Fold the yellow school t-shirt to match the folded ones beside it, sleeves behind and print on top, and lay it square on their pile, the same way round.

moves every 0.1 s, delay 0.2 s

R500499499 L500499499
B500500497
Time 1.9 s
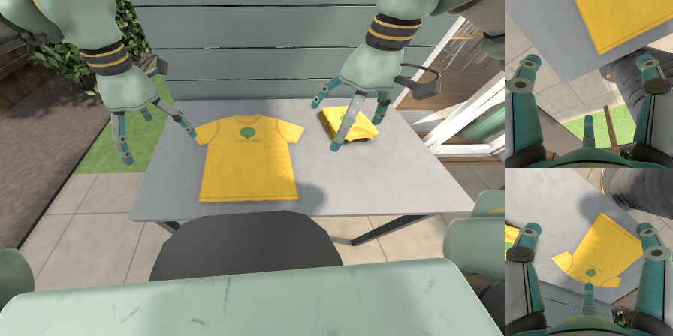C555 R548558327500600500400500493142t500418647i571541647m429541647e610525306 L441565323500600500600500507142t500582647i571459647m429459647e379522293

B500500490
B501501479
B502501468
B502501457
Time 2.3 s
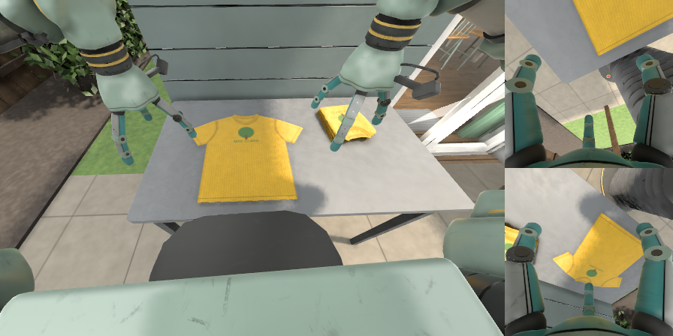C555 R548558327500600500400500493142t500418647i571541647m429541647e609525307 L441565323500600500600500507142t500582647i571459647m429459647e379522293

B502501448
B502501440
B503501432
B503501426
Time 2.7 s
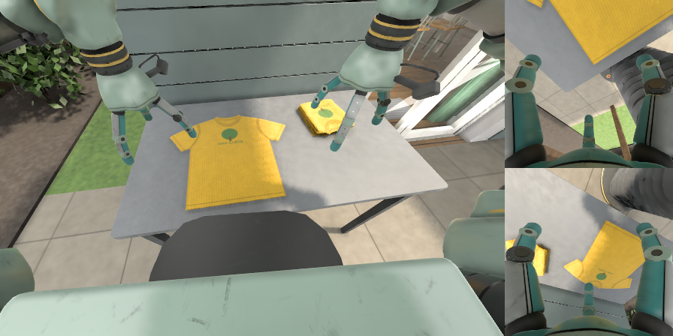C555 R548558327500600499400500493142t500418647i571541647m429541647e608525308 L441565324500600500600500507142t500582647i571459647m429459647e378522291

B503502421
B503502418
B504502416
B504502416
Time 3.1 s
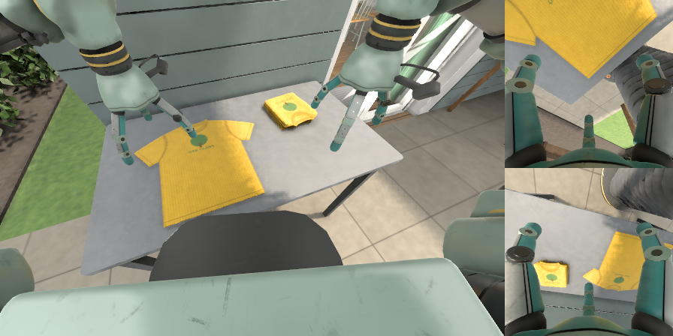C555 R548558327500600500400500493142t500418647i571541647m429541647e607525309 L441565323500600500600500507142t500582647i571459647m429459647e377522290

B504502417
B503501420
B503501424
B503501429
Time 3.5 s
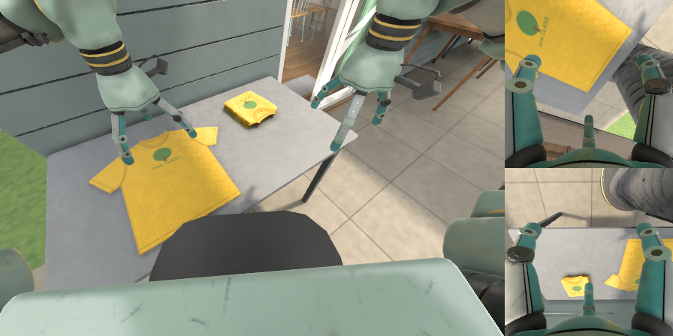C555 R548558327500600500400500493142t500418647i571541647m429541647e610525306 L441565323500600500600500507142t500582647i571459647m429459647e379522293

B503502436
B502502444
B502501453
B502500463
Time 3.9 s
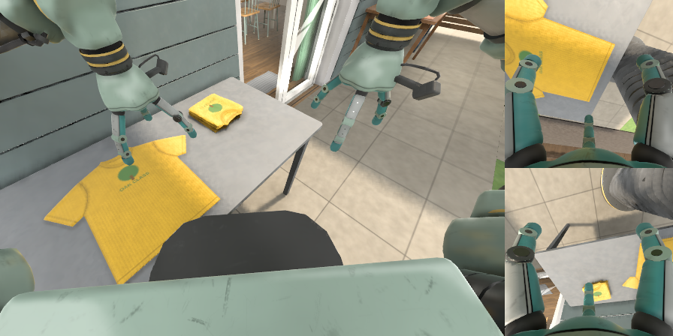C555 R548558326500600500400500493142t500418647i571541647m429541647e608525308 L441565323500600500600500507142t500582647i571459647m429459647e378522291

B501500474
B500501485
hold
hold
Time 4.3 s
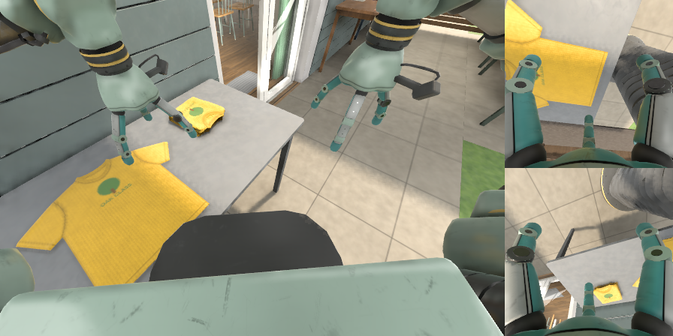C555 R548558327500600500400500493142t500418647i571541647m429541647e610525306 L441565323500600500600500507142t500582647i571459647m429459647e379522293

hold
hold
hold
R497500501500499500500t500502500i498499500m502499500 L496501501500499500500t500497500i498501500m502501500
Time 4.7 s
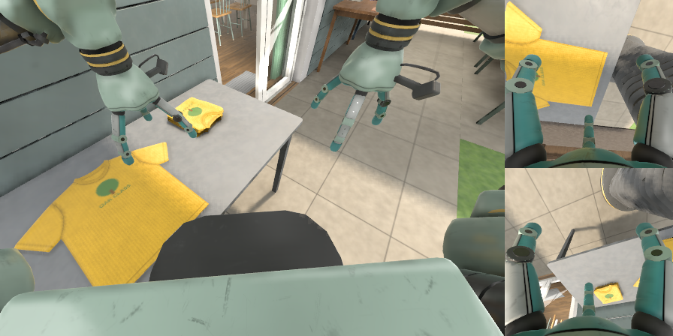C555 R548558327500600500400500493142t500418647i571541647m429541647e610525306 L441565324500600500600500507142t500582647i571459647m429459647e379522294

R493501503t500511500i491495500m509495500 L490502504500498500500t500489500i490506500m510506500
R488503505500498500500t500512500i490494500m510494500 L484504506500497500500t500488500i490506500m510506500
R486503507500498500500t500511500i491495500m509495500 L481505508500497500500t500490500i490506500m510506500
R485504507500497500500t500507499i491495499m509495499 L479506508500496500500t500493500i491505500m509505500
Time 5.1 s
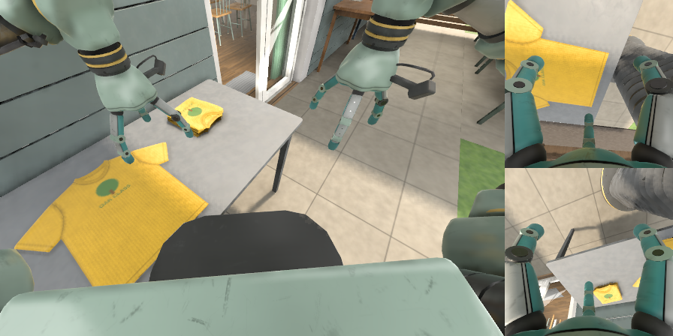C555 R546558327500600499400500492135t500425647i565538647m435538647e609525307 L438566325500600500600500509134t500575647i565462647m435462647e378522293

R484504507500497500500t500506500i491495500m509495500 L479507509500496500500t500494500i490506500m510506500
R482505507501497500500t500505500i491495500m509495500 L477508510501495500500t500495500i490505500m510505500
R480506507501497500500t500506500i490494500m510494500 L476508511501495500500t500494500i490505500m510505500
R478507507501496500500t500507500i490494500m510494500 L473509511500495500500t500493500i490506500m510506500
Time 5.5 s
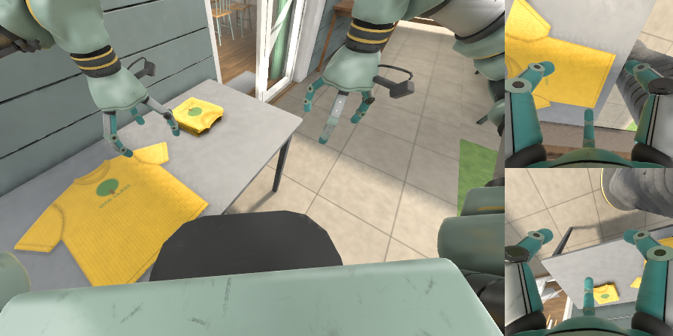C555 R541560330500600499401500489111t500435647i554531647m446531647e605525310 L431568328500600500599500513110t500565647i554469647m446469647e375524290

R476508506500496500500t500508500i490494500m510494500 L472510512500494500500t500492500i490506500m510506500
R475508506500495500500t500508500i490494500m510494500 L471511513500494501500t500492500i490506500m510506500
R473509506500495501500t500508500i490494500m510494500 L471511514501493501500t500492500i490506500m510506500
R472510505500495501500t500508500i490494500m510494500 L470511514500493500500t500492500i490506500m510506500
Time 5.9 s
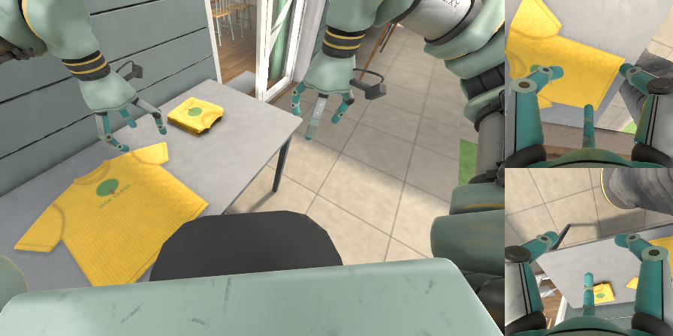C555 R533563333500600500401500484088t500443647i543525647m457525647e598526315 L422572333500600500598500520087t500557647i542476647m458476647e371526286

R471511503500495501500t500508500i489494500m511494500 L469512514500493500500t500492500i489506500m511506500
R470511502501495500500t500511500i491495500m509495500 L468513514500493500500t500489500i495503500m505503500
R469513501501495500500t500512500i495497500m505497500 L468514514501493501500t500488500i495503500m505503500
R467513501501495500500t500512500i497498500m503498500 L468514514501492501500t500488500
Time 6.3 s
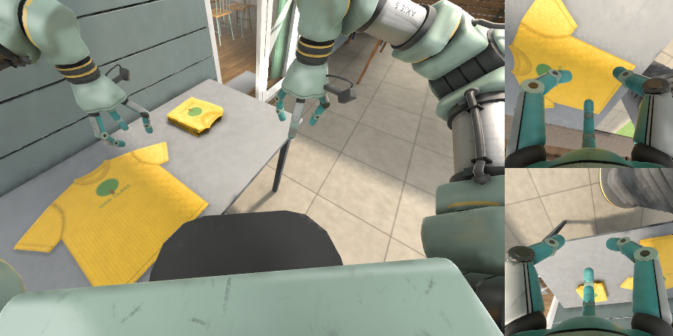C555 R523567335500600499403500478064t500453647i531518647m469518647e589528320 L411577338500600499596500529063t500547647i531482647m469482647e369529283

R467514500500494500500t500502499i498499499m502499499 L468514514501492501500t500498499i496503499m504503499
R466515499500494500500t500506498i490494496m510494496 L469515514500492500500t500491497i486508495m514508495
R467516497500494501500t500504500i499500500m501500500 L469515514500492500500t500497499i497502499m503502499
R466516496500494501500t500506499i495497498m505497498 L470515514501491500500t500489497i490506496m510506496
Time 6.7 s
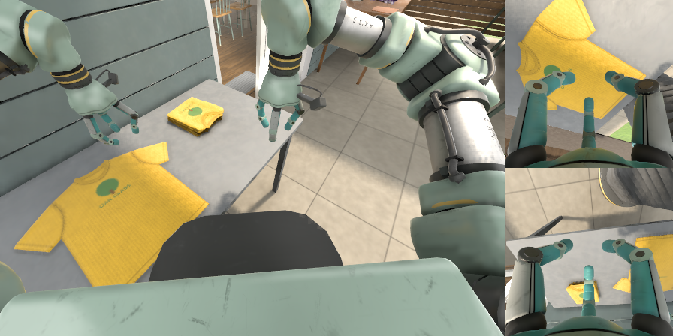C555 R511573336501600500404501471050t500463646i527515646m473515646e579531325 L399583344500600500593500538049t500537647i527485647m473485647e367532281

R466517494500493501500t500512497i488493495m512493495 L471516513501491501500t500500501i507496502m493496502
R463517491501492500500t500500501i501501501m499501501 L472517512501491501500t500500501
R459519486501491500500t500499501i506504502m494504502 L472517511500491501500
R454520481500490500500t500495502i510506504m490506504 L473517510500491500500
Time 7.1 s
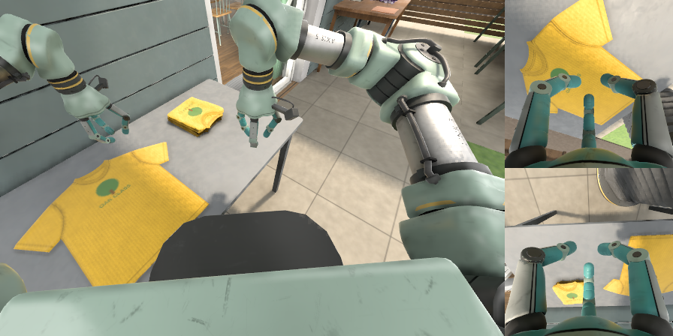C555 R498579335500600500407500463029t500473644i518510643m482510643e568535329 L388589349500600500588500548036t500529645i521488645m479488645e367535281

R451521476500490501500 L475517510500491500500
R449522472500490501500 L477517509501491500500
R448522469500490501500e447521498 L479516509501491501500
R449523467500490500500e445522493 L480516508501491501500
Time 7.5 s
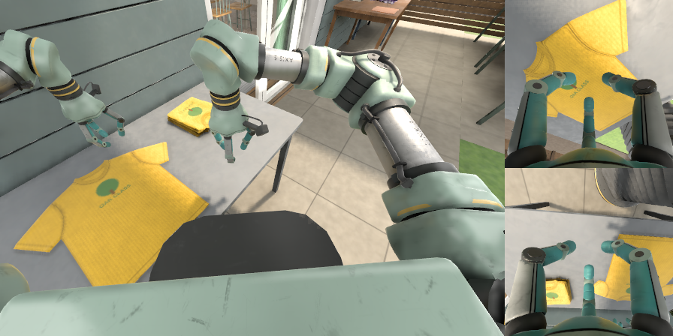C555 R484586330501600500411500454044t500469646i526515646m474515646e552539330 L379595353500600499583500556046t500531646i527485646m473485646e368538283

R450523467500490500500e446519491 L482516507500491501500
R453524467501490501500e451517489 L483517505500491500500
R456523469500490501500e455517487 L484516505500492500500
R462522471500491501500 L486516504501493500500
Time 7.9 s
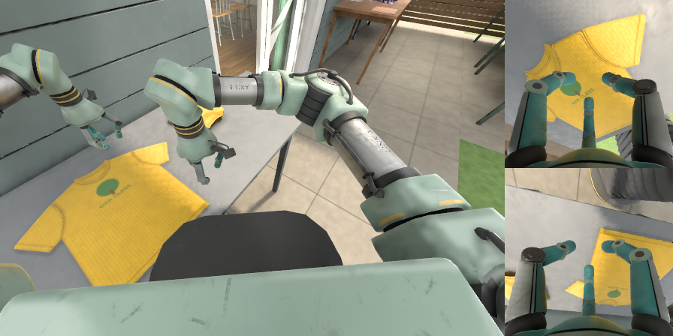C555 R463595317501600500419501442045t500469646i526515647m474515647e533546329 L370602356500600500575500566046t500531646i527485646m473485646e369542285

R468521474500491501500 L488515504501495501500
R475522477500491501500 L489516502501496501500
R481521481500492501500 L490515502500497501500
R486520485500493500500 L490515502500497500500
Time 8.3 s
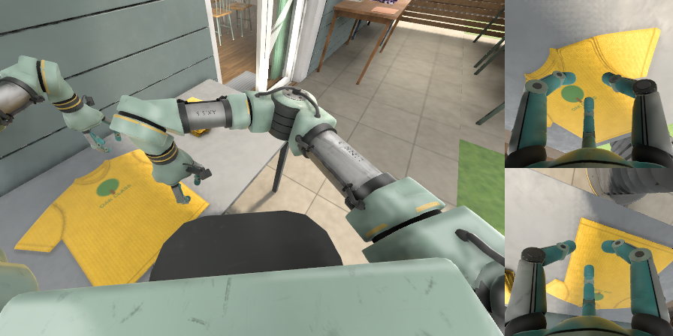C555 R449604307500600500426500433045t500469646i526515647m474515647e518552324 L365609358500600500569500572046t500531646i527485646m473485646e371545287

R490519488501495500500 L491514502500497500500
R492518489500496500500 L492514501500497500500
R493517490500496501500 L493513501500497500500
R493516491500497501500 L494512501501497501500
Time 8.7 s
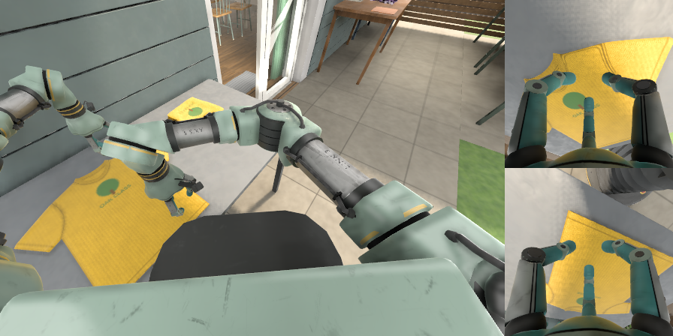C555 R443612302501600500432500427045t500469646i526515647m474515647e511557321 L361615360500600500566500575046t500531646i527485646m473485646e373549290

R494516492500497500500 L495512501
R496515493500497500500 L495511499500498501500
R497514493500497500500 L496511499500498500500
R498513495501497501500 L497509499500498500500
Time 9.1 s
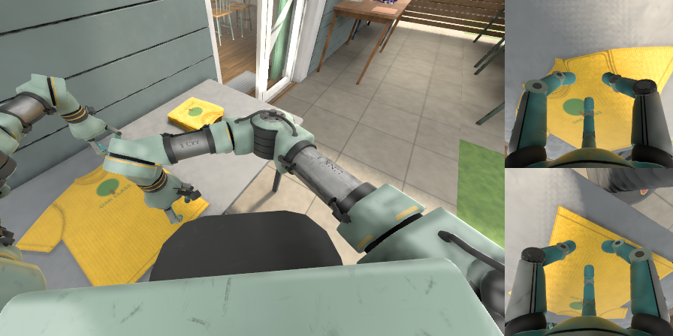C555 R441618299500600500435500424045t500469646i526515647m474515647e509561319 L358620361500600500564500577046t500531646i527485646m473485646e374552291

R498512496 L499508499500498500500
R499511497500498500500 L499507498
R499510497500498500500 L499506498500498500500
R500508498500498500500 L499505498
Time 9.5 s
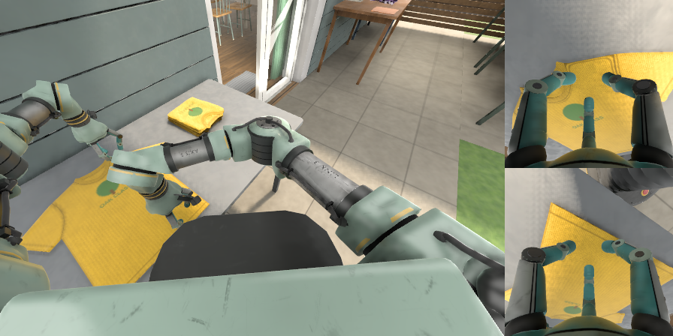C555 R440624298500600500437500422045t500469646i526515647m474515647e507564317 L357624361500600500562500578046t500531646i527485646m473485646e376554293

R501507498500498500500 L500504498
L501502498
hold
hold
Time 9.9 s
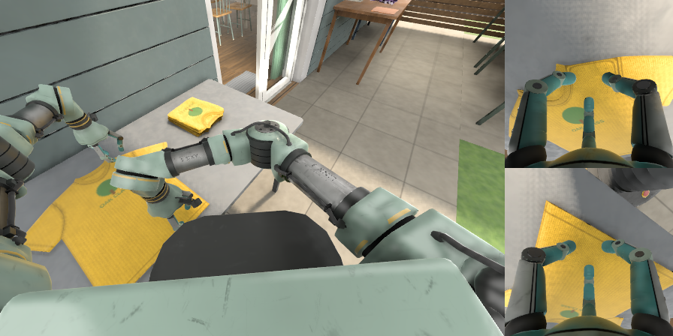C555 R439627297500600500439500420045t500469646i526515647m474515647e507566316 L356627361500600500561500579046t500531646i527485646m473485646e377556294

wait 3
L503497497
R502498499 L504496496
hold
hold
R501498499
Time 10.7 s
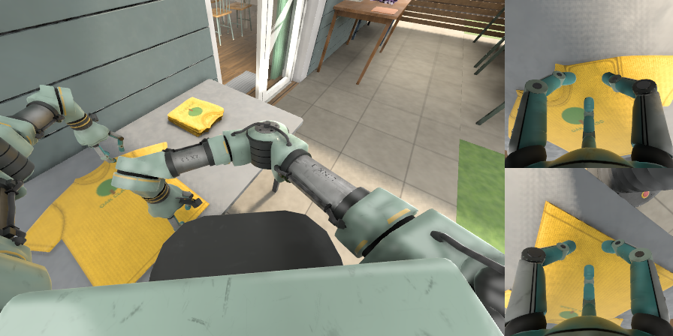C555 R439627297500600500440500420045t500469646i526515647m474515647e507567316 L356627360500600500561500579046t500531646i527485646m473485646e377556293

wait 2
R503501497 L501500498
R506504496 L501502498
R509507495 L501505499
R509509494 L501506499
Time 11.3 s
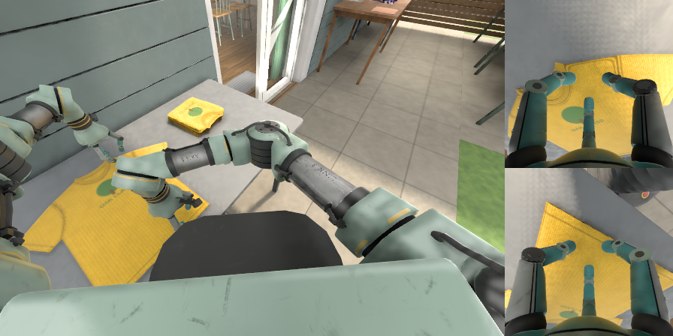C555 R440627297500600500440500420045t500469646i526515647m474515647e507567316 L356627360500600500561500579046t500531646i527485646m473485646e376556293

R508510495 L500508499
R506510496 L500509498
R504509498 L501509498
R502508498 L501508498
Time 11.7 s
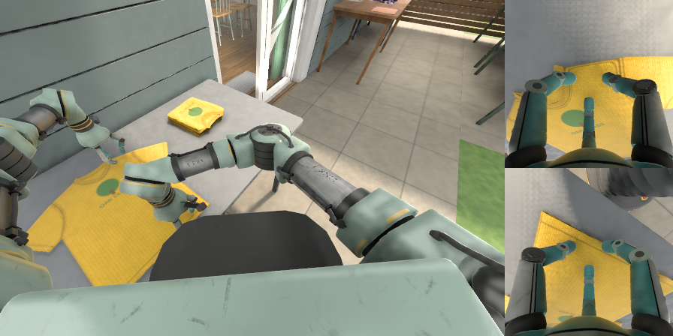C555 R442630296500600500440500420045t500469646i526515647m474515647e509569317 L356630360500600500561500579046t500531646i527485646m473485646e377557294

R501506499 L501506499
R501504499 L501504499
L501502498
Li499500500m501500500
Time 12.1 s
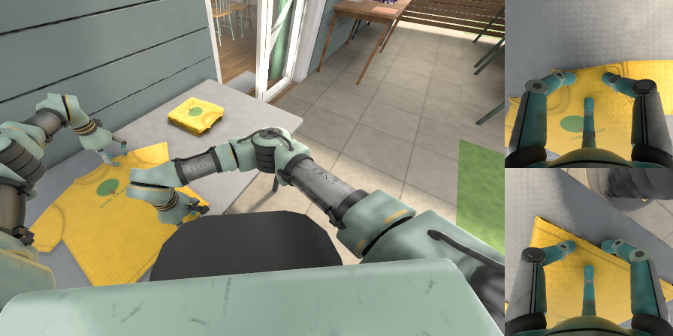C555 R443634295500600500440500420045t500469646i526515647m474515647e510572316 L355633361500600500561500579046t500531646i527485646m473485646e379559295

Rm499500500 Lt500497500i495503499m505503499
Lt500493498i491505497m509505497
Lt500493498i491505497m509505497
Lt500495499i495503499m506503499
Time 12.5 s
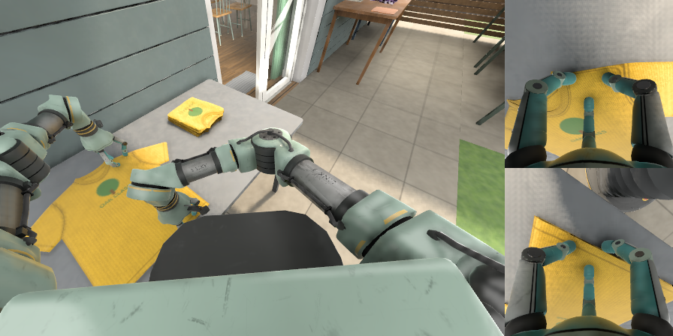C555 R443634295500600500440500420045t500469646i526515647m474515647e510572316 L355634361500600500561500579045t500531646i526485646m474485646e379560296

Rt500500501 Lt500499501i499500501m501500501
Li502499501m498499501
R501500499m499500501 L502499498i502499501m498499501
R501502499 L502501498
R501503499 Li501499501m499499501
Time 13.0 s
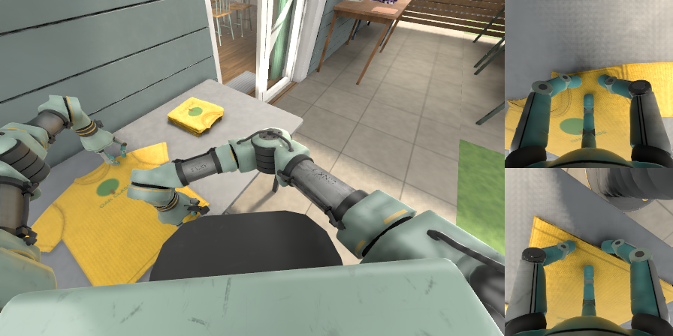C555 R443634295500600500440500420045t500469647i526515647m474515646e510572316 L355634361500600500561500579029t500524645i519489645m481489645e380560296

Rm498500500 L502501498t500501501i501499501
Lt500502501m498499501
hold
Lt500502501
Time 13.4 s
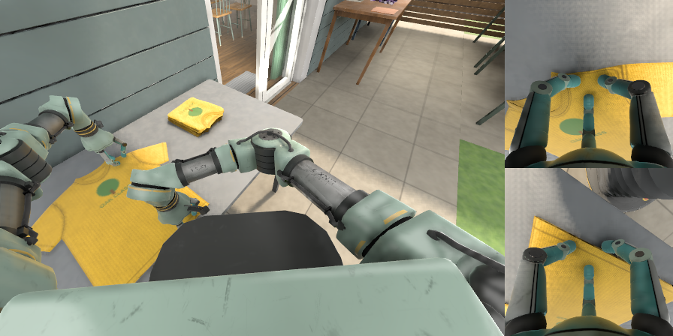C554 R443635296500600500440500420045t500469647i526515647m474515647e509572316 L355635361500600500561500579030t500524645i520488645m481488645e380561296

Rt500501500i499499500 Li502500501
R501502500t500503499i497498499m502499500 Li502499501
R500501500t500508498i491495497m508495498 L502500497m497499501
R499501501t500515495i483490492m517490493 L503500497t500503501i503499501
Rt500522491i474485486m526485486 L503500496t500501501i502499501
R499500500t500521490i476486485m525485485 L504500496t500499500i499501500m501501500
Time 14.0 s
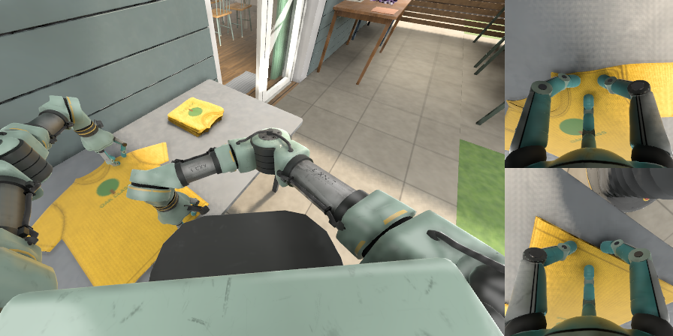C554 R442635296500600501440501420040t500472646i523514646m475515646e509572316 L355635361500600500561500579031t500524646i520488645m480488645e380560296

R499499500t500513494i485491492m516491492 Lt500494498i492505497m507504497
Rt500508498i492495498m508496498 L504500496t500487495i483510492m516510493
R499498501t500505499i495497499m505497499 Lt500480490i475514484m524515485
R499498501t500510496i490495496m509495496 L503499496t500481490i478513485m522513485
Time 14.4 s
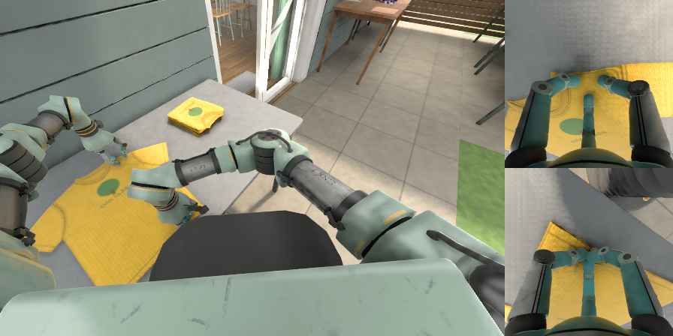C555 R442635296500600500440500420000t500489640i505503637m494503637e509572316 L356634361500600500561500579030t500523646i520488646m480488645e379560295

R498499501t500510496i492496498m508496498 Lt500487494i484509490m516509490
R499499500t500509496i494497499m506498499 L503497496m516508490
R499499500t500504499i500501503m501501503 L503497497t500488494
R499499501t500498502i506504505m494504505 L504498497t500486493i483509489m518509489
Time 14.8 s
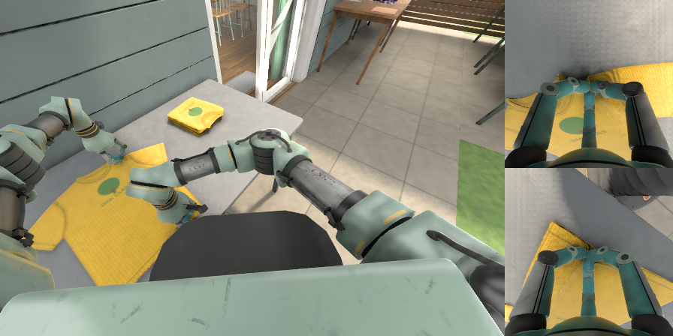C555 R441635296500600500440500420000t500489643i505502639m494502640e509572316 L356635360500600500561500579002t500511641i507497639m492497639e378560294

R499499501t500497502i508505505m492505505 Li482509488m518509488
R498499501i502501504m498501504 L503498497t500485492m519510488
R498500501t500497502 L504498497i481510487m519510487
R498500502 L504498496t500484491m520510486
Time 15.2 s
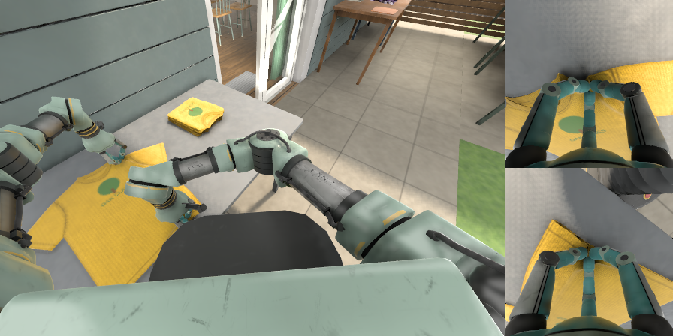C555 R441635297500600500440500420006t500489645i509505645m491505644e508572316 L357635359500600500561500579002t500511642i507497641m492497641e377560293

Rt500498501i496498500m503498501
R499501501i496498500m503498501 Li480511486
Ri495498500m503498501 L502499498
Ri495498499m504497500 Lm520511485
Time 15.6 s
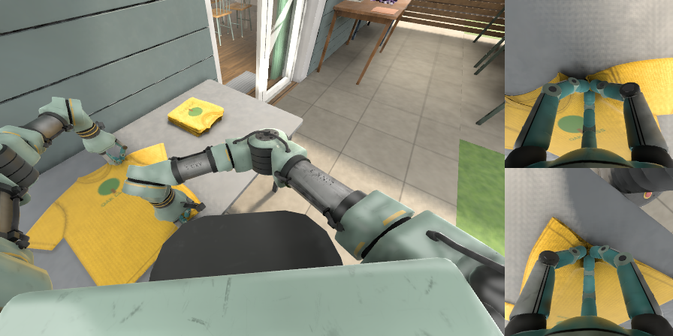C555 R440635298500600500440500420005t500487646i509505647m493504646e507572315 L358635359500600500561500579002t500510643i507497641m492496642e376560292

Ri494498499m504497500 Lm521511485
Ri494497499m505497499 Lt500483490i480511485
Ri493497499
Rt500506497i489495493m509495494
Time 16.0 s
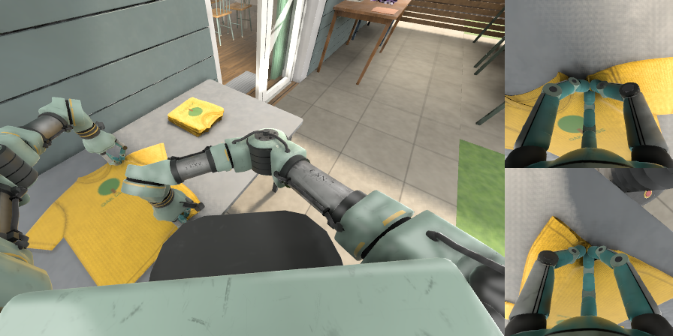C555 R439634298500600500440500420002t500485646i507502648m496502647e507571315 L358635359500600500561500579002t500511643i507497642m492497642e376560292

R503503501t500516492i478489484m521489484
Rt500524487i469484473m531485473
Rt500523486i468484472m531485472
Rt500521487m531487473
hold
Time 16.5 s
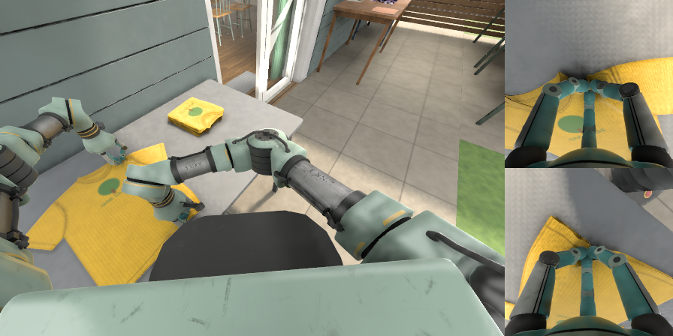C555 R439634298500600500440500420000t500489645i506501647m496498646e507571315 L358635359500600500561500579002t500510643i507497642m492497642e376560292

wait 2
R501499500 L502496499
R501497500 L502493498
R501494500 L502491498
R501491500 L502490498
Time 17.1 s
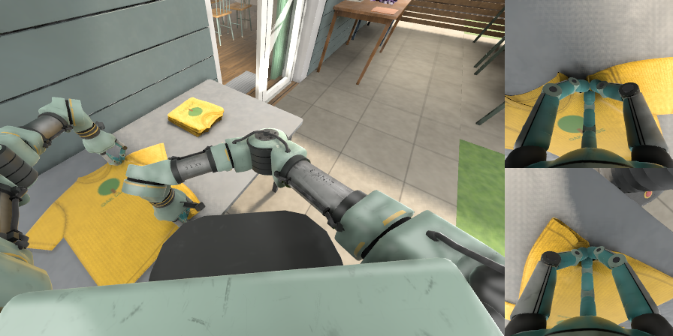C555 R439634298500600500440500420000t500491644i505500647m495499647e507571315 L358635359500600500561500579002t500510643i507497642m492496642e376560292

R500489499 L503488498
R500488500 L503487498
R500487499 L502486498
R501485499 L501485498
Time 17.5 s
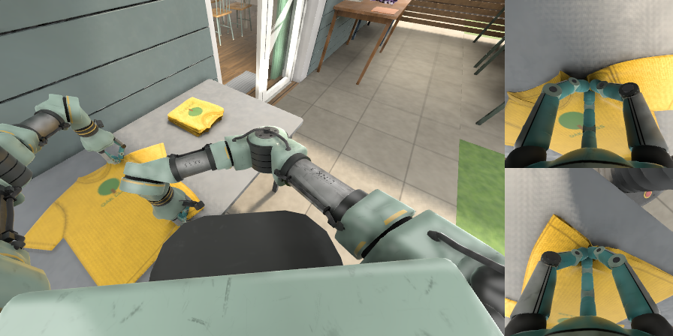C555 R439632298500600500440500420000t500491644i505501647m495499647e507570316 L358632358500600500561500579002t500510643i507497642m492497642e375558291

R501484499 L501483498
R501483499t500519488 L501482498
R501483499 L502482498
R501483499 L502483498
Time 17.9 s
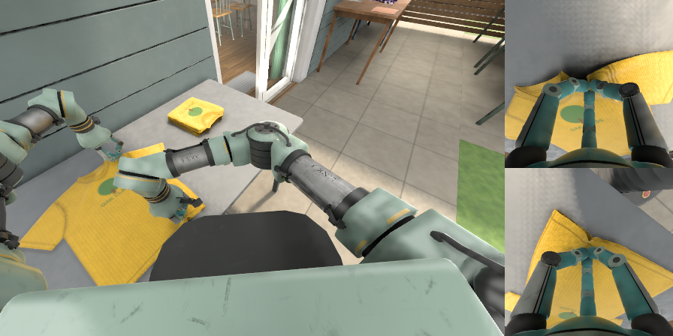C555 R439628298500600500440500420000t500491644i505501647m495499647e507567316 L358627358500600500561500579002t500510643i507497642m492497642e374556290

R501485499i470484473m530486473 L502484499
R502487499 L501486499
R502492499
R501495500t500513492i476488481m524490481 L501494498
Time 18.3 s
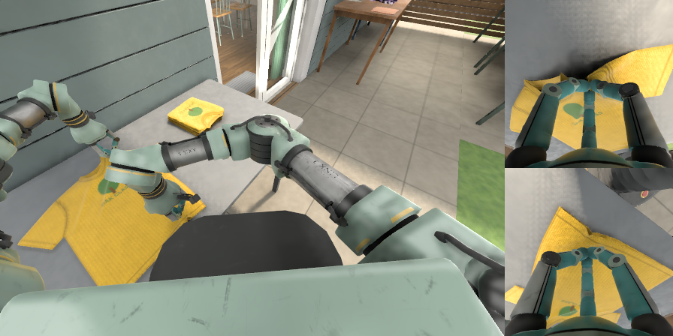C555 R439622298500600500440500420000t500491644i505501647m495499647e507563317 L358622358500600500561500579002t500510643i507497642m492497642e373553289

Rt500507496i484492488m517495489
Rt500500499i492496494m509499495
Rt500497501i496498497m505501498
Rt500498500i496498497m504501498
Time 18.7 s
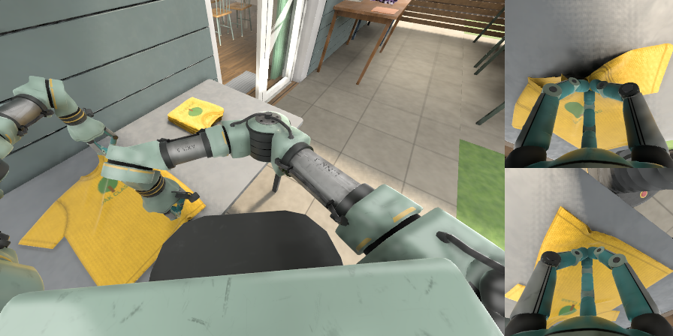C555 R439620298500600500440500420000t500491644i505501647m495499647e507562317 L358620358500600500561500579002t500510643i507497642m492497642e373551289

Rt500499500i496498497
Rt500500501i500500499m500503500
Rt500500501
hold
Rt500502501
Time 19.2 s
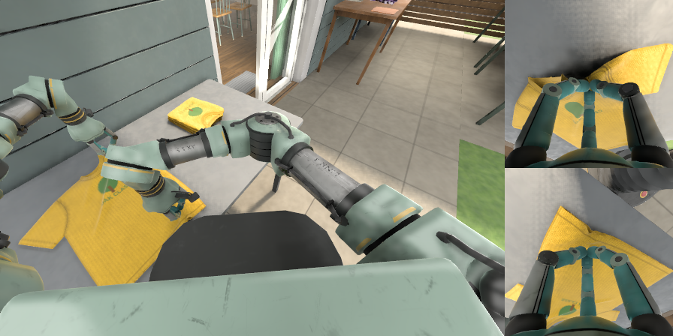C555 R439620298500600500440500420001t500487645i507502647m494501647e507561317 L358620358500600500561500579002t500510643i507497642m492497642e373551289

Ri499500500
Rt500498501i507505500m493505500
R501499499500502500500t500489500i514509500m486509500
R501500499500503500500t500481500i520512500m480513500 L502499498
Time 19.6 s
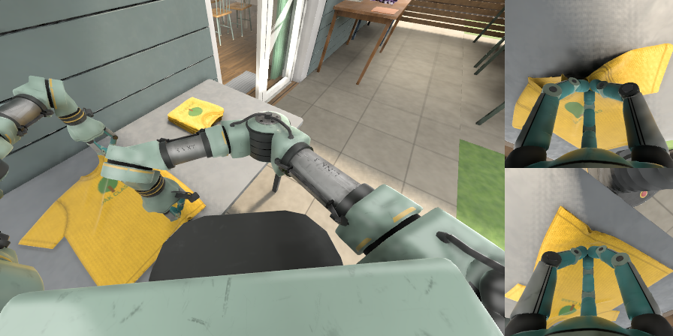C555 R439620298500600500440500420002t500489647i507502647m493503647e507562317 L358620358500600500561500579002t500510643i507497642m492497642e373551289

R501501498500505500500t500479500i520512500m480512500
R501502498500506500500e500509498 L502499498
R501503498500507500500i507505500 L502499498
R501504498500508500500 L503500498
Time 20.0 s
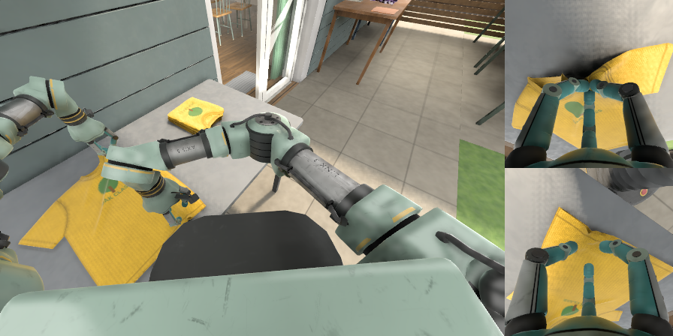C555 R439621298500600500436500423045t500469647i527514647m474515647e506562317 L358620358500600500561500579002t500510643i507497642m492497642e372552289

R500505499501509501500m499500500
R500505499501510501500 L503500498
R500506499500511500500i499500500m501500500 L502500498
R501506498500512500500 L502500497
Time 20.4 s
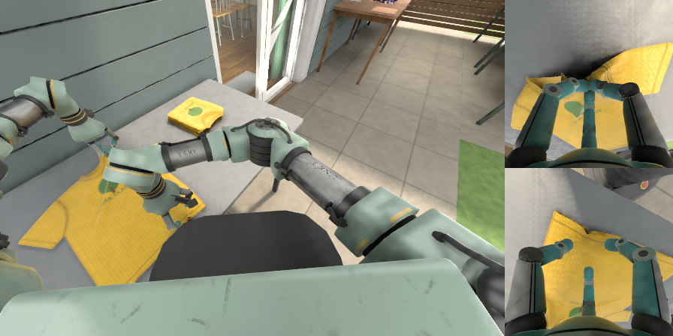C555 R439622298500600500429500430055t500465647i531517647m469518647e506565317 L359620358500600500561500579002t500510643i507497642m492497642e372552289

R501507498500512500500 L502500497
R501507498500513500500 L503500497
R500508499500513500500e498502498 L503501498
R500508499500513500500e498502498 L503501498
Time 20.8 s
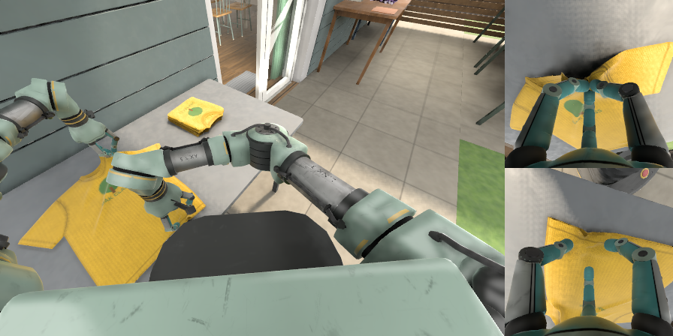C555 R439625298500600500419500441054t500465647i530517647m470518647e507568316 L359621357500600500561500579002t500510643i507497642m492497642e372552288

R500508499500512500500e499503498 L503500498
R501508499500511500500 L503500498i479511485
R501508499500509500500 L503500497
R502507499500506500500
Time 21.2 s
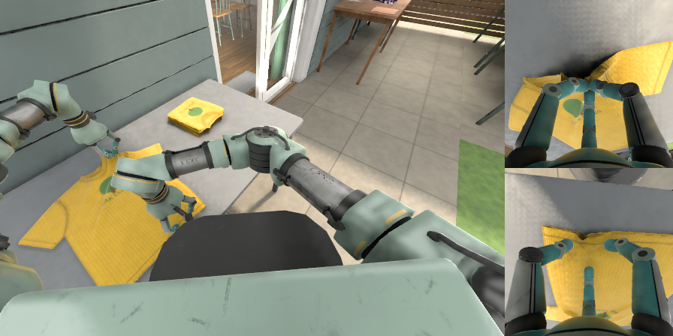C555 R438629297500600500411500455054t500465647i530517647m470518647e506570315 L360622357500600500561500579002t500510643i507497642m492497642e372553288

R502507499 L502500498
R501507499 L502500498
R501506499
R501506499501500501500 L502500498
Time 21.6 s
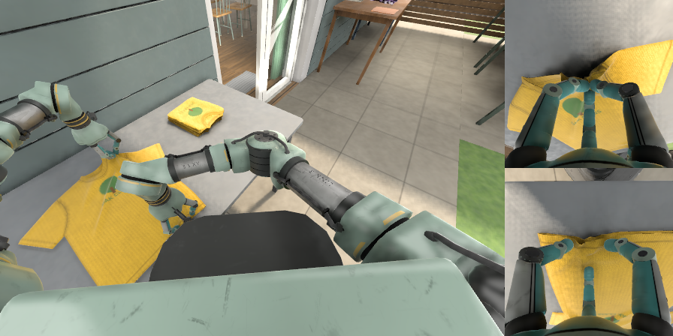C555 R439632297501600500408500461054t500465647i530517647m470518647e507572314 L360623357500600500561500579002t500510643i507497642m492497642e371553288

R501504499 L502499498
R501504499 L502499498
hold
hold
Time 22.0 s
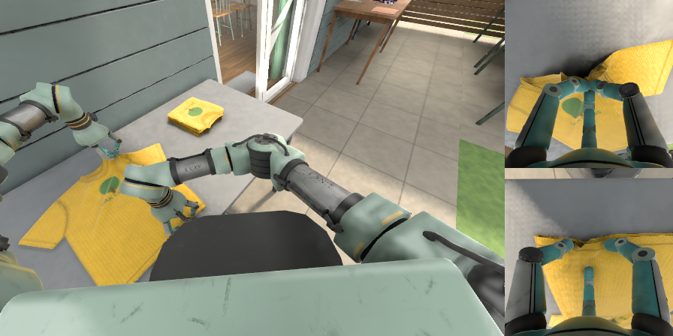C555 R438634297500600500408500461054t500465647i530517647m470518647e507574314 L360623357500600500561500579002t500510643i507497642m492497642e371553288

Ri500501500
Rm500500499
Ri501501500 L501499499
Rt500501499
L501499499
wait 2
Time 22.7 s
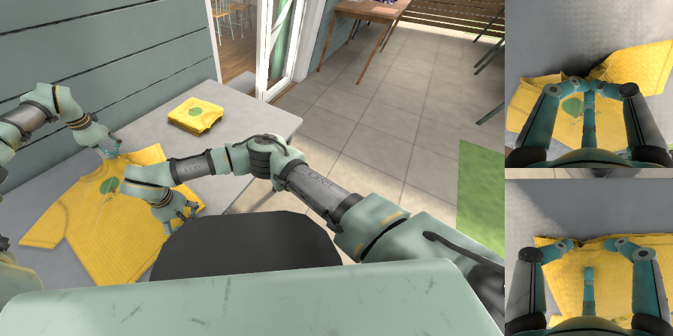C555 R438634298500600500408500461054t500465647i530517646m470518646e507574314 L360624357500600500561500579002t500510643i507497642m492497642e371553288

Rm500500501
Rt500500501
Rt500502500i497499500m503498500
Rt500507498i490495497m510494497
Rt500515495i481489493m519489493 L502498499
Rt500522492i473485487m526485487
R501499500t500518494i479487490 L503498498
Rt500511497i488493495m512493495
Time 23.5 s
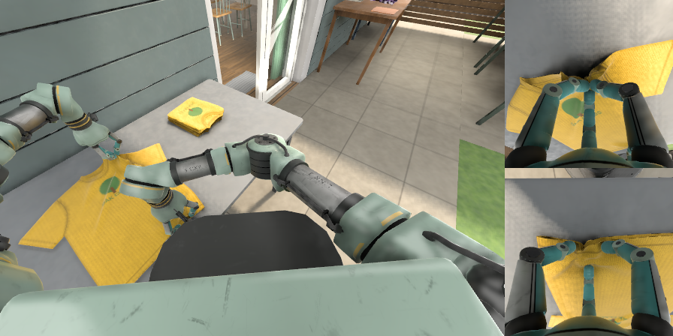C555 R438635298500600500408500461037t500472644i522513644m478513644e507574314 L360624357500600500561500579002t500510643i507497642m492497642e371553288

R500498500t500502502i499500503m501500503
Rt500498503i503502504m497503505 L502498498
Rt500497503i504503505m496503505
R501499499t500500503i502501504m498501504
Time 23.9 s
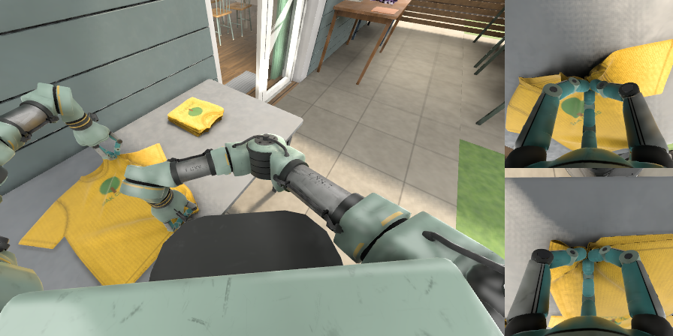C555 R438635298500600500408500461003t500487641i507504638m493503638e507574314 L361624357500600500561500579002t500510643i507497642m492497642e371553287

Rt500503502i498499502m502499502 L501498498
Rt500505499
R501499499t500498500i503502501m497502501 L502498498
Rt500489502i511506503m489506503
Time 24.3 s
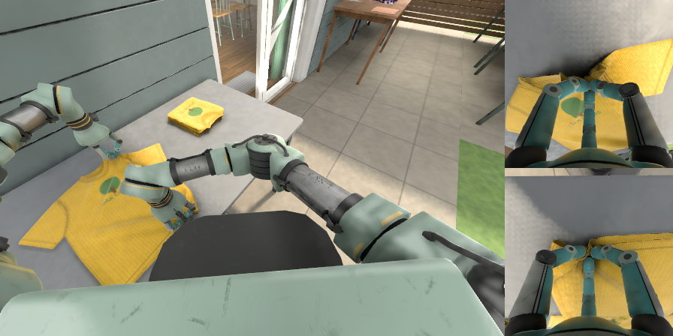C555 R438635298500600500408500461008t500486645i510506643m490506643e507574314 L361624357500600500561500579002t500510643i507497642m492497642e371553287

Rt500486503i514508503m486508503
Rt500487503i513507503
Rt500490502i511506502m492505501
Rt500492501i508504501m494503501
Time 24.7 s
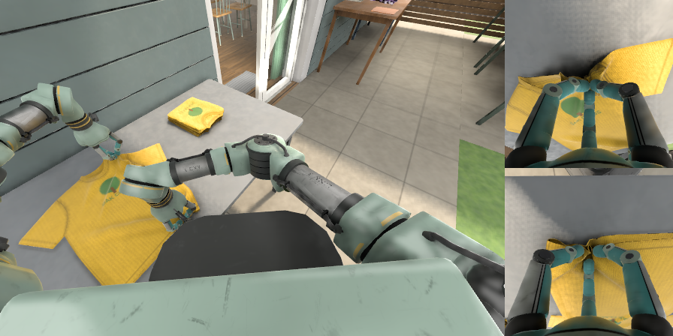C555 R438635298500600500408500461021t500481645i516509645m484509645e507574314 L361624356500600500561500579002t500510643i507497642m492497642e371553287

Rt500494501
Rt500502500i498499500m502499500
Rt500512497i487492495m513492495 L502498498
R501501500t500521492i476486488m524486488
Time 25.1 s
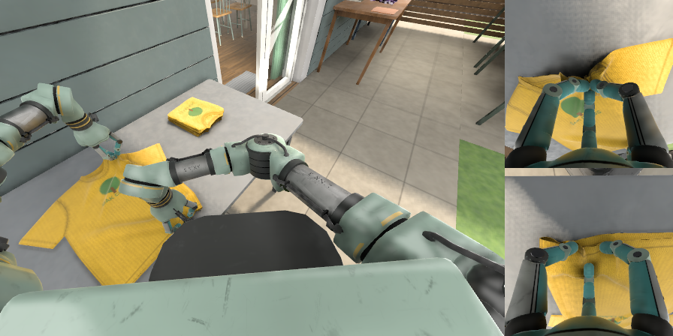C555 R438634298500600500408500461039t500472646i524514646m477513646e506574314 L361624357500600500561500579002t500510643i507497642m492497642e371553287

Rt500523489i473484483m527484483
Rt500514494i483490491m516491491
R501498499t500504500i494498499m505498499
Rt500501501i498500501m502500501
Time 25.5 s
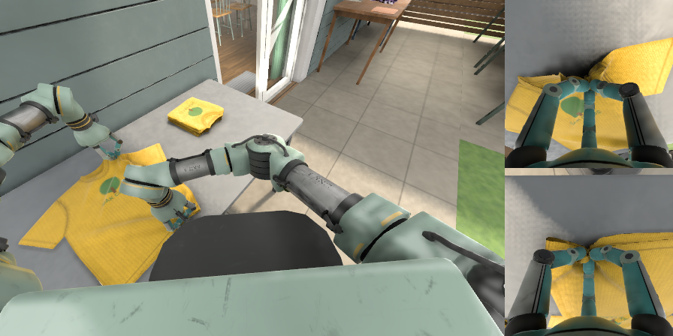C555 R438635298500600500408500461006t500486642i509505640m492505640e506574314 L361624356500600500561500579002t500510643i507497642m492497642e371553287

Rt500499502i500501502m500501502 L502498498
Rt500500501
R500499500t500499501i501501502m499501502 L502498498
Rt500499501i502501502m498501502 L502498498
Rt500502500i498499500m502499500
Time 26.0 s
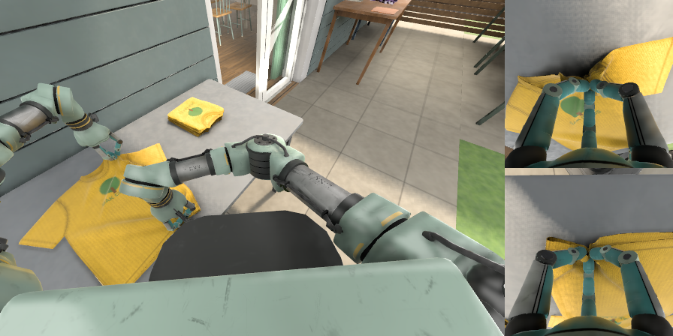C555 R438635298500600500408500461006t500487644i509505642m491505642e507574314 L361624356500600500561500579002t500510643i507497642m492497642e371553287

Ri497498499 L502498498
Ri498498499 L502498498
Rt500505498i494496497m507496497
R500499499t500509496i489494494m511494494 L502498498
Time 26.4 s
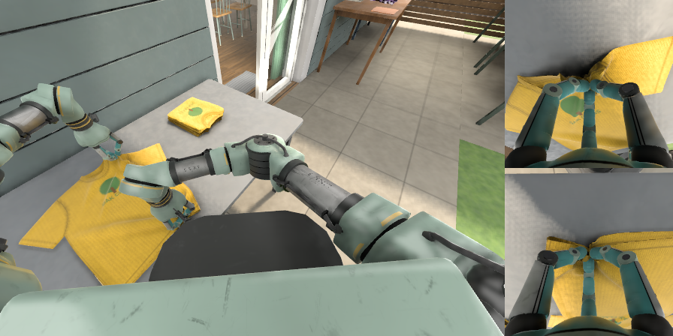C555 R438635298500600500408500461006t500488644i509505643m491505644e506574314 L362624356500600500561500579002t500510643i507497642m492497642e371553287

Rt500510495i487493492m513493492
Rt500517490i479488485m521488484 L502498498
R501499500t500519489i478487483m523487482 L502498498
R500499500i478487483 L503498498
Ri478487483
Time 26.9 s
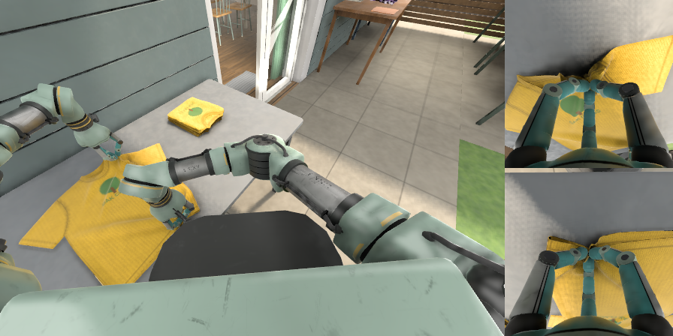C555 R437635298500600500408500461003t500489644i508504643m492504643e506574313 L362624356500600500561500579002t500510643i507497642m492497642e370553286

L503498498
hold
L502498498
L502498498
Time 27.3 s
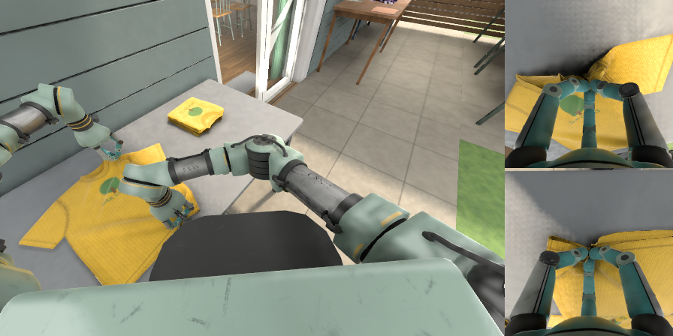C555 R437635298500600500408500461003t500490644i508505643m492505643e506574313 L362624355500600500561500579002t500510643i507497642m492497642e370553286

hold
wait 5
R501496499 L502497498
R501493499 L502495498
R501489499 L502493498
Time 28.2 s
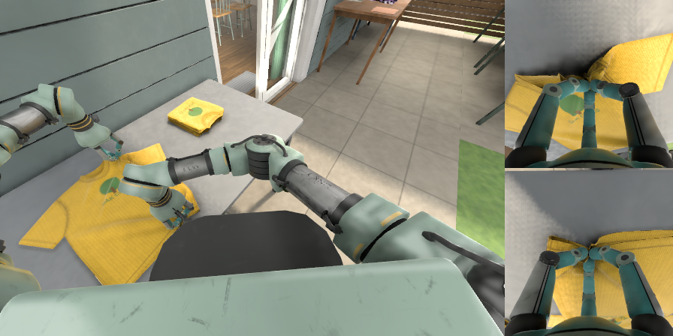C555 R437635298500600500408500461003t500490644i508505643m492505643e506574313 L363624355500600500561500579002t500510643i507497642m492497642e370553286

R502487499 L502492498
R502485499 L502491498
R502483499 L502490498
R501481499 L502488498
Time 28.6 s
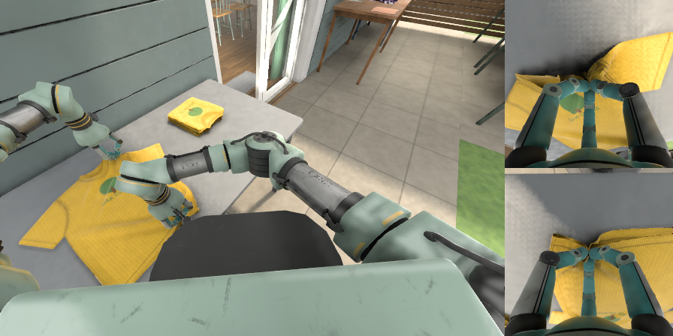C555 R437631298500600500408500461003t500490644i508505643m492505643e506572314 L363622355500600500561500579002t500510643i507497642m492497642e370552285

R502480498 L502487498
R502479498 L502487498
R502479498 L502487498
R502478499 L503487498
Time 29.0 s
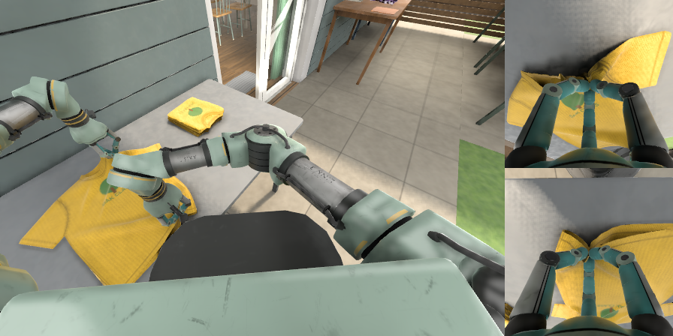C555 R437626298500600500408500461003t500490644i508505643m492505643e506568315 L363619355500600500561500579002t500510643i507497642m492497642e369551285

R502479499 L503487498
R501480499 L502488498
R501481498 L502489498
R502483498 L502490499
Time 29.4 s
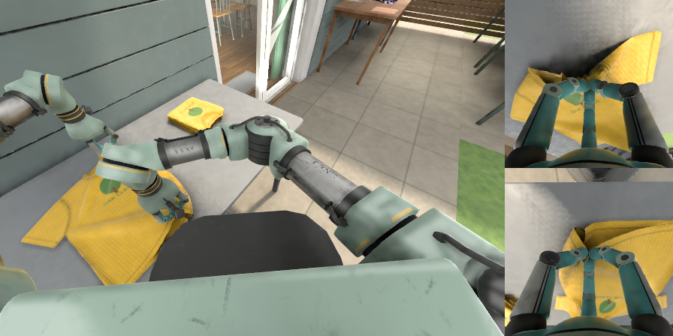C555 R438619298500600500408500461003t500490644i508505643m492505643e506563316 L364615354500600500561500579002t500510643i507497642m492497642e368549284

R502485498 L502491499
R502488499 L502492499
R501490499 L502493498
R501493499
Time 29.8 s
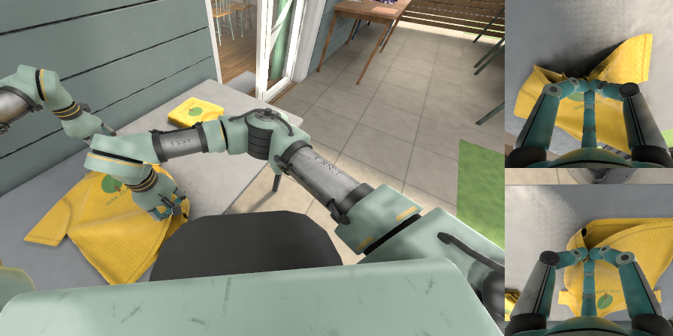C555 R438612298500600500408500461003t500490644i508505643m492505644e505559317 L364612354500600500561500579002t500510643i507497642m492497642e368547284

R501496499
hold
hold
hold
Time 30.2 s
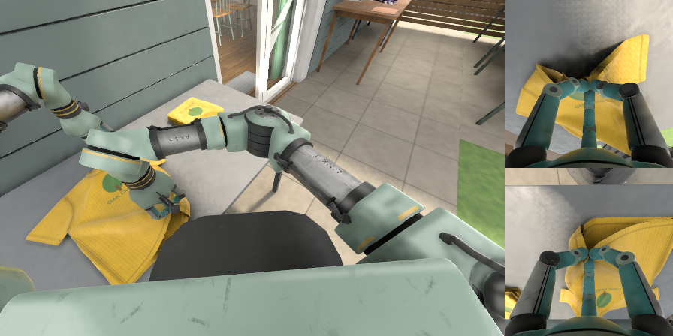C555 R438611298500600500408500461003t500490644i508505643m492505644e505558317 L364611354500600500561500579002t500510643i507497642m492497642e368546284

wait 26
Rm523486482
hold
hold
hold
hold
hold
hold
hold
hold
hold
hold
hold
hold
hold
hold
hold
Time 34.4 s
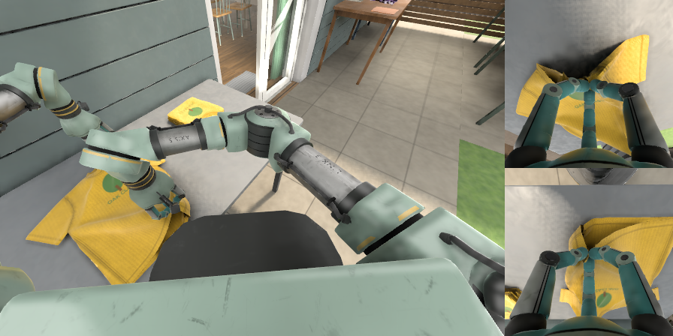C555 R438611298500600500408500461003t500490644i508504643m492505644e505558317 L364611354500600500561500579002t500510643i507497642m492497642e368546284

Ri477487482
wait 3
R501501499 L501499499
R501505499 L501500499
R501509499 L501502499
R501512499 L501504499
R501514499 L501505499
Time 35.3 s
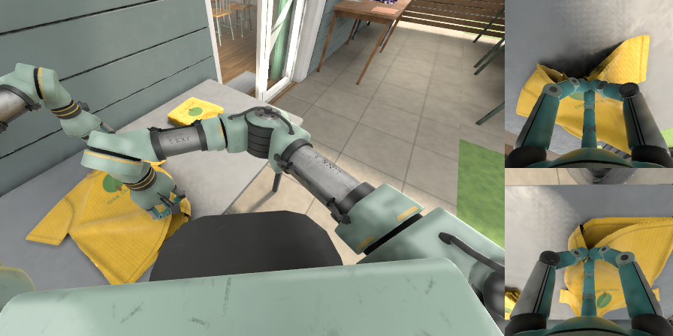C555 R438612298500600500408500461003t500490644i507504643m492505644e505558317 L364611354500600500561500579002t500510643i507497642m492497642e368547284

R501516499 L500506500
R501517499 L500507500
R501518499 L500507500
R501519498 L500507499
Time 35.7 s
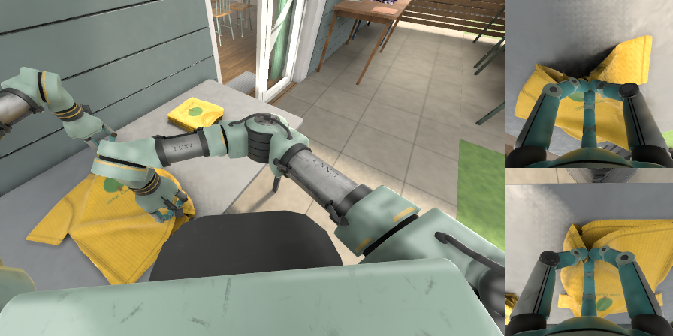C555 R438618298500600500408500461003t500490644i507504643m492505644e505562317 L364614355500600500561500579002t500510643i507497642m492497642e368548284

R500519498 L500507499
R501519499 L500507499
R500517499 L500507500
R501515499 L500506500
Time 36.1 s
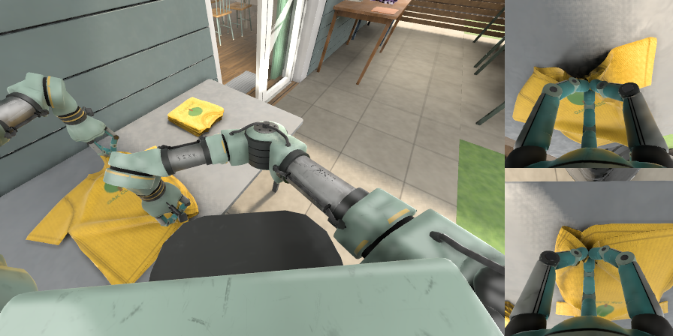C555 R438625298500600500408500461003t500490644i507504643m492505644e506567316 L363617355500600500561500579002t500510643i507497642m492497642e369549284

R501514499 L501505499
R501511499 L501503499
R501508499i478487483 L501502499
R501504499t500509494i488493491m513492490
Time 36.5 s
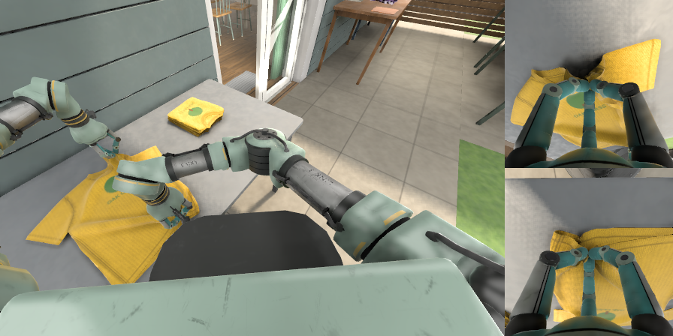C555 R438630298500600500408500461003t500490644i507504643m492505644e506571314 L363619355500600500561500579002t500510643i507497642m492497642e369551285

R501501499t500490500i507504500m494503499
Rt500477502i521512503m479512502
Rt500474503i524514504m476514503
hold
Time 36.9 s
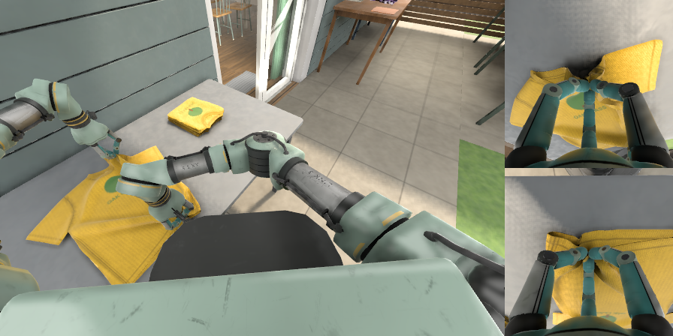C555 R438633298500600500408500461007t500486643i509505642m491505643e506572314 L363620355500600500561500579002t500510643i507497642m492497642e369551285

Rt500493501i509505502m491505502
Ri502502500
R501499499t500501500
Rm501500500
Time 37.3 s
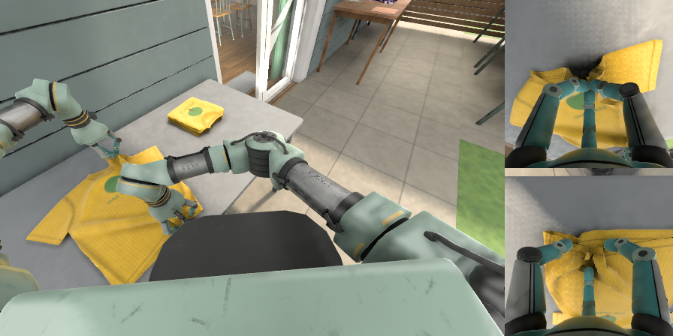C555 R437633298500600500408500461055t500464647i530518647m469518647e506572314 L363620355500600500561500579002t500510643i507497642m492497642e369551285

hold
R501498499
hold
R501496499
R501495499
R501492499
R501490499
R501488499
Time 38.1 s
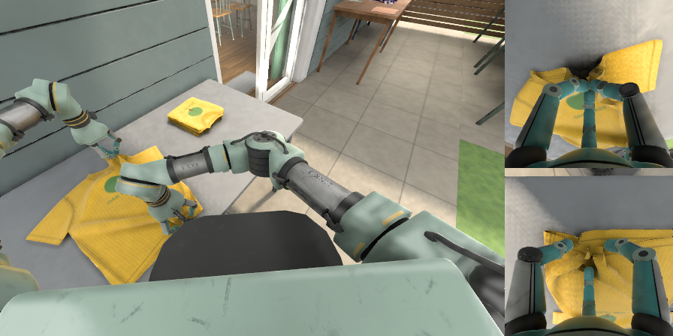C555 R437632298500600500408500461055t500465647i530518646m470518647e506572314 L363620355500600500561500579002t500510643i507497642m492497642e369551285

R502486499
R503486501
R506486504
R509488506
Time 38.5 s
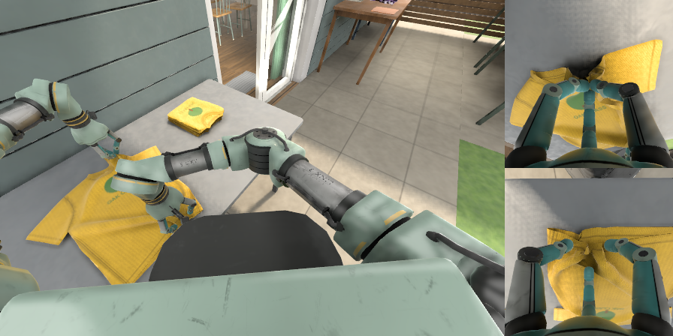C555 R438629297500600500408500461055t500465647i530518646m470518647e506570315 L363620355500600500561500579002t500510643i507497642m492497642e369551285

R512490508
R512493509
R511496508
R507498505
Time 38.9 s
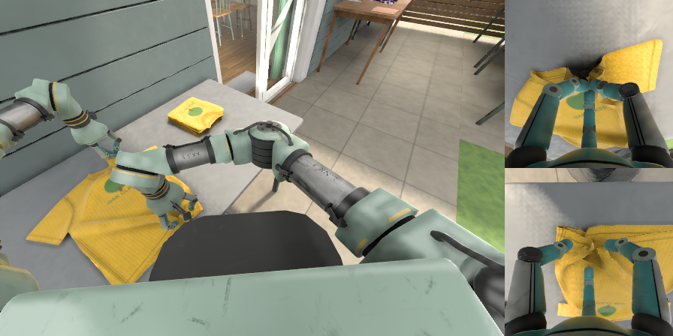C555 R440625300500600500408500461055t500465647i530518646m470518647e508567317 L363620355500600500561500579002t500510643i507497642m492497642e370551285

L501499498
hold
hold
hold
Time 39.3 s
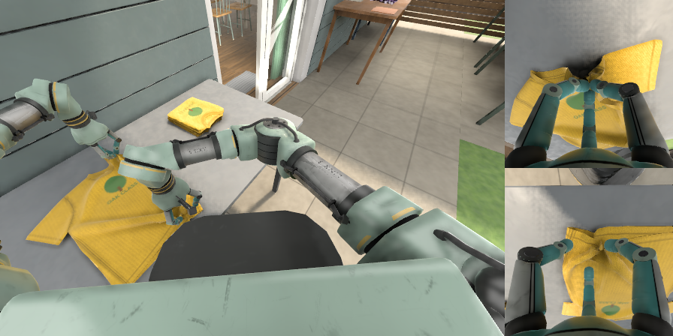C555 R442624302500600500408500461055t500465647i530518646m470518647e511566319 L363620355500600500561500579002t500510643i507497642m492497642e369551285

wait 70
R502498499500493500500t500502500i498499500m503498499e499502499
R502498500500485500500t500507498i492495498m509495497
R502499501500480500500t500503499i497498499m504498499
R502499502500479500500t500508498i490494497m510494497
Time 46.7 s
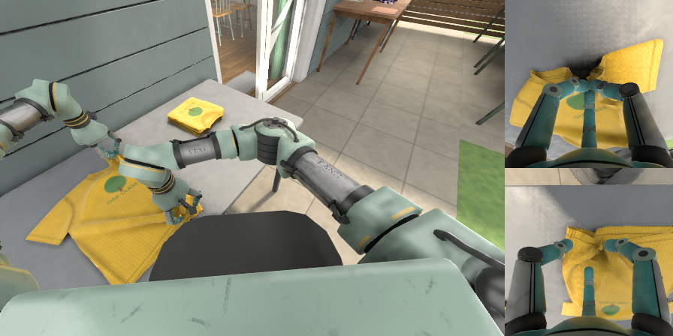C555 R442624302500600500409500459054t500465647i530518646m470518647e511566319 L363621355500600500561500579002t500510643i507497642m492497642e369551285

R502499503500479500500t500498501i503502501m496502501
R502499503500478500500
R502500504500478500500i506503502
R502501504500478500500m497502501
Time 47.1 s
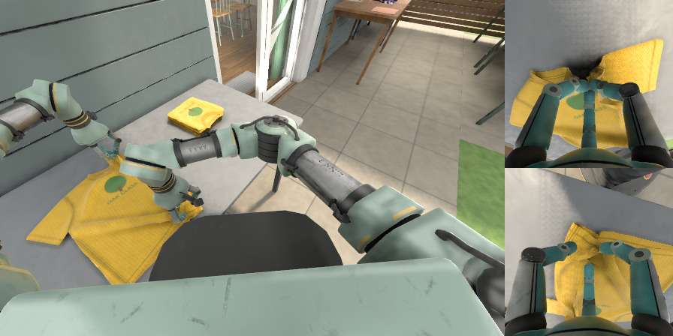C555 R443624303500600500422500438038t500472645i523513645m478513644e511565319 L363621355500600500561500579002t500510643i507497642m492497642e369552285

R502501505500479500500
R503501505500479500500
R503502505500479500500
R503504505500479500500
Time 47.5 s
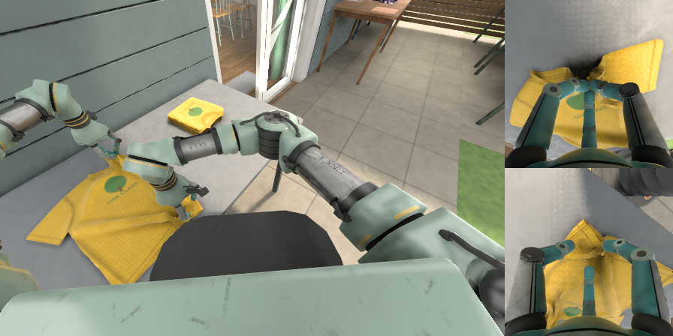C555 R443625305500600500442500419049t500468646i528516646m472517646e512562320 L363621355500600500561500579002t500510643i507497642m492497642e369552285

R502505505501479500500
R502506504501479500500
R502506503500478500500
R502507502500478500500
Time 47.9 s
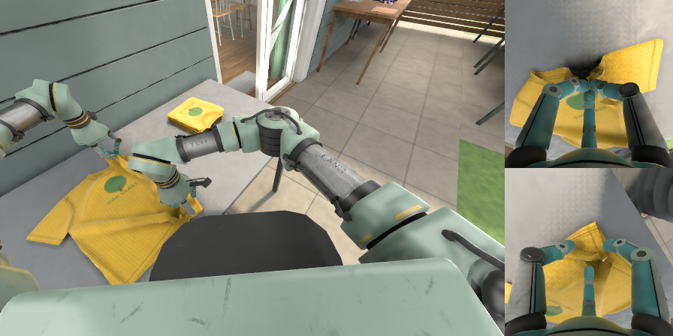C555 R444626307500600500465500406050t500468646i528516646m472517646e512561321 L363621355500600500561500579002t500510643i507497642m492497642e369552285

R502508502500479500500
R501509501500479501500
R501509500500479500500
R501510499500480500500
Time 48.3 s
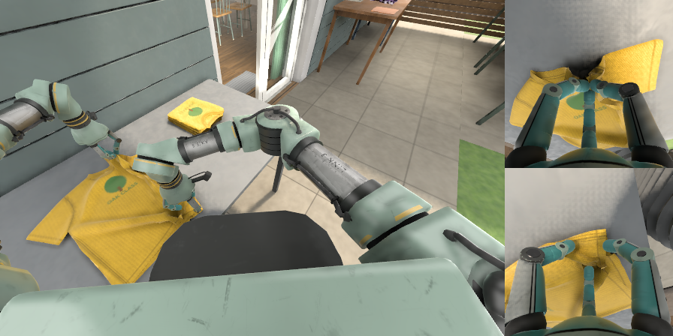C555 R444629308500600500492500400050t500468646i528516646m472517646e512560321 L363621355500600500561500579002t500510643i507497642m492497642e369552285

R501508499500486500500
R501507499
R501505499
R501503499
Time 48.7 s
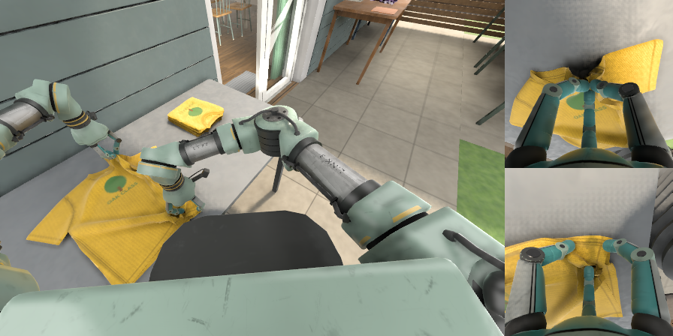C555 R444633308500600500514500401050t500468646i528516646m471517646e512561320 L363621355500600500561500579002t500510643i507497642m492497642e369552285

hold
R501501499
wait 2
Rm500500501
Rt500499501
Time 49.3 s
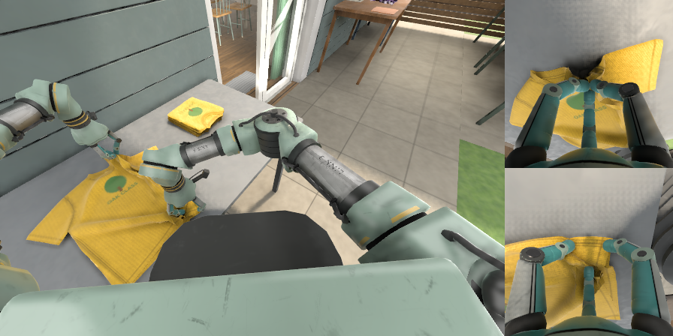C555 R444634308500600500517500401050t500467647i529516646m472516647e512562320 L362621355500600500561500579002t500510643i507497642m492497642e369552285

hold
Ri500501501
hold
hold
hold
Rt500499500
hold
Rm499500501
hold
Rm499500500
hold
L501498499
hold
hold
Ri500502500m499501500
hold
hold
Ri500502501
Rt500499500
hold
hold
Rm499500501
Ri501501501
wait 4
Rt500500499
hold
Rt500501500
Rt500500501
hold
hold
hold
Ri501502500m498501500
hold
hold
Rt500501500i499500500m501499500
Rt500508498i491495498m509495498
Rt500514496i483490494m517490494
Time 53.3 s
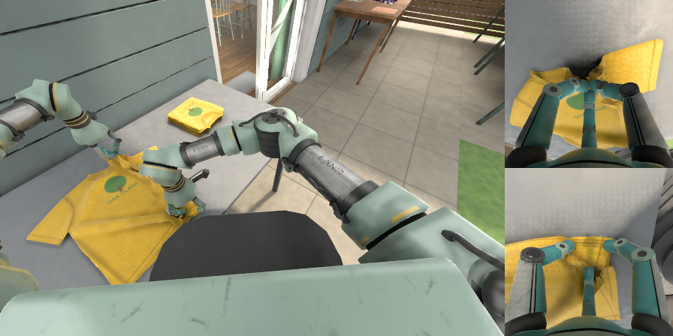C555 R444634308500600500517500401050t500467647i529517646m471517646e512561320 L362621355500600500561500579002t500510643i507497642m492497642e369552285

Rt500517494i480488491m520488491
Rt500511497i487492495m513492495
Rt500503500i497498500m503498500
Ri502501503m498501503
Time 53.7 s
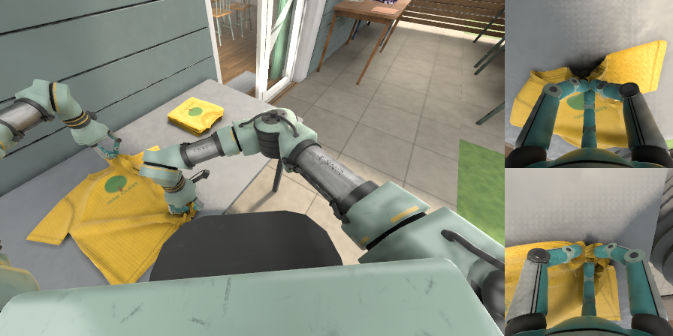C555 R444635308500600500517500401021t500479643i515509642m485509642e512562320 L363621355500600500561500579002t500510643i507497642m492497642e369552285

Rt500495503i506504504m495504504
Rt500491503i510506504m490506504
Rt500490503i512507504m489507504
Rt500490502m491505503
Rt500492502i507504502m493504502
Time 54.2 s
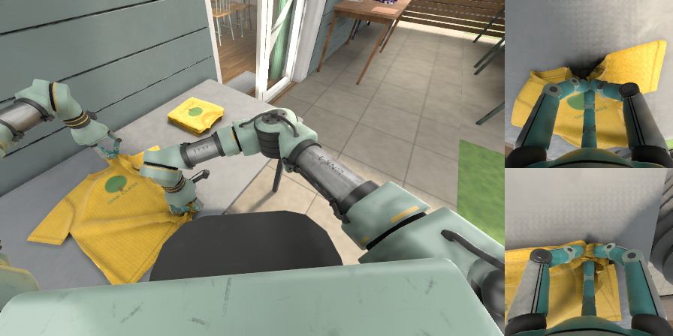C555 R444635308500600500517500401021t500480644i516509644m485509644e512562320 L363621355500600500561500579002t500510643i507497642m492497642e369551285

Rt500499501i501500501m499500501
Rt500506499i494497498m506496498
R501501500t500512496i486492495m514492494
Rt500515494i482490492m518490491
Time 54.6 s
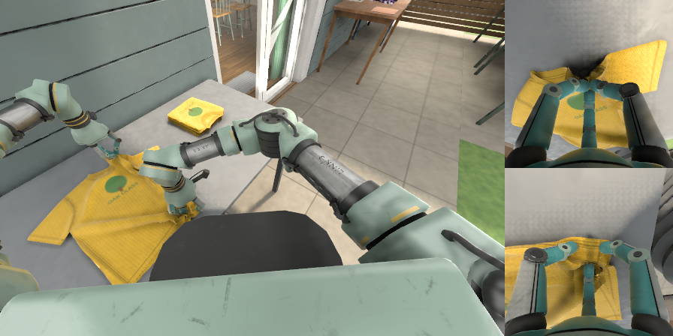C555 R444635308500600500517500401038t500472646i523513646m477513646e512562320 L362621355500600500561500579002t500510643i507497642m492497642e369552285

Rt500509496i489494495m511494495
Rt500502500i498499500m502499500
Rt500498502i501501502m499501502
Rt500496503i504502503m496503503
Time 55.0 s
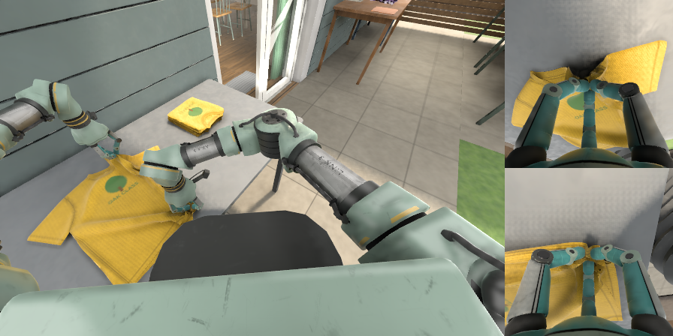C555 R444635308500600500517500401009t500485642i510506641m490505640e512562320 L363621355500600500561500579002t500510643i507497642m492497642e369552285

Rt500493504i507504505m493505505
Rt500498502i501501502m498501503
Rt500504499i494497498m506497498
Rt500511495i486492492m515492492
R500500499t500515493i481489489m519489489
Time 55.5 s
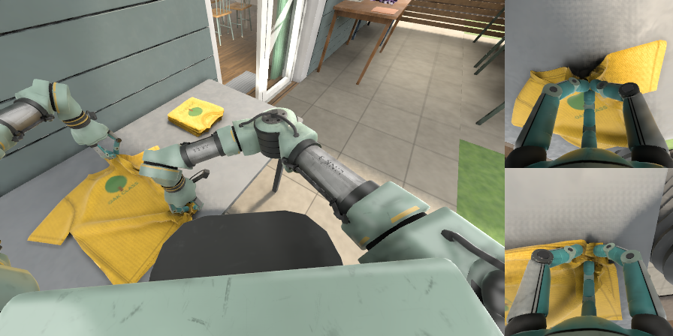C555 R444635309500600500517500401018t500481645i514508645m486508645e512562320 L362621355500600500561500579002t500510643i507497642m492497642e369552285

Rt500514493i483490489m517490489
R500499499t500515492i480489486m520489486
Rt500516492i479489485m522489485
Rt500516491i478489484m522489484
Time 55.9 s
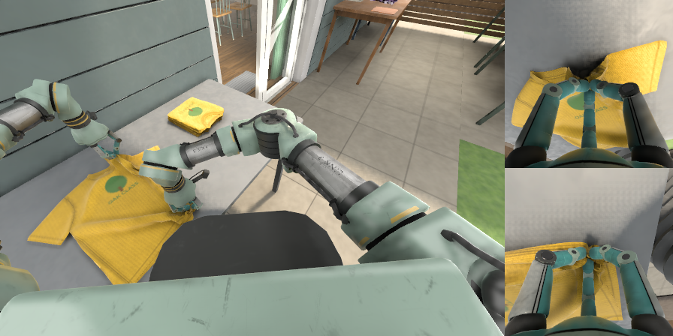C555 R444635309500600500517500401005t500488643i509504642m491504642e512562320 L363621355500600500561500579002t500510643i507497642m492497642e369552285

hold
Rt500516491
R501500500m523488484
hold
Ri478488484
Rm523488483
Rt500516490
Ri477488483
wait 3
R501495499 L501496499
R501491498 L502494499
R501485498 L502491499
R501482498t500517490 L502490498
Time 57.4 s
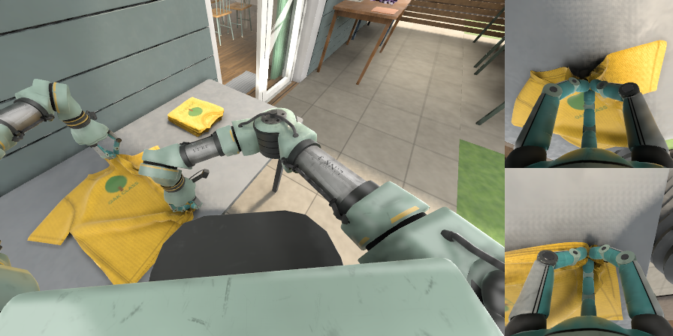C555 R443634309500600500517500401004t500489643i508503643m491504643e511562320 L363620355500600500561500579002t500510643i507497642m492497642e369551285

R501478498 L501488498
R502475497 L501487498
R502472497 L502485498
R502470496 L502485498
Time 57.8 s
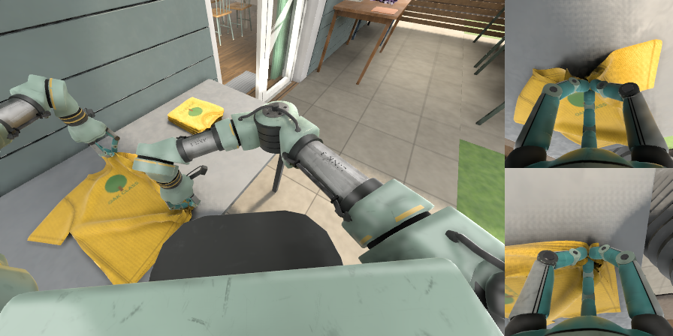C555 R443629308500600500517500401004t500489643i508503643m491504643e512558321 L363618355500600500561500579002t500510643i507497642m492497642e369550285

R502469496 L502484498
R501468496 L502483498
R501468496 L502483498
R502467496e499484500 L502484498
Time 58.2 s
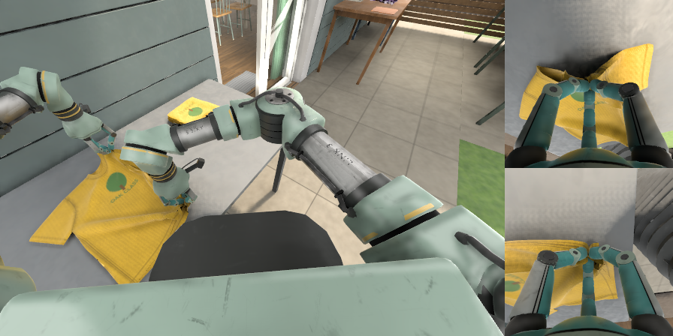C555 R444618307500600500517500401004t500489643i508503643m491504643e512551322 L363612355500600500561500579002t500510643i507497642m492497642e369548284

R502468496e500483500 L502484499e501499503
R502469497e500483499 L502484499e501497503
R502471497 L502485498
R501473497 L502485498
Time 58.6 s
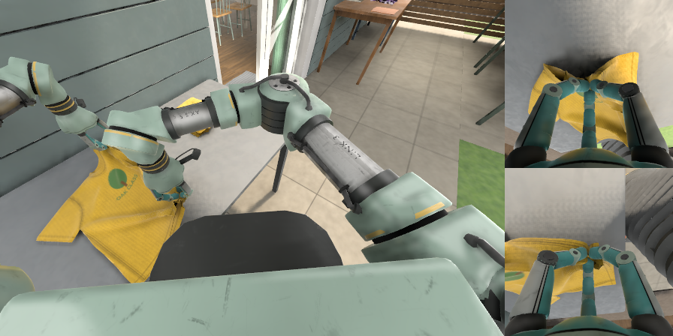C555 R444607306500600500517500401004t500489643i508503643m491504643e512544322 L363607355500600500561500579002t500510643i507497642m492497642e368545284

R501475497 L502486498
R501478497 L502489499
R502482497 L501490499
R502486498 L502492499
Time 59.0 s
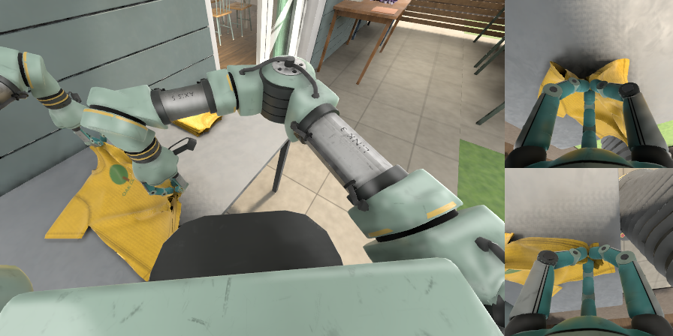C555 R444597306500600500517500401004t500489643i508503643m491504643e512537322 L363602354500600500561500579002t500510643i507497642m492497642e368543284

R502491499
R501495499
L501498499
hold
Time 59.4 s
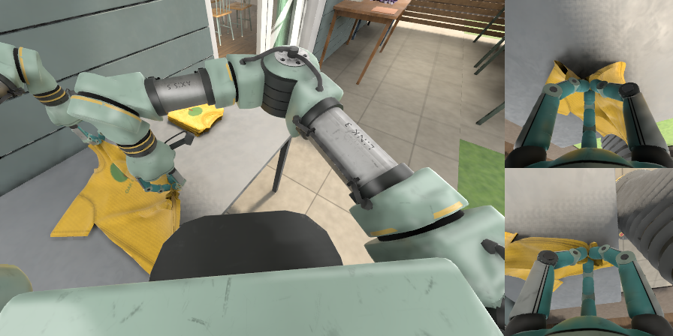C555 R444593305500600500517500401004t500489643i508503643m491504643e513534321 L364600354500600500561500579002t500510643i507497642m492497642e368542284

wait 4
R501496499 L501495498
R502493499501500500500 L502492498501500500500
R502490498 L502489498
R502488498 L502488498
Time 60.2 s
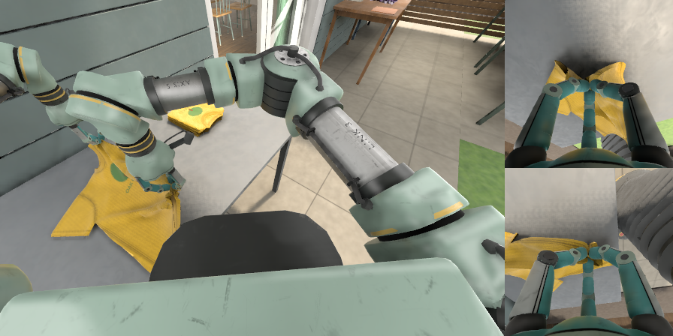C555 R444593305500600500517500401004t500489643i508503643m491504643e512533321 L363600355500600500561500579002t500510643i507497642m492497642e368541284

R502487498 L502486497
R503485498501500500500 L502485497501499500500
R503484498501500499500 L502484497501499499500
R503483498502499499500 L501482497
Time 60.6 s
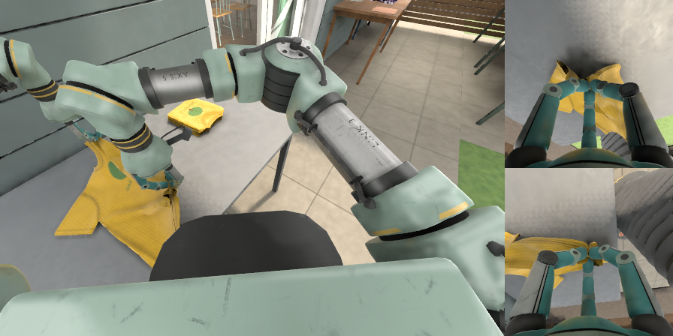C555 R444589305500600501517500401004t500489643i508503643m491504643e513531321 L364596354500600501561499579002t500510643i507497642m492497642e368540283

R503482498 L501481496501499499500
R503480498502499499500 L501480495502499499500
R504479498502499499500 L502479495502499499500
R504478498502499499500 L502477494502499499500
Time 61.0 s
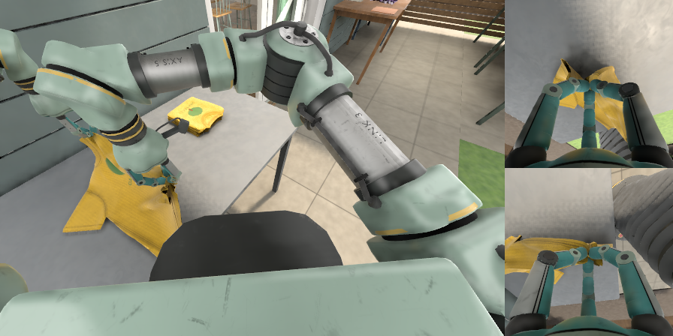C555 R445583305501600502518502402004t500489643i508503643m491504643e513526320 L364590353501600502560498580002t500510643i507497642m492497642e367537282

R504477499502498499500 L502476494503499499500
R505476499502498498500 L502475494503498499500
R505475499503498498500 L502474493503498498500
R506474498503498498500 L502473493503498498500
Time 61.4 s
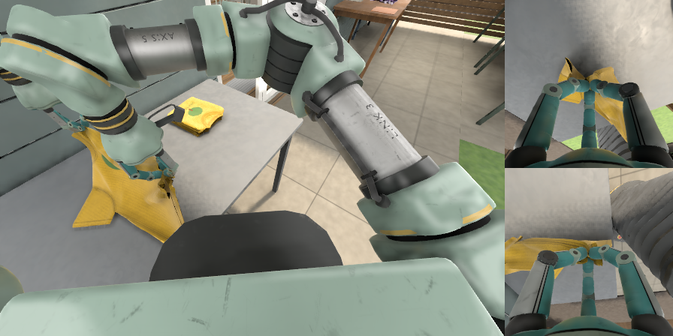C555 R446575305503600505519504402004t500489643i508503643m491504643e513520318 L364583352503600505559494581002t500510644i507497642m492497642e366534279

R506473498504498498500 L502473492503498498500
R506472499504498498500 L502472492503497498500
R506471499504497498500 L502471491504497498500
R507471500504497498500 L501470490504497498500
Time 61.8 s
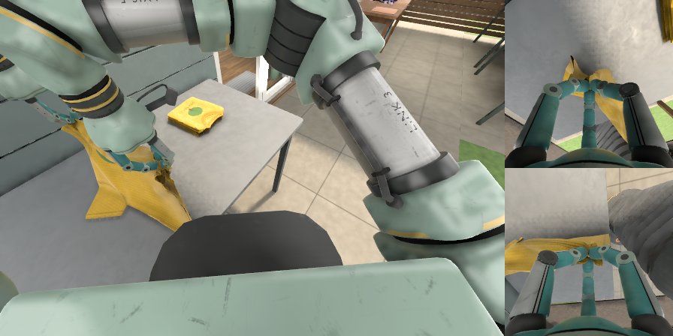C555 R448566305505599509522508403004t500489643i508503643m491504643e513512315 L364574350505599509556490582002t500510644i507497642m492497642e365531276

R508470500504496498500e502480490 L501469489504497498500
R508469500505496498500 L501468488504496498500
R509467502505495498500 L501466486505495498500
R510466504506493497500 L501464484506493498500
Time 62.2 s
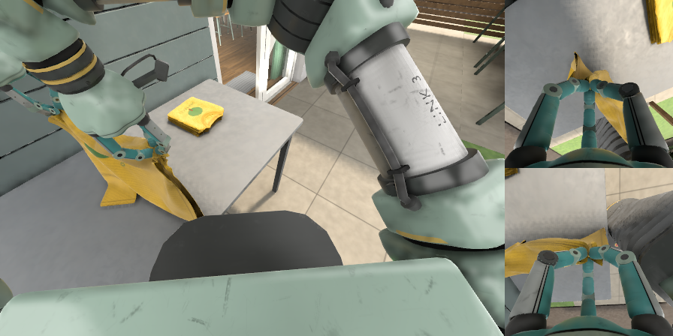C555 R450556305507599514526512404004t500489643i508503643m491504643e514503312 L364563347507599514553484584002t500510644i507497642m492497642e363528272

R511465506506492497500 L501463481507492497500
R511466507507491497500 L500464480507491497500
R511468508507490498500 L500466478507490497500i479511484
R512472509507490498500 L500470477506490498500
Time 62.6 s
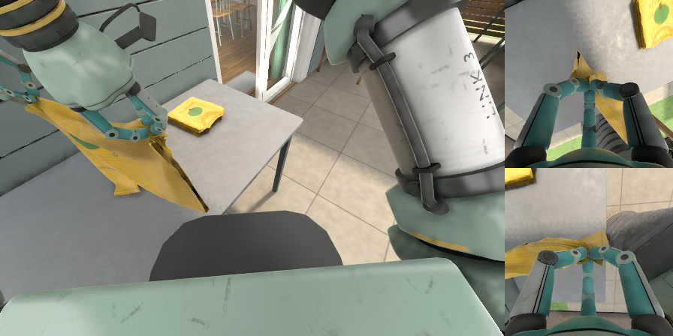C555 R453544307509597522535518408004t500489643i508503643m491503643e517494306 L364551342509597523545476586002t500510644i507497642m492497642e361525266

R512477510507490498500 L501475477506490498500
R511482510507490498500 L502479477506490499500
R509485510507490499500 L502483477506490499500
R508488510506490499500 L503486477506490499500
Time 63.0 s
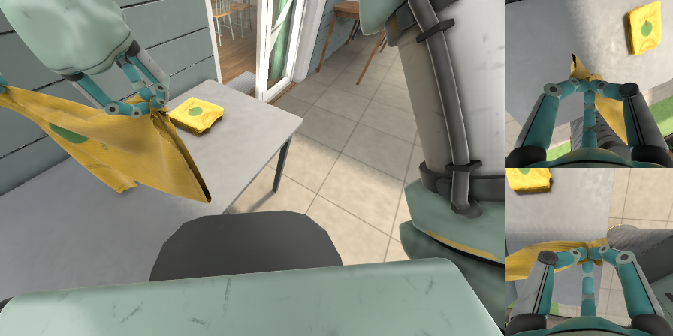C554 R456536311508595530545523414004t500489643i508503643m491503643e521486302 L364542335508595530534469589002t500510644i507497642m492497642e358524258

R508490511506489499500 L503488477505489499500
R508491512505489499500 L504490477505489499500m521511484
R507492512505489500500m524489483 L504490477505489500500
R507493511505490500500 L505491478504490500500
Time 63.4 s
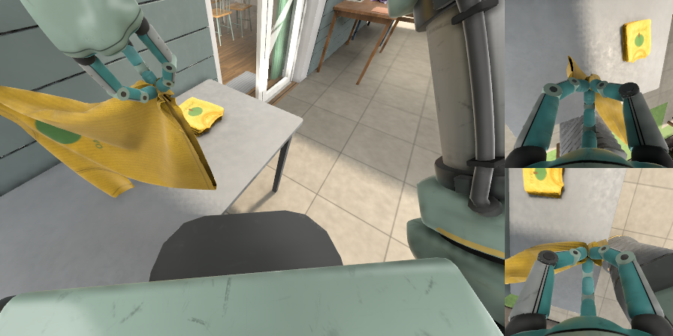C554 R459531316505592539558529424004t500489643i508503643m491503643e526483301 L364537327504592539521461590002t500510644i507497642m492497642e356526250

R506494511505490500500 L505492478504490500500
R505494511504490500500 L505494479504491500500
R504495511504491501500 L505495480504491500500
R503496510503491501500 L505495481503491500500
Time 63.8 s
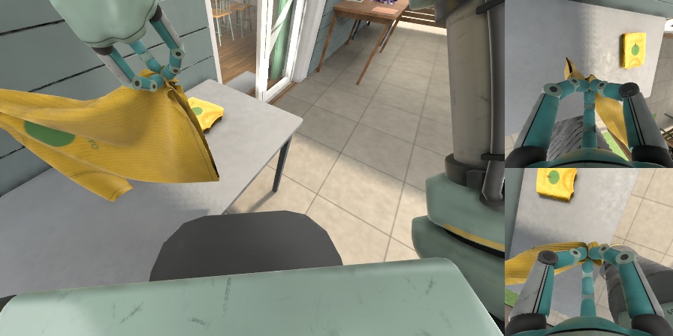C554 R461529321500589545567533434004t500489643i508503643m491503643e530482302 L365534319499590544509456589001t500510644i507497642m493497642e354529244

R503497509503492501500 L506496483502492500500
R503498508503493500500 L506497484502493500500
R503499507503494500500 L506497486502494500500
R502499506502495500500 L505498487502494500500
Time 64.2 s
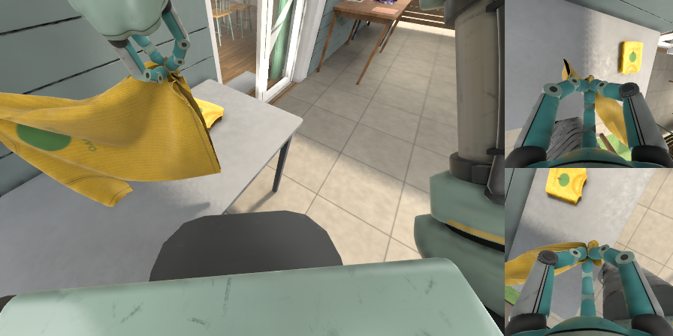C554 R461528325494588548573536443004t500489643i508503643m491502643e534482304 L367533313494588548500452588001t500510644i507497642m493497642e353531240

R502499503501496501500
hold
hold
L501498499
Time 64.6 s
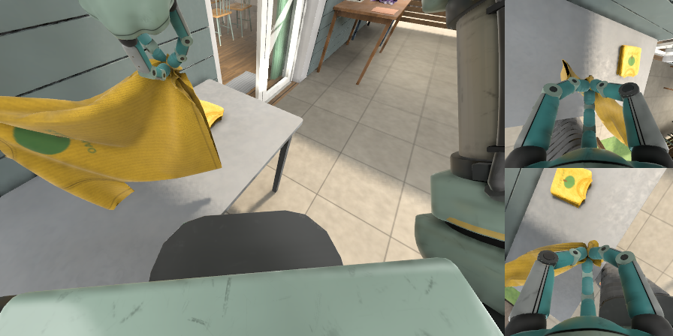C554 R461528327491587549577538448004t500489643i508503643m491502643e536483305 L368533310491587549494450587001t500510644i507497642m493497642e353533238

R501498499
hold
hold
hold
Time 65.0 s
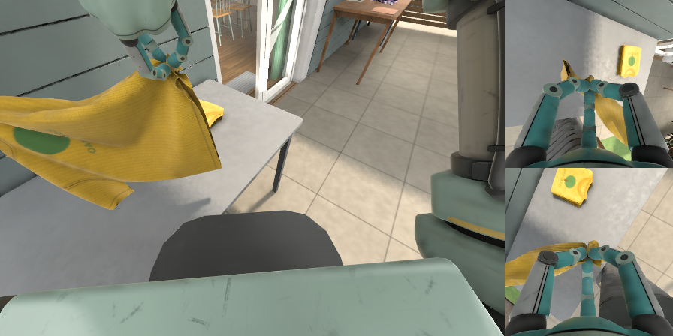C554 R461528327490587549577538448004t500489643i508503643m491502643e537483305 L368533310491587549494450587001t500510644i507497642m493497642e353533237

hold
hold
hold
hold
hold
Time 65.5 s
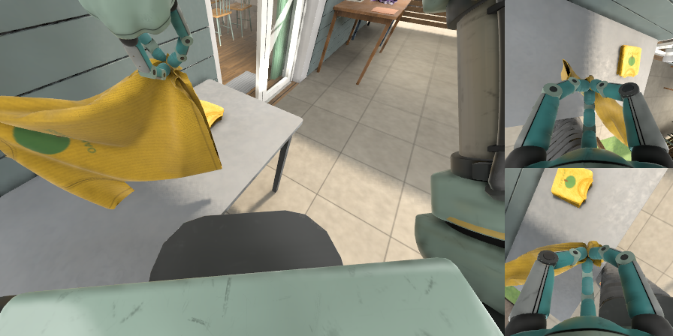C554 R461528327490587549577538448004t500489643i508503643m491502643e537483305 L368533310491587549494450587001t500510644i507497642m493497642e353533237

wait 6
R502499499 L502498499
R503499499 L503498501 B500500502
R504499500500501500500 L504498502500501501500 B500500503
R505499500 L504498503t500482489 B500500505
R506498501500502500500 L505498504500502500500 B500500506
R507498500 L506498505 B500500507
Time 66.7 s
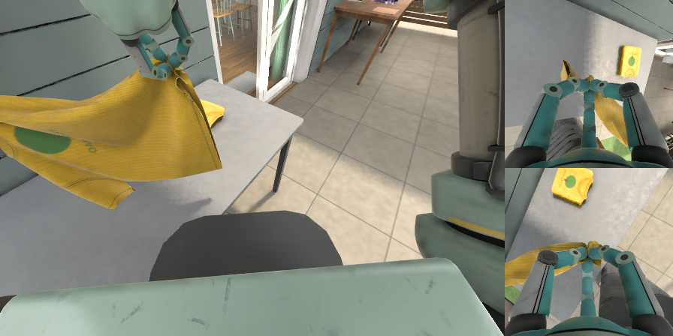C554 R462528327490587549576538448004t500489643i508503643m491502643e537483305 L368533310491587549494450587001t500511644i507497642m493497642e353532238

R508498501500502500500 L507498507501502500500 B500500507
R509499501500502500500 L507498508501502500500 B500500509
R510499502500502500500 L508498509500502500500 B500500510
R510499501501502500500 L509498510500502500500 B500500511
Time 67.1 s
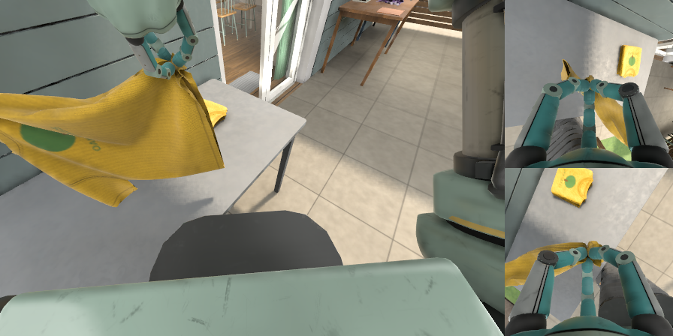C554 R463528328491587549575538446004t500489643i508503643m491502643e539483305 L370533312492587549496450587001t500510644i507497642m493497642e353531239

R511499502501503500500 L510498511500503500500 B500500512
R512499502500503500500 L510498512501503500500 B500500514
R513498502500504500500 L511498512500503500500 B500500514
R514498502500503500500 L512498513500503500500 B500500515
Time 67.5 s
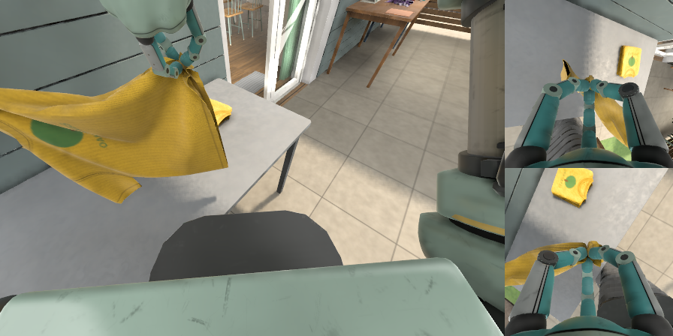C554 R467528329493586550574538444004t500489643i508504643m491502643e541483306 L372533316493587549499450587001t500510644i507497642m493497642e354530242

R515499502500504500500 L514498514500504500500 B500500516
R516499503500504500500 L514498515501504500500 B500500517
R516499502500504500500e508502503 L515498516501504500500 B500500518
R516498502500504500500e508502503 L516498517500505500500 B500500519
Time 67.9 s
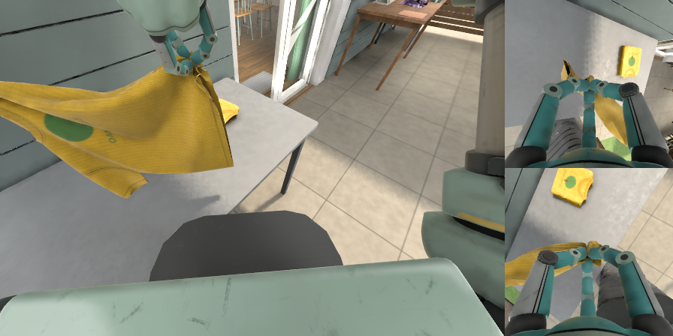C554 R471528330495587550571538441004t500489643i508504643m491502643e544482306 L376533321496587550502450587001t500510644i507497642m493497642e355528246

R517499502500504500500e509502503 L517499517500505500500 B500500520
R518498502500505500500e510501501 L518499518500505500500 B500500521
R520499502500505500500 L519498518501505500500 B500500521
R520498501500505500500 L519498518501505500500 B500500522
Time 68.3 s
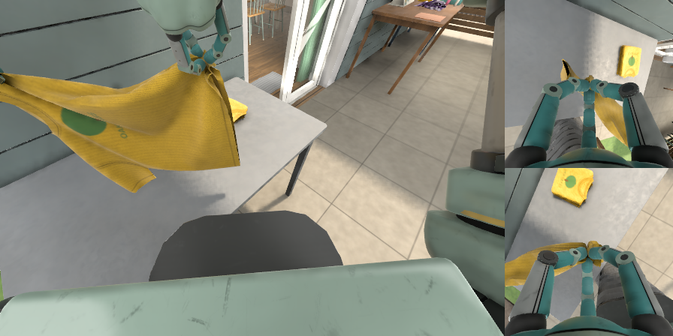C554 R476528332498587550568538437004t500489643i508504643m491502643e548483306 L381533328498587550507450587001t500510644i507497642m493497642e356526252

R521499501500505500500 L520498518500505500500 B500500522
R521499501500506500500 L521498519500505500500 B500500523
R521499501500506500500 L522498519500506500500 B500500524
R521499501500506499500 L523498520501506500500 B500500525
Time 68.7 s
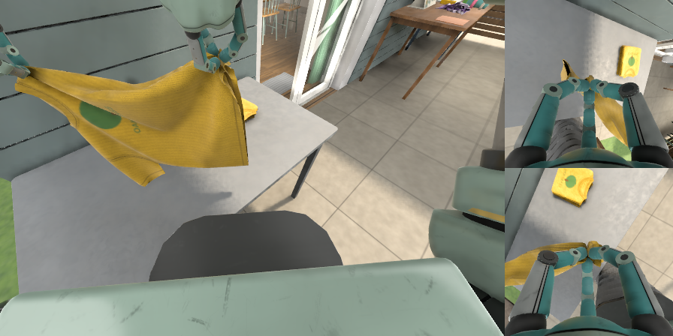C555 R482528332500587550565538434004t500489643i508504643m491502643e552482306 L387533334501586550512450586001t500510644i507497642m493497642e358524257

R522498501500505499500 L523498519501506500500 B500500525
R522498500500506500500 L525498519501505500500 B500500525
R523498499500506500500 L525498518500505500500 B500500525
R523499499500506500500 L526498518500506500500 B500500525
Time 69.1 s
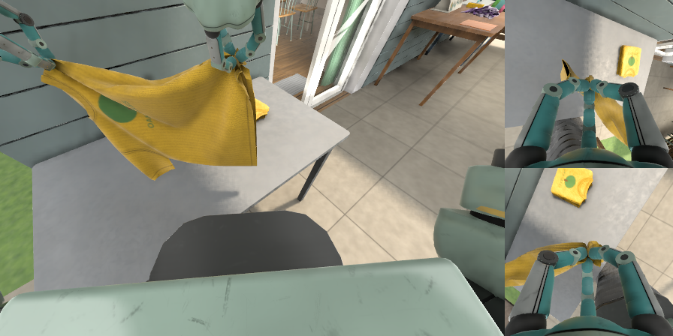C555 R490528333505587550559537429004t500489643i508504643m491502643e558482305 L396533342505586550519450585001t500510644i507497642m493497642e361522265

R524499499500506500500 L527499518500506500500 B500500526
R524499499500506500500 L527499519501506500500 B500500526
R524499498500506500500 L527498518501506500500 B500500527
R523499497500506500500 L527498517500506500500 B500500526
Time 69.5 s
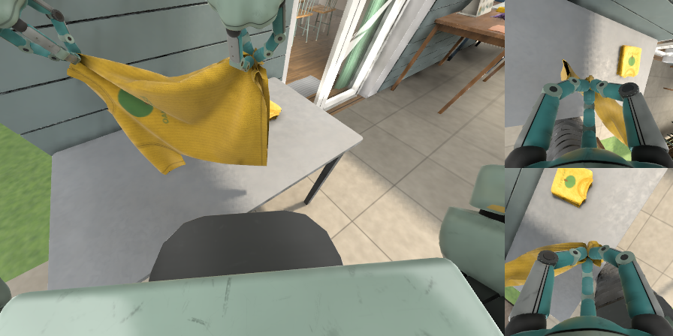C555 R498528333508587549554538425004t500489643i508504643m491502643e564482304 L404533349509587549525450583001t500510644i507497642m493497642e365521273

R523499497500506500500 L528498516500506500500 B500500526
R523498497500506500500 L529499516500506500500 B500500526
R524498496500506500500 L529499516501506500500 B500500527
R524498496500506500500 L529498516501506500500 B500500527
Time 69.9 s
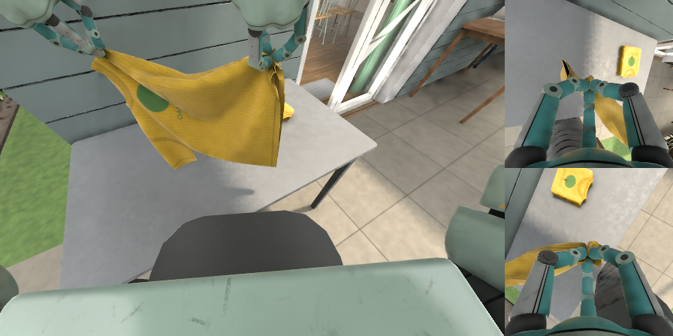C555 R506528333512587548548538421004t500489643i508504643m491502643e570481302 L414533356512587549531450581001t500511644i507497642m493497642e370519281

R523499495500506500500 L529498514500506500500 B500500526
R523499495500506500500 L529498514500506500500 B500500526
R523499495500506500500 L529498513500506500500 B500500525
R522499495500506500500 L529498512501506500500 B500500525
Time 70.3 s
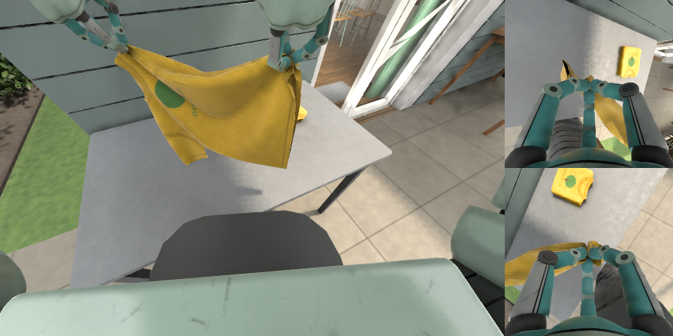C555 R515528332515587547542538417004t500489643i508504643m491502643e575481300 L424533362516586548537450578001t500511644i507497642m493497642e376518288

R522499494500506500500 L529498511501506500500 B500500525
R521499493500506499500 L529499511501506500500 B500500525
R521499493500506499500 L528499510500506500500 B500500524
R519498494500505500500 L528499510500505500500 B500500523
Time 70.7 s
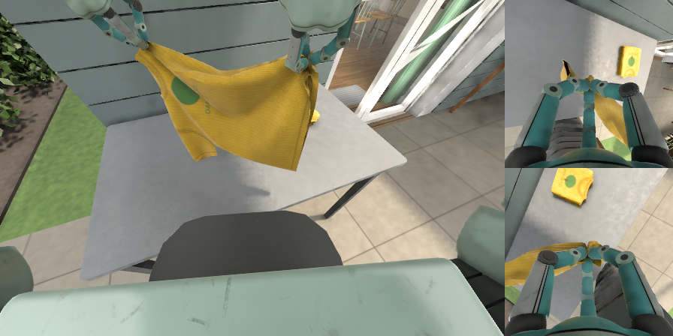C555 R521528331518587546536538415004t500489643i508504643m491502643e580481298 L433533366519586547542450576001t500511644i507497642m493497642e382517293

R519499494500505500500 L527498509500505500500 B500500522
R519499493500505500500 L527498508500505500500 B500500522
R519499493500505500500 L526498507500505500500 B500500522
R517498492500505500500 L525499507501505500500 B500500521
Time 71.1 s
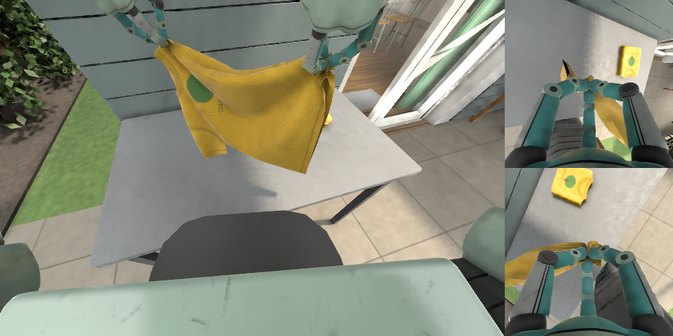C555 R529528329522587545530537412004t500489643i508504643m491502643e586481295 L444533371522587545548450572001t500511644i507497642m493496642e389516300

R516498492500505500500 L523499506501505500500 B500500520
R515499493500505500500 L522499505501504500500 B500500519
R515499493500504500500 L522498505500504500500 B500500518
R514499493500504500500 L521498504500504500500 B500500517
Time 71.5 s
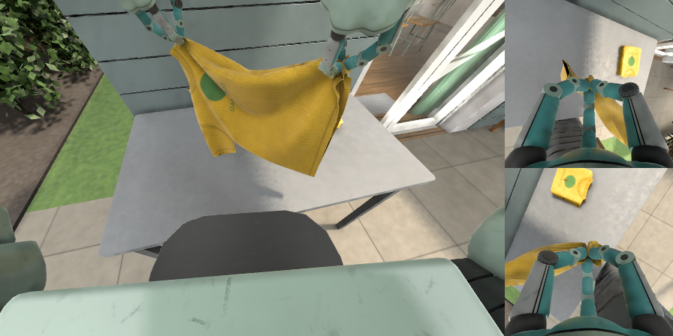C555 R536528326525587543524537410004t500489643i508504643m491502643e590482292 L453533374525586544552450569001t500511644i507497642m493496642e395515304

R514499493500504500500 L521498504500504500500 B500500517
R512499493500504500500 L519499503500504500500 B500500516
R511499494501503500500 L518499503500503500500 B500500515
R510498494501503499500 L516499502500503500500 B500500513
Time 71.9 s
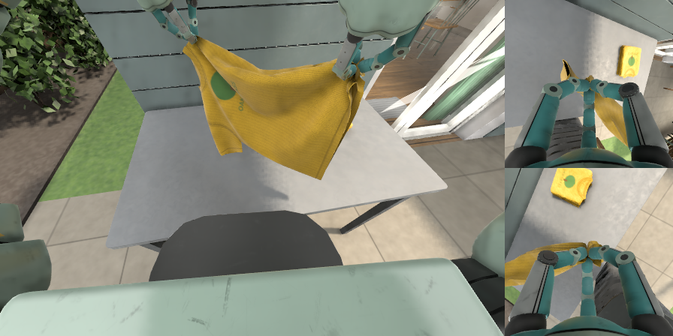C555 R541528324527587542519537409004t500489643i508504643m491502643e594482289 L461533376527587542556450566001t500511644i507497642m493496642e401514307

R510498494500503499500 L515498502501503500500 B500500512
R509498494500503500500 L514498501 B500500511
R508499494 L513499501500502500500 B500500511
R507499495500502500500 L511499501500502500500 B500500510
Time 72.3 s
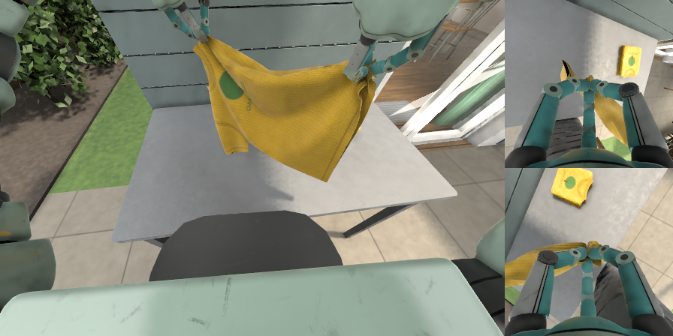C555 R545528322529586541516538409004t500489643i508503643m491502643e596482287 L467533377529587541558450564001t500511644i507497642m493496642e405514309

R506499495 L509499501500502500500 B500500508
R505499496500502500500 L508498500500502500500 B500500507
R504499496 L507498499 B500500506
R503498497 L506498499500501500500 B500500505
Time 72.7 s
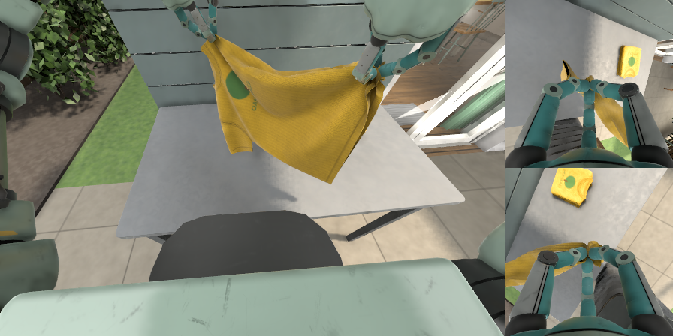C555 R547528321530587540513538408004t500489643i508503643m491502643e598483286 L471533378530587540560450562001t500511644i507497642m493496642e409514311

R502498497500501500500 L504499499 B500500503
L502499499 B500500502
R501499498 L501499499
hold
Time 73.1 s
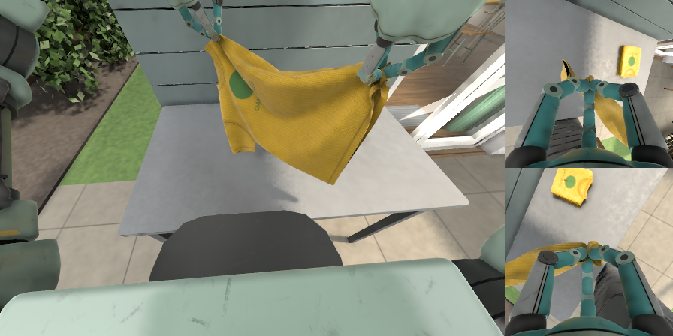C555 R549528320530587540512538408004t500489643i508503643m491502643e600483285 L473533379530587540561450562001t500511644i507497642m493496642e411513311

hold
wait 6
R499499500 L499499499
R499499502 L498499500
R499499505501499499500 L496499502501499499500
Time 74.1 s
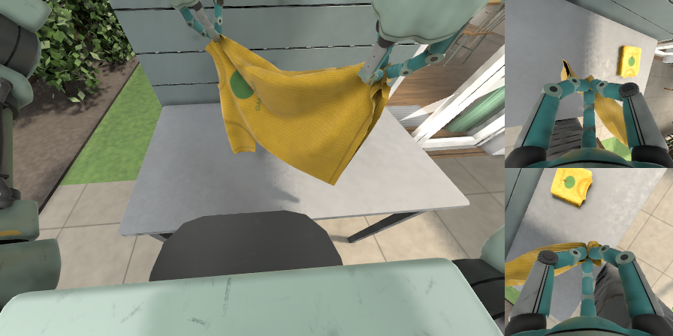C555 R549528320531587539512538408004t500489643i508503643m491502643e600483284 L474533379530587540561450562001t500511644i507497642m493496642e411513311

R499499509501498499500 L493499504501498499500
R498499513502497499500 L491499506502497499500
R497499517502496499500 L489499507502496499500
R496499521502495498500 L488500509502496498500
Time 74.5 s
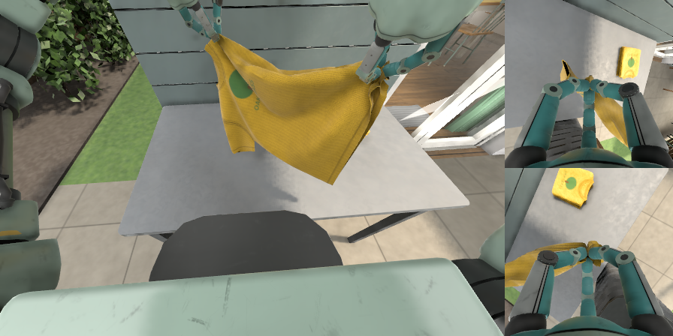C555 R549528322531586540513538408004t500489643i508504643m491502643e599483285 L473533380531586540560450562001t500511644i507497642m493496642e410514311

R496500524502495498500 L486499510502495498500
R495500528503494498500 L484499512503494498500
R495500530504494498500 L482499514504493498500
R495499534504493498500 L481500515504493498500
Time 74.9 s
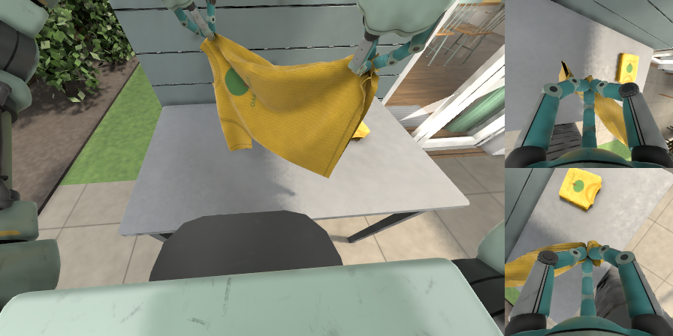C555 R548528330530585544518540410004t500489643i508504643m491502643e598484287 L469533383530585544556447564001t500511644i507497642m493496642e409515311

R494500536504492498500 L481500516504493498500
R494500540505491498500 L480501516504492498500
R493500541505491498500 L479501517504491498500
R493500544505491498500 L478500518505491498500
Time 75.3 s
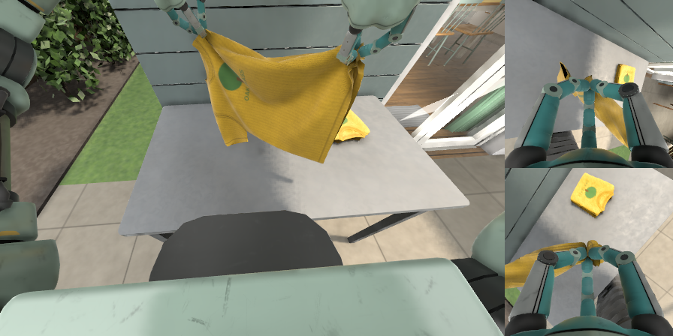C555 R546528342528582549527543414004t500489643i508504643m490502643e596486291 L462533389528582550549443566001t500511644i507497642m493496642e406517311

R492500545505491498500 L478500518505491498500
R491501547506491498500 L478500518505491498500
R490500547506491498500 L478500519505491498500
R490500548506490498500 L478500519506491499500
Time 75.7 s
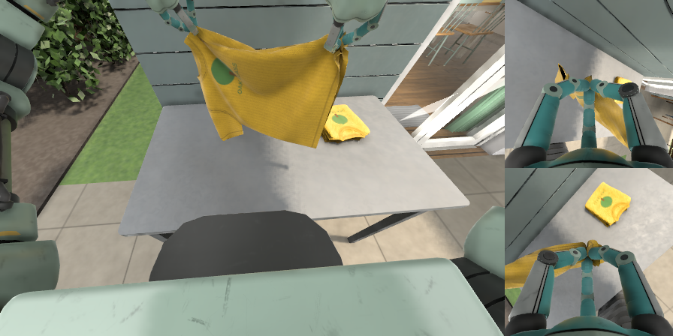C555 R544529358524579556537546419004t500489644i508504643m490502643e593489297 L455534396524578557540438568001t500511644i507497642m493496642e404519310

R490500548506490499500 L479500519506490499500
R490500548506490499500 L480500518506490499500
R490500547506491499500 L481500517505490499500
R489500546506491499500 L482500516505491499500
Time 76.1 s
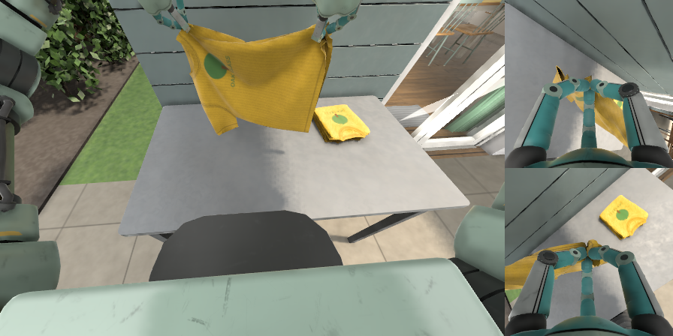C555 R540529374520575563546549426004t500489644i507504643m490502643e589493304 L447534403520575564532434568001t500511644i507497642m493497642e404521311

R489500545506491499500 L482500516505491499500
R489499543506491500500 L483500515505492499500
R490499541505492500500 L485500515505492499500
R491499538505492500500 L486500513505493500500
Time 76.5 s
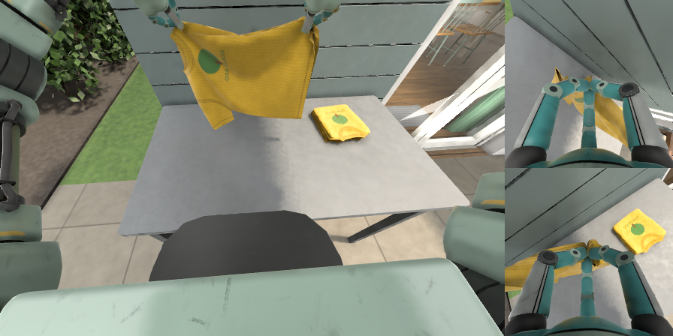C555 R536530394513570570555554436004t500489644i507504643m490502643e584499310 L439535411512570571522429567001t500511644i508497642m493497642e404523311

R491500536505493500500 L488500512504493500500
R491499533505493500500 L489500511504493500500
R492499529504494500500 L490499510504494500500
R493499525503495500500 L491499508503495500500
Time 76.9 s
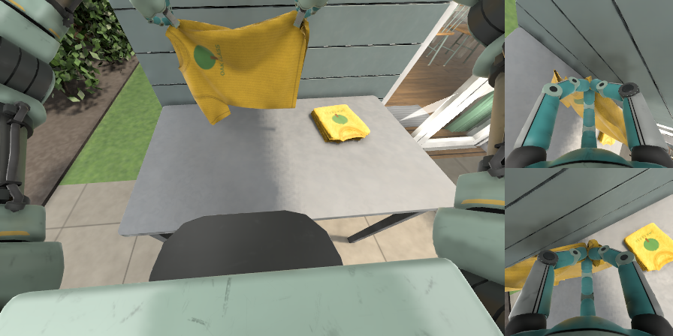C555 R533530407507567574561556444004t500489644i507504643m490501643e579505316 L435535416507566575516425565001t500510644i508497642m493497642e405524312

R494499521503496500500 L492499506503496500500
R494499517503496500500 L495499505502496500500
R496499513 L496499504502497500500
R497499509502498500500 L498498502
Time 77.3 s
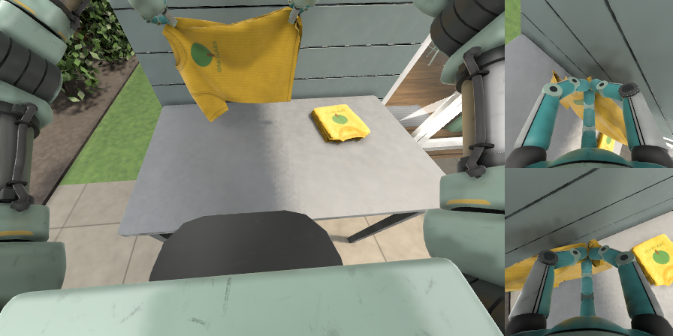C555 R529530419501563577565558451004t500489644i507504643m490501643e572509320 L430535420501563578511423562001t500510644i508497642m493497642e407525313

R499499505 L498498500501499500500
R500498502
hold
L500499498
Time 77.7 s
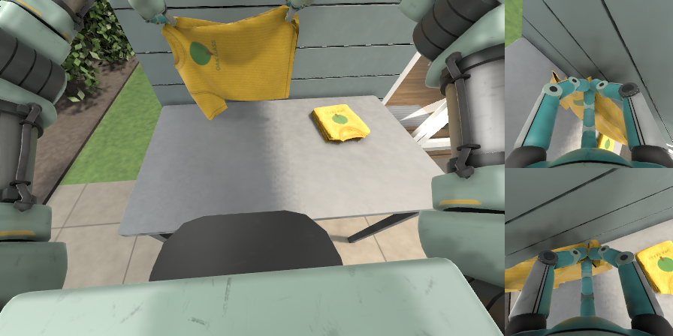C555 R528531424499562579566559454004t500489644i507504643m490501643e569510321 L429535422499562579510422561001t500510644i508497642m493497642e408525313

hold
hold
hold
hold
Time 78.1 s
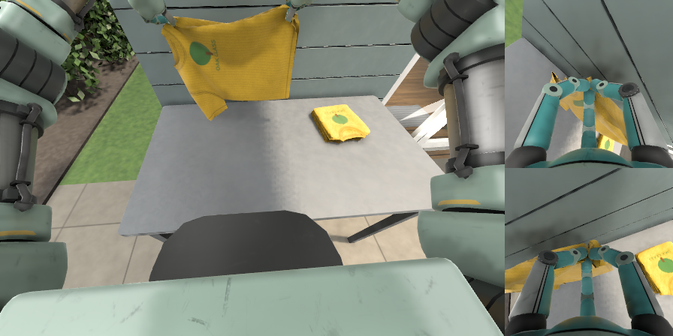C555 R528530424499562579566559455004t500489644i507504643m490501643e569511322 L429536422499561579509422561001t500510644i508497642m493497642e408525313

R499499497 L500498497
hold
L499498497
hold
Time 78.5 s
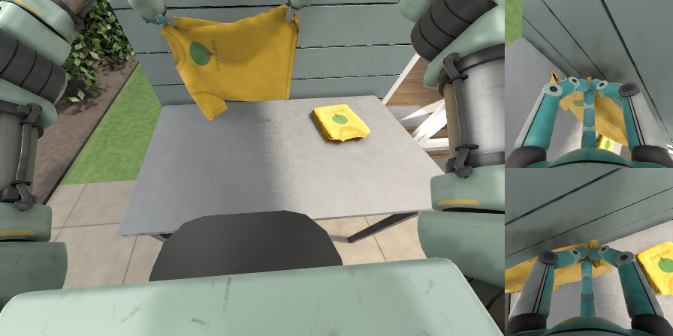C555 R528531424499562579566559455004t500489644i507504643m490501643e569511321 L429536422499561579510422561001t500510644i508497642m493497642e408525313

hold
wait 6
R501500494 L501500495
R502501491 L501501491
R502502489499500500500 L500503488499499500500
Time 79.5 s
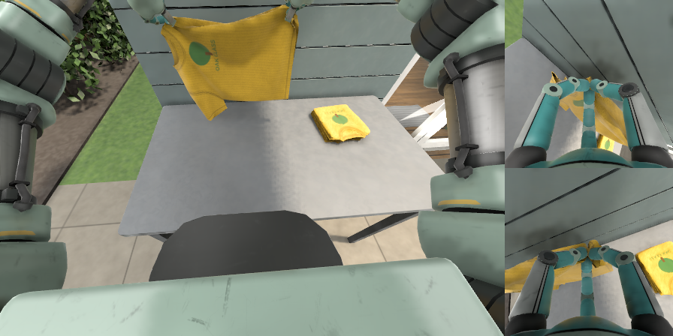C555 R528531424499562579566559455004t500489644i507504643m490501643e569511321 L429536422499561579509422561001t500510644i508497642m493497642e407525313

R502503488 L500503487
R502504487498500500500 L500504487498500500500
R502504486 L501504487
R503504486498500500500 L501505486498500500500
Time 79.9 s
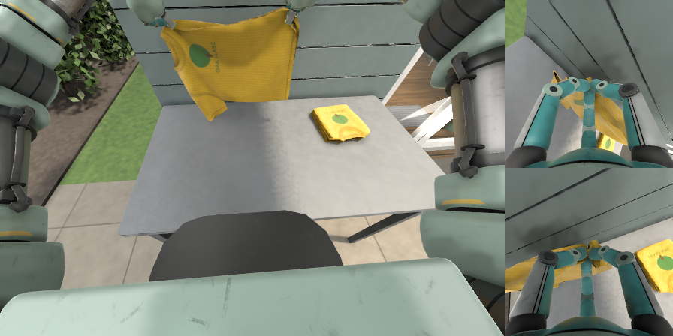C555 R528531422499562578566559454004t500489644i507504643m490501643e572510321 L429537420498562579509422562001t500510644i508497642m493497642e404526312

R502505485 L501505485498500500500
R502506484498499500500 L501506483498500500500
R502507482498499500500 L500507482498500500500
R503507481497500500500 L501508482498500500500
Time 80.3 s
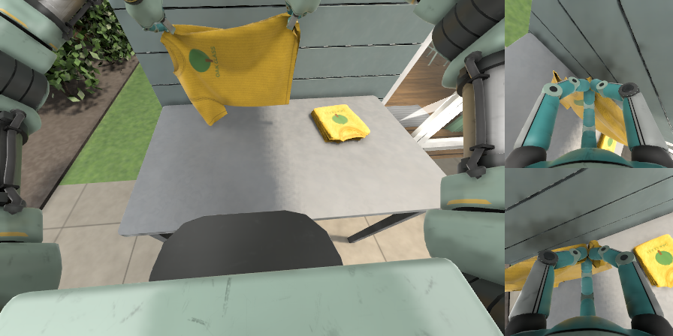C555 R529534417499564577566558453004t500489644i507504643m490501643e576510319 L429539415498564577509423563001t500510644i508497642m493497642e400527310

R503508481 L501508481497500500500
R503509481497500500500 L501509480497500500500
R502511480497500500500 L501509479497500500500
R503511478497500500500 L501511479497500500500
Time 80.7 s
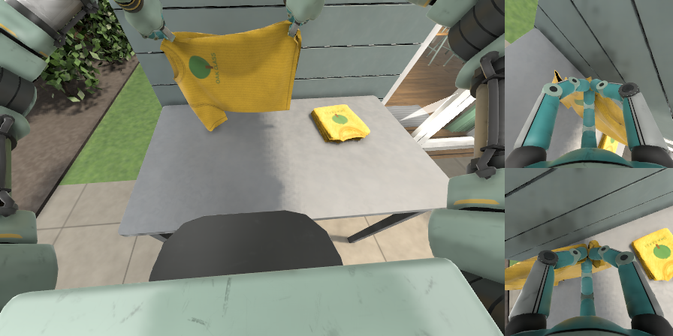C555 R529537411499566575567557452004t500489644i507504643m490501643e581510318 L429542409498566575509425565001t500510644i508497642m493497642e395528308

R502512477497500500500 L501511478497500500500
R503512476496500500500 L501513477496500499500e490510495
R502513476496500500500 L502513476496500499500
R502515475496500500500 L502515475496500500500
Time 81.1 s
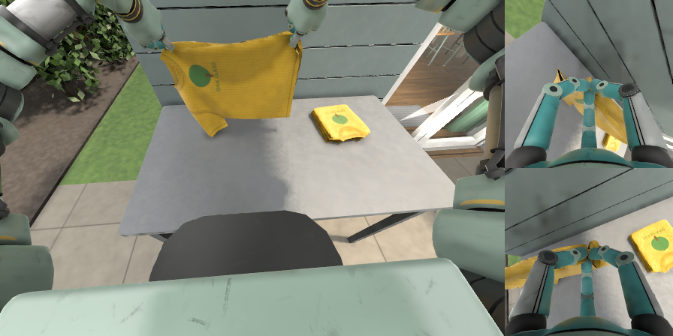C555 R530542404499568573567555450004t500489644i507504643m490501643e585510316 L429547402498568573509427568001t500510644i508497642m493497642e391530305

R502517475496500500500 L502517474496500500500
R503519474495500500500 L502519473495500500500
R503521473495500500500 L502521473495500500500
R503524472495500500500 L503523472494500500500
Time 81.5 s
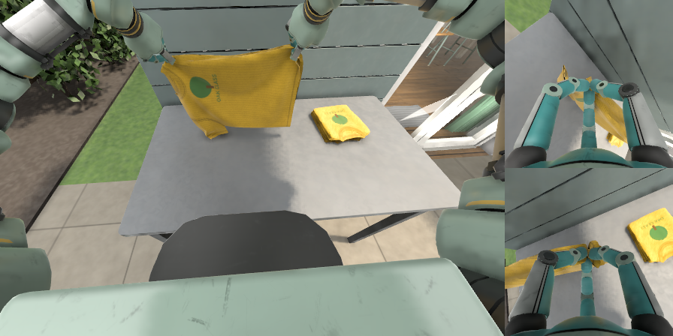C555 R531548395499572570567553447004t500489644i507504643m490501643e590511314 L430553393499572570509430571001t500510644i508497642m493497642e386533302

R503526471494500500500 L503525472494500500500
R503527471494500500500 L503527471494500500500
R502529470494500500500 L502528470494500500500
R502530470494500500500 L502530469494500500500
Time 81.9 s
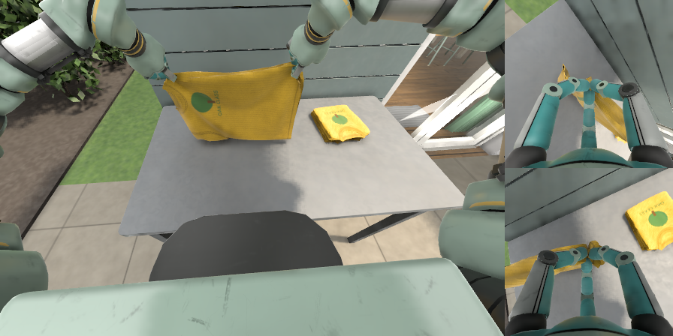C555 R532556386499576565567549444004t500489644i507504643m490501643e594513313 L431561384499576565509435576001t500510644i508497642m493497642e382535299

R502532469493500499500 L502531469493500500500
R503532469493500500500 L503532469493500500500
R503534469493500500500 L503534469493500500500
R503535469493500500500 L503534469493500499500
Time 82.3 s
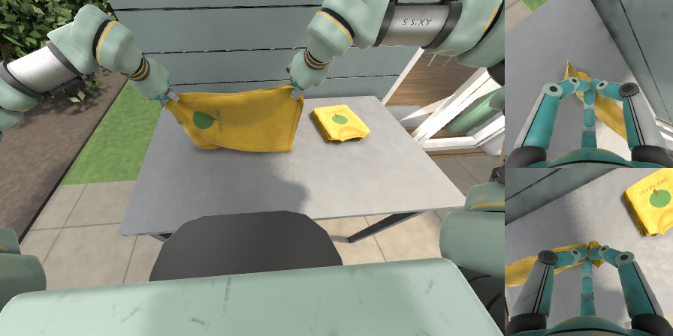C555 R532568375499580559567545441004t500489644i507504643m490501643e598517312 L431573373499580559509441580001t500510644i508497642m493497642e378540296

R503535469493500500500 L503534469493500499500
R502535468493500500500 L502534469493500500500
R502534468493500500500 L502534469493500500500
R502534469492500500500 L503534469492500500500
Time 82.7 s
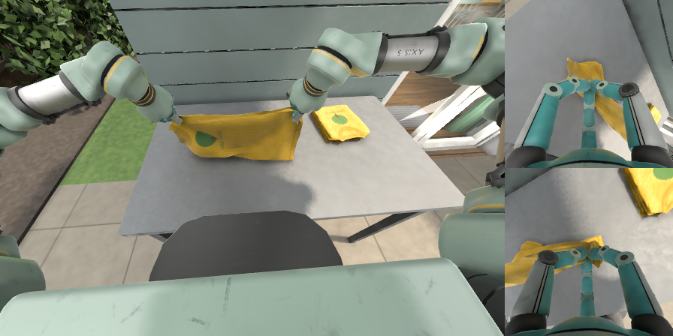C555 R533581364499585552567540437004t500489644i507504643m490501643e601522312 L432585362499585552508448585001t500510644i508497642m493497642e375545293

R503534470492500500500 L503533469492500500500
R503533470492500500500 L503532470493500500500
R503532470493500499500 L502531470493500500500
R503530471493500499500 L502529471493500500500
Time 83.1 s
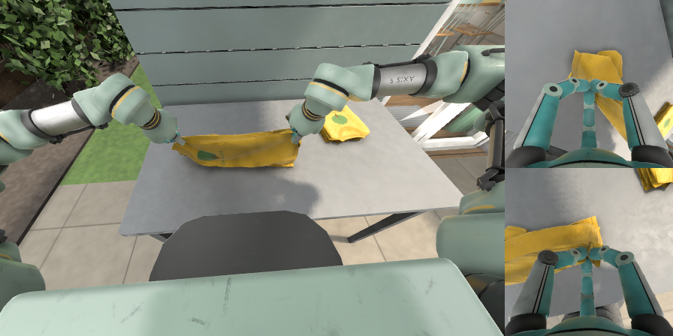C555 R534594353499590544567534433004t500489644i507504643m490502643e602528313 L433598351499590544508456589001t500510644i508497642m493497642e373550290

R502529471493500500500 L502528471493500500500
R502527472493500500500 L502527472493500500500
R502526473493499500500 L502525473493500500500
R502524474494500500500 L503523474493500500500
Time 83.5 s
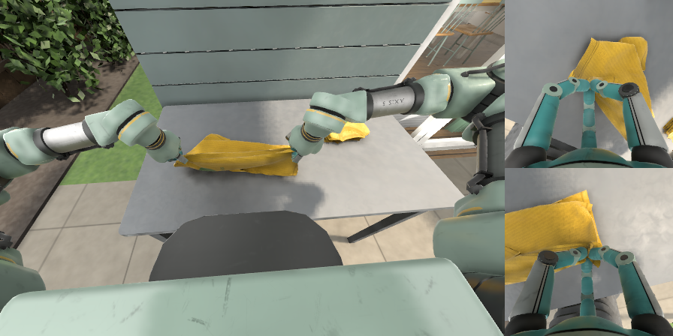C555 R535605343500593536567527431004t500489643i507504643m490502643e603535314 L434610341499593537508464593001t500510644i508497642m493497642e371556288

R502522474494500500500m525490482 L503521475494500499500i478511484
R502520475494500500500 L502519476494500499500
R502518477494500500500e499510501 L502517476494500500500
R502516478494500500500 L502515477494500500500
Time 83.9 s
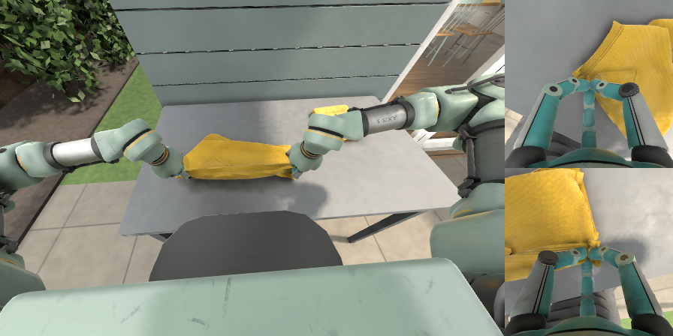C555 R535615333500596529567522429004t500489643i507504643m490502643e603541314 L435619331499596529508471595001t500510644i508497642m493497642e371560286

R502514478495500500500 L502513478495500500500
R502513479495500500500 L502511480495500500500
R502511480495500500500 L501510481495500500500
R502509482495500500500 L502508482495500500500
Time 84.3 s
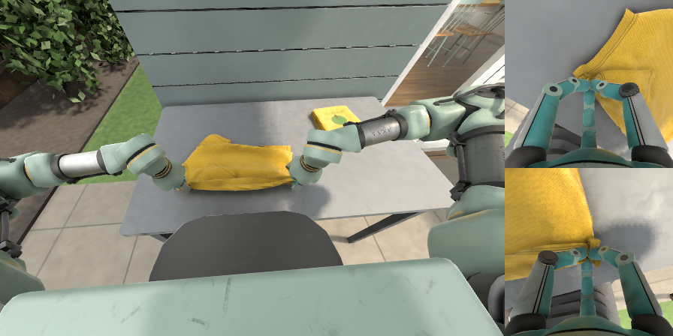C555 R536622325500598522567516428004t500489643i507504643m490502643e603545314 L435626323500598522508478597001t500510644i508497642m493497642e370564285

R502509483495500500500 L502507482495500500500
R501508483496500500500 L502506483496500500500
R501508484496500500500 L501505484496500500500
R501507485496500500500 L501504486496500500500
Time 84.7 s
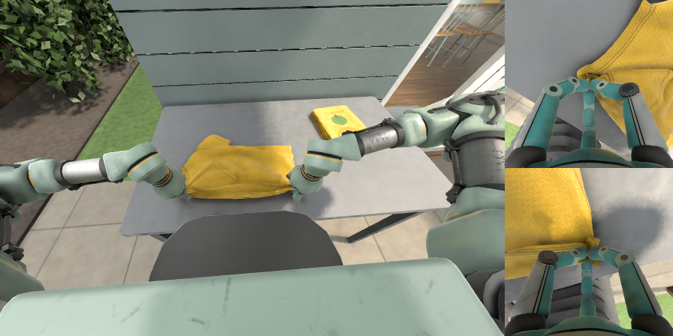C555 R537626318500599516567512427004t500489643i507504643m490502643e604549314 L436630317500599516508484598001t500510644i508497642m493497642e370566284

R501506486496500500500 L501503486496500500500
R501505488497500500500 L502503487497500500500
R501505489497500500500 L502503488497500500500
R501504489497500500500 L501502490497500500500
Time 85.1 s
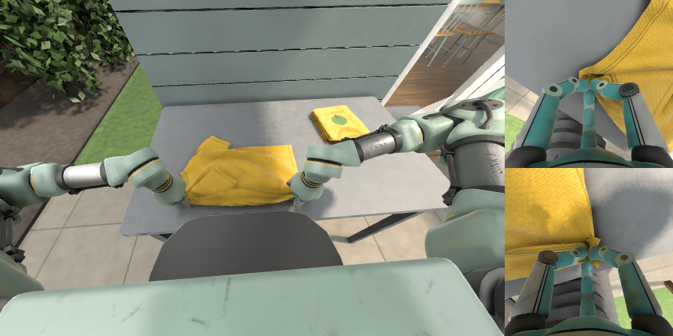C555 R537629313500599511567508426004t500489643i507504643m490502643e604552314 L436632311500599511508489599001t500510644i508497642m493497642e370567283

R501503490 L501501491
R501502493
R500500496499500500500 L501500496
hold
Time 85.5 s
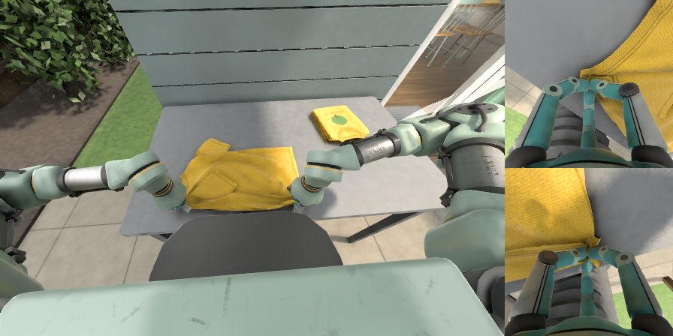C555 R537631309500600508567506426004t500489643i507504643m490502643e604553313 L436633308500600508508492599001t500510644i508497642m493497642e370568283

hold
hold
hold
hold
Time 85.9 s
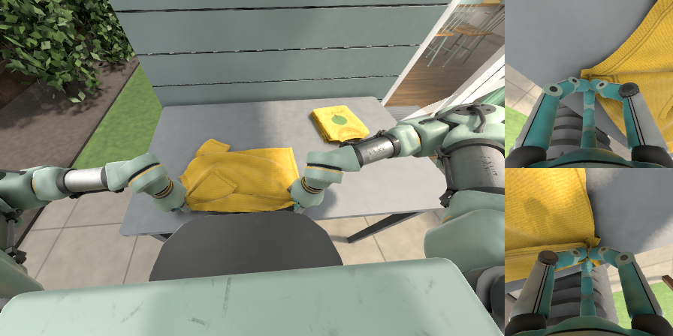C555 R537631309500600507567505426004t500489643i507504643m490502643e604554313 L437633307500600507508493599001t500510644i508497642m493497642e370568283

R501499500 L500499500
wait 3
R500498500498500500500
R500497502495500500500
R500495503492500500500
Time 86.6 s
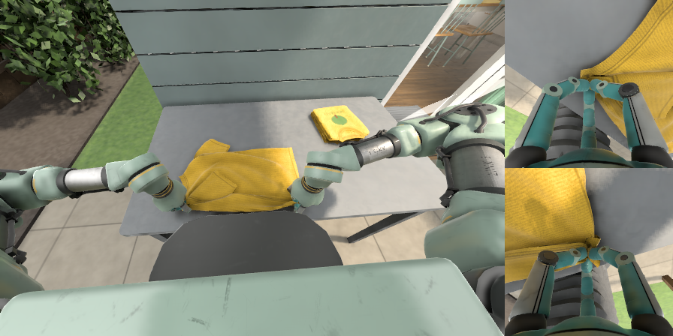C555 R537631309500600507567505426004t500489643i507504643m490502643e604554313 L437633307500600507508493599001t500510644i508497642m493497642e370568283

R500494504490500500500 L500500498
R500494505488500500500
R500495506486500499500 L500500497
R500496507485500499500
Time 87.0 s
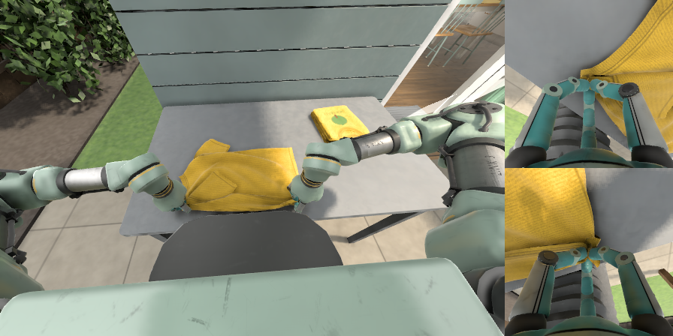C555 R537630310500600498567499426004t500489643i507504643m490502643e604552313 L437633307500600507508493599001t500510644i508497642m493497642e370568283

R500496508484500500500 L500500497
R501498509484500500500
R500500509485500500500 L500500497
R500502509486500500500 L500500497
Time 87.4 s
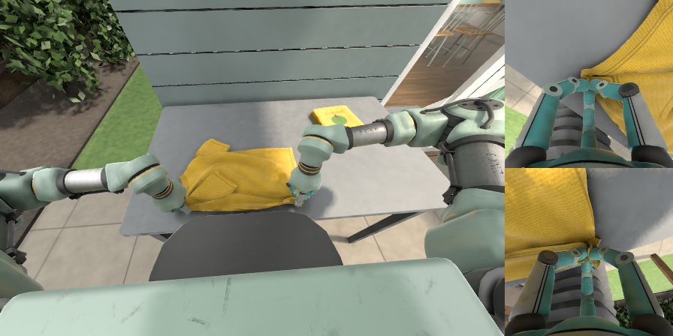C555 R537629312501598480567485427003t500489643i507504643m490502643e603551314 L436634307500600507508493599001t500510644i508497642m493497642e370569282

R500503508487500500500
R500504508488500500500 L500500497
R500505507489500499500 L500500498
R500505506491500500500 L500500498
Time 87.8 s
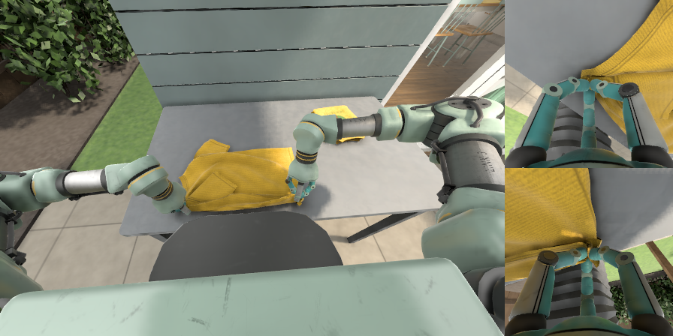C555 R537630315500593463567472431003t500489643i507504643m490502643e600552316 L436634306500600507508493599001t500511644i508497642m493497642e370569282

R500504505493500500500
hold
hold
R500499499
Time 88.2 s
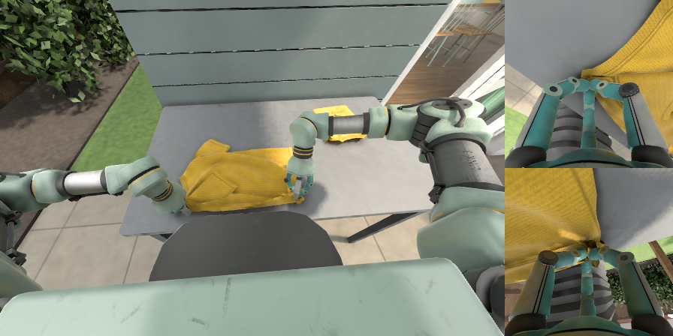C555 R537631317501588452567464435003t500489643i506504643m490502643e596554318 L436634305500600507508493599001t500511644i508497642m493497642e370569281

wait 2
Rt500514492i482489486m523491485 Lt500485491i481509486m518510487
Rt500503497i494496495m510499494 Lt500496497i493502495m506503496
Rt500491502i509505502m495507501 Lt500509502i508494503m491494503
Rt500486503i515508504m489511503 Lt500514503i514490504m485491505
Rt500486503i517509504m487512503 Lt500516503i516489504m483489505
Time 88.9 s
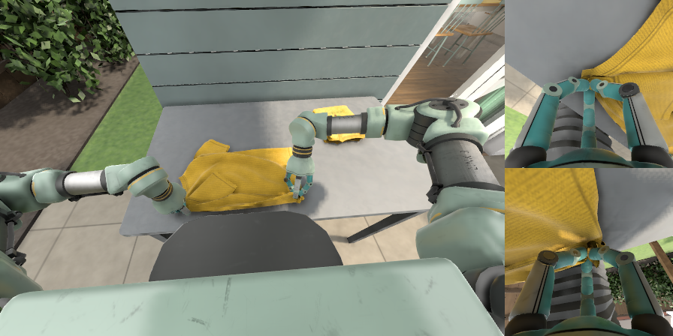C555 R537632318501587450567463436005t500488643i507504643m489502644e596554319 L436634305500600507508493599002t500511644i508497642m493497642e369569281

Rt500491502i511506503m490507503 Lt500510502i510493503m489493503
Rt500498501i504503501m496502501 Lt500503501i504498501m496498501
Lt500499500
Rt500501500i499500500
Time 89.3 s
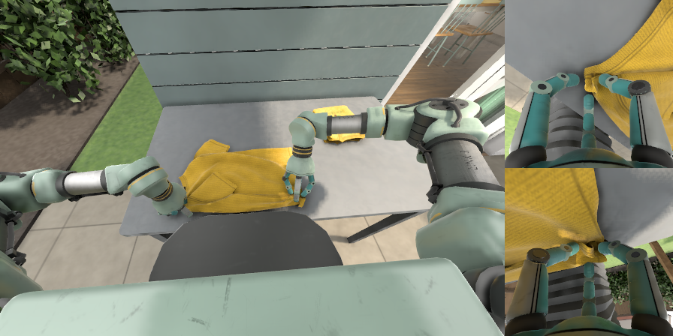C555 R537632318501587450567463436035t500474646i522512646m479513646e596554319 L436634305500600507508493599035t500526647i522487646m478487647e369569281

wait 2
R501498499
R501496500 L500497499
R500495501 L500496499
R500493501 L500494499
R500491502 L500492499
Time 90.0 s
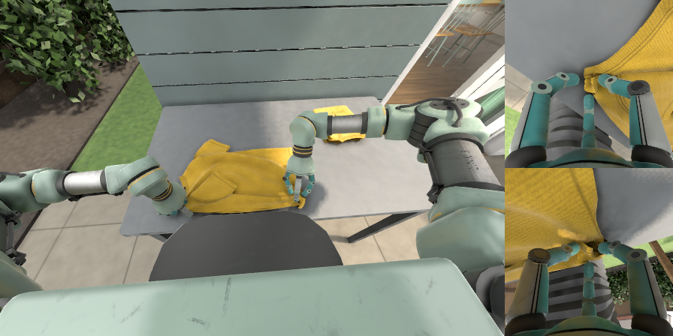C555 R537632318501587450567463436035t500475647i522513646m478513647e596554319 L436634305500600507508493599035t500525647i522487647m478488647e369569281

R500488504 L500488499
R500484506 L501483499
R500479507 L501478499
R500474509 L501473499
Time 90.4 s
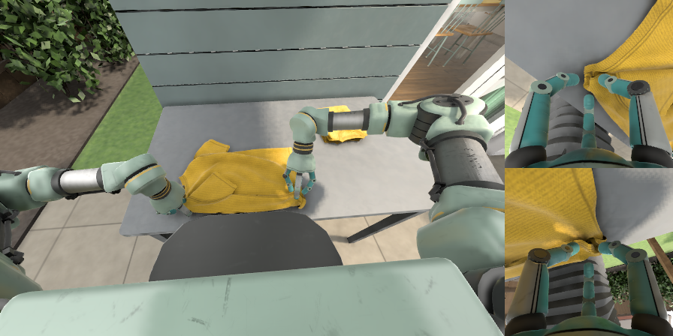C555 R537628319501587450567463436035t500475647i522513646m478513647e596552319 L436631305500600507508493599035t500525647i522487647m478488647e369568282

R500470511 L500470499
R500468511 L500467499
R500469510 L500469499
R500472508 L500473499
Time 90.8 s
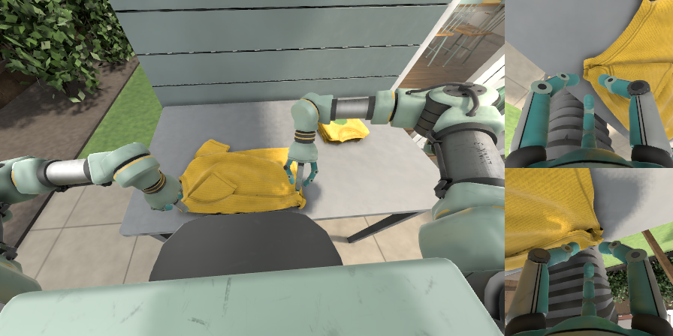C555 R537619323501587450567463436035t500475647i522513646m478513647e595547319 L436622305500600508508492599035t500525647i522487647m478488647e369563283

R500480506 L500481499
L501489499
R501496500
hold
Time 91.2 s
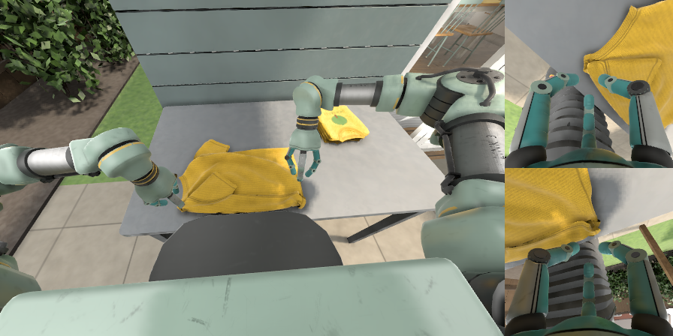C555 R537610326501587450567463436035t500475647i522513646m478513647e595541320 L436613305500600508508493599035t500525647i522487647m478488647e368558284

hold
hold
R499499504501499500500t500494500i505503500m495503500 L501499508t500506500i504497500m495497500
R499499509502498500500 L503499519499500500500
R498499515504497501500 L505499530
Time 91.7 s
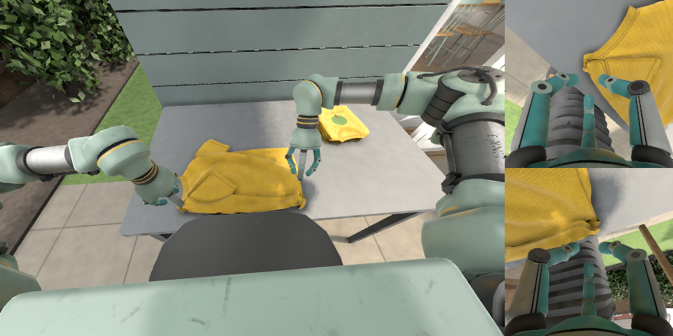C555 R537610326501587450567463436035t500475647i522513646m478513647e595540319 L436613305500600507508493599035t500525647i522487647m478488647e369557284

R499500519506496502500 L506499536i502499500
R498500522507495502500 L506499542499500500500
R498500523508494502500 L507499547
R497501525508494502500 L507499550499500500500
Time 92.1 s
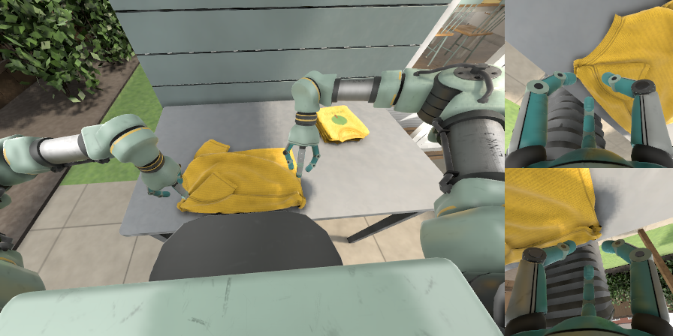C555 R536610331501589454569466436046t500469647i526516647m473515647e593540321 L438613314500600506508494599045t500531647i526485647m473485647e372557288

R498502527509494503500 L508499553499500500500
R497503529510493503500 L508499554499500500500
R498504529511492503500 L508500554499500500500
R497505529511492503500 L508501553499500500500
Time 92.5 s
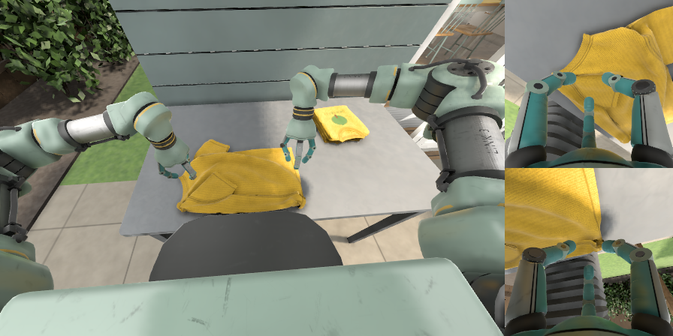C555 R535611341502593463575474439046t500469647i527516647m473515647e589538322 L440613332500600504508496600046t500531647i526485647m473485647e378556296

R498506528511492503500 L507501551499500500500
R498507527511492503500 L507500548499500500500
R498508526511493503500 L506501544499500500500
R498509524510494502500 L506504539
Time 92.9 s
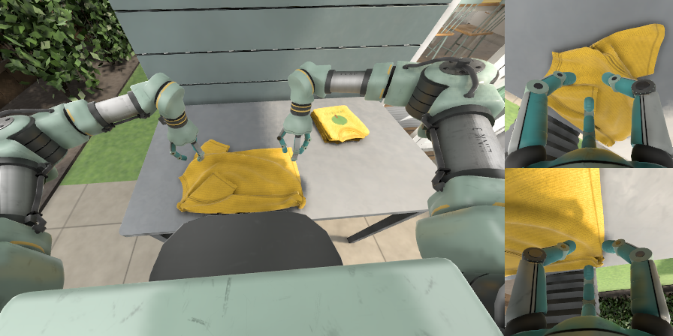C555 R534614352501597475581484444046t500469647i527516647m473515647e587539323 L443614352500600501508499600046t500531647i526485647m473485647e389554305

R498511522508494501500 L505508536
R499512520507495500500 L504512532
R499514518507495500500 L504515528
R499515516507496501500 L503517524
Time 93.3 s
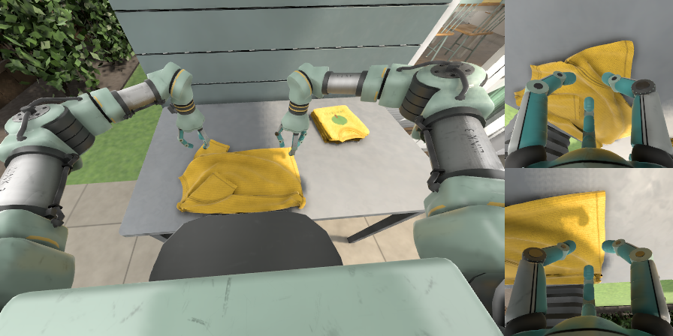C555 R534617361500599487586493450046t500469647i527516647m473515647e585541324 L445616367500600500508500600046t500531647i526485647m473485647e400554312

R499515514506496501500 L503518520
R499514512505496501500 L503517516
R500512510504496500500 L502515513
R499511507504497500500 L501513510
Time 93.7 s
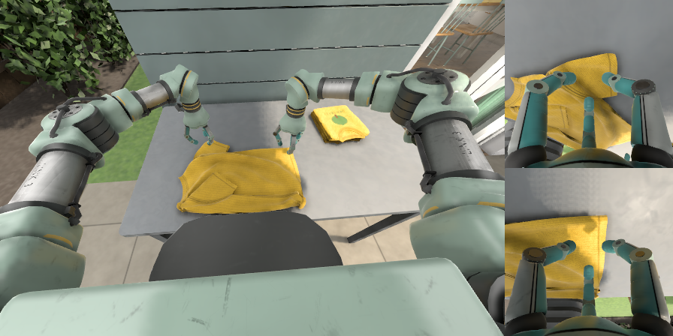C555 R533622367500600494588497454046t500469647i527516647m473515647e583544324 L446621376500600500508500600046t500531647i526485647m473485647e410557316

R500508505503498500500 L501511507
R500505503
hold
hold
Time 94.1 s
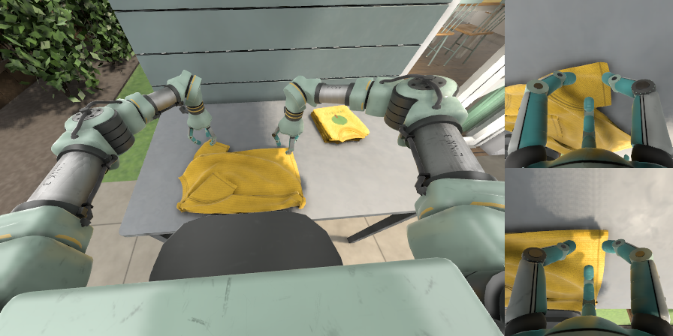C555 R533628372500600499591500458046t500469647i527516647m473515647e582547325 L447628381500600500508500600046t500531647i526485647m473485647e416560318

hold
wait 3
L499498498
hold
hold
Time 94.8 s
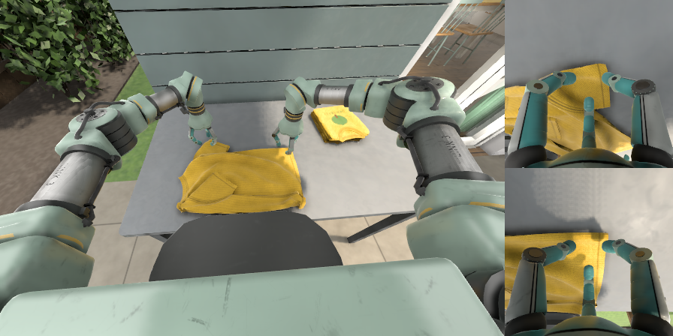C555 R533628372500600500591500458046t500469647i527516647m473515647e581548325 L447628382500600500508500600046t500531647i526485647m473485647e416560318

hold
R500500499 L500501499
R500502499 L501503498
R500506498 L502506498
R500508498 L502507498
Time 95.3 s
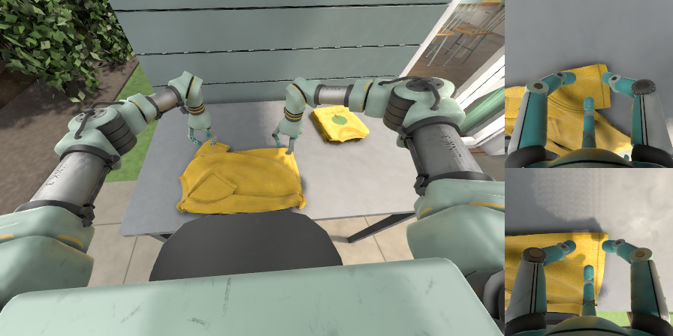C555 R533629372500600500591500458046t500469647i527516647m473515647e581548325 L447628382500600500508500600046t500531647i526485647m473485647e416560318

R500509498 L502509498
R500509499 L502510497
R500510498 L502510497
R500509498 L502509497
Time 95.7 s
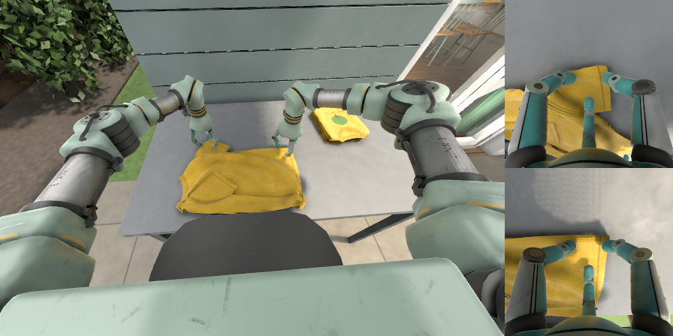C555 R533631372500600500591500458046t500469647i527516647m473515647e581550325 L447631382500600500508500600046t500531647i526485647m473485647e417562318

R500507498 L502507498
R500505499m501500500 L502506498i499501500m501500500
Rt500506499i494496498m507496498 Lt500495499i494504498m506503498
R499502499t500512496i486492495m515492494 L501503498t500490497i487507495m513508495
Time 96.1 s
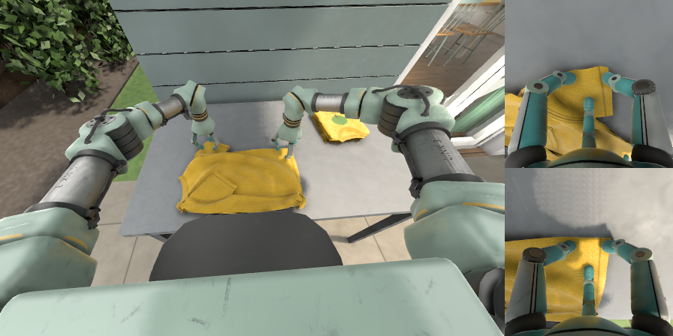C555 R533635372500600500591500458046t500469647i527516646m473515647e581552325 L448635381500600500508500600046t500531647i526485647m473485647e418564317

R498502499t500519492i477486489m524486488 L501503498t500482493i478512490m522513490
Rt500523489i473484484m527484484 L501502498t500478490i473515485m527516485
R498500498t500517492i480488488m520488488 L502500497t500482492
Rt500510497i488494494m512494494 Lt500489496i487507493m513507493
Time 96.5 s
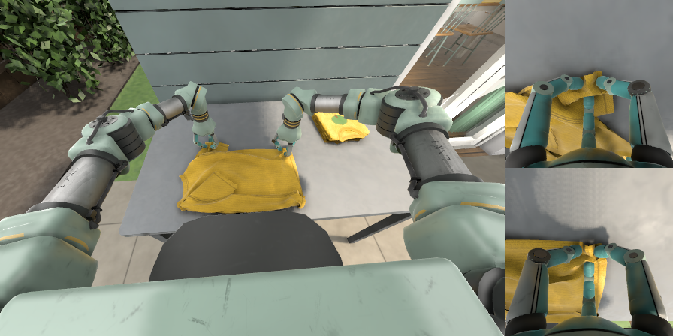C555 R533636372500600500591500458012t500483642i511506640m489506640e580553325 L449636382500600500508500600014t500518642i512493641m488493641e419565318

R498498498t500508498i489496496m511496496 L501498498t500492498i489505495m512505495
Rt500510496i486494493m514494493 L501498498t500490496i487507493m514506492
R498499499t500511496i487494495m514494495 L502499499t500489496i486507493m515507492
R498500498i488495496m512495496 Lt500490496i487507494m514506493
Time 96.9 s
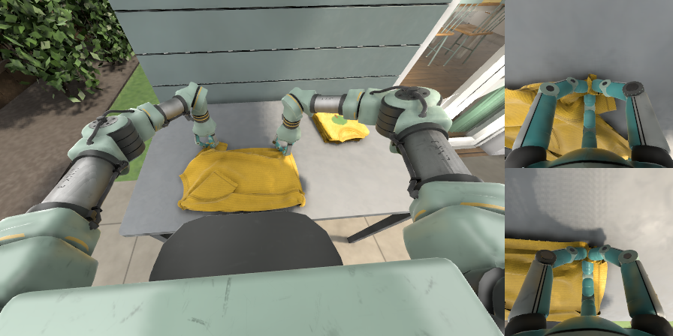C555 R532636372500600500591500458004t500488642i508503640m492503639e580553325 L449636381500600500508500600004t500512642i508496640m491497640e419565318

R498500498t500508497i492498498m508498498 Li488506495m512505495
R498500498t500499503i506505505m494505505 L501500498t500488495i486508492m515507492
R497500499t500502501i502503502m498503502 L502500498t500487493i484509490m517508489
Rt500506499i496499498m503499499 Lt500485492i482510488m519510487
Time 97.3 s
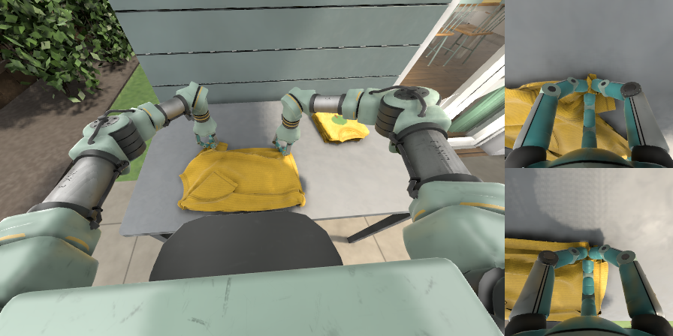C555 R532636372500600500591500458004t500489644i509504643m492503642e580553326 L450636382500600500508500600004t500512643i508496642m491497642e419565318

R497501498t500513493i485491490m515492490 L503501498t500483490i479512485m521511484
R498501498t500519488i477486482m524486482 L503501498m522511484
R498501498t500519488
R498501498i478486483 L502501498t500483490
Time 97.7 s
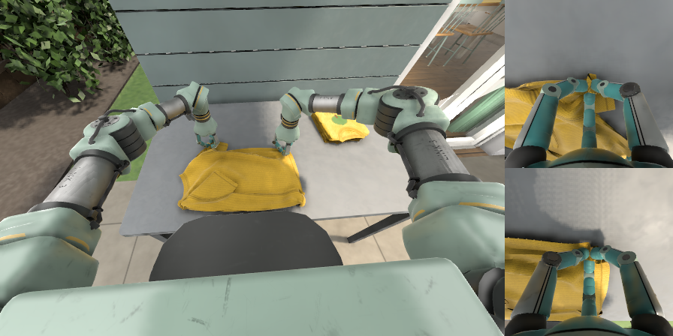C555 R531636372500600500591500458003t500492644i508506643m491506643e579553326 L450636382500600501508499600003t500511644i508496642m492496642e420565318

L502501498
hold
hold
hold
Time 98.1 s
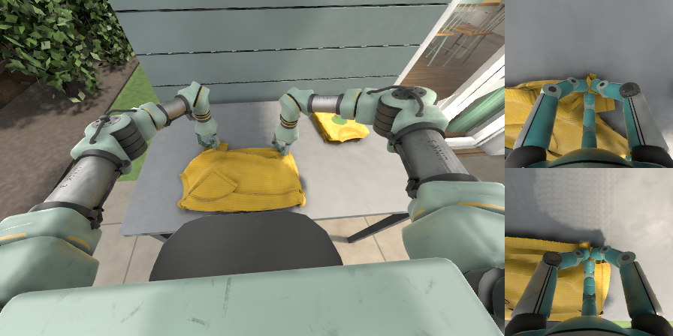C555 R530636372500600500591500458003t500493644i508506643m491506643e579553326 L451636382500600501508499600003t500511644i508496642m492496643e420565318

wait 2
R500499499501500500500 L500499498
R500497500502500500500 L500497499501500500500
R500494500 L500494500502500500500
R499492501503500500500 L499492501503500500500i479512484
R499490502504500500500 L498489502504500500500
R499489503505500501500 L498489503504500500500
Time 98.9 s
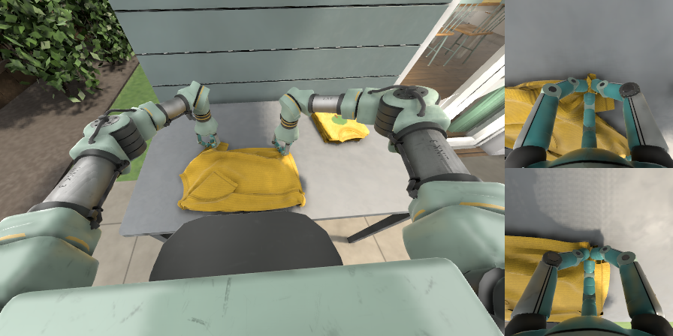C555 R530635372500600501591501458003t500493644i508506643m491506643e579552326 L451635382500600501508499600003t500511644i508496642m492496643e420564318

R499490504505500501500 L498489504505500500500
R499491505505500501500 L498491506506500500500
R499493506506500500500 L497492507506500501500
R499493507507500500500 L497492508507500501500
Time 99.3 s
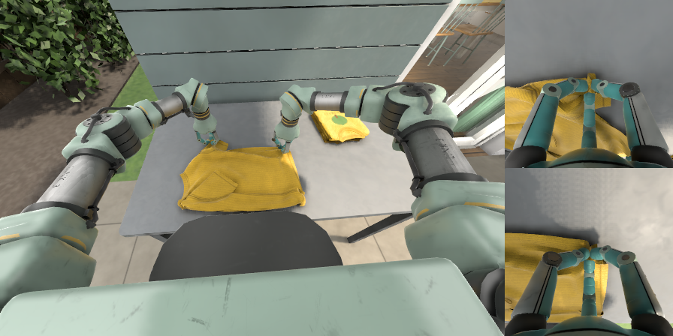C555 R530632374499600506591503458003t500492644i508506643m491506643e581550325 L450632383500600506508494599003t500511644i507496642m492496643e417563318

R500494508507500500500 L497493508507500501500
R500495508507500501500 L497494508507500500500t500482489
R500495508506500501500 L497496508506500500500
R499497507505500500500 L497497508505500500500
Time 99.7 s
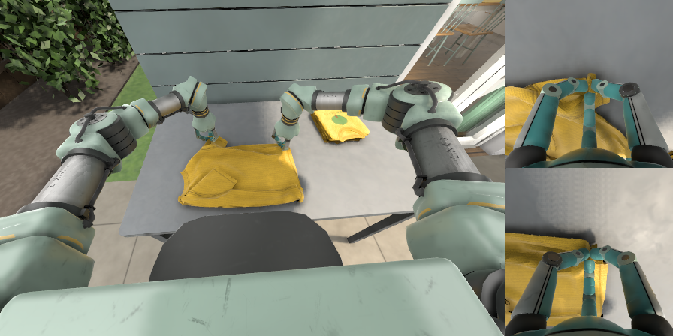C555 R530630377499599514591507458003t500492644i508506643m491506643e582549325 L449630387499599514508486599003t500511644i508496642m492497643e415562317

R499497506504500500500 L497498507504500500500
R499498505503500500500 L498498505504500500500
L498498502
hold
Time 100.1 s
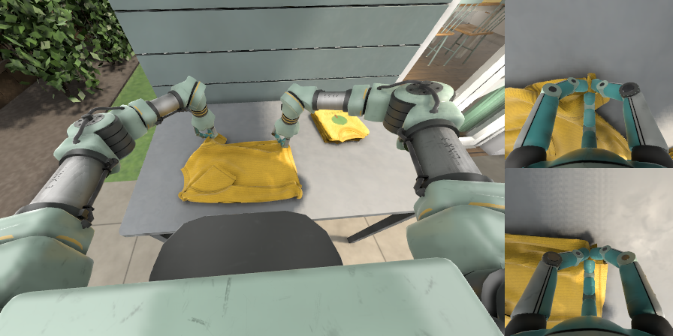C555 R530629380499598520591510459003t500492644i508506643m491506643e582549325 L448629390499598520508480598003t500511644i508496642m492497643e414562317

R500499499501500500500
hold
hold
hold
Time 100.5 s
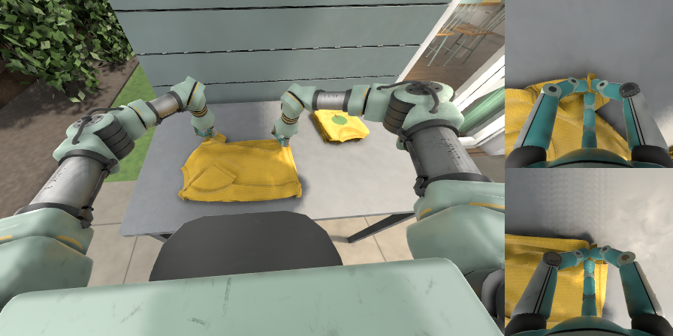C555 R530629381498598522591511459003t500492644i508506643m491506643e582550325 L448629391499597523508477597003t500511644i508496642m492497643e414563316

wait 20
R500496498501500500500 L500495497500500501500
R500495497 L500491496501500501500
R500493496502500499500 L500487494502500501500
R500493496502500499500 L500485493502500501500
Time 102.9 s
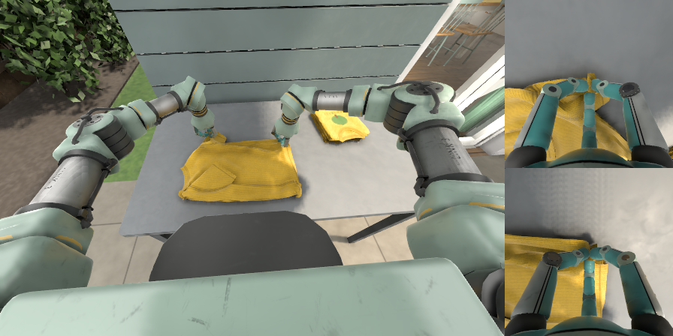C555 R530629381498597523591511459003t500492644i508506643m491506643e583550324 L448629391499597523508478597003t500511644i508496642m492497643e414563316

R500491496503500498500 L501484493502500502500
R500491495503500499500 L500484493
R500491494503500498500 L501483492502500502500
R501491494503501498500 L501481491502500501500
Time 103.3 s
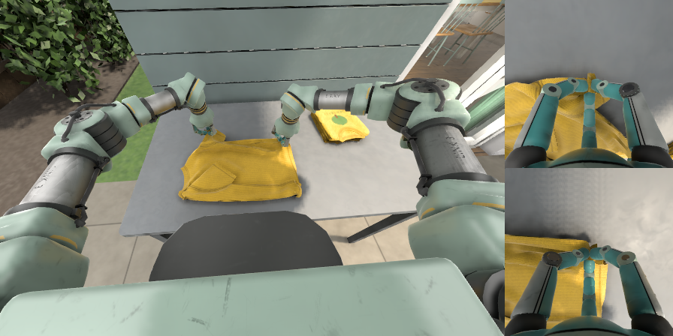C555 R530627380500597526591511460003t500492644i508506643m491506643e584548324 L448623389496597525509475596003t500511644i508496642m492497643e411560316

R500490494503501498500 L501481489503500502500
R500490493504500499500 L500480488
R500490492504500499500 L501480486503500502500
R501490491504500498500 L501480484502500502500e492493497
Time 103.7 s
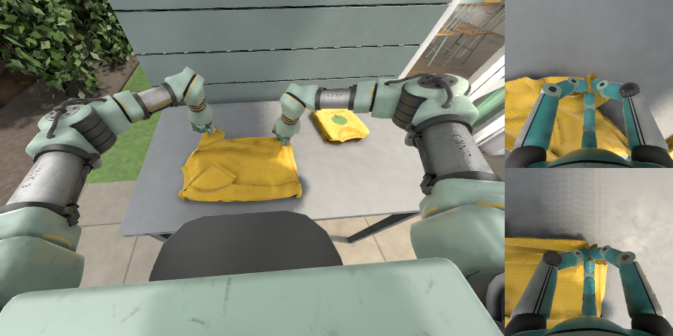C555 R530624378502596529591511459003t500492644i508506643m491506643e585546324 L448617386494596528509473596003t500511644i508496642m492497643e407556315

R501490490504500498500 L501480481503499502500
R500490488504500498500 L502480479503499502500
R500491487504500498500 L502481477503500502500
R500491486504501498500 L502482475503500503500
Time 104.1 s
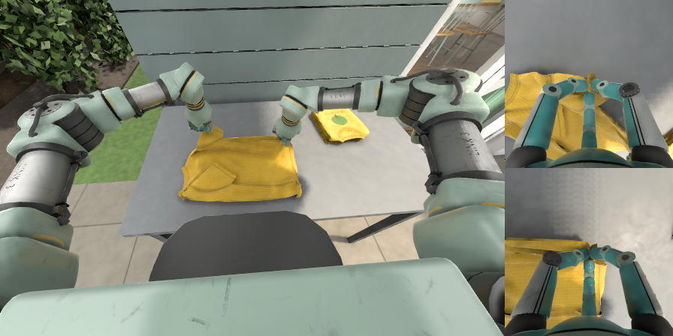C555 R530621376504594534591511460003t500492644i508506643m491506643e586543323 L449611381492595531510470595003t500511644i508496642m492497643e403553313

R501492485504501498500 L502484473503500503500
R501492485505500498500 L502486471503500503500
R501494484505500498500 L502489470503500502500m522511484
R501496484505500498500 L502492469503499502500
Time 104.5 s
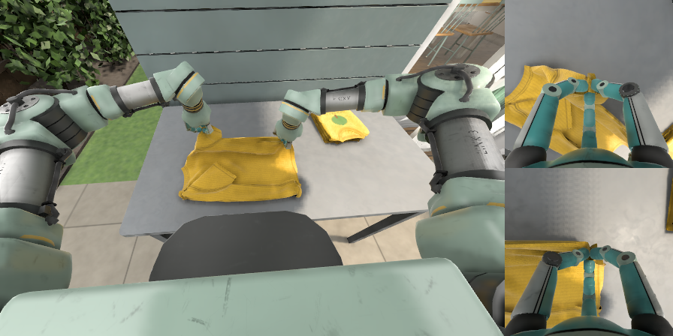C555 R530618371506592539591511460003t500492644i508506643m492506643e588541322 L449605372489593535511466593003t500511644i508496642m492497643e398549311

R501498484504500498500 L502497468503499502500
R501499485504500498500 L502500469503499503500
R501501485504501498500 L503504470503500503500
R501503485505501498500e499502501 L503507471503500502500e499494499
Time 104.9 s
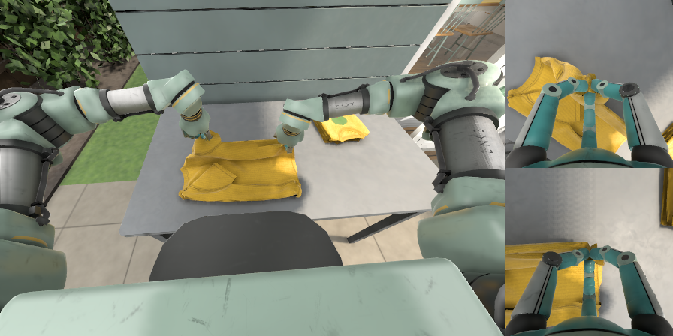C555 R531617366508589544591511461003t500492644i508506643m492506643e589539322 L450603362486591539511462592003t500511644i508496642m492497643e395546309

R500505485505500497500e494500503 L502510472503500502500e499491499
R500505486504500497500 L502511473503500502500e502488501
R500505488504500498500 L502512475502500503500
R500506489504501498500 L502513477502500502500e505497503
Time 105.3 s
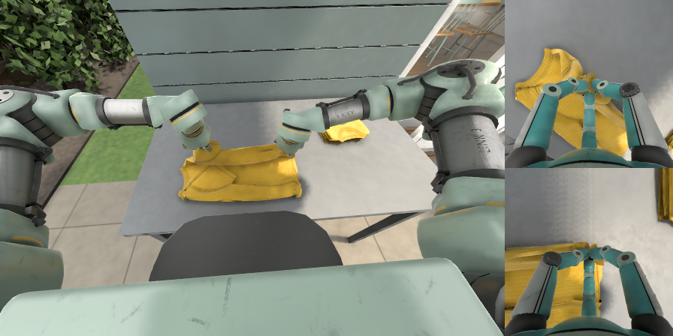C555 R531618361511586549591511461003t500492644i508505643m492505643e589539322 L451605352484589543512459590003t500511644i508496642m492497642e393544309

R501507489504500498500 L502514480502499502500e506498504
R501507490504500498500 L502513482503499502500e508495505
R501506491504500498500e490501504 L502512484503500502500e512492506
R500506492504500498500e486495505 L501511485503500502500e511496506
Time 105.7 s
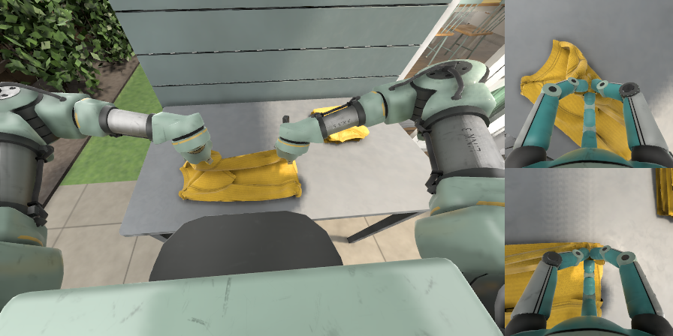C555 R532621358513584553592510461002t500492644i508505643m492505643e586539323 L451611344481587545513456589003t500511644i508496642m492497642e395542310

R499505492504500498500e481488506 L501511486502500502500e509502506
R500505493503500499500e478483506 L500511488502500502500e509507504
R500505494503501499500e474480506 L501511489502500502500e511501506
R500504495503501499500e472480506 L501510491502500502500e514494506
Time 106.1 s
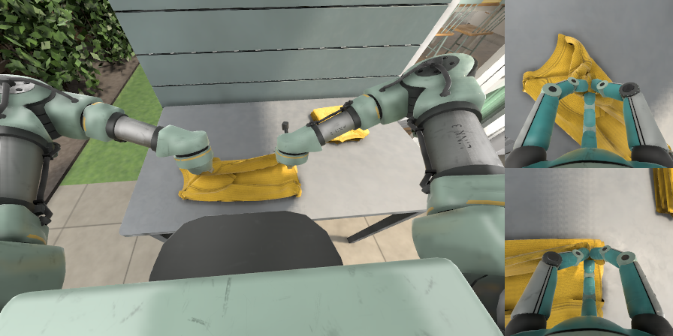C555 R531624355515580557592510462002t500492644i508505643m492505643e582538325 L452615339479585548514453587003t500511644i508496642m492497642e398540312

R500504494e470482505 L501509491502500502500e517488507
R501503495502500498500e471483504 L501507492m522511484e518487507
R501503495502500498500e471485503 L501506493502500501500e518487507
R501503496e473488502 L500506494e516490505
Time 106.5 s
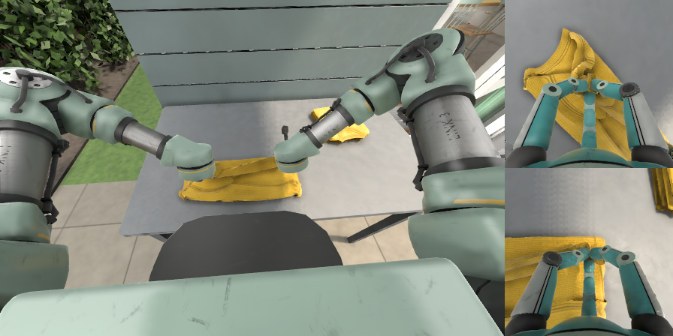C555 R532625354516578560592511461002t500492644i508505643m492505643e572531327 L452619337477583550515452586003t500511644i508496642m492497642e403539314

Re483492501 L500504495501500501500
R500499499501500500500
R500499499
hold
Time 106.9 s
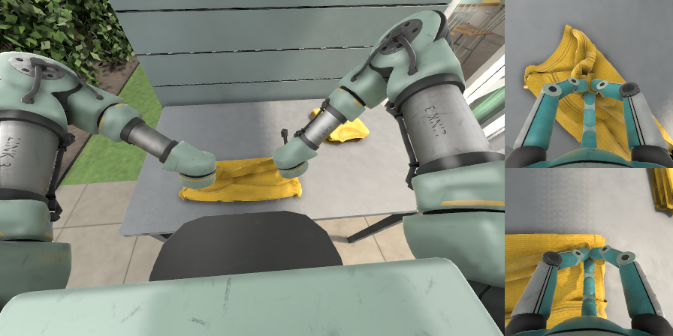C555 R532627353518577561592510461002t500492644i508505643m492505643e563526328 L452621335476582552515450586003t500511644i508496642m492497642e409534316

hold
hold
R500497500499500500500 L500495502500500499500
R500495502498500501500e511501498 L500492506
R500493504498500501500e517502498 L499488509499500499500
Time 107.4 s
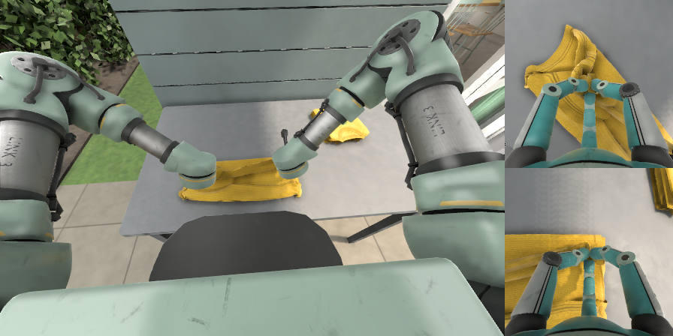C555 R532627353517577562592510462002t500492644i508505643m492505643e562526328 L452622335476582552516451586003t500511644i508496642m492497642e410534316

R500492505498500502500e519503497 L499488510498500499500
R500492506497500502500e518502497 L499486512498500498500
R500492506497500502500e518502497 L499486512498500498500
R499491507496500501500e517502497 L499485514498500498500
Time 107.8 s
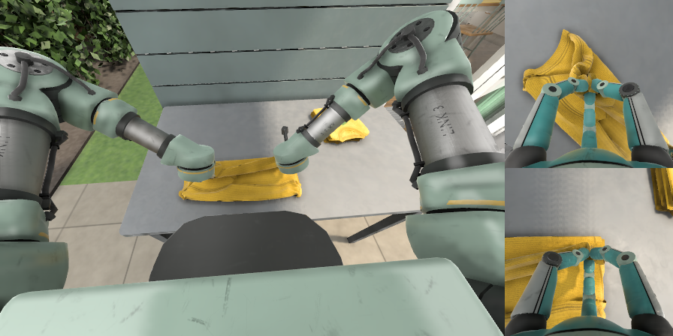C555 R532625354517578560592510461002t500492644i508505643m492505643e567526327 L452618338477583551515451586003t500511644i508496642m492497642e407532315

R500491507496500501500e516502496 L498485516497500498500
R500491509496499502500 L498485518497500498500
R500491509496499502500 L498484520497501497500
R500490511496500502500 L498484522498501497500
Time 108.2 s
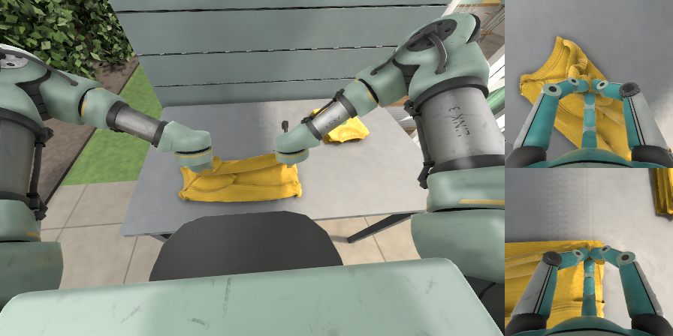C555 R531623357515581556591510461002t500492644i508505643m492505643e573526326 L451614343479585548514454588003t500511644i508496642m492497642e403529313

R499491511495500502500 L497486524497500497500
R499492512495500503500 L497488526497500497500
R499493513495499503500 L496490528497500497500
R499493514495500503500 L497492530497501497500
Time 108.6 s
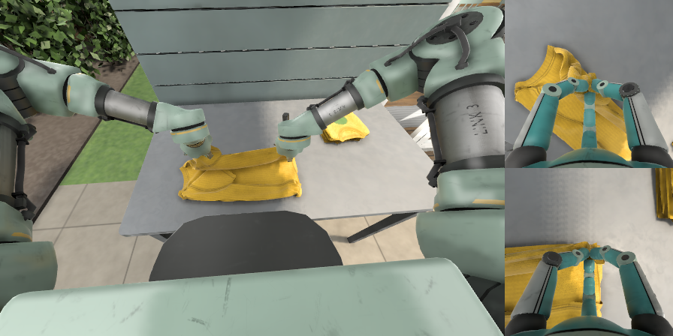C555 R531620360513584552591510461002t500492644i508505643m492505643e577524324 L451609350482587546513456589003t500511644i508496642m492497642e399527310

R499495514495500502500e505505500 L497495531497501498500
R499496514495500502500e505510501 L497498531497501498500
R500499514495499502500e506512501 L497501531497500497500
R500501515495499503500 L497505530497500497500
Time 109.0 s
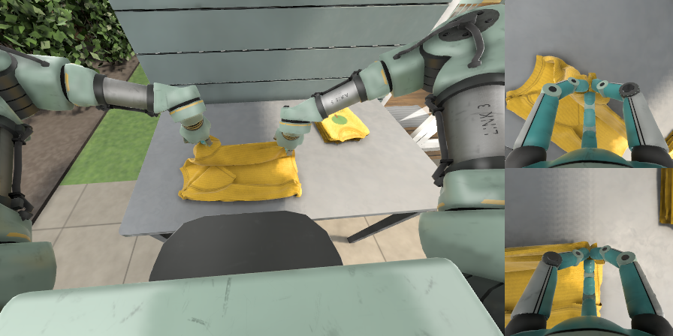C555 R531618366510588546591510460002t500492644i508505643m492505643e579523323 L449606362485590541512460591003t500511644i508496642m492497643e399527310

R500502514495500503500 L497508529497500497500
R498503514495500503500 L498511528497501497500
R499505513495500503500 L498512526498500497500
R498506512496499503500 L498515524498500497500
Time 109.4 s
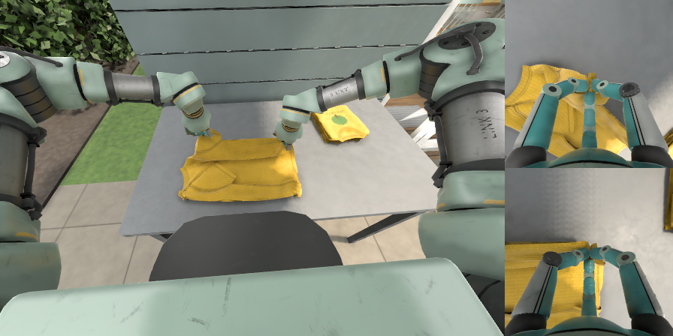C555 R530619371507591540591511460002t500492644i508505643m492505643e581527323 L448608373488592537511464593003t500511644i508496642m492497643e401531312

R499507510496499502500 L498515522498500497500
R499507509496499502500 L499516519497501498500
R499508508495500502500 L499515517497501498500
R500508506496500502500 L499515514498500498500
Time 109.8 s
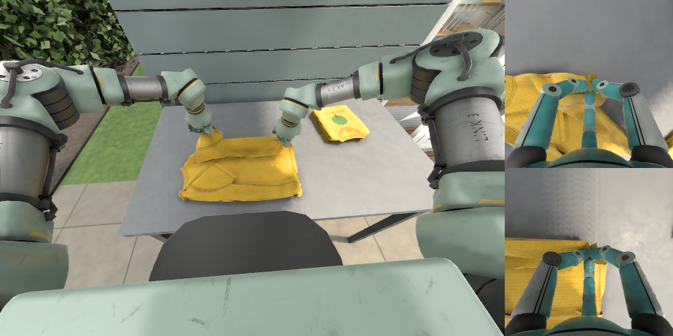C555 R530621376504594534591511460002t500492644i508505643m492505643e581530324 L448614382492594534509467594003t500511644i508496642m492497643e405537314

R500507506496500502500 L499514513498500498500
R500506505497500502500 L499513511498500498500
R499506505496500502500 L499512509498500498500
R499506504 L499512508498500498500
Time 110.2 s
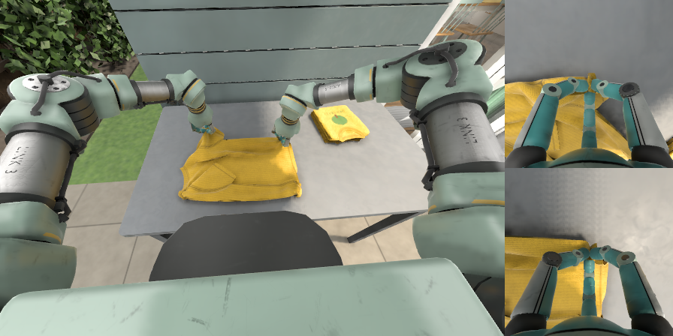C555 R530625378501596529591511460002t500492644i508505643m492505643e579534325 L448620388494595530509470595003t500511644i508496642m492497643e409543316

R499506503497500501500 L498511507499500498500
R500506502497500501500 L499510506499501498500
R500504502 L499508505
R500502501499500501500 L500504503499500499500
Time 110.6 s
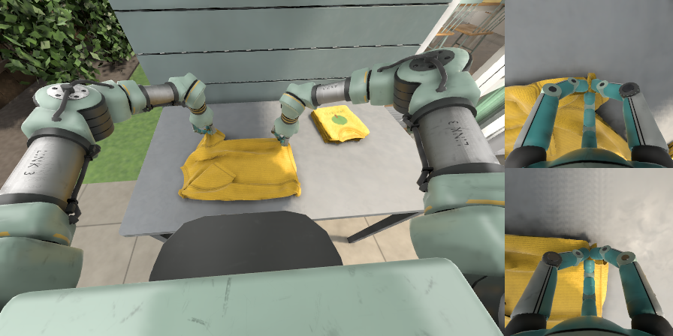C555 R529627380499597525591511459002t500492644i508505643m492505643e578537326 L447625392497596527509473596003t500511644i508496642m492497643e413547318

L500501501
hold
R500498498
hold
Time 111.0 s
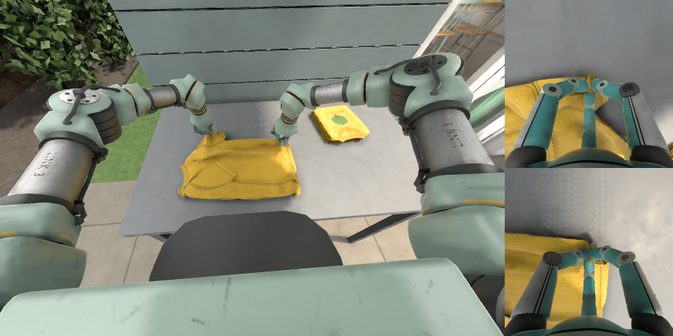C555 R529629381498597523590511459002t500492644i508505643m492505643e578538326 L447627393498597526508474596003t500511644i508496642m492497643e415550318

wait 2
R500497498 L500495496
R500495497501500499500 L500492494501500501500
R500494496 L500489493
R500493496502500498500 L500489492501500502500
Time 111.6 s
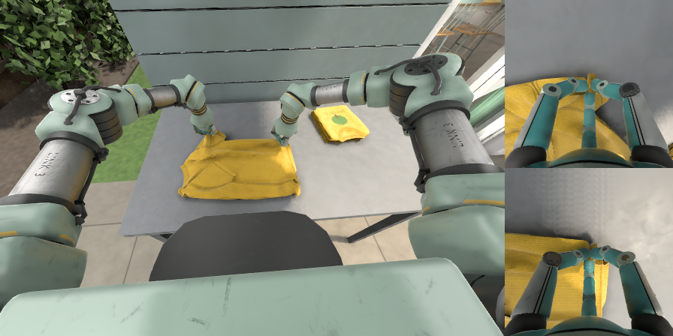C555 R529629381498597523590511459002t500492644i508505643m492505643e578538326 L447627393498597526508474596003t500511644i508496642m492497643e415550318

R500493496502500499500 L500488492501500501500
R500492496502500499500 L500488491502500502500
R500492495502500499500 L500487490
R500492495503500498500 L501486489502500502500
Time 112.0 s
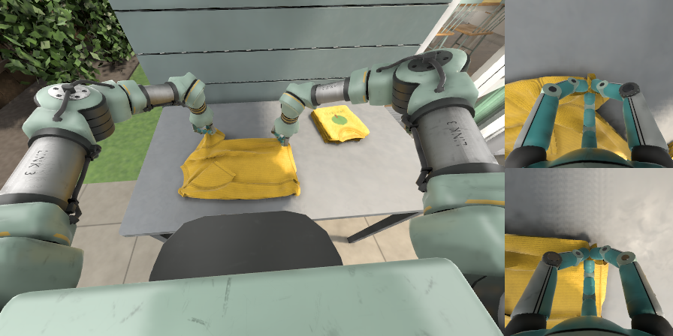C555 R529627380500597525591511459002t500492644i508505643m492505643e578536326 L447624391497596527509473596003t500511644i508496642m492497643e412547318

R500492494503500498500 L500485488
R500491494503500498500 L501485486502500502500
R500490492503500498500 L501484485502500502500
R501491491503500498500 L501485484502500502500
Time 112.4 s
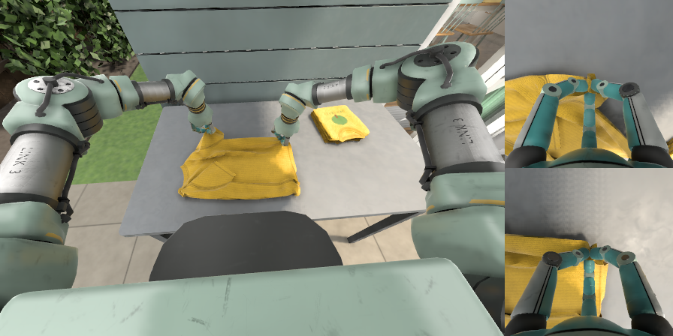C555 R529625379501596527591510459002t500492644i508505643m492505643e578534325 L447620388495595529509471595003t500511644i508496642m492497643e409543316

R501491491503501498500 L501485482502499502500e494485496
R501491490503501498500 L501486480502499502500
R501491489503500498500 L502486478502500502500
R501492488503500498500 L501487477502500502500
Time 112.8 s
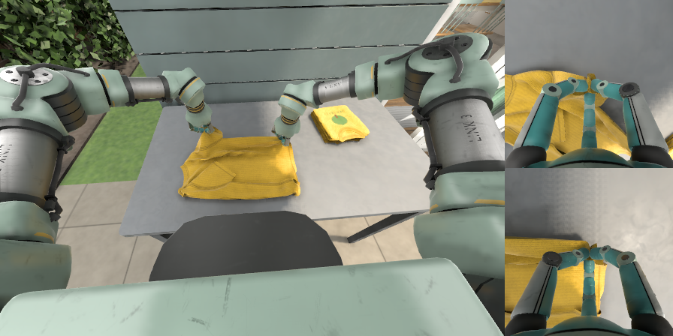C555 R530622377504595531591510460002t500492644i508505643m492505643e579531325 L448614383492594532510469595003t500511644i508496642m492497643e406538315

R501492487503500498500 L502489475502500502500
R501493486504501498500 L502490474502499503500
R501495486504500498500 L502492473502499503500
R501496485504500497500 L502494472502500503500
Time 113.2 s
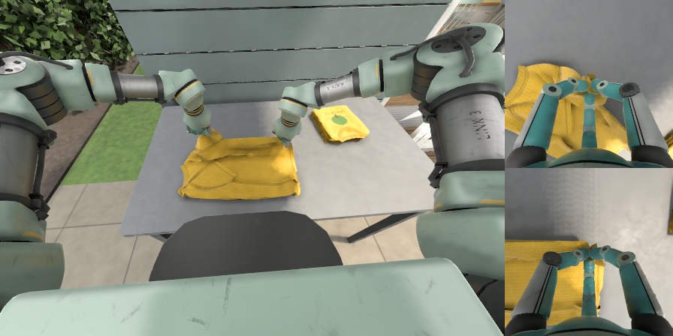C555 R530619374506594534591509460002t500492644i508505643m492505643e580528324 L448611376490593534510467594003t500511644i508496642m492497643e402532312

R501498485503500497500 L502497472502500502500i478512484
R500500484503500497500 L502499472502500502500
R501502484503501498500 L502501473502500502500
R501503484504501498500e496498501 L503504474502500503500
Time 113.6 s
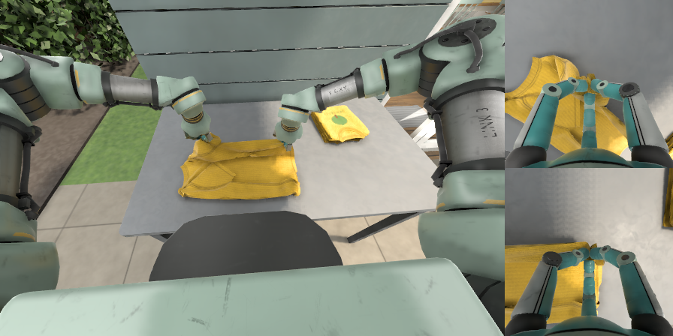C555 R530618368509592539591508460002t500492644i508505643m492505643e580525323 L449608366487592537511464593003t500511644i508496642m492497643e400529311

R502504485504501498500 L503507475502499503500
R501505486504500497500 L503509476502499503500
R501506486503500497500 L502510477502500502500
R501507486503500498500 L502511478502500502500
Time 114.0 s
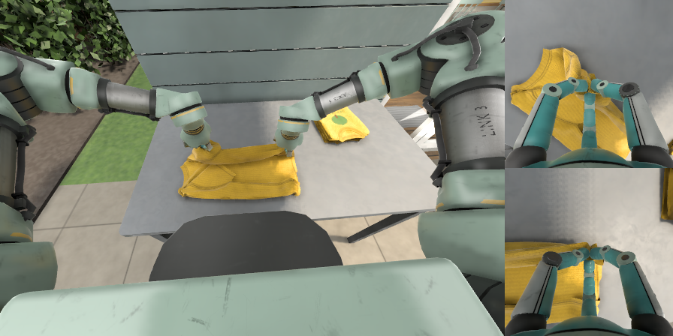C555 R531619363512589543591507459002t500492644i508505643m492505643e579524324 L450610357484590540512462592003t500511644i507496642m492497643e399528310

R501508487503500498500 L501512480502500502500
R501508488503500498500 L502512482502500502500
R501508489503500498500 L502513484502500502500
R501508490503501499500 L502514485502500502500
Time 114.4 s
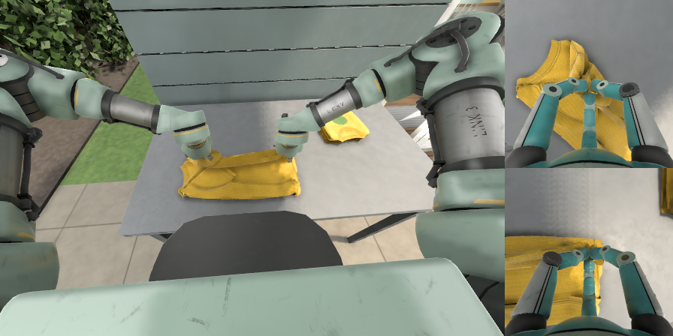C555 R531622359514587547591507460002t500492644i508505643m492505643e577526325 L450614349481589542513460591003t500511644i508496642m492497643e400530311

R501507490503501499500 L501514486502499502500e509508506
R501507491503500498500 L501514487502499502500
R501507492 L501513488
R501507492502500498500 L501513489501500502500
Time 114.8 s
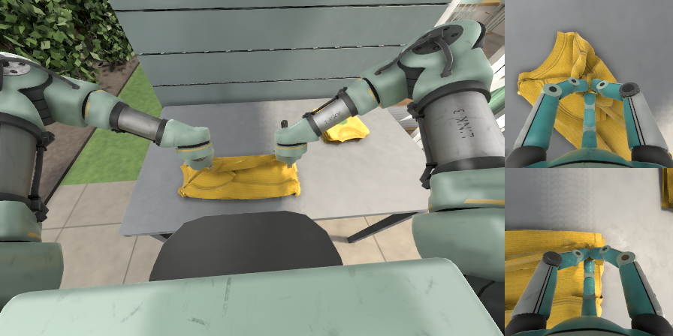C555 R532625356516585550591506459002t500492644i508505643m492505643e575528326 L451619344479587544513458590003t500511644i508496642m492497643e402533313

R501506493 L501511490502500501500
R501505493502500499500 L501511491502500501500
R501505494502500499500 L501510491501500501500
R501504494502500499500 L501509493501500502500
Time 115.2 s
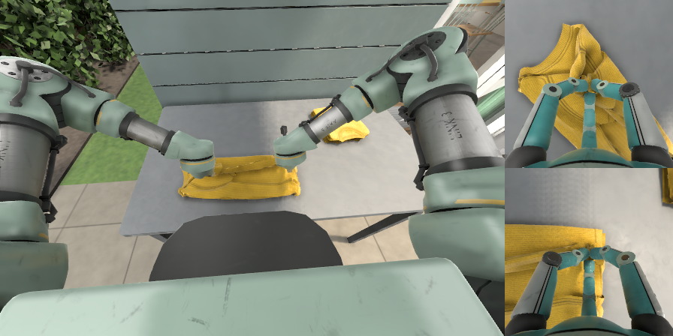C555 R532628353518584552591505460002t500492644i508505643m492505643e572530327 L451624341477586546514456589003t500511644i508496642m492497643e405536315

R500503496 L501505495501500501500
hold
hold
R500498499
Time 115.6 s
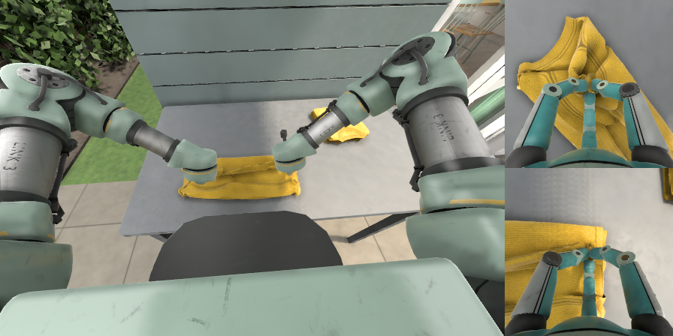C555 R532630352519582554591505460002t500492644i508505643m492505643e571532327 L451628338476585547514455588003t500511644i508496642m492497643e408538316

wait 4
L500499500
hold
hold
hold
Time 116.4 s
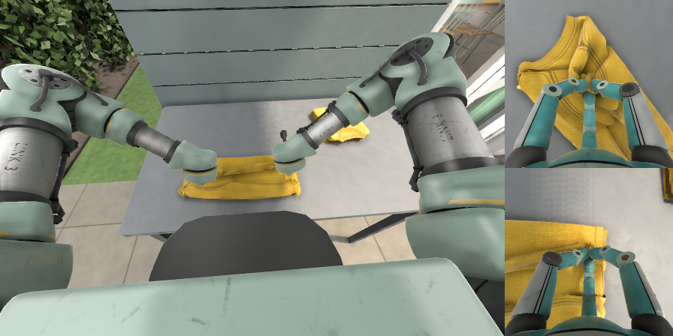C555 R532630352519582554591505460002t500492644i508505643m492505643e570532328 L451628338476585547514455588003t500511644i508496642m492497643e408539316

Li479512484
Rt500511493i485491490m515491490 Lt500489494i486508491m515507491
Rt500495500i501500499m500500499 Lt500503500i501499500m499498500
Rt500484502i512506503m488506503 Lt500513503i513492504m488491504
Rt500482502i514508503m486508503 Lt500514503i515491504m486490504
Rt500485502i514508503m486508503 Lt500513503i515491504m486491504
Rt500495501i507504502m493504502 Lt500505500i507496501m493496501
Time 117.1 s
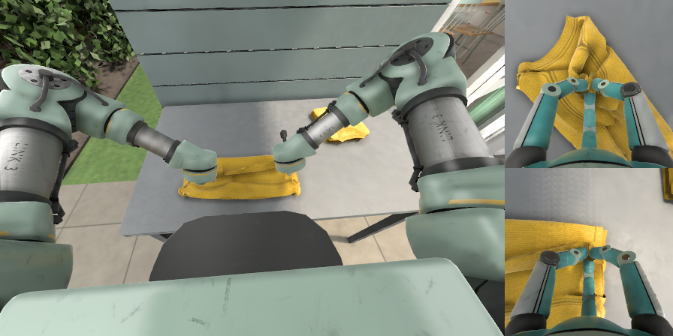C555 R532630352519582554591505460008t500487644i510506643m490506643e570532328 L451628338476585547514455588009t500515644i510495643m490495644e408539316

Ri502501501m498501501 Lt500501500i502499500m498499500
Li499500500
Lt500499500
hold
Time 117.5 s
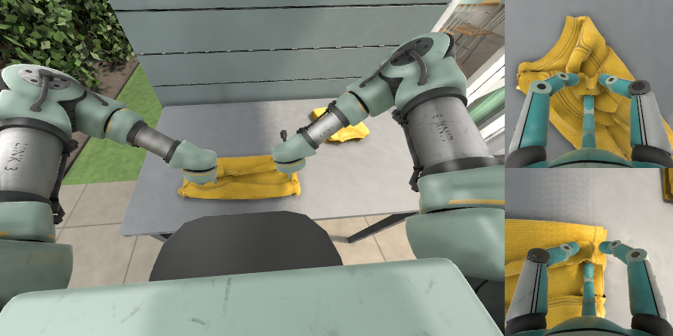C555 R532630352519582554591505460036t500474647i523513647m477513647e570532328 L451628338476585547514455588036t500526647i523487647m478487647e407539316

R500499498 L500499498
R500499497499500500500 L500499497499500500500
R501498496498500500500 L501498495498500499500
R501497495497500501500 L501497493497500498500
R501497493496500502500 L501497491496500498500
R501497491495500502500 L501497489496500498500
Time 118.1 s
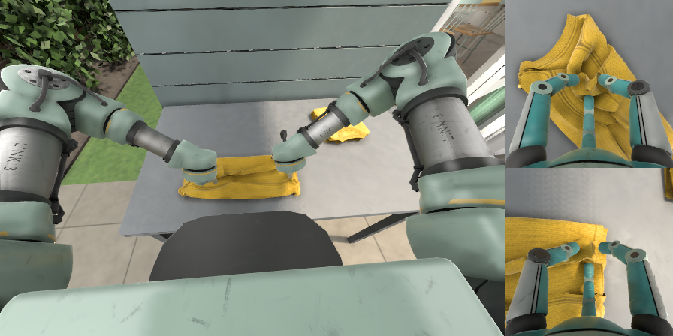C555 R532630351519583552591505460035t500475647i522513647m478513647e571532327 L451628337477586546514456589035t500525647i522487647m478487647e407539316

R502496490494500502500 L502496488495500497500
R502495490493500502500 L502495487494500497500
R502492489491500503500 L501491487493500496500
R502488490490500504500 L501488487492500496500
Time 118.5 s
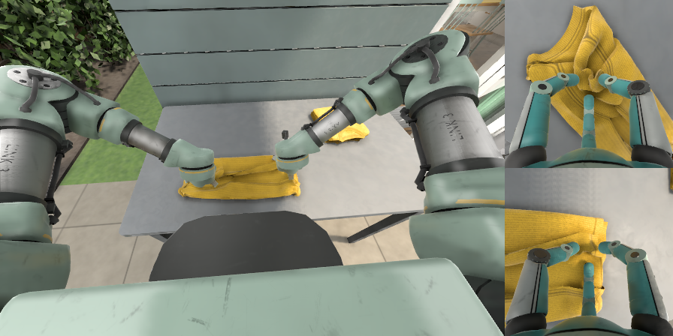C555 R533629348517587547591504459035t500475647i522513647m478513647e574531327 L452627334479589541513461591035t500525647i522487647m478487647e405538315

R502482491489501504500e519484491 L501482488491500495500
R502476493488501504500 L501477491490500495500
R501471495487500504500e522484488 L500472494489500495500
R500469497487500505500e524491488 L499469496489500494500
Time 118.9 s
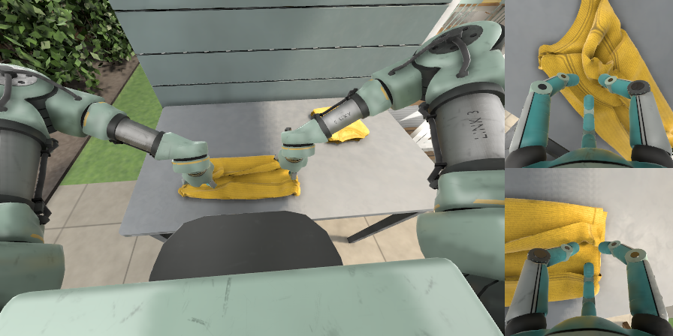C555 R533625344513592536591503458035t500475647i522513647m478513647e580528324 L452623329484593532511470595035t500525647i522487647m478487647e400536312

R501469499488500505500 L500468498490500494500
R501471500489500504500 L500470499491500495500
R500475500491500503500 L500476500492500497500e494485493
R500481499493500502500 L499482500494500497500
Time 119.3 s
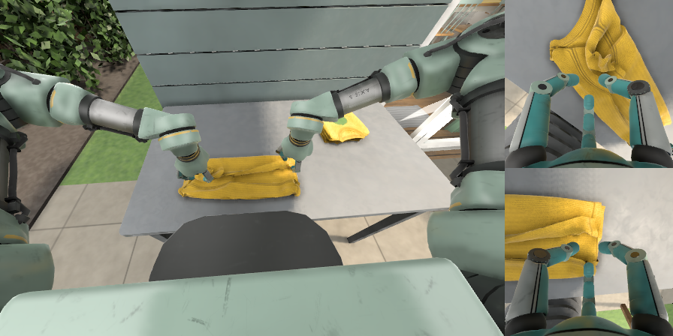C555 R533615343508597521591502458035t500475647i522513647m478513647e588523320 L452612328491598519509482598035t500525647i522487647m478487647e394531308

L500489499
R501495499498500501500
R500498499
L500499499
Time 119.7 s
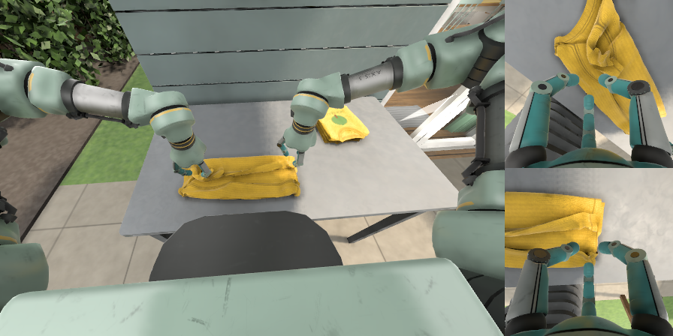C555 R533609343505599513591501458035t500475647i522513647m478513647e591519317 L452607328494599513509488599035t500525647i522487647m478487647e391526305

hold
R499500501t500504500i495497500m505498500 L500500502
R498503510499500500500t500505500m505497500 L501503513499498499500
R497507520498500501500t500505500i494497500m505497500 L503506527497496499500
R497510526496500501500t500505500i494497499m505497499 L504509536496495498500
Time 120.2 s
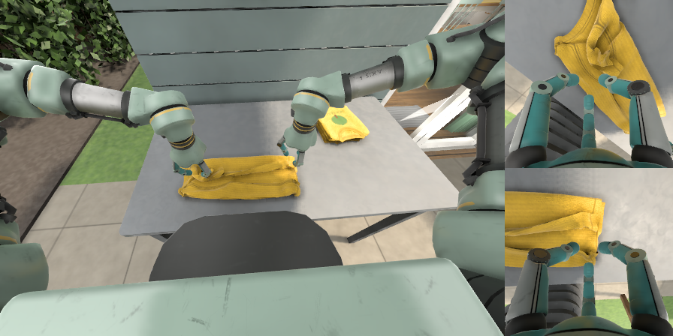C555 R533609343505599513591501458035t500475647i522513647m478513647e591519317 L452607328494599513509488599035t500525647i522487647m478487647e391526305

R497512527496500502500t500505500m505497500 L505510537496495498500
R497512525496500502500t500504499i495497498m505497498 L504511534497495497500
R497511523496500502500t500510495i487493493m513493493 L503511530497495497500
R497511519496500501500t500503499i497498499m504498498 L502511526497495497500
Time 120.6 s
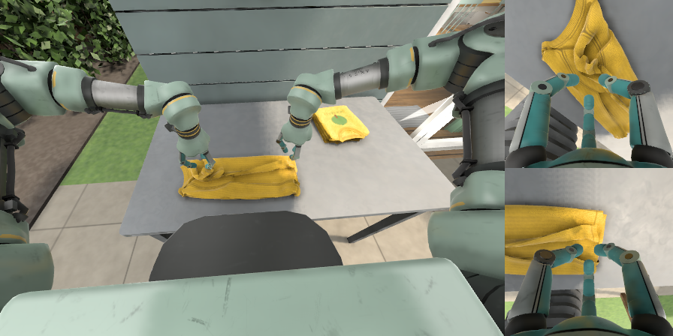C555 R532612350504599509591500458021t500481647i515509647m484509647e588523320 L453610337495600509504492600035t500525647i522487647m478487647e395530308

R497512516497500501500t500506498i493496497m507496497 L502512523497495498500
R498513512497500502500t500506498i493495496m508495496 L501513519497495498500
R499514509497500502500t500496502i506503503m495503503 L501514515497496498500
R500515506 L500515510
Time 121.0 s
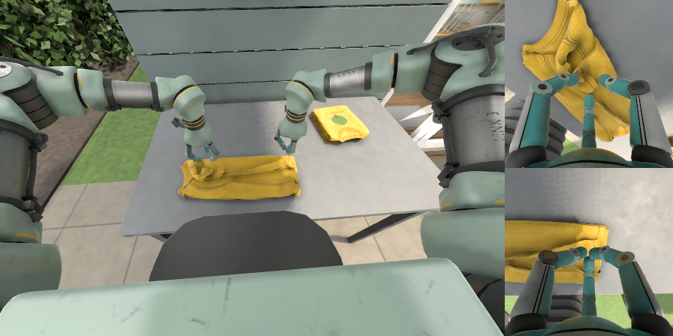C555 R531617359502600503591500458004t500488644i508505644m492505643e584528322 L455615349498600503497497600035t500525647i522487647m478487647e399534311

R499516503499500500500 L500516507
R499517502 L499519505500499500500
R500519501500500500500m498501501 L499521504
R500519501 L499521503
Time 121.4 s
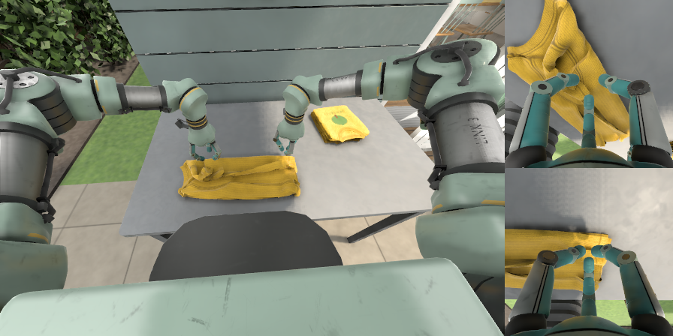C555 R531623362500600500591500458013t500485646i512507646m488507646e582533324 L455620354500600500493500600035t500525647i522487647m478487647e402539313

R500518500 L499519503
R500513500 L500515502
R500509499 L500511500
R500504498 L500505498
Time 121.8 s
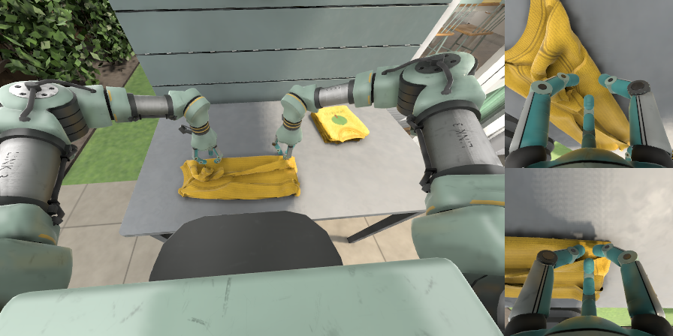C555 R531629363500600500591500458015t500484646i514507647m487508647e581538325 L455627355500600500493500600035t500525647i522487647m478487647e403544314

R500501496 L500501496
R500499494 L500499492
R501499491 L501499489
R501499488 L501499485
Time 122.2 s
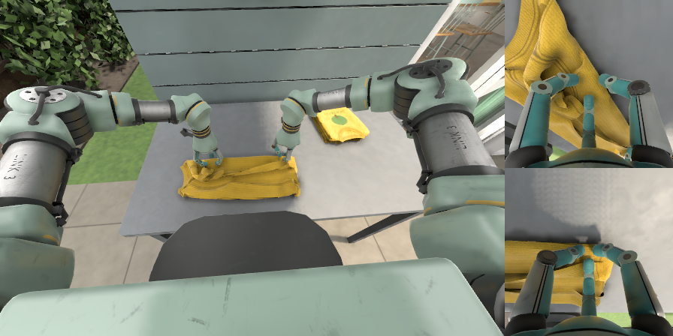C555 R531633363500600500591500458015t500484646i514507647m487508647e580540325 L455631356500600500493500600035t500525647i522487647m478487647e404547314

R502499486 L501499483
R502499485 L502499480
R502499483 L502499479
R501499482 L502499477
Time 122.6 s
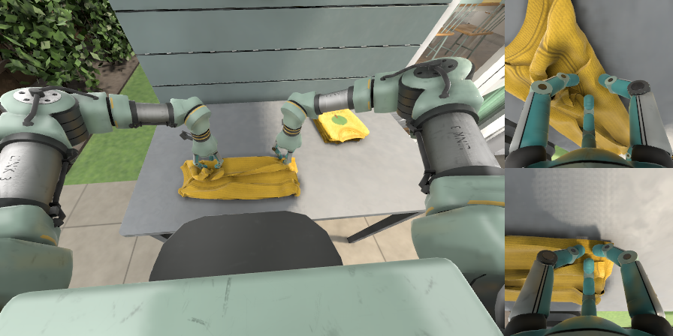C555 R531633360500600500591500458015t500484646i514507647m487508647e582539325 L455632352500600500493500600035t500525647i522487647m478487647e402546313

R501499481 L502499476
R502499481 L502499475
R502499481 L503499475
R502499481 L503499475
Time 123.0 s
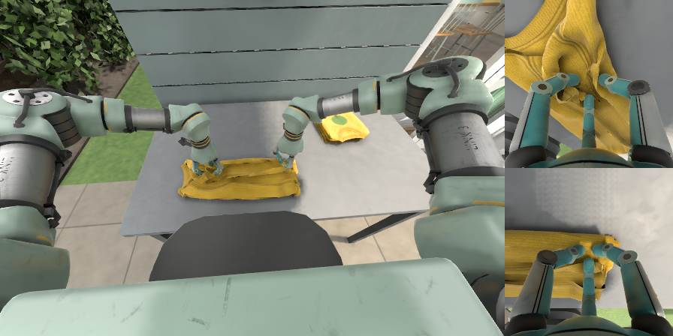C555 R531633353500600500591500458015t500484646i514507647m487508647e585539324 L456632344500600500492500600035t500525647i522487647m478487647e399546312

R501498482 L503499476
R501498483 L502499477e496499498
R501499485 L502499478e496498498
R501499487 L502499480
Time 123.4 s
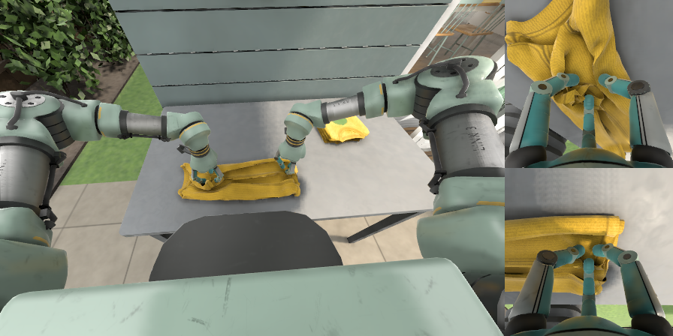C555 R532633347500600500591500458015t500484646i514507647m487508647e588538322 L457632335500600500492500600035t500525647i522487647m478487647e396546311

R501499489 L502499482
R501499492e500498500 L501499485
R501499494 L501499487
R500496497 L501497490
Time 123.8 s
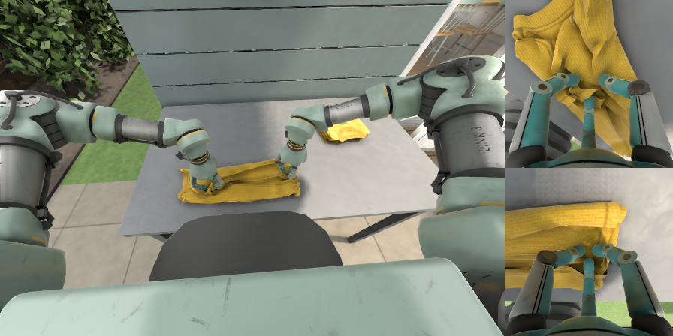C555 R532633343500600500591500458015t500484646i514507647m487508647e589538322 L458631328500600500493500600035t500525647i522487647m478487647e395546310

R500493498 L502493492
R500487499 L502487494
R501482500 L503482495
R501477501 L504478495
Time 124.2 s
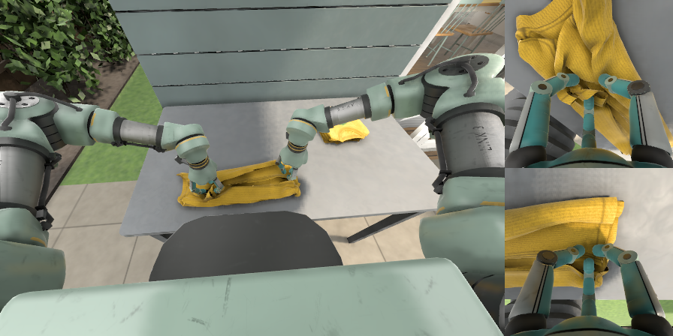C555 R533632341500600500591500458015t500484646i514507647m487508647e589537322 L458631325500600500493500600035t500525647i522487647m478487647e395546310

R501474502 L504474496
R501472503 L505472497
R500473503 L504473497
R500481503 L503481498
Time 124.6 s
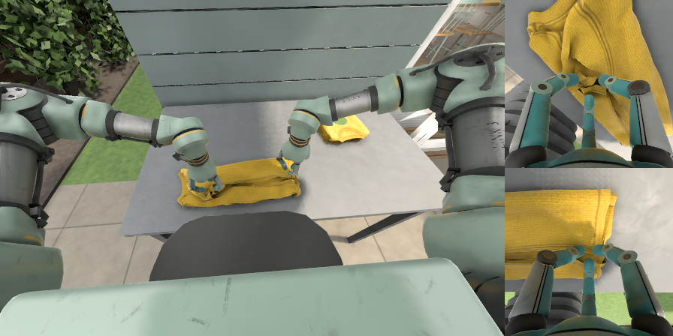C555 R533625342500600500591500458015t500484646i514507647m487508647e591532320 L459624323500600500492500600035t500525647i522487647m478487647e395541309

hold
R500497500
hold
hold
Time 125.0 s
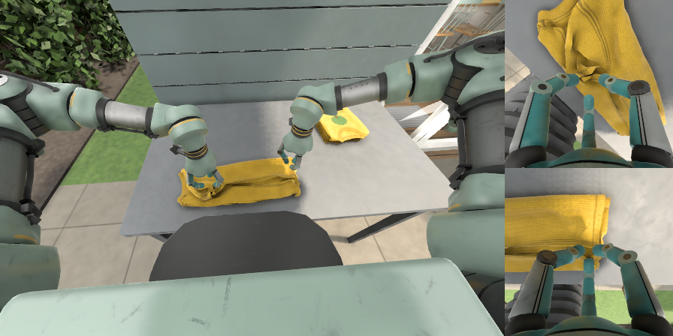C555 R533619343500600500591500458015t500484646i514507647m487508647e591528319 L460617323500600500493500600035t500525647i522487647m478487647e395537309

hold
R500499502t500496500i504503500m496502500 L496499507t500504500i504498500m497498500
R499499505t500488500i511507500m489507500 L493499515t500512500i511494500m490494500
R499499507500499500500t500485500i513508500m487508500 L490499521t500520500i518490500m483490500
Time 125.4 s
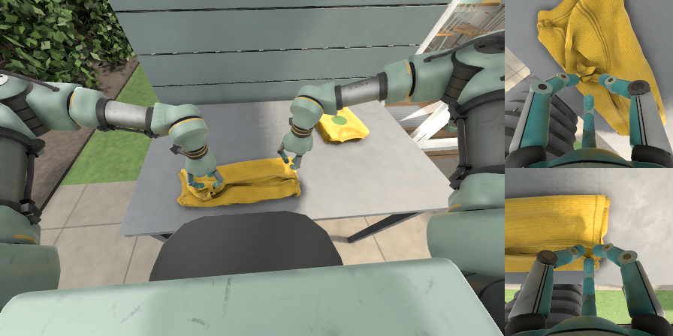C555 R533618343500600500591500458015t500484646i514507647m487508647e591528319 L460617323500600500493500600035t500525647i522487647m478487647e395537309

R498499507t500489500i510506500 L490500521500499500500t500525500i522487500m478487500
R499500508m494503500 L491500520t500526500i523487500m476486500
R499500507 L492500519
R499501507 L492500518501499500500
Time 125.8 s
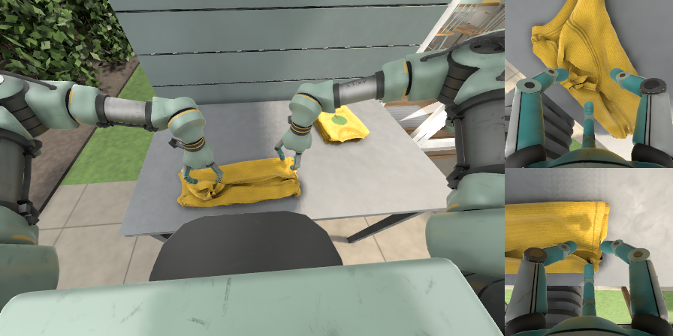C555 R533618346500600500591500459043t500470647i525515647m475515647e590528320 L457617330500600500492500600078t500548647i540477647m460477647e394537309

R499500506500499500500 L492500517
R499501506 L492500516
R499501505 L493500515500499500500
R499502505 L493501514
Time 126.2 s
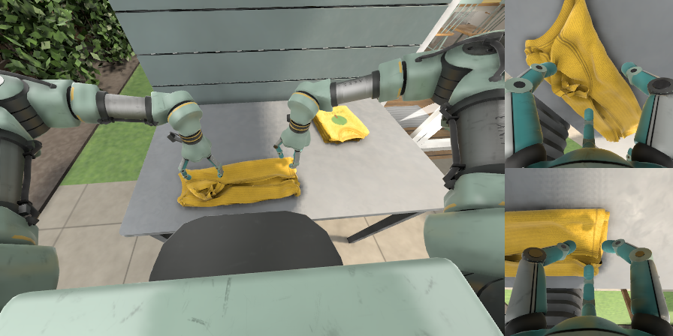C555 R532619349500600500591500459046t500469647i527515647m473515647e589529321 L454618336500600500491500600106t500562647i553470647m447469647e394537308

R499502505 L494501513500499500500
R499502505501499500500 L495501511
R499501504 L495501510501499500500
R499501503 L496501508501499500500
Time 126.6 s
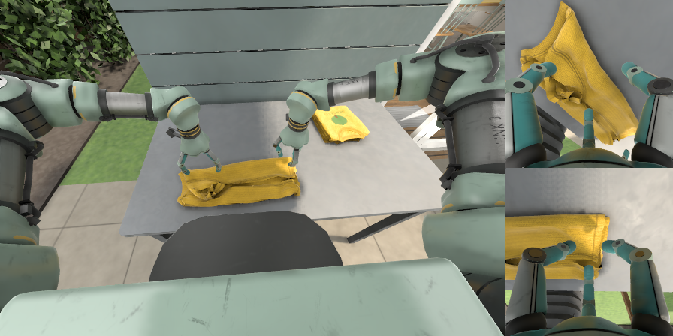C555 R532620351500600500591500459046t500469647i527515647m473515647e588530321 L452619343500600500490500599107t500562647i553470647m446469647e394538309

R500502503 L496502507
R500503503500499500500 L497502505500499500500
R500503503 L497502504500499500500
R499503502 L497503503
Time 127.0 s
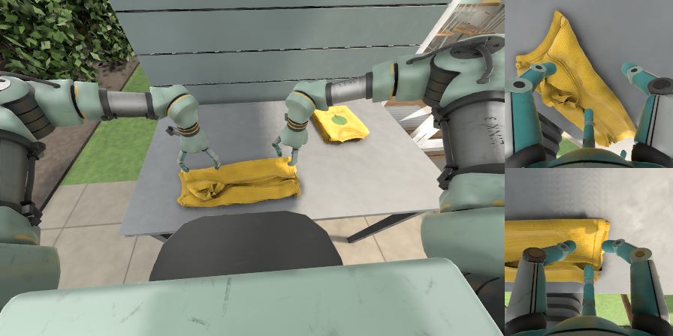C555 R532621353500600500592500460046t500469647i527515647m473515647e587530322 L450620346500600500489500599107t500562647i553470647m446469647e394538309

R499504501 L498504502
R500506501 L498507501
R500507501 L498509500
R500509501 L498512500
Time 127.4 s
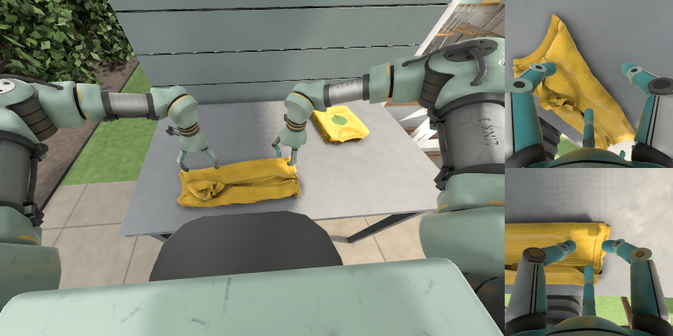C555 R531623354500600500592500461046t500469647i527515647m473515647e586532322 L449621347500600500488500599107t500562647i553470647m446469647e394539309

R499509501 L499513500
R500510501 L499513500
R500510501 L499513500
R500510500 L499512500
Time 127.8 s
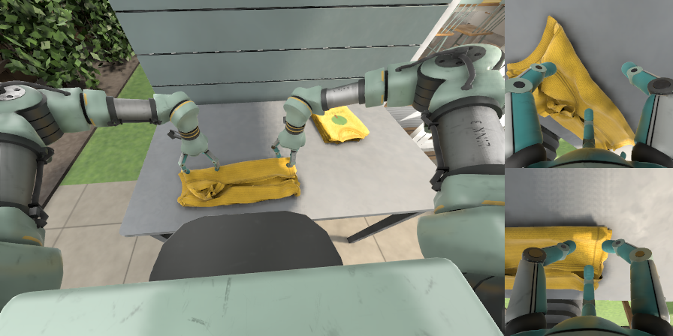C555 R531627355500600500592500461046t500469647i527515647m473515647e585534323 L449626348500600500488500599107t500562647i553470647m446469647e394542309

R500509500 L499511499
R500508499 L500510499
R500508499 L500509499
R500508499 L500507499
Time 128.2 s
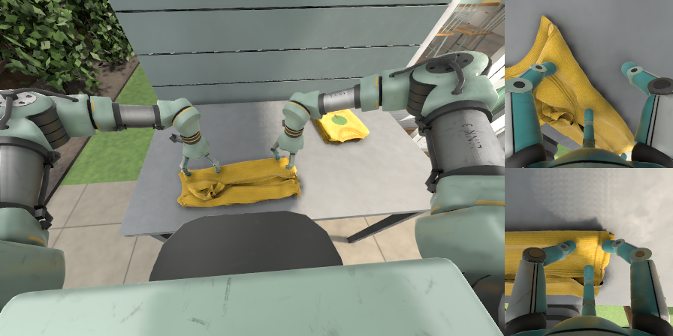C555 R531631355500600500592500461046t500469647i527515647m473515647e584537324 L448631348500600500488500599107t500562647i553470647m446469647e395545310

R500508499 L500507499
R500507499 L500507499
R500507498 L500506499
L500503499
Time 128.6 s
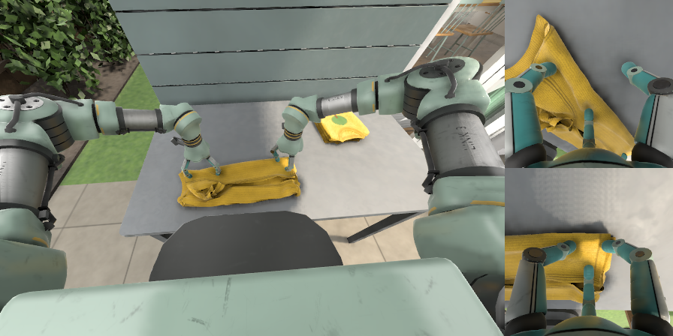C555 R531634355500600500592500461046t500469646i527515647m473515647e584539324 L448634348500600500488500599107t500562647i553470647m446469647e395548310

hold
Li501499500
hold
Rt500498500
Rt500498501 Lm500501500
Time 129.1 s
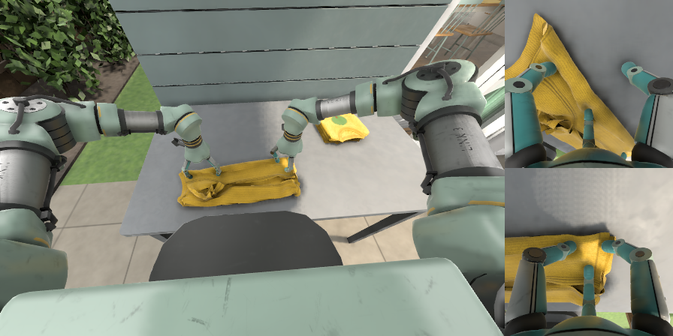C555 R531635356500600501592500461045t500470646i526515646m473515646e584540325 L448635349501600500488500599108t500562647i553470647m446469647e395549310

R500501500 L500501501i501499499
R500501501i501501501 L499501504
R500502503 L499501506
R499502505 L499501507
R499501505 L499501508
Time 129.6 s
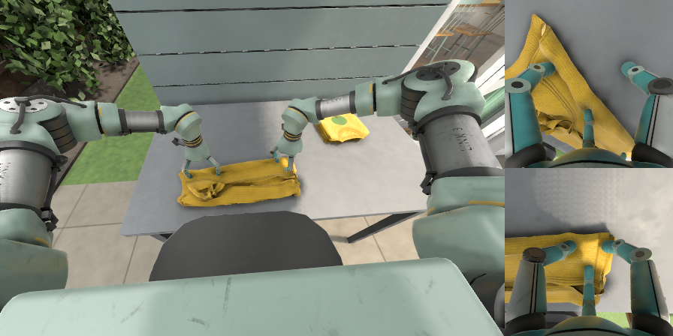C555 R531635356500600500592500461045t500470647i526515646m473515647e584540325 L448635349501600500488500599109t500562647i554468646m446468646e396549310

R500501504 L499501508m501503501
R500502504t500498501i503500501 L499501508i499501501
R500502505 L499501508m502504501
R500501505 L499501508m502505501
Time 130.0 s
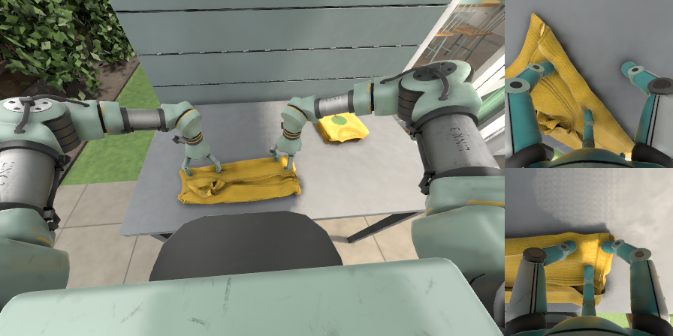C555 R531635358500600500592500461045t500470647i525516646m473515647e583541325 L448635352501600500488501599110t500562647i555468646m445467646e397549311

R500502504t500497500 L499501508m503505501
R500502505 L499501507i499502500m503505501
R500502505i503501500 L499501508m503505501
R500501505t500498501 L498501508m503505501
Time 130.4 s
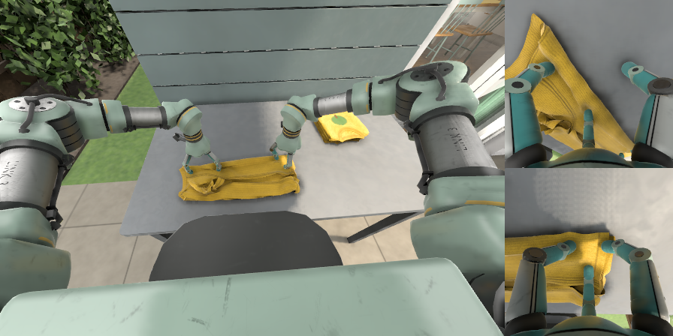C554 R531635360500600500592500461045t500469647i526515647m473515647e582541325 L448635355501600499488501599109t500562647i554468647m445468646e398549312

R500501503i504501501 L498501508m503505501
R500501502m501501500 Lm503505501
hold
hold
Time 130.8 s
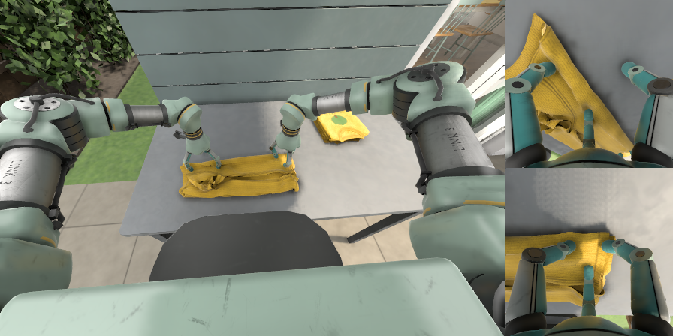C555 R531635361500600500592500461046t500469647i527515646m473515647e581541326 L447635358501600500488501599108t500562647i554469646m446469647e399550313

hold
R500495499500503500500i502502501 Li499501501
R500489498500506500500t500494501i506504501m496502501
R499484498500509500500t500484500i515509500m487507500
R499482497500510500500t500477499i518511499m481510500 Lm503505500
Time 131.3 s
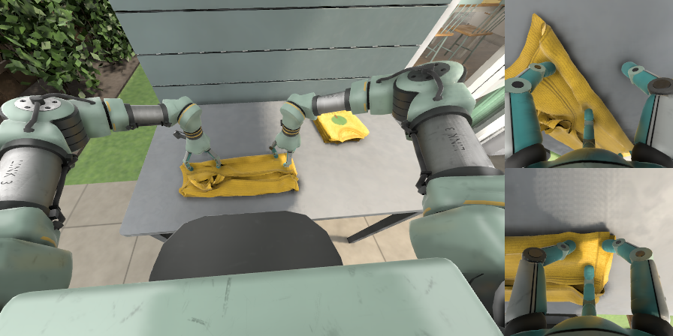C555 R530634362500600500591500459047t500468647i528516647m474516646e581541326 L447635358501600500488501599108t500562647i554469647m446469647e400550313

R498482497500510500500t500476499i520512499m477513500 Li499501500
R497484496500510500500t500477499i521512499m476513499 Lm503504500
R496485495500513500500t500479500i521512500m478513500e497490500
R494485492500517500500
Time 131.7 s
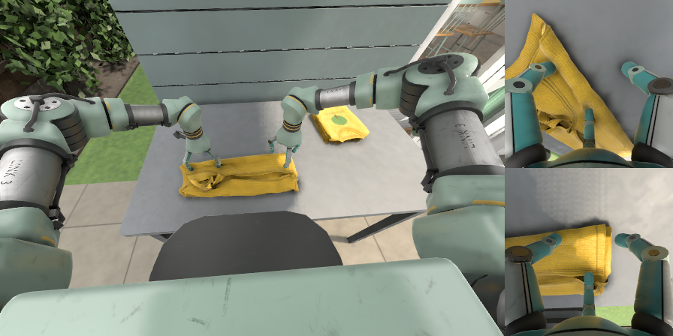C555 R530629361500600500586500449094t500444647i547527647m454527647e582538325 L447635358501600500488501599107t500562647i554469647m447471646e400549312

R492486488500520500500
R489486485500520500500t500496500 Lm503502501
R486486482500520500500t500498500
R484486480500520500500t500499500
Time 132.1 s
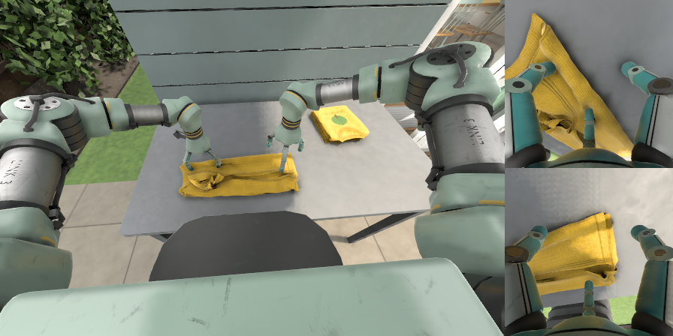C555 R528624358500600500573500432133t500426647i565537647m435538647e582534324 L447635358501600500488501599107t500562647i554469647m447470646e400549312

R482486478499521500500 Li499501500m502502501
R480487476499521500500 Lm502501501
R478488475500521500500
R477490475500520500500
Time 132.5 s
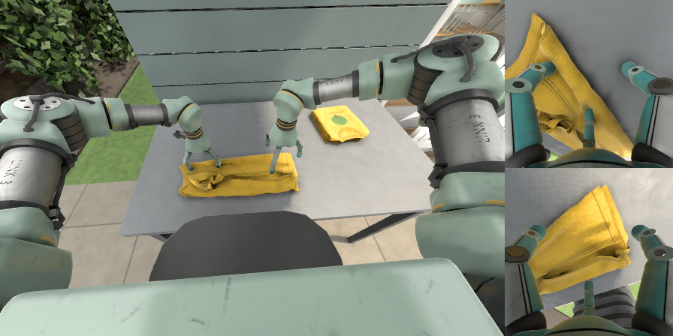C555 R523620352500600500556500417135t500424647i565538647m435538647e581531324 L447635358501600500488500599107t500562647i554469647m447470646e400549312

R477491476500521500500 L500501499
R477492476500521500500 Lm502501501
R477494477500521500500
R476496479500520500500
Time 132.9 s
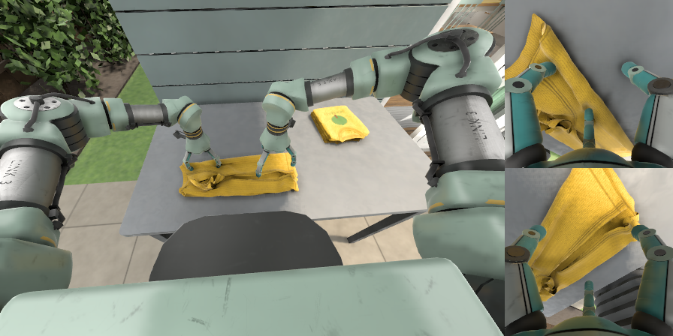C555 R515616343500600500533500406135t500425647i565538647m435538647e577529325 L447635358501600500488500599107t500562647i553469647m446470647e400549312

R475498481499520500500 Li499500500
R475499482499520500500
R473499483500520501500 Lm502501500
R471499483500519501500
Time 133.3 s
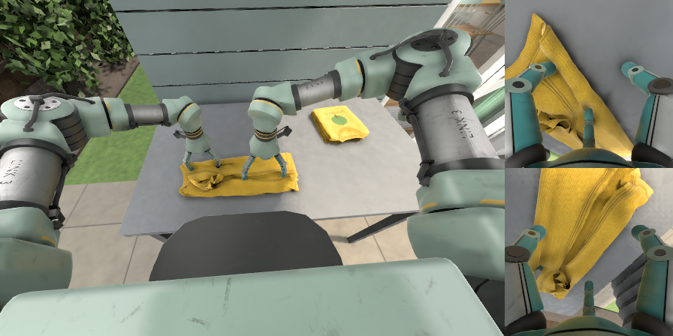C555 R505615335501600500505500400135t500425647i565538647m435538647e571530327 L447635358501600500488500599107t500562647i553469647m447469647e400549312

R469500482500519500500
R467500482500519500500
R466500483500520500500
R466500483500520500500e466505502 Lm501500501
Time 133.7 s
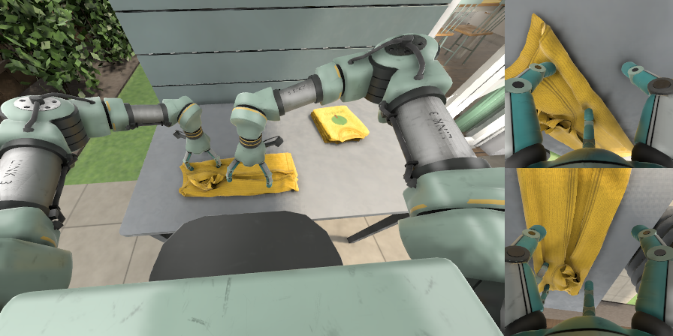C555 R494615329500600500481500402135t500425647i565538647m435538647e562532329 L447635358501600500488500599107t500562647i553469647m447469647e400549312

R466500483500519500500e466506501 Le504499502
R467500484500519501500e467507500 Li500500499
R468500485500519501500e468509499
R469501486500520500500e469509498
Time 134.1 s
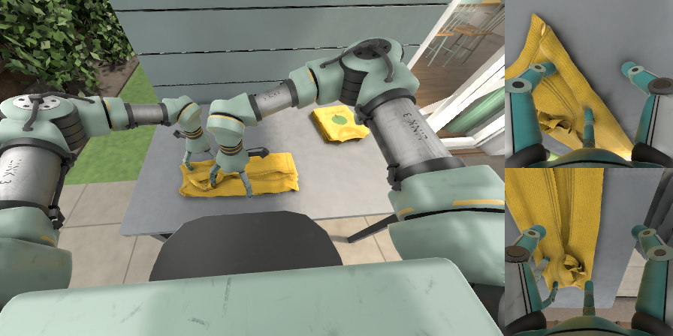C555 R484615324501600500460500408135t500425647i565538647m435538647e550534330 L447634358501600500488500599108t500562647i553469647m446469647e400549312

R471501487500519500500e472512498
R473501488500519501500e473510497 Li500500501m502501500
R476501490500519501500e477510497
R479503491500519500500
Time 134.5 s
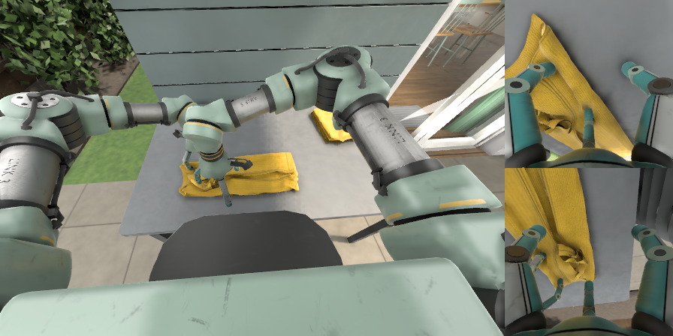C555 R471615319501600500437500422135t500425647i565538647m435538647e538537329 L448634358501600500488500599108t500562647i553469646m446469647e400548313

R482504492500515500500
R483507494501510500500
R485511495501506501500 Lm501500500
R486515495500505501500
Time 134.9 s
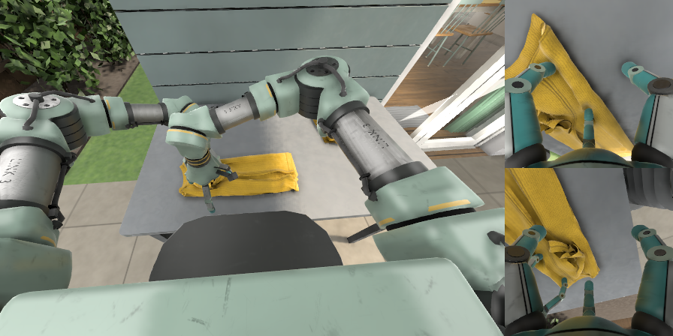C555 R463617316501600500422500438135t500425647i565538647m435538647e530540328 L448635358501600500488500599108t500562647i554469646m447469646e400548313

R490517496500505500500
R493518497500505500500
R497517498
R500515498
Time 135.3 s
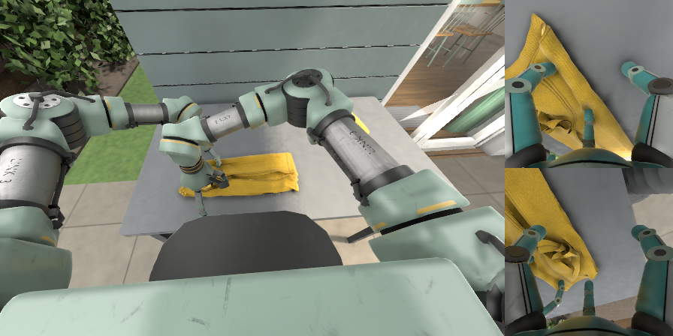C555 R458623315500600500418500443135t500425647i565538647m435538647e525545327 L448635358501600500488500599108t500562647i553469647m446469646e401548313

R501514499 Lm501501501
R501513499
R500513499
R501513499 Li501501501
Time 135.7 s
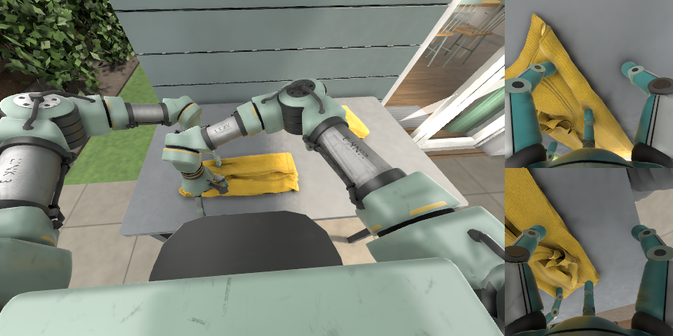C555 R457629314500600500416500445135t500425647i565538647m435538647e523549326 L448635358501600500488500599108t500562647i553469647m446469646e401548313

R501513499
R501512499
R501508499
Lm501500501
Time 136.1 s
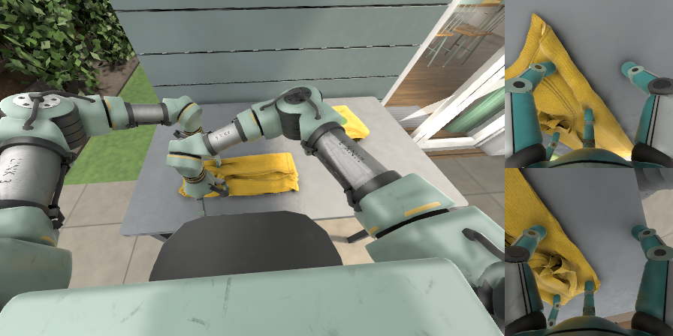C555 R457634314500600500416500445135t500425647i565538647m435538647e523553326 L448634358501600500488500599108t500562647i554469647m446469647e401548313

Rt500501500 Li500500499
L500501499
Rm501500500
Rm501499499
R501501500
R501502500 Lm501500500
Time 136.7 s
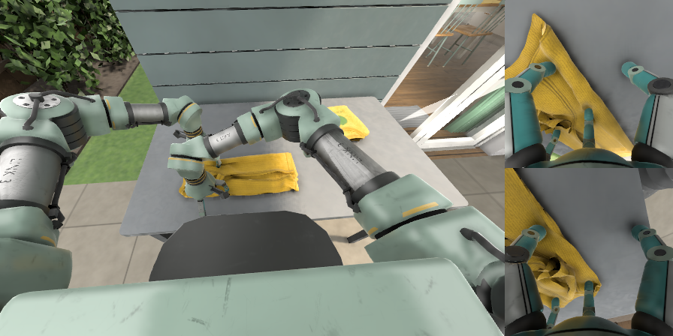C555 R457635314500600500416500445135t500424646i565538647m435538647e523554326 L448634358501600500488500599108t500562647i554469646m446469647e401548313

Rt500502500 L500500501
L500500503
Rm501499501 L499500506
Rt500502501 L499501507m501502500
L499500507
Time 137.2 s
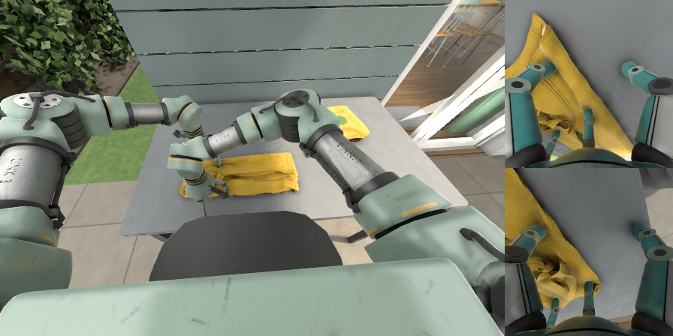C555 R457635315500600501416501445135t500424646i565538647m435538646e523555326 L447634359501600500488500599108t500562647i554469646m446468647e401548313

Rm501499501 L500500507
Rt500503501 L500500507m502505501
Rm501499501 L500500507i499500501
L500500507m502506501
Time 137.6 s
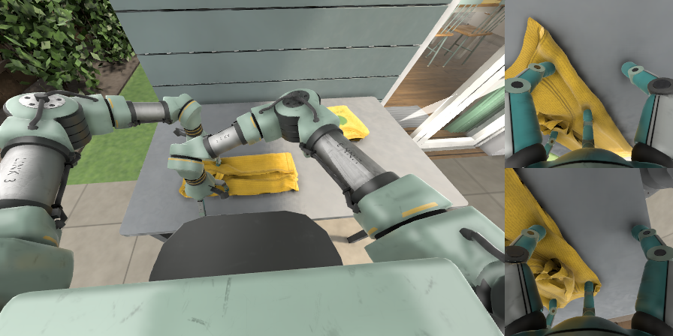C555 R457635315500600501416500445135t500424646i565538647m435538646e523554326 L447635361501600500488500599109t500562647i554469646m446466646e402549314

L499500508
Rt500503501 L500500508m502506501
Rm502499501 L499500508i499502500m502507500
L500500507i499503500
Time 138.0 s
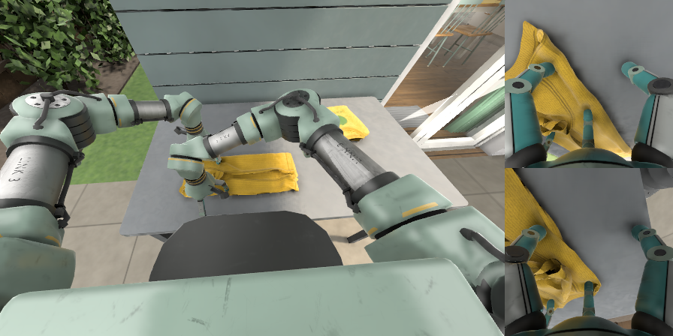C555 R457635315500600501416501445135t500425646i565538647m434538646e523554326 L447635364501600499488501599109t500562647i554467647m446467646e404549315

L500500507
Li500503500m502506501
Rm503499501
L500500501
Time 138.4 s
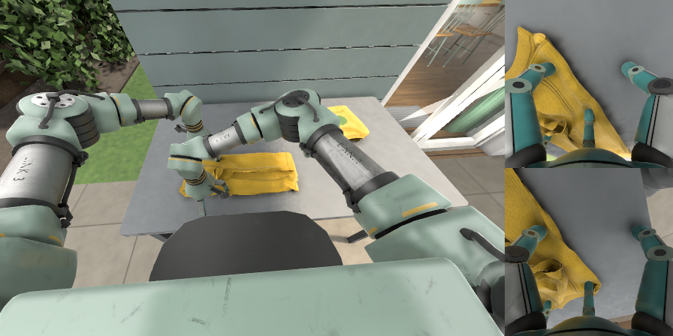C555 R457635315500600501416501445135t500425647i565538647m434537647e523554326 L446635366501600499488501599107t500562647i553469647m447469646e405550315

hold
Lm501504501
hold
Rt500503501 Li500501500
Rm503499501 L500500502501501501500
L500500503501502501500
Rm504499501 L500501505501503501500m501503500
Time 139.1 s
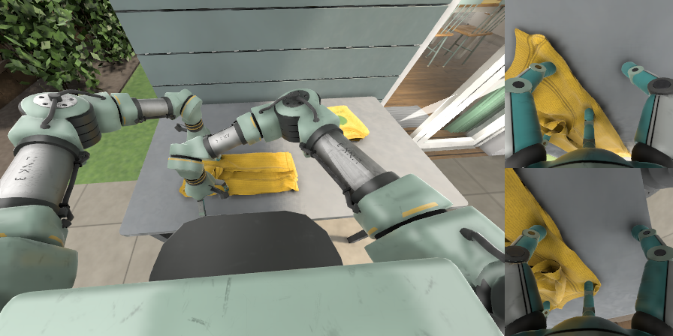C555 R457635315500600501416501445135t500425647i565538647m434537647e523554326 L446634367501600500488501599107t500562647i554469647m447470647e406550315

L499501505501504501500
L499500506501504501500
L499500505501504501500i500501500
L500500505500504501500
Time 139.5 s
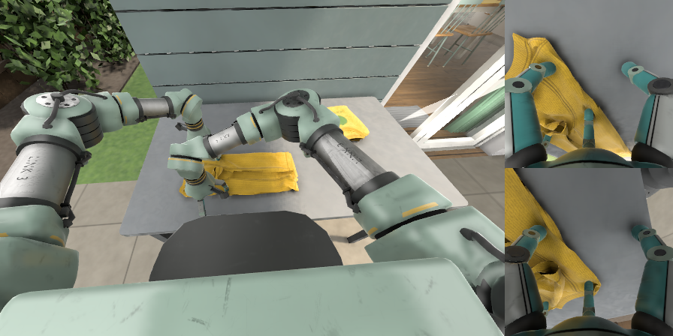C555 R457635315500600501416501445135t500425647i565538647m435537647e523554326 L446634368501600500492500600108t500562647i554469647m446468647e406550316

L500500505500504501500m503504501
hold
hold
Lm503503500
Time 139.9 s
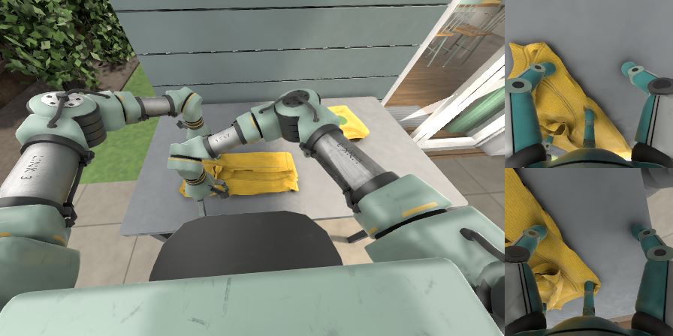C555 R457635315500600501416501445134t500425647i565538647m435538647e523554326 L446634370500600499497501600108t500562647i553469647m445470647e408550316

Lm503502500
hold
Lm503501500
R502500498
R502494498499499500500 L500495500
R501486498499498500500 L500490500t500496500i497504500m506503500
R501480499499497500500m502500500 L500485499t500488500i490507500m511506500
R501477499499496500500t500503500i497498500m502498500 L501483498i489506500m511506500
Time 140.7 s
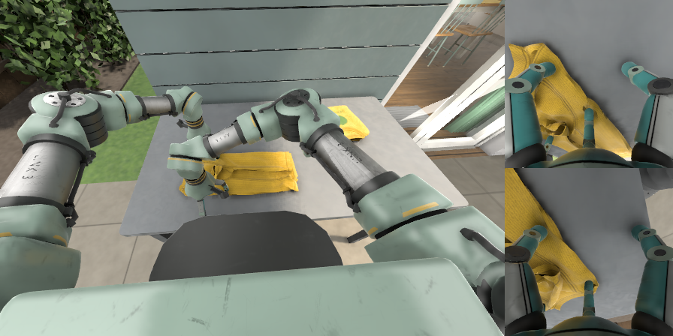C555 R457634314500600501417501445132t500427647i565538647m437537647e523554326 L446634371500600499498501600106t500562647i554469647m448470646e409550316

R502477499500496500500t500510499i490494500m508495499 L501483498t500491500i489505500m511506500
R502478499500495500500m508494499 L501485498t500496500i489505500m511506500
R505480500500491500500t500508499i491495499m509495499 L501487499t500497500i489506500m511506500
R508480501500486500500t500505500i490495500m510494500 L501488499500499500500t500495500i490506500m510506500
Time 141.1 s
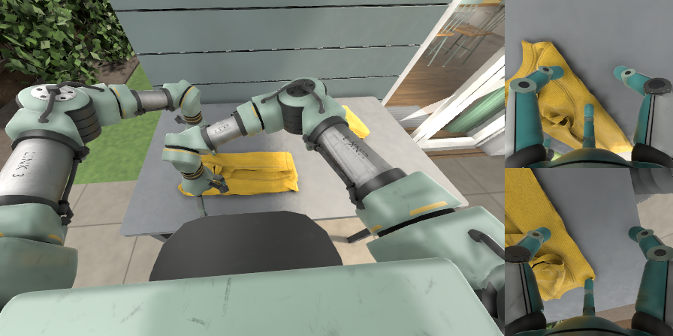C555 R458627314500600500419500441119t500434647i560534647m442534647e523549326 L446629370500600500498500600081t500550647i542476647m460477646e408546316

R516480503500482500500t500504500i490494500m511494500 L501488498500498500500t500489500i490506500m510506500
R522480505500481500500t500505500i489494500m511494500 L501487497500497500500t500488500i490506500m510506500
R528482507500480500500t500507500i490494500m510494500 L501487497500497500500t500488500i489506500m510506500
R531484508500480500500t500508500i490494500m510494500 L501488497500497500500t500487500i489506500m511506500
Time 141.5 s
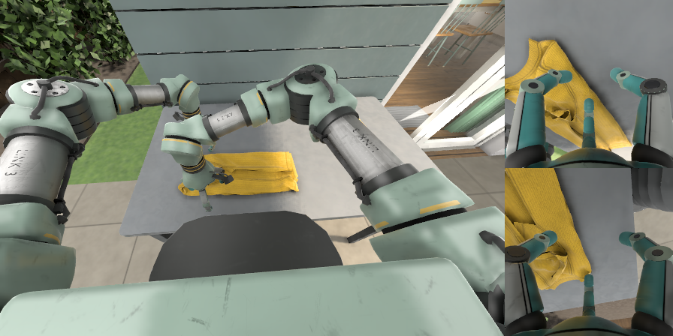C555 R461620315500600500431500428096t500441647i548528647m454527647e526543327 L446625370500600500496500600057t500542647i530482647m471484647e407544316

R532487509500480500500t500508500i490494500m510494500 L500489496t500487500i491506500m505502500
R531491509500481500500t500508500i490494500m510494500 L500489496500498500500t500487500i495503500m505502500
R530494510500481500500t500510500i490494500m509495500 L499489496500498500500t500497499i497502499m504502499
R529497510500480500500t500512500i495497500m504497500 L500489495500497500500t500491496i487508494m514508494
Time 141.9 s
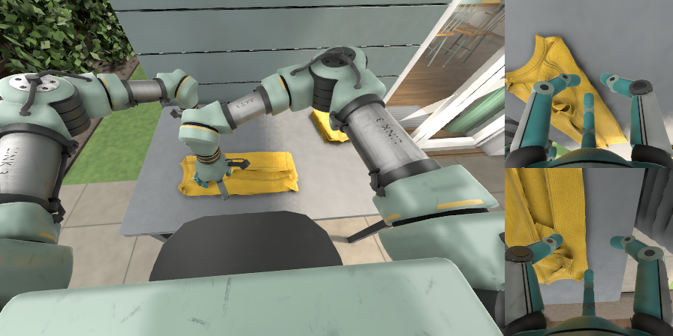C555 R470615318500600500448500414076t500448647i538522647m464521647e536536329 L446621370500600500493500600033t500528647i520488647m481489647e406541315

R529498512500480500500t500512500i495497500m504498500 L500490495500497500500t500496498i496502498m504502498
R530499513500480500500t500512500i496498500 L501490494500497500500t500489497i489506495m509506495
R531499515500480500500t500508498i487492496m513492496 L500491494t500502502i505497503m493497503
R531499516500480499500t500503500i498499500m501499500 L500492494500498500500t500501501i500500501m499500501
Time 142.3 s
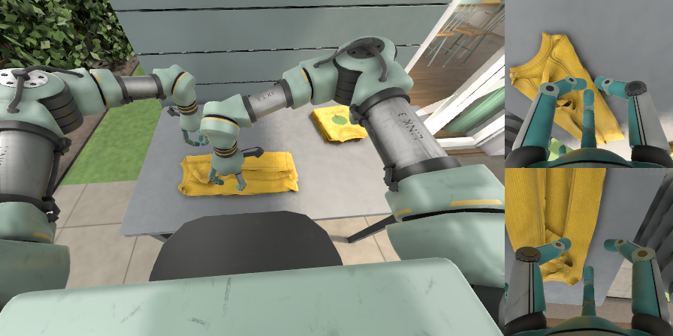C555 R481614323500600500474500403053t500463647i529517647m472516647e547533330 L445618368500600500490500599013t500518645i511494644m490494644e404539314

R531499518500480499500t500506499i493496498m507496498 L500493494500498500500t500504503i507496504m493496504
R531499519500480500500t500500501i505503502m495503502 L501494494500497500500t500501501
R531499520500480500500 L501494494500497500500
R530499520500480500500 L501495494500497500500
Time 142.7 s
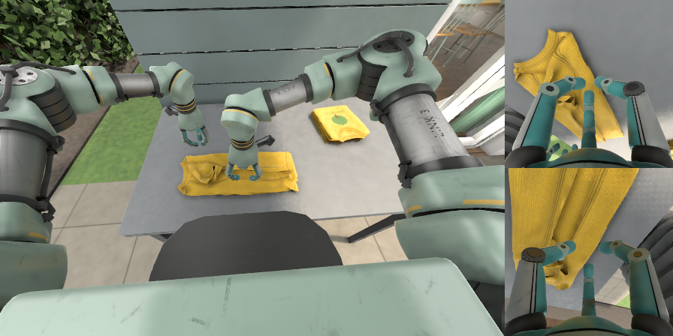C555 R492614329500600500499500400038t500471646i522513645m478513645e557531329 L445615367500600500487500599017t500519646i513492646m486492646e402537313

R529499520501480500500 L501496493500497500500
R529499520501480500500 L502497492500496500500
R527498519500480500500 L503498491500495500500
R526499519500480500500 L504497491500494500500
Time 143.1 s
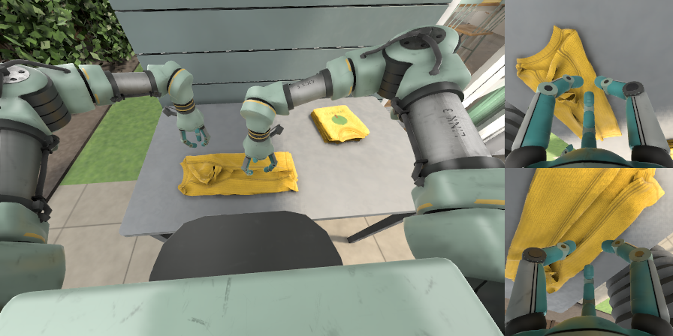C555 R503614336500600500524500403045t500469647i527515647m474515647e567529328 L445614365500600500483500599021t500519647i516491647m484491647e401536312

R523499519500480500500 L504497490500494500500
R522499518500480500500 L505497488500494500500
R520499517501482500500 L506498487500494500500
R518500516501483500500 L506498486500495500500
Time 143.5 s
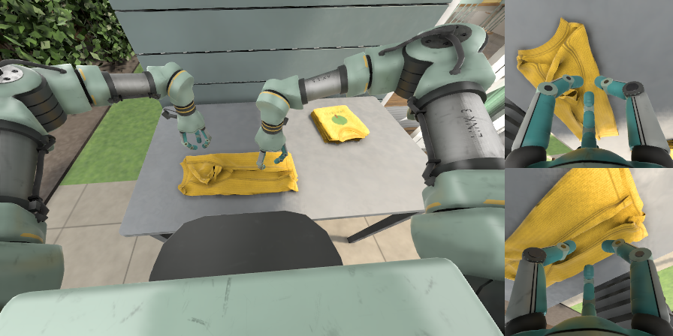C555 R512614344500600500547500412045t500469647i527515647m474515647e574528326 L446614362500600500476500597021t500519647i516491647m484491647e400536312

R517502516501485500500 L507498486500495500500
R517503517500486499500 L508498485500495500500
R516505516500486499500 L509498484500494500500
R516506516500486500500 L509498483500494500500
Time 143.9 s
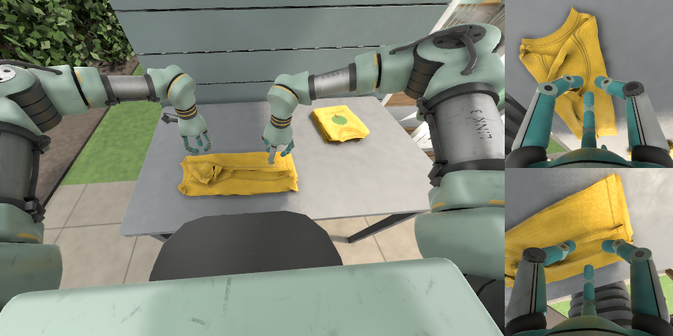C555 R518615349500600500563500422045t500469647i527515647m474515647e578528325 L448614358500600500471500596021t500519647i516491647m484491647e398536311

R514508516500485500500 L509498482500494500500
R514508516500486500500 L509498481500495500500
R512509516500486500500 L510498481500495500500
R511509515501486500500 L510498481500495500500
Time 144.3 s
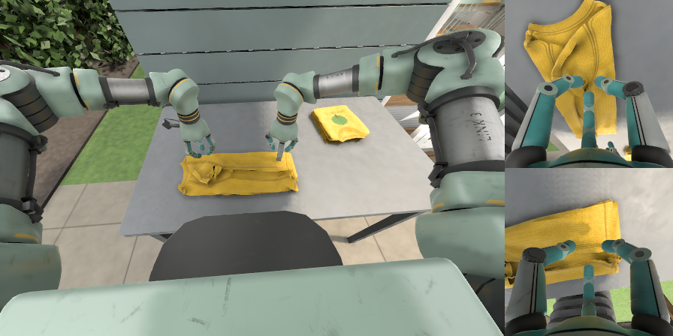C555 R523617355500600500575500434045t500469647i527515647m474515647e580530324 L451613352500600500464500593021t500519647i516491647m484491647e397535310

R510510515501486500500 L511498481500494500500
R509509514501486500500 L510499481500494500500
R506506510500491500500 L507499487
R503503504500495500500 L503499493
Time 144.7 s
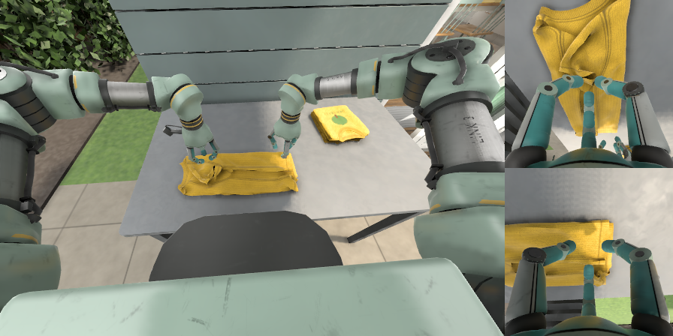C555 R528622362500600500587500451045t500469647i527515647m474515647e580532325 L455613345500600501456500590021t500519647i516491647m484491647e397535310

hold
hold
R500498499
hold
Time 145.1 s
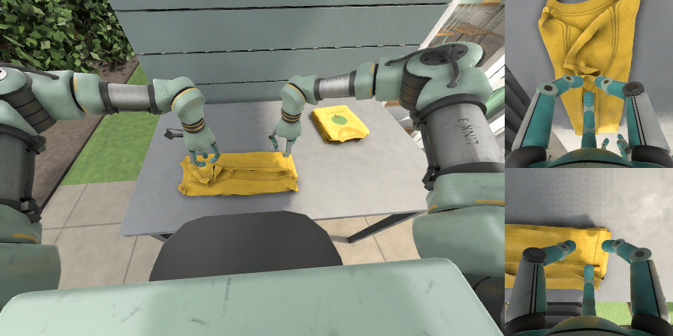C555 R529623364500600500590500457045t500469647i527515647m474515647e580534325 L457613343500600501454500589021t500519647i516491647m484491647e397535310

hold
hold
R499498499
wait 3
L504504499
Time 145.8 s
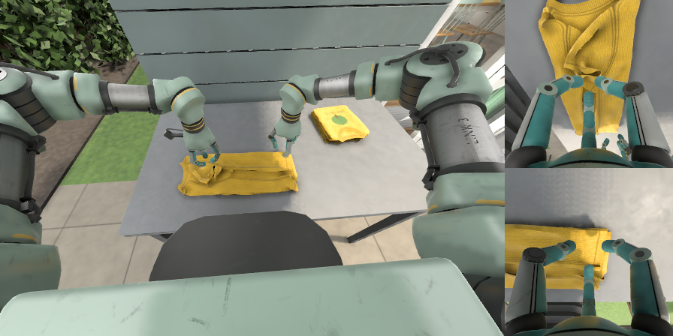C555 R529623364500600500590500457045t500469647i527515647m474515647e580534325 L457613343500600500454500589021t500519647i516491647m484491647e396535310

L508509498500501500500
L511513498
L510513498500502500500
L509513498
L507512498500502500500
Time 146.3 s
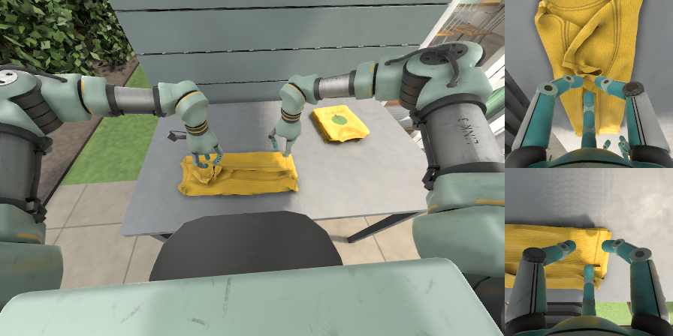C555 R529623364500600500590500456045t500469647i527515647m474515647e580534325 L459616342500600500455500589021t500519647i516491647m484491647e398537311

L505512498
L504512499500501500500
L503512499500501500500
L502512499500502500500
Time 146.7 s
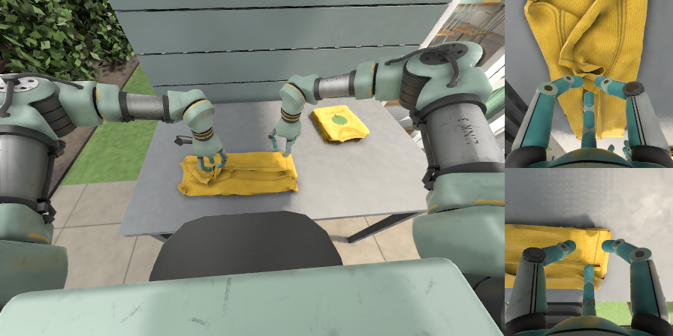C555 R529623364500600500590500457045t500469647i527515647m474515647e580534325 L461621342500600500457500590021t500519647i516491647m484491647e401541313

L500512498
L500511499501502500500
L500511498
L500511498500502500500
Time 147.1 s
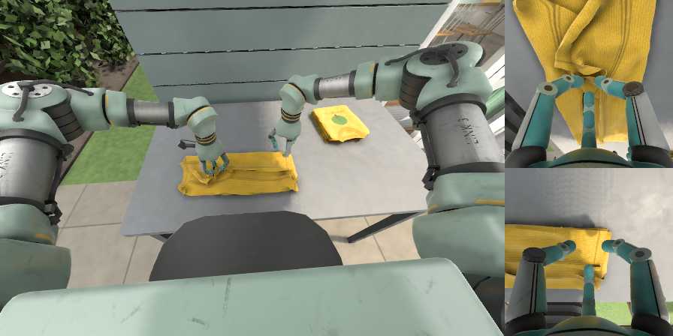C555 R529623364500600500590500457045t500469647i527515647m474515647e580534325 L462626342500600500459500591021t500519647i516491647m484491647e402544313

L500512498
L500511499500502500500
L500511499
L500510499500502500500t500503500i503498500m497498500
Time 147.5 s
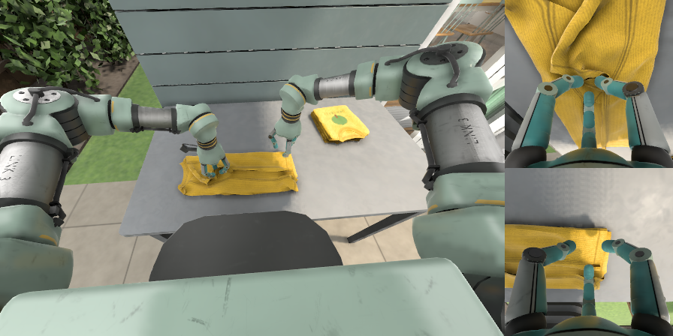C555 R529623364500600500590500456045t500469647i527515647m474515647e580534325 L462630342500600500461500592021t500519647i516491647m484491647e402547314

L500506499
Lt500503500
L500500499t500503501i502499500
Lt500507501i505497500m497498500
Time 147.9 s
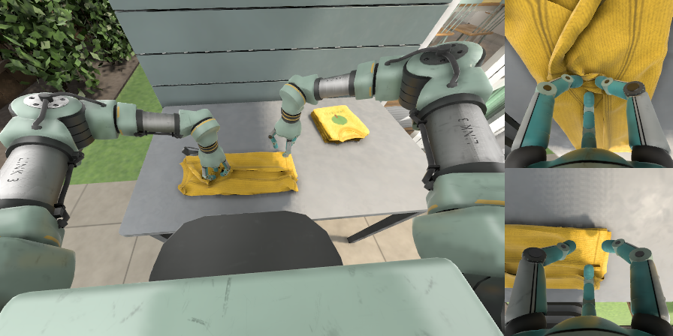C555 R529623364500600500590500456045t500469647i527515647m474515647e580534325 L462634342500600500462500593024t500520646i517490647m482490647e403549314

Lt500507501i505497500m497498500
Lt500508501i506497500
Lt500507501
Lt500509501i506497500m497498500
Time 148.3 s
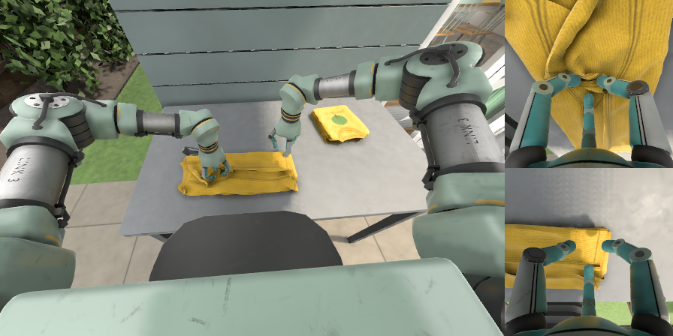C555 R529623364500600500590500456045t500469647i527515647m474515647e579534325 L462634342500600500463500593030t500523646i520488646m480488647e403549314

Lm497498500
Lt500510501i507495500m495497500
Lt500509501i506496501
Li505496501
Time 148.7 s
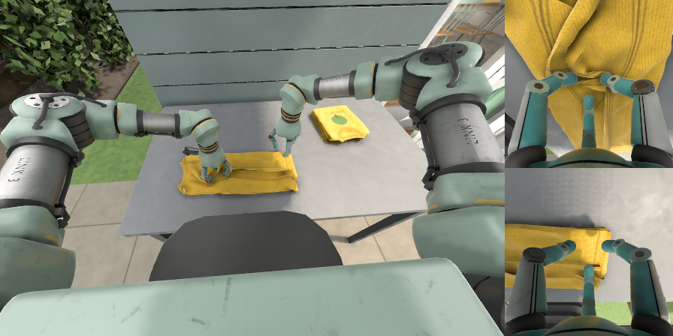C555 R529623364500600500590500456045t500469647i527515647m474515647e579534325 L462634342500600500463500593041t500529646i526486646m477487647e403549314

Lt500504501i502498501m501501500
Lt500495500i494503499m507504498
Lt500488497i486508495m515508494
Lt500483494i479512491m520512490
Lt500488496i486509494m513508494
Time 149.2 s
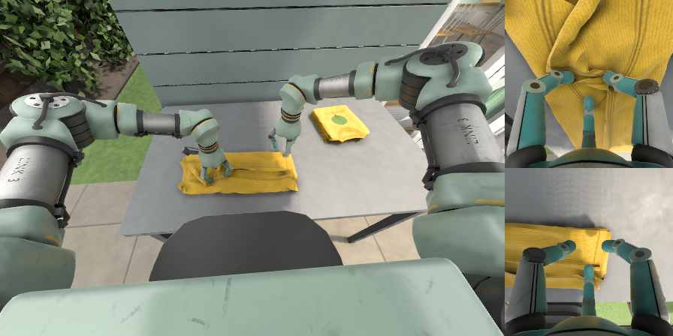C555 R529623364500600500590500457045t500469647i527515647m474515647e579534325 L462634342500600500463500593047t500533646i529483646m476486646e403549314

Lt500496500i496503500m504502500
Lt500502503i503498504m496498505
Lt500503503i505497504m495497505
Li504497503
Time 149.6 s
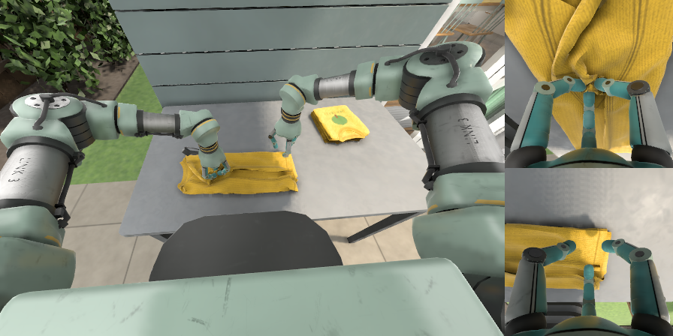C555 R529623364500600500590500456045t500469647i527515647m474515647e580534325 L462634342500600500463500593011t500518642i512494640m492496639e403549314

Lt500502502m497498502
L500495499i503498502
L500486499
R500499499500499500500 L501477499t500502501m498499501
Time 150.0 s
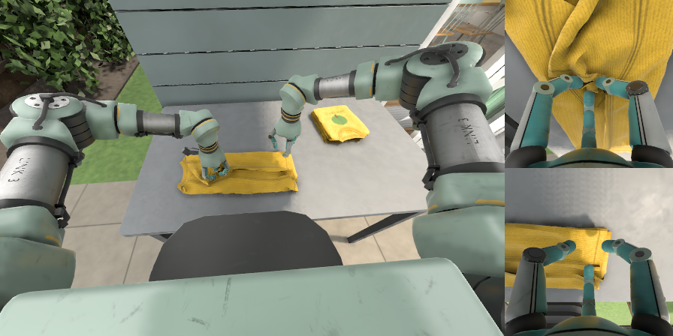C555 R529623364500600500590500456045t500469647i527515647m474515647e580534325 L462634342500600500463500593019t500520644i516491644m488493644e403549314

L501473499
R501498499500498500500 L502474498t500504501i503498501m493496502
L502478498t500509501i508495501m488493501
L504482497
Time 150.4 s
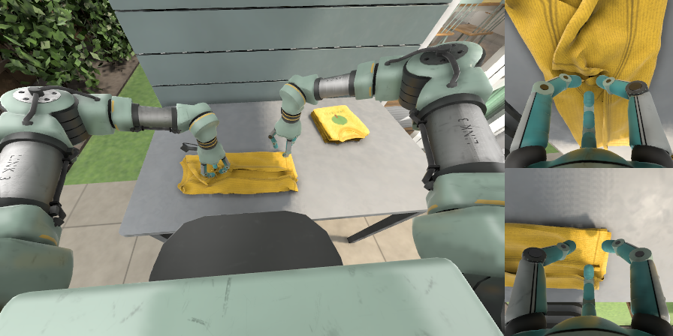C555 R529623364500600500590500457045t500469647i527515647m474515647e580534325 L463628342500600500463500593024t500522646i519489646m485492645e402545314

R500499499500499500500 L508485496e507490503
R500499499500498500500 L513488494e512490505
L520489492e516494507
L526490490e519496508
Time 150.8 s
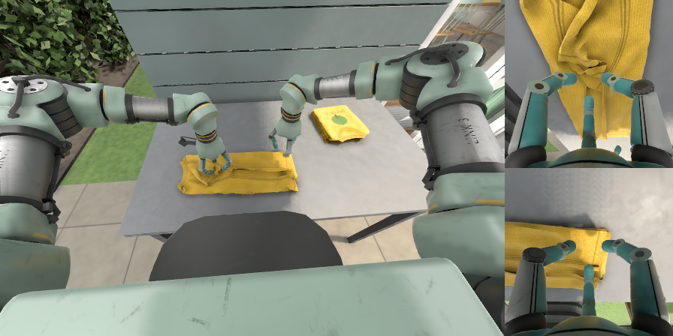C555 R529623365500600500591500458045t500469647i527515647m474515647e580534325 L464621341500600500463500593043t500530647i526485647m475485646e403541314

R500499499501499500500 L533490488e525498510
R500499499501498500500 L537491487
L540492486
R501498499500499500500 L542492487
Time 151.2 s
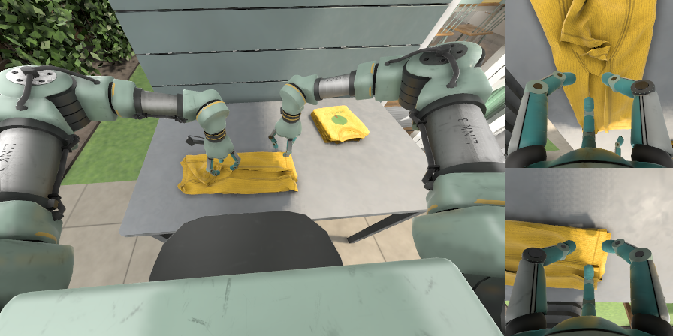C555 R529623365500600500592500460045t500469647i527515647m474515647e580534325 L471618339500600500463500593045t500531647i526484647m473485646e409538316

R500499498500499500500 L543493487
R500499498500498500500 L543495487
L542495487
R500499499 L540496489
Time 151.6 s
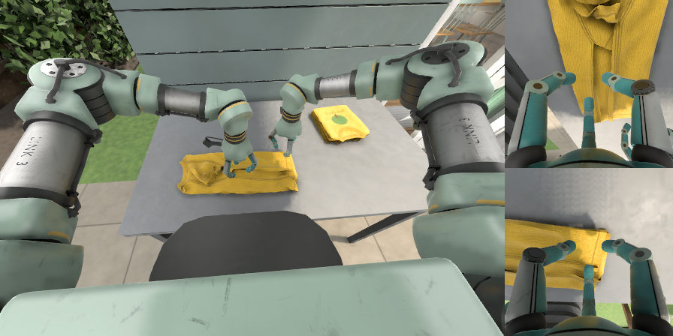C555 R529623365500600500592500462045t500469647i527515647m474515647e580534325 L487615334500600500463500593045t500531647i526484647m473485646e421537320

R500499499500499500500 L536497492
L532498494
R500499499500498500500 L528499496
L525500497
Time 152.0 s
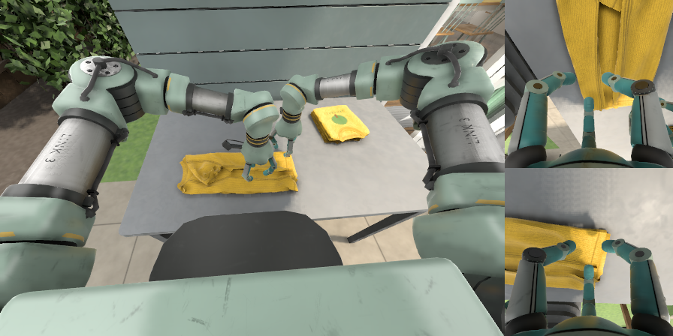C555 R529623365500600500593500463045t500469647i527515647m474515647e580534325 L502614330500600500463500593045t500531647i526484647m473485646e434538322

R499498499500498500500 L523502497
R499498499 L522503498
R499498499500499500500 L522505498
R499499499500499500500 L521506499
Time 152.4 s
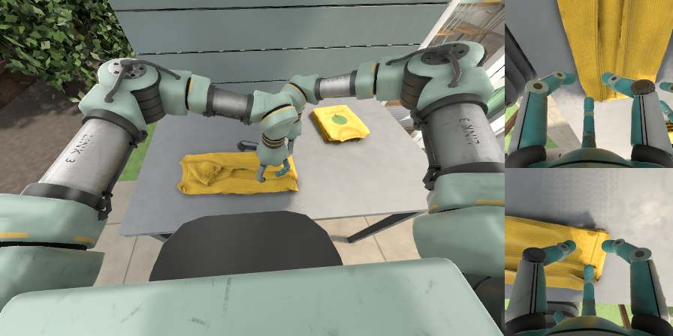C555 R529623365500600500594500465045t500469647i527515647m474515647e580534325 L512615330500600500463500593045t500531647i526484647m473485646e444539323

R499499499500498500500 L521508498
L520509499
L519510499
R500498499500499500500 L517510500
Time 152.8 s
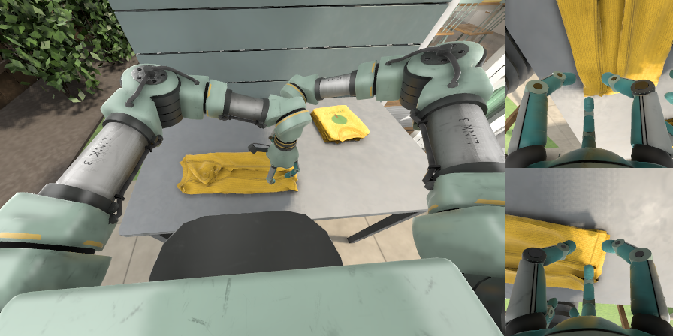C555 R529623365500600500594500467045t500469647i527515647m474515647e579534325 L520617329500600500463500593045t500531647i526484647m473485646e452541322

L517512500
R500498499500499500500 L513511500
L507506499
L502501499
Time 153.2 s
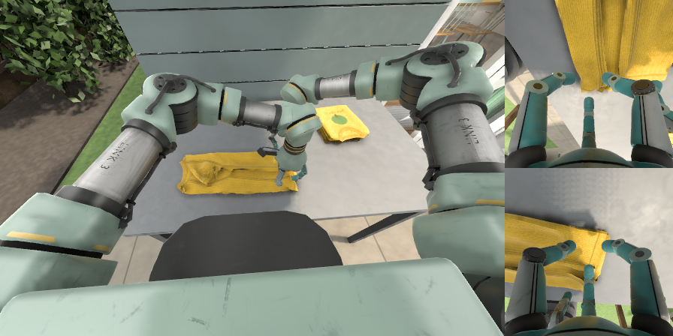C555 R529623365500600500595500468045t500469647i527515647m474515647e579534325 L527621330500600500463500593045t500531647i526484647m473485646e459545321

R499499498
hold
hold
hold
hold
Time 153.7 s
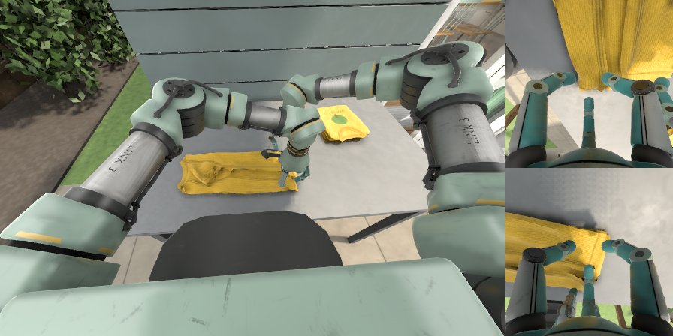C555 R529623365500600500595500469045t500469647i527515647m474515647e579534325 L529623330500600500463500593045t500531647i526484647m473485646e461546321

hold
L498498499
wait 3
R499501499 L499501499
R499504499 L499504499
R499507498 L499508499
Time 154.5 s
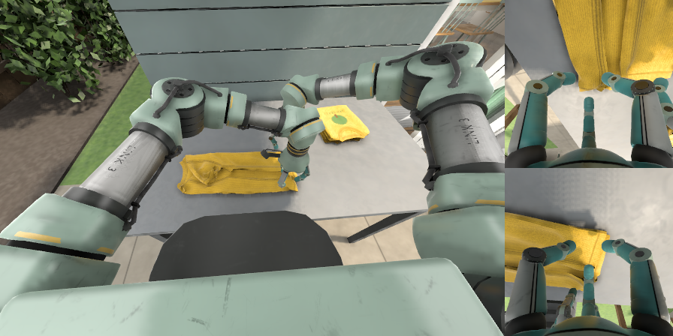C555 R529623365500600500595500469045t500469647i527515647m474515647e580534325 L529623330500600500463500593045t500531647i526484647m473485646e461546321

R499509499 L499510499
R499511499 L499511499
R499513499 L499512499
R499513498 L499513499
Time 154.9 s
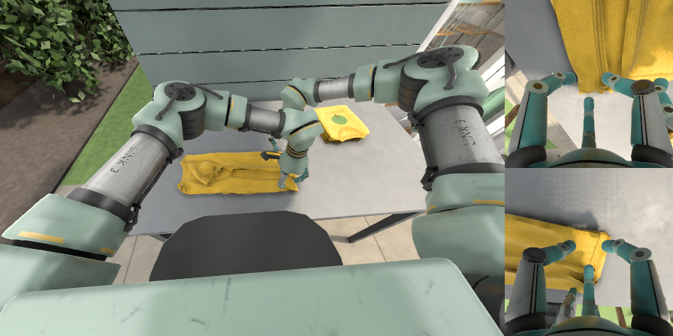C555 R529626365500600500595500469045t500469647i527515647m474515647e579536325 L529626330500600500463500593045t500531647i526484647m473485646e461548321

R499513499 L499513499
R499512499 L499512500
R499511499 L499511500
R499508499 L499509499
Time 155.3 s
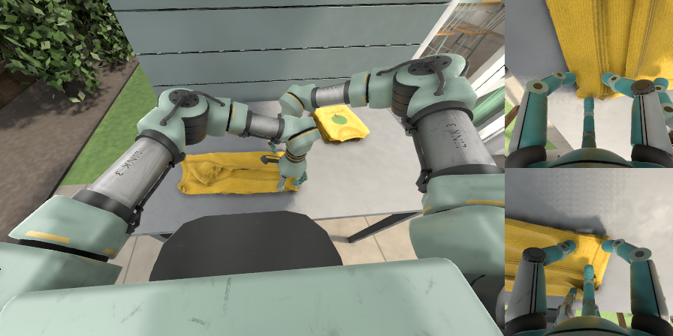C555 R529630365500600500595500469045t500469647i527515647m474515647e578539326 L529630330500600500463500593045t500531647i526484647m473485646e462552321

R499506499 L499506499
R499504499 L499503499
hold
Rm499501500 Lt500501500
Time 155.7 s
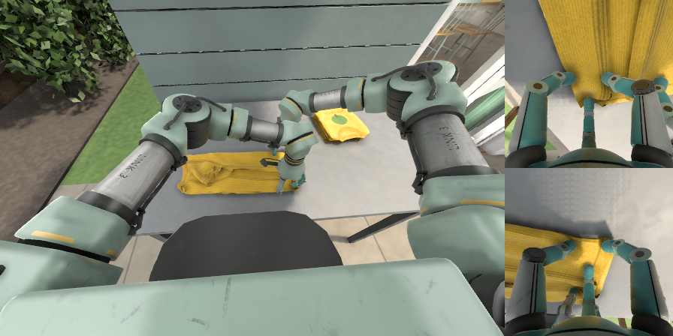C555 R529634365500600500595500469045t500469647i527515647m474515647e578541326 L529634330500600500463500593045t500530647i526484647m473485646e462554320

Rm500499500 Lt500500499i500501500
Rt500505498i494496498m506496498 Lt500495499i494504498m506503499
Rt500509497i489493496m511493496 Lt500490497i488508495m512507496
Rt500513496i484490494m516491494 Lt500485495i481511492m518511492
Ri488493495 Lt500487496m515509493
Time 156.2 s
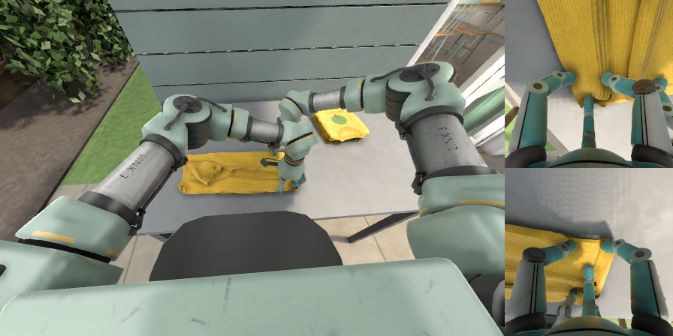C555 R529635365500600500595500469044t500470646i526515646m475515646e578542327 L529635331500600500463500593044t500530646i526485646m474485646e462554321

Rt500505500i495497499m506497499 Lt500494499i494503498m506504498
Rt500500501i501501502m499500502 Lt500500502i501499503m498499503
Rt500499502i504502503m496502503 Lt500502502i505497504m495497504
Rt500498502m496502503 L499499498t500502502
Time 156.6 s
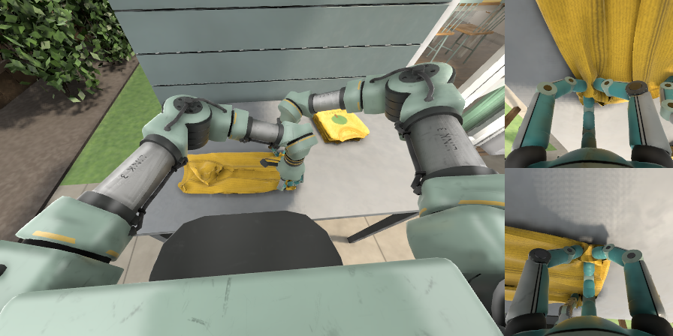C555 R529635365500600500595500469015t500481643i512507641m489507641e578542326 L529635330500600500463500593010t500516642i510495640m490494640e462555320

Rt500497501i504502502m495502502 Lt500503502i505497503m495497503
R499500500t500495502i506504503m493504503 Lt500506503i507496503m493496503
Rt500493502i508505503m491505503 L499500499t500508503i508495503m492495503
R499500499 Lt500509502i507496502m493496502
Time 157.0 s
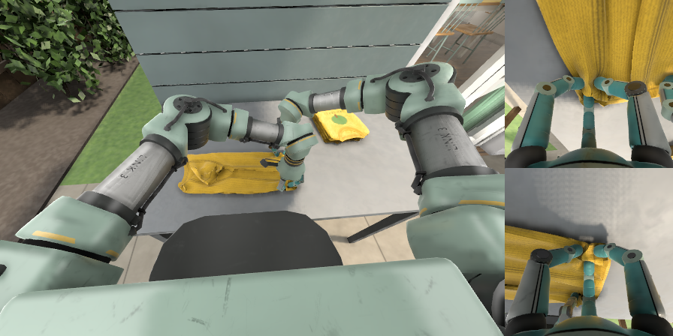C555 R529635365499600500595500469020t500480645i515509644m486508644e578542326 L529635330500600500463500593018t500518644i514492644m485492644e462554320

Rt500494502i507504502m492505503 Lt500509502i505497501m494496501
Rt500495501i507503501m493504502 Lt500509502i504498501m495497501
Rt500495501i506503502m493504502 Li504498501
Rt500499500i502501501m497502501 Lt500505502i501500501m498499501
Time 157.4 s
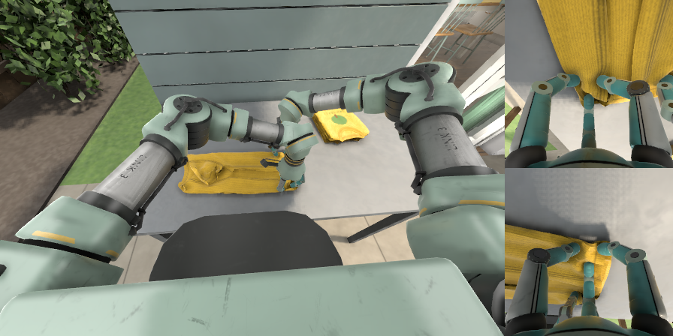C555 R529635365499600500595501469031t500475646i520512646m480511645e578542327 L529635330500600500463500593032t500523645i521488646m479488646e462554321

Rt500506498i493496498m505497498 L499501499t500496499i492505497m507504497
Rt500513496i485491494m514492494 Lt500488496i483510492m516510493
Rt500518493i478487488m521488489 Lt500482493i477513487m523514488
R499500500t500518492i478487487m522487487 L499501498t500482492i479512487m522513488
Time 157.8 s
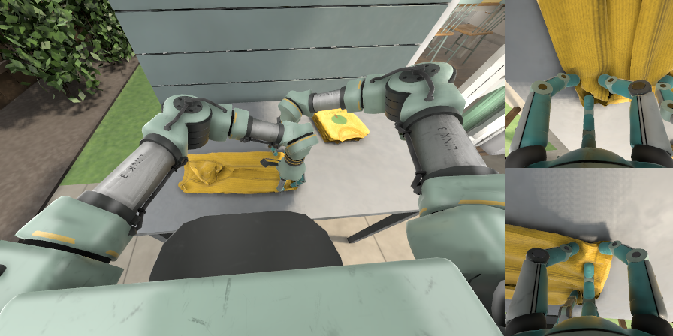C555 R529635365499600500595500469031t500476645i520512646m481511645e578542327 L529635330500600500463500593031t500524645i519489646m479488645e462554321

Rt500512495i486492492m515491492 Lt500488495i487508493m514508493
Rt500508497i490495495m511495495 Lt500491496i489505495m511505495
L499499498
R499499500t500511495i486493492m514493492 Lt500487494i485507491m515507491
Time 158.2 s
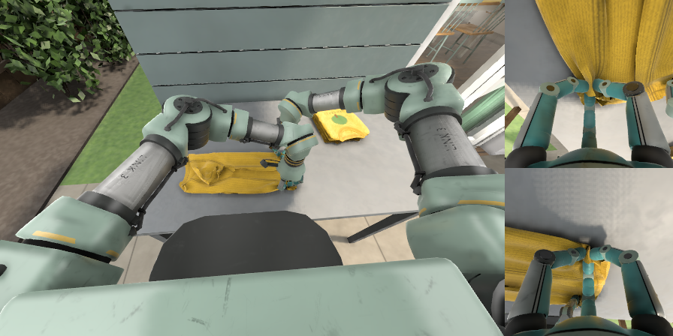C555 R529635365500600500595500469005t500488642i509504640m492504640e577542326 L529635330500600500463500593005t500513642i508497640m491496640e462555320

Rt500512494i485492491m515492491 L499500498i484508490m516508490
Lt500486493
Rt500511495i486493493m513493493 Lt500487494i485507491m515507491
Rt500510496i488494494m512494494 Lt500488494i486507492m514506492
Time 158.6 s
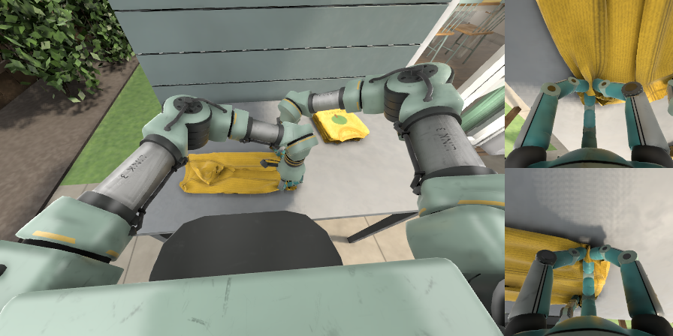C555 R529635366500600500595500469004t500488643i509504641m492504641e577542327 L529635330500600500463500593005t500513643i508497641m491497641e462555320

Rt500515492i482491488m518490488 Lt500484491i482509488m519509488
Rt500516491i481490487m519490487 Lt500483491i481510487m520510487
R500500500t500517490i479489485m521489485 L500501498t500483490i480510486m520510486
Rt500518490 L500501497m520510486
R499501500 Lt500482490
R499501500i479489485 L499501497500500500500
Rt500518489m522488484
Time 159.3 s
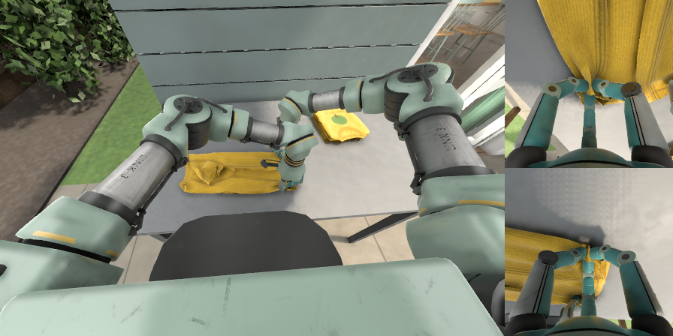C555 R529635366499600500595500469004t500488644i508504642m492504642e577542327 L529635330500600500463500593004t500513644i508497641m491497642e462555320

hold
Ri478488484 L499501498
hold
Lm521511485
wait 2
R499497499501500498500 L498497498500500499500
R498492499 L498493498500500498500
R497488499501500497500 L497488498501500497500i479511485
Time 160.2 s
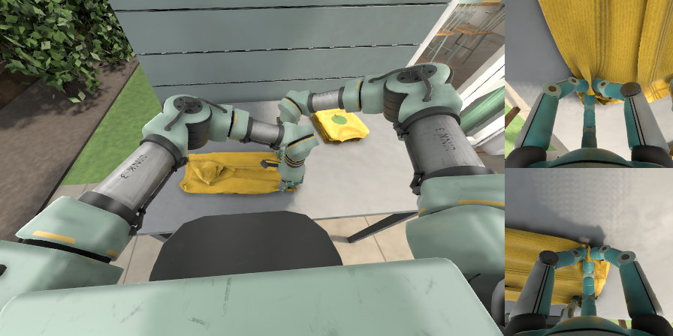C555 R529635366499600500595500469004t500489644i508504642m492504642e577542327 L529635330500600501462499593004t500513644i508497642m491496642e462555321

R497485499501500496500 L496485498501500496500
R496482498502500496500e489484502 L495482498501500496500t500482489
R496481499502500496500e489485502 L495481497501500496500
R495479499502500495500 L494480498501500496500
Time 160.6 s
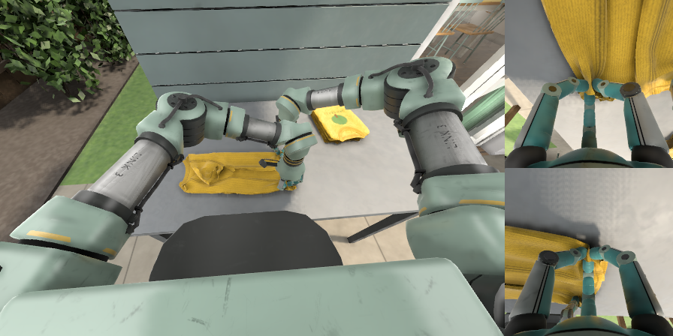C555 R528632366503600500595498469003t500489644i508504642m492504643e575540327 L528632329503600501462500593004t500513644i508497642m491497642e459553321

R495479498501500495500 L494479497502500495500
R494478498501500495500 L493479498502500495500
R492478498502500495500 L492478497502500495500
R490477498502500493500 L490477497501500494500
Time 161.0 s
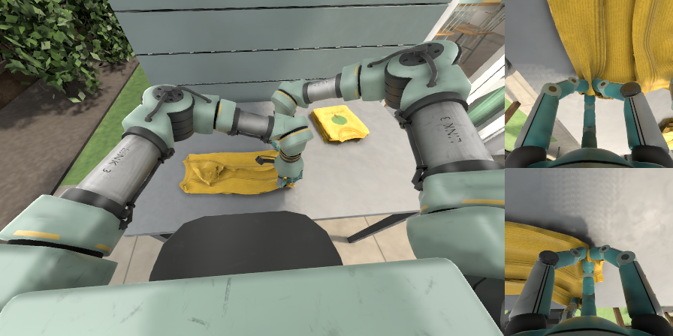C555 R527626366508600503595493469003t500489644i508504642m492504643e572534327 L527626329508600503462500593004t500513644i508497642m491497642e454550322

R489476498503500492500 L488476497502500492500
R486476498503500491500 L486476497502500491500
R485477498503500490500 L485477497503500491500
R484477497503500490500 L484478497503500491500
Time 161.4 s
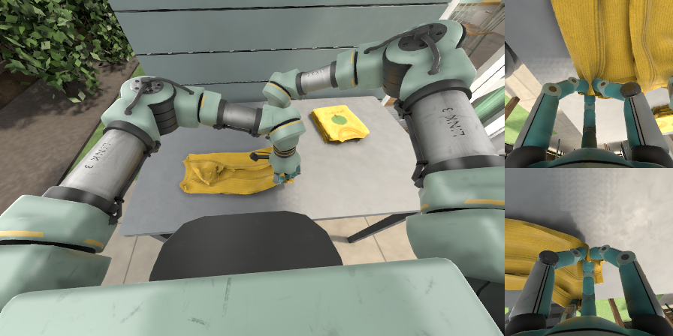C555 R525619366514599504594488469003t500489644i508504642m492504643e567527327 L524619328514599505462501593004t500513644i507497642m491497642e446546323

R483478497503500490500 L483479497503500490500
R482479497503500491500 L481480497503500490500
R481481498503500490500 L480481496503500491500
R481483498503500490500 L481482497503500491500
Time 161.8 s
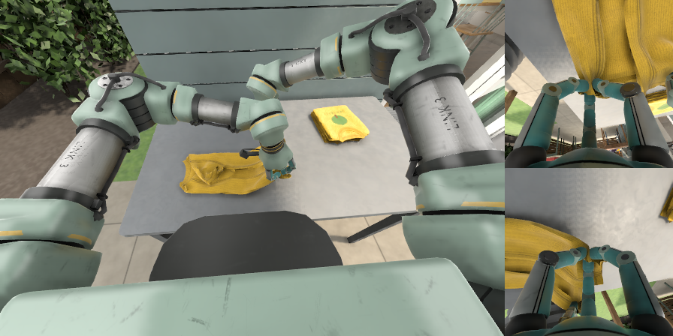C555 R519610365527596509592477468003t500489644i508504643m492503643e556520327 L519610328527596509463502593004t500513644i507497642m491497642e434544322

R481484498504500490500 L481484497503501491500
R482486497504500491500 L481486497504501490500
R482487497504500491500 L481488497504501491500
R483489497504501492500t500518489 L483489497504500492500t500481489
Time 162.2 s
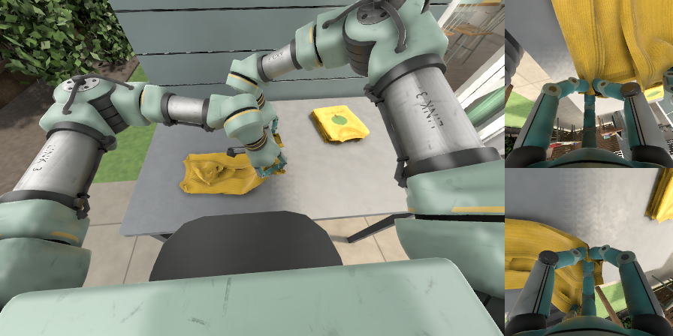C555 R513604365539592512588467467003t500489644i508504643m492503643e544516326 L513604327538592513463503593004t500513644i507497642m491497642e420545320

R484489498504501492500 L484489498503500492500
R486490498504500493500e474505496 L485490498503500493500
R487491498503500493500e478508497 L486491498503501493500
R488492498503500494500e481510498 L488492497503501494500m522511484
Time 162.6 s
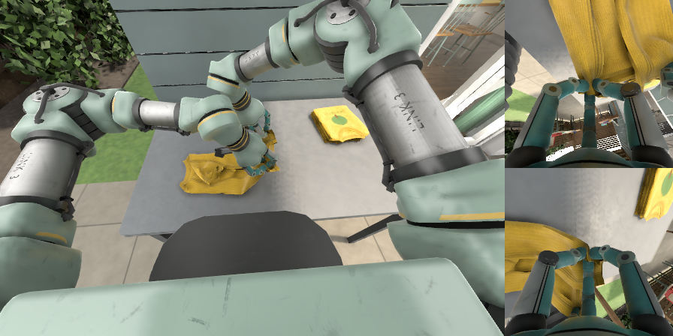C555 R507600365548586516584460464003t500489644i508504643m492504643e532515323 L506600327548586517464502593004t500513644i507497642m491497642e409547316

R490493499502500495500e483509498 L490494498502500495500
R494495498 L494496498501500497500
R498497499501500499500
hold
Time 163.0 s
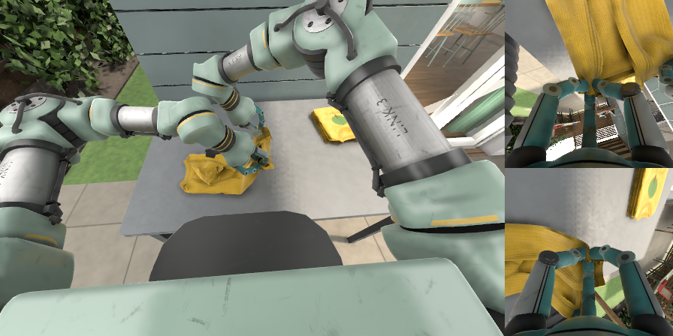C555 R503597364554582519581455463003t500489644i508504643m492504643e526517322 L502597327554582519465502594004t500513644i507497642m491497642e400550312

hold
hold
hold
hold
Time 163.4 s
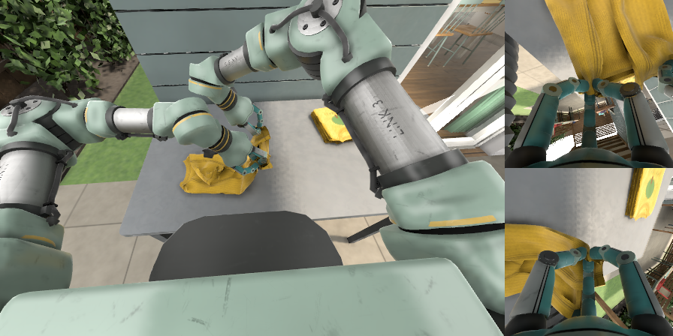C555 R502597364555581519581454463003t500489644i508504643m492504643e524517322 L501597327556581519465502593004t500513644i507497642m491497642e399550311

R502499499 L502499498
R503499499
hold
hold
hold
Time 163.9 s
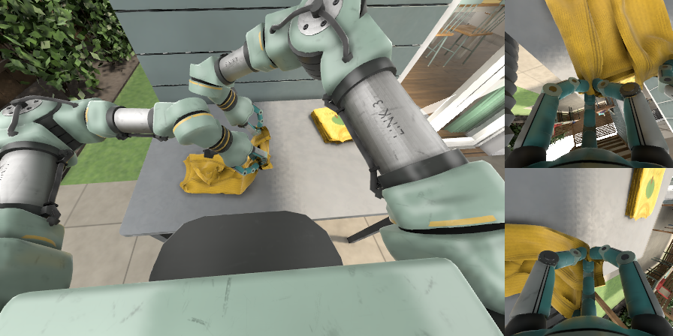C555 R502597364555581519580454463003t500489644i508504643m492504643e525517322 L501597326556581519464502593004t500513644i507497642m491497642e399550312

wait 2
B500504500
B500515500
B501529500
R496499499500500499500 B502542500
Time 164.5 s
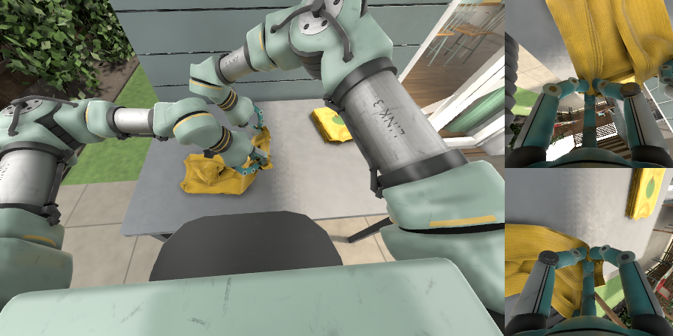C555 R502597364555581519581454463003t500489644i508504643m492504643e524517322 L501597326555581519464502593004t500513644i507497641m491497642e398550312

B502551500
B501553500
B501547500
L505498498 B501535500
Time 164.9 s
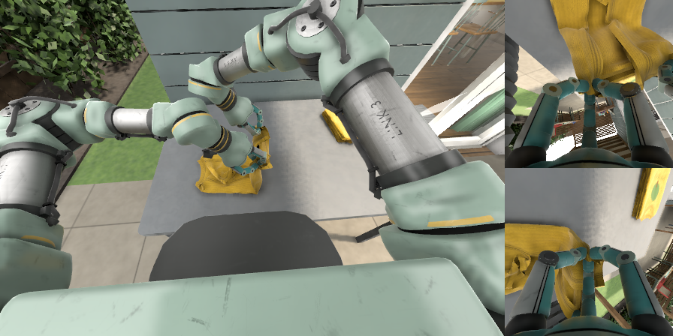C555 R502597364556581519580454463003t500489644i508504643m492504643e527517322 L500597326556581519464502593004t500513644i507497641m491497643e401550311

B501520500
hold
hold
hold
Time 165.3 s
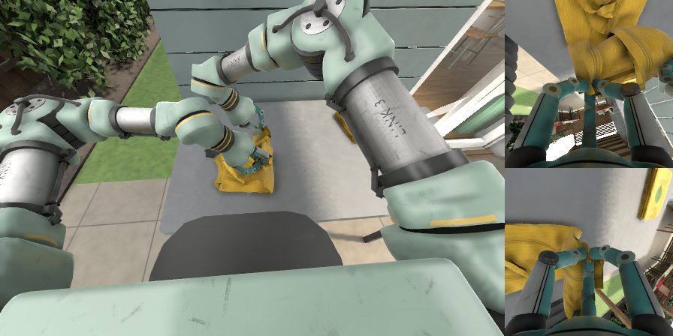C555 R504597365556581519580453463003t500489644i508504643m492504643e528517322 L503597327556580519465502594004t500513644i507497641m491497642e403550312

hold
hold
hold
hold
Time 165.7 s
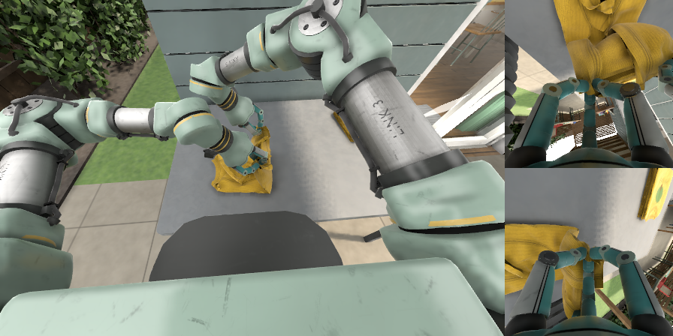C555 R502597365555581519580454463003t500489644i508504643m492504643e524517322 L501597326555581520464502593004t500513644i507497641m491497642e398550312

hold
hold
hold
hold
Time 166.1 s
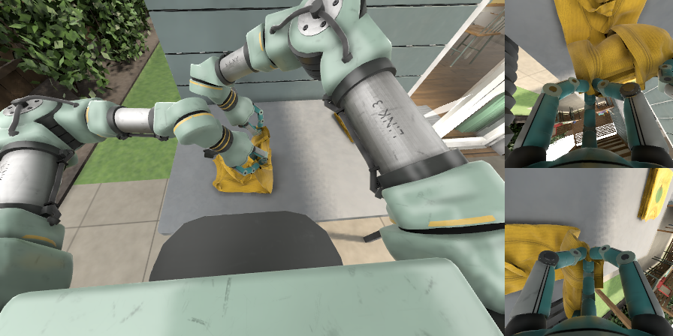C555 R502597365556581519580454463003t500489644i508504643m492504643e525517322 L501597326556581519465502593004t500513644i507497641m491497643e399550312

hold
R497500499502500499500 L497501499502500499500
R494503499503499497500e489511500 L494503499503499497500
R489505498505499495500e483516499 L489506499505499495500
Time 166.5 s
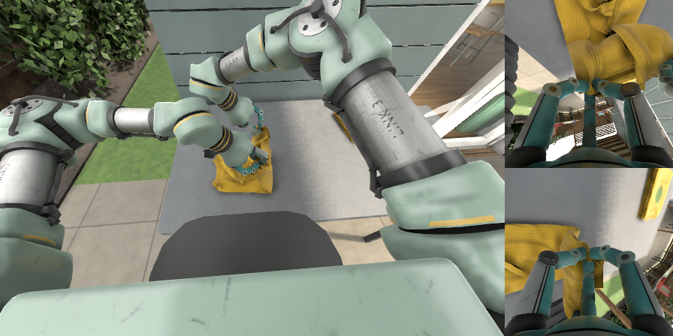C555 R502597365556581519580454463003t500489644i508504643m492504643e525517322 L501597326556581519465502593004t500513644i507497641m491497643e399550312

R486507499506498494500e480521499 L486507498506499494500
R483508499508499493500e476524497 L484509498507499493500
R483511499508498492500e474527496 L483510498508498493500
R483513500509498492500e473530495 L483512499508498492500
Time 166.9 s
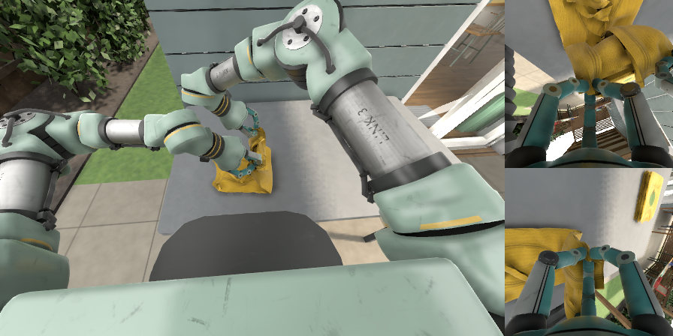C555 R498599365560576524578451461003t500489644i508504643m492504643e520521322 L497599327560576525464498593004t500513644i507497641m491497643e393554308

R484515500508498492500e472532493 L483514500508498492500
R485515501508498493500e475533493 L484516500507499493500
R486514501508498493500e478533492 L486515500507499494500
R488513501507498494500e482533493 L488513500506499494500
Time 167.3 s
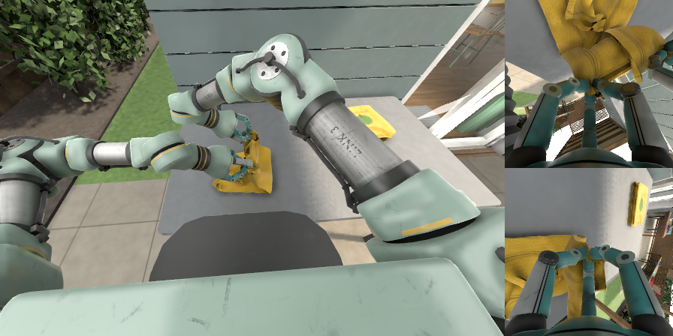C555 R492604365567567533574448457003t500489644i508504643m492504642e511530320 L491604327567567533461493592004t500513645i507497641m491497643e384563299

R491512500505499495500e486533494 L491511500505499495500
R495507499e493524497 L495507500503499497500
R499502499502500499500
L501499499
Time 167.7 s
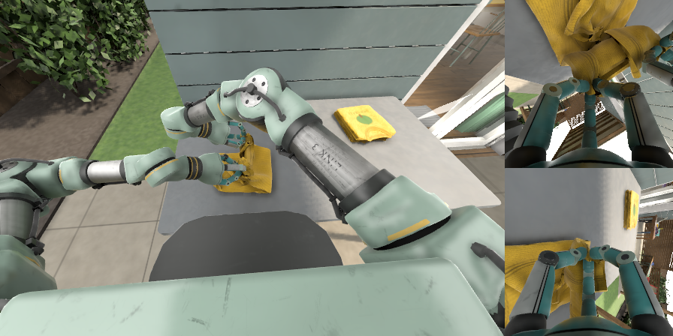C555 R488608366570560538571446455003t500489644i508504643m492504642e505541318 L487608328570560538460490591004t500513645i507497641m491497643e378571291

hold
hold
hold
hold
hold
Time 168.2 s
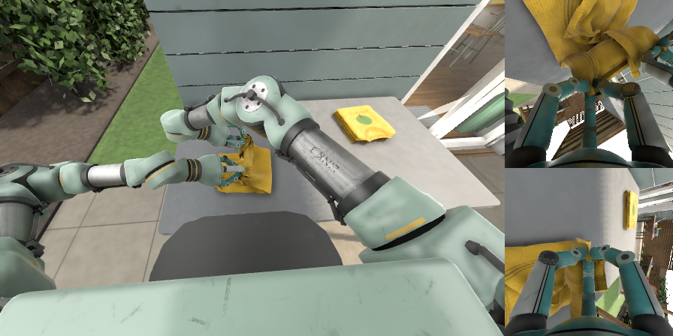C555 R487610366571559539570446454003t500489644i508504643m492504642e504544318 L486610328571559539459489591004t500513645i507497641m491497643e377572289

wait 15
R499501499 L500500499i480510486
R498502499t500512493i485492490m515492490e497513498 L498502499t500487493i487507492m515506491e499499499
R496504499t500499499i499500499m500500499e498518498 L496504499t500499499i501498501m502498500e496501496
R497504499t500491502i508506503m491506503e500519499 L495504499t500507502i510493505m492493504
R497503500t500485503i514509504m485509504e499519498 L496504499t500513502i516490505m487490504
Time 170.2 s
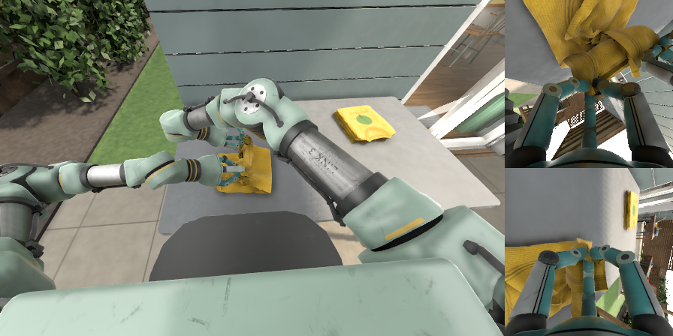C555 R486610366571559539570446454003t500489644i509504643m492504643e504545318 L486610328571559539459489591004t500513645i507497641m491497643e377572289

R497503499t500489503i512508504e497518497 L496503499t500510502i513492504
R497503498t500489501i511507501m488507502e497515496 L496504499t500510501i511493502m489493502
R497502498t500497500i504502500m496503501e497513496 L496503500t500503500i504498500m496498500
R496499498499500502500t500494500i505503500m495503500 L495499500499500502500t500506500i506497500m495497500
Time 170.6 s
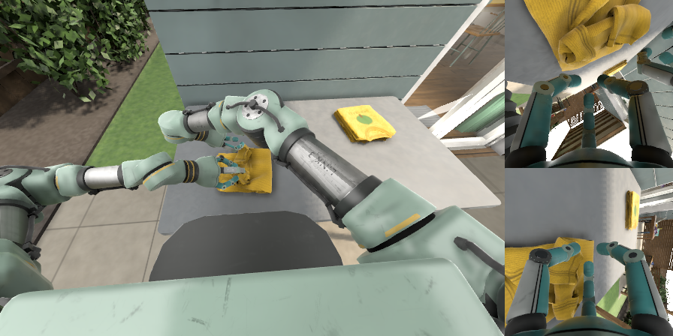C555 R485612366571559539570446454032t500476647i520512647m480511646e504551317 L484612328571559539459489591031t500524647i520488647m480488647e375572287

R494494499498500504500 L493494500498500504500i504498500
R492489499496500507500i503502500 L490489499497500507500i503498500
R490487499496500508500 L488487499496500508500
R490486498495500509500 L487486499495500509500
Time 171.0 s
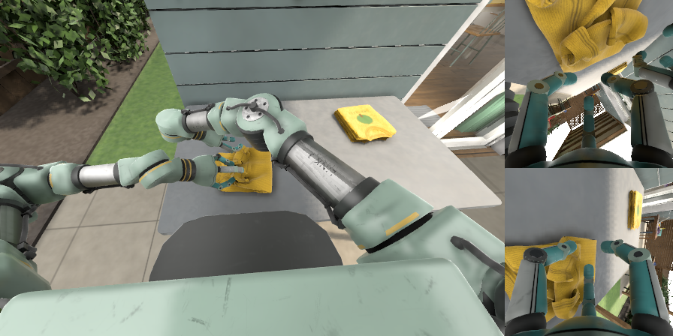C555 R483611366570561539571447455043t500470647i525515647m475515647e504552317 L482611329570561539459489591043t500530647i526486647m475485647e374570286

R490486498495500509500e499487500 L487486500495500509500
R491487499496500508500e499487499 L489488500496500508500
R493489499497500507500e497489499 L491489500496500507500e500487503
R496493498 Le499485503
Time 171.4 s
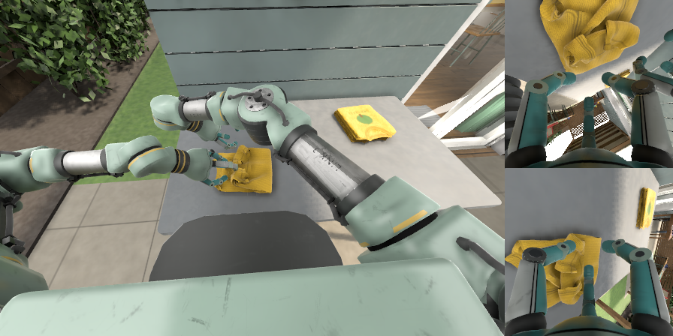C555 R479608366563570535577452458046t500469647i526515647m473515646e504548318 L477608329563569535460490591045t500531647i527485647m474485647e373561288

L498496499
hold
hold
hold
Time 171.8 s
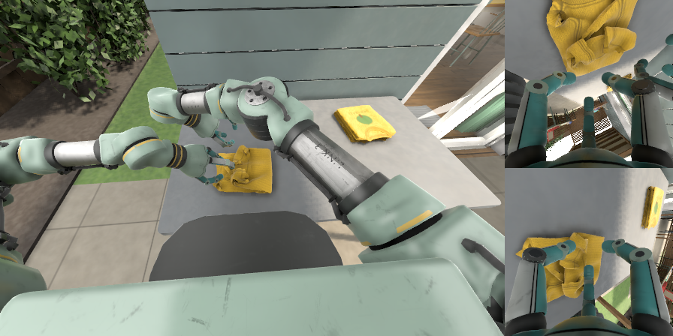C555 R476605366559574533579455459046t500469647i527516647m473515646e504545318 L474606329559574533461491591045t500531647i527485647m474485647e373556289

hold
hold
hold
R502499498
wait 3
R513499500497498506500t500506500i496497500m504498500 L498497499497497502500t500508500i507496500m493496500
R524498501493497511500e545489522 L496495499494494504500t500516500i514492500m486492500
R534498502491496516500t500506500i496497500m504498500e563485528 L496494499491491505500t500523500i520488500m479488500
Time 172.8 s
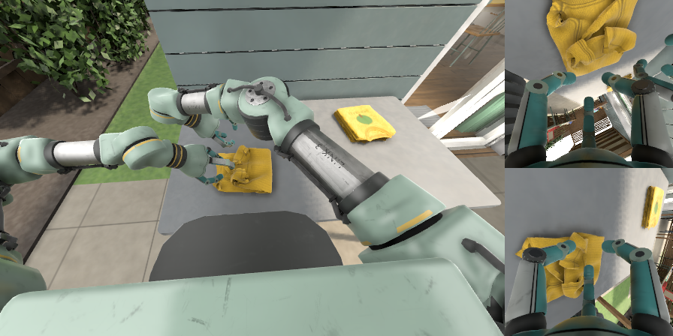C555 R476606366558574533580455459046t500469647i527516647m473515646e505545318 L474606329558574533461491591046t500531647i527485647m473485647e373556289

R534499500490496517500t500505500i496498500m504498500e562489523 L498495500490490505500t500526500i524486500m476486500
R532501498490496517500i496498500m504498500e563497518 L497496500490490505500t500520499
R530500497490497517500t500504499i496498499m504498499 L497496501490491505500m489494499
R528501497490497517500t500509496i489494495m511494495 L498497501490491506500
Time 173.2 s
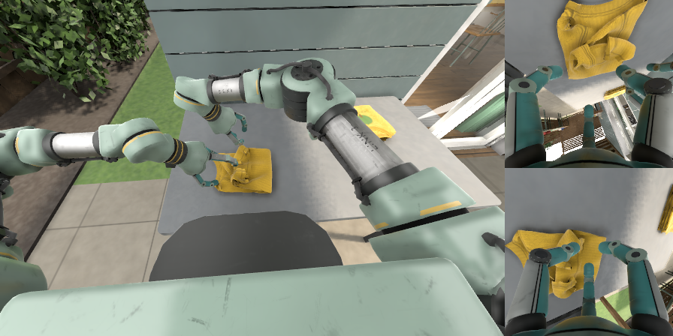C555 R486607366542587526589467468033t500476647i522512647m478513647e524540326 L471605329551581530451498587097t500557647i549472647m451472648e374552292

R527502497491496517500t500500499i499500500m501499500 L499497502490491506500t500501500
R526503496491496516500t500498501i501501501 L500497503491490506500
R525503495491496516500 L500498503491490505500
R522503495490496516500 L501498503491491505500
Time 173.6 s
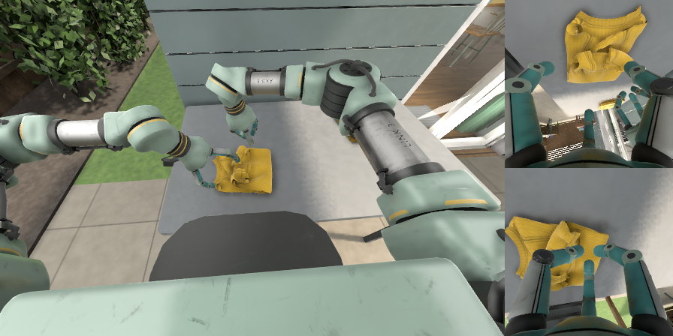C555 R495608365522596517595483475021t500481645i516509645m484509645e546542331 L470604329542587525441505581113t500565646i555468647m444468647e378549296

R520503495491496517500 L501498503491491505500
R518504493494496517500 L502498504492490507500
R518505491497495517500 L503499505494488508500
R518506488500495517500 L506501506495488509500
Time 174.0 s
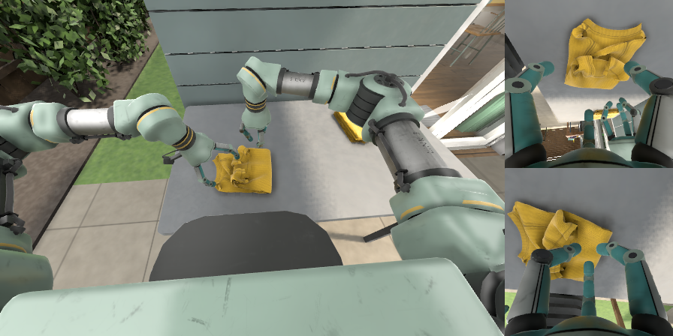C555 R501609364504600508598498480028t500478647i519511646m481511646e563548330 L470604331535592520433509574113t500565646i555468647m444468647e382546300

R518508486500495517500 L509502508496488508500
R517509484500496517500 L511502510496488508500
R516510483500496517500e539533478 L513503511496488508500
R514510482501495517500 L514504513495488509500
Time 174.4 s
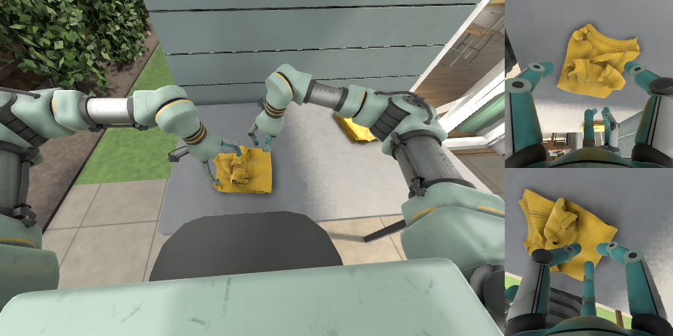C555 R508612359480598505597521487028t500478647i519511646m481511646e580557325 L471605334521596517421507561113t500565646i555468647m444468647e390543306

R513511482501495517500 L515505513495488509500
R512511483501495517500 L516506514496488509500
R510512485500495517500 L516507513496488508500
R508512487500495517500 L516508513496488508500
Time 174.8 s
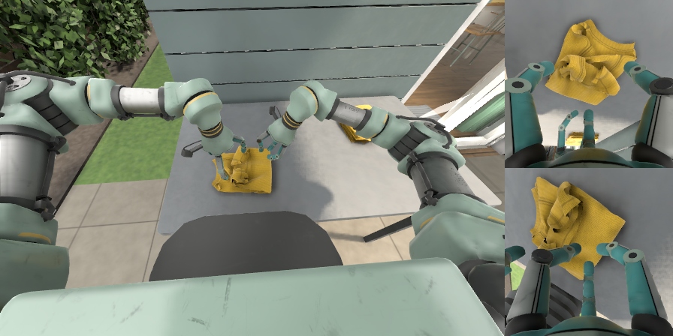C555 R512616353460591504591541493028t500478647i519511646m481511646e594568316 L476607338509599513412501548113t500565646i555468647m444468647e401540313

R505512490500496516500 L515508513496488508500
R502513492500497512500 L515508512496488509500
R500513494500499508500 L513509511496488509500
R497514494500500506500 L512509509496488508500
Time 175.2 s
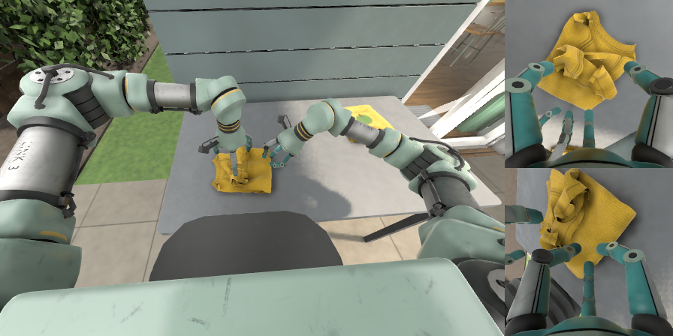C555 R514620349442581502581558497028t500478647i519511646m481511646e604577307 L481610343497600508406494534113t500565646i555468647m444468647e415540319

R495515494501500505500 L510510507496488508500
R494515495501500505500 L509510505498491506500
R494514496500500505500 L508512504499494504500
R495513496500500505500 L506515503501497503500
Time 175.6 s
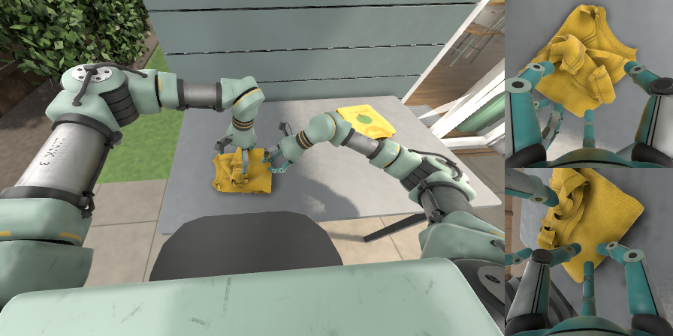C555 R513625347436577501577564498028t500478647i519511646m481511646e605583302 L485613347487599502403486522113t500565646i555468647m444468647e428540322

R496511497500500505500 L506517503501497503500
R498508498 L505519503
R499506499 L505521502501497502500
R499504499 L504523501501497503500
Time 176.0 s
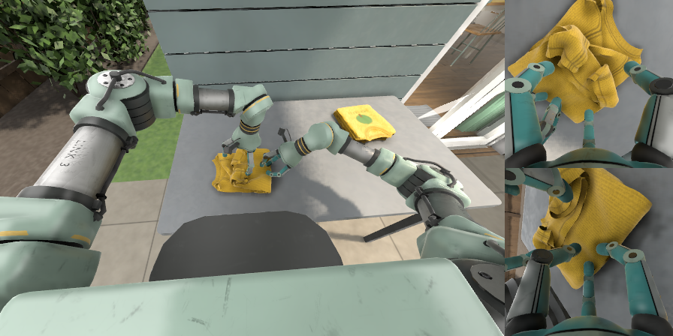C555 R512630346431573502573569498028t500478647i519511646m481511646e605587299 L488619348481598501403481516113t500565646i555468647m444468647e435544323

R499503499 L504521501
L503515500501499502500
hold
Ri501501501
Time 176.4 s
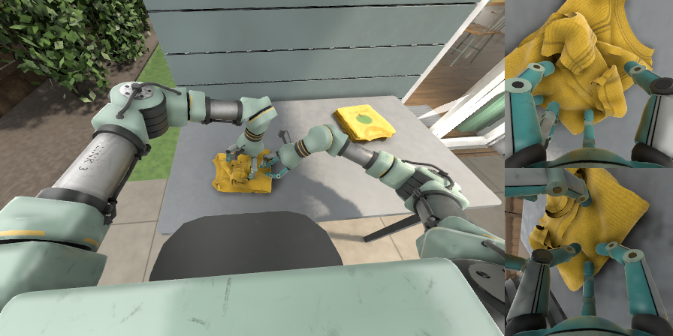C555 R511632346430572502572570498027t500478647i518510646m481511646e605589298 L489627349478598501403478512113t500565646i555468647m444468647e440549323

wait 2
Ri501502501
hold
R497500499i502502501 L498498499
hold
Ri502503501
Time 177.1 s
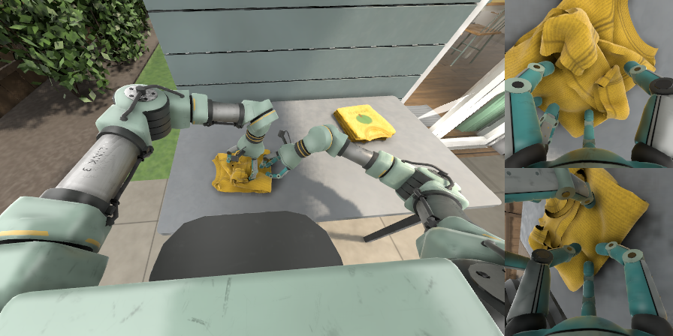C555 R511633346430572502572570498027t500478647i518510646m481511646e605589298 L490629349477597501403477512113t500565646i555468647m444468647e441550323

R498499499
L499499499
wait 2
L497499499500499501500
L494499499500499502500
L492498499500499503500
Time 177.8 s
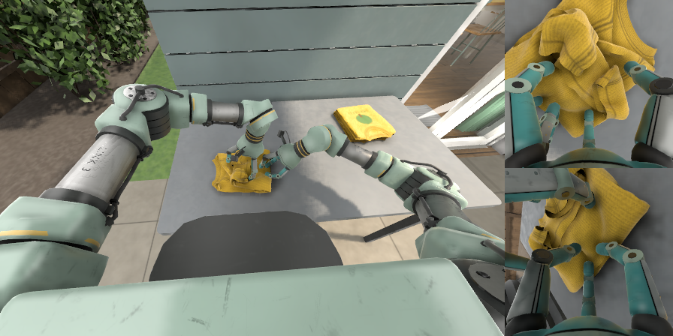C555 R511633347430572502572570498027t500478647i518510647m481511646e604589299 L490629350477597501403477512113t500565646i555468647m444468647e441550323

Ri503503501 L490498499501499503500
L489498499501499504500
L488498499501499504500
L487497500500499504500
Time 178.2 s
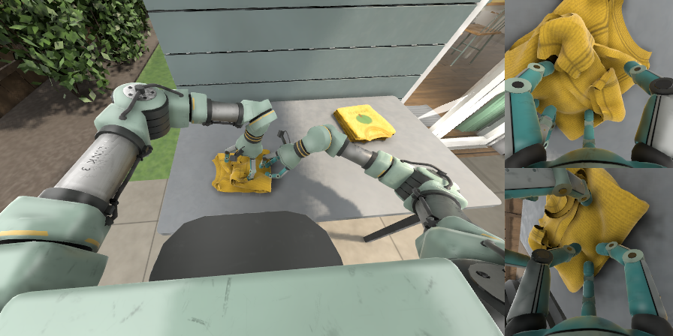C555 R511633347430572502572570498027t500478647i518511647m481511646e604589299 L488629350475597501404475511113t500565646i555468647m444468647e440549323

L486497500500500504500
L484496500500500505500
L483496499500500505500
L482495499500500505500
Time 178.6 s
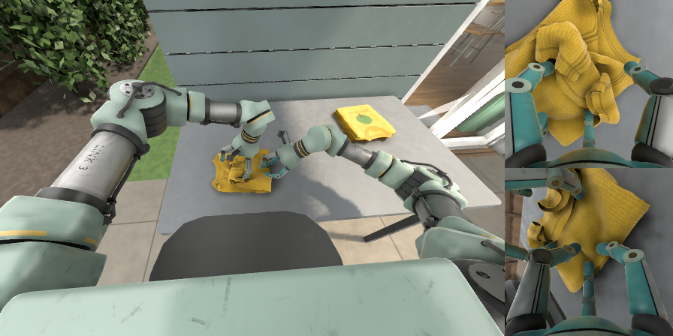C555 R511633347430572502572570498028t500478647i519511646m481511646e604589299 L483628350469595501405470510113t500565646i555468647m444468647e439548323

L481496499500500505500
Ri502503501 L481496500501500505500
L481496501501500505500
L481497500
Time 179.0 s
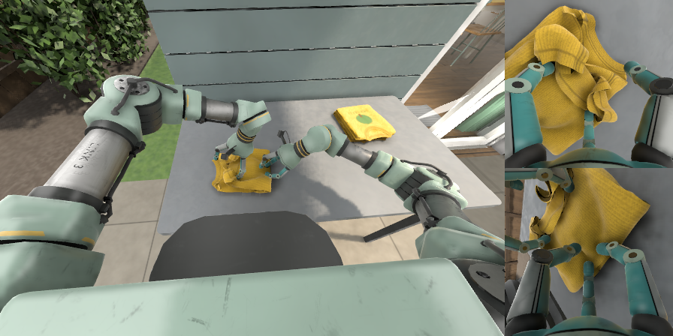C555 R511633347430572502572570498028t500478647i519511646m481511646e604589299 L477627350464593501407464510113t500565646i555468647m444468647e438546323

L480497500
L480498500
L479497500
L480498500
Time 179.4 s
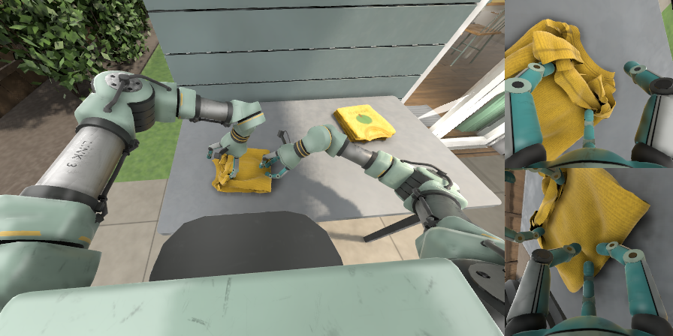C555 R511633347430572502572570498028t500478647i519511646m481511646e604589299 L470626350459591502409459510113t500565646i555468647m444468647e434544323

Ri503503502 L480498500
L480498500
L480498500
L481497500
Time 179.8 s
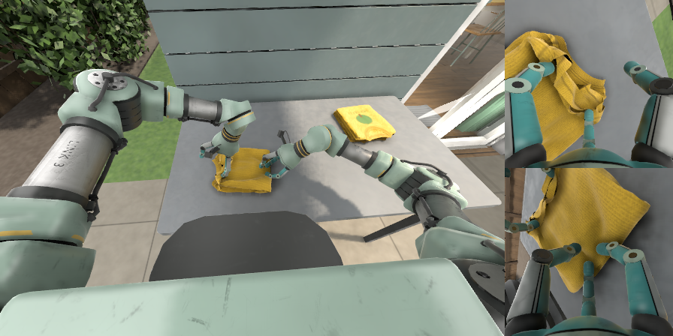C555 R511633347430572502572570498028t500478647i519511646m481511646e604589299 L463626351460591502409459510113t500565646i555468647m444468647e428543322

L482497499500500499500
L482496499
Ri502503501 L482496500500500498500
L483496500500500498500
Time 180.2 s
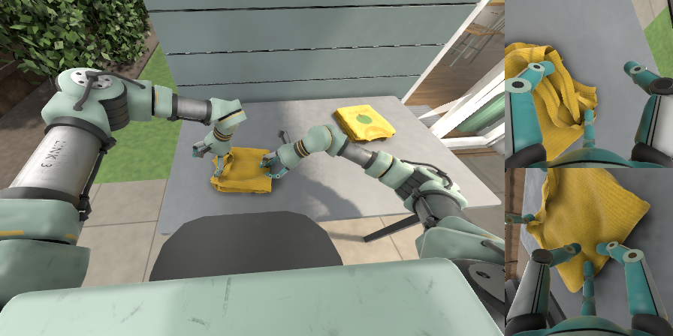C555 R511633347430572502572570498028t500478647i519511647m481511646e604589299 L456625351460591502409460510113t500565646i555468647m444468647e423542321

L484496500500500498500
L488496499
L493497499500500499500
hold
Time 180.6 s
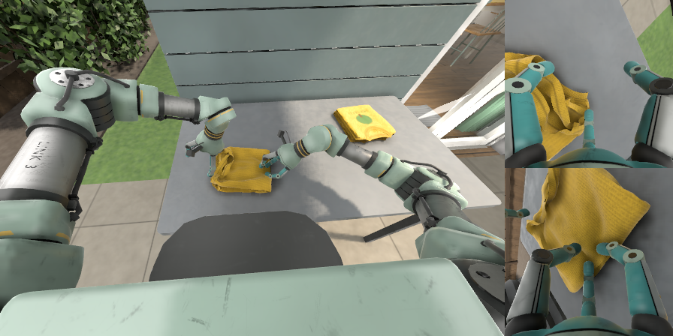C555 R511633347430572502572570498028t500478647i519511647m481511646e604589299 L451624351462592502408462510113t500565646i555468647m444468647e416541319

hold
hold
Ri502502501 L506494502499500501500t500492500i495503500m506503500
L512489505499501501500t500486500i490506500m510506500
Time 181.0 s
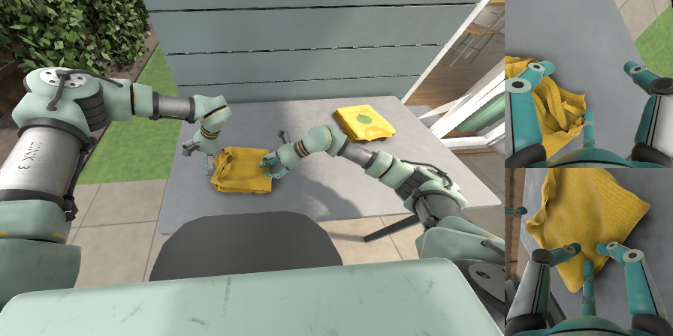C555 R511633347430572502572570498028t500478647i519511647m481511646e605589299 L449624352463593502408463510113t500565646i555468647m444468647e414541319

L517485507499502502500m510506500
L517486506500502502500i490506500m510506500
L518489504500502502500i496502500m504502500
L518492503500501502500t500498500i496502500m504502500
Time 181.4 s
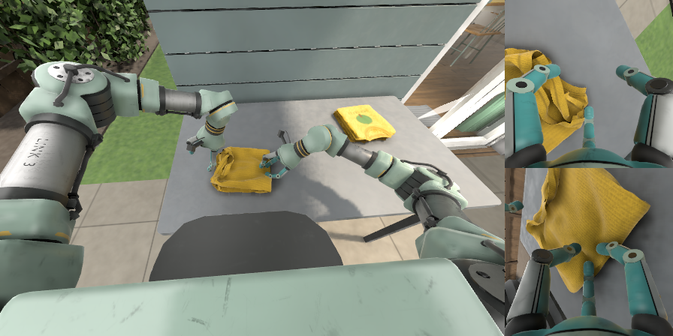C555 R511633347430572502572570498028t500478647i519511647m481511646e605589299 L453620353461592502409461512091t500552647i547473647m453473647e419539320

L520496503500501502500t500496500i497502500m503502500
L522498502500500502500t500497500i489507499m511506499
L525500501500500502500i498501500m502501500
L527501500500500503500t500492499i491505499m509505499
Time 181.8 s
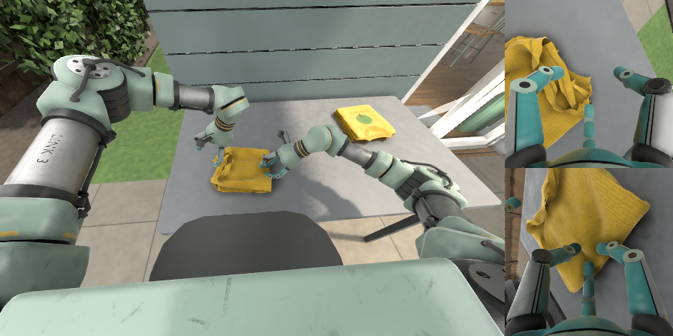C555 R511633347430572502572570498028t500478647i519511647m481511646e605589299 L460618355459591502410459513081t500549646i542476647m458476647e426537321

L526502499500501503500t500499500i503498500m497498500
L524503499500500503500i503498500
L520503499501500502500
Ri502503500 L516504499501500502500
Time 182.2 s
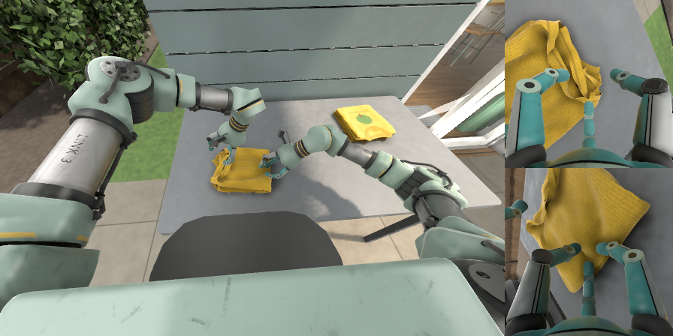C555 R511633347430572502572570498028t500478647i519511647m481511646e604589299 L469619355455589502411456513070t500544646i536479646m463479646e437538323

L510506499501500503500
L506508499500500503500
L504511499500500503500
Ri502503501 L503513499500500502500
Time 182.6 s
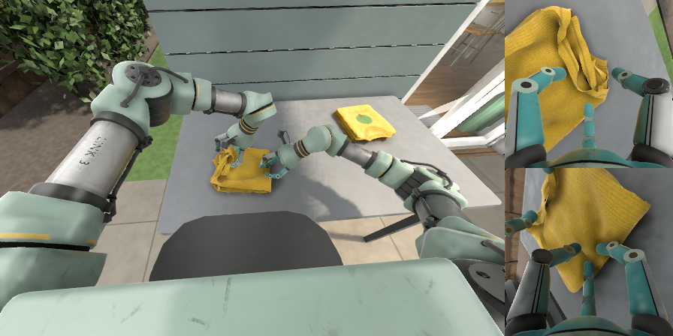C555 R511633347430572502572570498028t500478647i519511646m481511646e604589299 L475621355452588502413452513077t500547646i540477647m460477646e445540323

L502513499500500502500
Ri502503502 L501512499501500502500
L498509499501500502500
L495507498501500502500
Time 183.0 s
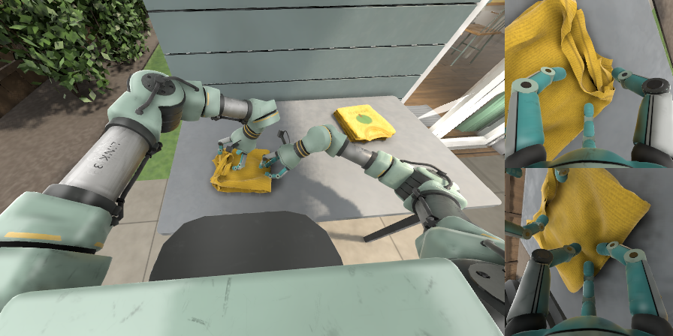C555 R511633347430572502572570498028t500478647i519511646m481511646e604589299 L476626356450586502414450513077t500547646i540477647m460477646e450544323

L491504498500500502500
L488503498
L486501498
L485500498500500501500
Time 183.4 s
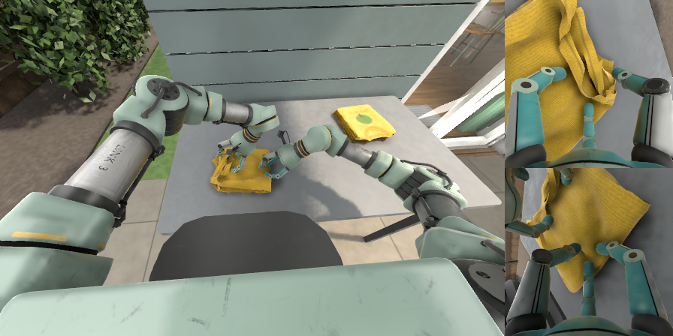C555 R511633347430572502572570498028t500478647i519511647m481511646e604589299 L475628355447585503416447513077t500547646i540477647m460477646e451546323

L484499499
L483499499m499500501
L482499498
L481499498500500501500
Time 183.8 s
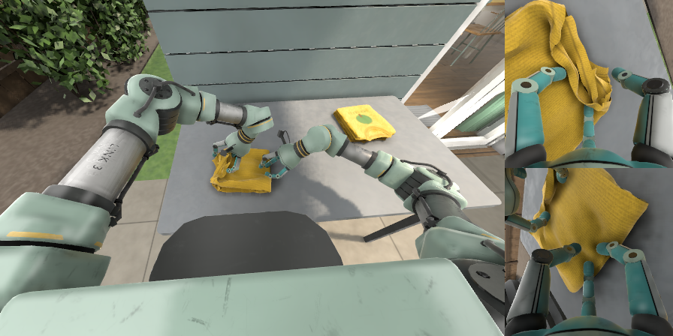C555 R511633347430572502572570498028t500478647i519511647m481511646e604589299 L470629355446584502416447513077t500547646i540477647m460477646e447546323

L481499498
Ri501503501 L481498499
L481498498
L481498498
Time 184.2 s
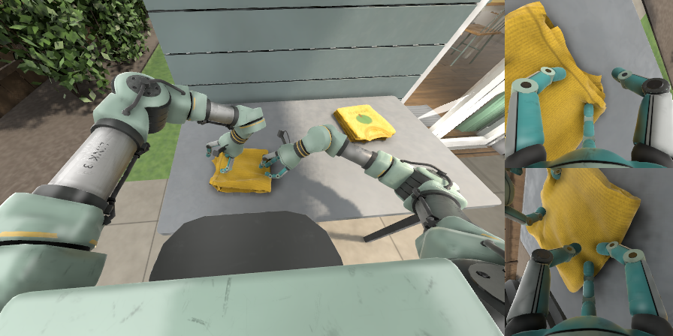C555 R511633347430572502572570498028t500478647i519511647m481511646e604589299 L464629355446584503417446513078t500547646i540477647m459476647e442545323

L481499498
L481498499
L481499498m501501499
L482498498
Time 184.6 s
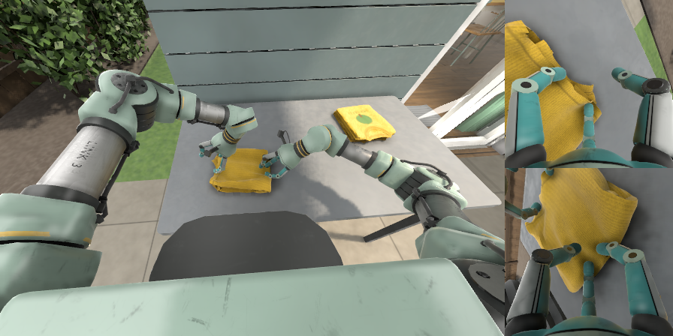C555 R511633347430572502572570498028t500478647i519511647m481511646e604589299 L457629355446584502417446513078t500547646i540477647m459476647e436544323

L482498498
L483497499
L483497498500500499500
L484496498500500498500
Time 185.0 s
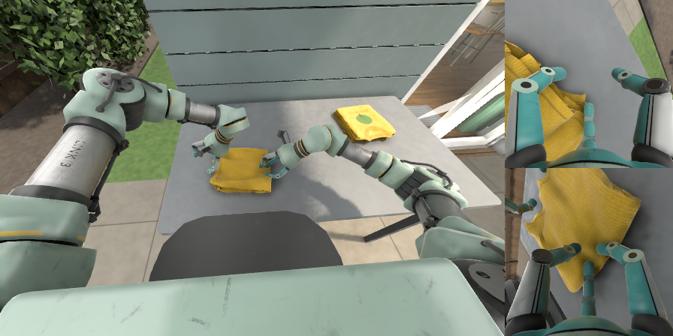C555 R511633347430572502572570498028t500478647i519511647m481511646e604589299 L450628355446584502417446513077t500547646i540477647m460477646e430543322

L484494498500500497500
L485493499
L485492499500500497500
L486492498
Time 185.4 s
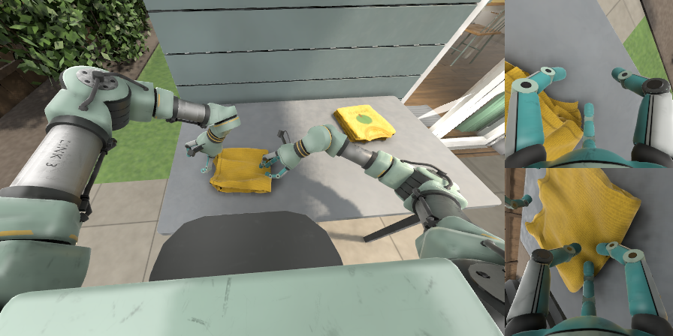C555 R511633347430572502572570498028t500478647i519511647m481511646e604589299 L445627354448585503416448513077t500547646i540477647m460477646e424542321

L490493498500500498500
hold
hold
hold
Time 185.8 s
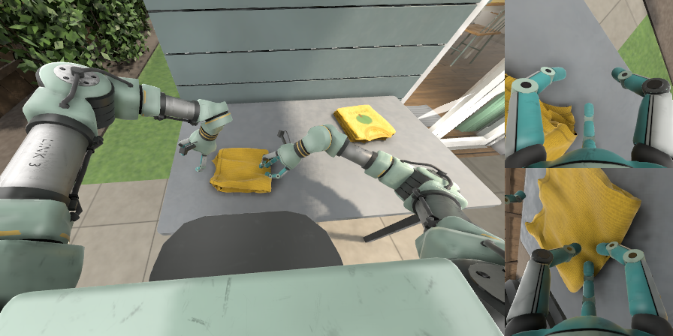C555 R511633347430572502572570498028t500478647i519511647m481511646e605589299 L441625354450586502414450513077t500547646i540477647m460477646e419540320

R500495500500500498500t500496500i506505501m496502500 L506494498500500498500t500496500i496502500m504502500
R501490500500500496500t500492500i510507501m493504500 L513490497500499497500t500488500i490506500m510506500
R501487501500500494500i512508501 L519486496500499496500t500488500i490506500
R502487502500499494500i510506500 L521487494501499496500t500489500i490506500m510505500
R501488503500499494500 L522487493501499495500t500494498i492505498m508505498
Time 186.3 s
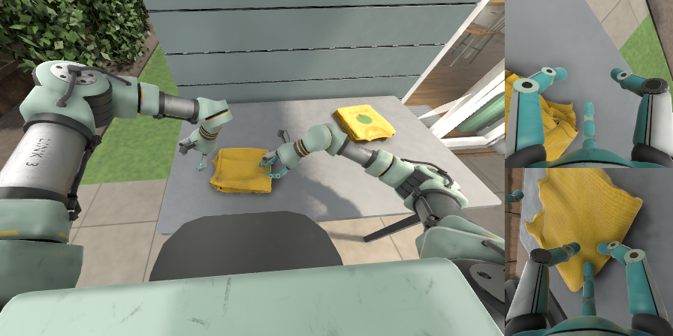C555 R511631347432573502573568498035t500475647i522514647m479512646e604588300 L443624354452587502413452513070t500543647i537478647m463479646e418539320

R501490503500499494500i499498499 L523489492500499495500t500497500i498501500m502501500
R501492504500499493500i496496499 L523490492500499495500t500495499i494504498m505503499
R501494506500499492500 L524492491500499496500t500488497i485509495m514508495
R501494509500499490500i497498500 L525494491500499496500t500498500i496502500m503502500
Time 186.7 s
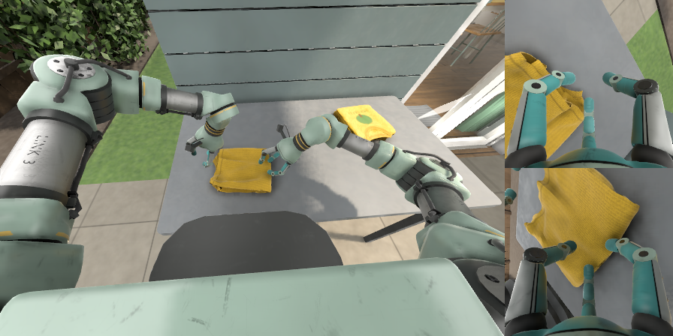C555 R512628348437577501577563499048t500470647i531519647m474515646e604584303 L450620352456590502411456511048t500532646i527484646m473484645e420536320

R502494511500499489500i498499500 L526495490500499495500t500504501i504498502m496498502
R502495513500499489500 L527497488500499495500
R502495514500499490500 L528498486500499495500
R501496515500499490500 L531500484500499495500
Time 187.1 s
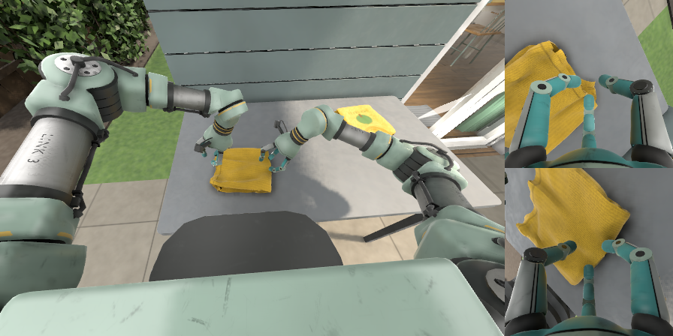C555 R513626351447585500585553500044t500470647i527515647m474515646e600579308 L460617349461592502408461510035t500528645i521488645m478488645e424536321

R501496515500499490500 L534500482500499494500i501499500
R501497514500499489500 L535500480500499494500
R501496512500500489500 L536500479500499494500
R500497510501499489500 L536501479500499495500
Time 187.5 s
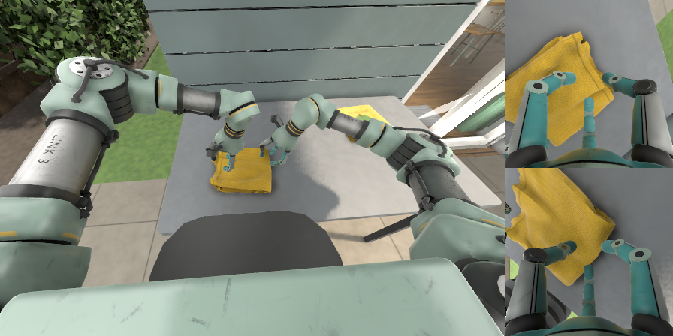C555 R514626357457590499590543501044t500470647i526515646m474515646e595573314 L472618344467594501406467509047t500532646i527485647m473484647e428538322

R499497508501499490500 L536501479500499495500
R499498505501499492500 L535502480500499495500
R499498504500500494500 L534502482500499495500
R499500502500500495500 L531502486500499494500
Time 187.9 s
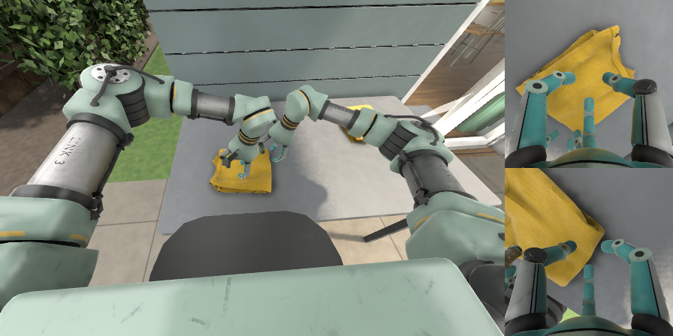C555 R515625361470595499595530502044t500470647i526515646m474515646e589568319 L485618337473596501404473508047t500532646i527484647m473484647e435541323

R498500502500500496500 L529502489500499494500
R498501502501499496500 L525504492
R497501502501499496500 L523505494501499497500
R497503501501499496500 L522508495501499497500
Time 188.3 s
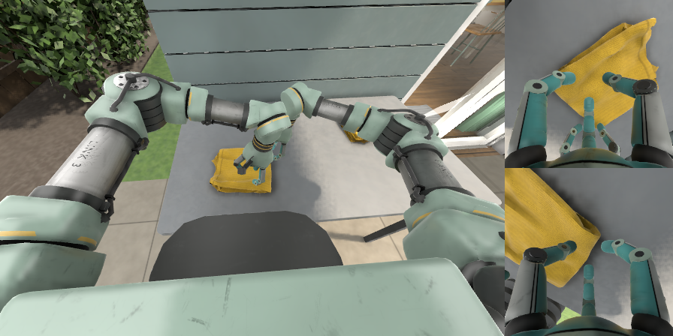C555 R515625362476597499597524502044t500470647i526515646m474515646e585566321 L497619332479598501402479507047t500532646i527484647m473484647e441545323

R497503501500500496500 L521510496
R498504501500500496500 L520512496500500498500
R497504500500500497500 L518513497500500498500
R496505499500500497500 L517515498500499497500
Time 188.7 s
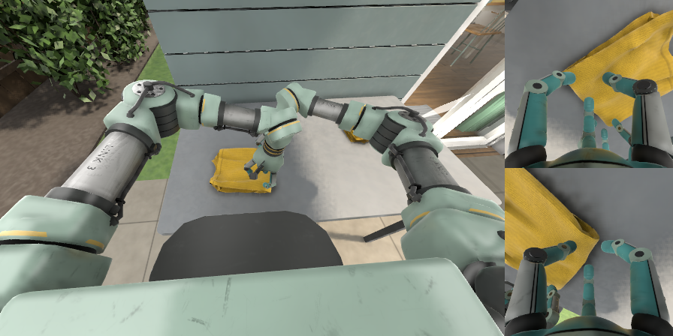C555 R514627363481598499598519503044t500470647i526515646m474515646e583565322 L506622330483599501402483506047t500532646i527484647m473484647e448549323

R496505499500500497500 L514515499
R497503499501500497500 L509510499
L504504499
hold
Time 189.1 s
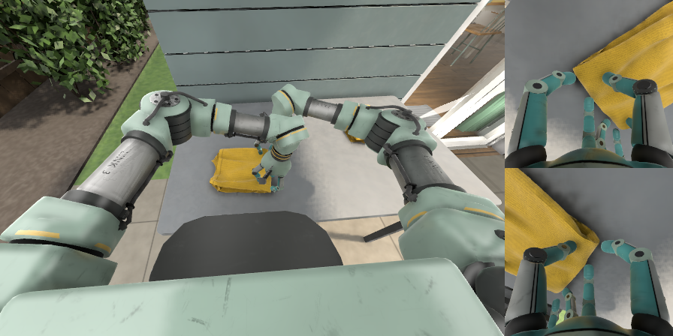C555 R513629364485599499599515503044t500470647i526515646m474515646e580565323 L512628329485599500401485505047t500532646i527484647m473484647e453554322

hold
hold
R500503499 L499503499
R501507499 L499507500
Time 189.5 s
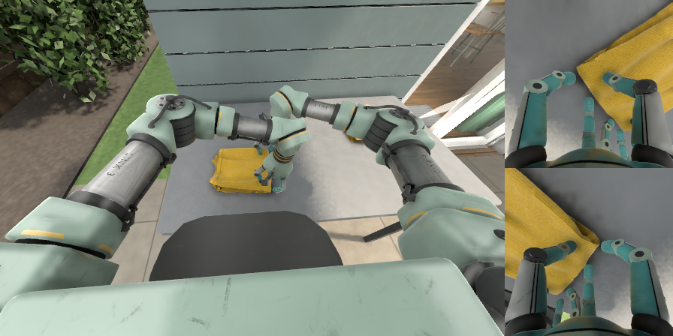C555 R513629364486599500599514503044t500470647i526515646m474515646e579565324 L514629330486599501401486505047t500532646i527484647m473484647e454555322

R501510499500501500500 L499510500
R501508499 L500508500
R500507499500501500500 L500506499
R499505499 L499505499
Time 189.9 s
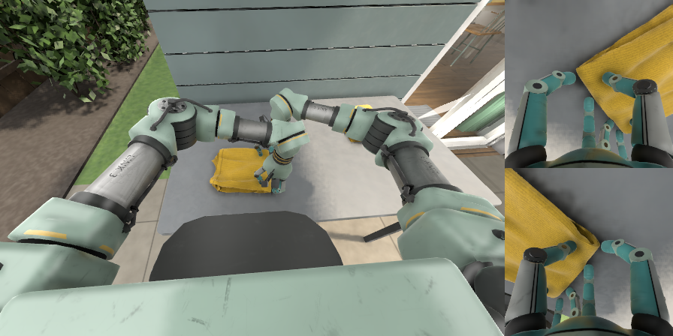C555 R514632364486599500599514503044t500470647i526515646m474515646e579566323 L514632330486599501401486505047t500532646i527484647m473484647e454556321

R499504499 L498504499
R498503499 L498504499
R498503498 L498503499
R498502498
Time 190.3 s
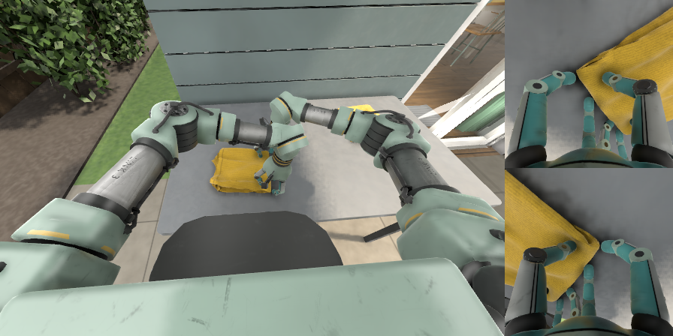C555 R514634364486599500599514502044t500470647i526515646m474515646e579568323 L514634330486599501401486505047t500532646i527484647m473484647e455558321

L498501499t500500501
Rt500499500
Rt500503499i496498499m503498499 Lt500499500i498501499m503501499
R498500499t500508497i489494496m511494496 Lt500493498i490506497m510506497
Rt500514495i483490492m517490492 Lt500487495i483510493m517510493
Rt500514495i483490492m517490492 L498500499t500485495i482511492m518510492
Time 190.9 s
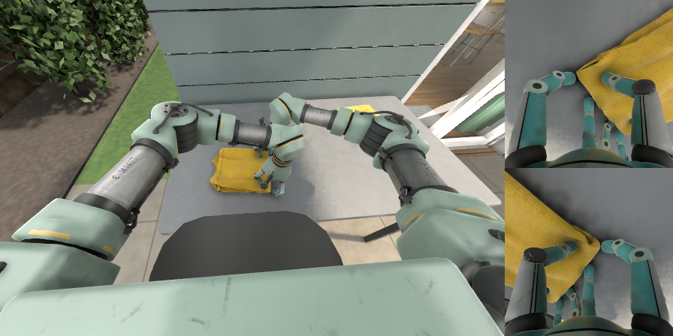C555 R513635364486599500599514502043t500471646i526515646m474514646e579568323 L513635330486599501401486505046t500531647i527484646m473485646e454559321

Rt500509497i491495496m510495496 Lt500493498i493504498m507504498
Rt500506499i495497499m505497499 Lt500496500i497502500m504502500
Rt500503501i499499502m500500502 Lt500500501i502499503m499499503
R499500499t500505499i497498500m502499500 Lt500498500i500500501m501501501
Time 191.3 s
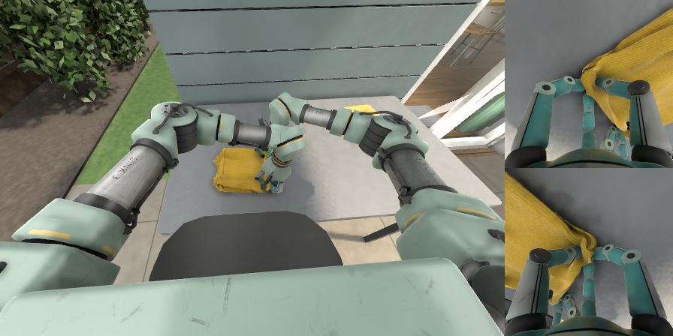C555 R513635364486599500599514502012t500482642i510506640m490506640e578568323 L513635330485599501401485505014t500519643i511494640m489493640e454559321

Rt500505499i498498500m502499500 Lt500499501i501499502m499500502
Rt500508497i494496497m506496498 Lt500495499i496502499m504503498
R499500499t500507498i495496498 L498500499t500494499i495503498m505504498
Rt500513494i488492492m512493493 Lt500488495i488508493m512508493
R499500499t500515493i485491491m514491491 Lt500488495i488508493m513508493
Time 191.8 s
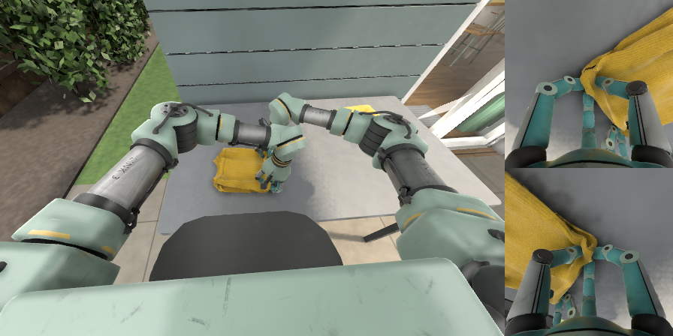C555 R513635364486599500599514502010t500483644i510506642m491506642e578568323 L513635330485599501401485505014t500519644i511493643m489493643e454559321

Rt500514494i487492492m513492492 Lt500490496i490506495m510506494
Rt500517491i483490488m517490488 Lt500485493i485508491m515509490
R499500499t500518490i482489487m518490487 L499500499
Rt500519490i481489487m518489487 Lt500482491i482510487m519511487
L498500499i481511487m519512486
Rm518489487 Lt500482490i481511486m520512485
R499501499i481488486m519489486 Li480511486
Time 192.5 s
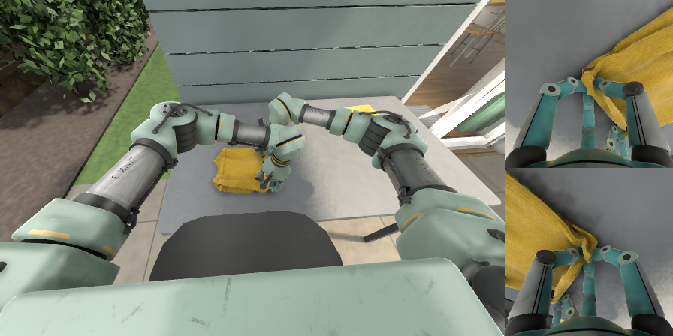C555 R513635364486599500599514502005t500487644i508505641m493505642e578568324 L513635330485599501401485505006t500515644i508496642m492495642e454559322

Rt500519489 L498500499t500482490
R498501499
Rm519488486
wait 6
R499498499 L498498499
R499495499 L498495499499500499500
R498492499 L497492499t500482490
R497490500 L497490498
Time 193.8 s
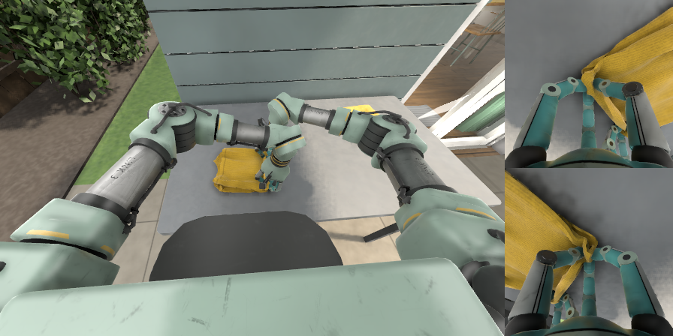C555 R512635364486599500599514502005t500487644i508506642m493505642e578568324 L512635330486599501401485505006t500514644i508496642m492495642e453559322

R497488500 L497488498500500500500
R497487499 L498487498
R497486499 L497486499t500482490
R497485499 L497485498
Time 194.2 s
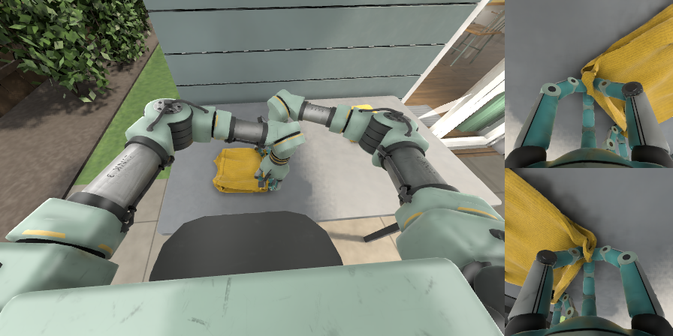C555 R512632364486599500599514502005t500487644i508505642m493504642e577566324 L512632330486599500401486505006t500514644i508496642m492495642e452557322

R497484499 L496485498
R496483499 L496484498
R496483499e496496502 L496483499t500481490m520513485
R495482499 L496481499
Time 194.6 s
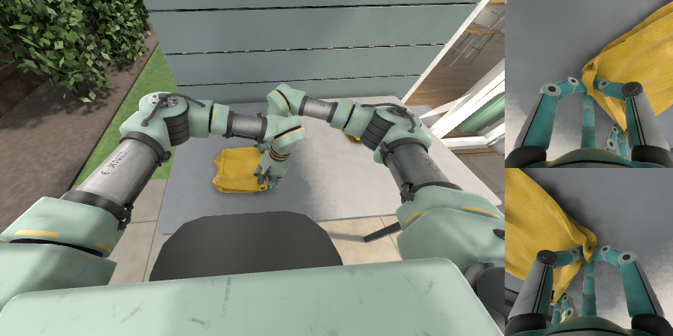C555 R511628364486599500599514502005t500487644i508505642m493504642e577563325 L511627330486599500401486505006t500514644i508496642m492495642e451553322

R495480499 L495480498
R495479500 L495479499t500481489i479512485m521513484
R495478500 L494479498
R494477499 L494478498
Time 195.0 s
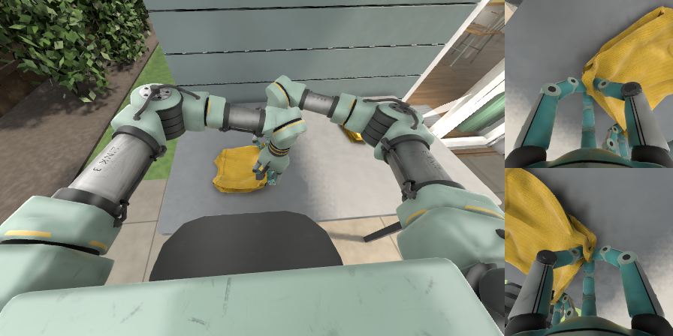C555 R510622364486599500599514502005t500487644i508505642m493504642e577561325 L510621330486599500401486505006t500514644i508495642m492494643e449549323

R494475499500501500500 L493475498i479512484
R493473498 L493473499500501500500
R493470499500502499500 L491470499500502500500
R493468499500503499500 L490468498500503499500
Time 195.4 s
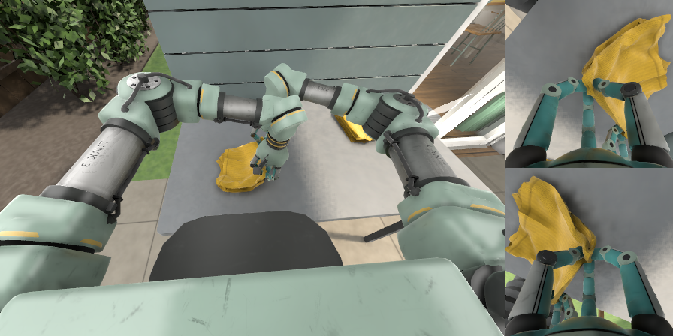C555 R508614364486599500599514502005t500487644i508505642m493504642e576556326 L508614329486599500401486505005t500514644i508496642m492494643e447544323

R493466499500504499500 L489466498500503499500
R493466499500504499500 L487466498500504499500
R493465498500505499500i480488486 L487466498500505499500
R493466499500505498500 L486466498500506499500
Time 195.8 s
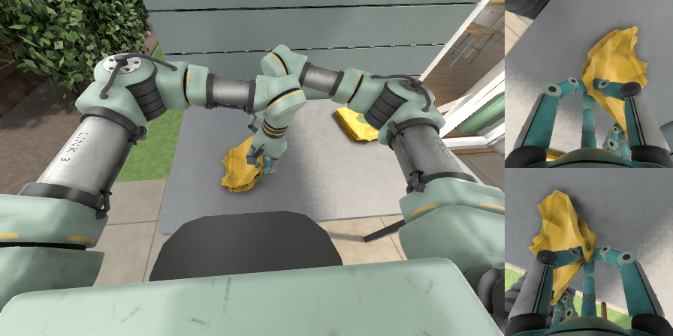C555 R506603364487599500599513499005t500487644i508505642m493504642e574549327 L505603329487599501401487508005t500514644i508496642m492494643e443536322

R494467498500506498500 L486467498500506499500
R494469498500506499500 L486469498500506499500
R495472497500507499500m520489485 L486472498499507499500
R495475497500508499500 L487475499500507499500
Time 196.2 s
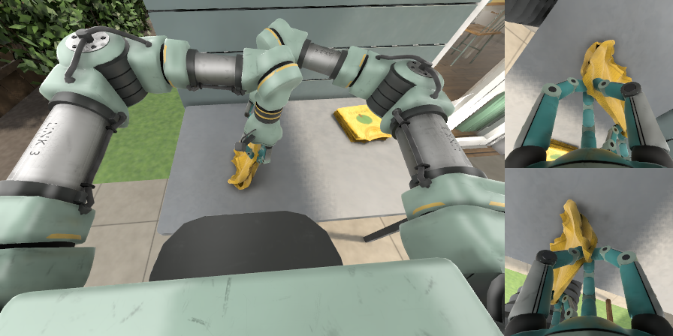C555 R504591364489599501599511492005t500487644i508505642m493504642e571541328 L500591329488599502402488515005t500514644i508496642m492494643e437527321

R497479497500509499500i480488485 L487479498500509499500
R499481497500511499500 L486481499500510499500
R500482496500513499500 L484482499499513500500
R501483495500515499500 L483483500500515500500
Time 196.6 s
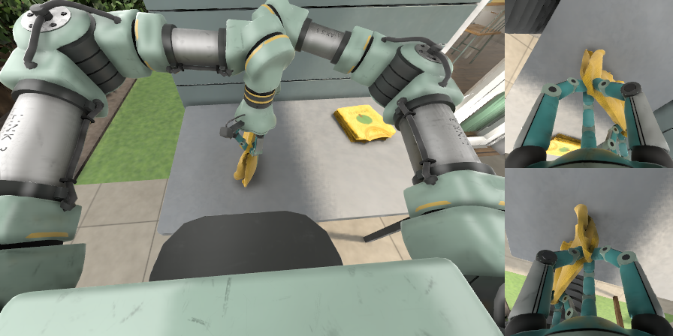C555 R502582363490599502598510483005t500487644i508505642m493504642e569535328 L496582329490599502403490524005t500514644i507495642m492495643e432521319

R502484494500516500500e499497500 L483484500500517500500
R504485493500518500500 L483485501500518499500
R504486492500519500500 L483486502500519499500
R505488492500520499500 L483488503500519500500
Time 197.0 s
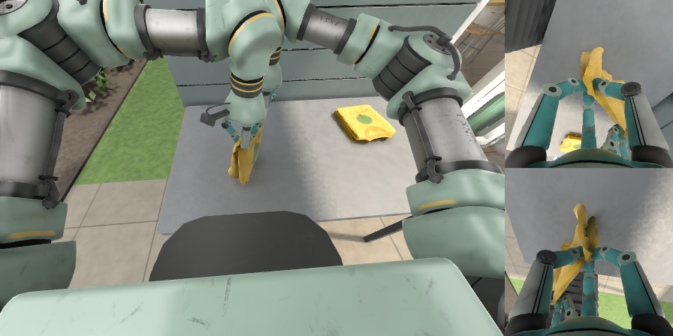C555 R503577362491600503594509466005t500487644i508505642m493504642e569531328 L490577330491600504409490541005t500514644i507496642m492495643e426516317

R504489491500519499500 L484490504500519500500
R504490491500519499500 L485491504500519500500m522513483
R504492491500518500500t500519489 L487492505500518500500
R504493491500517500500 L489493504500517500500
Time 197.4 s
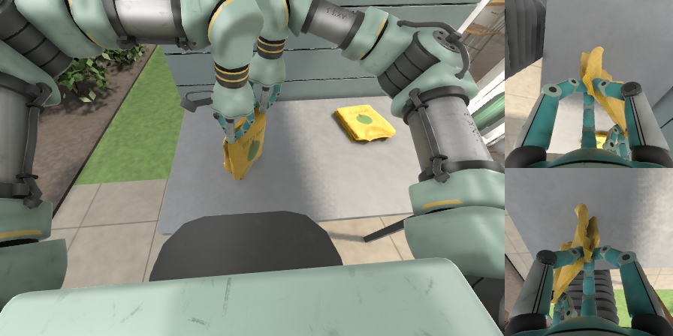C555 R504573360493600505583509445004t500487644i508505642m493504642e570530327 L484573331493600505421491561005t500514644i507495642m491495643e420513314

R504495491500515500500 L490494504500515500500
R503495491500515500500 L491495504500514500500
R502496491500514500500 L491496504500514500500
R502496491500514500500 L491496505500514500500
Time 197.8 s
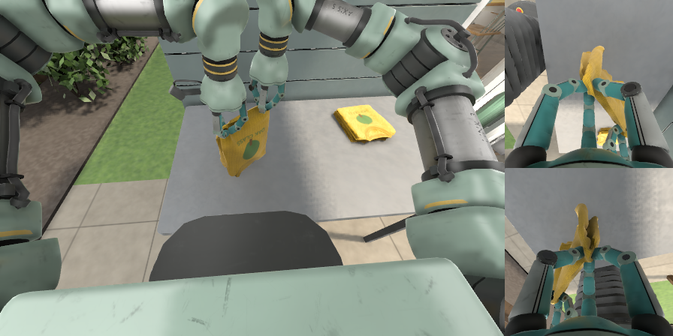C555 R506570357494600507569509428004t500487644i508505642m493504642e572529327 L480570333494600507436491576005t500514644i506495642m491495643e415511312

R502497491499513500500 L492496505500514500500t500480489
R502496491500513500500 L493496505500513500500
R502497491500513500500 L494497504500512500500
R502496491500512500500t500519489 L494497504500512500500m523513483
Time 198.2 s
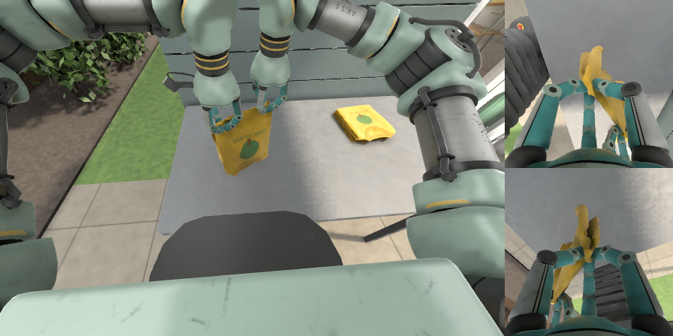C555 R506569354495600508556509417004t500487644i508505642m494504642e573529326 L477569335496600507450492586005t500514644i506495642m491495643e413510310

R501497492500512500500 L495497504500512500500
R501497492500511500500 L495497504501511500500
R501498492500511500500e499504501 L496497504501510500500
R501498492500510500500e499505501 L496497504500510500500
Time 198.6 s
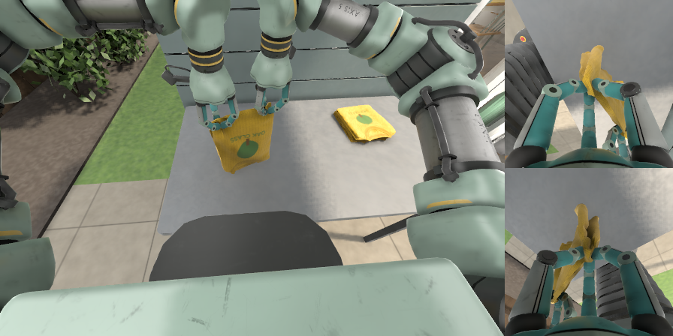C555 R507569352496600508544509411004t500487644i508505642m494504642e573529326 L475569337497600507462492592005t500513645i506495642m491495643e411509309

R501498492500510500500e499505501 L497497504500510500500
R500497493500509500500 L497498504500509500500m524513482
R500497494500509500500 L498498503500509500500
R500498494500508500500 L498498503500508500500
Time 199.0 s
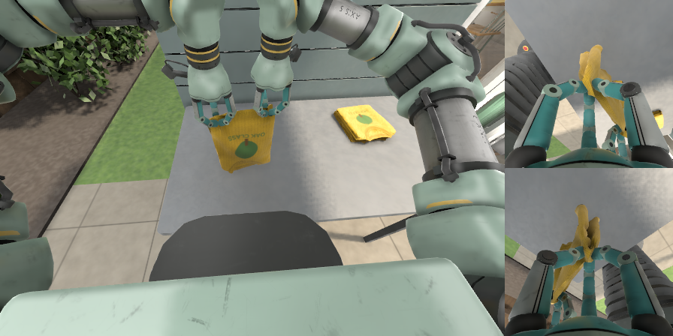C555 R507568349497600509530509405004t500487644i508505642m494504642e573531326 L474568339498600508476492597005t500513645i505495642m491495643e410509309

R501499494500507500500t500519489 L498498503500507500500
R501499494500507500500 L498499503501507500500
R501498494500507500500 L499499502501506500500
R500498495500506500500m519488485 L499499502500506500500
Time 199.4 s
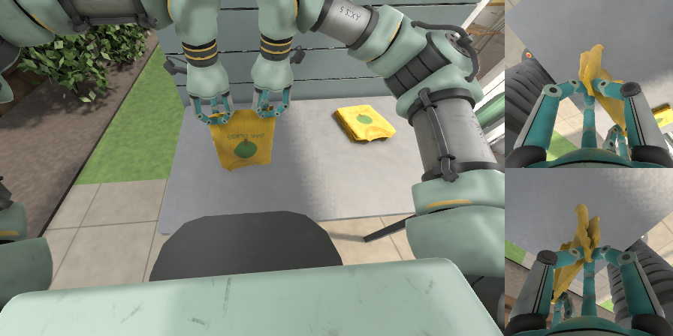C555 R507568347498600509520509403004t500487644i508505642m494504642e573531327 L473568341499600508487492599005t500513645i505495642m491495643e409509308

hold
L500499500500502500500
Li481513485
hold
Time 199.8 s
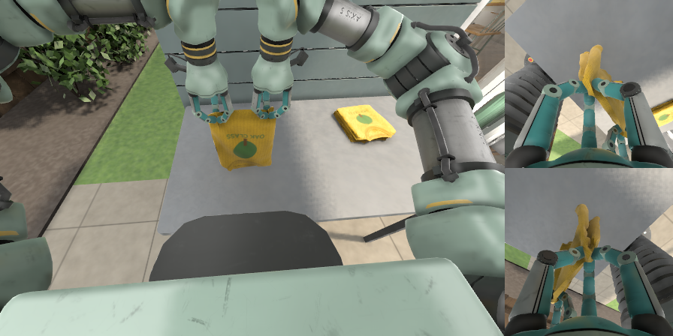C555 R508568346499600509514509401004t500487644i508505642m494504642e573531327 L473568342499600508493491599005t500513645i505495642m490496643e409509308

hold
Lt500480488
R501499498
R501498498 L500498498i481513484
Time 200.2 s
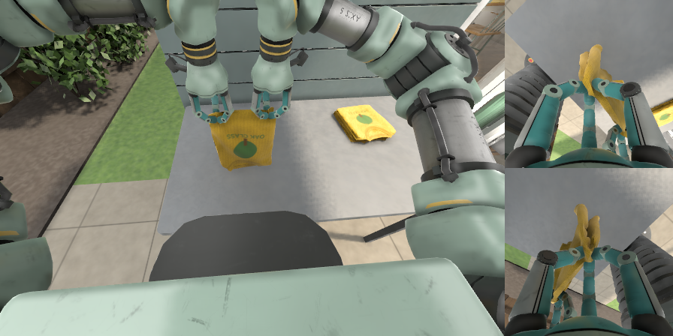C555 R507568346499600509513509401004t500487644i508505642m494504642e573531327 L473568342499600509494491599005t500513645i505495642m490496644e409509308

hold
R501498498
L500499498
hold
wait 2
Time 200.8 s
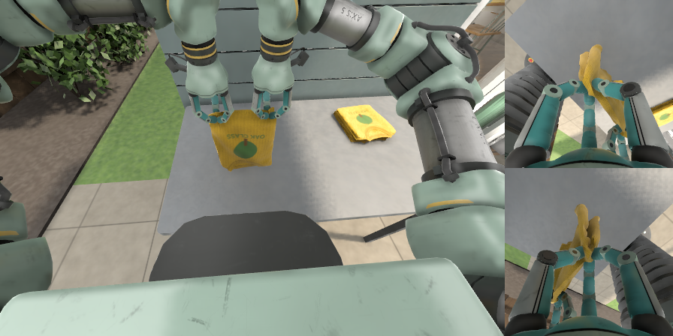C555 R508568346499600509513509401004t500487644i508505642m494504642e573531327 L473568342499600509494491599005t500513645i505495642m490496644e409509308

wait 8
B500497500
B500492500
B501484500
B501477500
B501470500
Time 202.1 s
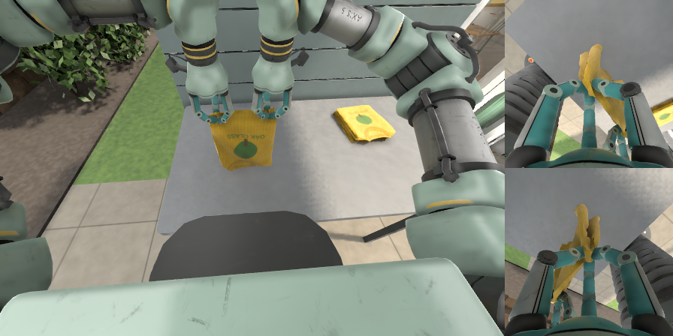C555 R508568346499600509513509401004t500487644i508505642m494504642e574531327 L473568342500600509494491599005t500513645i505495642m490496644e410509309

B501463500
B502456500
B502451500
B502446500
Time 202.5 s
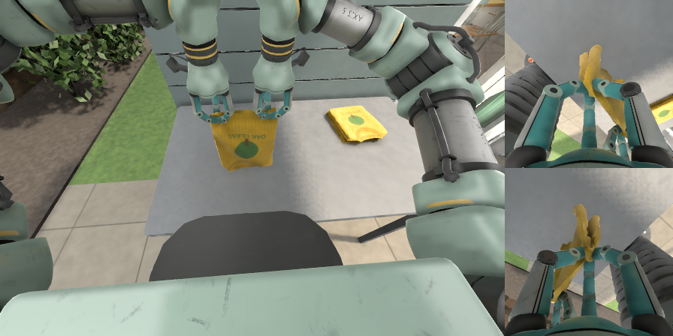C555 R508568346499600509513509401004t500487644i508505642m494504642e575531326 L473568342499600509494491599005t500513645i505495642m490496644e410509309

B502441500
B502436500
B502433500
B503430500
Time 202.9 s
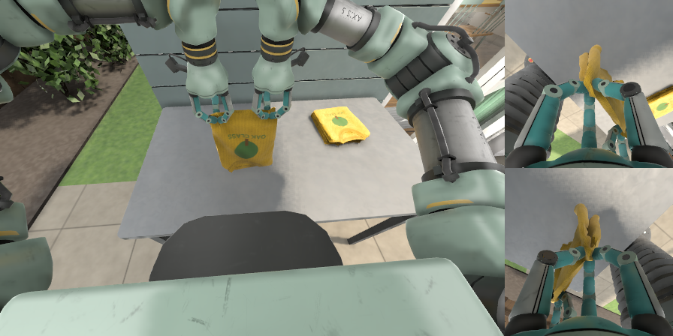C555 R508568346499600509513509401004t500487644i508505642m494504642e574531327 L473568342499600509494491599005t500513645i505495642m490496644e410509309

B503428500
B503427500
B503427500
B503427500
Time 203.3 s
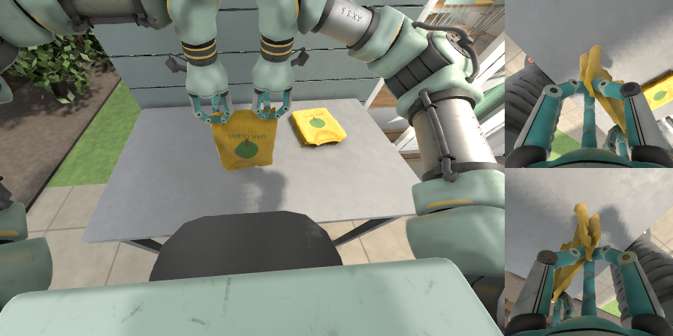C555 R508568346499600509513509401004t500487644i508505642m494504642e574531327 L473568342499600509494491599005t500513645i505495642m490496644e409509309

B502428500
B502429500
B503432500
B503435500
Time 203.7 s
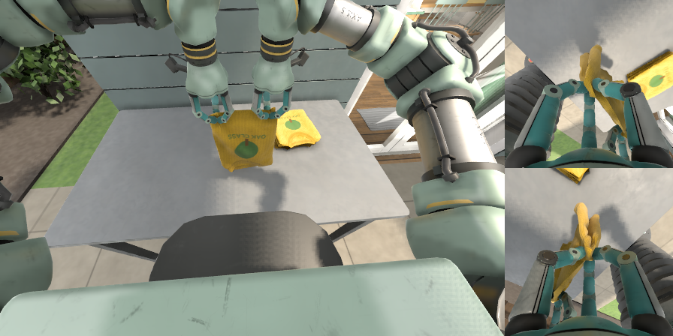C555 R508568346499600509513509401004t500487644i508505642m494504642e573531326 L473568342499600509494491599005t500513645i505495642m490496644e409509308

B502439500
B502443501
B502449500
B502454500
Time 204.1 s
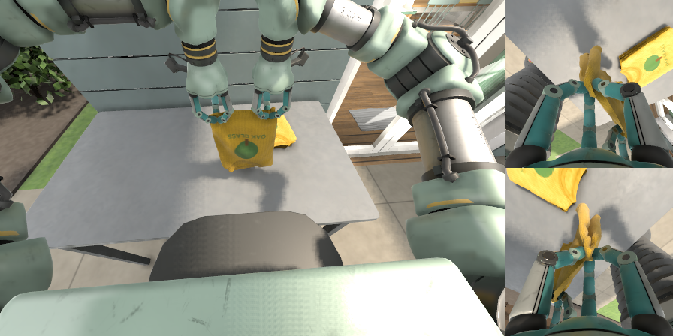C555 R508568346499600509513509401004t500487644i508505642m494504642e573531326 L473568342499600509494491599005t500513645i505495642m490496644e408509308

B501460500
B501467500
B501474500
B501481500
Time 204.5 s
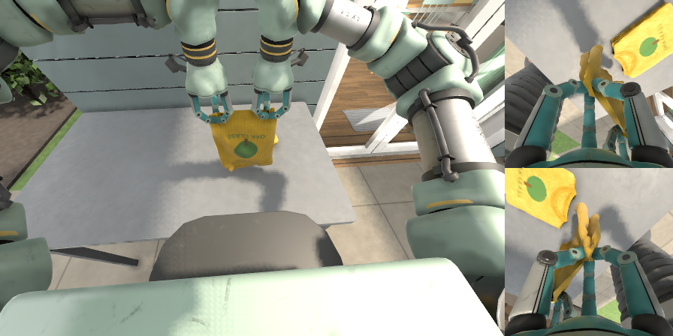C555 R507568346499600509513509401004t500487644i508505642m494504642e572531326 L473568342499600509494491599005t500513645i505495642m490496644e408509308

B500488500
hold
hold
hold
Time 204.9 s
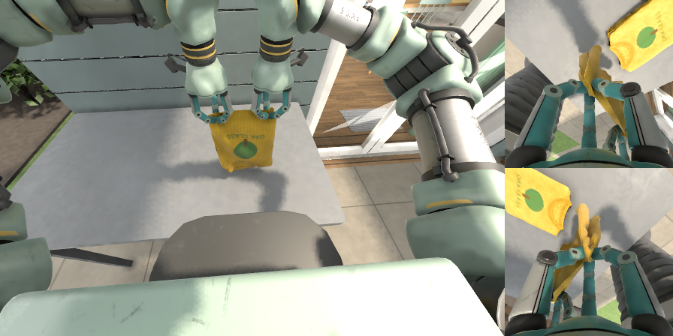C555 R507568346498600509513509401004t500487644i508505642m494504642e572531326 L472568342499600509494491599005t500513645i505495642m490496644e408509308

hold
hold
hold
hold
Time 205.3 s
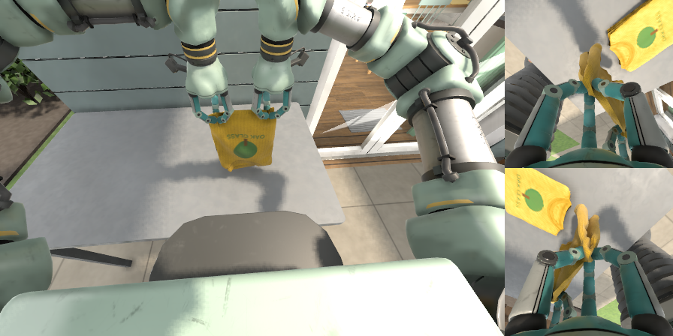C555 R508568346499600509513509401004t500487644i508505642m494504642e574531327 L473568342499600509494491599005t500513645i505495642m490496644e409509309

hold
hold
hold
hold
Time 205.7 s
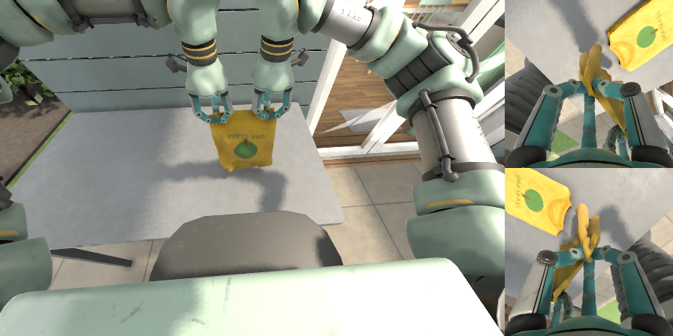C555 R508568346499600509513509401004t500487644i508505642m494504642e573531327 L473568342499600509494491599005t500513645i505495642m490496644e409509308

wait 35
R502500499 L502500499
R503502500499499500500 L503501499500499500500
R505503501 L505503499
R505504502499498500500 L505503499500498500500
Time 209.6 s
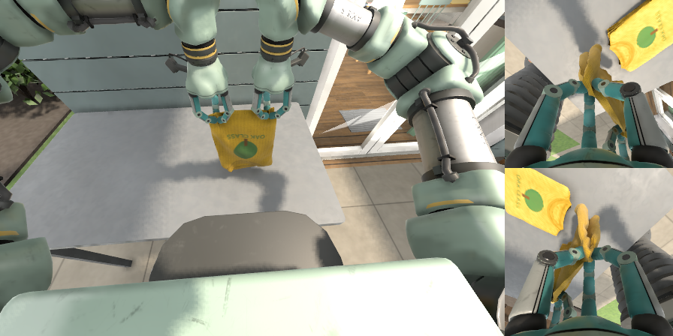C555 R508568346499600509513509401004t500487644i508505642m494504642e573531327 L473568342499600509494491599005t500513645i505495642m490496644e409509309

R506504503 L506504499499498500500
R506505503500498500500 L506504500499497500500
R506505504500498500500 L506505500
R505506504500498500500 L505506501500498500500
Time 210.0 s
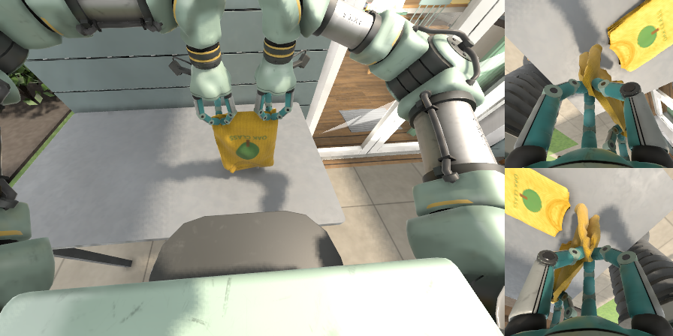C555 R509569347499600508515508401004t500487644i508505642m494504642e575532326 L475569342499600508492492599005t500513645i505495642m490496644e411510310

R505507505500498500500 L504507502500498500500
R504508505499498499500 L504509503500498500500
R503509506499498499500 L504510504499498500500
R503511506 L503511504499498500500
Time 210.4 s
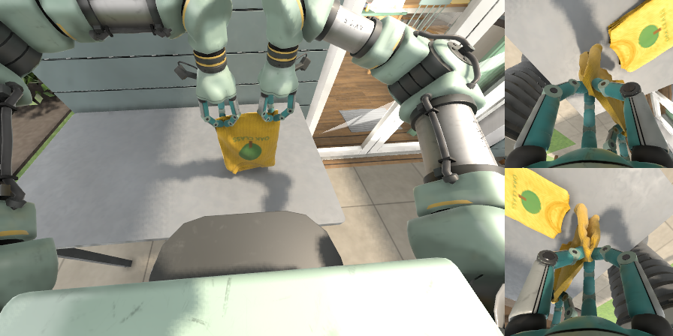C555 R511572349498600507518508402004t500487644i508505642m494504642e577534326 L477572343499600507489493599005t500513645i505495642m490496644e413511311

R502513508500498500500 L502513506499498500500
R502515510 L502514508
R501515512499499500500 L501515510500499500500
R501514513499499500500 L500514512500499500500
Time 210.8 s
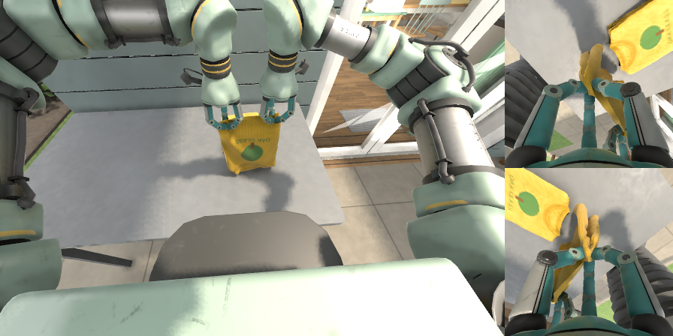C555 R513576351499600506520506402004t500487644i508505642m494504642e577536326 L478576345499600506487494599005t500513645i505495642m490496644e415514313

R500511514 L499512513
R499508515 L499508515
R497504518 L498505517
R496502519 L496502520
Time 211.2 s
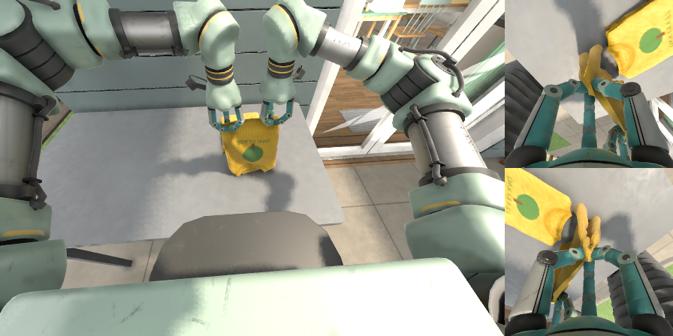C555 R513581356499600505522505403004t500487644i508505642m494504642e576539327 L478581349498600505486494599005t500513645i505495642m490496644e416518315

R496501522 L495501522
R495500524501500500500 L494500524
R495500525 L494500525501500500500
R494500526502500500500 L494500525
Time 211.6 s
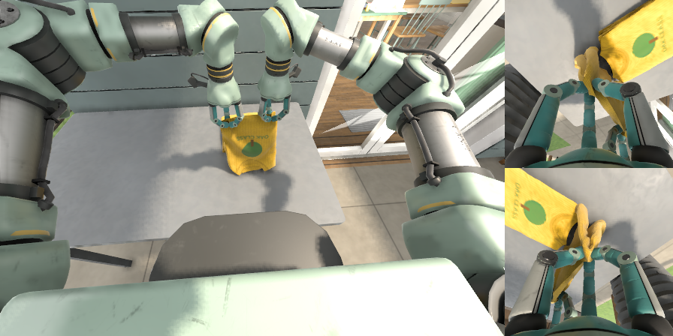C555 R512584363499600505522505403004t500487644i508505642m494504642e573539328 L477584357498600505485495599005t500513645i505495642m490496644e419520316

R494500524 L494500524502500500500
R495500523502500500500 L494500523
R495500522502500500500 L494500522502500500500
R495500521502500500500 L495500521502500500500
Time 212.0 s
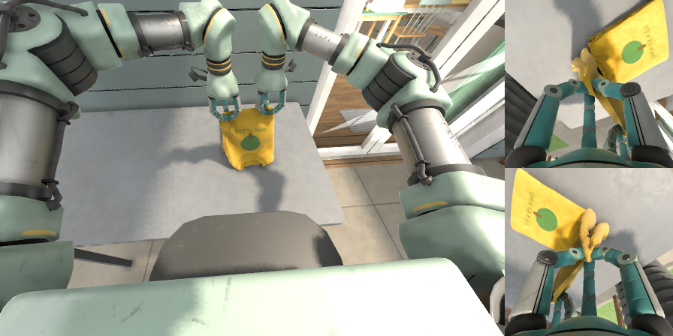C555 R510584373499600506522506403004t500487644i508505642m494504642e567538329 L476584366498600506485494599005t500513645i505495642m490496644e422521317

R496500521502500501500 L496500520
R496500520503500501500 L495500520502500501500
R497500519 L496500519503500501500
R496500517503500500500 L496500518
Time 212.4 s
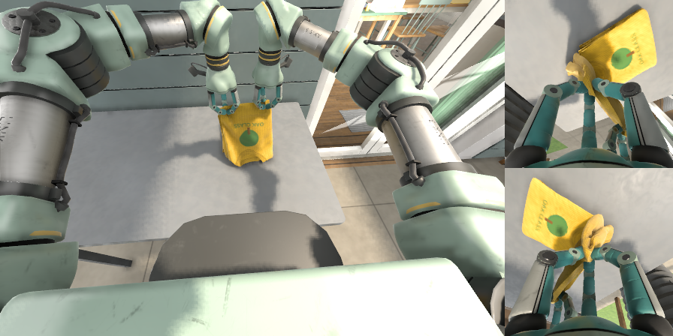C555 R508585380499600507522507403004t500487644i508505642m494504642e560537329 L474585374499600507485493599005t500513645i505495642m490496644e426522318

R497499516 L496500516503500500500
R496499515503500500500 L496500515
R497499514 L496500513503500500500
R497500513503500501500 L497500513
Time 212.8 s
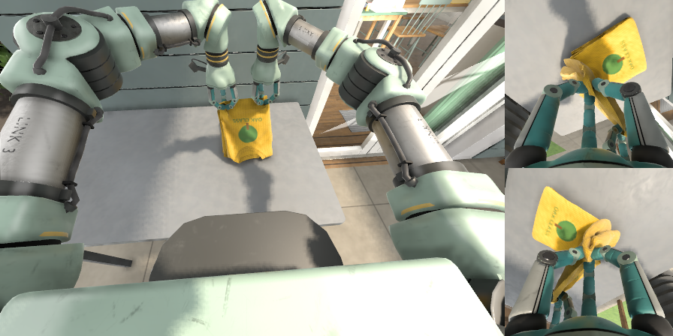C555 R507585388498600510522510403004t500487644i508505642m494504642e554537330 L472585381498600510485490598005t500513645i505495642m490496644e430524319

R498500511 L497499511502500501500
R498500509502500500500 L498499510502500501500
R499499505 L498499505
hold
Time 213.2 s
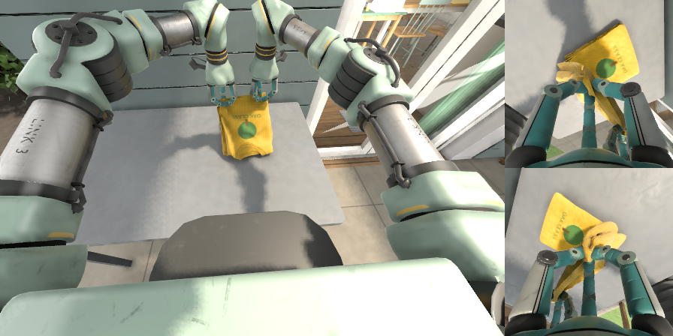C555 R506586394497599512522513403004t500487644i508505642m494504642e549537330 L471586387498599512485488598005t500513645i505495642m490496644e434526320

hold
hold
L500498498
hold
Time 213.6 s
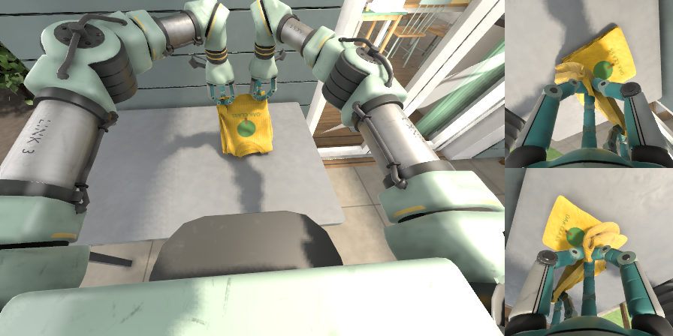C555 R505586396497599513522513403004t500487644i508505642m494504642e546537330 L471586389497599513486486598005t500513645i505495642m490496644e435526320

hold
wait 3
R500499501501500501500 L499499501501500500500
R499499504502500501500 L498499504502500500500
R497499507503500501500 L497499507503500501500
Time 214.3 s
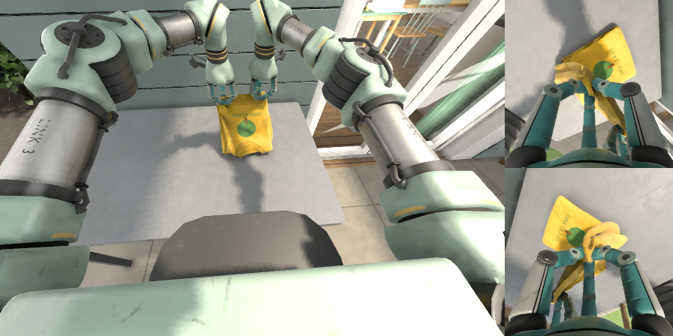C555 R505586396497599513522513403004t500487644i508505642m494504642e546537330 L471586389497599513486486598005t500513645i505495642m490496644e435526320

R496499508504500500500 L496499509504500501500
R496499509505500501500 L495500510505500501500
R497499510506501501500 L495500511505500501500
R497500511506501501500 L496500511506500501500
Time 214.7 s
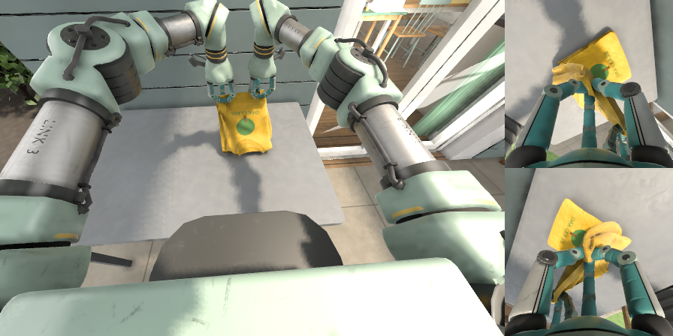C555 R504586400496599517522517404004t500487644i508505642m494504642e544537330 L470586393496598517486483597005t500513645i505495642m490496644e437527321

R497501512506500501500 L497501512506500501500
R497504512507500501500t500520488 L497504512507500501500
R497508512508500502500 L496508513508500501500
R497513512508500502500 L496512513508500502500
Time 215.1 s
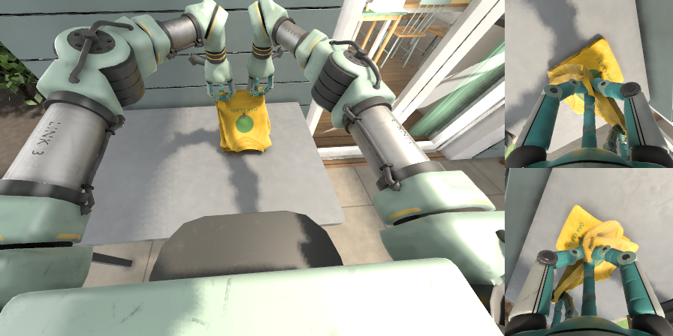C555 R503586405495597524522524405004t500487644i508505642m494504642e541538329 L468587398495597524486476596005t500513645i505495642m490496644e437528321

R498515513508500502500 L497515512508500502500
R498516512508500502500 L497516512508500502500
R498515511509500502500 L497516511509500501500
R499514510509500502500 L497515511508500501500
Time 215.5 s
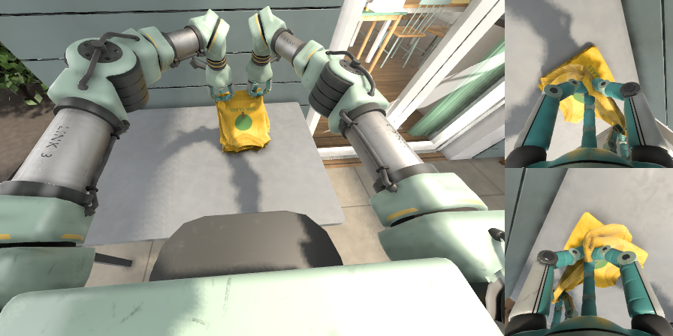C555 R501591410493595531521532408004t500487644i508505642m494504642e541542330 L467591403493595531486468594005t500513645i505495642m490496644e438532321

R499514509508500501500e497520499 L498514510508500501500
R499513508507500501500 L497513509507500502500
R498513507506500501500 L497513508507500502500
R498512506506500501500 L497511507506500501500
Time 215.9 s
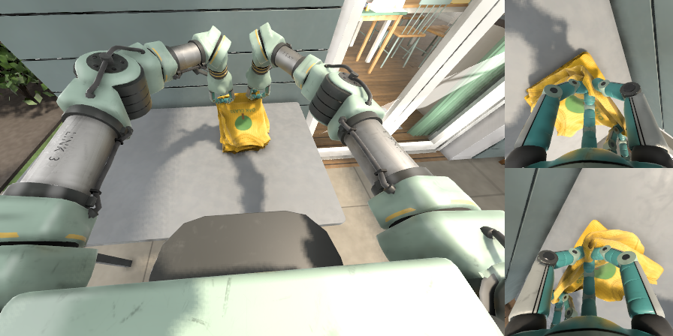C555 R501597415492590542520543412004t500487644i508505642m494504642e542547330 L466597408492591542487458590005t500514645i505495642m490496644e437536322

R498511505506500501500 L498511505506500501500
R499510504505500501500 L499510504505500500500
R500507503504500501500e495505499 L499508503504500501500
R500504501e495500498 L499504501
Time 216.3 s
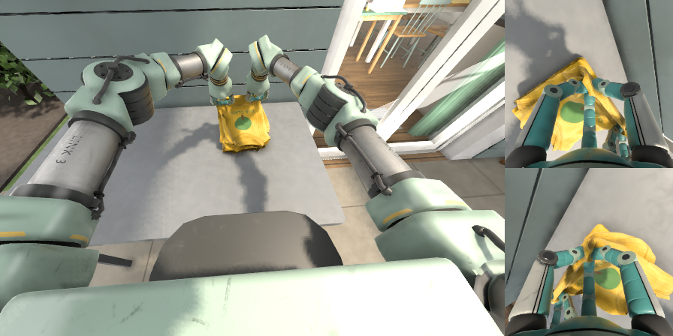C555 R500602419491587548520549415004t500487644i508505642m494504642e542553330 L466602412490587548488451586005t500514645i505495642m490496644e436540322

hold
L500499498501500500500
hold
hold
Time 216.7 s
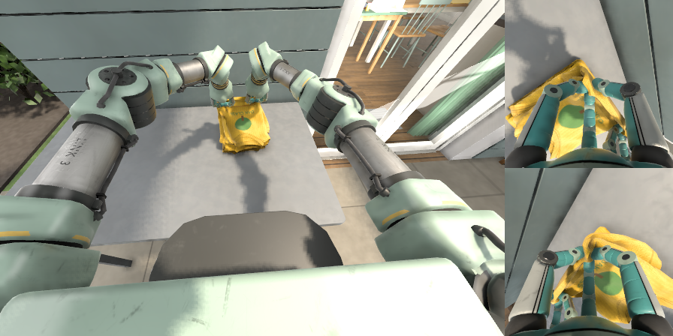C555 R499604420490586550520551416004t500487644i508505642m494504642e542554329 L465604413490586550488449585005t500514645i505495642m490496644e436542322

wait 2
R501498496
L499498497
hold
R501498497
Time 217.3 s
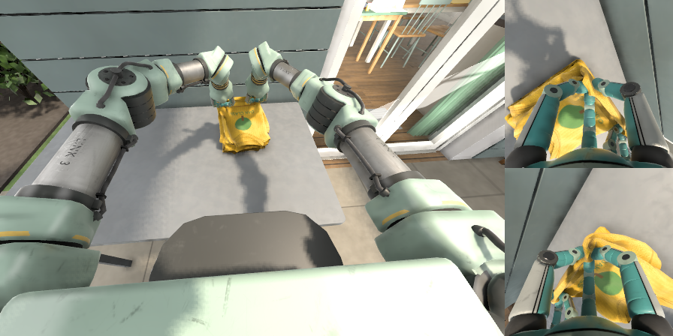C555 R499604420490586550520551416004t500487644i508505642m494504642e542554329 L465604413490586550488449585005t500514645i505495642m490496644e436542322

hold
hold
R501501499502500501500 L500502499501500500500
R500505501 L499505501502500500500
R500509503503500501500 L499509503503500501500
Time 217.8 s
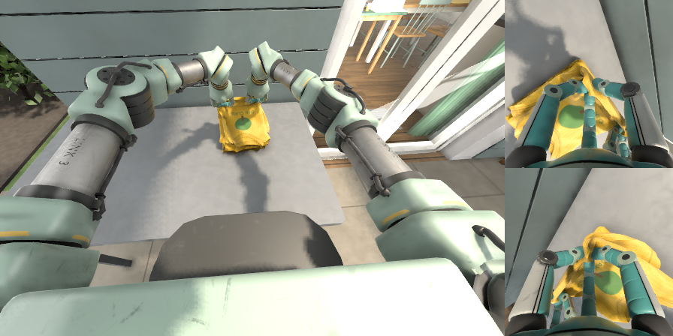C555 R499604420490586550520551416004t500487644i508505642m494504642e543554330 L465604413490586550488449585005t500514645i505495642m490496644e436542322

R499511504504500501500 L499511505504500501500
R500513504504500501500 L499513505504500501500
R500514504505500501500 L499515505504500501500
R500515503504500501500 L499515504504500501500
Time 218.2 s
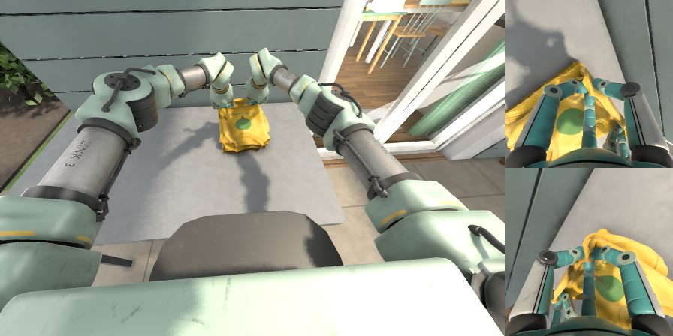C555 R499608422489584553519554418004t500487644i508505642m494504642e543556329 L465607415489584553488446583005t500514645i505495642m490496644e437544322

R500516503504501500500 L499515503505500501500
R500514502504500500500 L499515502505500501500
R500514501504500501500 L499514501504500500500
R501513500504500501500 L499513501503500500500
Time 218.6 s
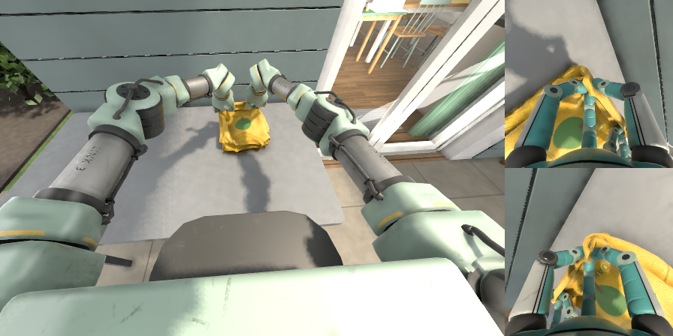C555 R499614424488581557518558421004t500487645i508505642m494504642e541560328 L465613417488581557489441580005t500514645i505495642m490496644e438549322

R501511500503500501500 L500511501503500500500
R501509499503500500500 L500510500503500501500
R500506499t500519489m519489486 L500508499t500480488i481513485
R500501499t500514493i485491491m513493492 L499501499t500485492i488509491m518509489
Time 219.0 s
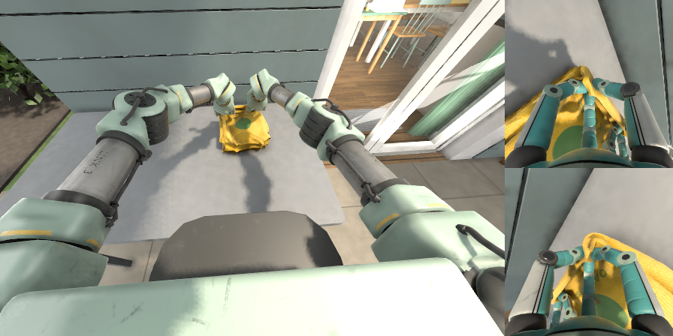C555 R499618425488579560518561423004t500487645i508505642m494504642e540564328 L465618419488579560489439578005t500514645i505495642m490496644e439553322

R500496499t500501499i499499500m499501501 L500496500t500498498i502501500m503500498
R501494499t500492501i510505504m489507504 L500494500t500507501i513494504m492494502
R501495498t500492502i510506504m488507505 L500495500t500507502i514494505m491494503
R501496498t500488502i515508504m483509504 L499496499t500511501i518491504m486492503
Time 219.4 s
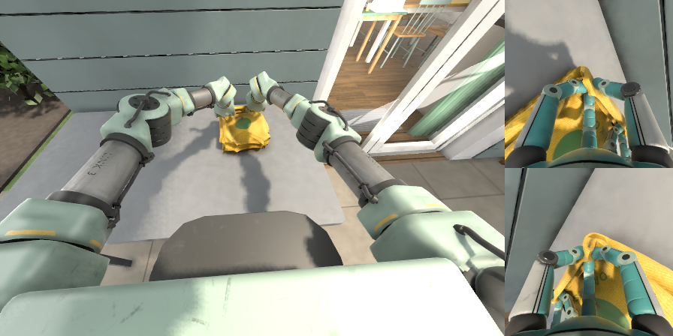C555 R499620426488578561518562424006t500486645i509506643m493504643e538565327 L464620420487578561490438577007t500515645i506495642m490495644e440555322

R500496498t500494501i508504502m492504502 L500496499t500506501i509496502m491495502
R500496498t500493500i507504500m493504500 Lt500507500i507496500m493496500
R499496498t500498500i502501500m498501500 L500497499t500503500m497498500
R500496498t500495500i505503500m495503500 L499497499t500505500i504497500m496498500
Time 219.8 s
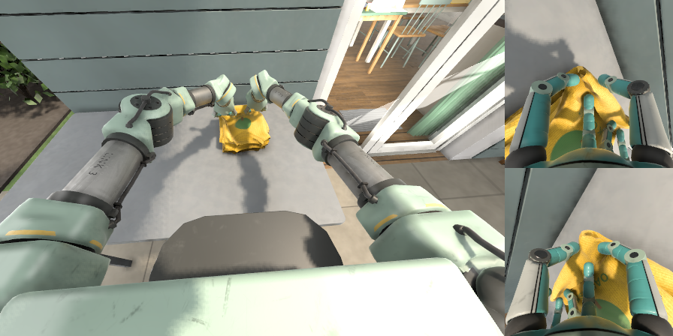C555 R499619427488578561518562424034t500475647i521512647m478512647e537564327 L464619420488578561490438577035t500525647i522487647m478487647e441555322

Rt500497500i503502500m497502500 L499497499
R501497497t500494500i506504500m494504500 L499497499t500506500i505497500m495497500
R501497497 L500497499
R501497497 Lm497498500
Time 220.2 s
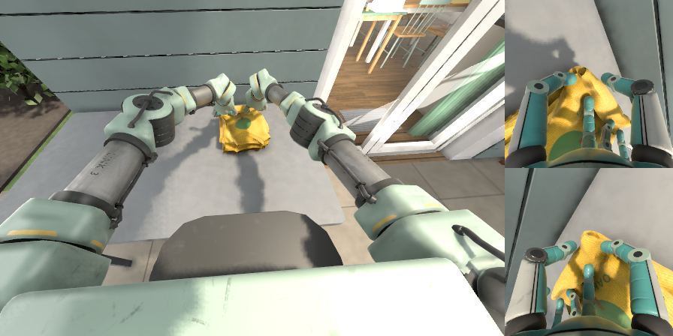C555 R498618428488578561518562424043t500470647i525515647m475515647e534563327 L464618421488578561490438577044t500530647i526485647m474485647e442555322

R501497496
L500498497
hold
hold
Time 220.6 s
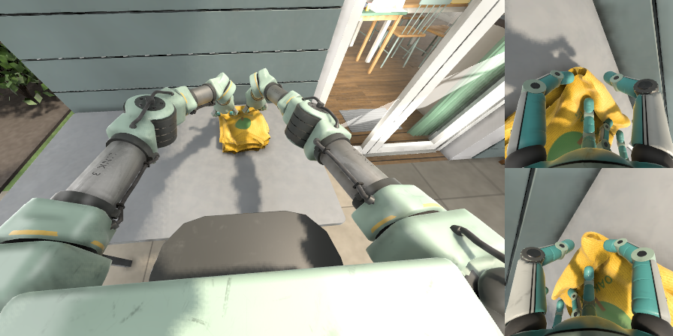C555 R498618429488578561518562424052t500466647i529517647m471517647e531562326 L464618422487578561490437577051t500534647i529483646m471483647e443555322

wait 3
L500498496
L500497495
hold
hold
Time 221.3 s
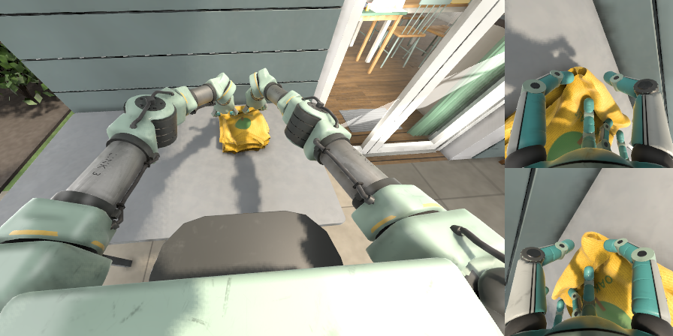C555 R498618429488578561518562424052t500466647i529517647m471517647e530562326 L464618422488578561490438577052t500534647i529483646m471483647e443555322

L499498497
hold
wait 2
R502493494 L500494496
R502489493 L500490495
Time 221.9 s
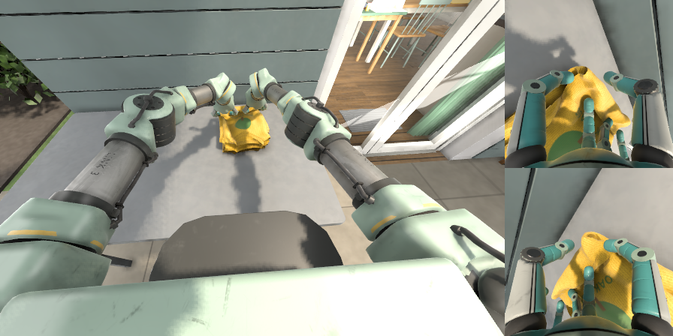C555 R498618429488578561518562424052t500466647i529517647m471517647e530562326 L464618421488578561490437577052t500534647i529483646m471483647e442555322

R503485492 L499486494
R503485491 L499485492
R503484490501500501500 L499484491
R503484490500500501500 L499484491
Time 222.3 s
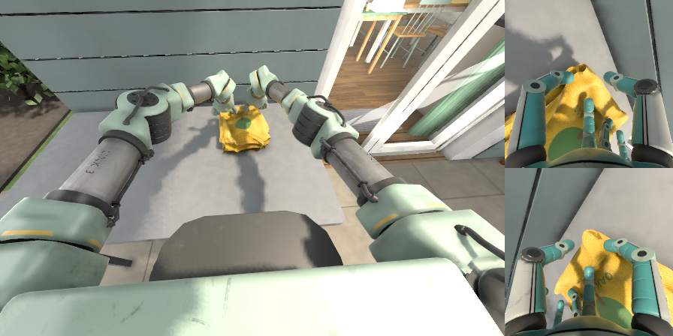C555 R498616428488578561518562424052t500466647i529517647m471517647e535562327 L464616421488578561490437577052t500534647i529483646m471483647e441553322

R505483490497499500500 L498483490497500499500
R506482490494499498500 L498483489494501499500
R508481488493498497500 L496480487492502499500
R510480487492498497500 L495480485492502500500
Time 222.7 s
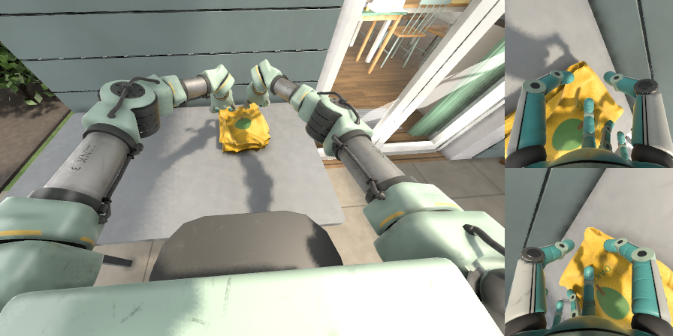C555 R500610425487579560518561423052t500466647i529517647m471517647e543561329 L464610418488579560489439578052t500534647i529483646m471483647e436548322

R512479486492498497500 L495479484492502500500
R512478485492498497500 L496480482492502499500
R514479484492498497500 L494479482491502499500
R515480485492498497500 L494480481491502499500
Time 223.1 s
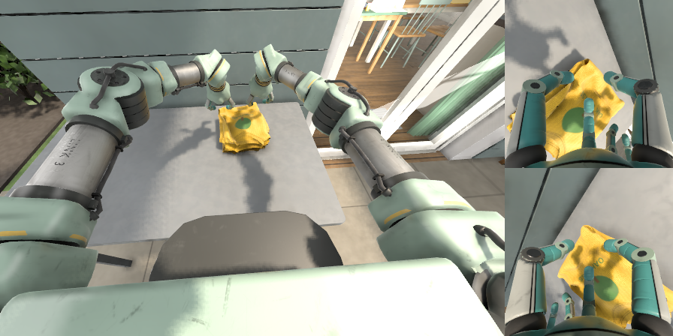C555 R503604421489585552522553418052t500466647i529517647m471517647e546555330 L462604413490585552491447584052t500534647i529483646m471483647e433542322

R514482485492498497500 L494481482491502500500
R514482486492498497500 L494483483491502499500
R513484486492498497500 L494484484492502499500
R513485487492498497500 L494485484492502499500
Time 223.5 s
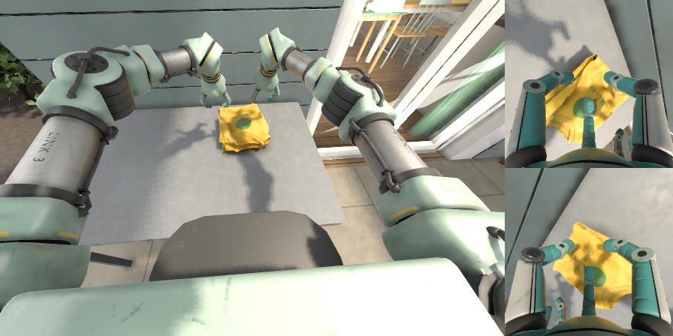C555 R508598417491589544526545415052t500466647i529517647m471517647e550549330 L460598408491589544493455589052t500534647i529483646m471483647e429536321

R513487487491497498500 L495486484492503500500
R514486488492497498500 L495487484491503500500
R514487488492497498500 L495487484491503499500
R514488488492498497500 L494488484491502499500
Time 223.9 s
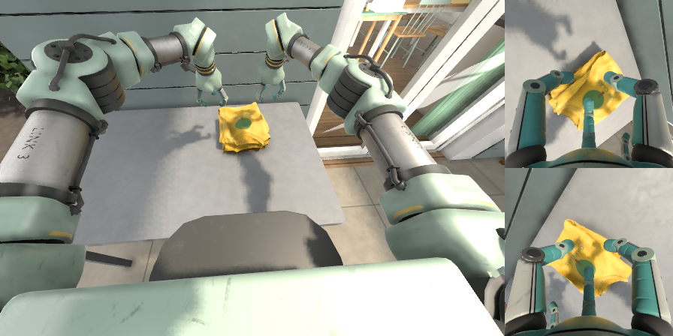C555 R513593412493594533530534411052t500466647i529517647m471517647e551543330 L458593402494594534495466594052t500534647i529483646m471483647e426531320

R514489487492498497500 L494489484492502499500
R512490487492498497500 L495490485492502499500
R509493490 L496493489
R505496494497499499500 L499496494497501500500
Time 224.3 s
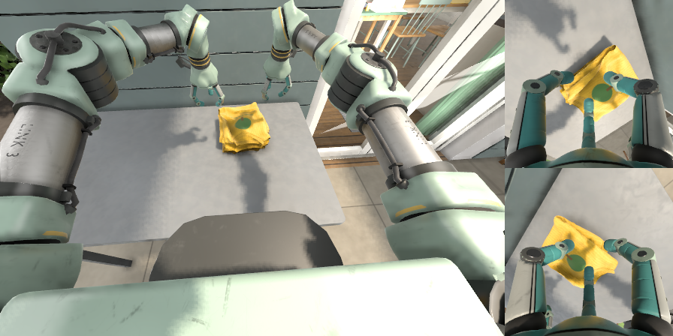C555 R518589409495597524534524409052t500466647i529517647m471517647e550539330 L456589396496597524498476597052t500534647i529483646m471483647e425528319

L499499497
hold
hold
R500499496
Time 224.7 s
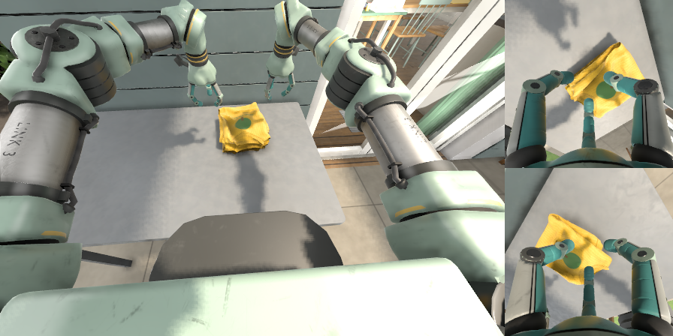C555 R520588408496598520535520409052t500466647i529517647m471517647e548537330 L456588395496598520499480598052t500534647i529483646m471483647e425527319

hold
L500499499
hold
hold
hold
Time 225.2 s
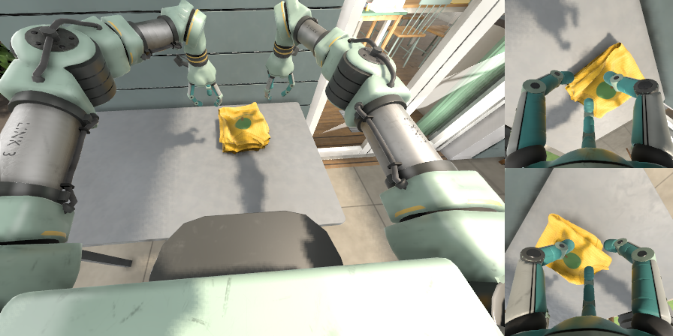C555 R519588408496598520535520409052t500466647i529517647m471517647e548537330 L456588395496598520499480598052t500534647i529483646m471483647e425527319

R506508496501497502500t500498500i502501500m498501500 L495508495500503499500t500504500i504498500m496498500
R512516497501494503500 L490516492500506498500t500513500i511494500m489494500
R517524498501493504500 L486523490500508497500m489494500
R515524499501492504500 L487523490500508496500
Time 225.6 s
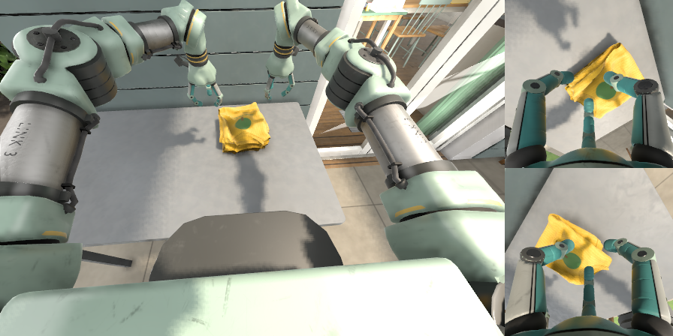C555 R519588408496598520535520409052t500466647i529517647m471517647e549537330 L456588395496598520499480598052t500534647i529483646m471483647e425527319

R514523498501492503500 L487523491500508496500
R513523498501492503500 L488523491499508496500
R510522498501492504500 L490522493500508496500
R509522498501492504500 L492522493500508496500
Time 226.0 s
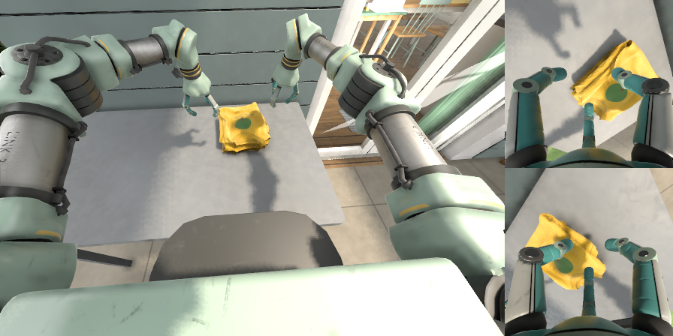C555 R525597408489597521543523413056t500465647i531518647m469518647e558544330 L451597392502598520509480598076t500547647i540477646m460477647e415532317

R507522498502492504500 L494521495500508496500
R505522498502492503500 L496521496499508496500
R503521498502493503500 L498521497500506497500
R501520498501495503500 L499521498500505497500
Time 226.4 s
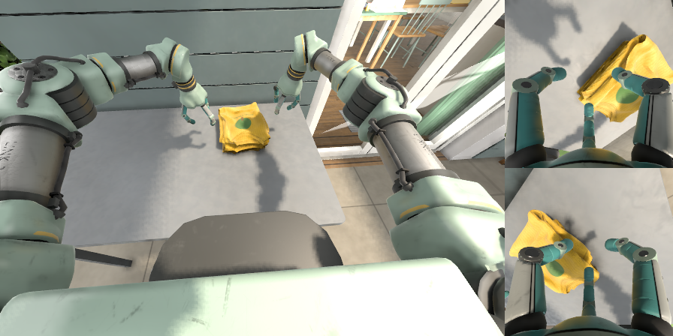C555 R528606408483596520551526418056t500465647i531518647m469518647e563550329 L448606390509598519518480596077t500547647i540477646m460477647e409538316

R501520497501496503500 L500521498500504498500
R500520497501497502500 L500520499500503497500
R500520497501497502500 L501520499500503498500
R499519498502496502500 L502519499501503497500
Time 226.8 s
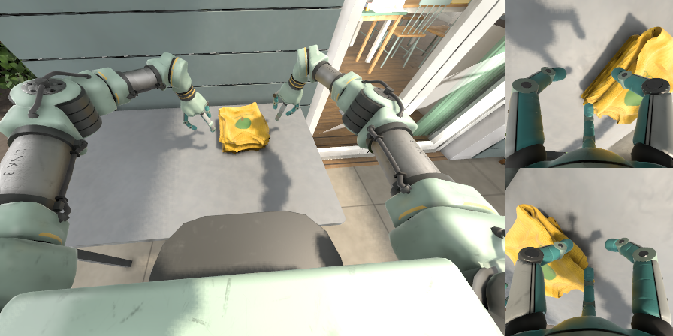C555 R529614409478595521556530423056t500465647i531518647m469518647e564555329 L447614390514597518524479595077t500547647i540477646m460477647e408544316

R498519497502496502500 L503519499500503498500
R497519498502496502500 L503519499500503498500
R496519497501497502500 L505518500500503498500
R495517497501497502500 L505517500501503498500
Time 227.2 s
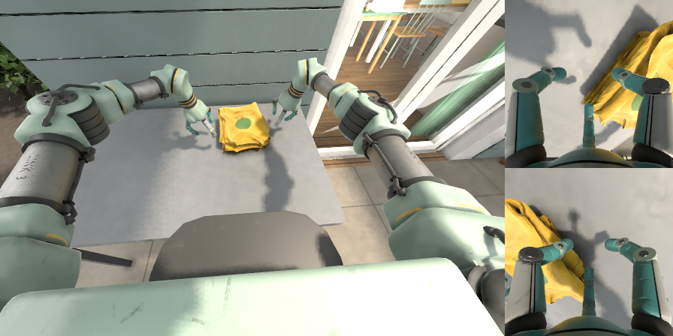C555 R528621409475595521558532425056t500465647i531518647m469518647e564560328 L448620390517597517526479594077t500547647i540477646m460477647e409550316

R497511497 L504511499501502498500
hold
L501500498
hold
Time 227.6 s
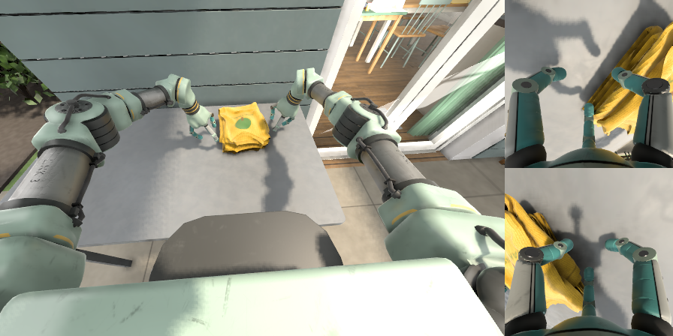C555 R527628409472594521561534428056t500465647i531518647m469518647e561564328 L450628390521596517530478593077t500547647i540477646m460477647e411555316

hold
hold
hold
R497498496 L502498498
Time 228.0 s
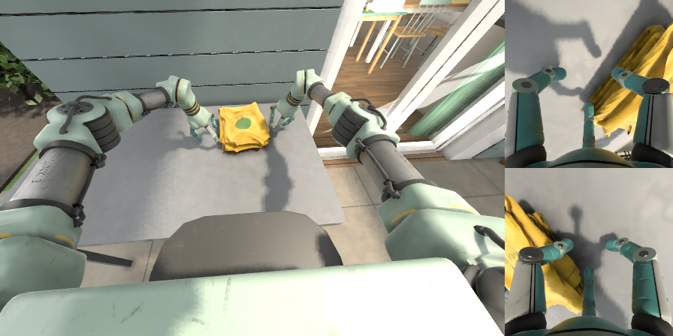C555 R527629409472594521561535428056t500465647i531518647m469518647e561564328 L450628391521596517529477593077t500547647i540477646m460477647e411555316

R494498496 L504498499
R492498495 L506498499
R493499496 L507498499
R494499496 L506498499
R494498496500499500500 L506498499
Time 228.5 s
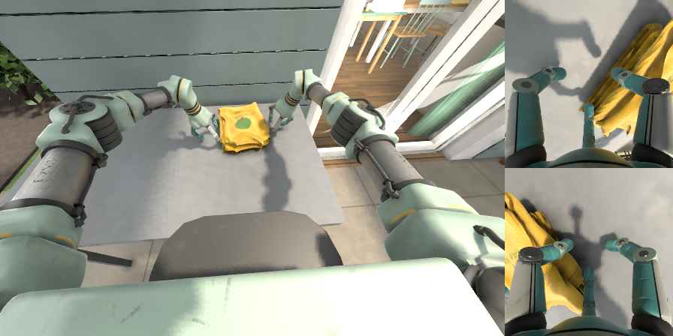C555 R525629409472594521561535428056t500465647i531518647m469518647e560564328 L451628391521596517530477593077t500547647i540477646m460477647e412555317

R494498495 L505498499
R495497495 L505498498
R496498495500499500500 L504498497
R497497495 L503498497
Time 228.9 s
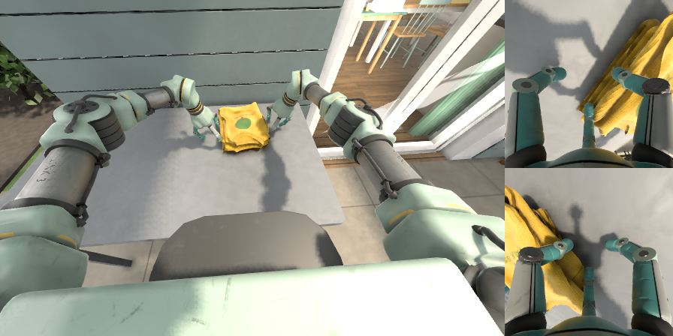C555 R523629408471594521561534429056t500465647i531518647m469518647e559564328 L453628391521596517529477593077t500547647i540477646m460477647e413555317

R496497495 L503499497
R496497494500499500500 L503499497
R497497494 L504499496
R497497494500499500500 L505499495
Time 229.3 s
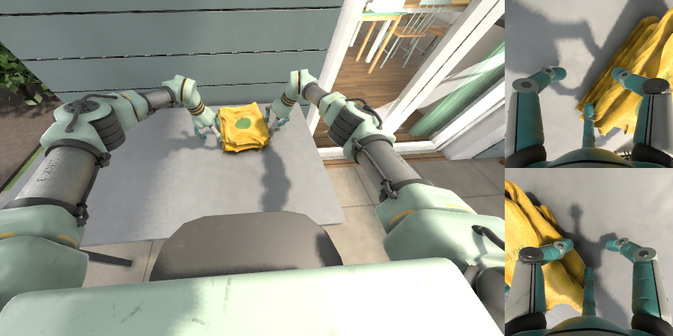C555 R521629408471594520562534429056t500465647i531518647m469518647e559564328 L454628391521596517529477593076t500547647i540477646m460477647e413555317

R497496494 L504498495
R497496493500499499500 L503498495m498499500
R498496493 L502498495
R498496492500499500500 L503498494m497499500
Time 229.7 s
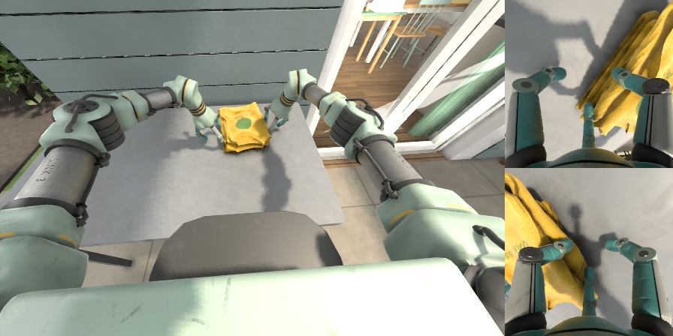C555 R520628407471594520563534430056t500465647i531518647m469518647e560564328 L456628390521596517529477593076t500547647i540477646m461477646e413555317

R498496492500499500500 L503498494
R498496492m498499500 L502498494m496500500
R499496494500499500500m497499500
R499497496 L501499497m495500501
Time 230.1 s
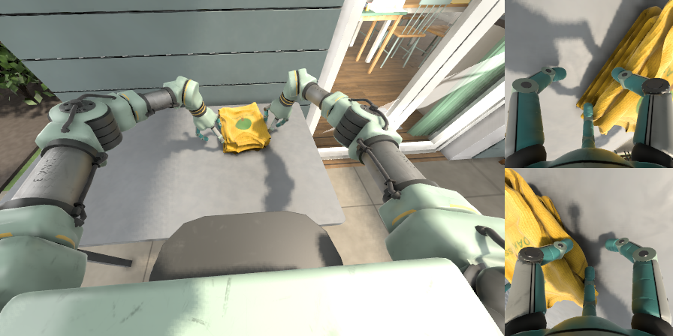C555 R519627405472594520564534431055t500465647i531518647m471518646e562564328 L456628389521596517530477593076t500547647i540477646m461476646e412554317

Rm496499501 Lm495500501
Rm496499501 L501499498m495500501
Rm495500501
Lm494500500
hold
Rm494499501 L501499498500500500500
hold
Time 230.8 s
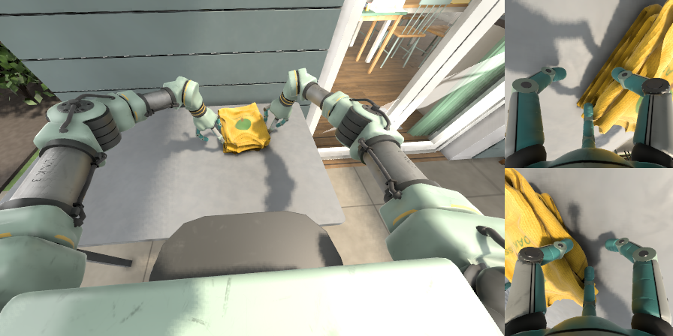C555 R519627404472594519564534431055t500465647i531518647m471518646e563564327 L456628388521596517530477593076t500547647i540477646m461476647e411554317

Lm494501500
hold
Rm494499501
Rm493499501
Lm494501501
hold
hold
hold
Rm493499500
Lm494501500
Rm492499500
hold
hold
Lm494501500
hold
Rm494499501
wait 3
Rm494498502 Lm494502499
hold
hold
Lm495503500
R496498498500501501500
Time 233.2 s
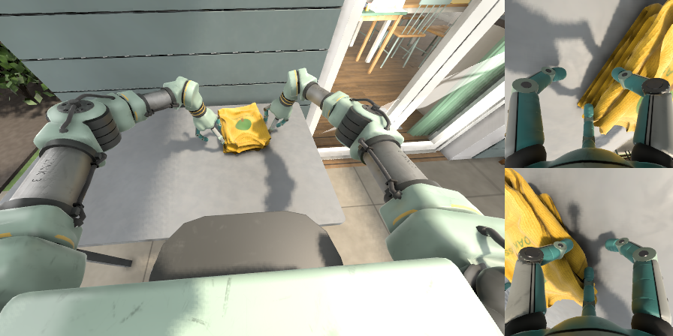C555 R519627404472594519565533431056t500465647i531518647m469518647e563564327 L456628388521596516530478593078t500547647i540477646m459476646e411554317

R493498499499501501500
R491497499498501502500
R491497499498501502500 Lm496503501
R493497499m490499501
R494497498499501502500 Lm495504501
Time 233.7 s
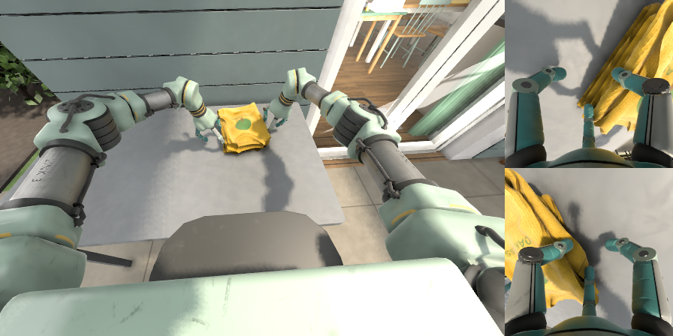C555 R518627405471594518564533431054t500465647i531518647m472518647e561564328 L456628388521596516530478593078t500547647i540477646m459476646e411554317

R495497498498501502500m488499501
R496497497498502502500m487499501 L501498499
R499497497 L498498499
R502497496m486499501 L494497498
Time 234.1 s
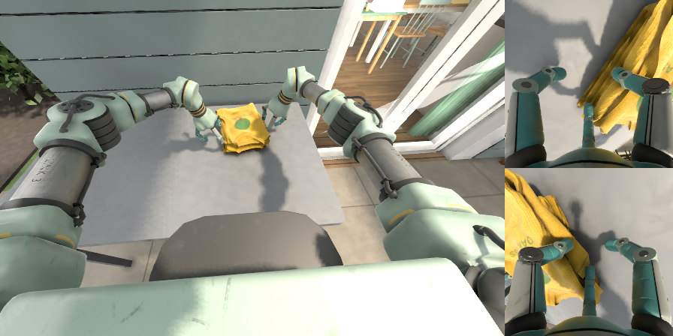C555 R517626406470594517563533429054t500465647i531518647m472518647e557563328 L456628388521596516530478593077t500547647i540477646m460476647e411554317

R506497497 L492497498
R509496498 L492496498
R509495498m495500500 L493495498m502498500
R508493498m502502500 L496494498m504497500
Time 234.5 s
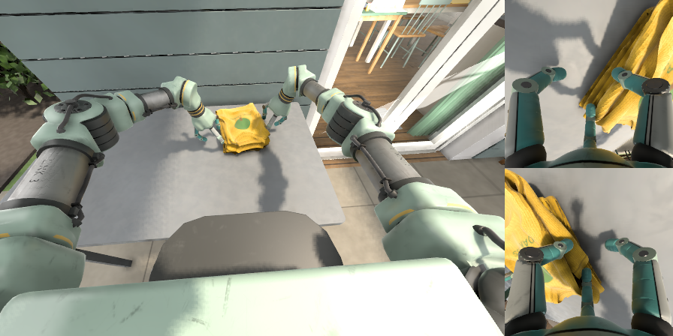C555 R517625406469594516561533428058t500465647i531518647m463515647e557562329 L455628388521596517530477593079t500547647i540477646m456480647e410554316

R505491497500501499500m508501500 L498492498500499501500
R502490497500503497500m509502500 L500491498499497502500
R500487496500504496500m507500500 L501487499499496503500
R498485496500505496500 L503484499499496503500
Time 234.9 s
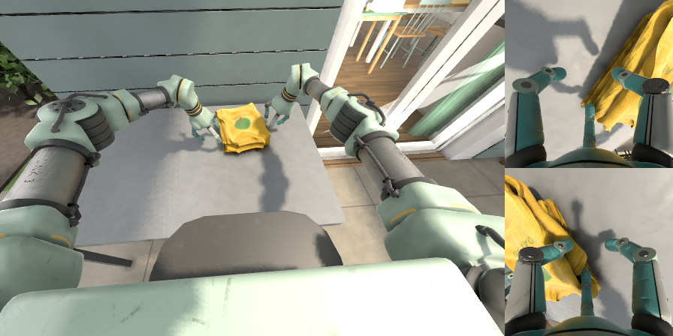C555 R520624406469594516561533428061t500465647i531518647m460517647e559561328 L453627387521596517530477593078t500547647i540477646m457477647e409553316

R498482495499505496500 L505481499499497504500
R496479495499505496500 L507478500499497504500
R495476495499504496500 L508475500499496504500
R494475495500504496500 L509472500500496503500
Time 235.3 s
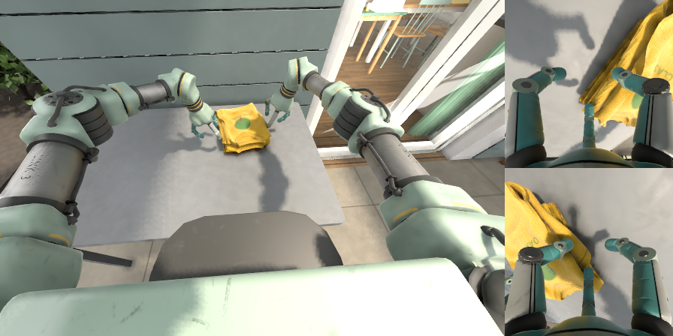C555 R520619406475595517558529424056t500465647i531518647m468518647e560559329 L453622388517597516526480594078t500547647i540477646m458477647e410549317

R493472494500504496500 L511469500500496503500
R491471494500504496500 L512467501499497503500
R490468494499505496500 L514465501499496503500
R489470494499504497500 L515465501499497503500
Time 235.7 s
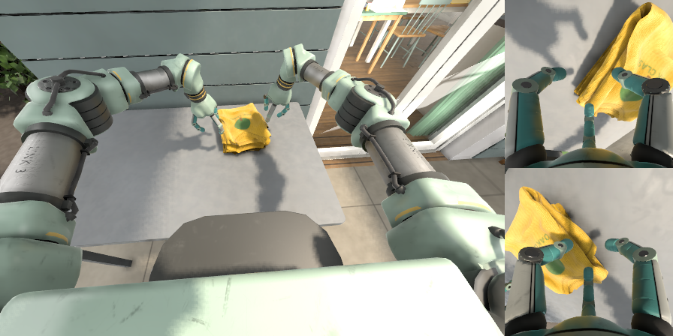C555 R518611405480596518556526421056t500465647i531518647m468517647e560553329 L456613388512598516522481596078t500547647i540477646m458477647e414543318

R492478495500503498500 L511475500
L505487499500499501500
hold
R500498498
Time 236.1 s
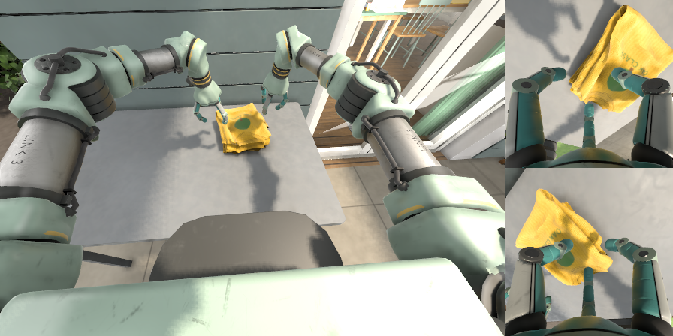C555 R514601404485597518553524418056t500465647i531518647m468517647e557546330 L461601389508598516519483597078t500547647i540477646m458477647e420535319

hold
R501499498500499500500t500505500i496497500m505498500 L499500499t500496500i496502500m504502499
R506504503503494502500t500506500i495497500m506497500 L491506503502501498500t500488500i490506500m511505499
R511511509507488504500t500506500 L483513508503502495500t500488500i490506500m511505500
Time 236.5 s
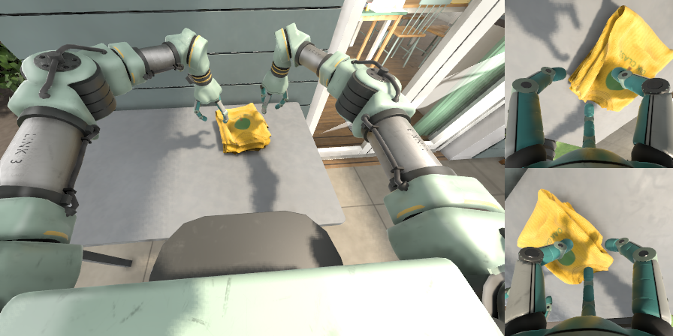C555 R514601404485597518552523418056t500465647i531518647m468517647e557546330 L461601389507598516519483597078t500547647i540477646m458477647e420535319

R515516514510484506500t500506500i495497500m506497500 L476518511504502493500t500488500i490506500m510505500
R514518515511483506500t500502499i498499499m502499499 L476519512505502493500t500497499i495502499m504503499
R512516513511483507500t500507498i492495498m509495497 L479519510505502493500t500489497i486508496m514508496
R510516511511483507500t500501500i497499500m502499500 L483519509505502493500t500498500i498501500m502501500
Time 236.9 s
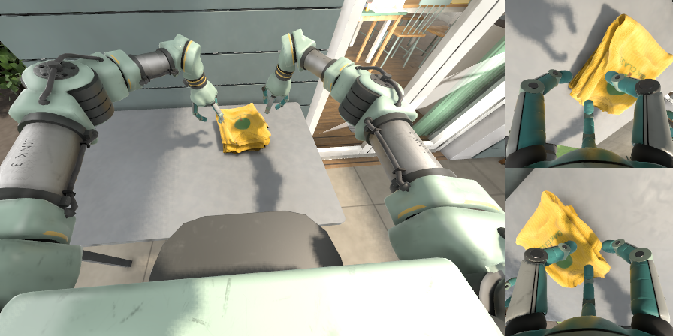C555 R516603406481596522559529425045t500470647i527515647m473515647e560549330 L458604391511598518520481596058t500536647i532482647m468481647e416539319

R508516508511482507500t500505499i495497498m506497498 L487518507505502492500t500490498i489507497m511506497
R506517507511483506500t500498501i501501501m498501501 L491518506505502493500t500503502i504498502m497498502
R502518505508488504500 L495518505
R499519503 L499519504502501498500
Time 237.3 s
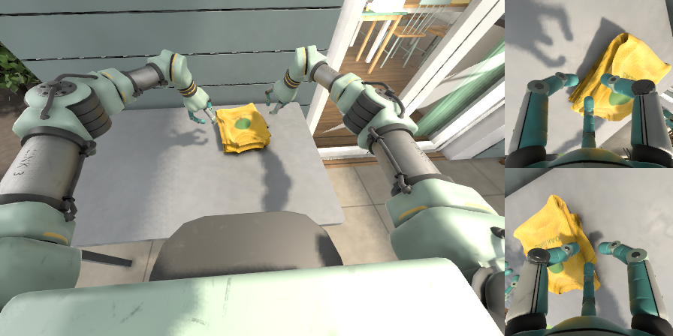C555 R520609412468590528570543443033t500475646i521512646m479512646e565556328 L451611396520595523520473594039t500529645i523487645m476486645e411546317

R497519502t500499500 L501520503
R497520501 L502521502
R497519500 L502520502
R497517499 L503517502
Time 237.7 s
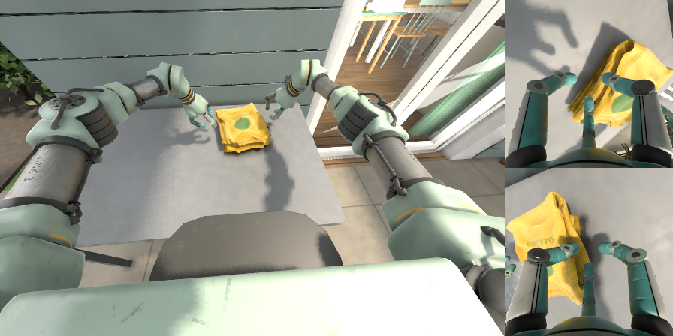C555 R520616415460586531575550457036t500474647i522513647m478513646e563561328 L449618398526593526520469593044t500531647i526485646m474485646e411552317

R496513499 L504513501
R496508497 L504508500
R495503496 L505504499
R495499494 L505500498
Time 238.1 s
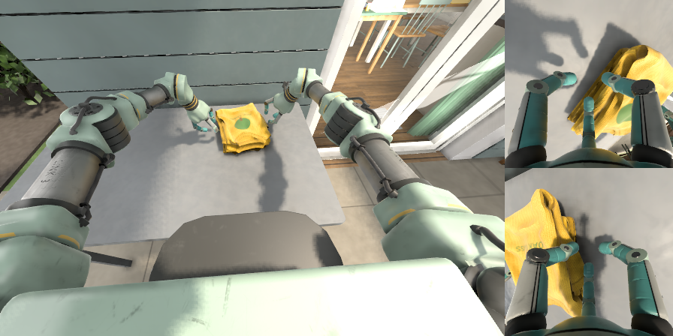C555 R519624416460586531575550457036t500474646i522513647m478513647e555563328 L450626400526593526520469593045t500531647i526485646m474485646e415557318

R493497493 L506498498
R492497492 L506497498
R492498493 L506497499
R493497493 L506497498
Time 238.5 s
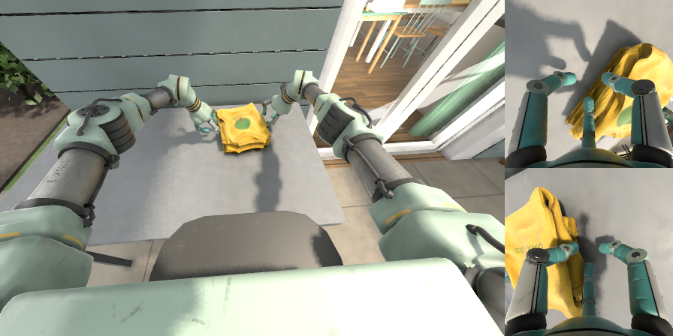C555 R517626416460586531575550457036t500474646i522513647m478513647e552564328 L452628400526593526520469593045t500531647i526485646m474485646e417558318

R494497493 L506498498
R496497493 L505498498
R498498493499501500500
R499498493498502501500 L502498498501501500500
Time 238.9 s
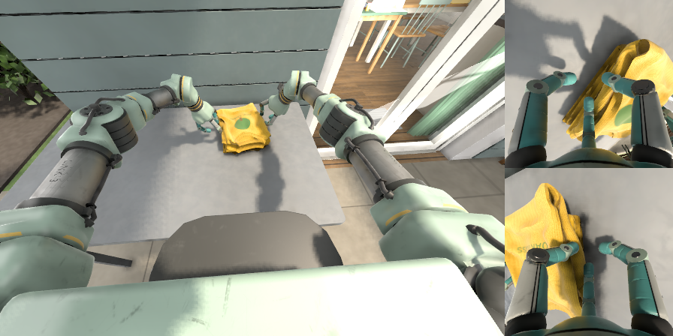C555 R514626416460586531575550457036t500474646i522513647m478513647e554564328 L454627401526593526520469593045t500531647i526485646m474485646e418558318

R500498493497502501500 L501498497501502501500
R500497493497502501500 L501498497501503501500m499500500
R500497493497502500500 L502498497
R501497492497502500500 L502498498501502500500
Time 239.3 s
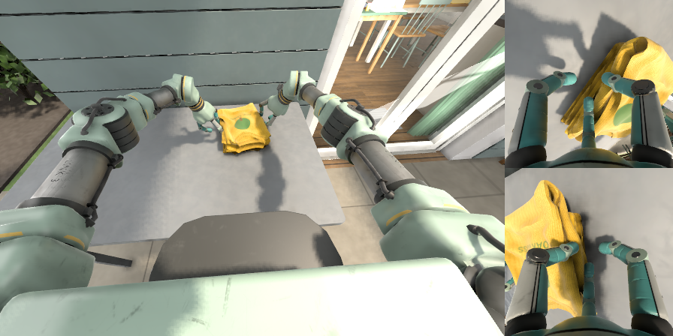C555 R514626415460587530574550455036t500474646i522513647m478513646e554565328 L455627401526593526521468592045t500531647i526485646m474484646e419558319

R501498492497502500500m499500500 L502498497501503500500
R502498491498502500500 L502498497501503501500
R502498491498503500500m498501501
R502498490497503501500 L502499497501502501500m498500501
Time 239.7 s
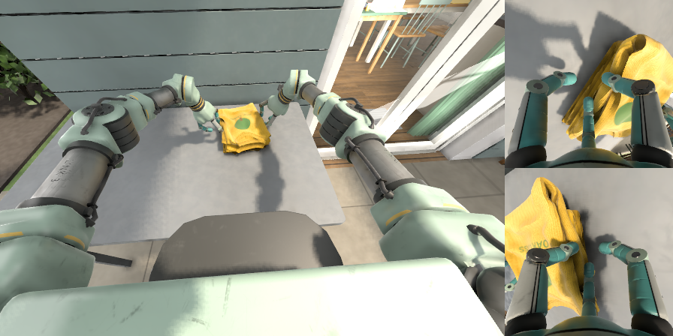C555 R514625413460588527573548451035t500474646i522513647m478513646e553564328 L455627401526593526524467591045t500531647i526485646m474484646e419558319

R502498490497502501500 L502499497501503501500
R502498490497502501500 Lm497500501
R503499490497502500500m498501500 L501499497500502501500
R503499490497502500500 L501499497501502500500m496499501
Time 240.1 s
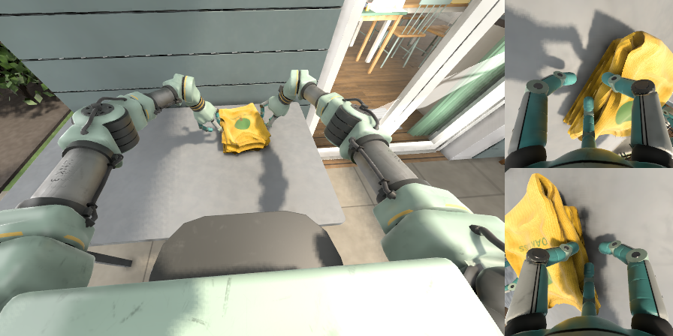C555 R514625411461588526571547447036t500474646i522513647m478513647e557564328 L456627401526593526528467590044t500531647i526485646m475485646e419558319

R503499490497502500500 L501498497501503501500
R503498490497502500500m497501501 Lm496498501
R503498489497502501500 L501498497501502501500m496498501
R504498490498502501500 L501499498501502500500
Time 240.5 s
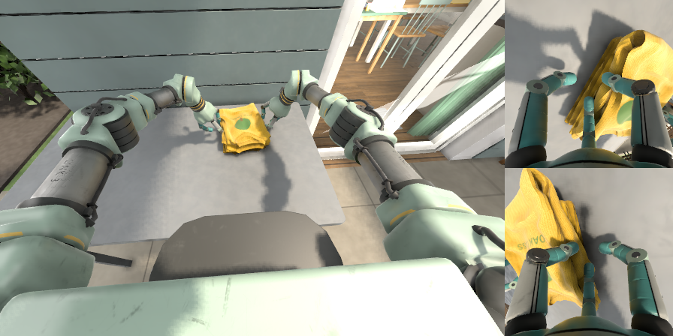C555 R515626409461589523569545444036t500474646i522513647m478513646e560565328 L456627401526593526531466589044t500531647i526485646m474486646e419558319

R503499492
R501498495499501500500
Rm499500500
hold
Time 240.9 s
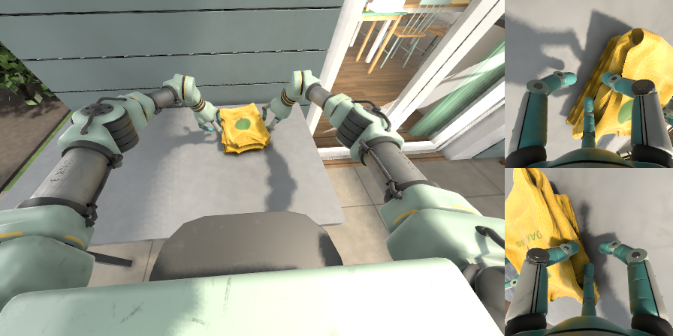C555 R516626407461589522568544441037t500474646i522513647m477513647e564565327 L456627401526593526533466588045t500531647i526485646m473485646e419558319

hold
R499498497 L501498497
R498498496 L501498497500501501500m497499501
R498498495499501500500 L501498497
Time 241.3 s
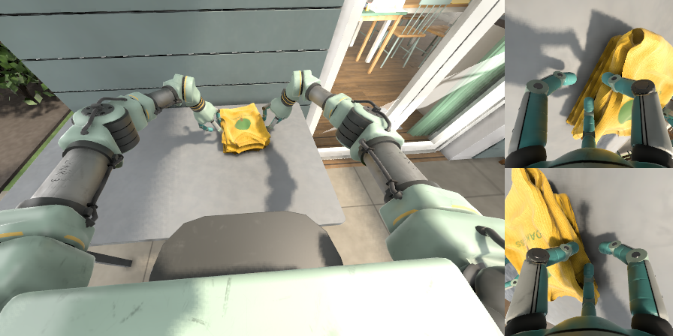C555 R516626406461590521567543440037t500474646i522513647m477513647e564565327 L456627401526593526533466588045t500531647i526485646m473484646e419558319

R498498494m499500500 L501498497
R498498494498501500500 L501498497501501500500
R499498493m499500501 L501498497
R499498493498501500500 L501498497501501500500
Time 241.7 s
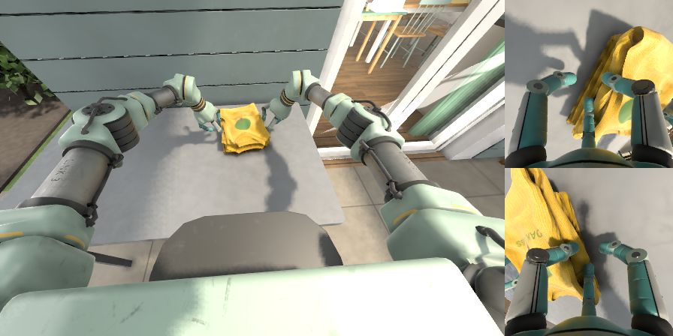C555 R516625405461590521567543439036t500474646i522513647m478513646e564565327 L456627400526593526534466588045t500531647i526485646m473484647e419558319

R500498493498501500500 L501498497500501501500
R501499494498502500500 L502498497
R501499494498502500500m497501501 L502498497500501501500
R502499493498502500500 L502499497501501500500m497500501
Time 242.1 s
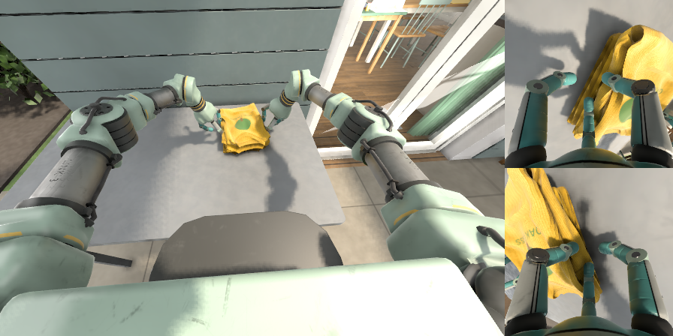C555 R515625404462590519566541437035t500474646i522513647m479512646e565565327 L456627400526593526536466587046t500531647i526485646m473484647e419557319

R501498492498502500500m497502501 L501499497501502500500
R501498492498502500500 L501499497
R502499492498502500500 Lm497500501
R502499494m497502501 L502498497
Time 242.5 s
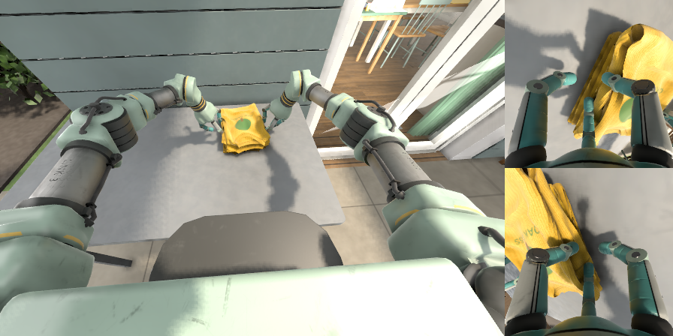C555 R516625402462591518564540435036t500474646i522513647m478512647e566565327 L457627400526593526537466586045t500531647i526485646m473484647e419557319

hold
hold
Lm497500500
hold
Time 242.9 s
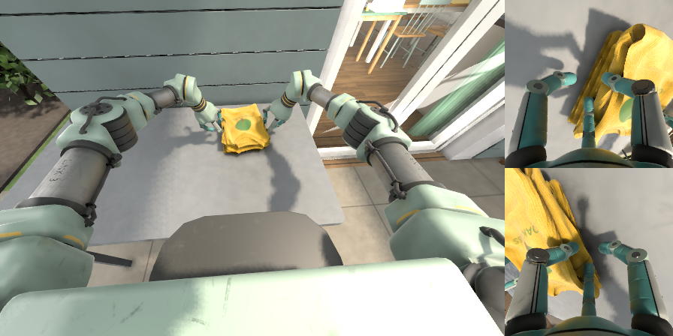C555 R517625401462591517564538433036t500474646i522513647m477514647e568565327 L457627400526593526538466586045t500531647i526485646m473484647e418557319

L500499498
hold
Rm498500500
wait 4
R504498498m499499500 L497498497
R507498499 L493498497
R510497500 L490497497m499500500
R509496500m501500500 L491496497m501500500
R507495500 L493495497m502500500
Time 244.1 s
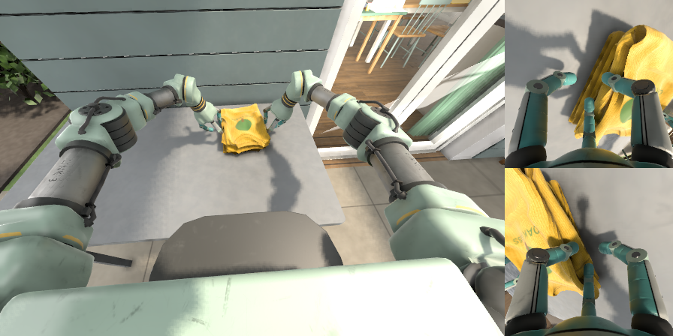C555 R517625401462591517564538433037t500474646i522513647m476513647e568565326 L456627400526593526538466586046t500531647i526485646m471485647e418557318

R504494500t500495500i504502500m497502500 L495495497t500504500i504497500m499498500
R502491500502504500500 L497493496499500501500t500512500i511493500m491494500
R500487501504508500500i504502500m497502500 L500490496498499502500t500515500i513492500m488493500
R498481502505511500500e508500498 L501485495498498503500
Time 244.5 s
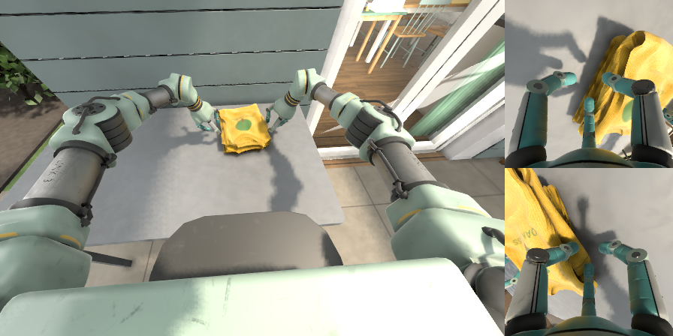C555 R520625402462591517564539433038t500473646i523513647m477513647e569564326 L453626400526593526538465586047t500532647i527485647m472484647e416557318

R497476504506511500500 L503481494498498503500
R496474507506511499500 L502478493497498502500
R495474508506511499500 L501477492497498502500
R493477509506511499500 L502477492497497502500
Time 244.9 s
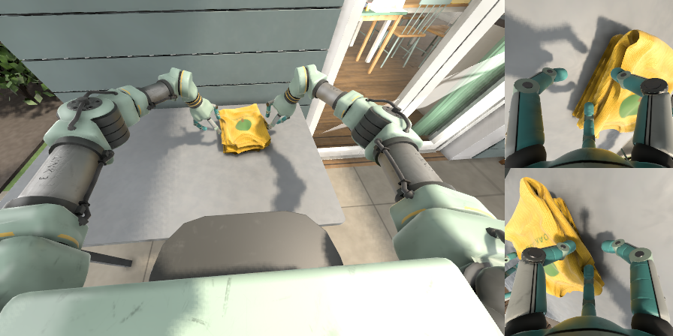C555 R519619403465590525556542429045t500469646i526515647m474515647e573564325 L453622398523594524537469587074t500546647i539477647m461478647e415553318

R493481509506511499500 L502479491497497503500
R492487510507511501500 L503483491497498503500
R491491511509510502500 L504487491497498503500
R489494512510510503500 L504491492497497503500
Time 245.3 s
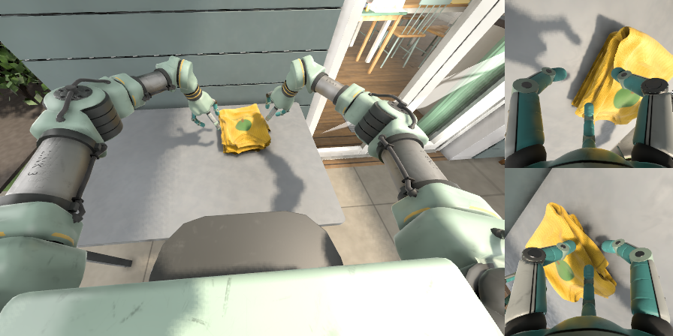C555 R518611408470588537546547425046t500469646i527515647m474515647e574561326 L454615396520596521535473590076t500546647i539477646m461477647e415547319

R487495513511509503500 L505494493497497503500
R484495514511509503500 L507496493497496503500
R482496514511509503500 L509497492497496503500
R479496515511510503500 L511497492496496503500
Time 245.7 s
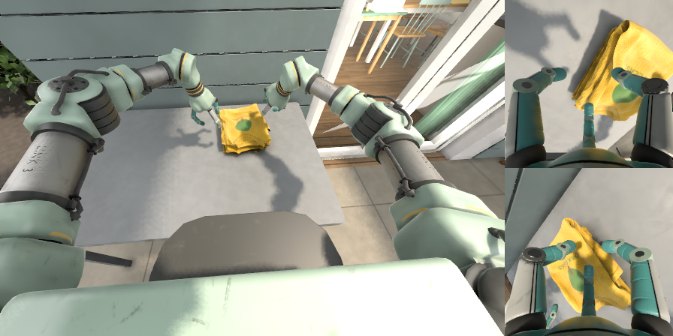C555 R515609412473583548537555425046t500469646i527515647m474515647e572562326 L455611394516597519533477591076t500546647i539477646m461477647e417544319

R478497517511510503500 L513497492496496503500
R475497519511510503500 L514497493496496504500
R475498520511510503500e462502504 L516498493497497504500
R473498520511509503500e459497504 L516498493497497504500
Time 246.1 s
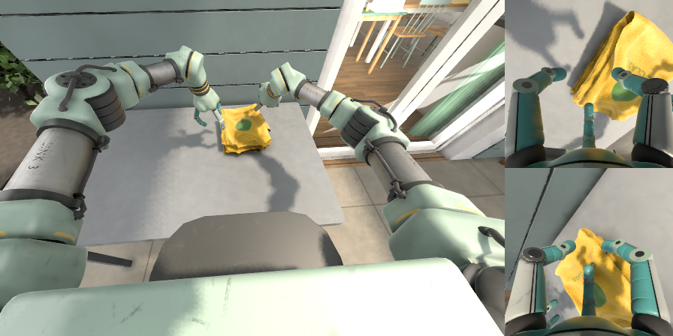C555 R507608419477574563524567430046t500469646i527515647m474515647e566565327 L459611392511598514529483594076t500546647i539477646m461477647e421542320

R474498519511509502500e456493503 L516498493497497503500
R481498512 L511498494498497502500
R491497505504503501500
hold
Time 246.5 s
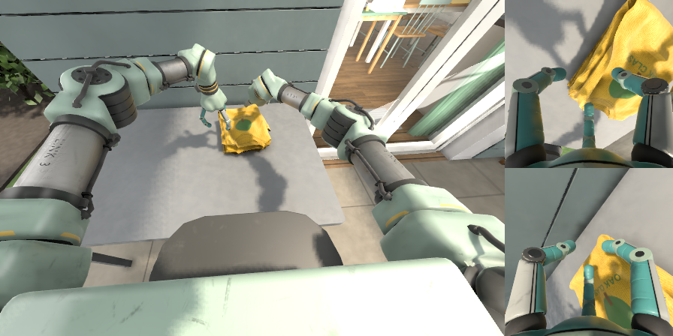C555 R498608428483564575514577437046t500469646i527515647m474515647e553565328 L464610390506599511526488596076t500546647i539477646m461477647e427541321

hold
hold
hold
hold
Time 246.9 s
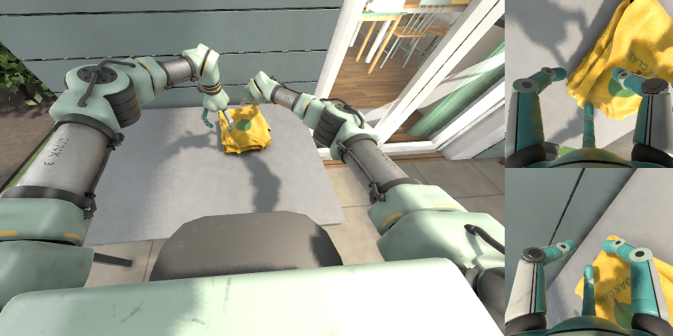C555 R496607430484562577512579440046t500469646i527515647m474515647e549564328 L466610389505599510525489596076t500546647i539477646m461477647e429541322

R500498498
R500498499
hold
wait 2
R500505499 L500506498
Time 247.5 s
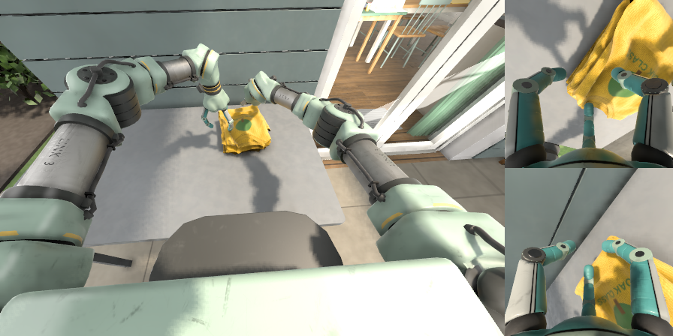C555 R496607430484562577512579439046t500469646i527515647m474515647e548564328 L466610389505599510525489596076t500546647i539477646m461477647e429541322

R499511501e485502499 L500512499
R499516502e483503498 L500517499
R500514502 L500515499
R500512500 L499514498
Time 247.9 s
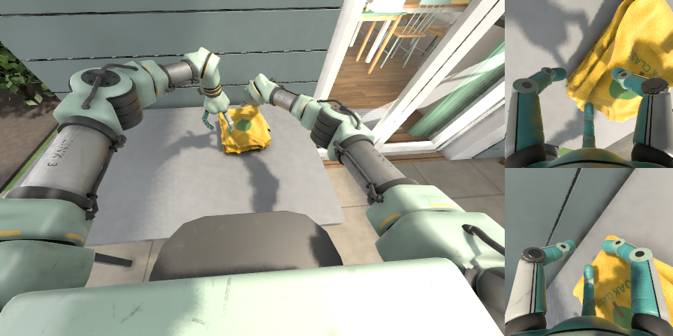C555 R495610431484562577512579439046t500469646i527515647m474515647e547565328 L466613389505599510525489596076t500546647i539477646m461477647e429542322

R500511498 L499512497
R500510497 L498511498
R501510497 L498510498
R500510497 L497509498
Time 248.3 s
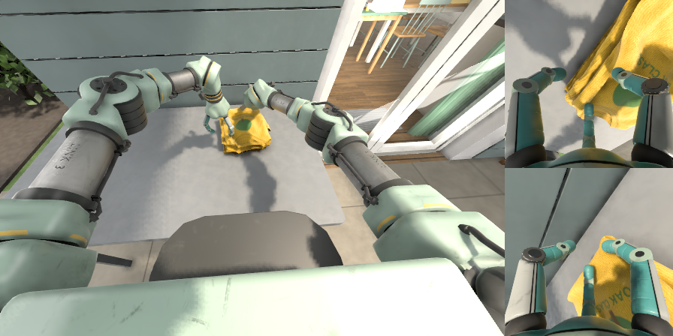C555 R495614432484562577512579439046t500469646i527515647m474515647e544566328 L466618389505599510525489596076t500546647i539477646m461477647e430546322

R501509497 L497509497
R501507497 L497507498
R501505497 L497506497
R501504497 L498504498
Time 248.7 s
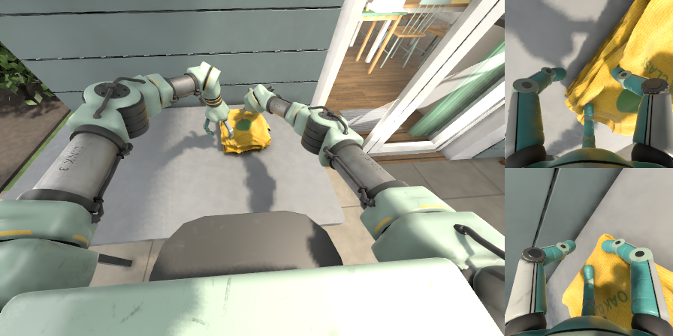C555 R495619432484562577512579439046t500469646i527515647m474515647e541568327 L465623389505599510525489596076t500546647i539477646m460477647e430548322

L498503497
R501501497i500501500 L499503498m501499500
Lt500499499m502498500
Ri500502500
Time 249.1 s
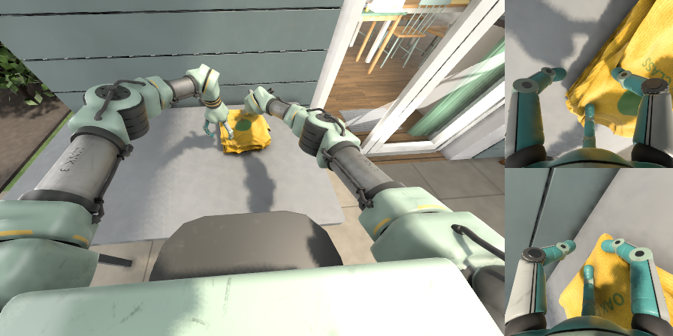C555 R495621432484562577512579440045t500469646i527514647m473515647e540570327 L464624390506599510525489596076t500546647i539477646m459478646e429549322

R500498497m500501500 L499502498
R500496497 L499499498
R500492496m499502500 L499496498m503498501
R501486496 L498491498t500500501
R501481495i500502500e507487504 L498486497m503498501
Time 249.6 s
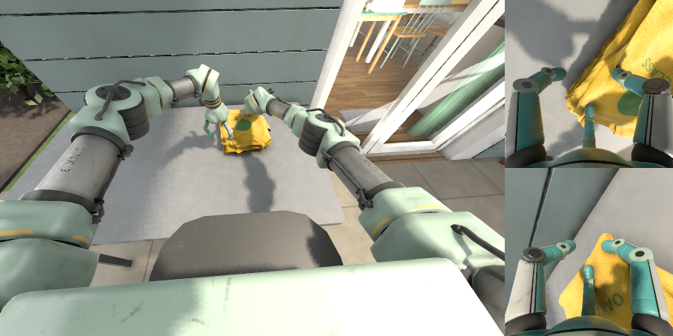C555 R495621432484562577512579439045t500469646i527515646m474515647e540570327 L464624390506599510524489596076t500546646i539477646m459478646e429550322

R502477495i500501500 L499481497
R501476494i500499500m500499500 L499478497m501500500
R503477493496500498500i500499500 L499479498501499500500m499501500
R505478493492499497500 L497479498502497500500
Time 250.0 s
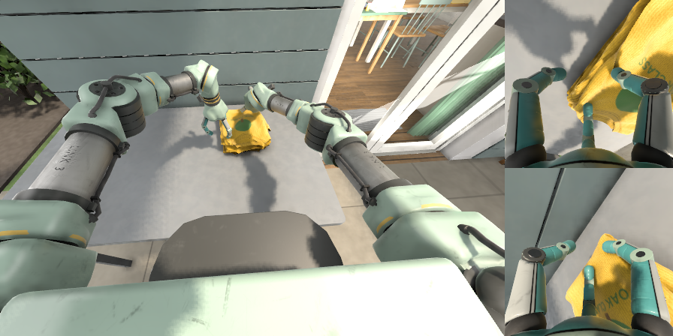C555 R495617431484562577512579440047t500469646i527516646m473516647e544566328 L463621389505599510524489596075t500546647i539477646m461476647e428547321

R508477491489498496500 L496478499503496500500
R511478488488497496500 L494477500504496500500
R515476485488497495500 L494475501504496500500
R519476483488497495500 L492475501504496500500
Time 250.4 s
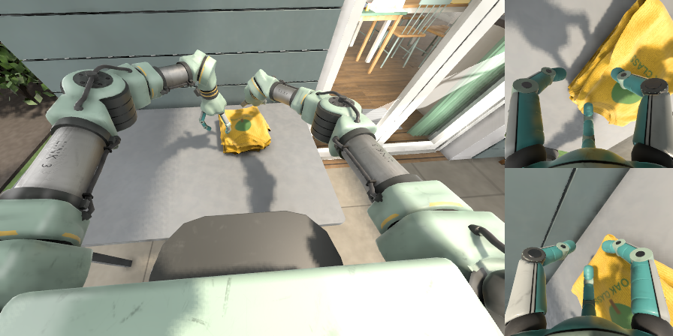C555 R497609430485568572515574434046t500469646i527516646m473515647e546559329 L462613389505599512522487597075t500546647i539477646m461476647e425542321

R522476481488498496500 L491473502504496501500
R525476479488498496500 L490472502504496501500
R527475478488498496500 L489470503503496500500
R527476478489497496500 L490472502503496500500
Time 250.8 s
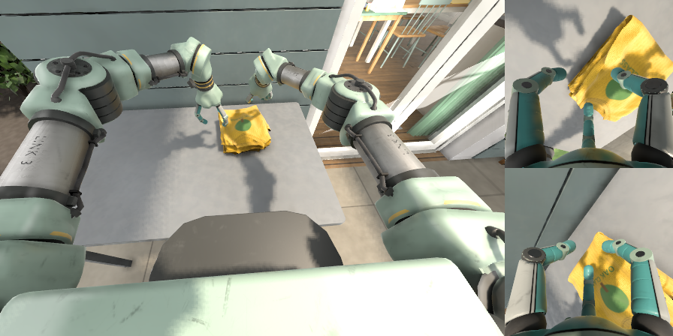C555 R502602425487577562521564426046t500469646i527516646m473515647e551550330 L460605390504598517518483597075t500546647i539477646m461477647e421536320

R518483484492498497500 L493479501
R509491491
L499497499
hold
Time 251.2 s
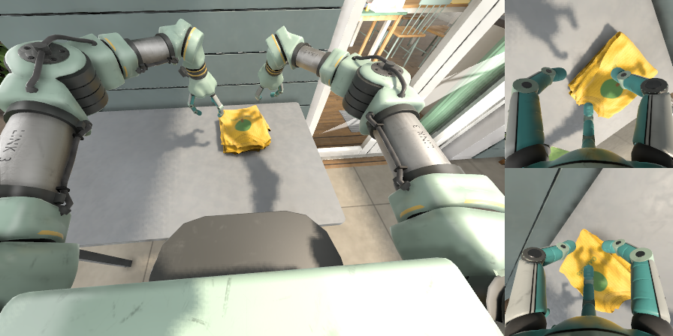C555 R511594418489585551525552418046t500469646i527516646m473515647e560542330 L456596392503598521513479597075t500546647i539477646m461477647e419531318

hold
R503497493499500499500t500495500i504502500m496503500 L506506501499501500500t500495500i497502500m504503500
R507494487497499499500t500487500i512506500m489507500 L512513505498503500500t500493500i494504500m506504500
R511493483496499499500t500479500i518510500m482511500 L516519507497505501500t500493499i491505499m509506498
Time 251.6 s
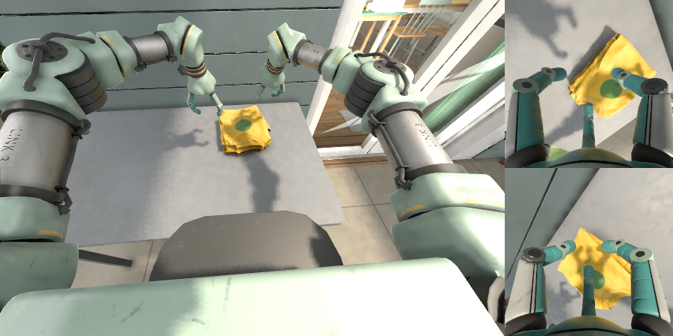C555 R512593417490587549526550417046t500469646i527516646m473515647e559542330 L456595392502598521513479597075t500546647i539477646m461477647e419531318

R512493483496499499500t500475500i523513500m478513500 L516520507497505501500t500497499i498501500m502502499
R511494483496499499500t500476500i524514500m476514500 L513520506497505501500t500495500i496502500m504503500
R509494483496499499500t500473500i525515500m475514500 L510519504497505501500t500492498i492505498m509505498
R509493483495499499500t500477500i518511500m481511500 L507519503497505501500t500483496i479512493m521512493
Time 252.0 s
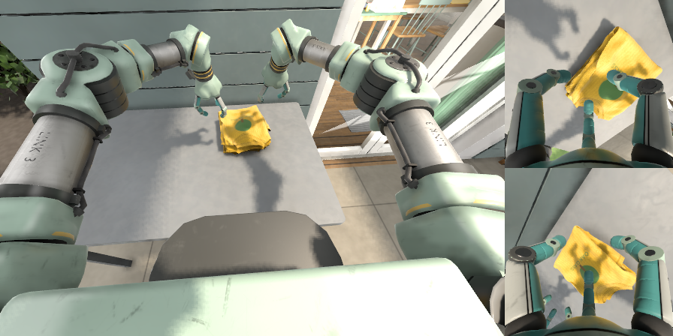C555 R515592413490588546527547416075t500453647i539522647m461523647e564539329 L460600395503598518517481597061t500539647i533481646m467481646e427535321

R509493484495499498500t500486500i514508499m487508499 L504519501497505501500t500498500i497502500m503502500
R509494485495499498500t500494500 L502519501t500504502i505498502m494497502
R508495485496499498500t500496499 L500520499t500509503i510494504
R508495486496499499500t500497499 L499519499
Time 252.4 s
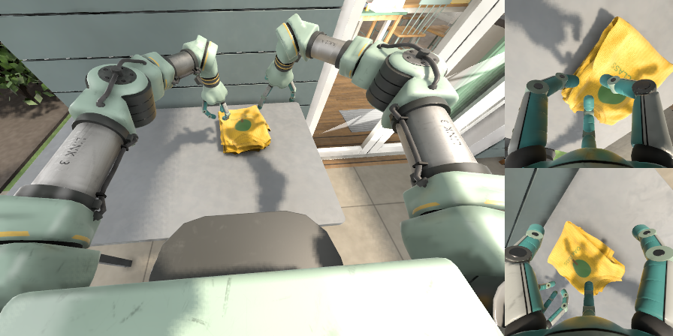C555 R519590407491591540529541414142t500420647i568539647m432539647e569537328 L463608397503599513523486596032t500526644i520488643m481489643e438542322

R507494487496499499500t500499500 L499518497
R506495488495499499500t500501500 L499515497
R506495488495499498500 L499514496
R505495489495499498500 L499512496
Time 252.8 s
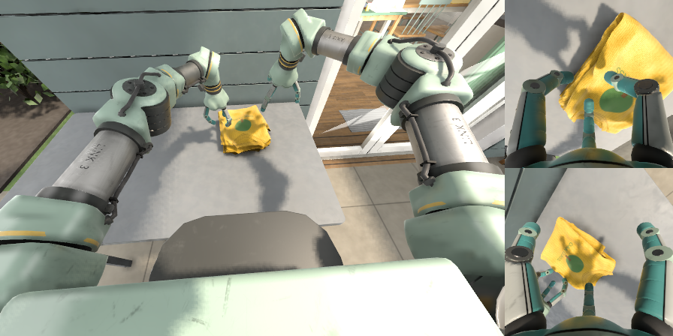C555 R521589402492593535531536412142t500417646i571541646m429541647e572535327 L464615398503599512525487596053t500535647i530483647m470483646e442548323

R504495491496499499500 L498511496
R504496492496499499500 L498510495
R503497493496499499500 L497509495
R502498495496499498500 L497508495
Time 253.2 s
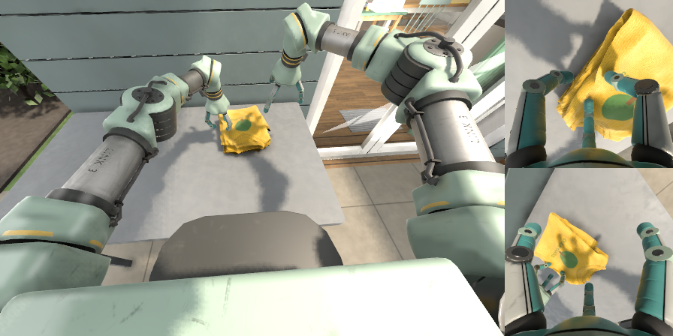C555 R523587398494595530533530411142t500418646i571541646m429541647e573532327 L463621398503599512525487596053t500535647i530483647m470483646e444552322

R500498497496499499500 L497507496
R500498498497499499500 L498506496
Lm500499501
L498505496
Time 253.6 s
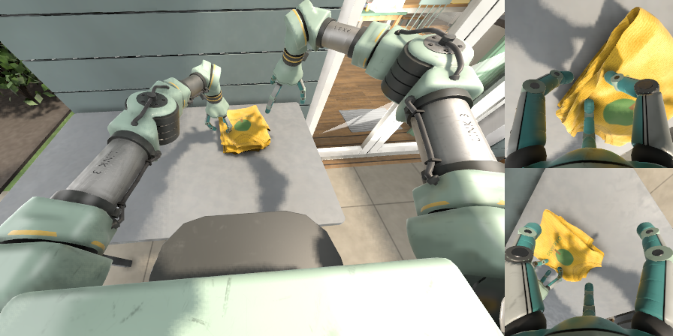C555 R524587397495597525535525410142t500418646i571541646m429541647e572531327 L463623399503599513524487596053t500535647i530483647m470483646e445554323

L498505496m500498502
hold
hold
Lm499497503
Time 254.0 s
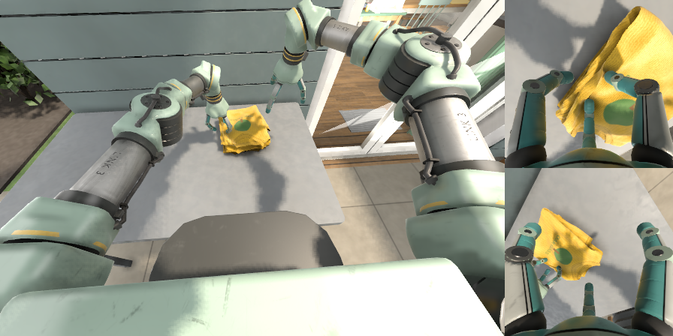C555 R525587397495597524535524409142t500418646i571541646m429541647e571531327 L463624399503599512524487596053t500535647i530483647m470484645e446554323

hold
L497502496
L497499496t500500499
L497493497m499496502
L497487497
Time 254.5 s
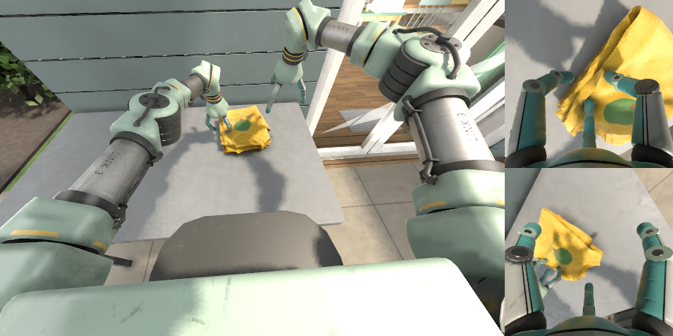C555 R525587397495597524535524409142t500418646i571541646m429541647e571531327 L463623398504599512524487596053t500535647i530483647m470484646e445554323

L498481496
L498478495t500504501i504498500m496495501
L498476494501499500500t500513501i512494500m489494499
L496478493502497500500t500520501i518490500m482492499
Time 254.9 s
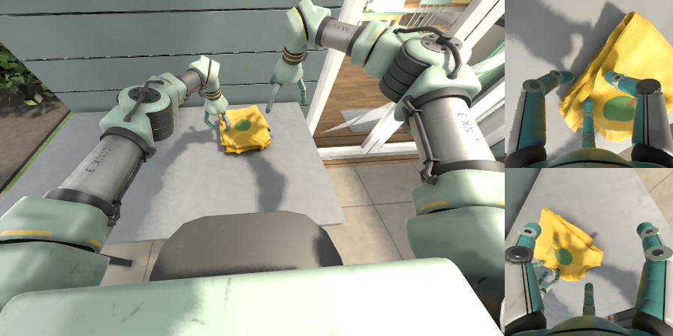C555 R525587397495597523535524409142t500418646i571541646m429541647e571531327 L462619398503599512524487596055t500535646i530483647m469480648e442551322

L495477491503496499500t500519500i517490500m484493498
L495478489503496499500
L494476486502496499500
L494476485502496499500
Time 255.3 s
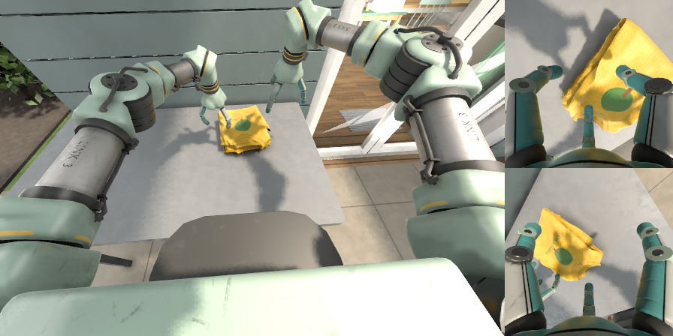C555 R525587397495597524535524409142t500418646i571541646m429541647e571531327 L461612397502599515521485597093t500555647i547473647m453473647e435544322

L493475483502496499500
L492474482502496499500
L491474480502496499500
L490473478502496499500
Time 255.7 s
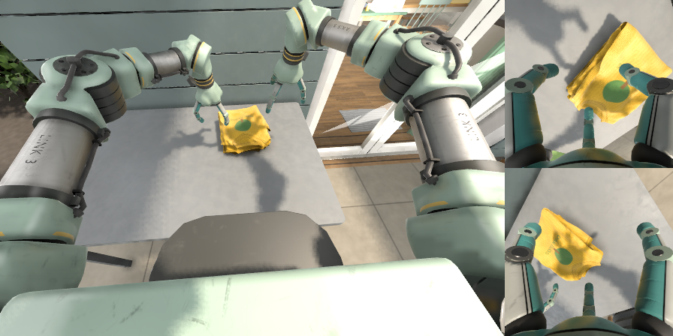C555 R525587397495597524535524409142t500418646i571541646m429541647e571531327 L459603392503598518516482597099t500558647i550471647m450471646e424537320

L490472477502496499500
L490472477502496499500
L493481483
L497490491
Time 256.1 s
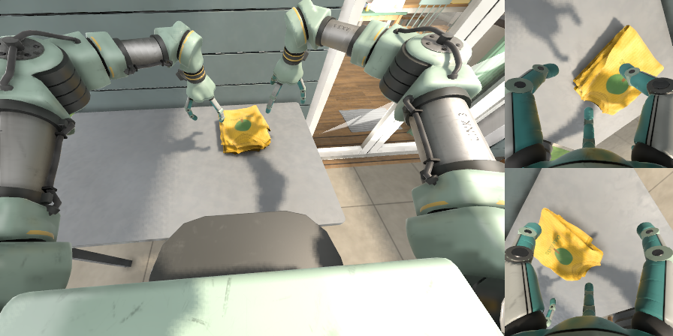C555 R525587397495597524535524409142t500418646i571541646m429541647e571531327 L456594385503598521511478597100t500558647i550471647m450471646e413529316

hold
hold
hold
hold
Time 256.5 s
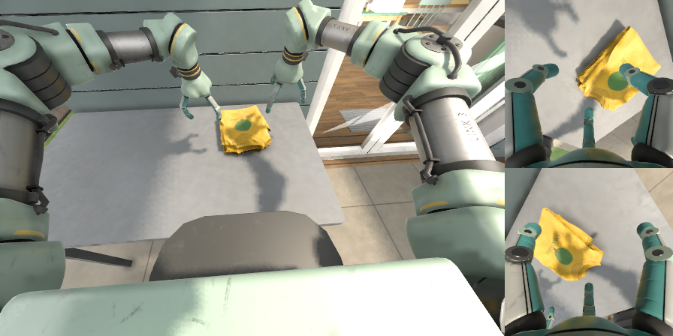C555 R525587397495597524535524409142t500418646i571541646m429541647e571531327 L455591382503597522509478597100t500558647i550471647m450471646e409526314

hold
R503497493 L498497493500499501500t500508500i507496500m493496500
R506496488 L496495489t500515500i514492500m486492500
R509495484 L494493485t500523500i517490501m483491501
R509495484499500500500 L494493484500499501500t500516500i516491500m484491500
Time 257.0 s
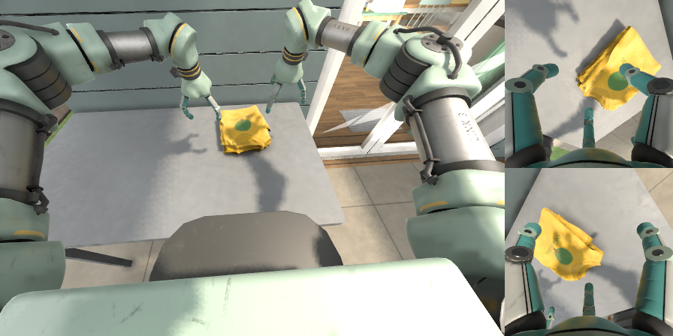C555 R525587396495597524535524409142t500418646i571541646m429541647e572531327 L455591382503598522509478597102t500559647i551471647m449470647e409526314

R509495484 L494493484
R509496484 L494493485t500503499i504498499
R509496484 L494493485499500501500
R509496485499500500500 L494493485499499501500t500501500
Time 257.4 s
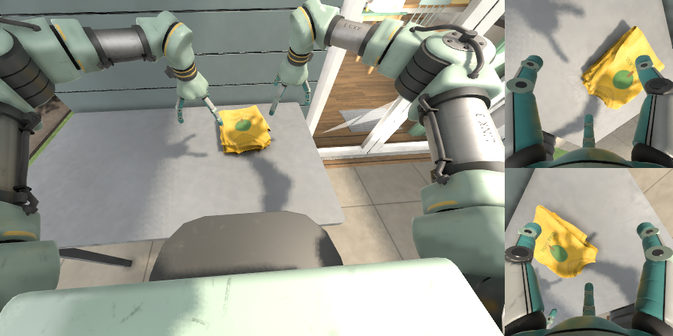C555 R528586392495597523535523409142t500418646i571541646m429541647e578530325 L452589377501598522508478597142t500581647i571459647m429459647e404523312

R509495485 L494493485
R509495484 L494493485500499501500
R508495484 L494493485
R508495484499500499500 L494493485
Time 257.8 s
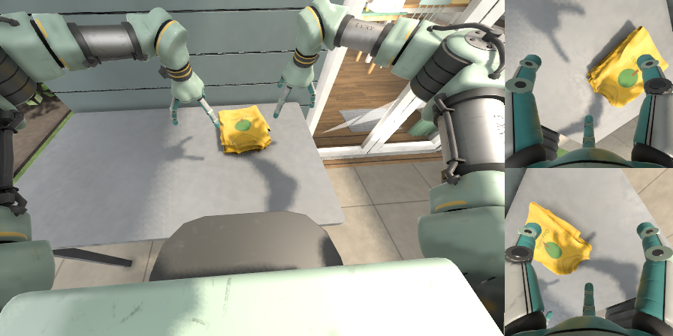C555 R531585386495597522535523409142t500418646i571541646m429541647e584529323 L450586372500598521508479597142t500582647i571459647m428459647e401521309

R509495485 L494493485499500501500
R509495485 L494494484499499501500
R509495485 L494494484
R509495484 L494493485500499501500
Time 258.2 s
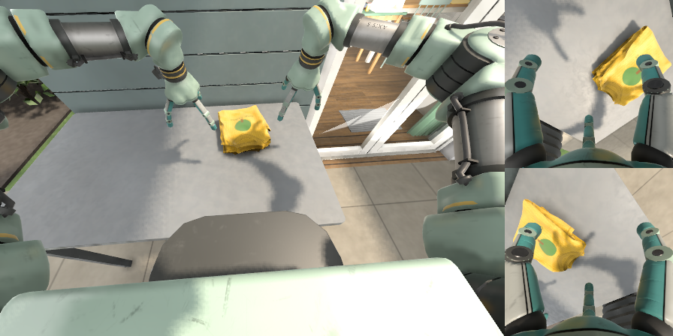C555 R534583381496598522535522409142t500418646i571541646m429541647e589527320 L448584367499598521507479597142t500582647i571459646m428459647e397519306

R509495484499500500500 L494493485
R508496484 L494493485500499502500
R508496485 L494494485
R508496486 L494493486
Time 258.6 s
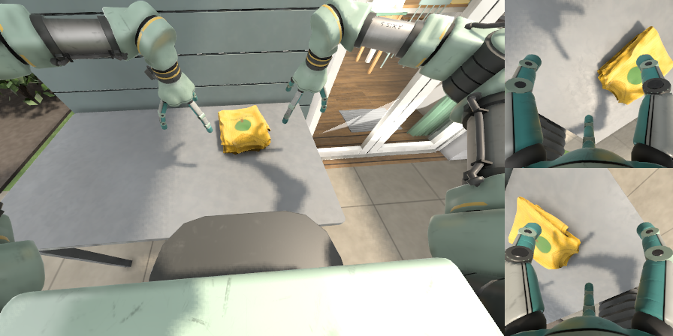C555 R537582376496598521535522409142t500418646i571541646m429541647e594527317 L446582362497598521506479598142t500582647i571459646m428459647e394517304

R506496490 L496495490
hold
hold
L500499499
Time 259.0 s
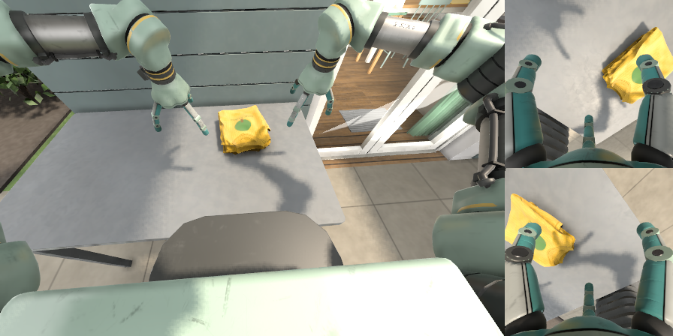C555 R540581372496598521535521409142t500418646i571541646m429541647e598526315 L444581358496598521506479598142t500582647i571459646m428459647e391515301

hold
hold
hold
hold
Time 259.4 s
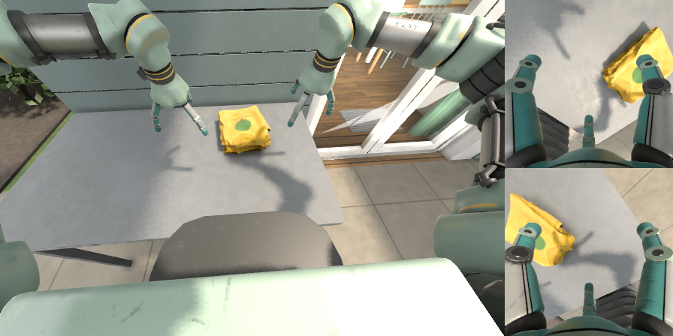C555 R540581371496598521535521409142t500418646i571541646m429541647e598526315 L444581357496598521506480598142t500582647i571459646m428459647e391515301

hold
hold
hold
hold
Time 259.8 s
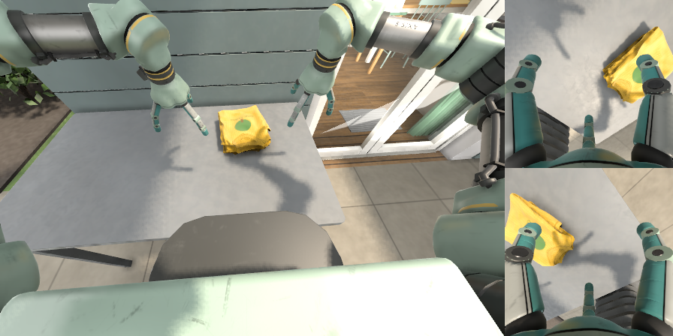C555 R540581371496598521535521409142t500418646i571541646m429541647e598526315 L444581357496598521506480598142t500582647i571459646m428459647e391515301

hold
hold
hold
hold
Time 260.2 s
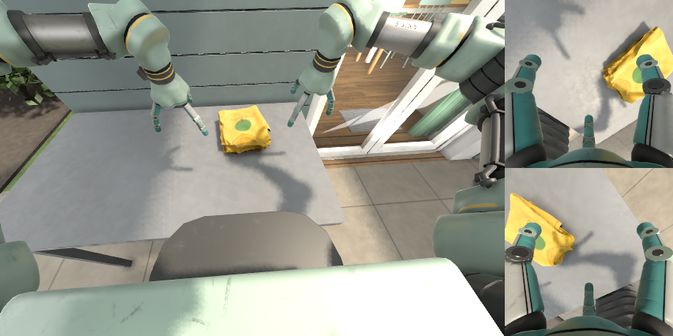C555 R540581371496598521535521409142t500418646i571541646m429541647e598526315 L444581357496598521506480598142t500582647i571459646m428459647e391515301

done
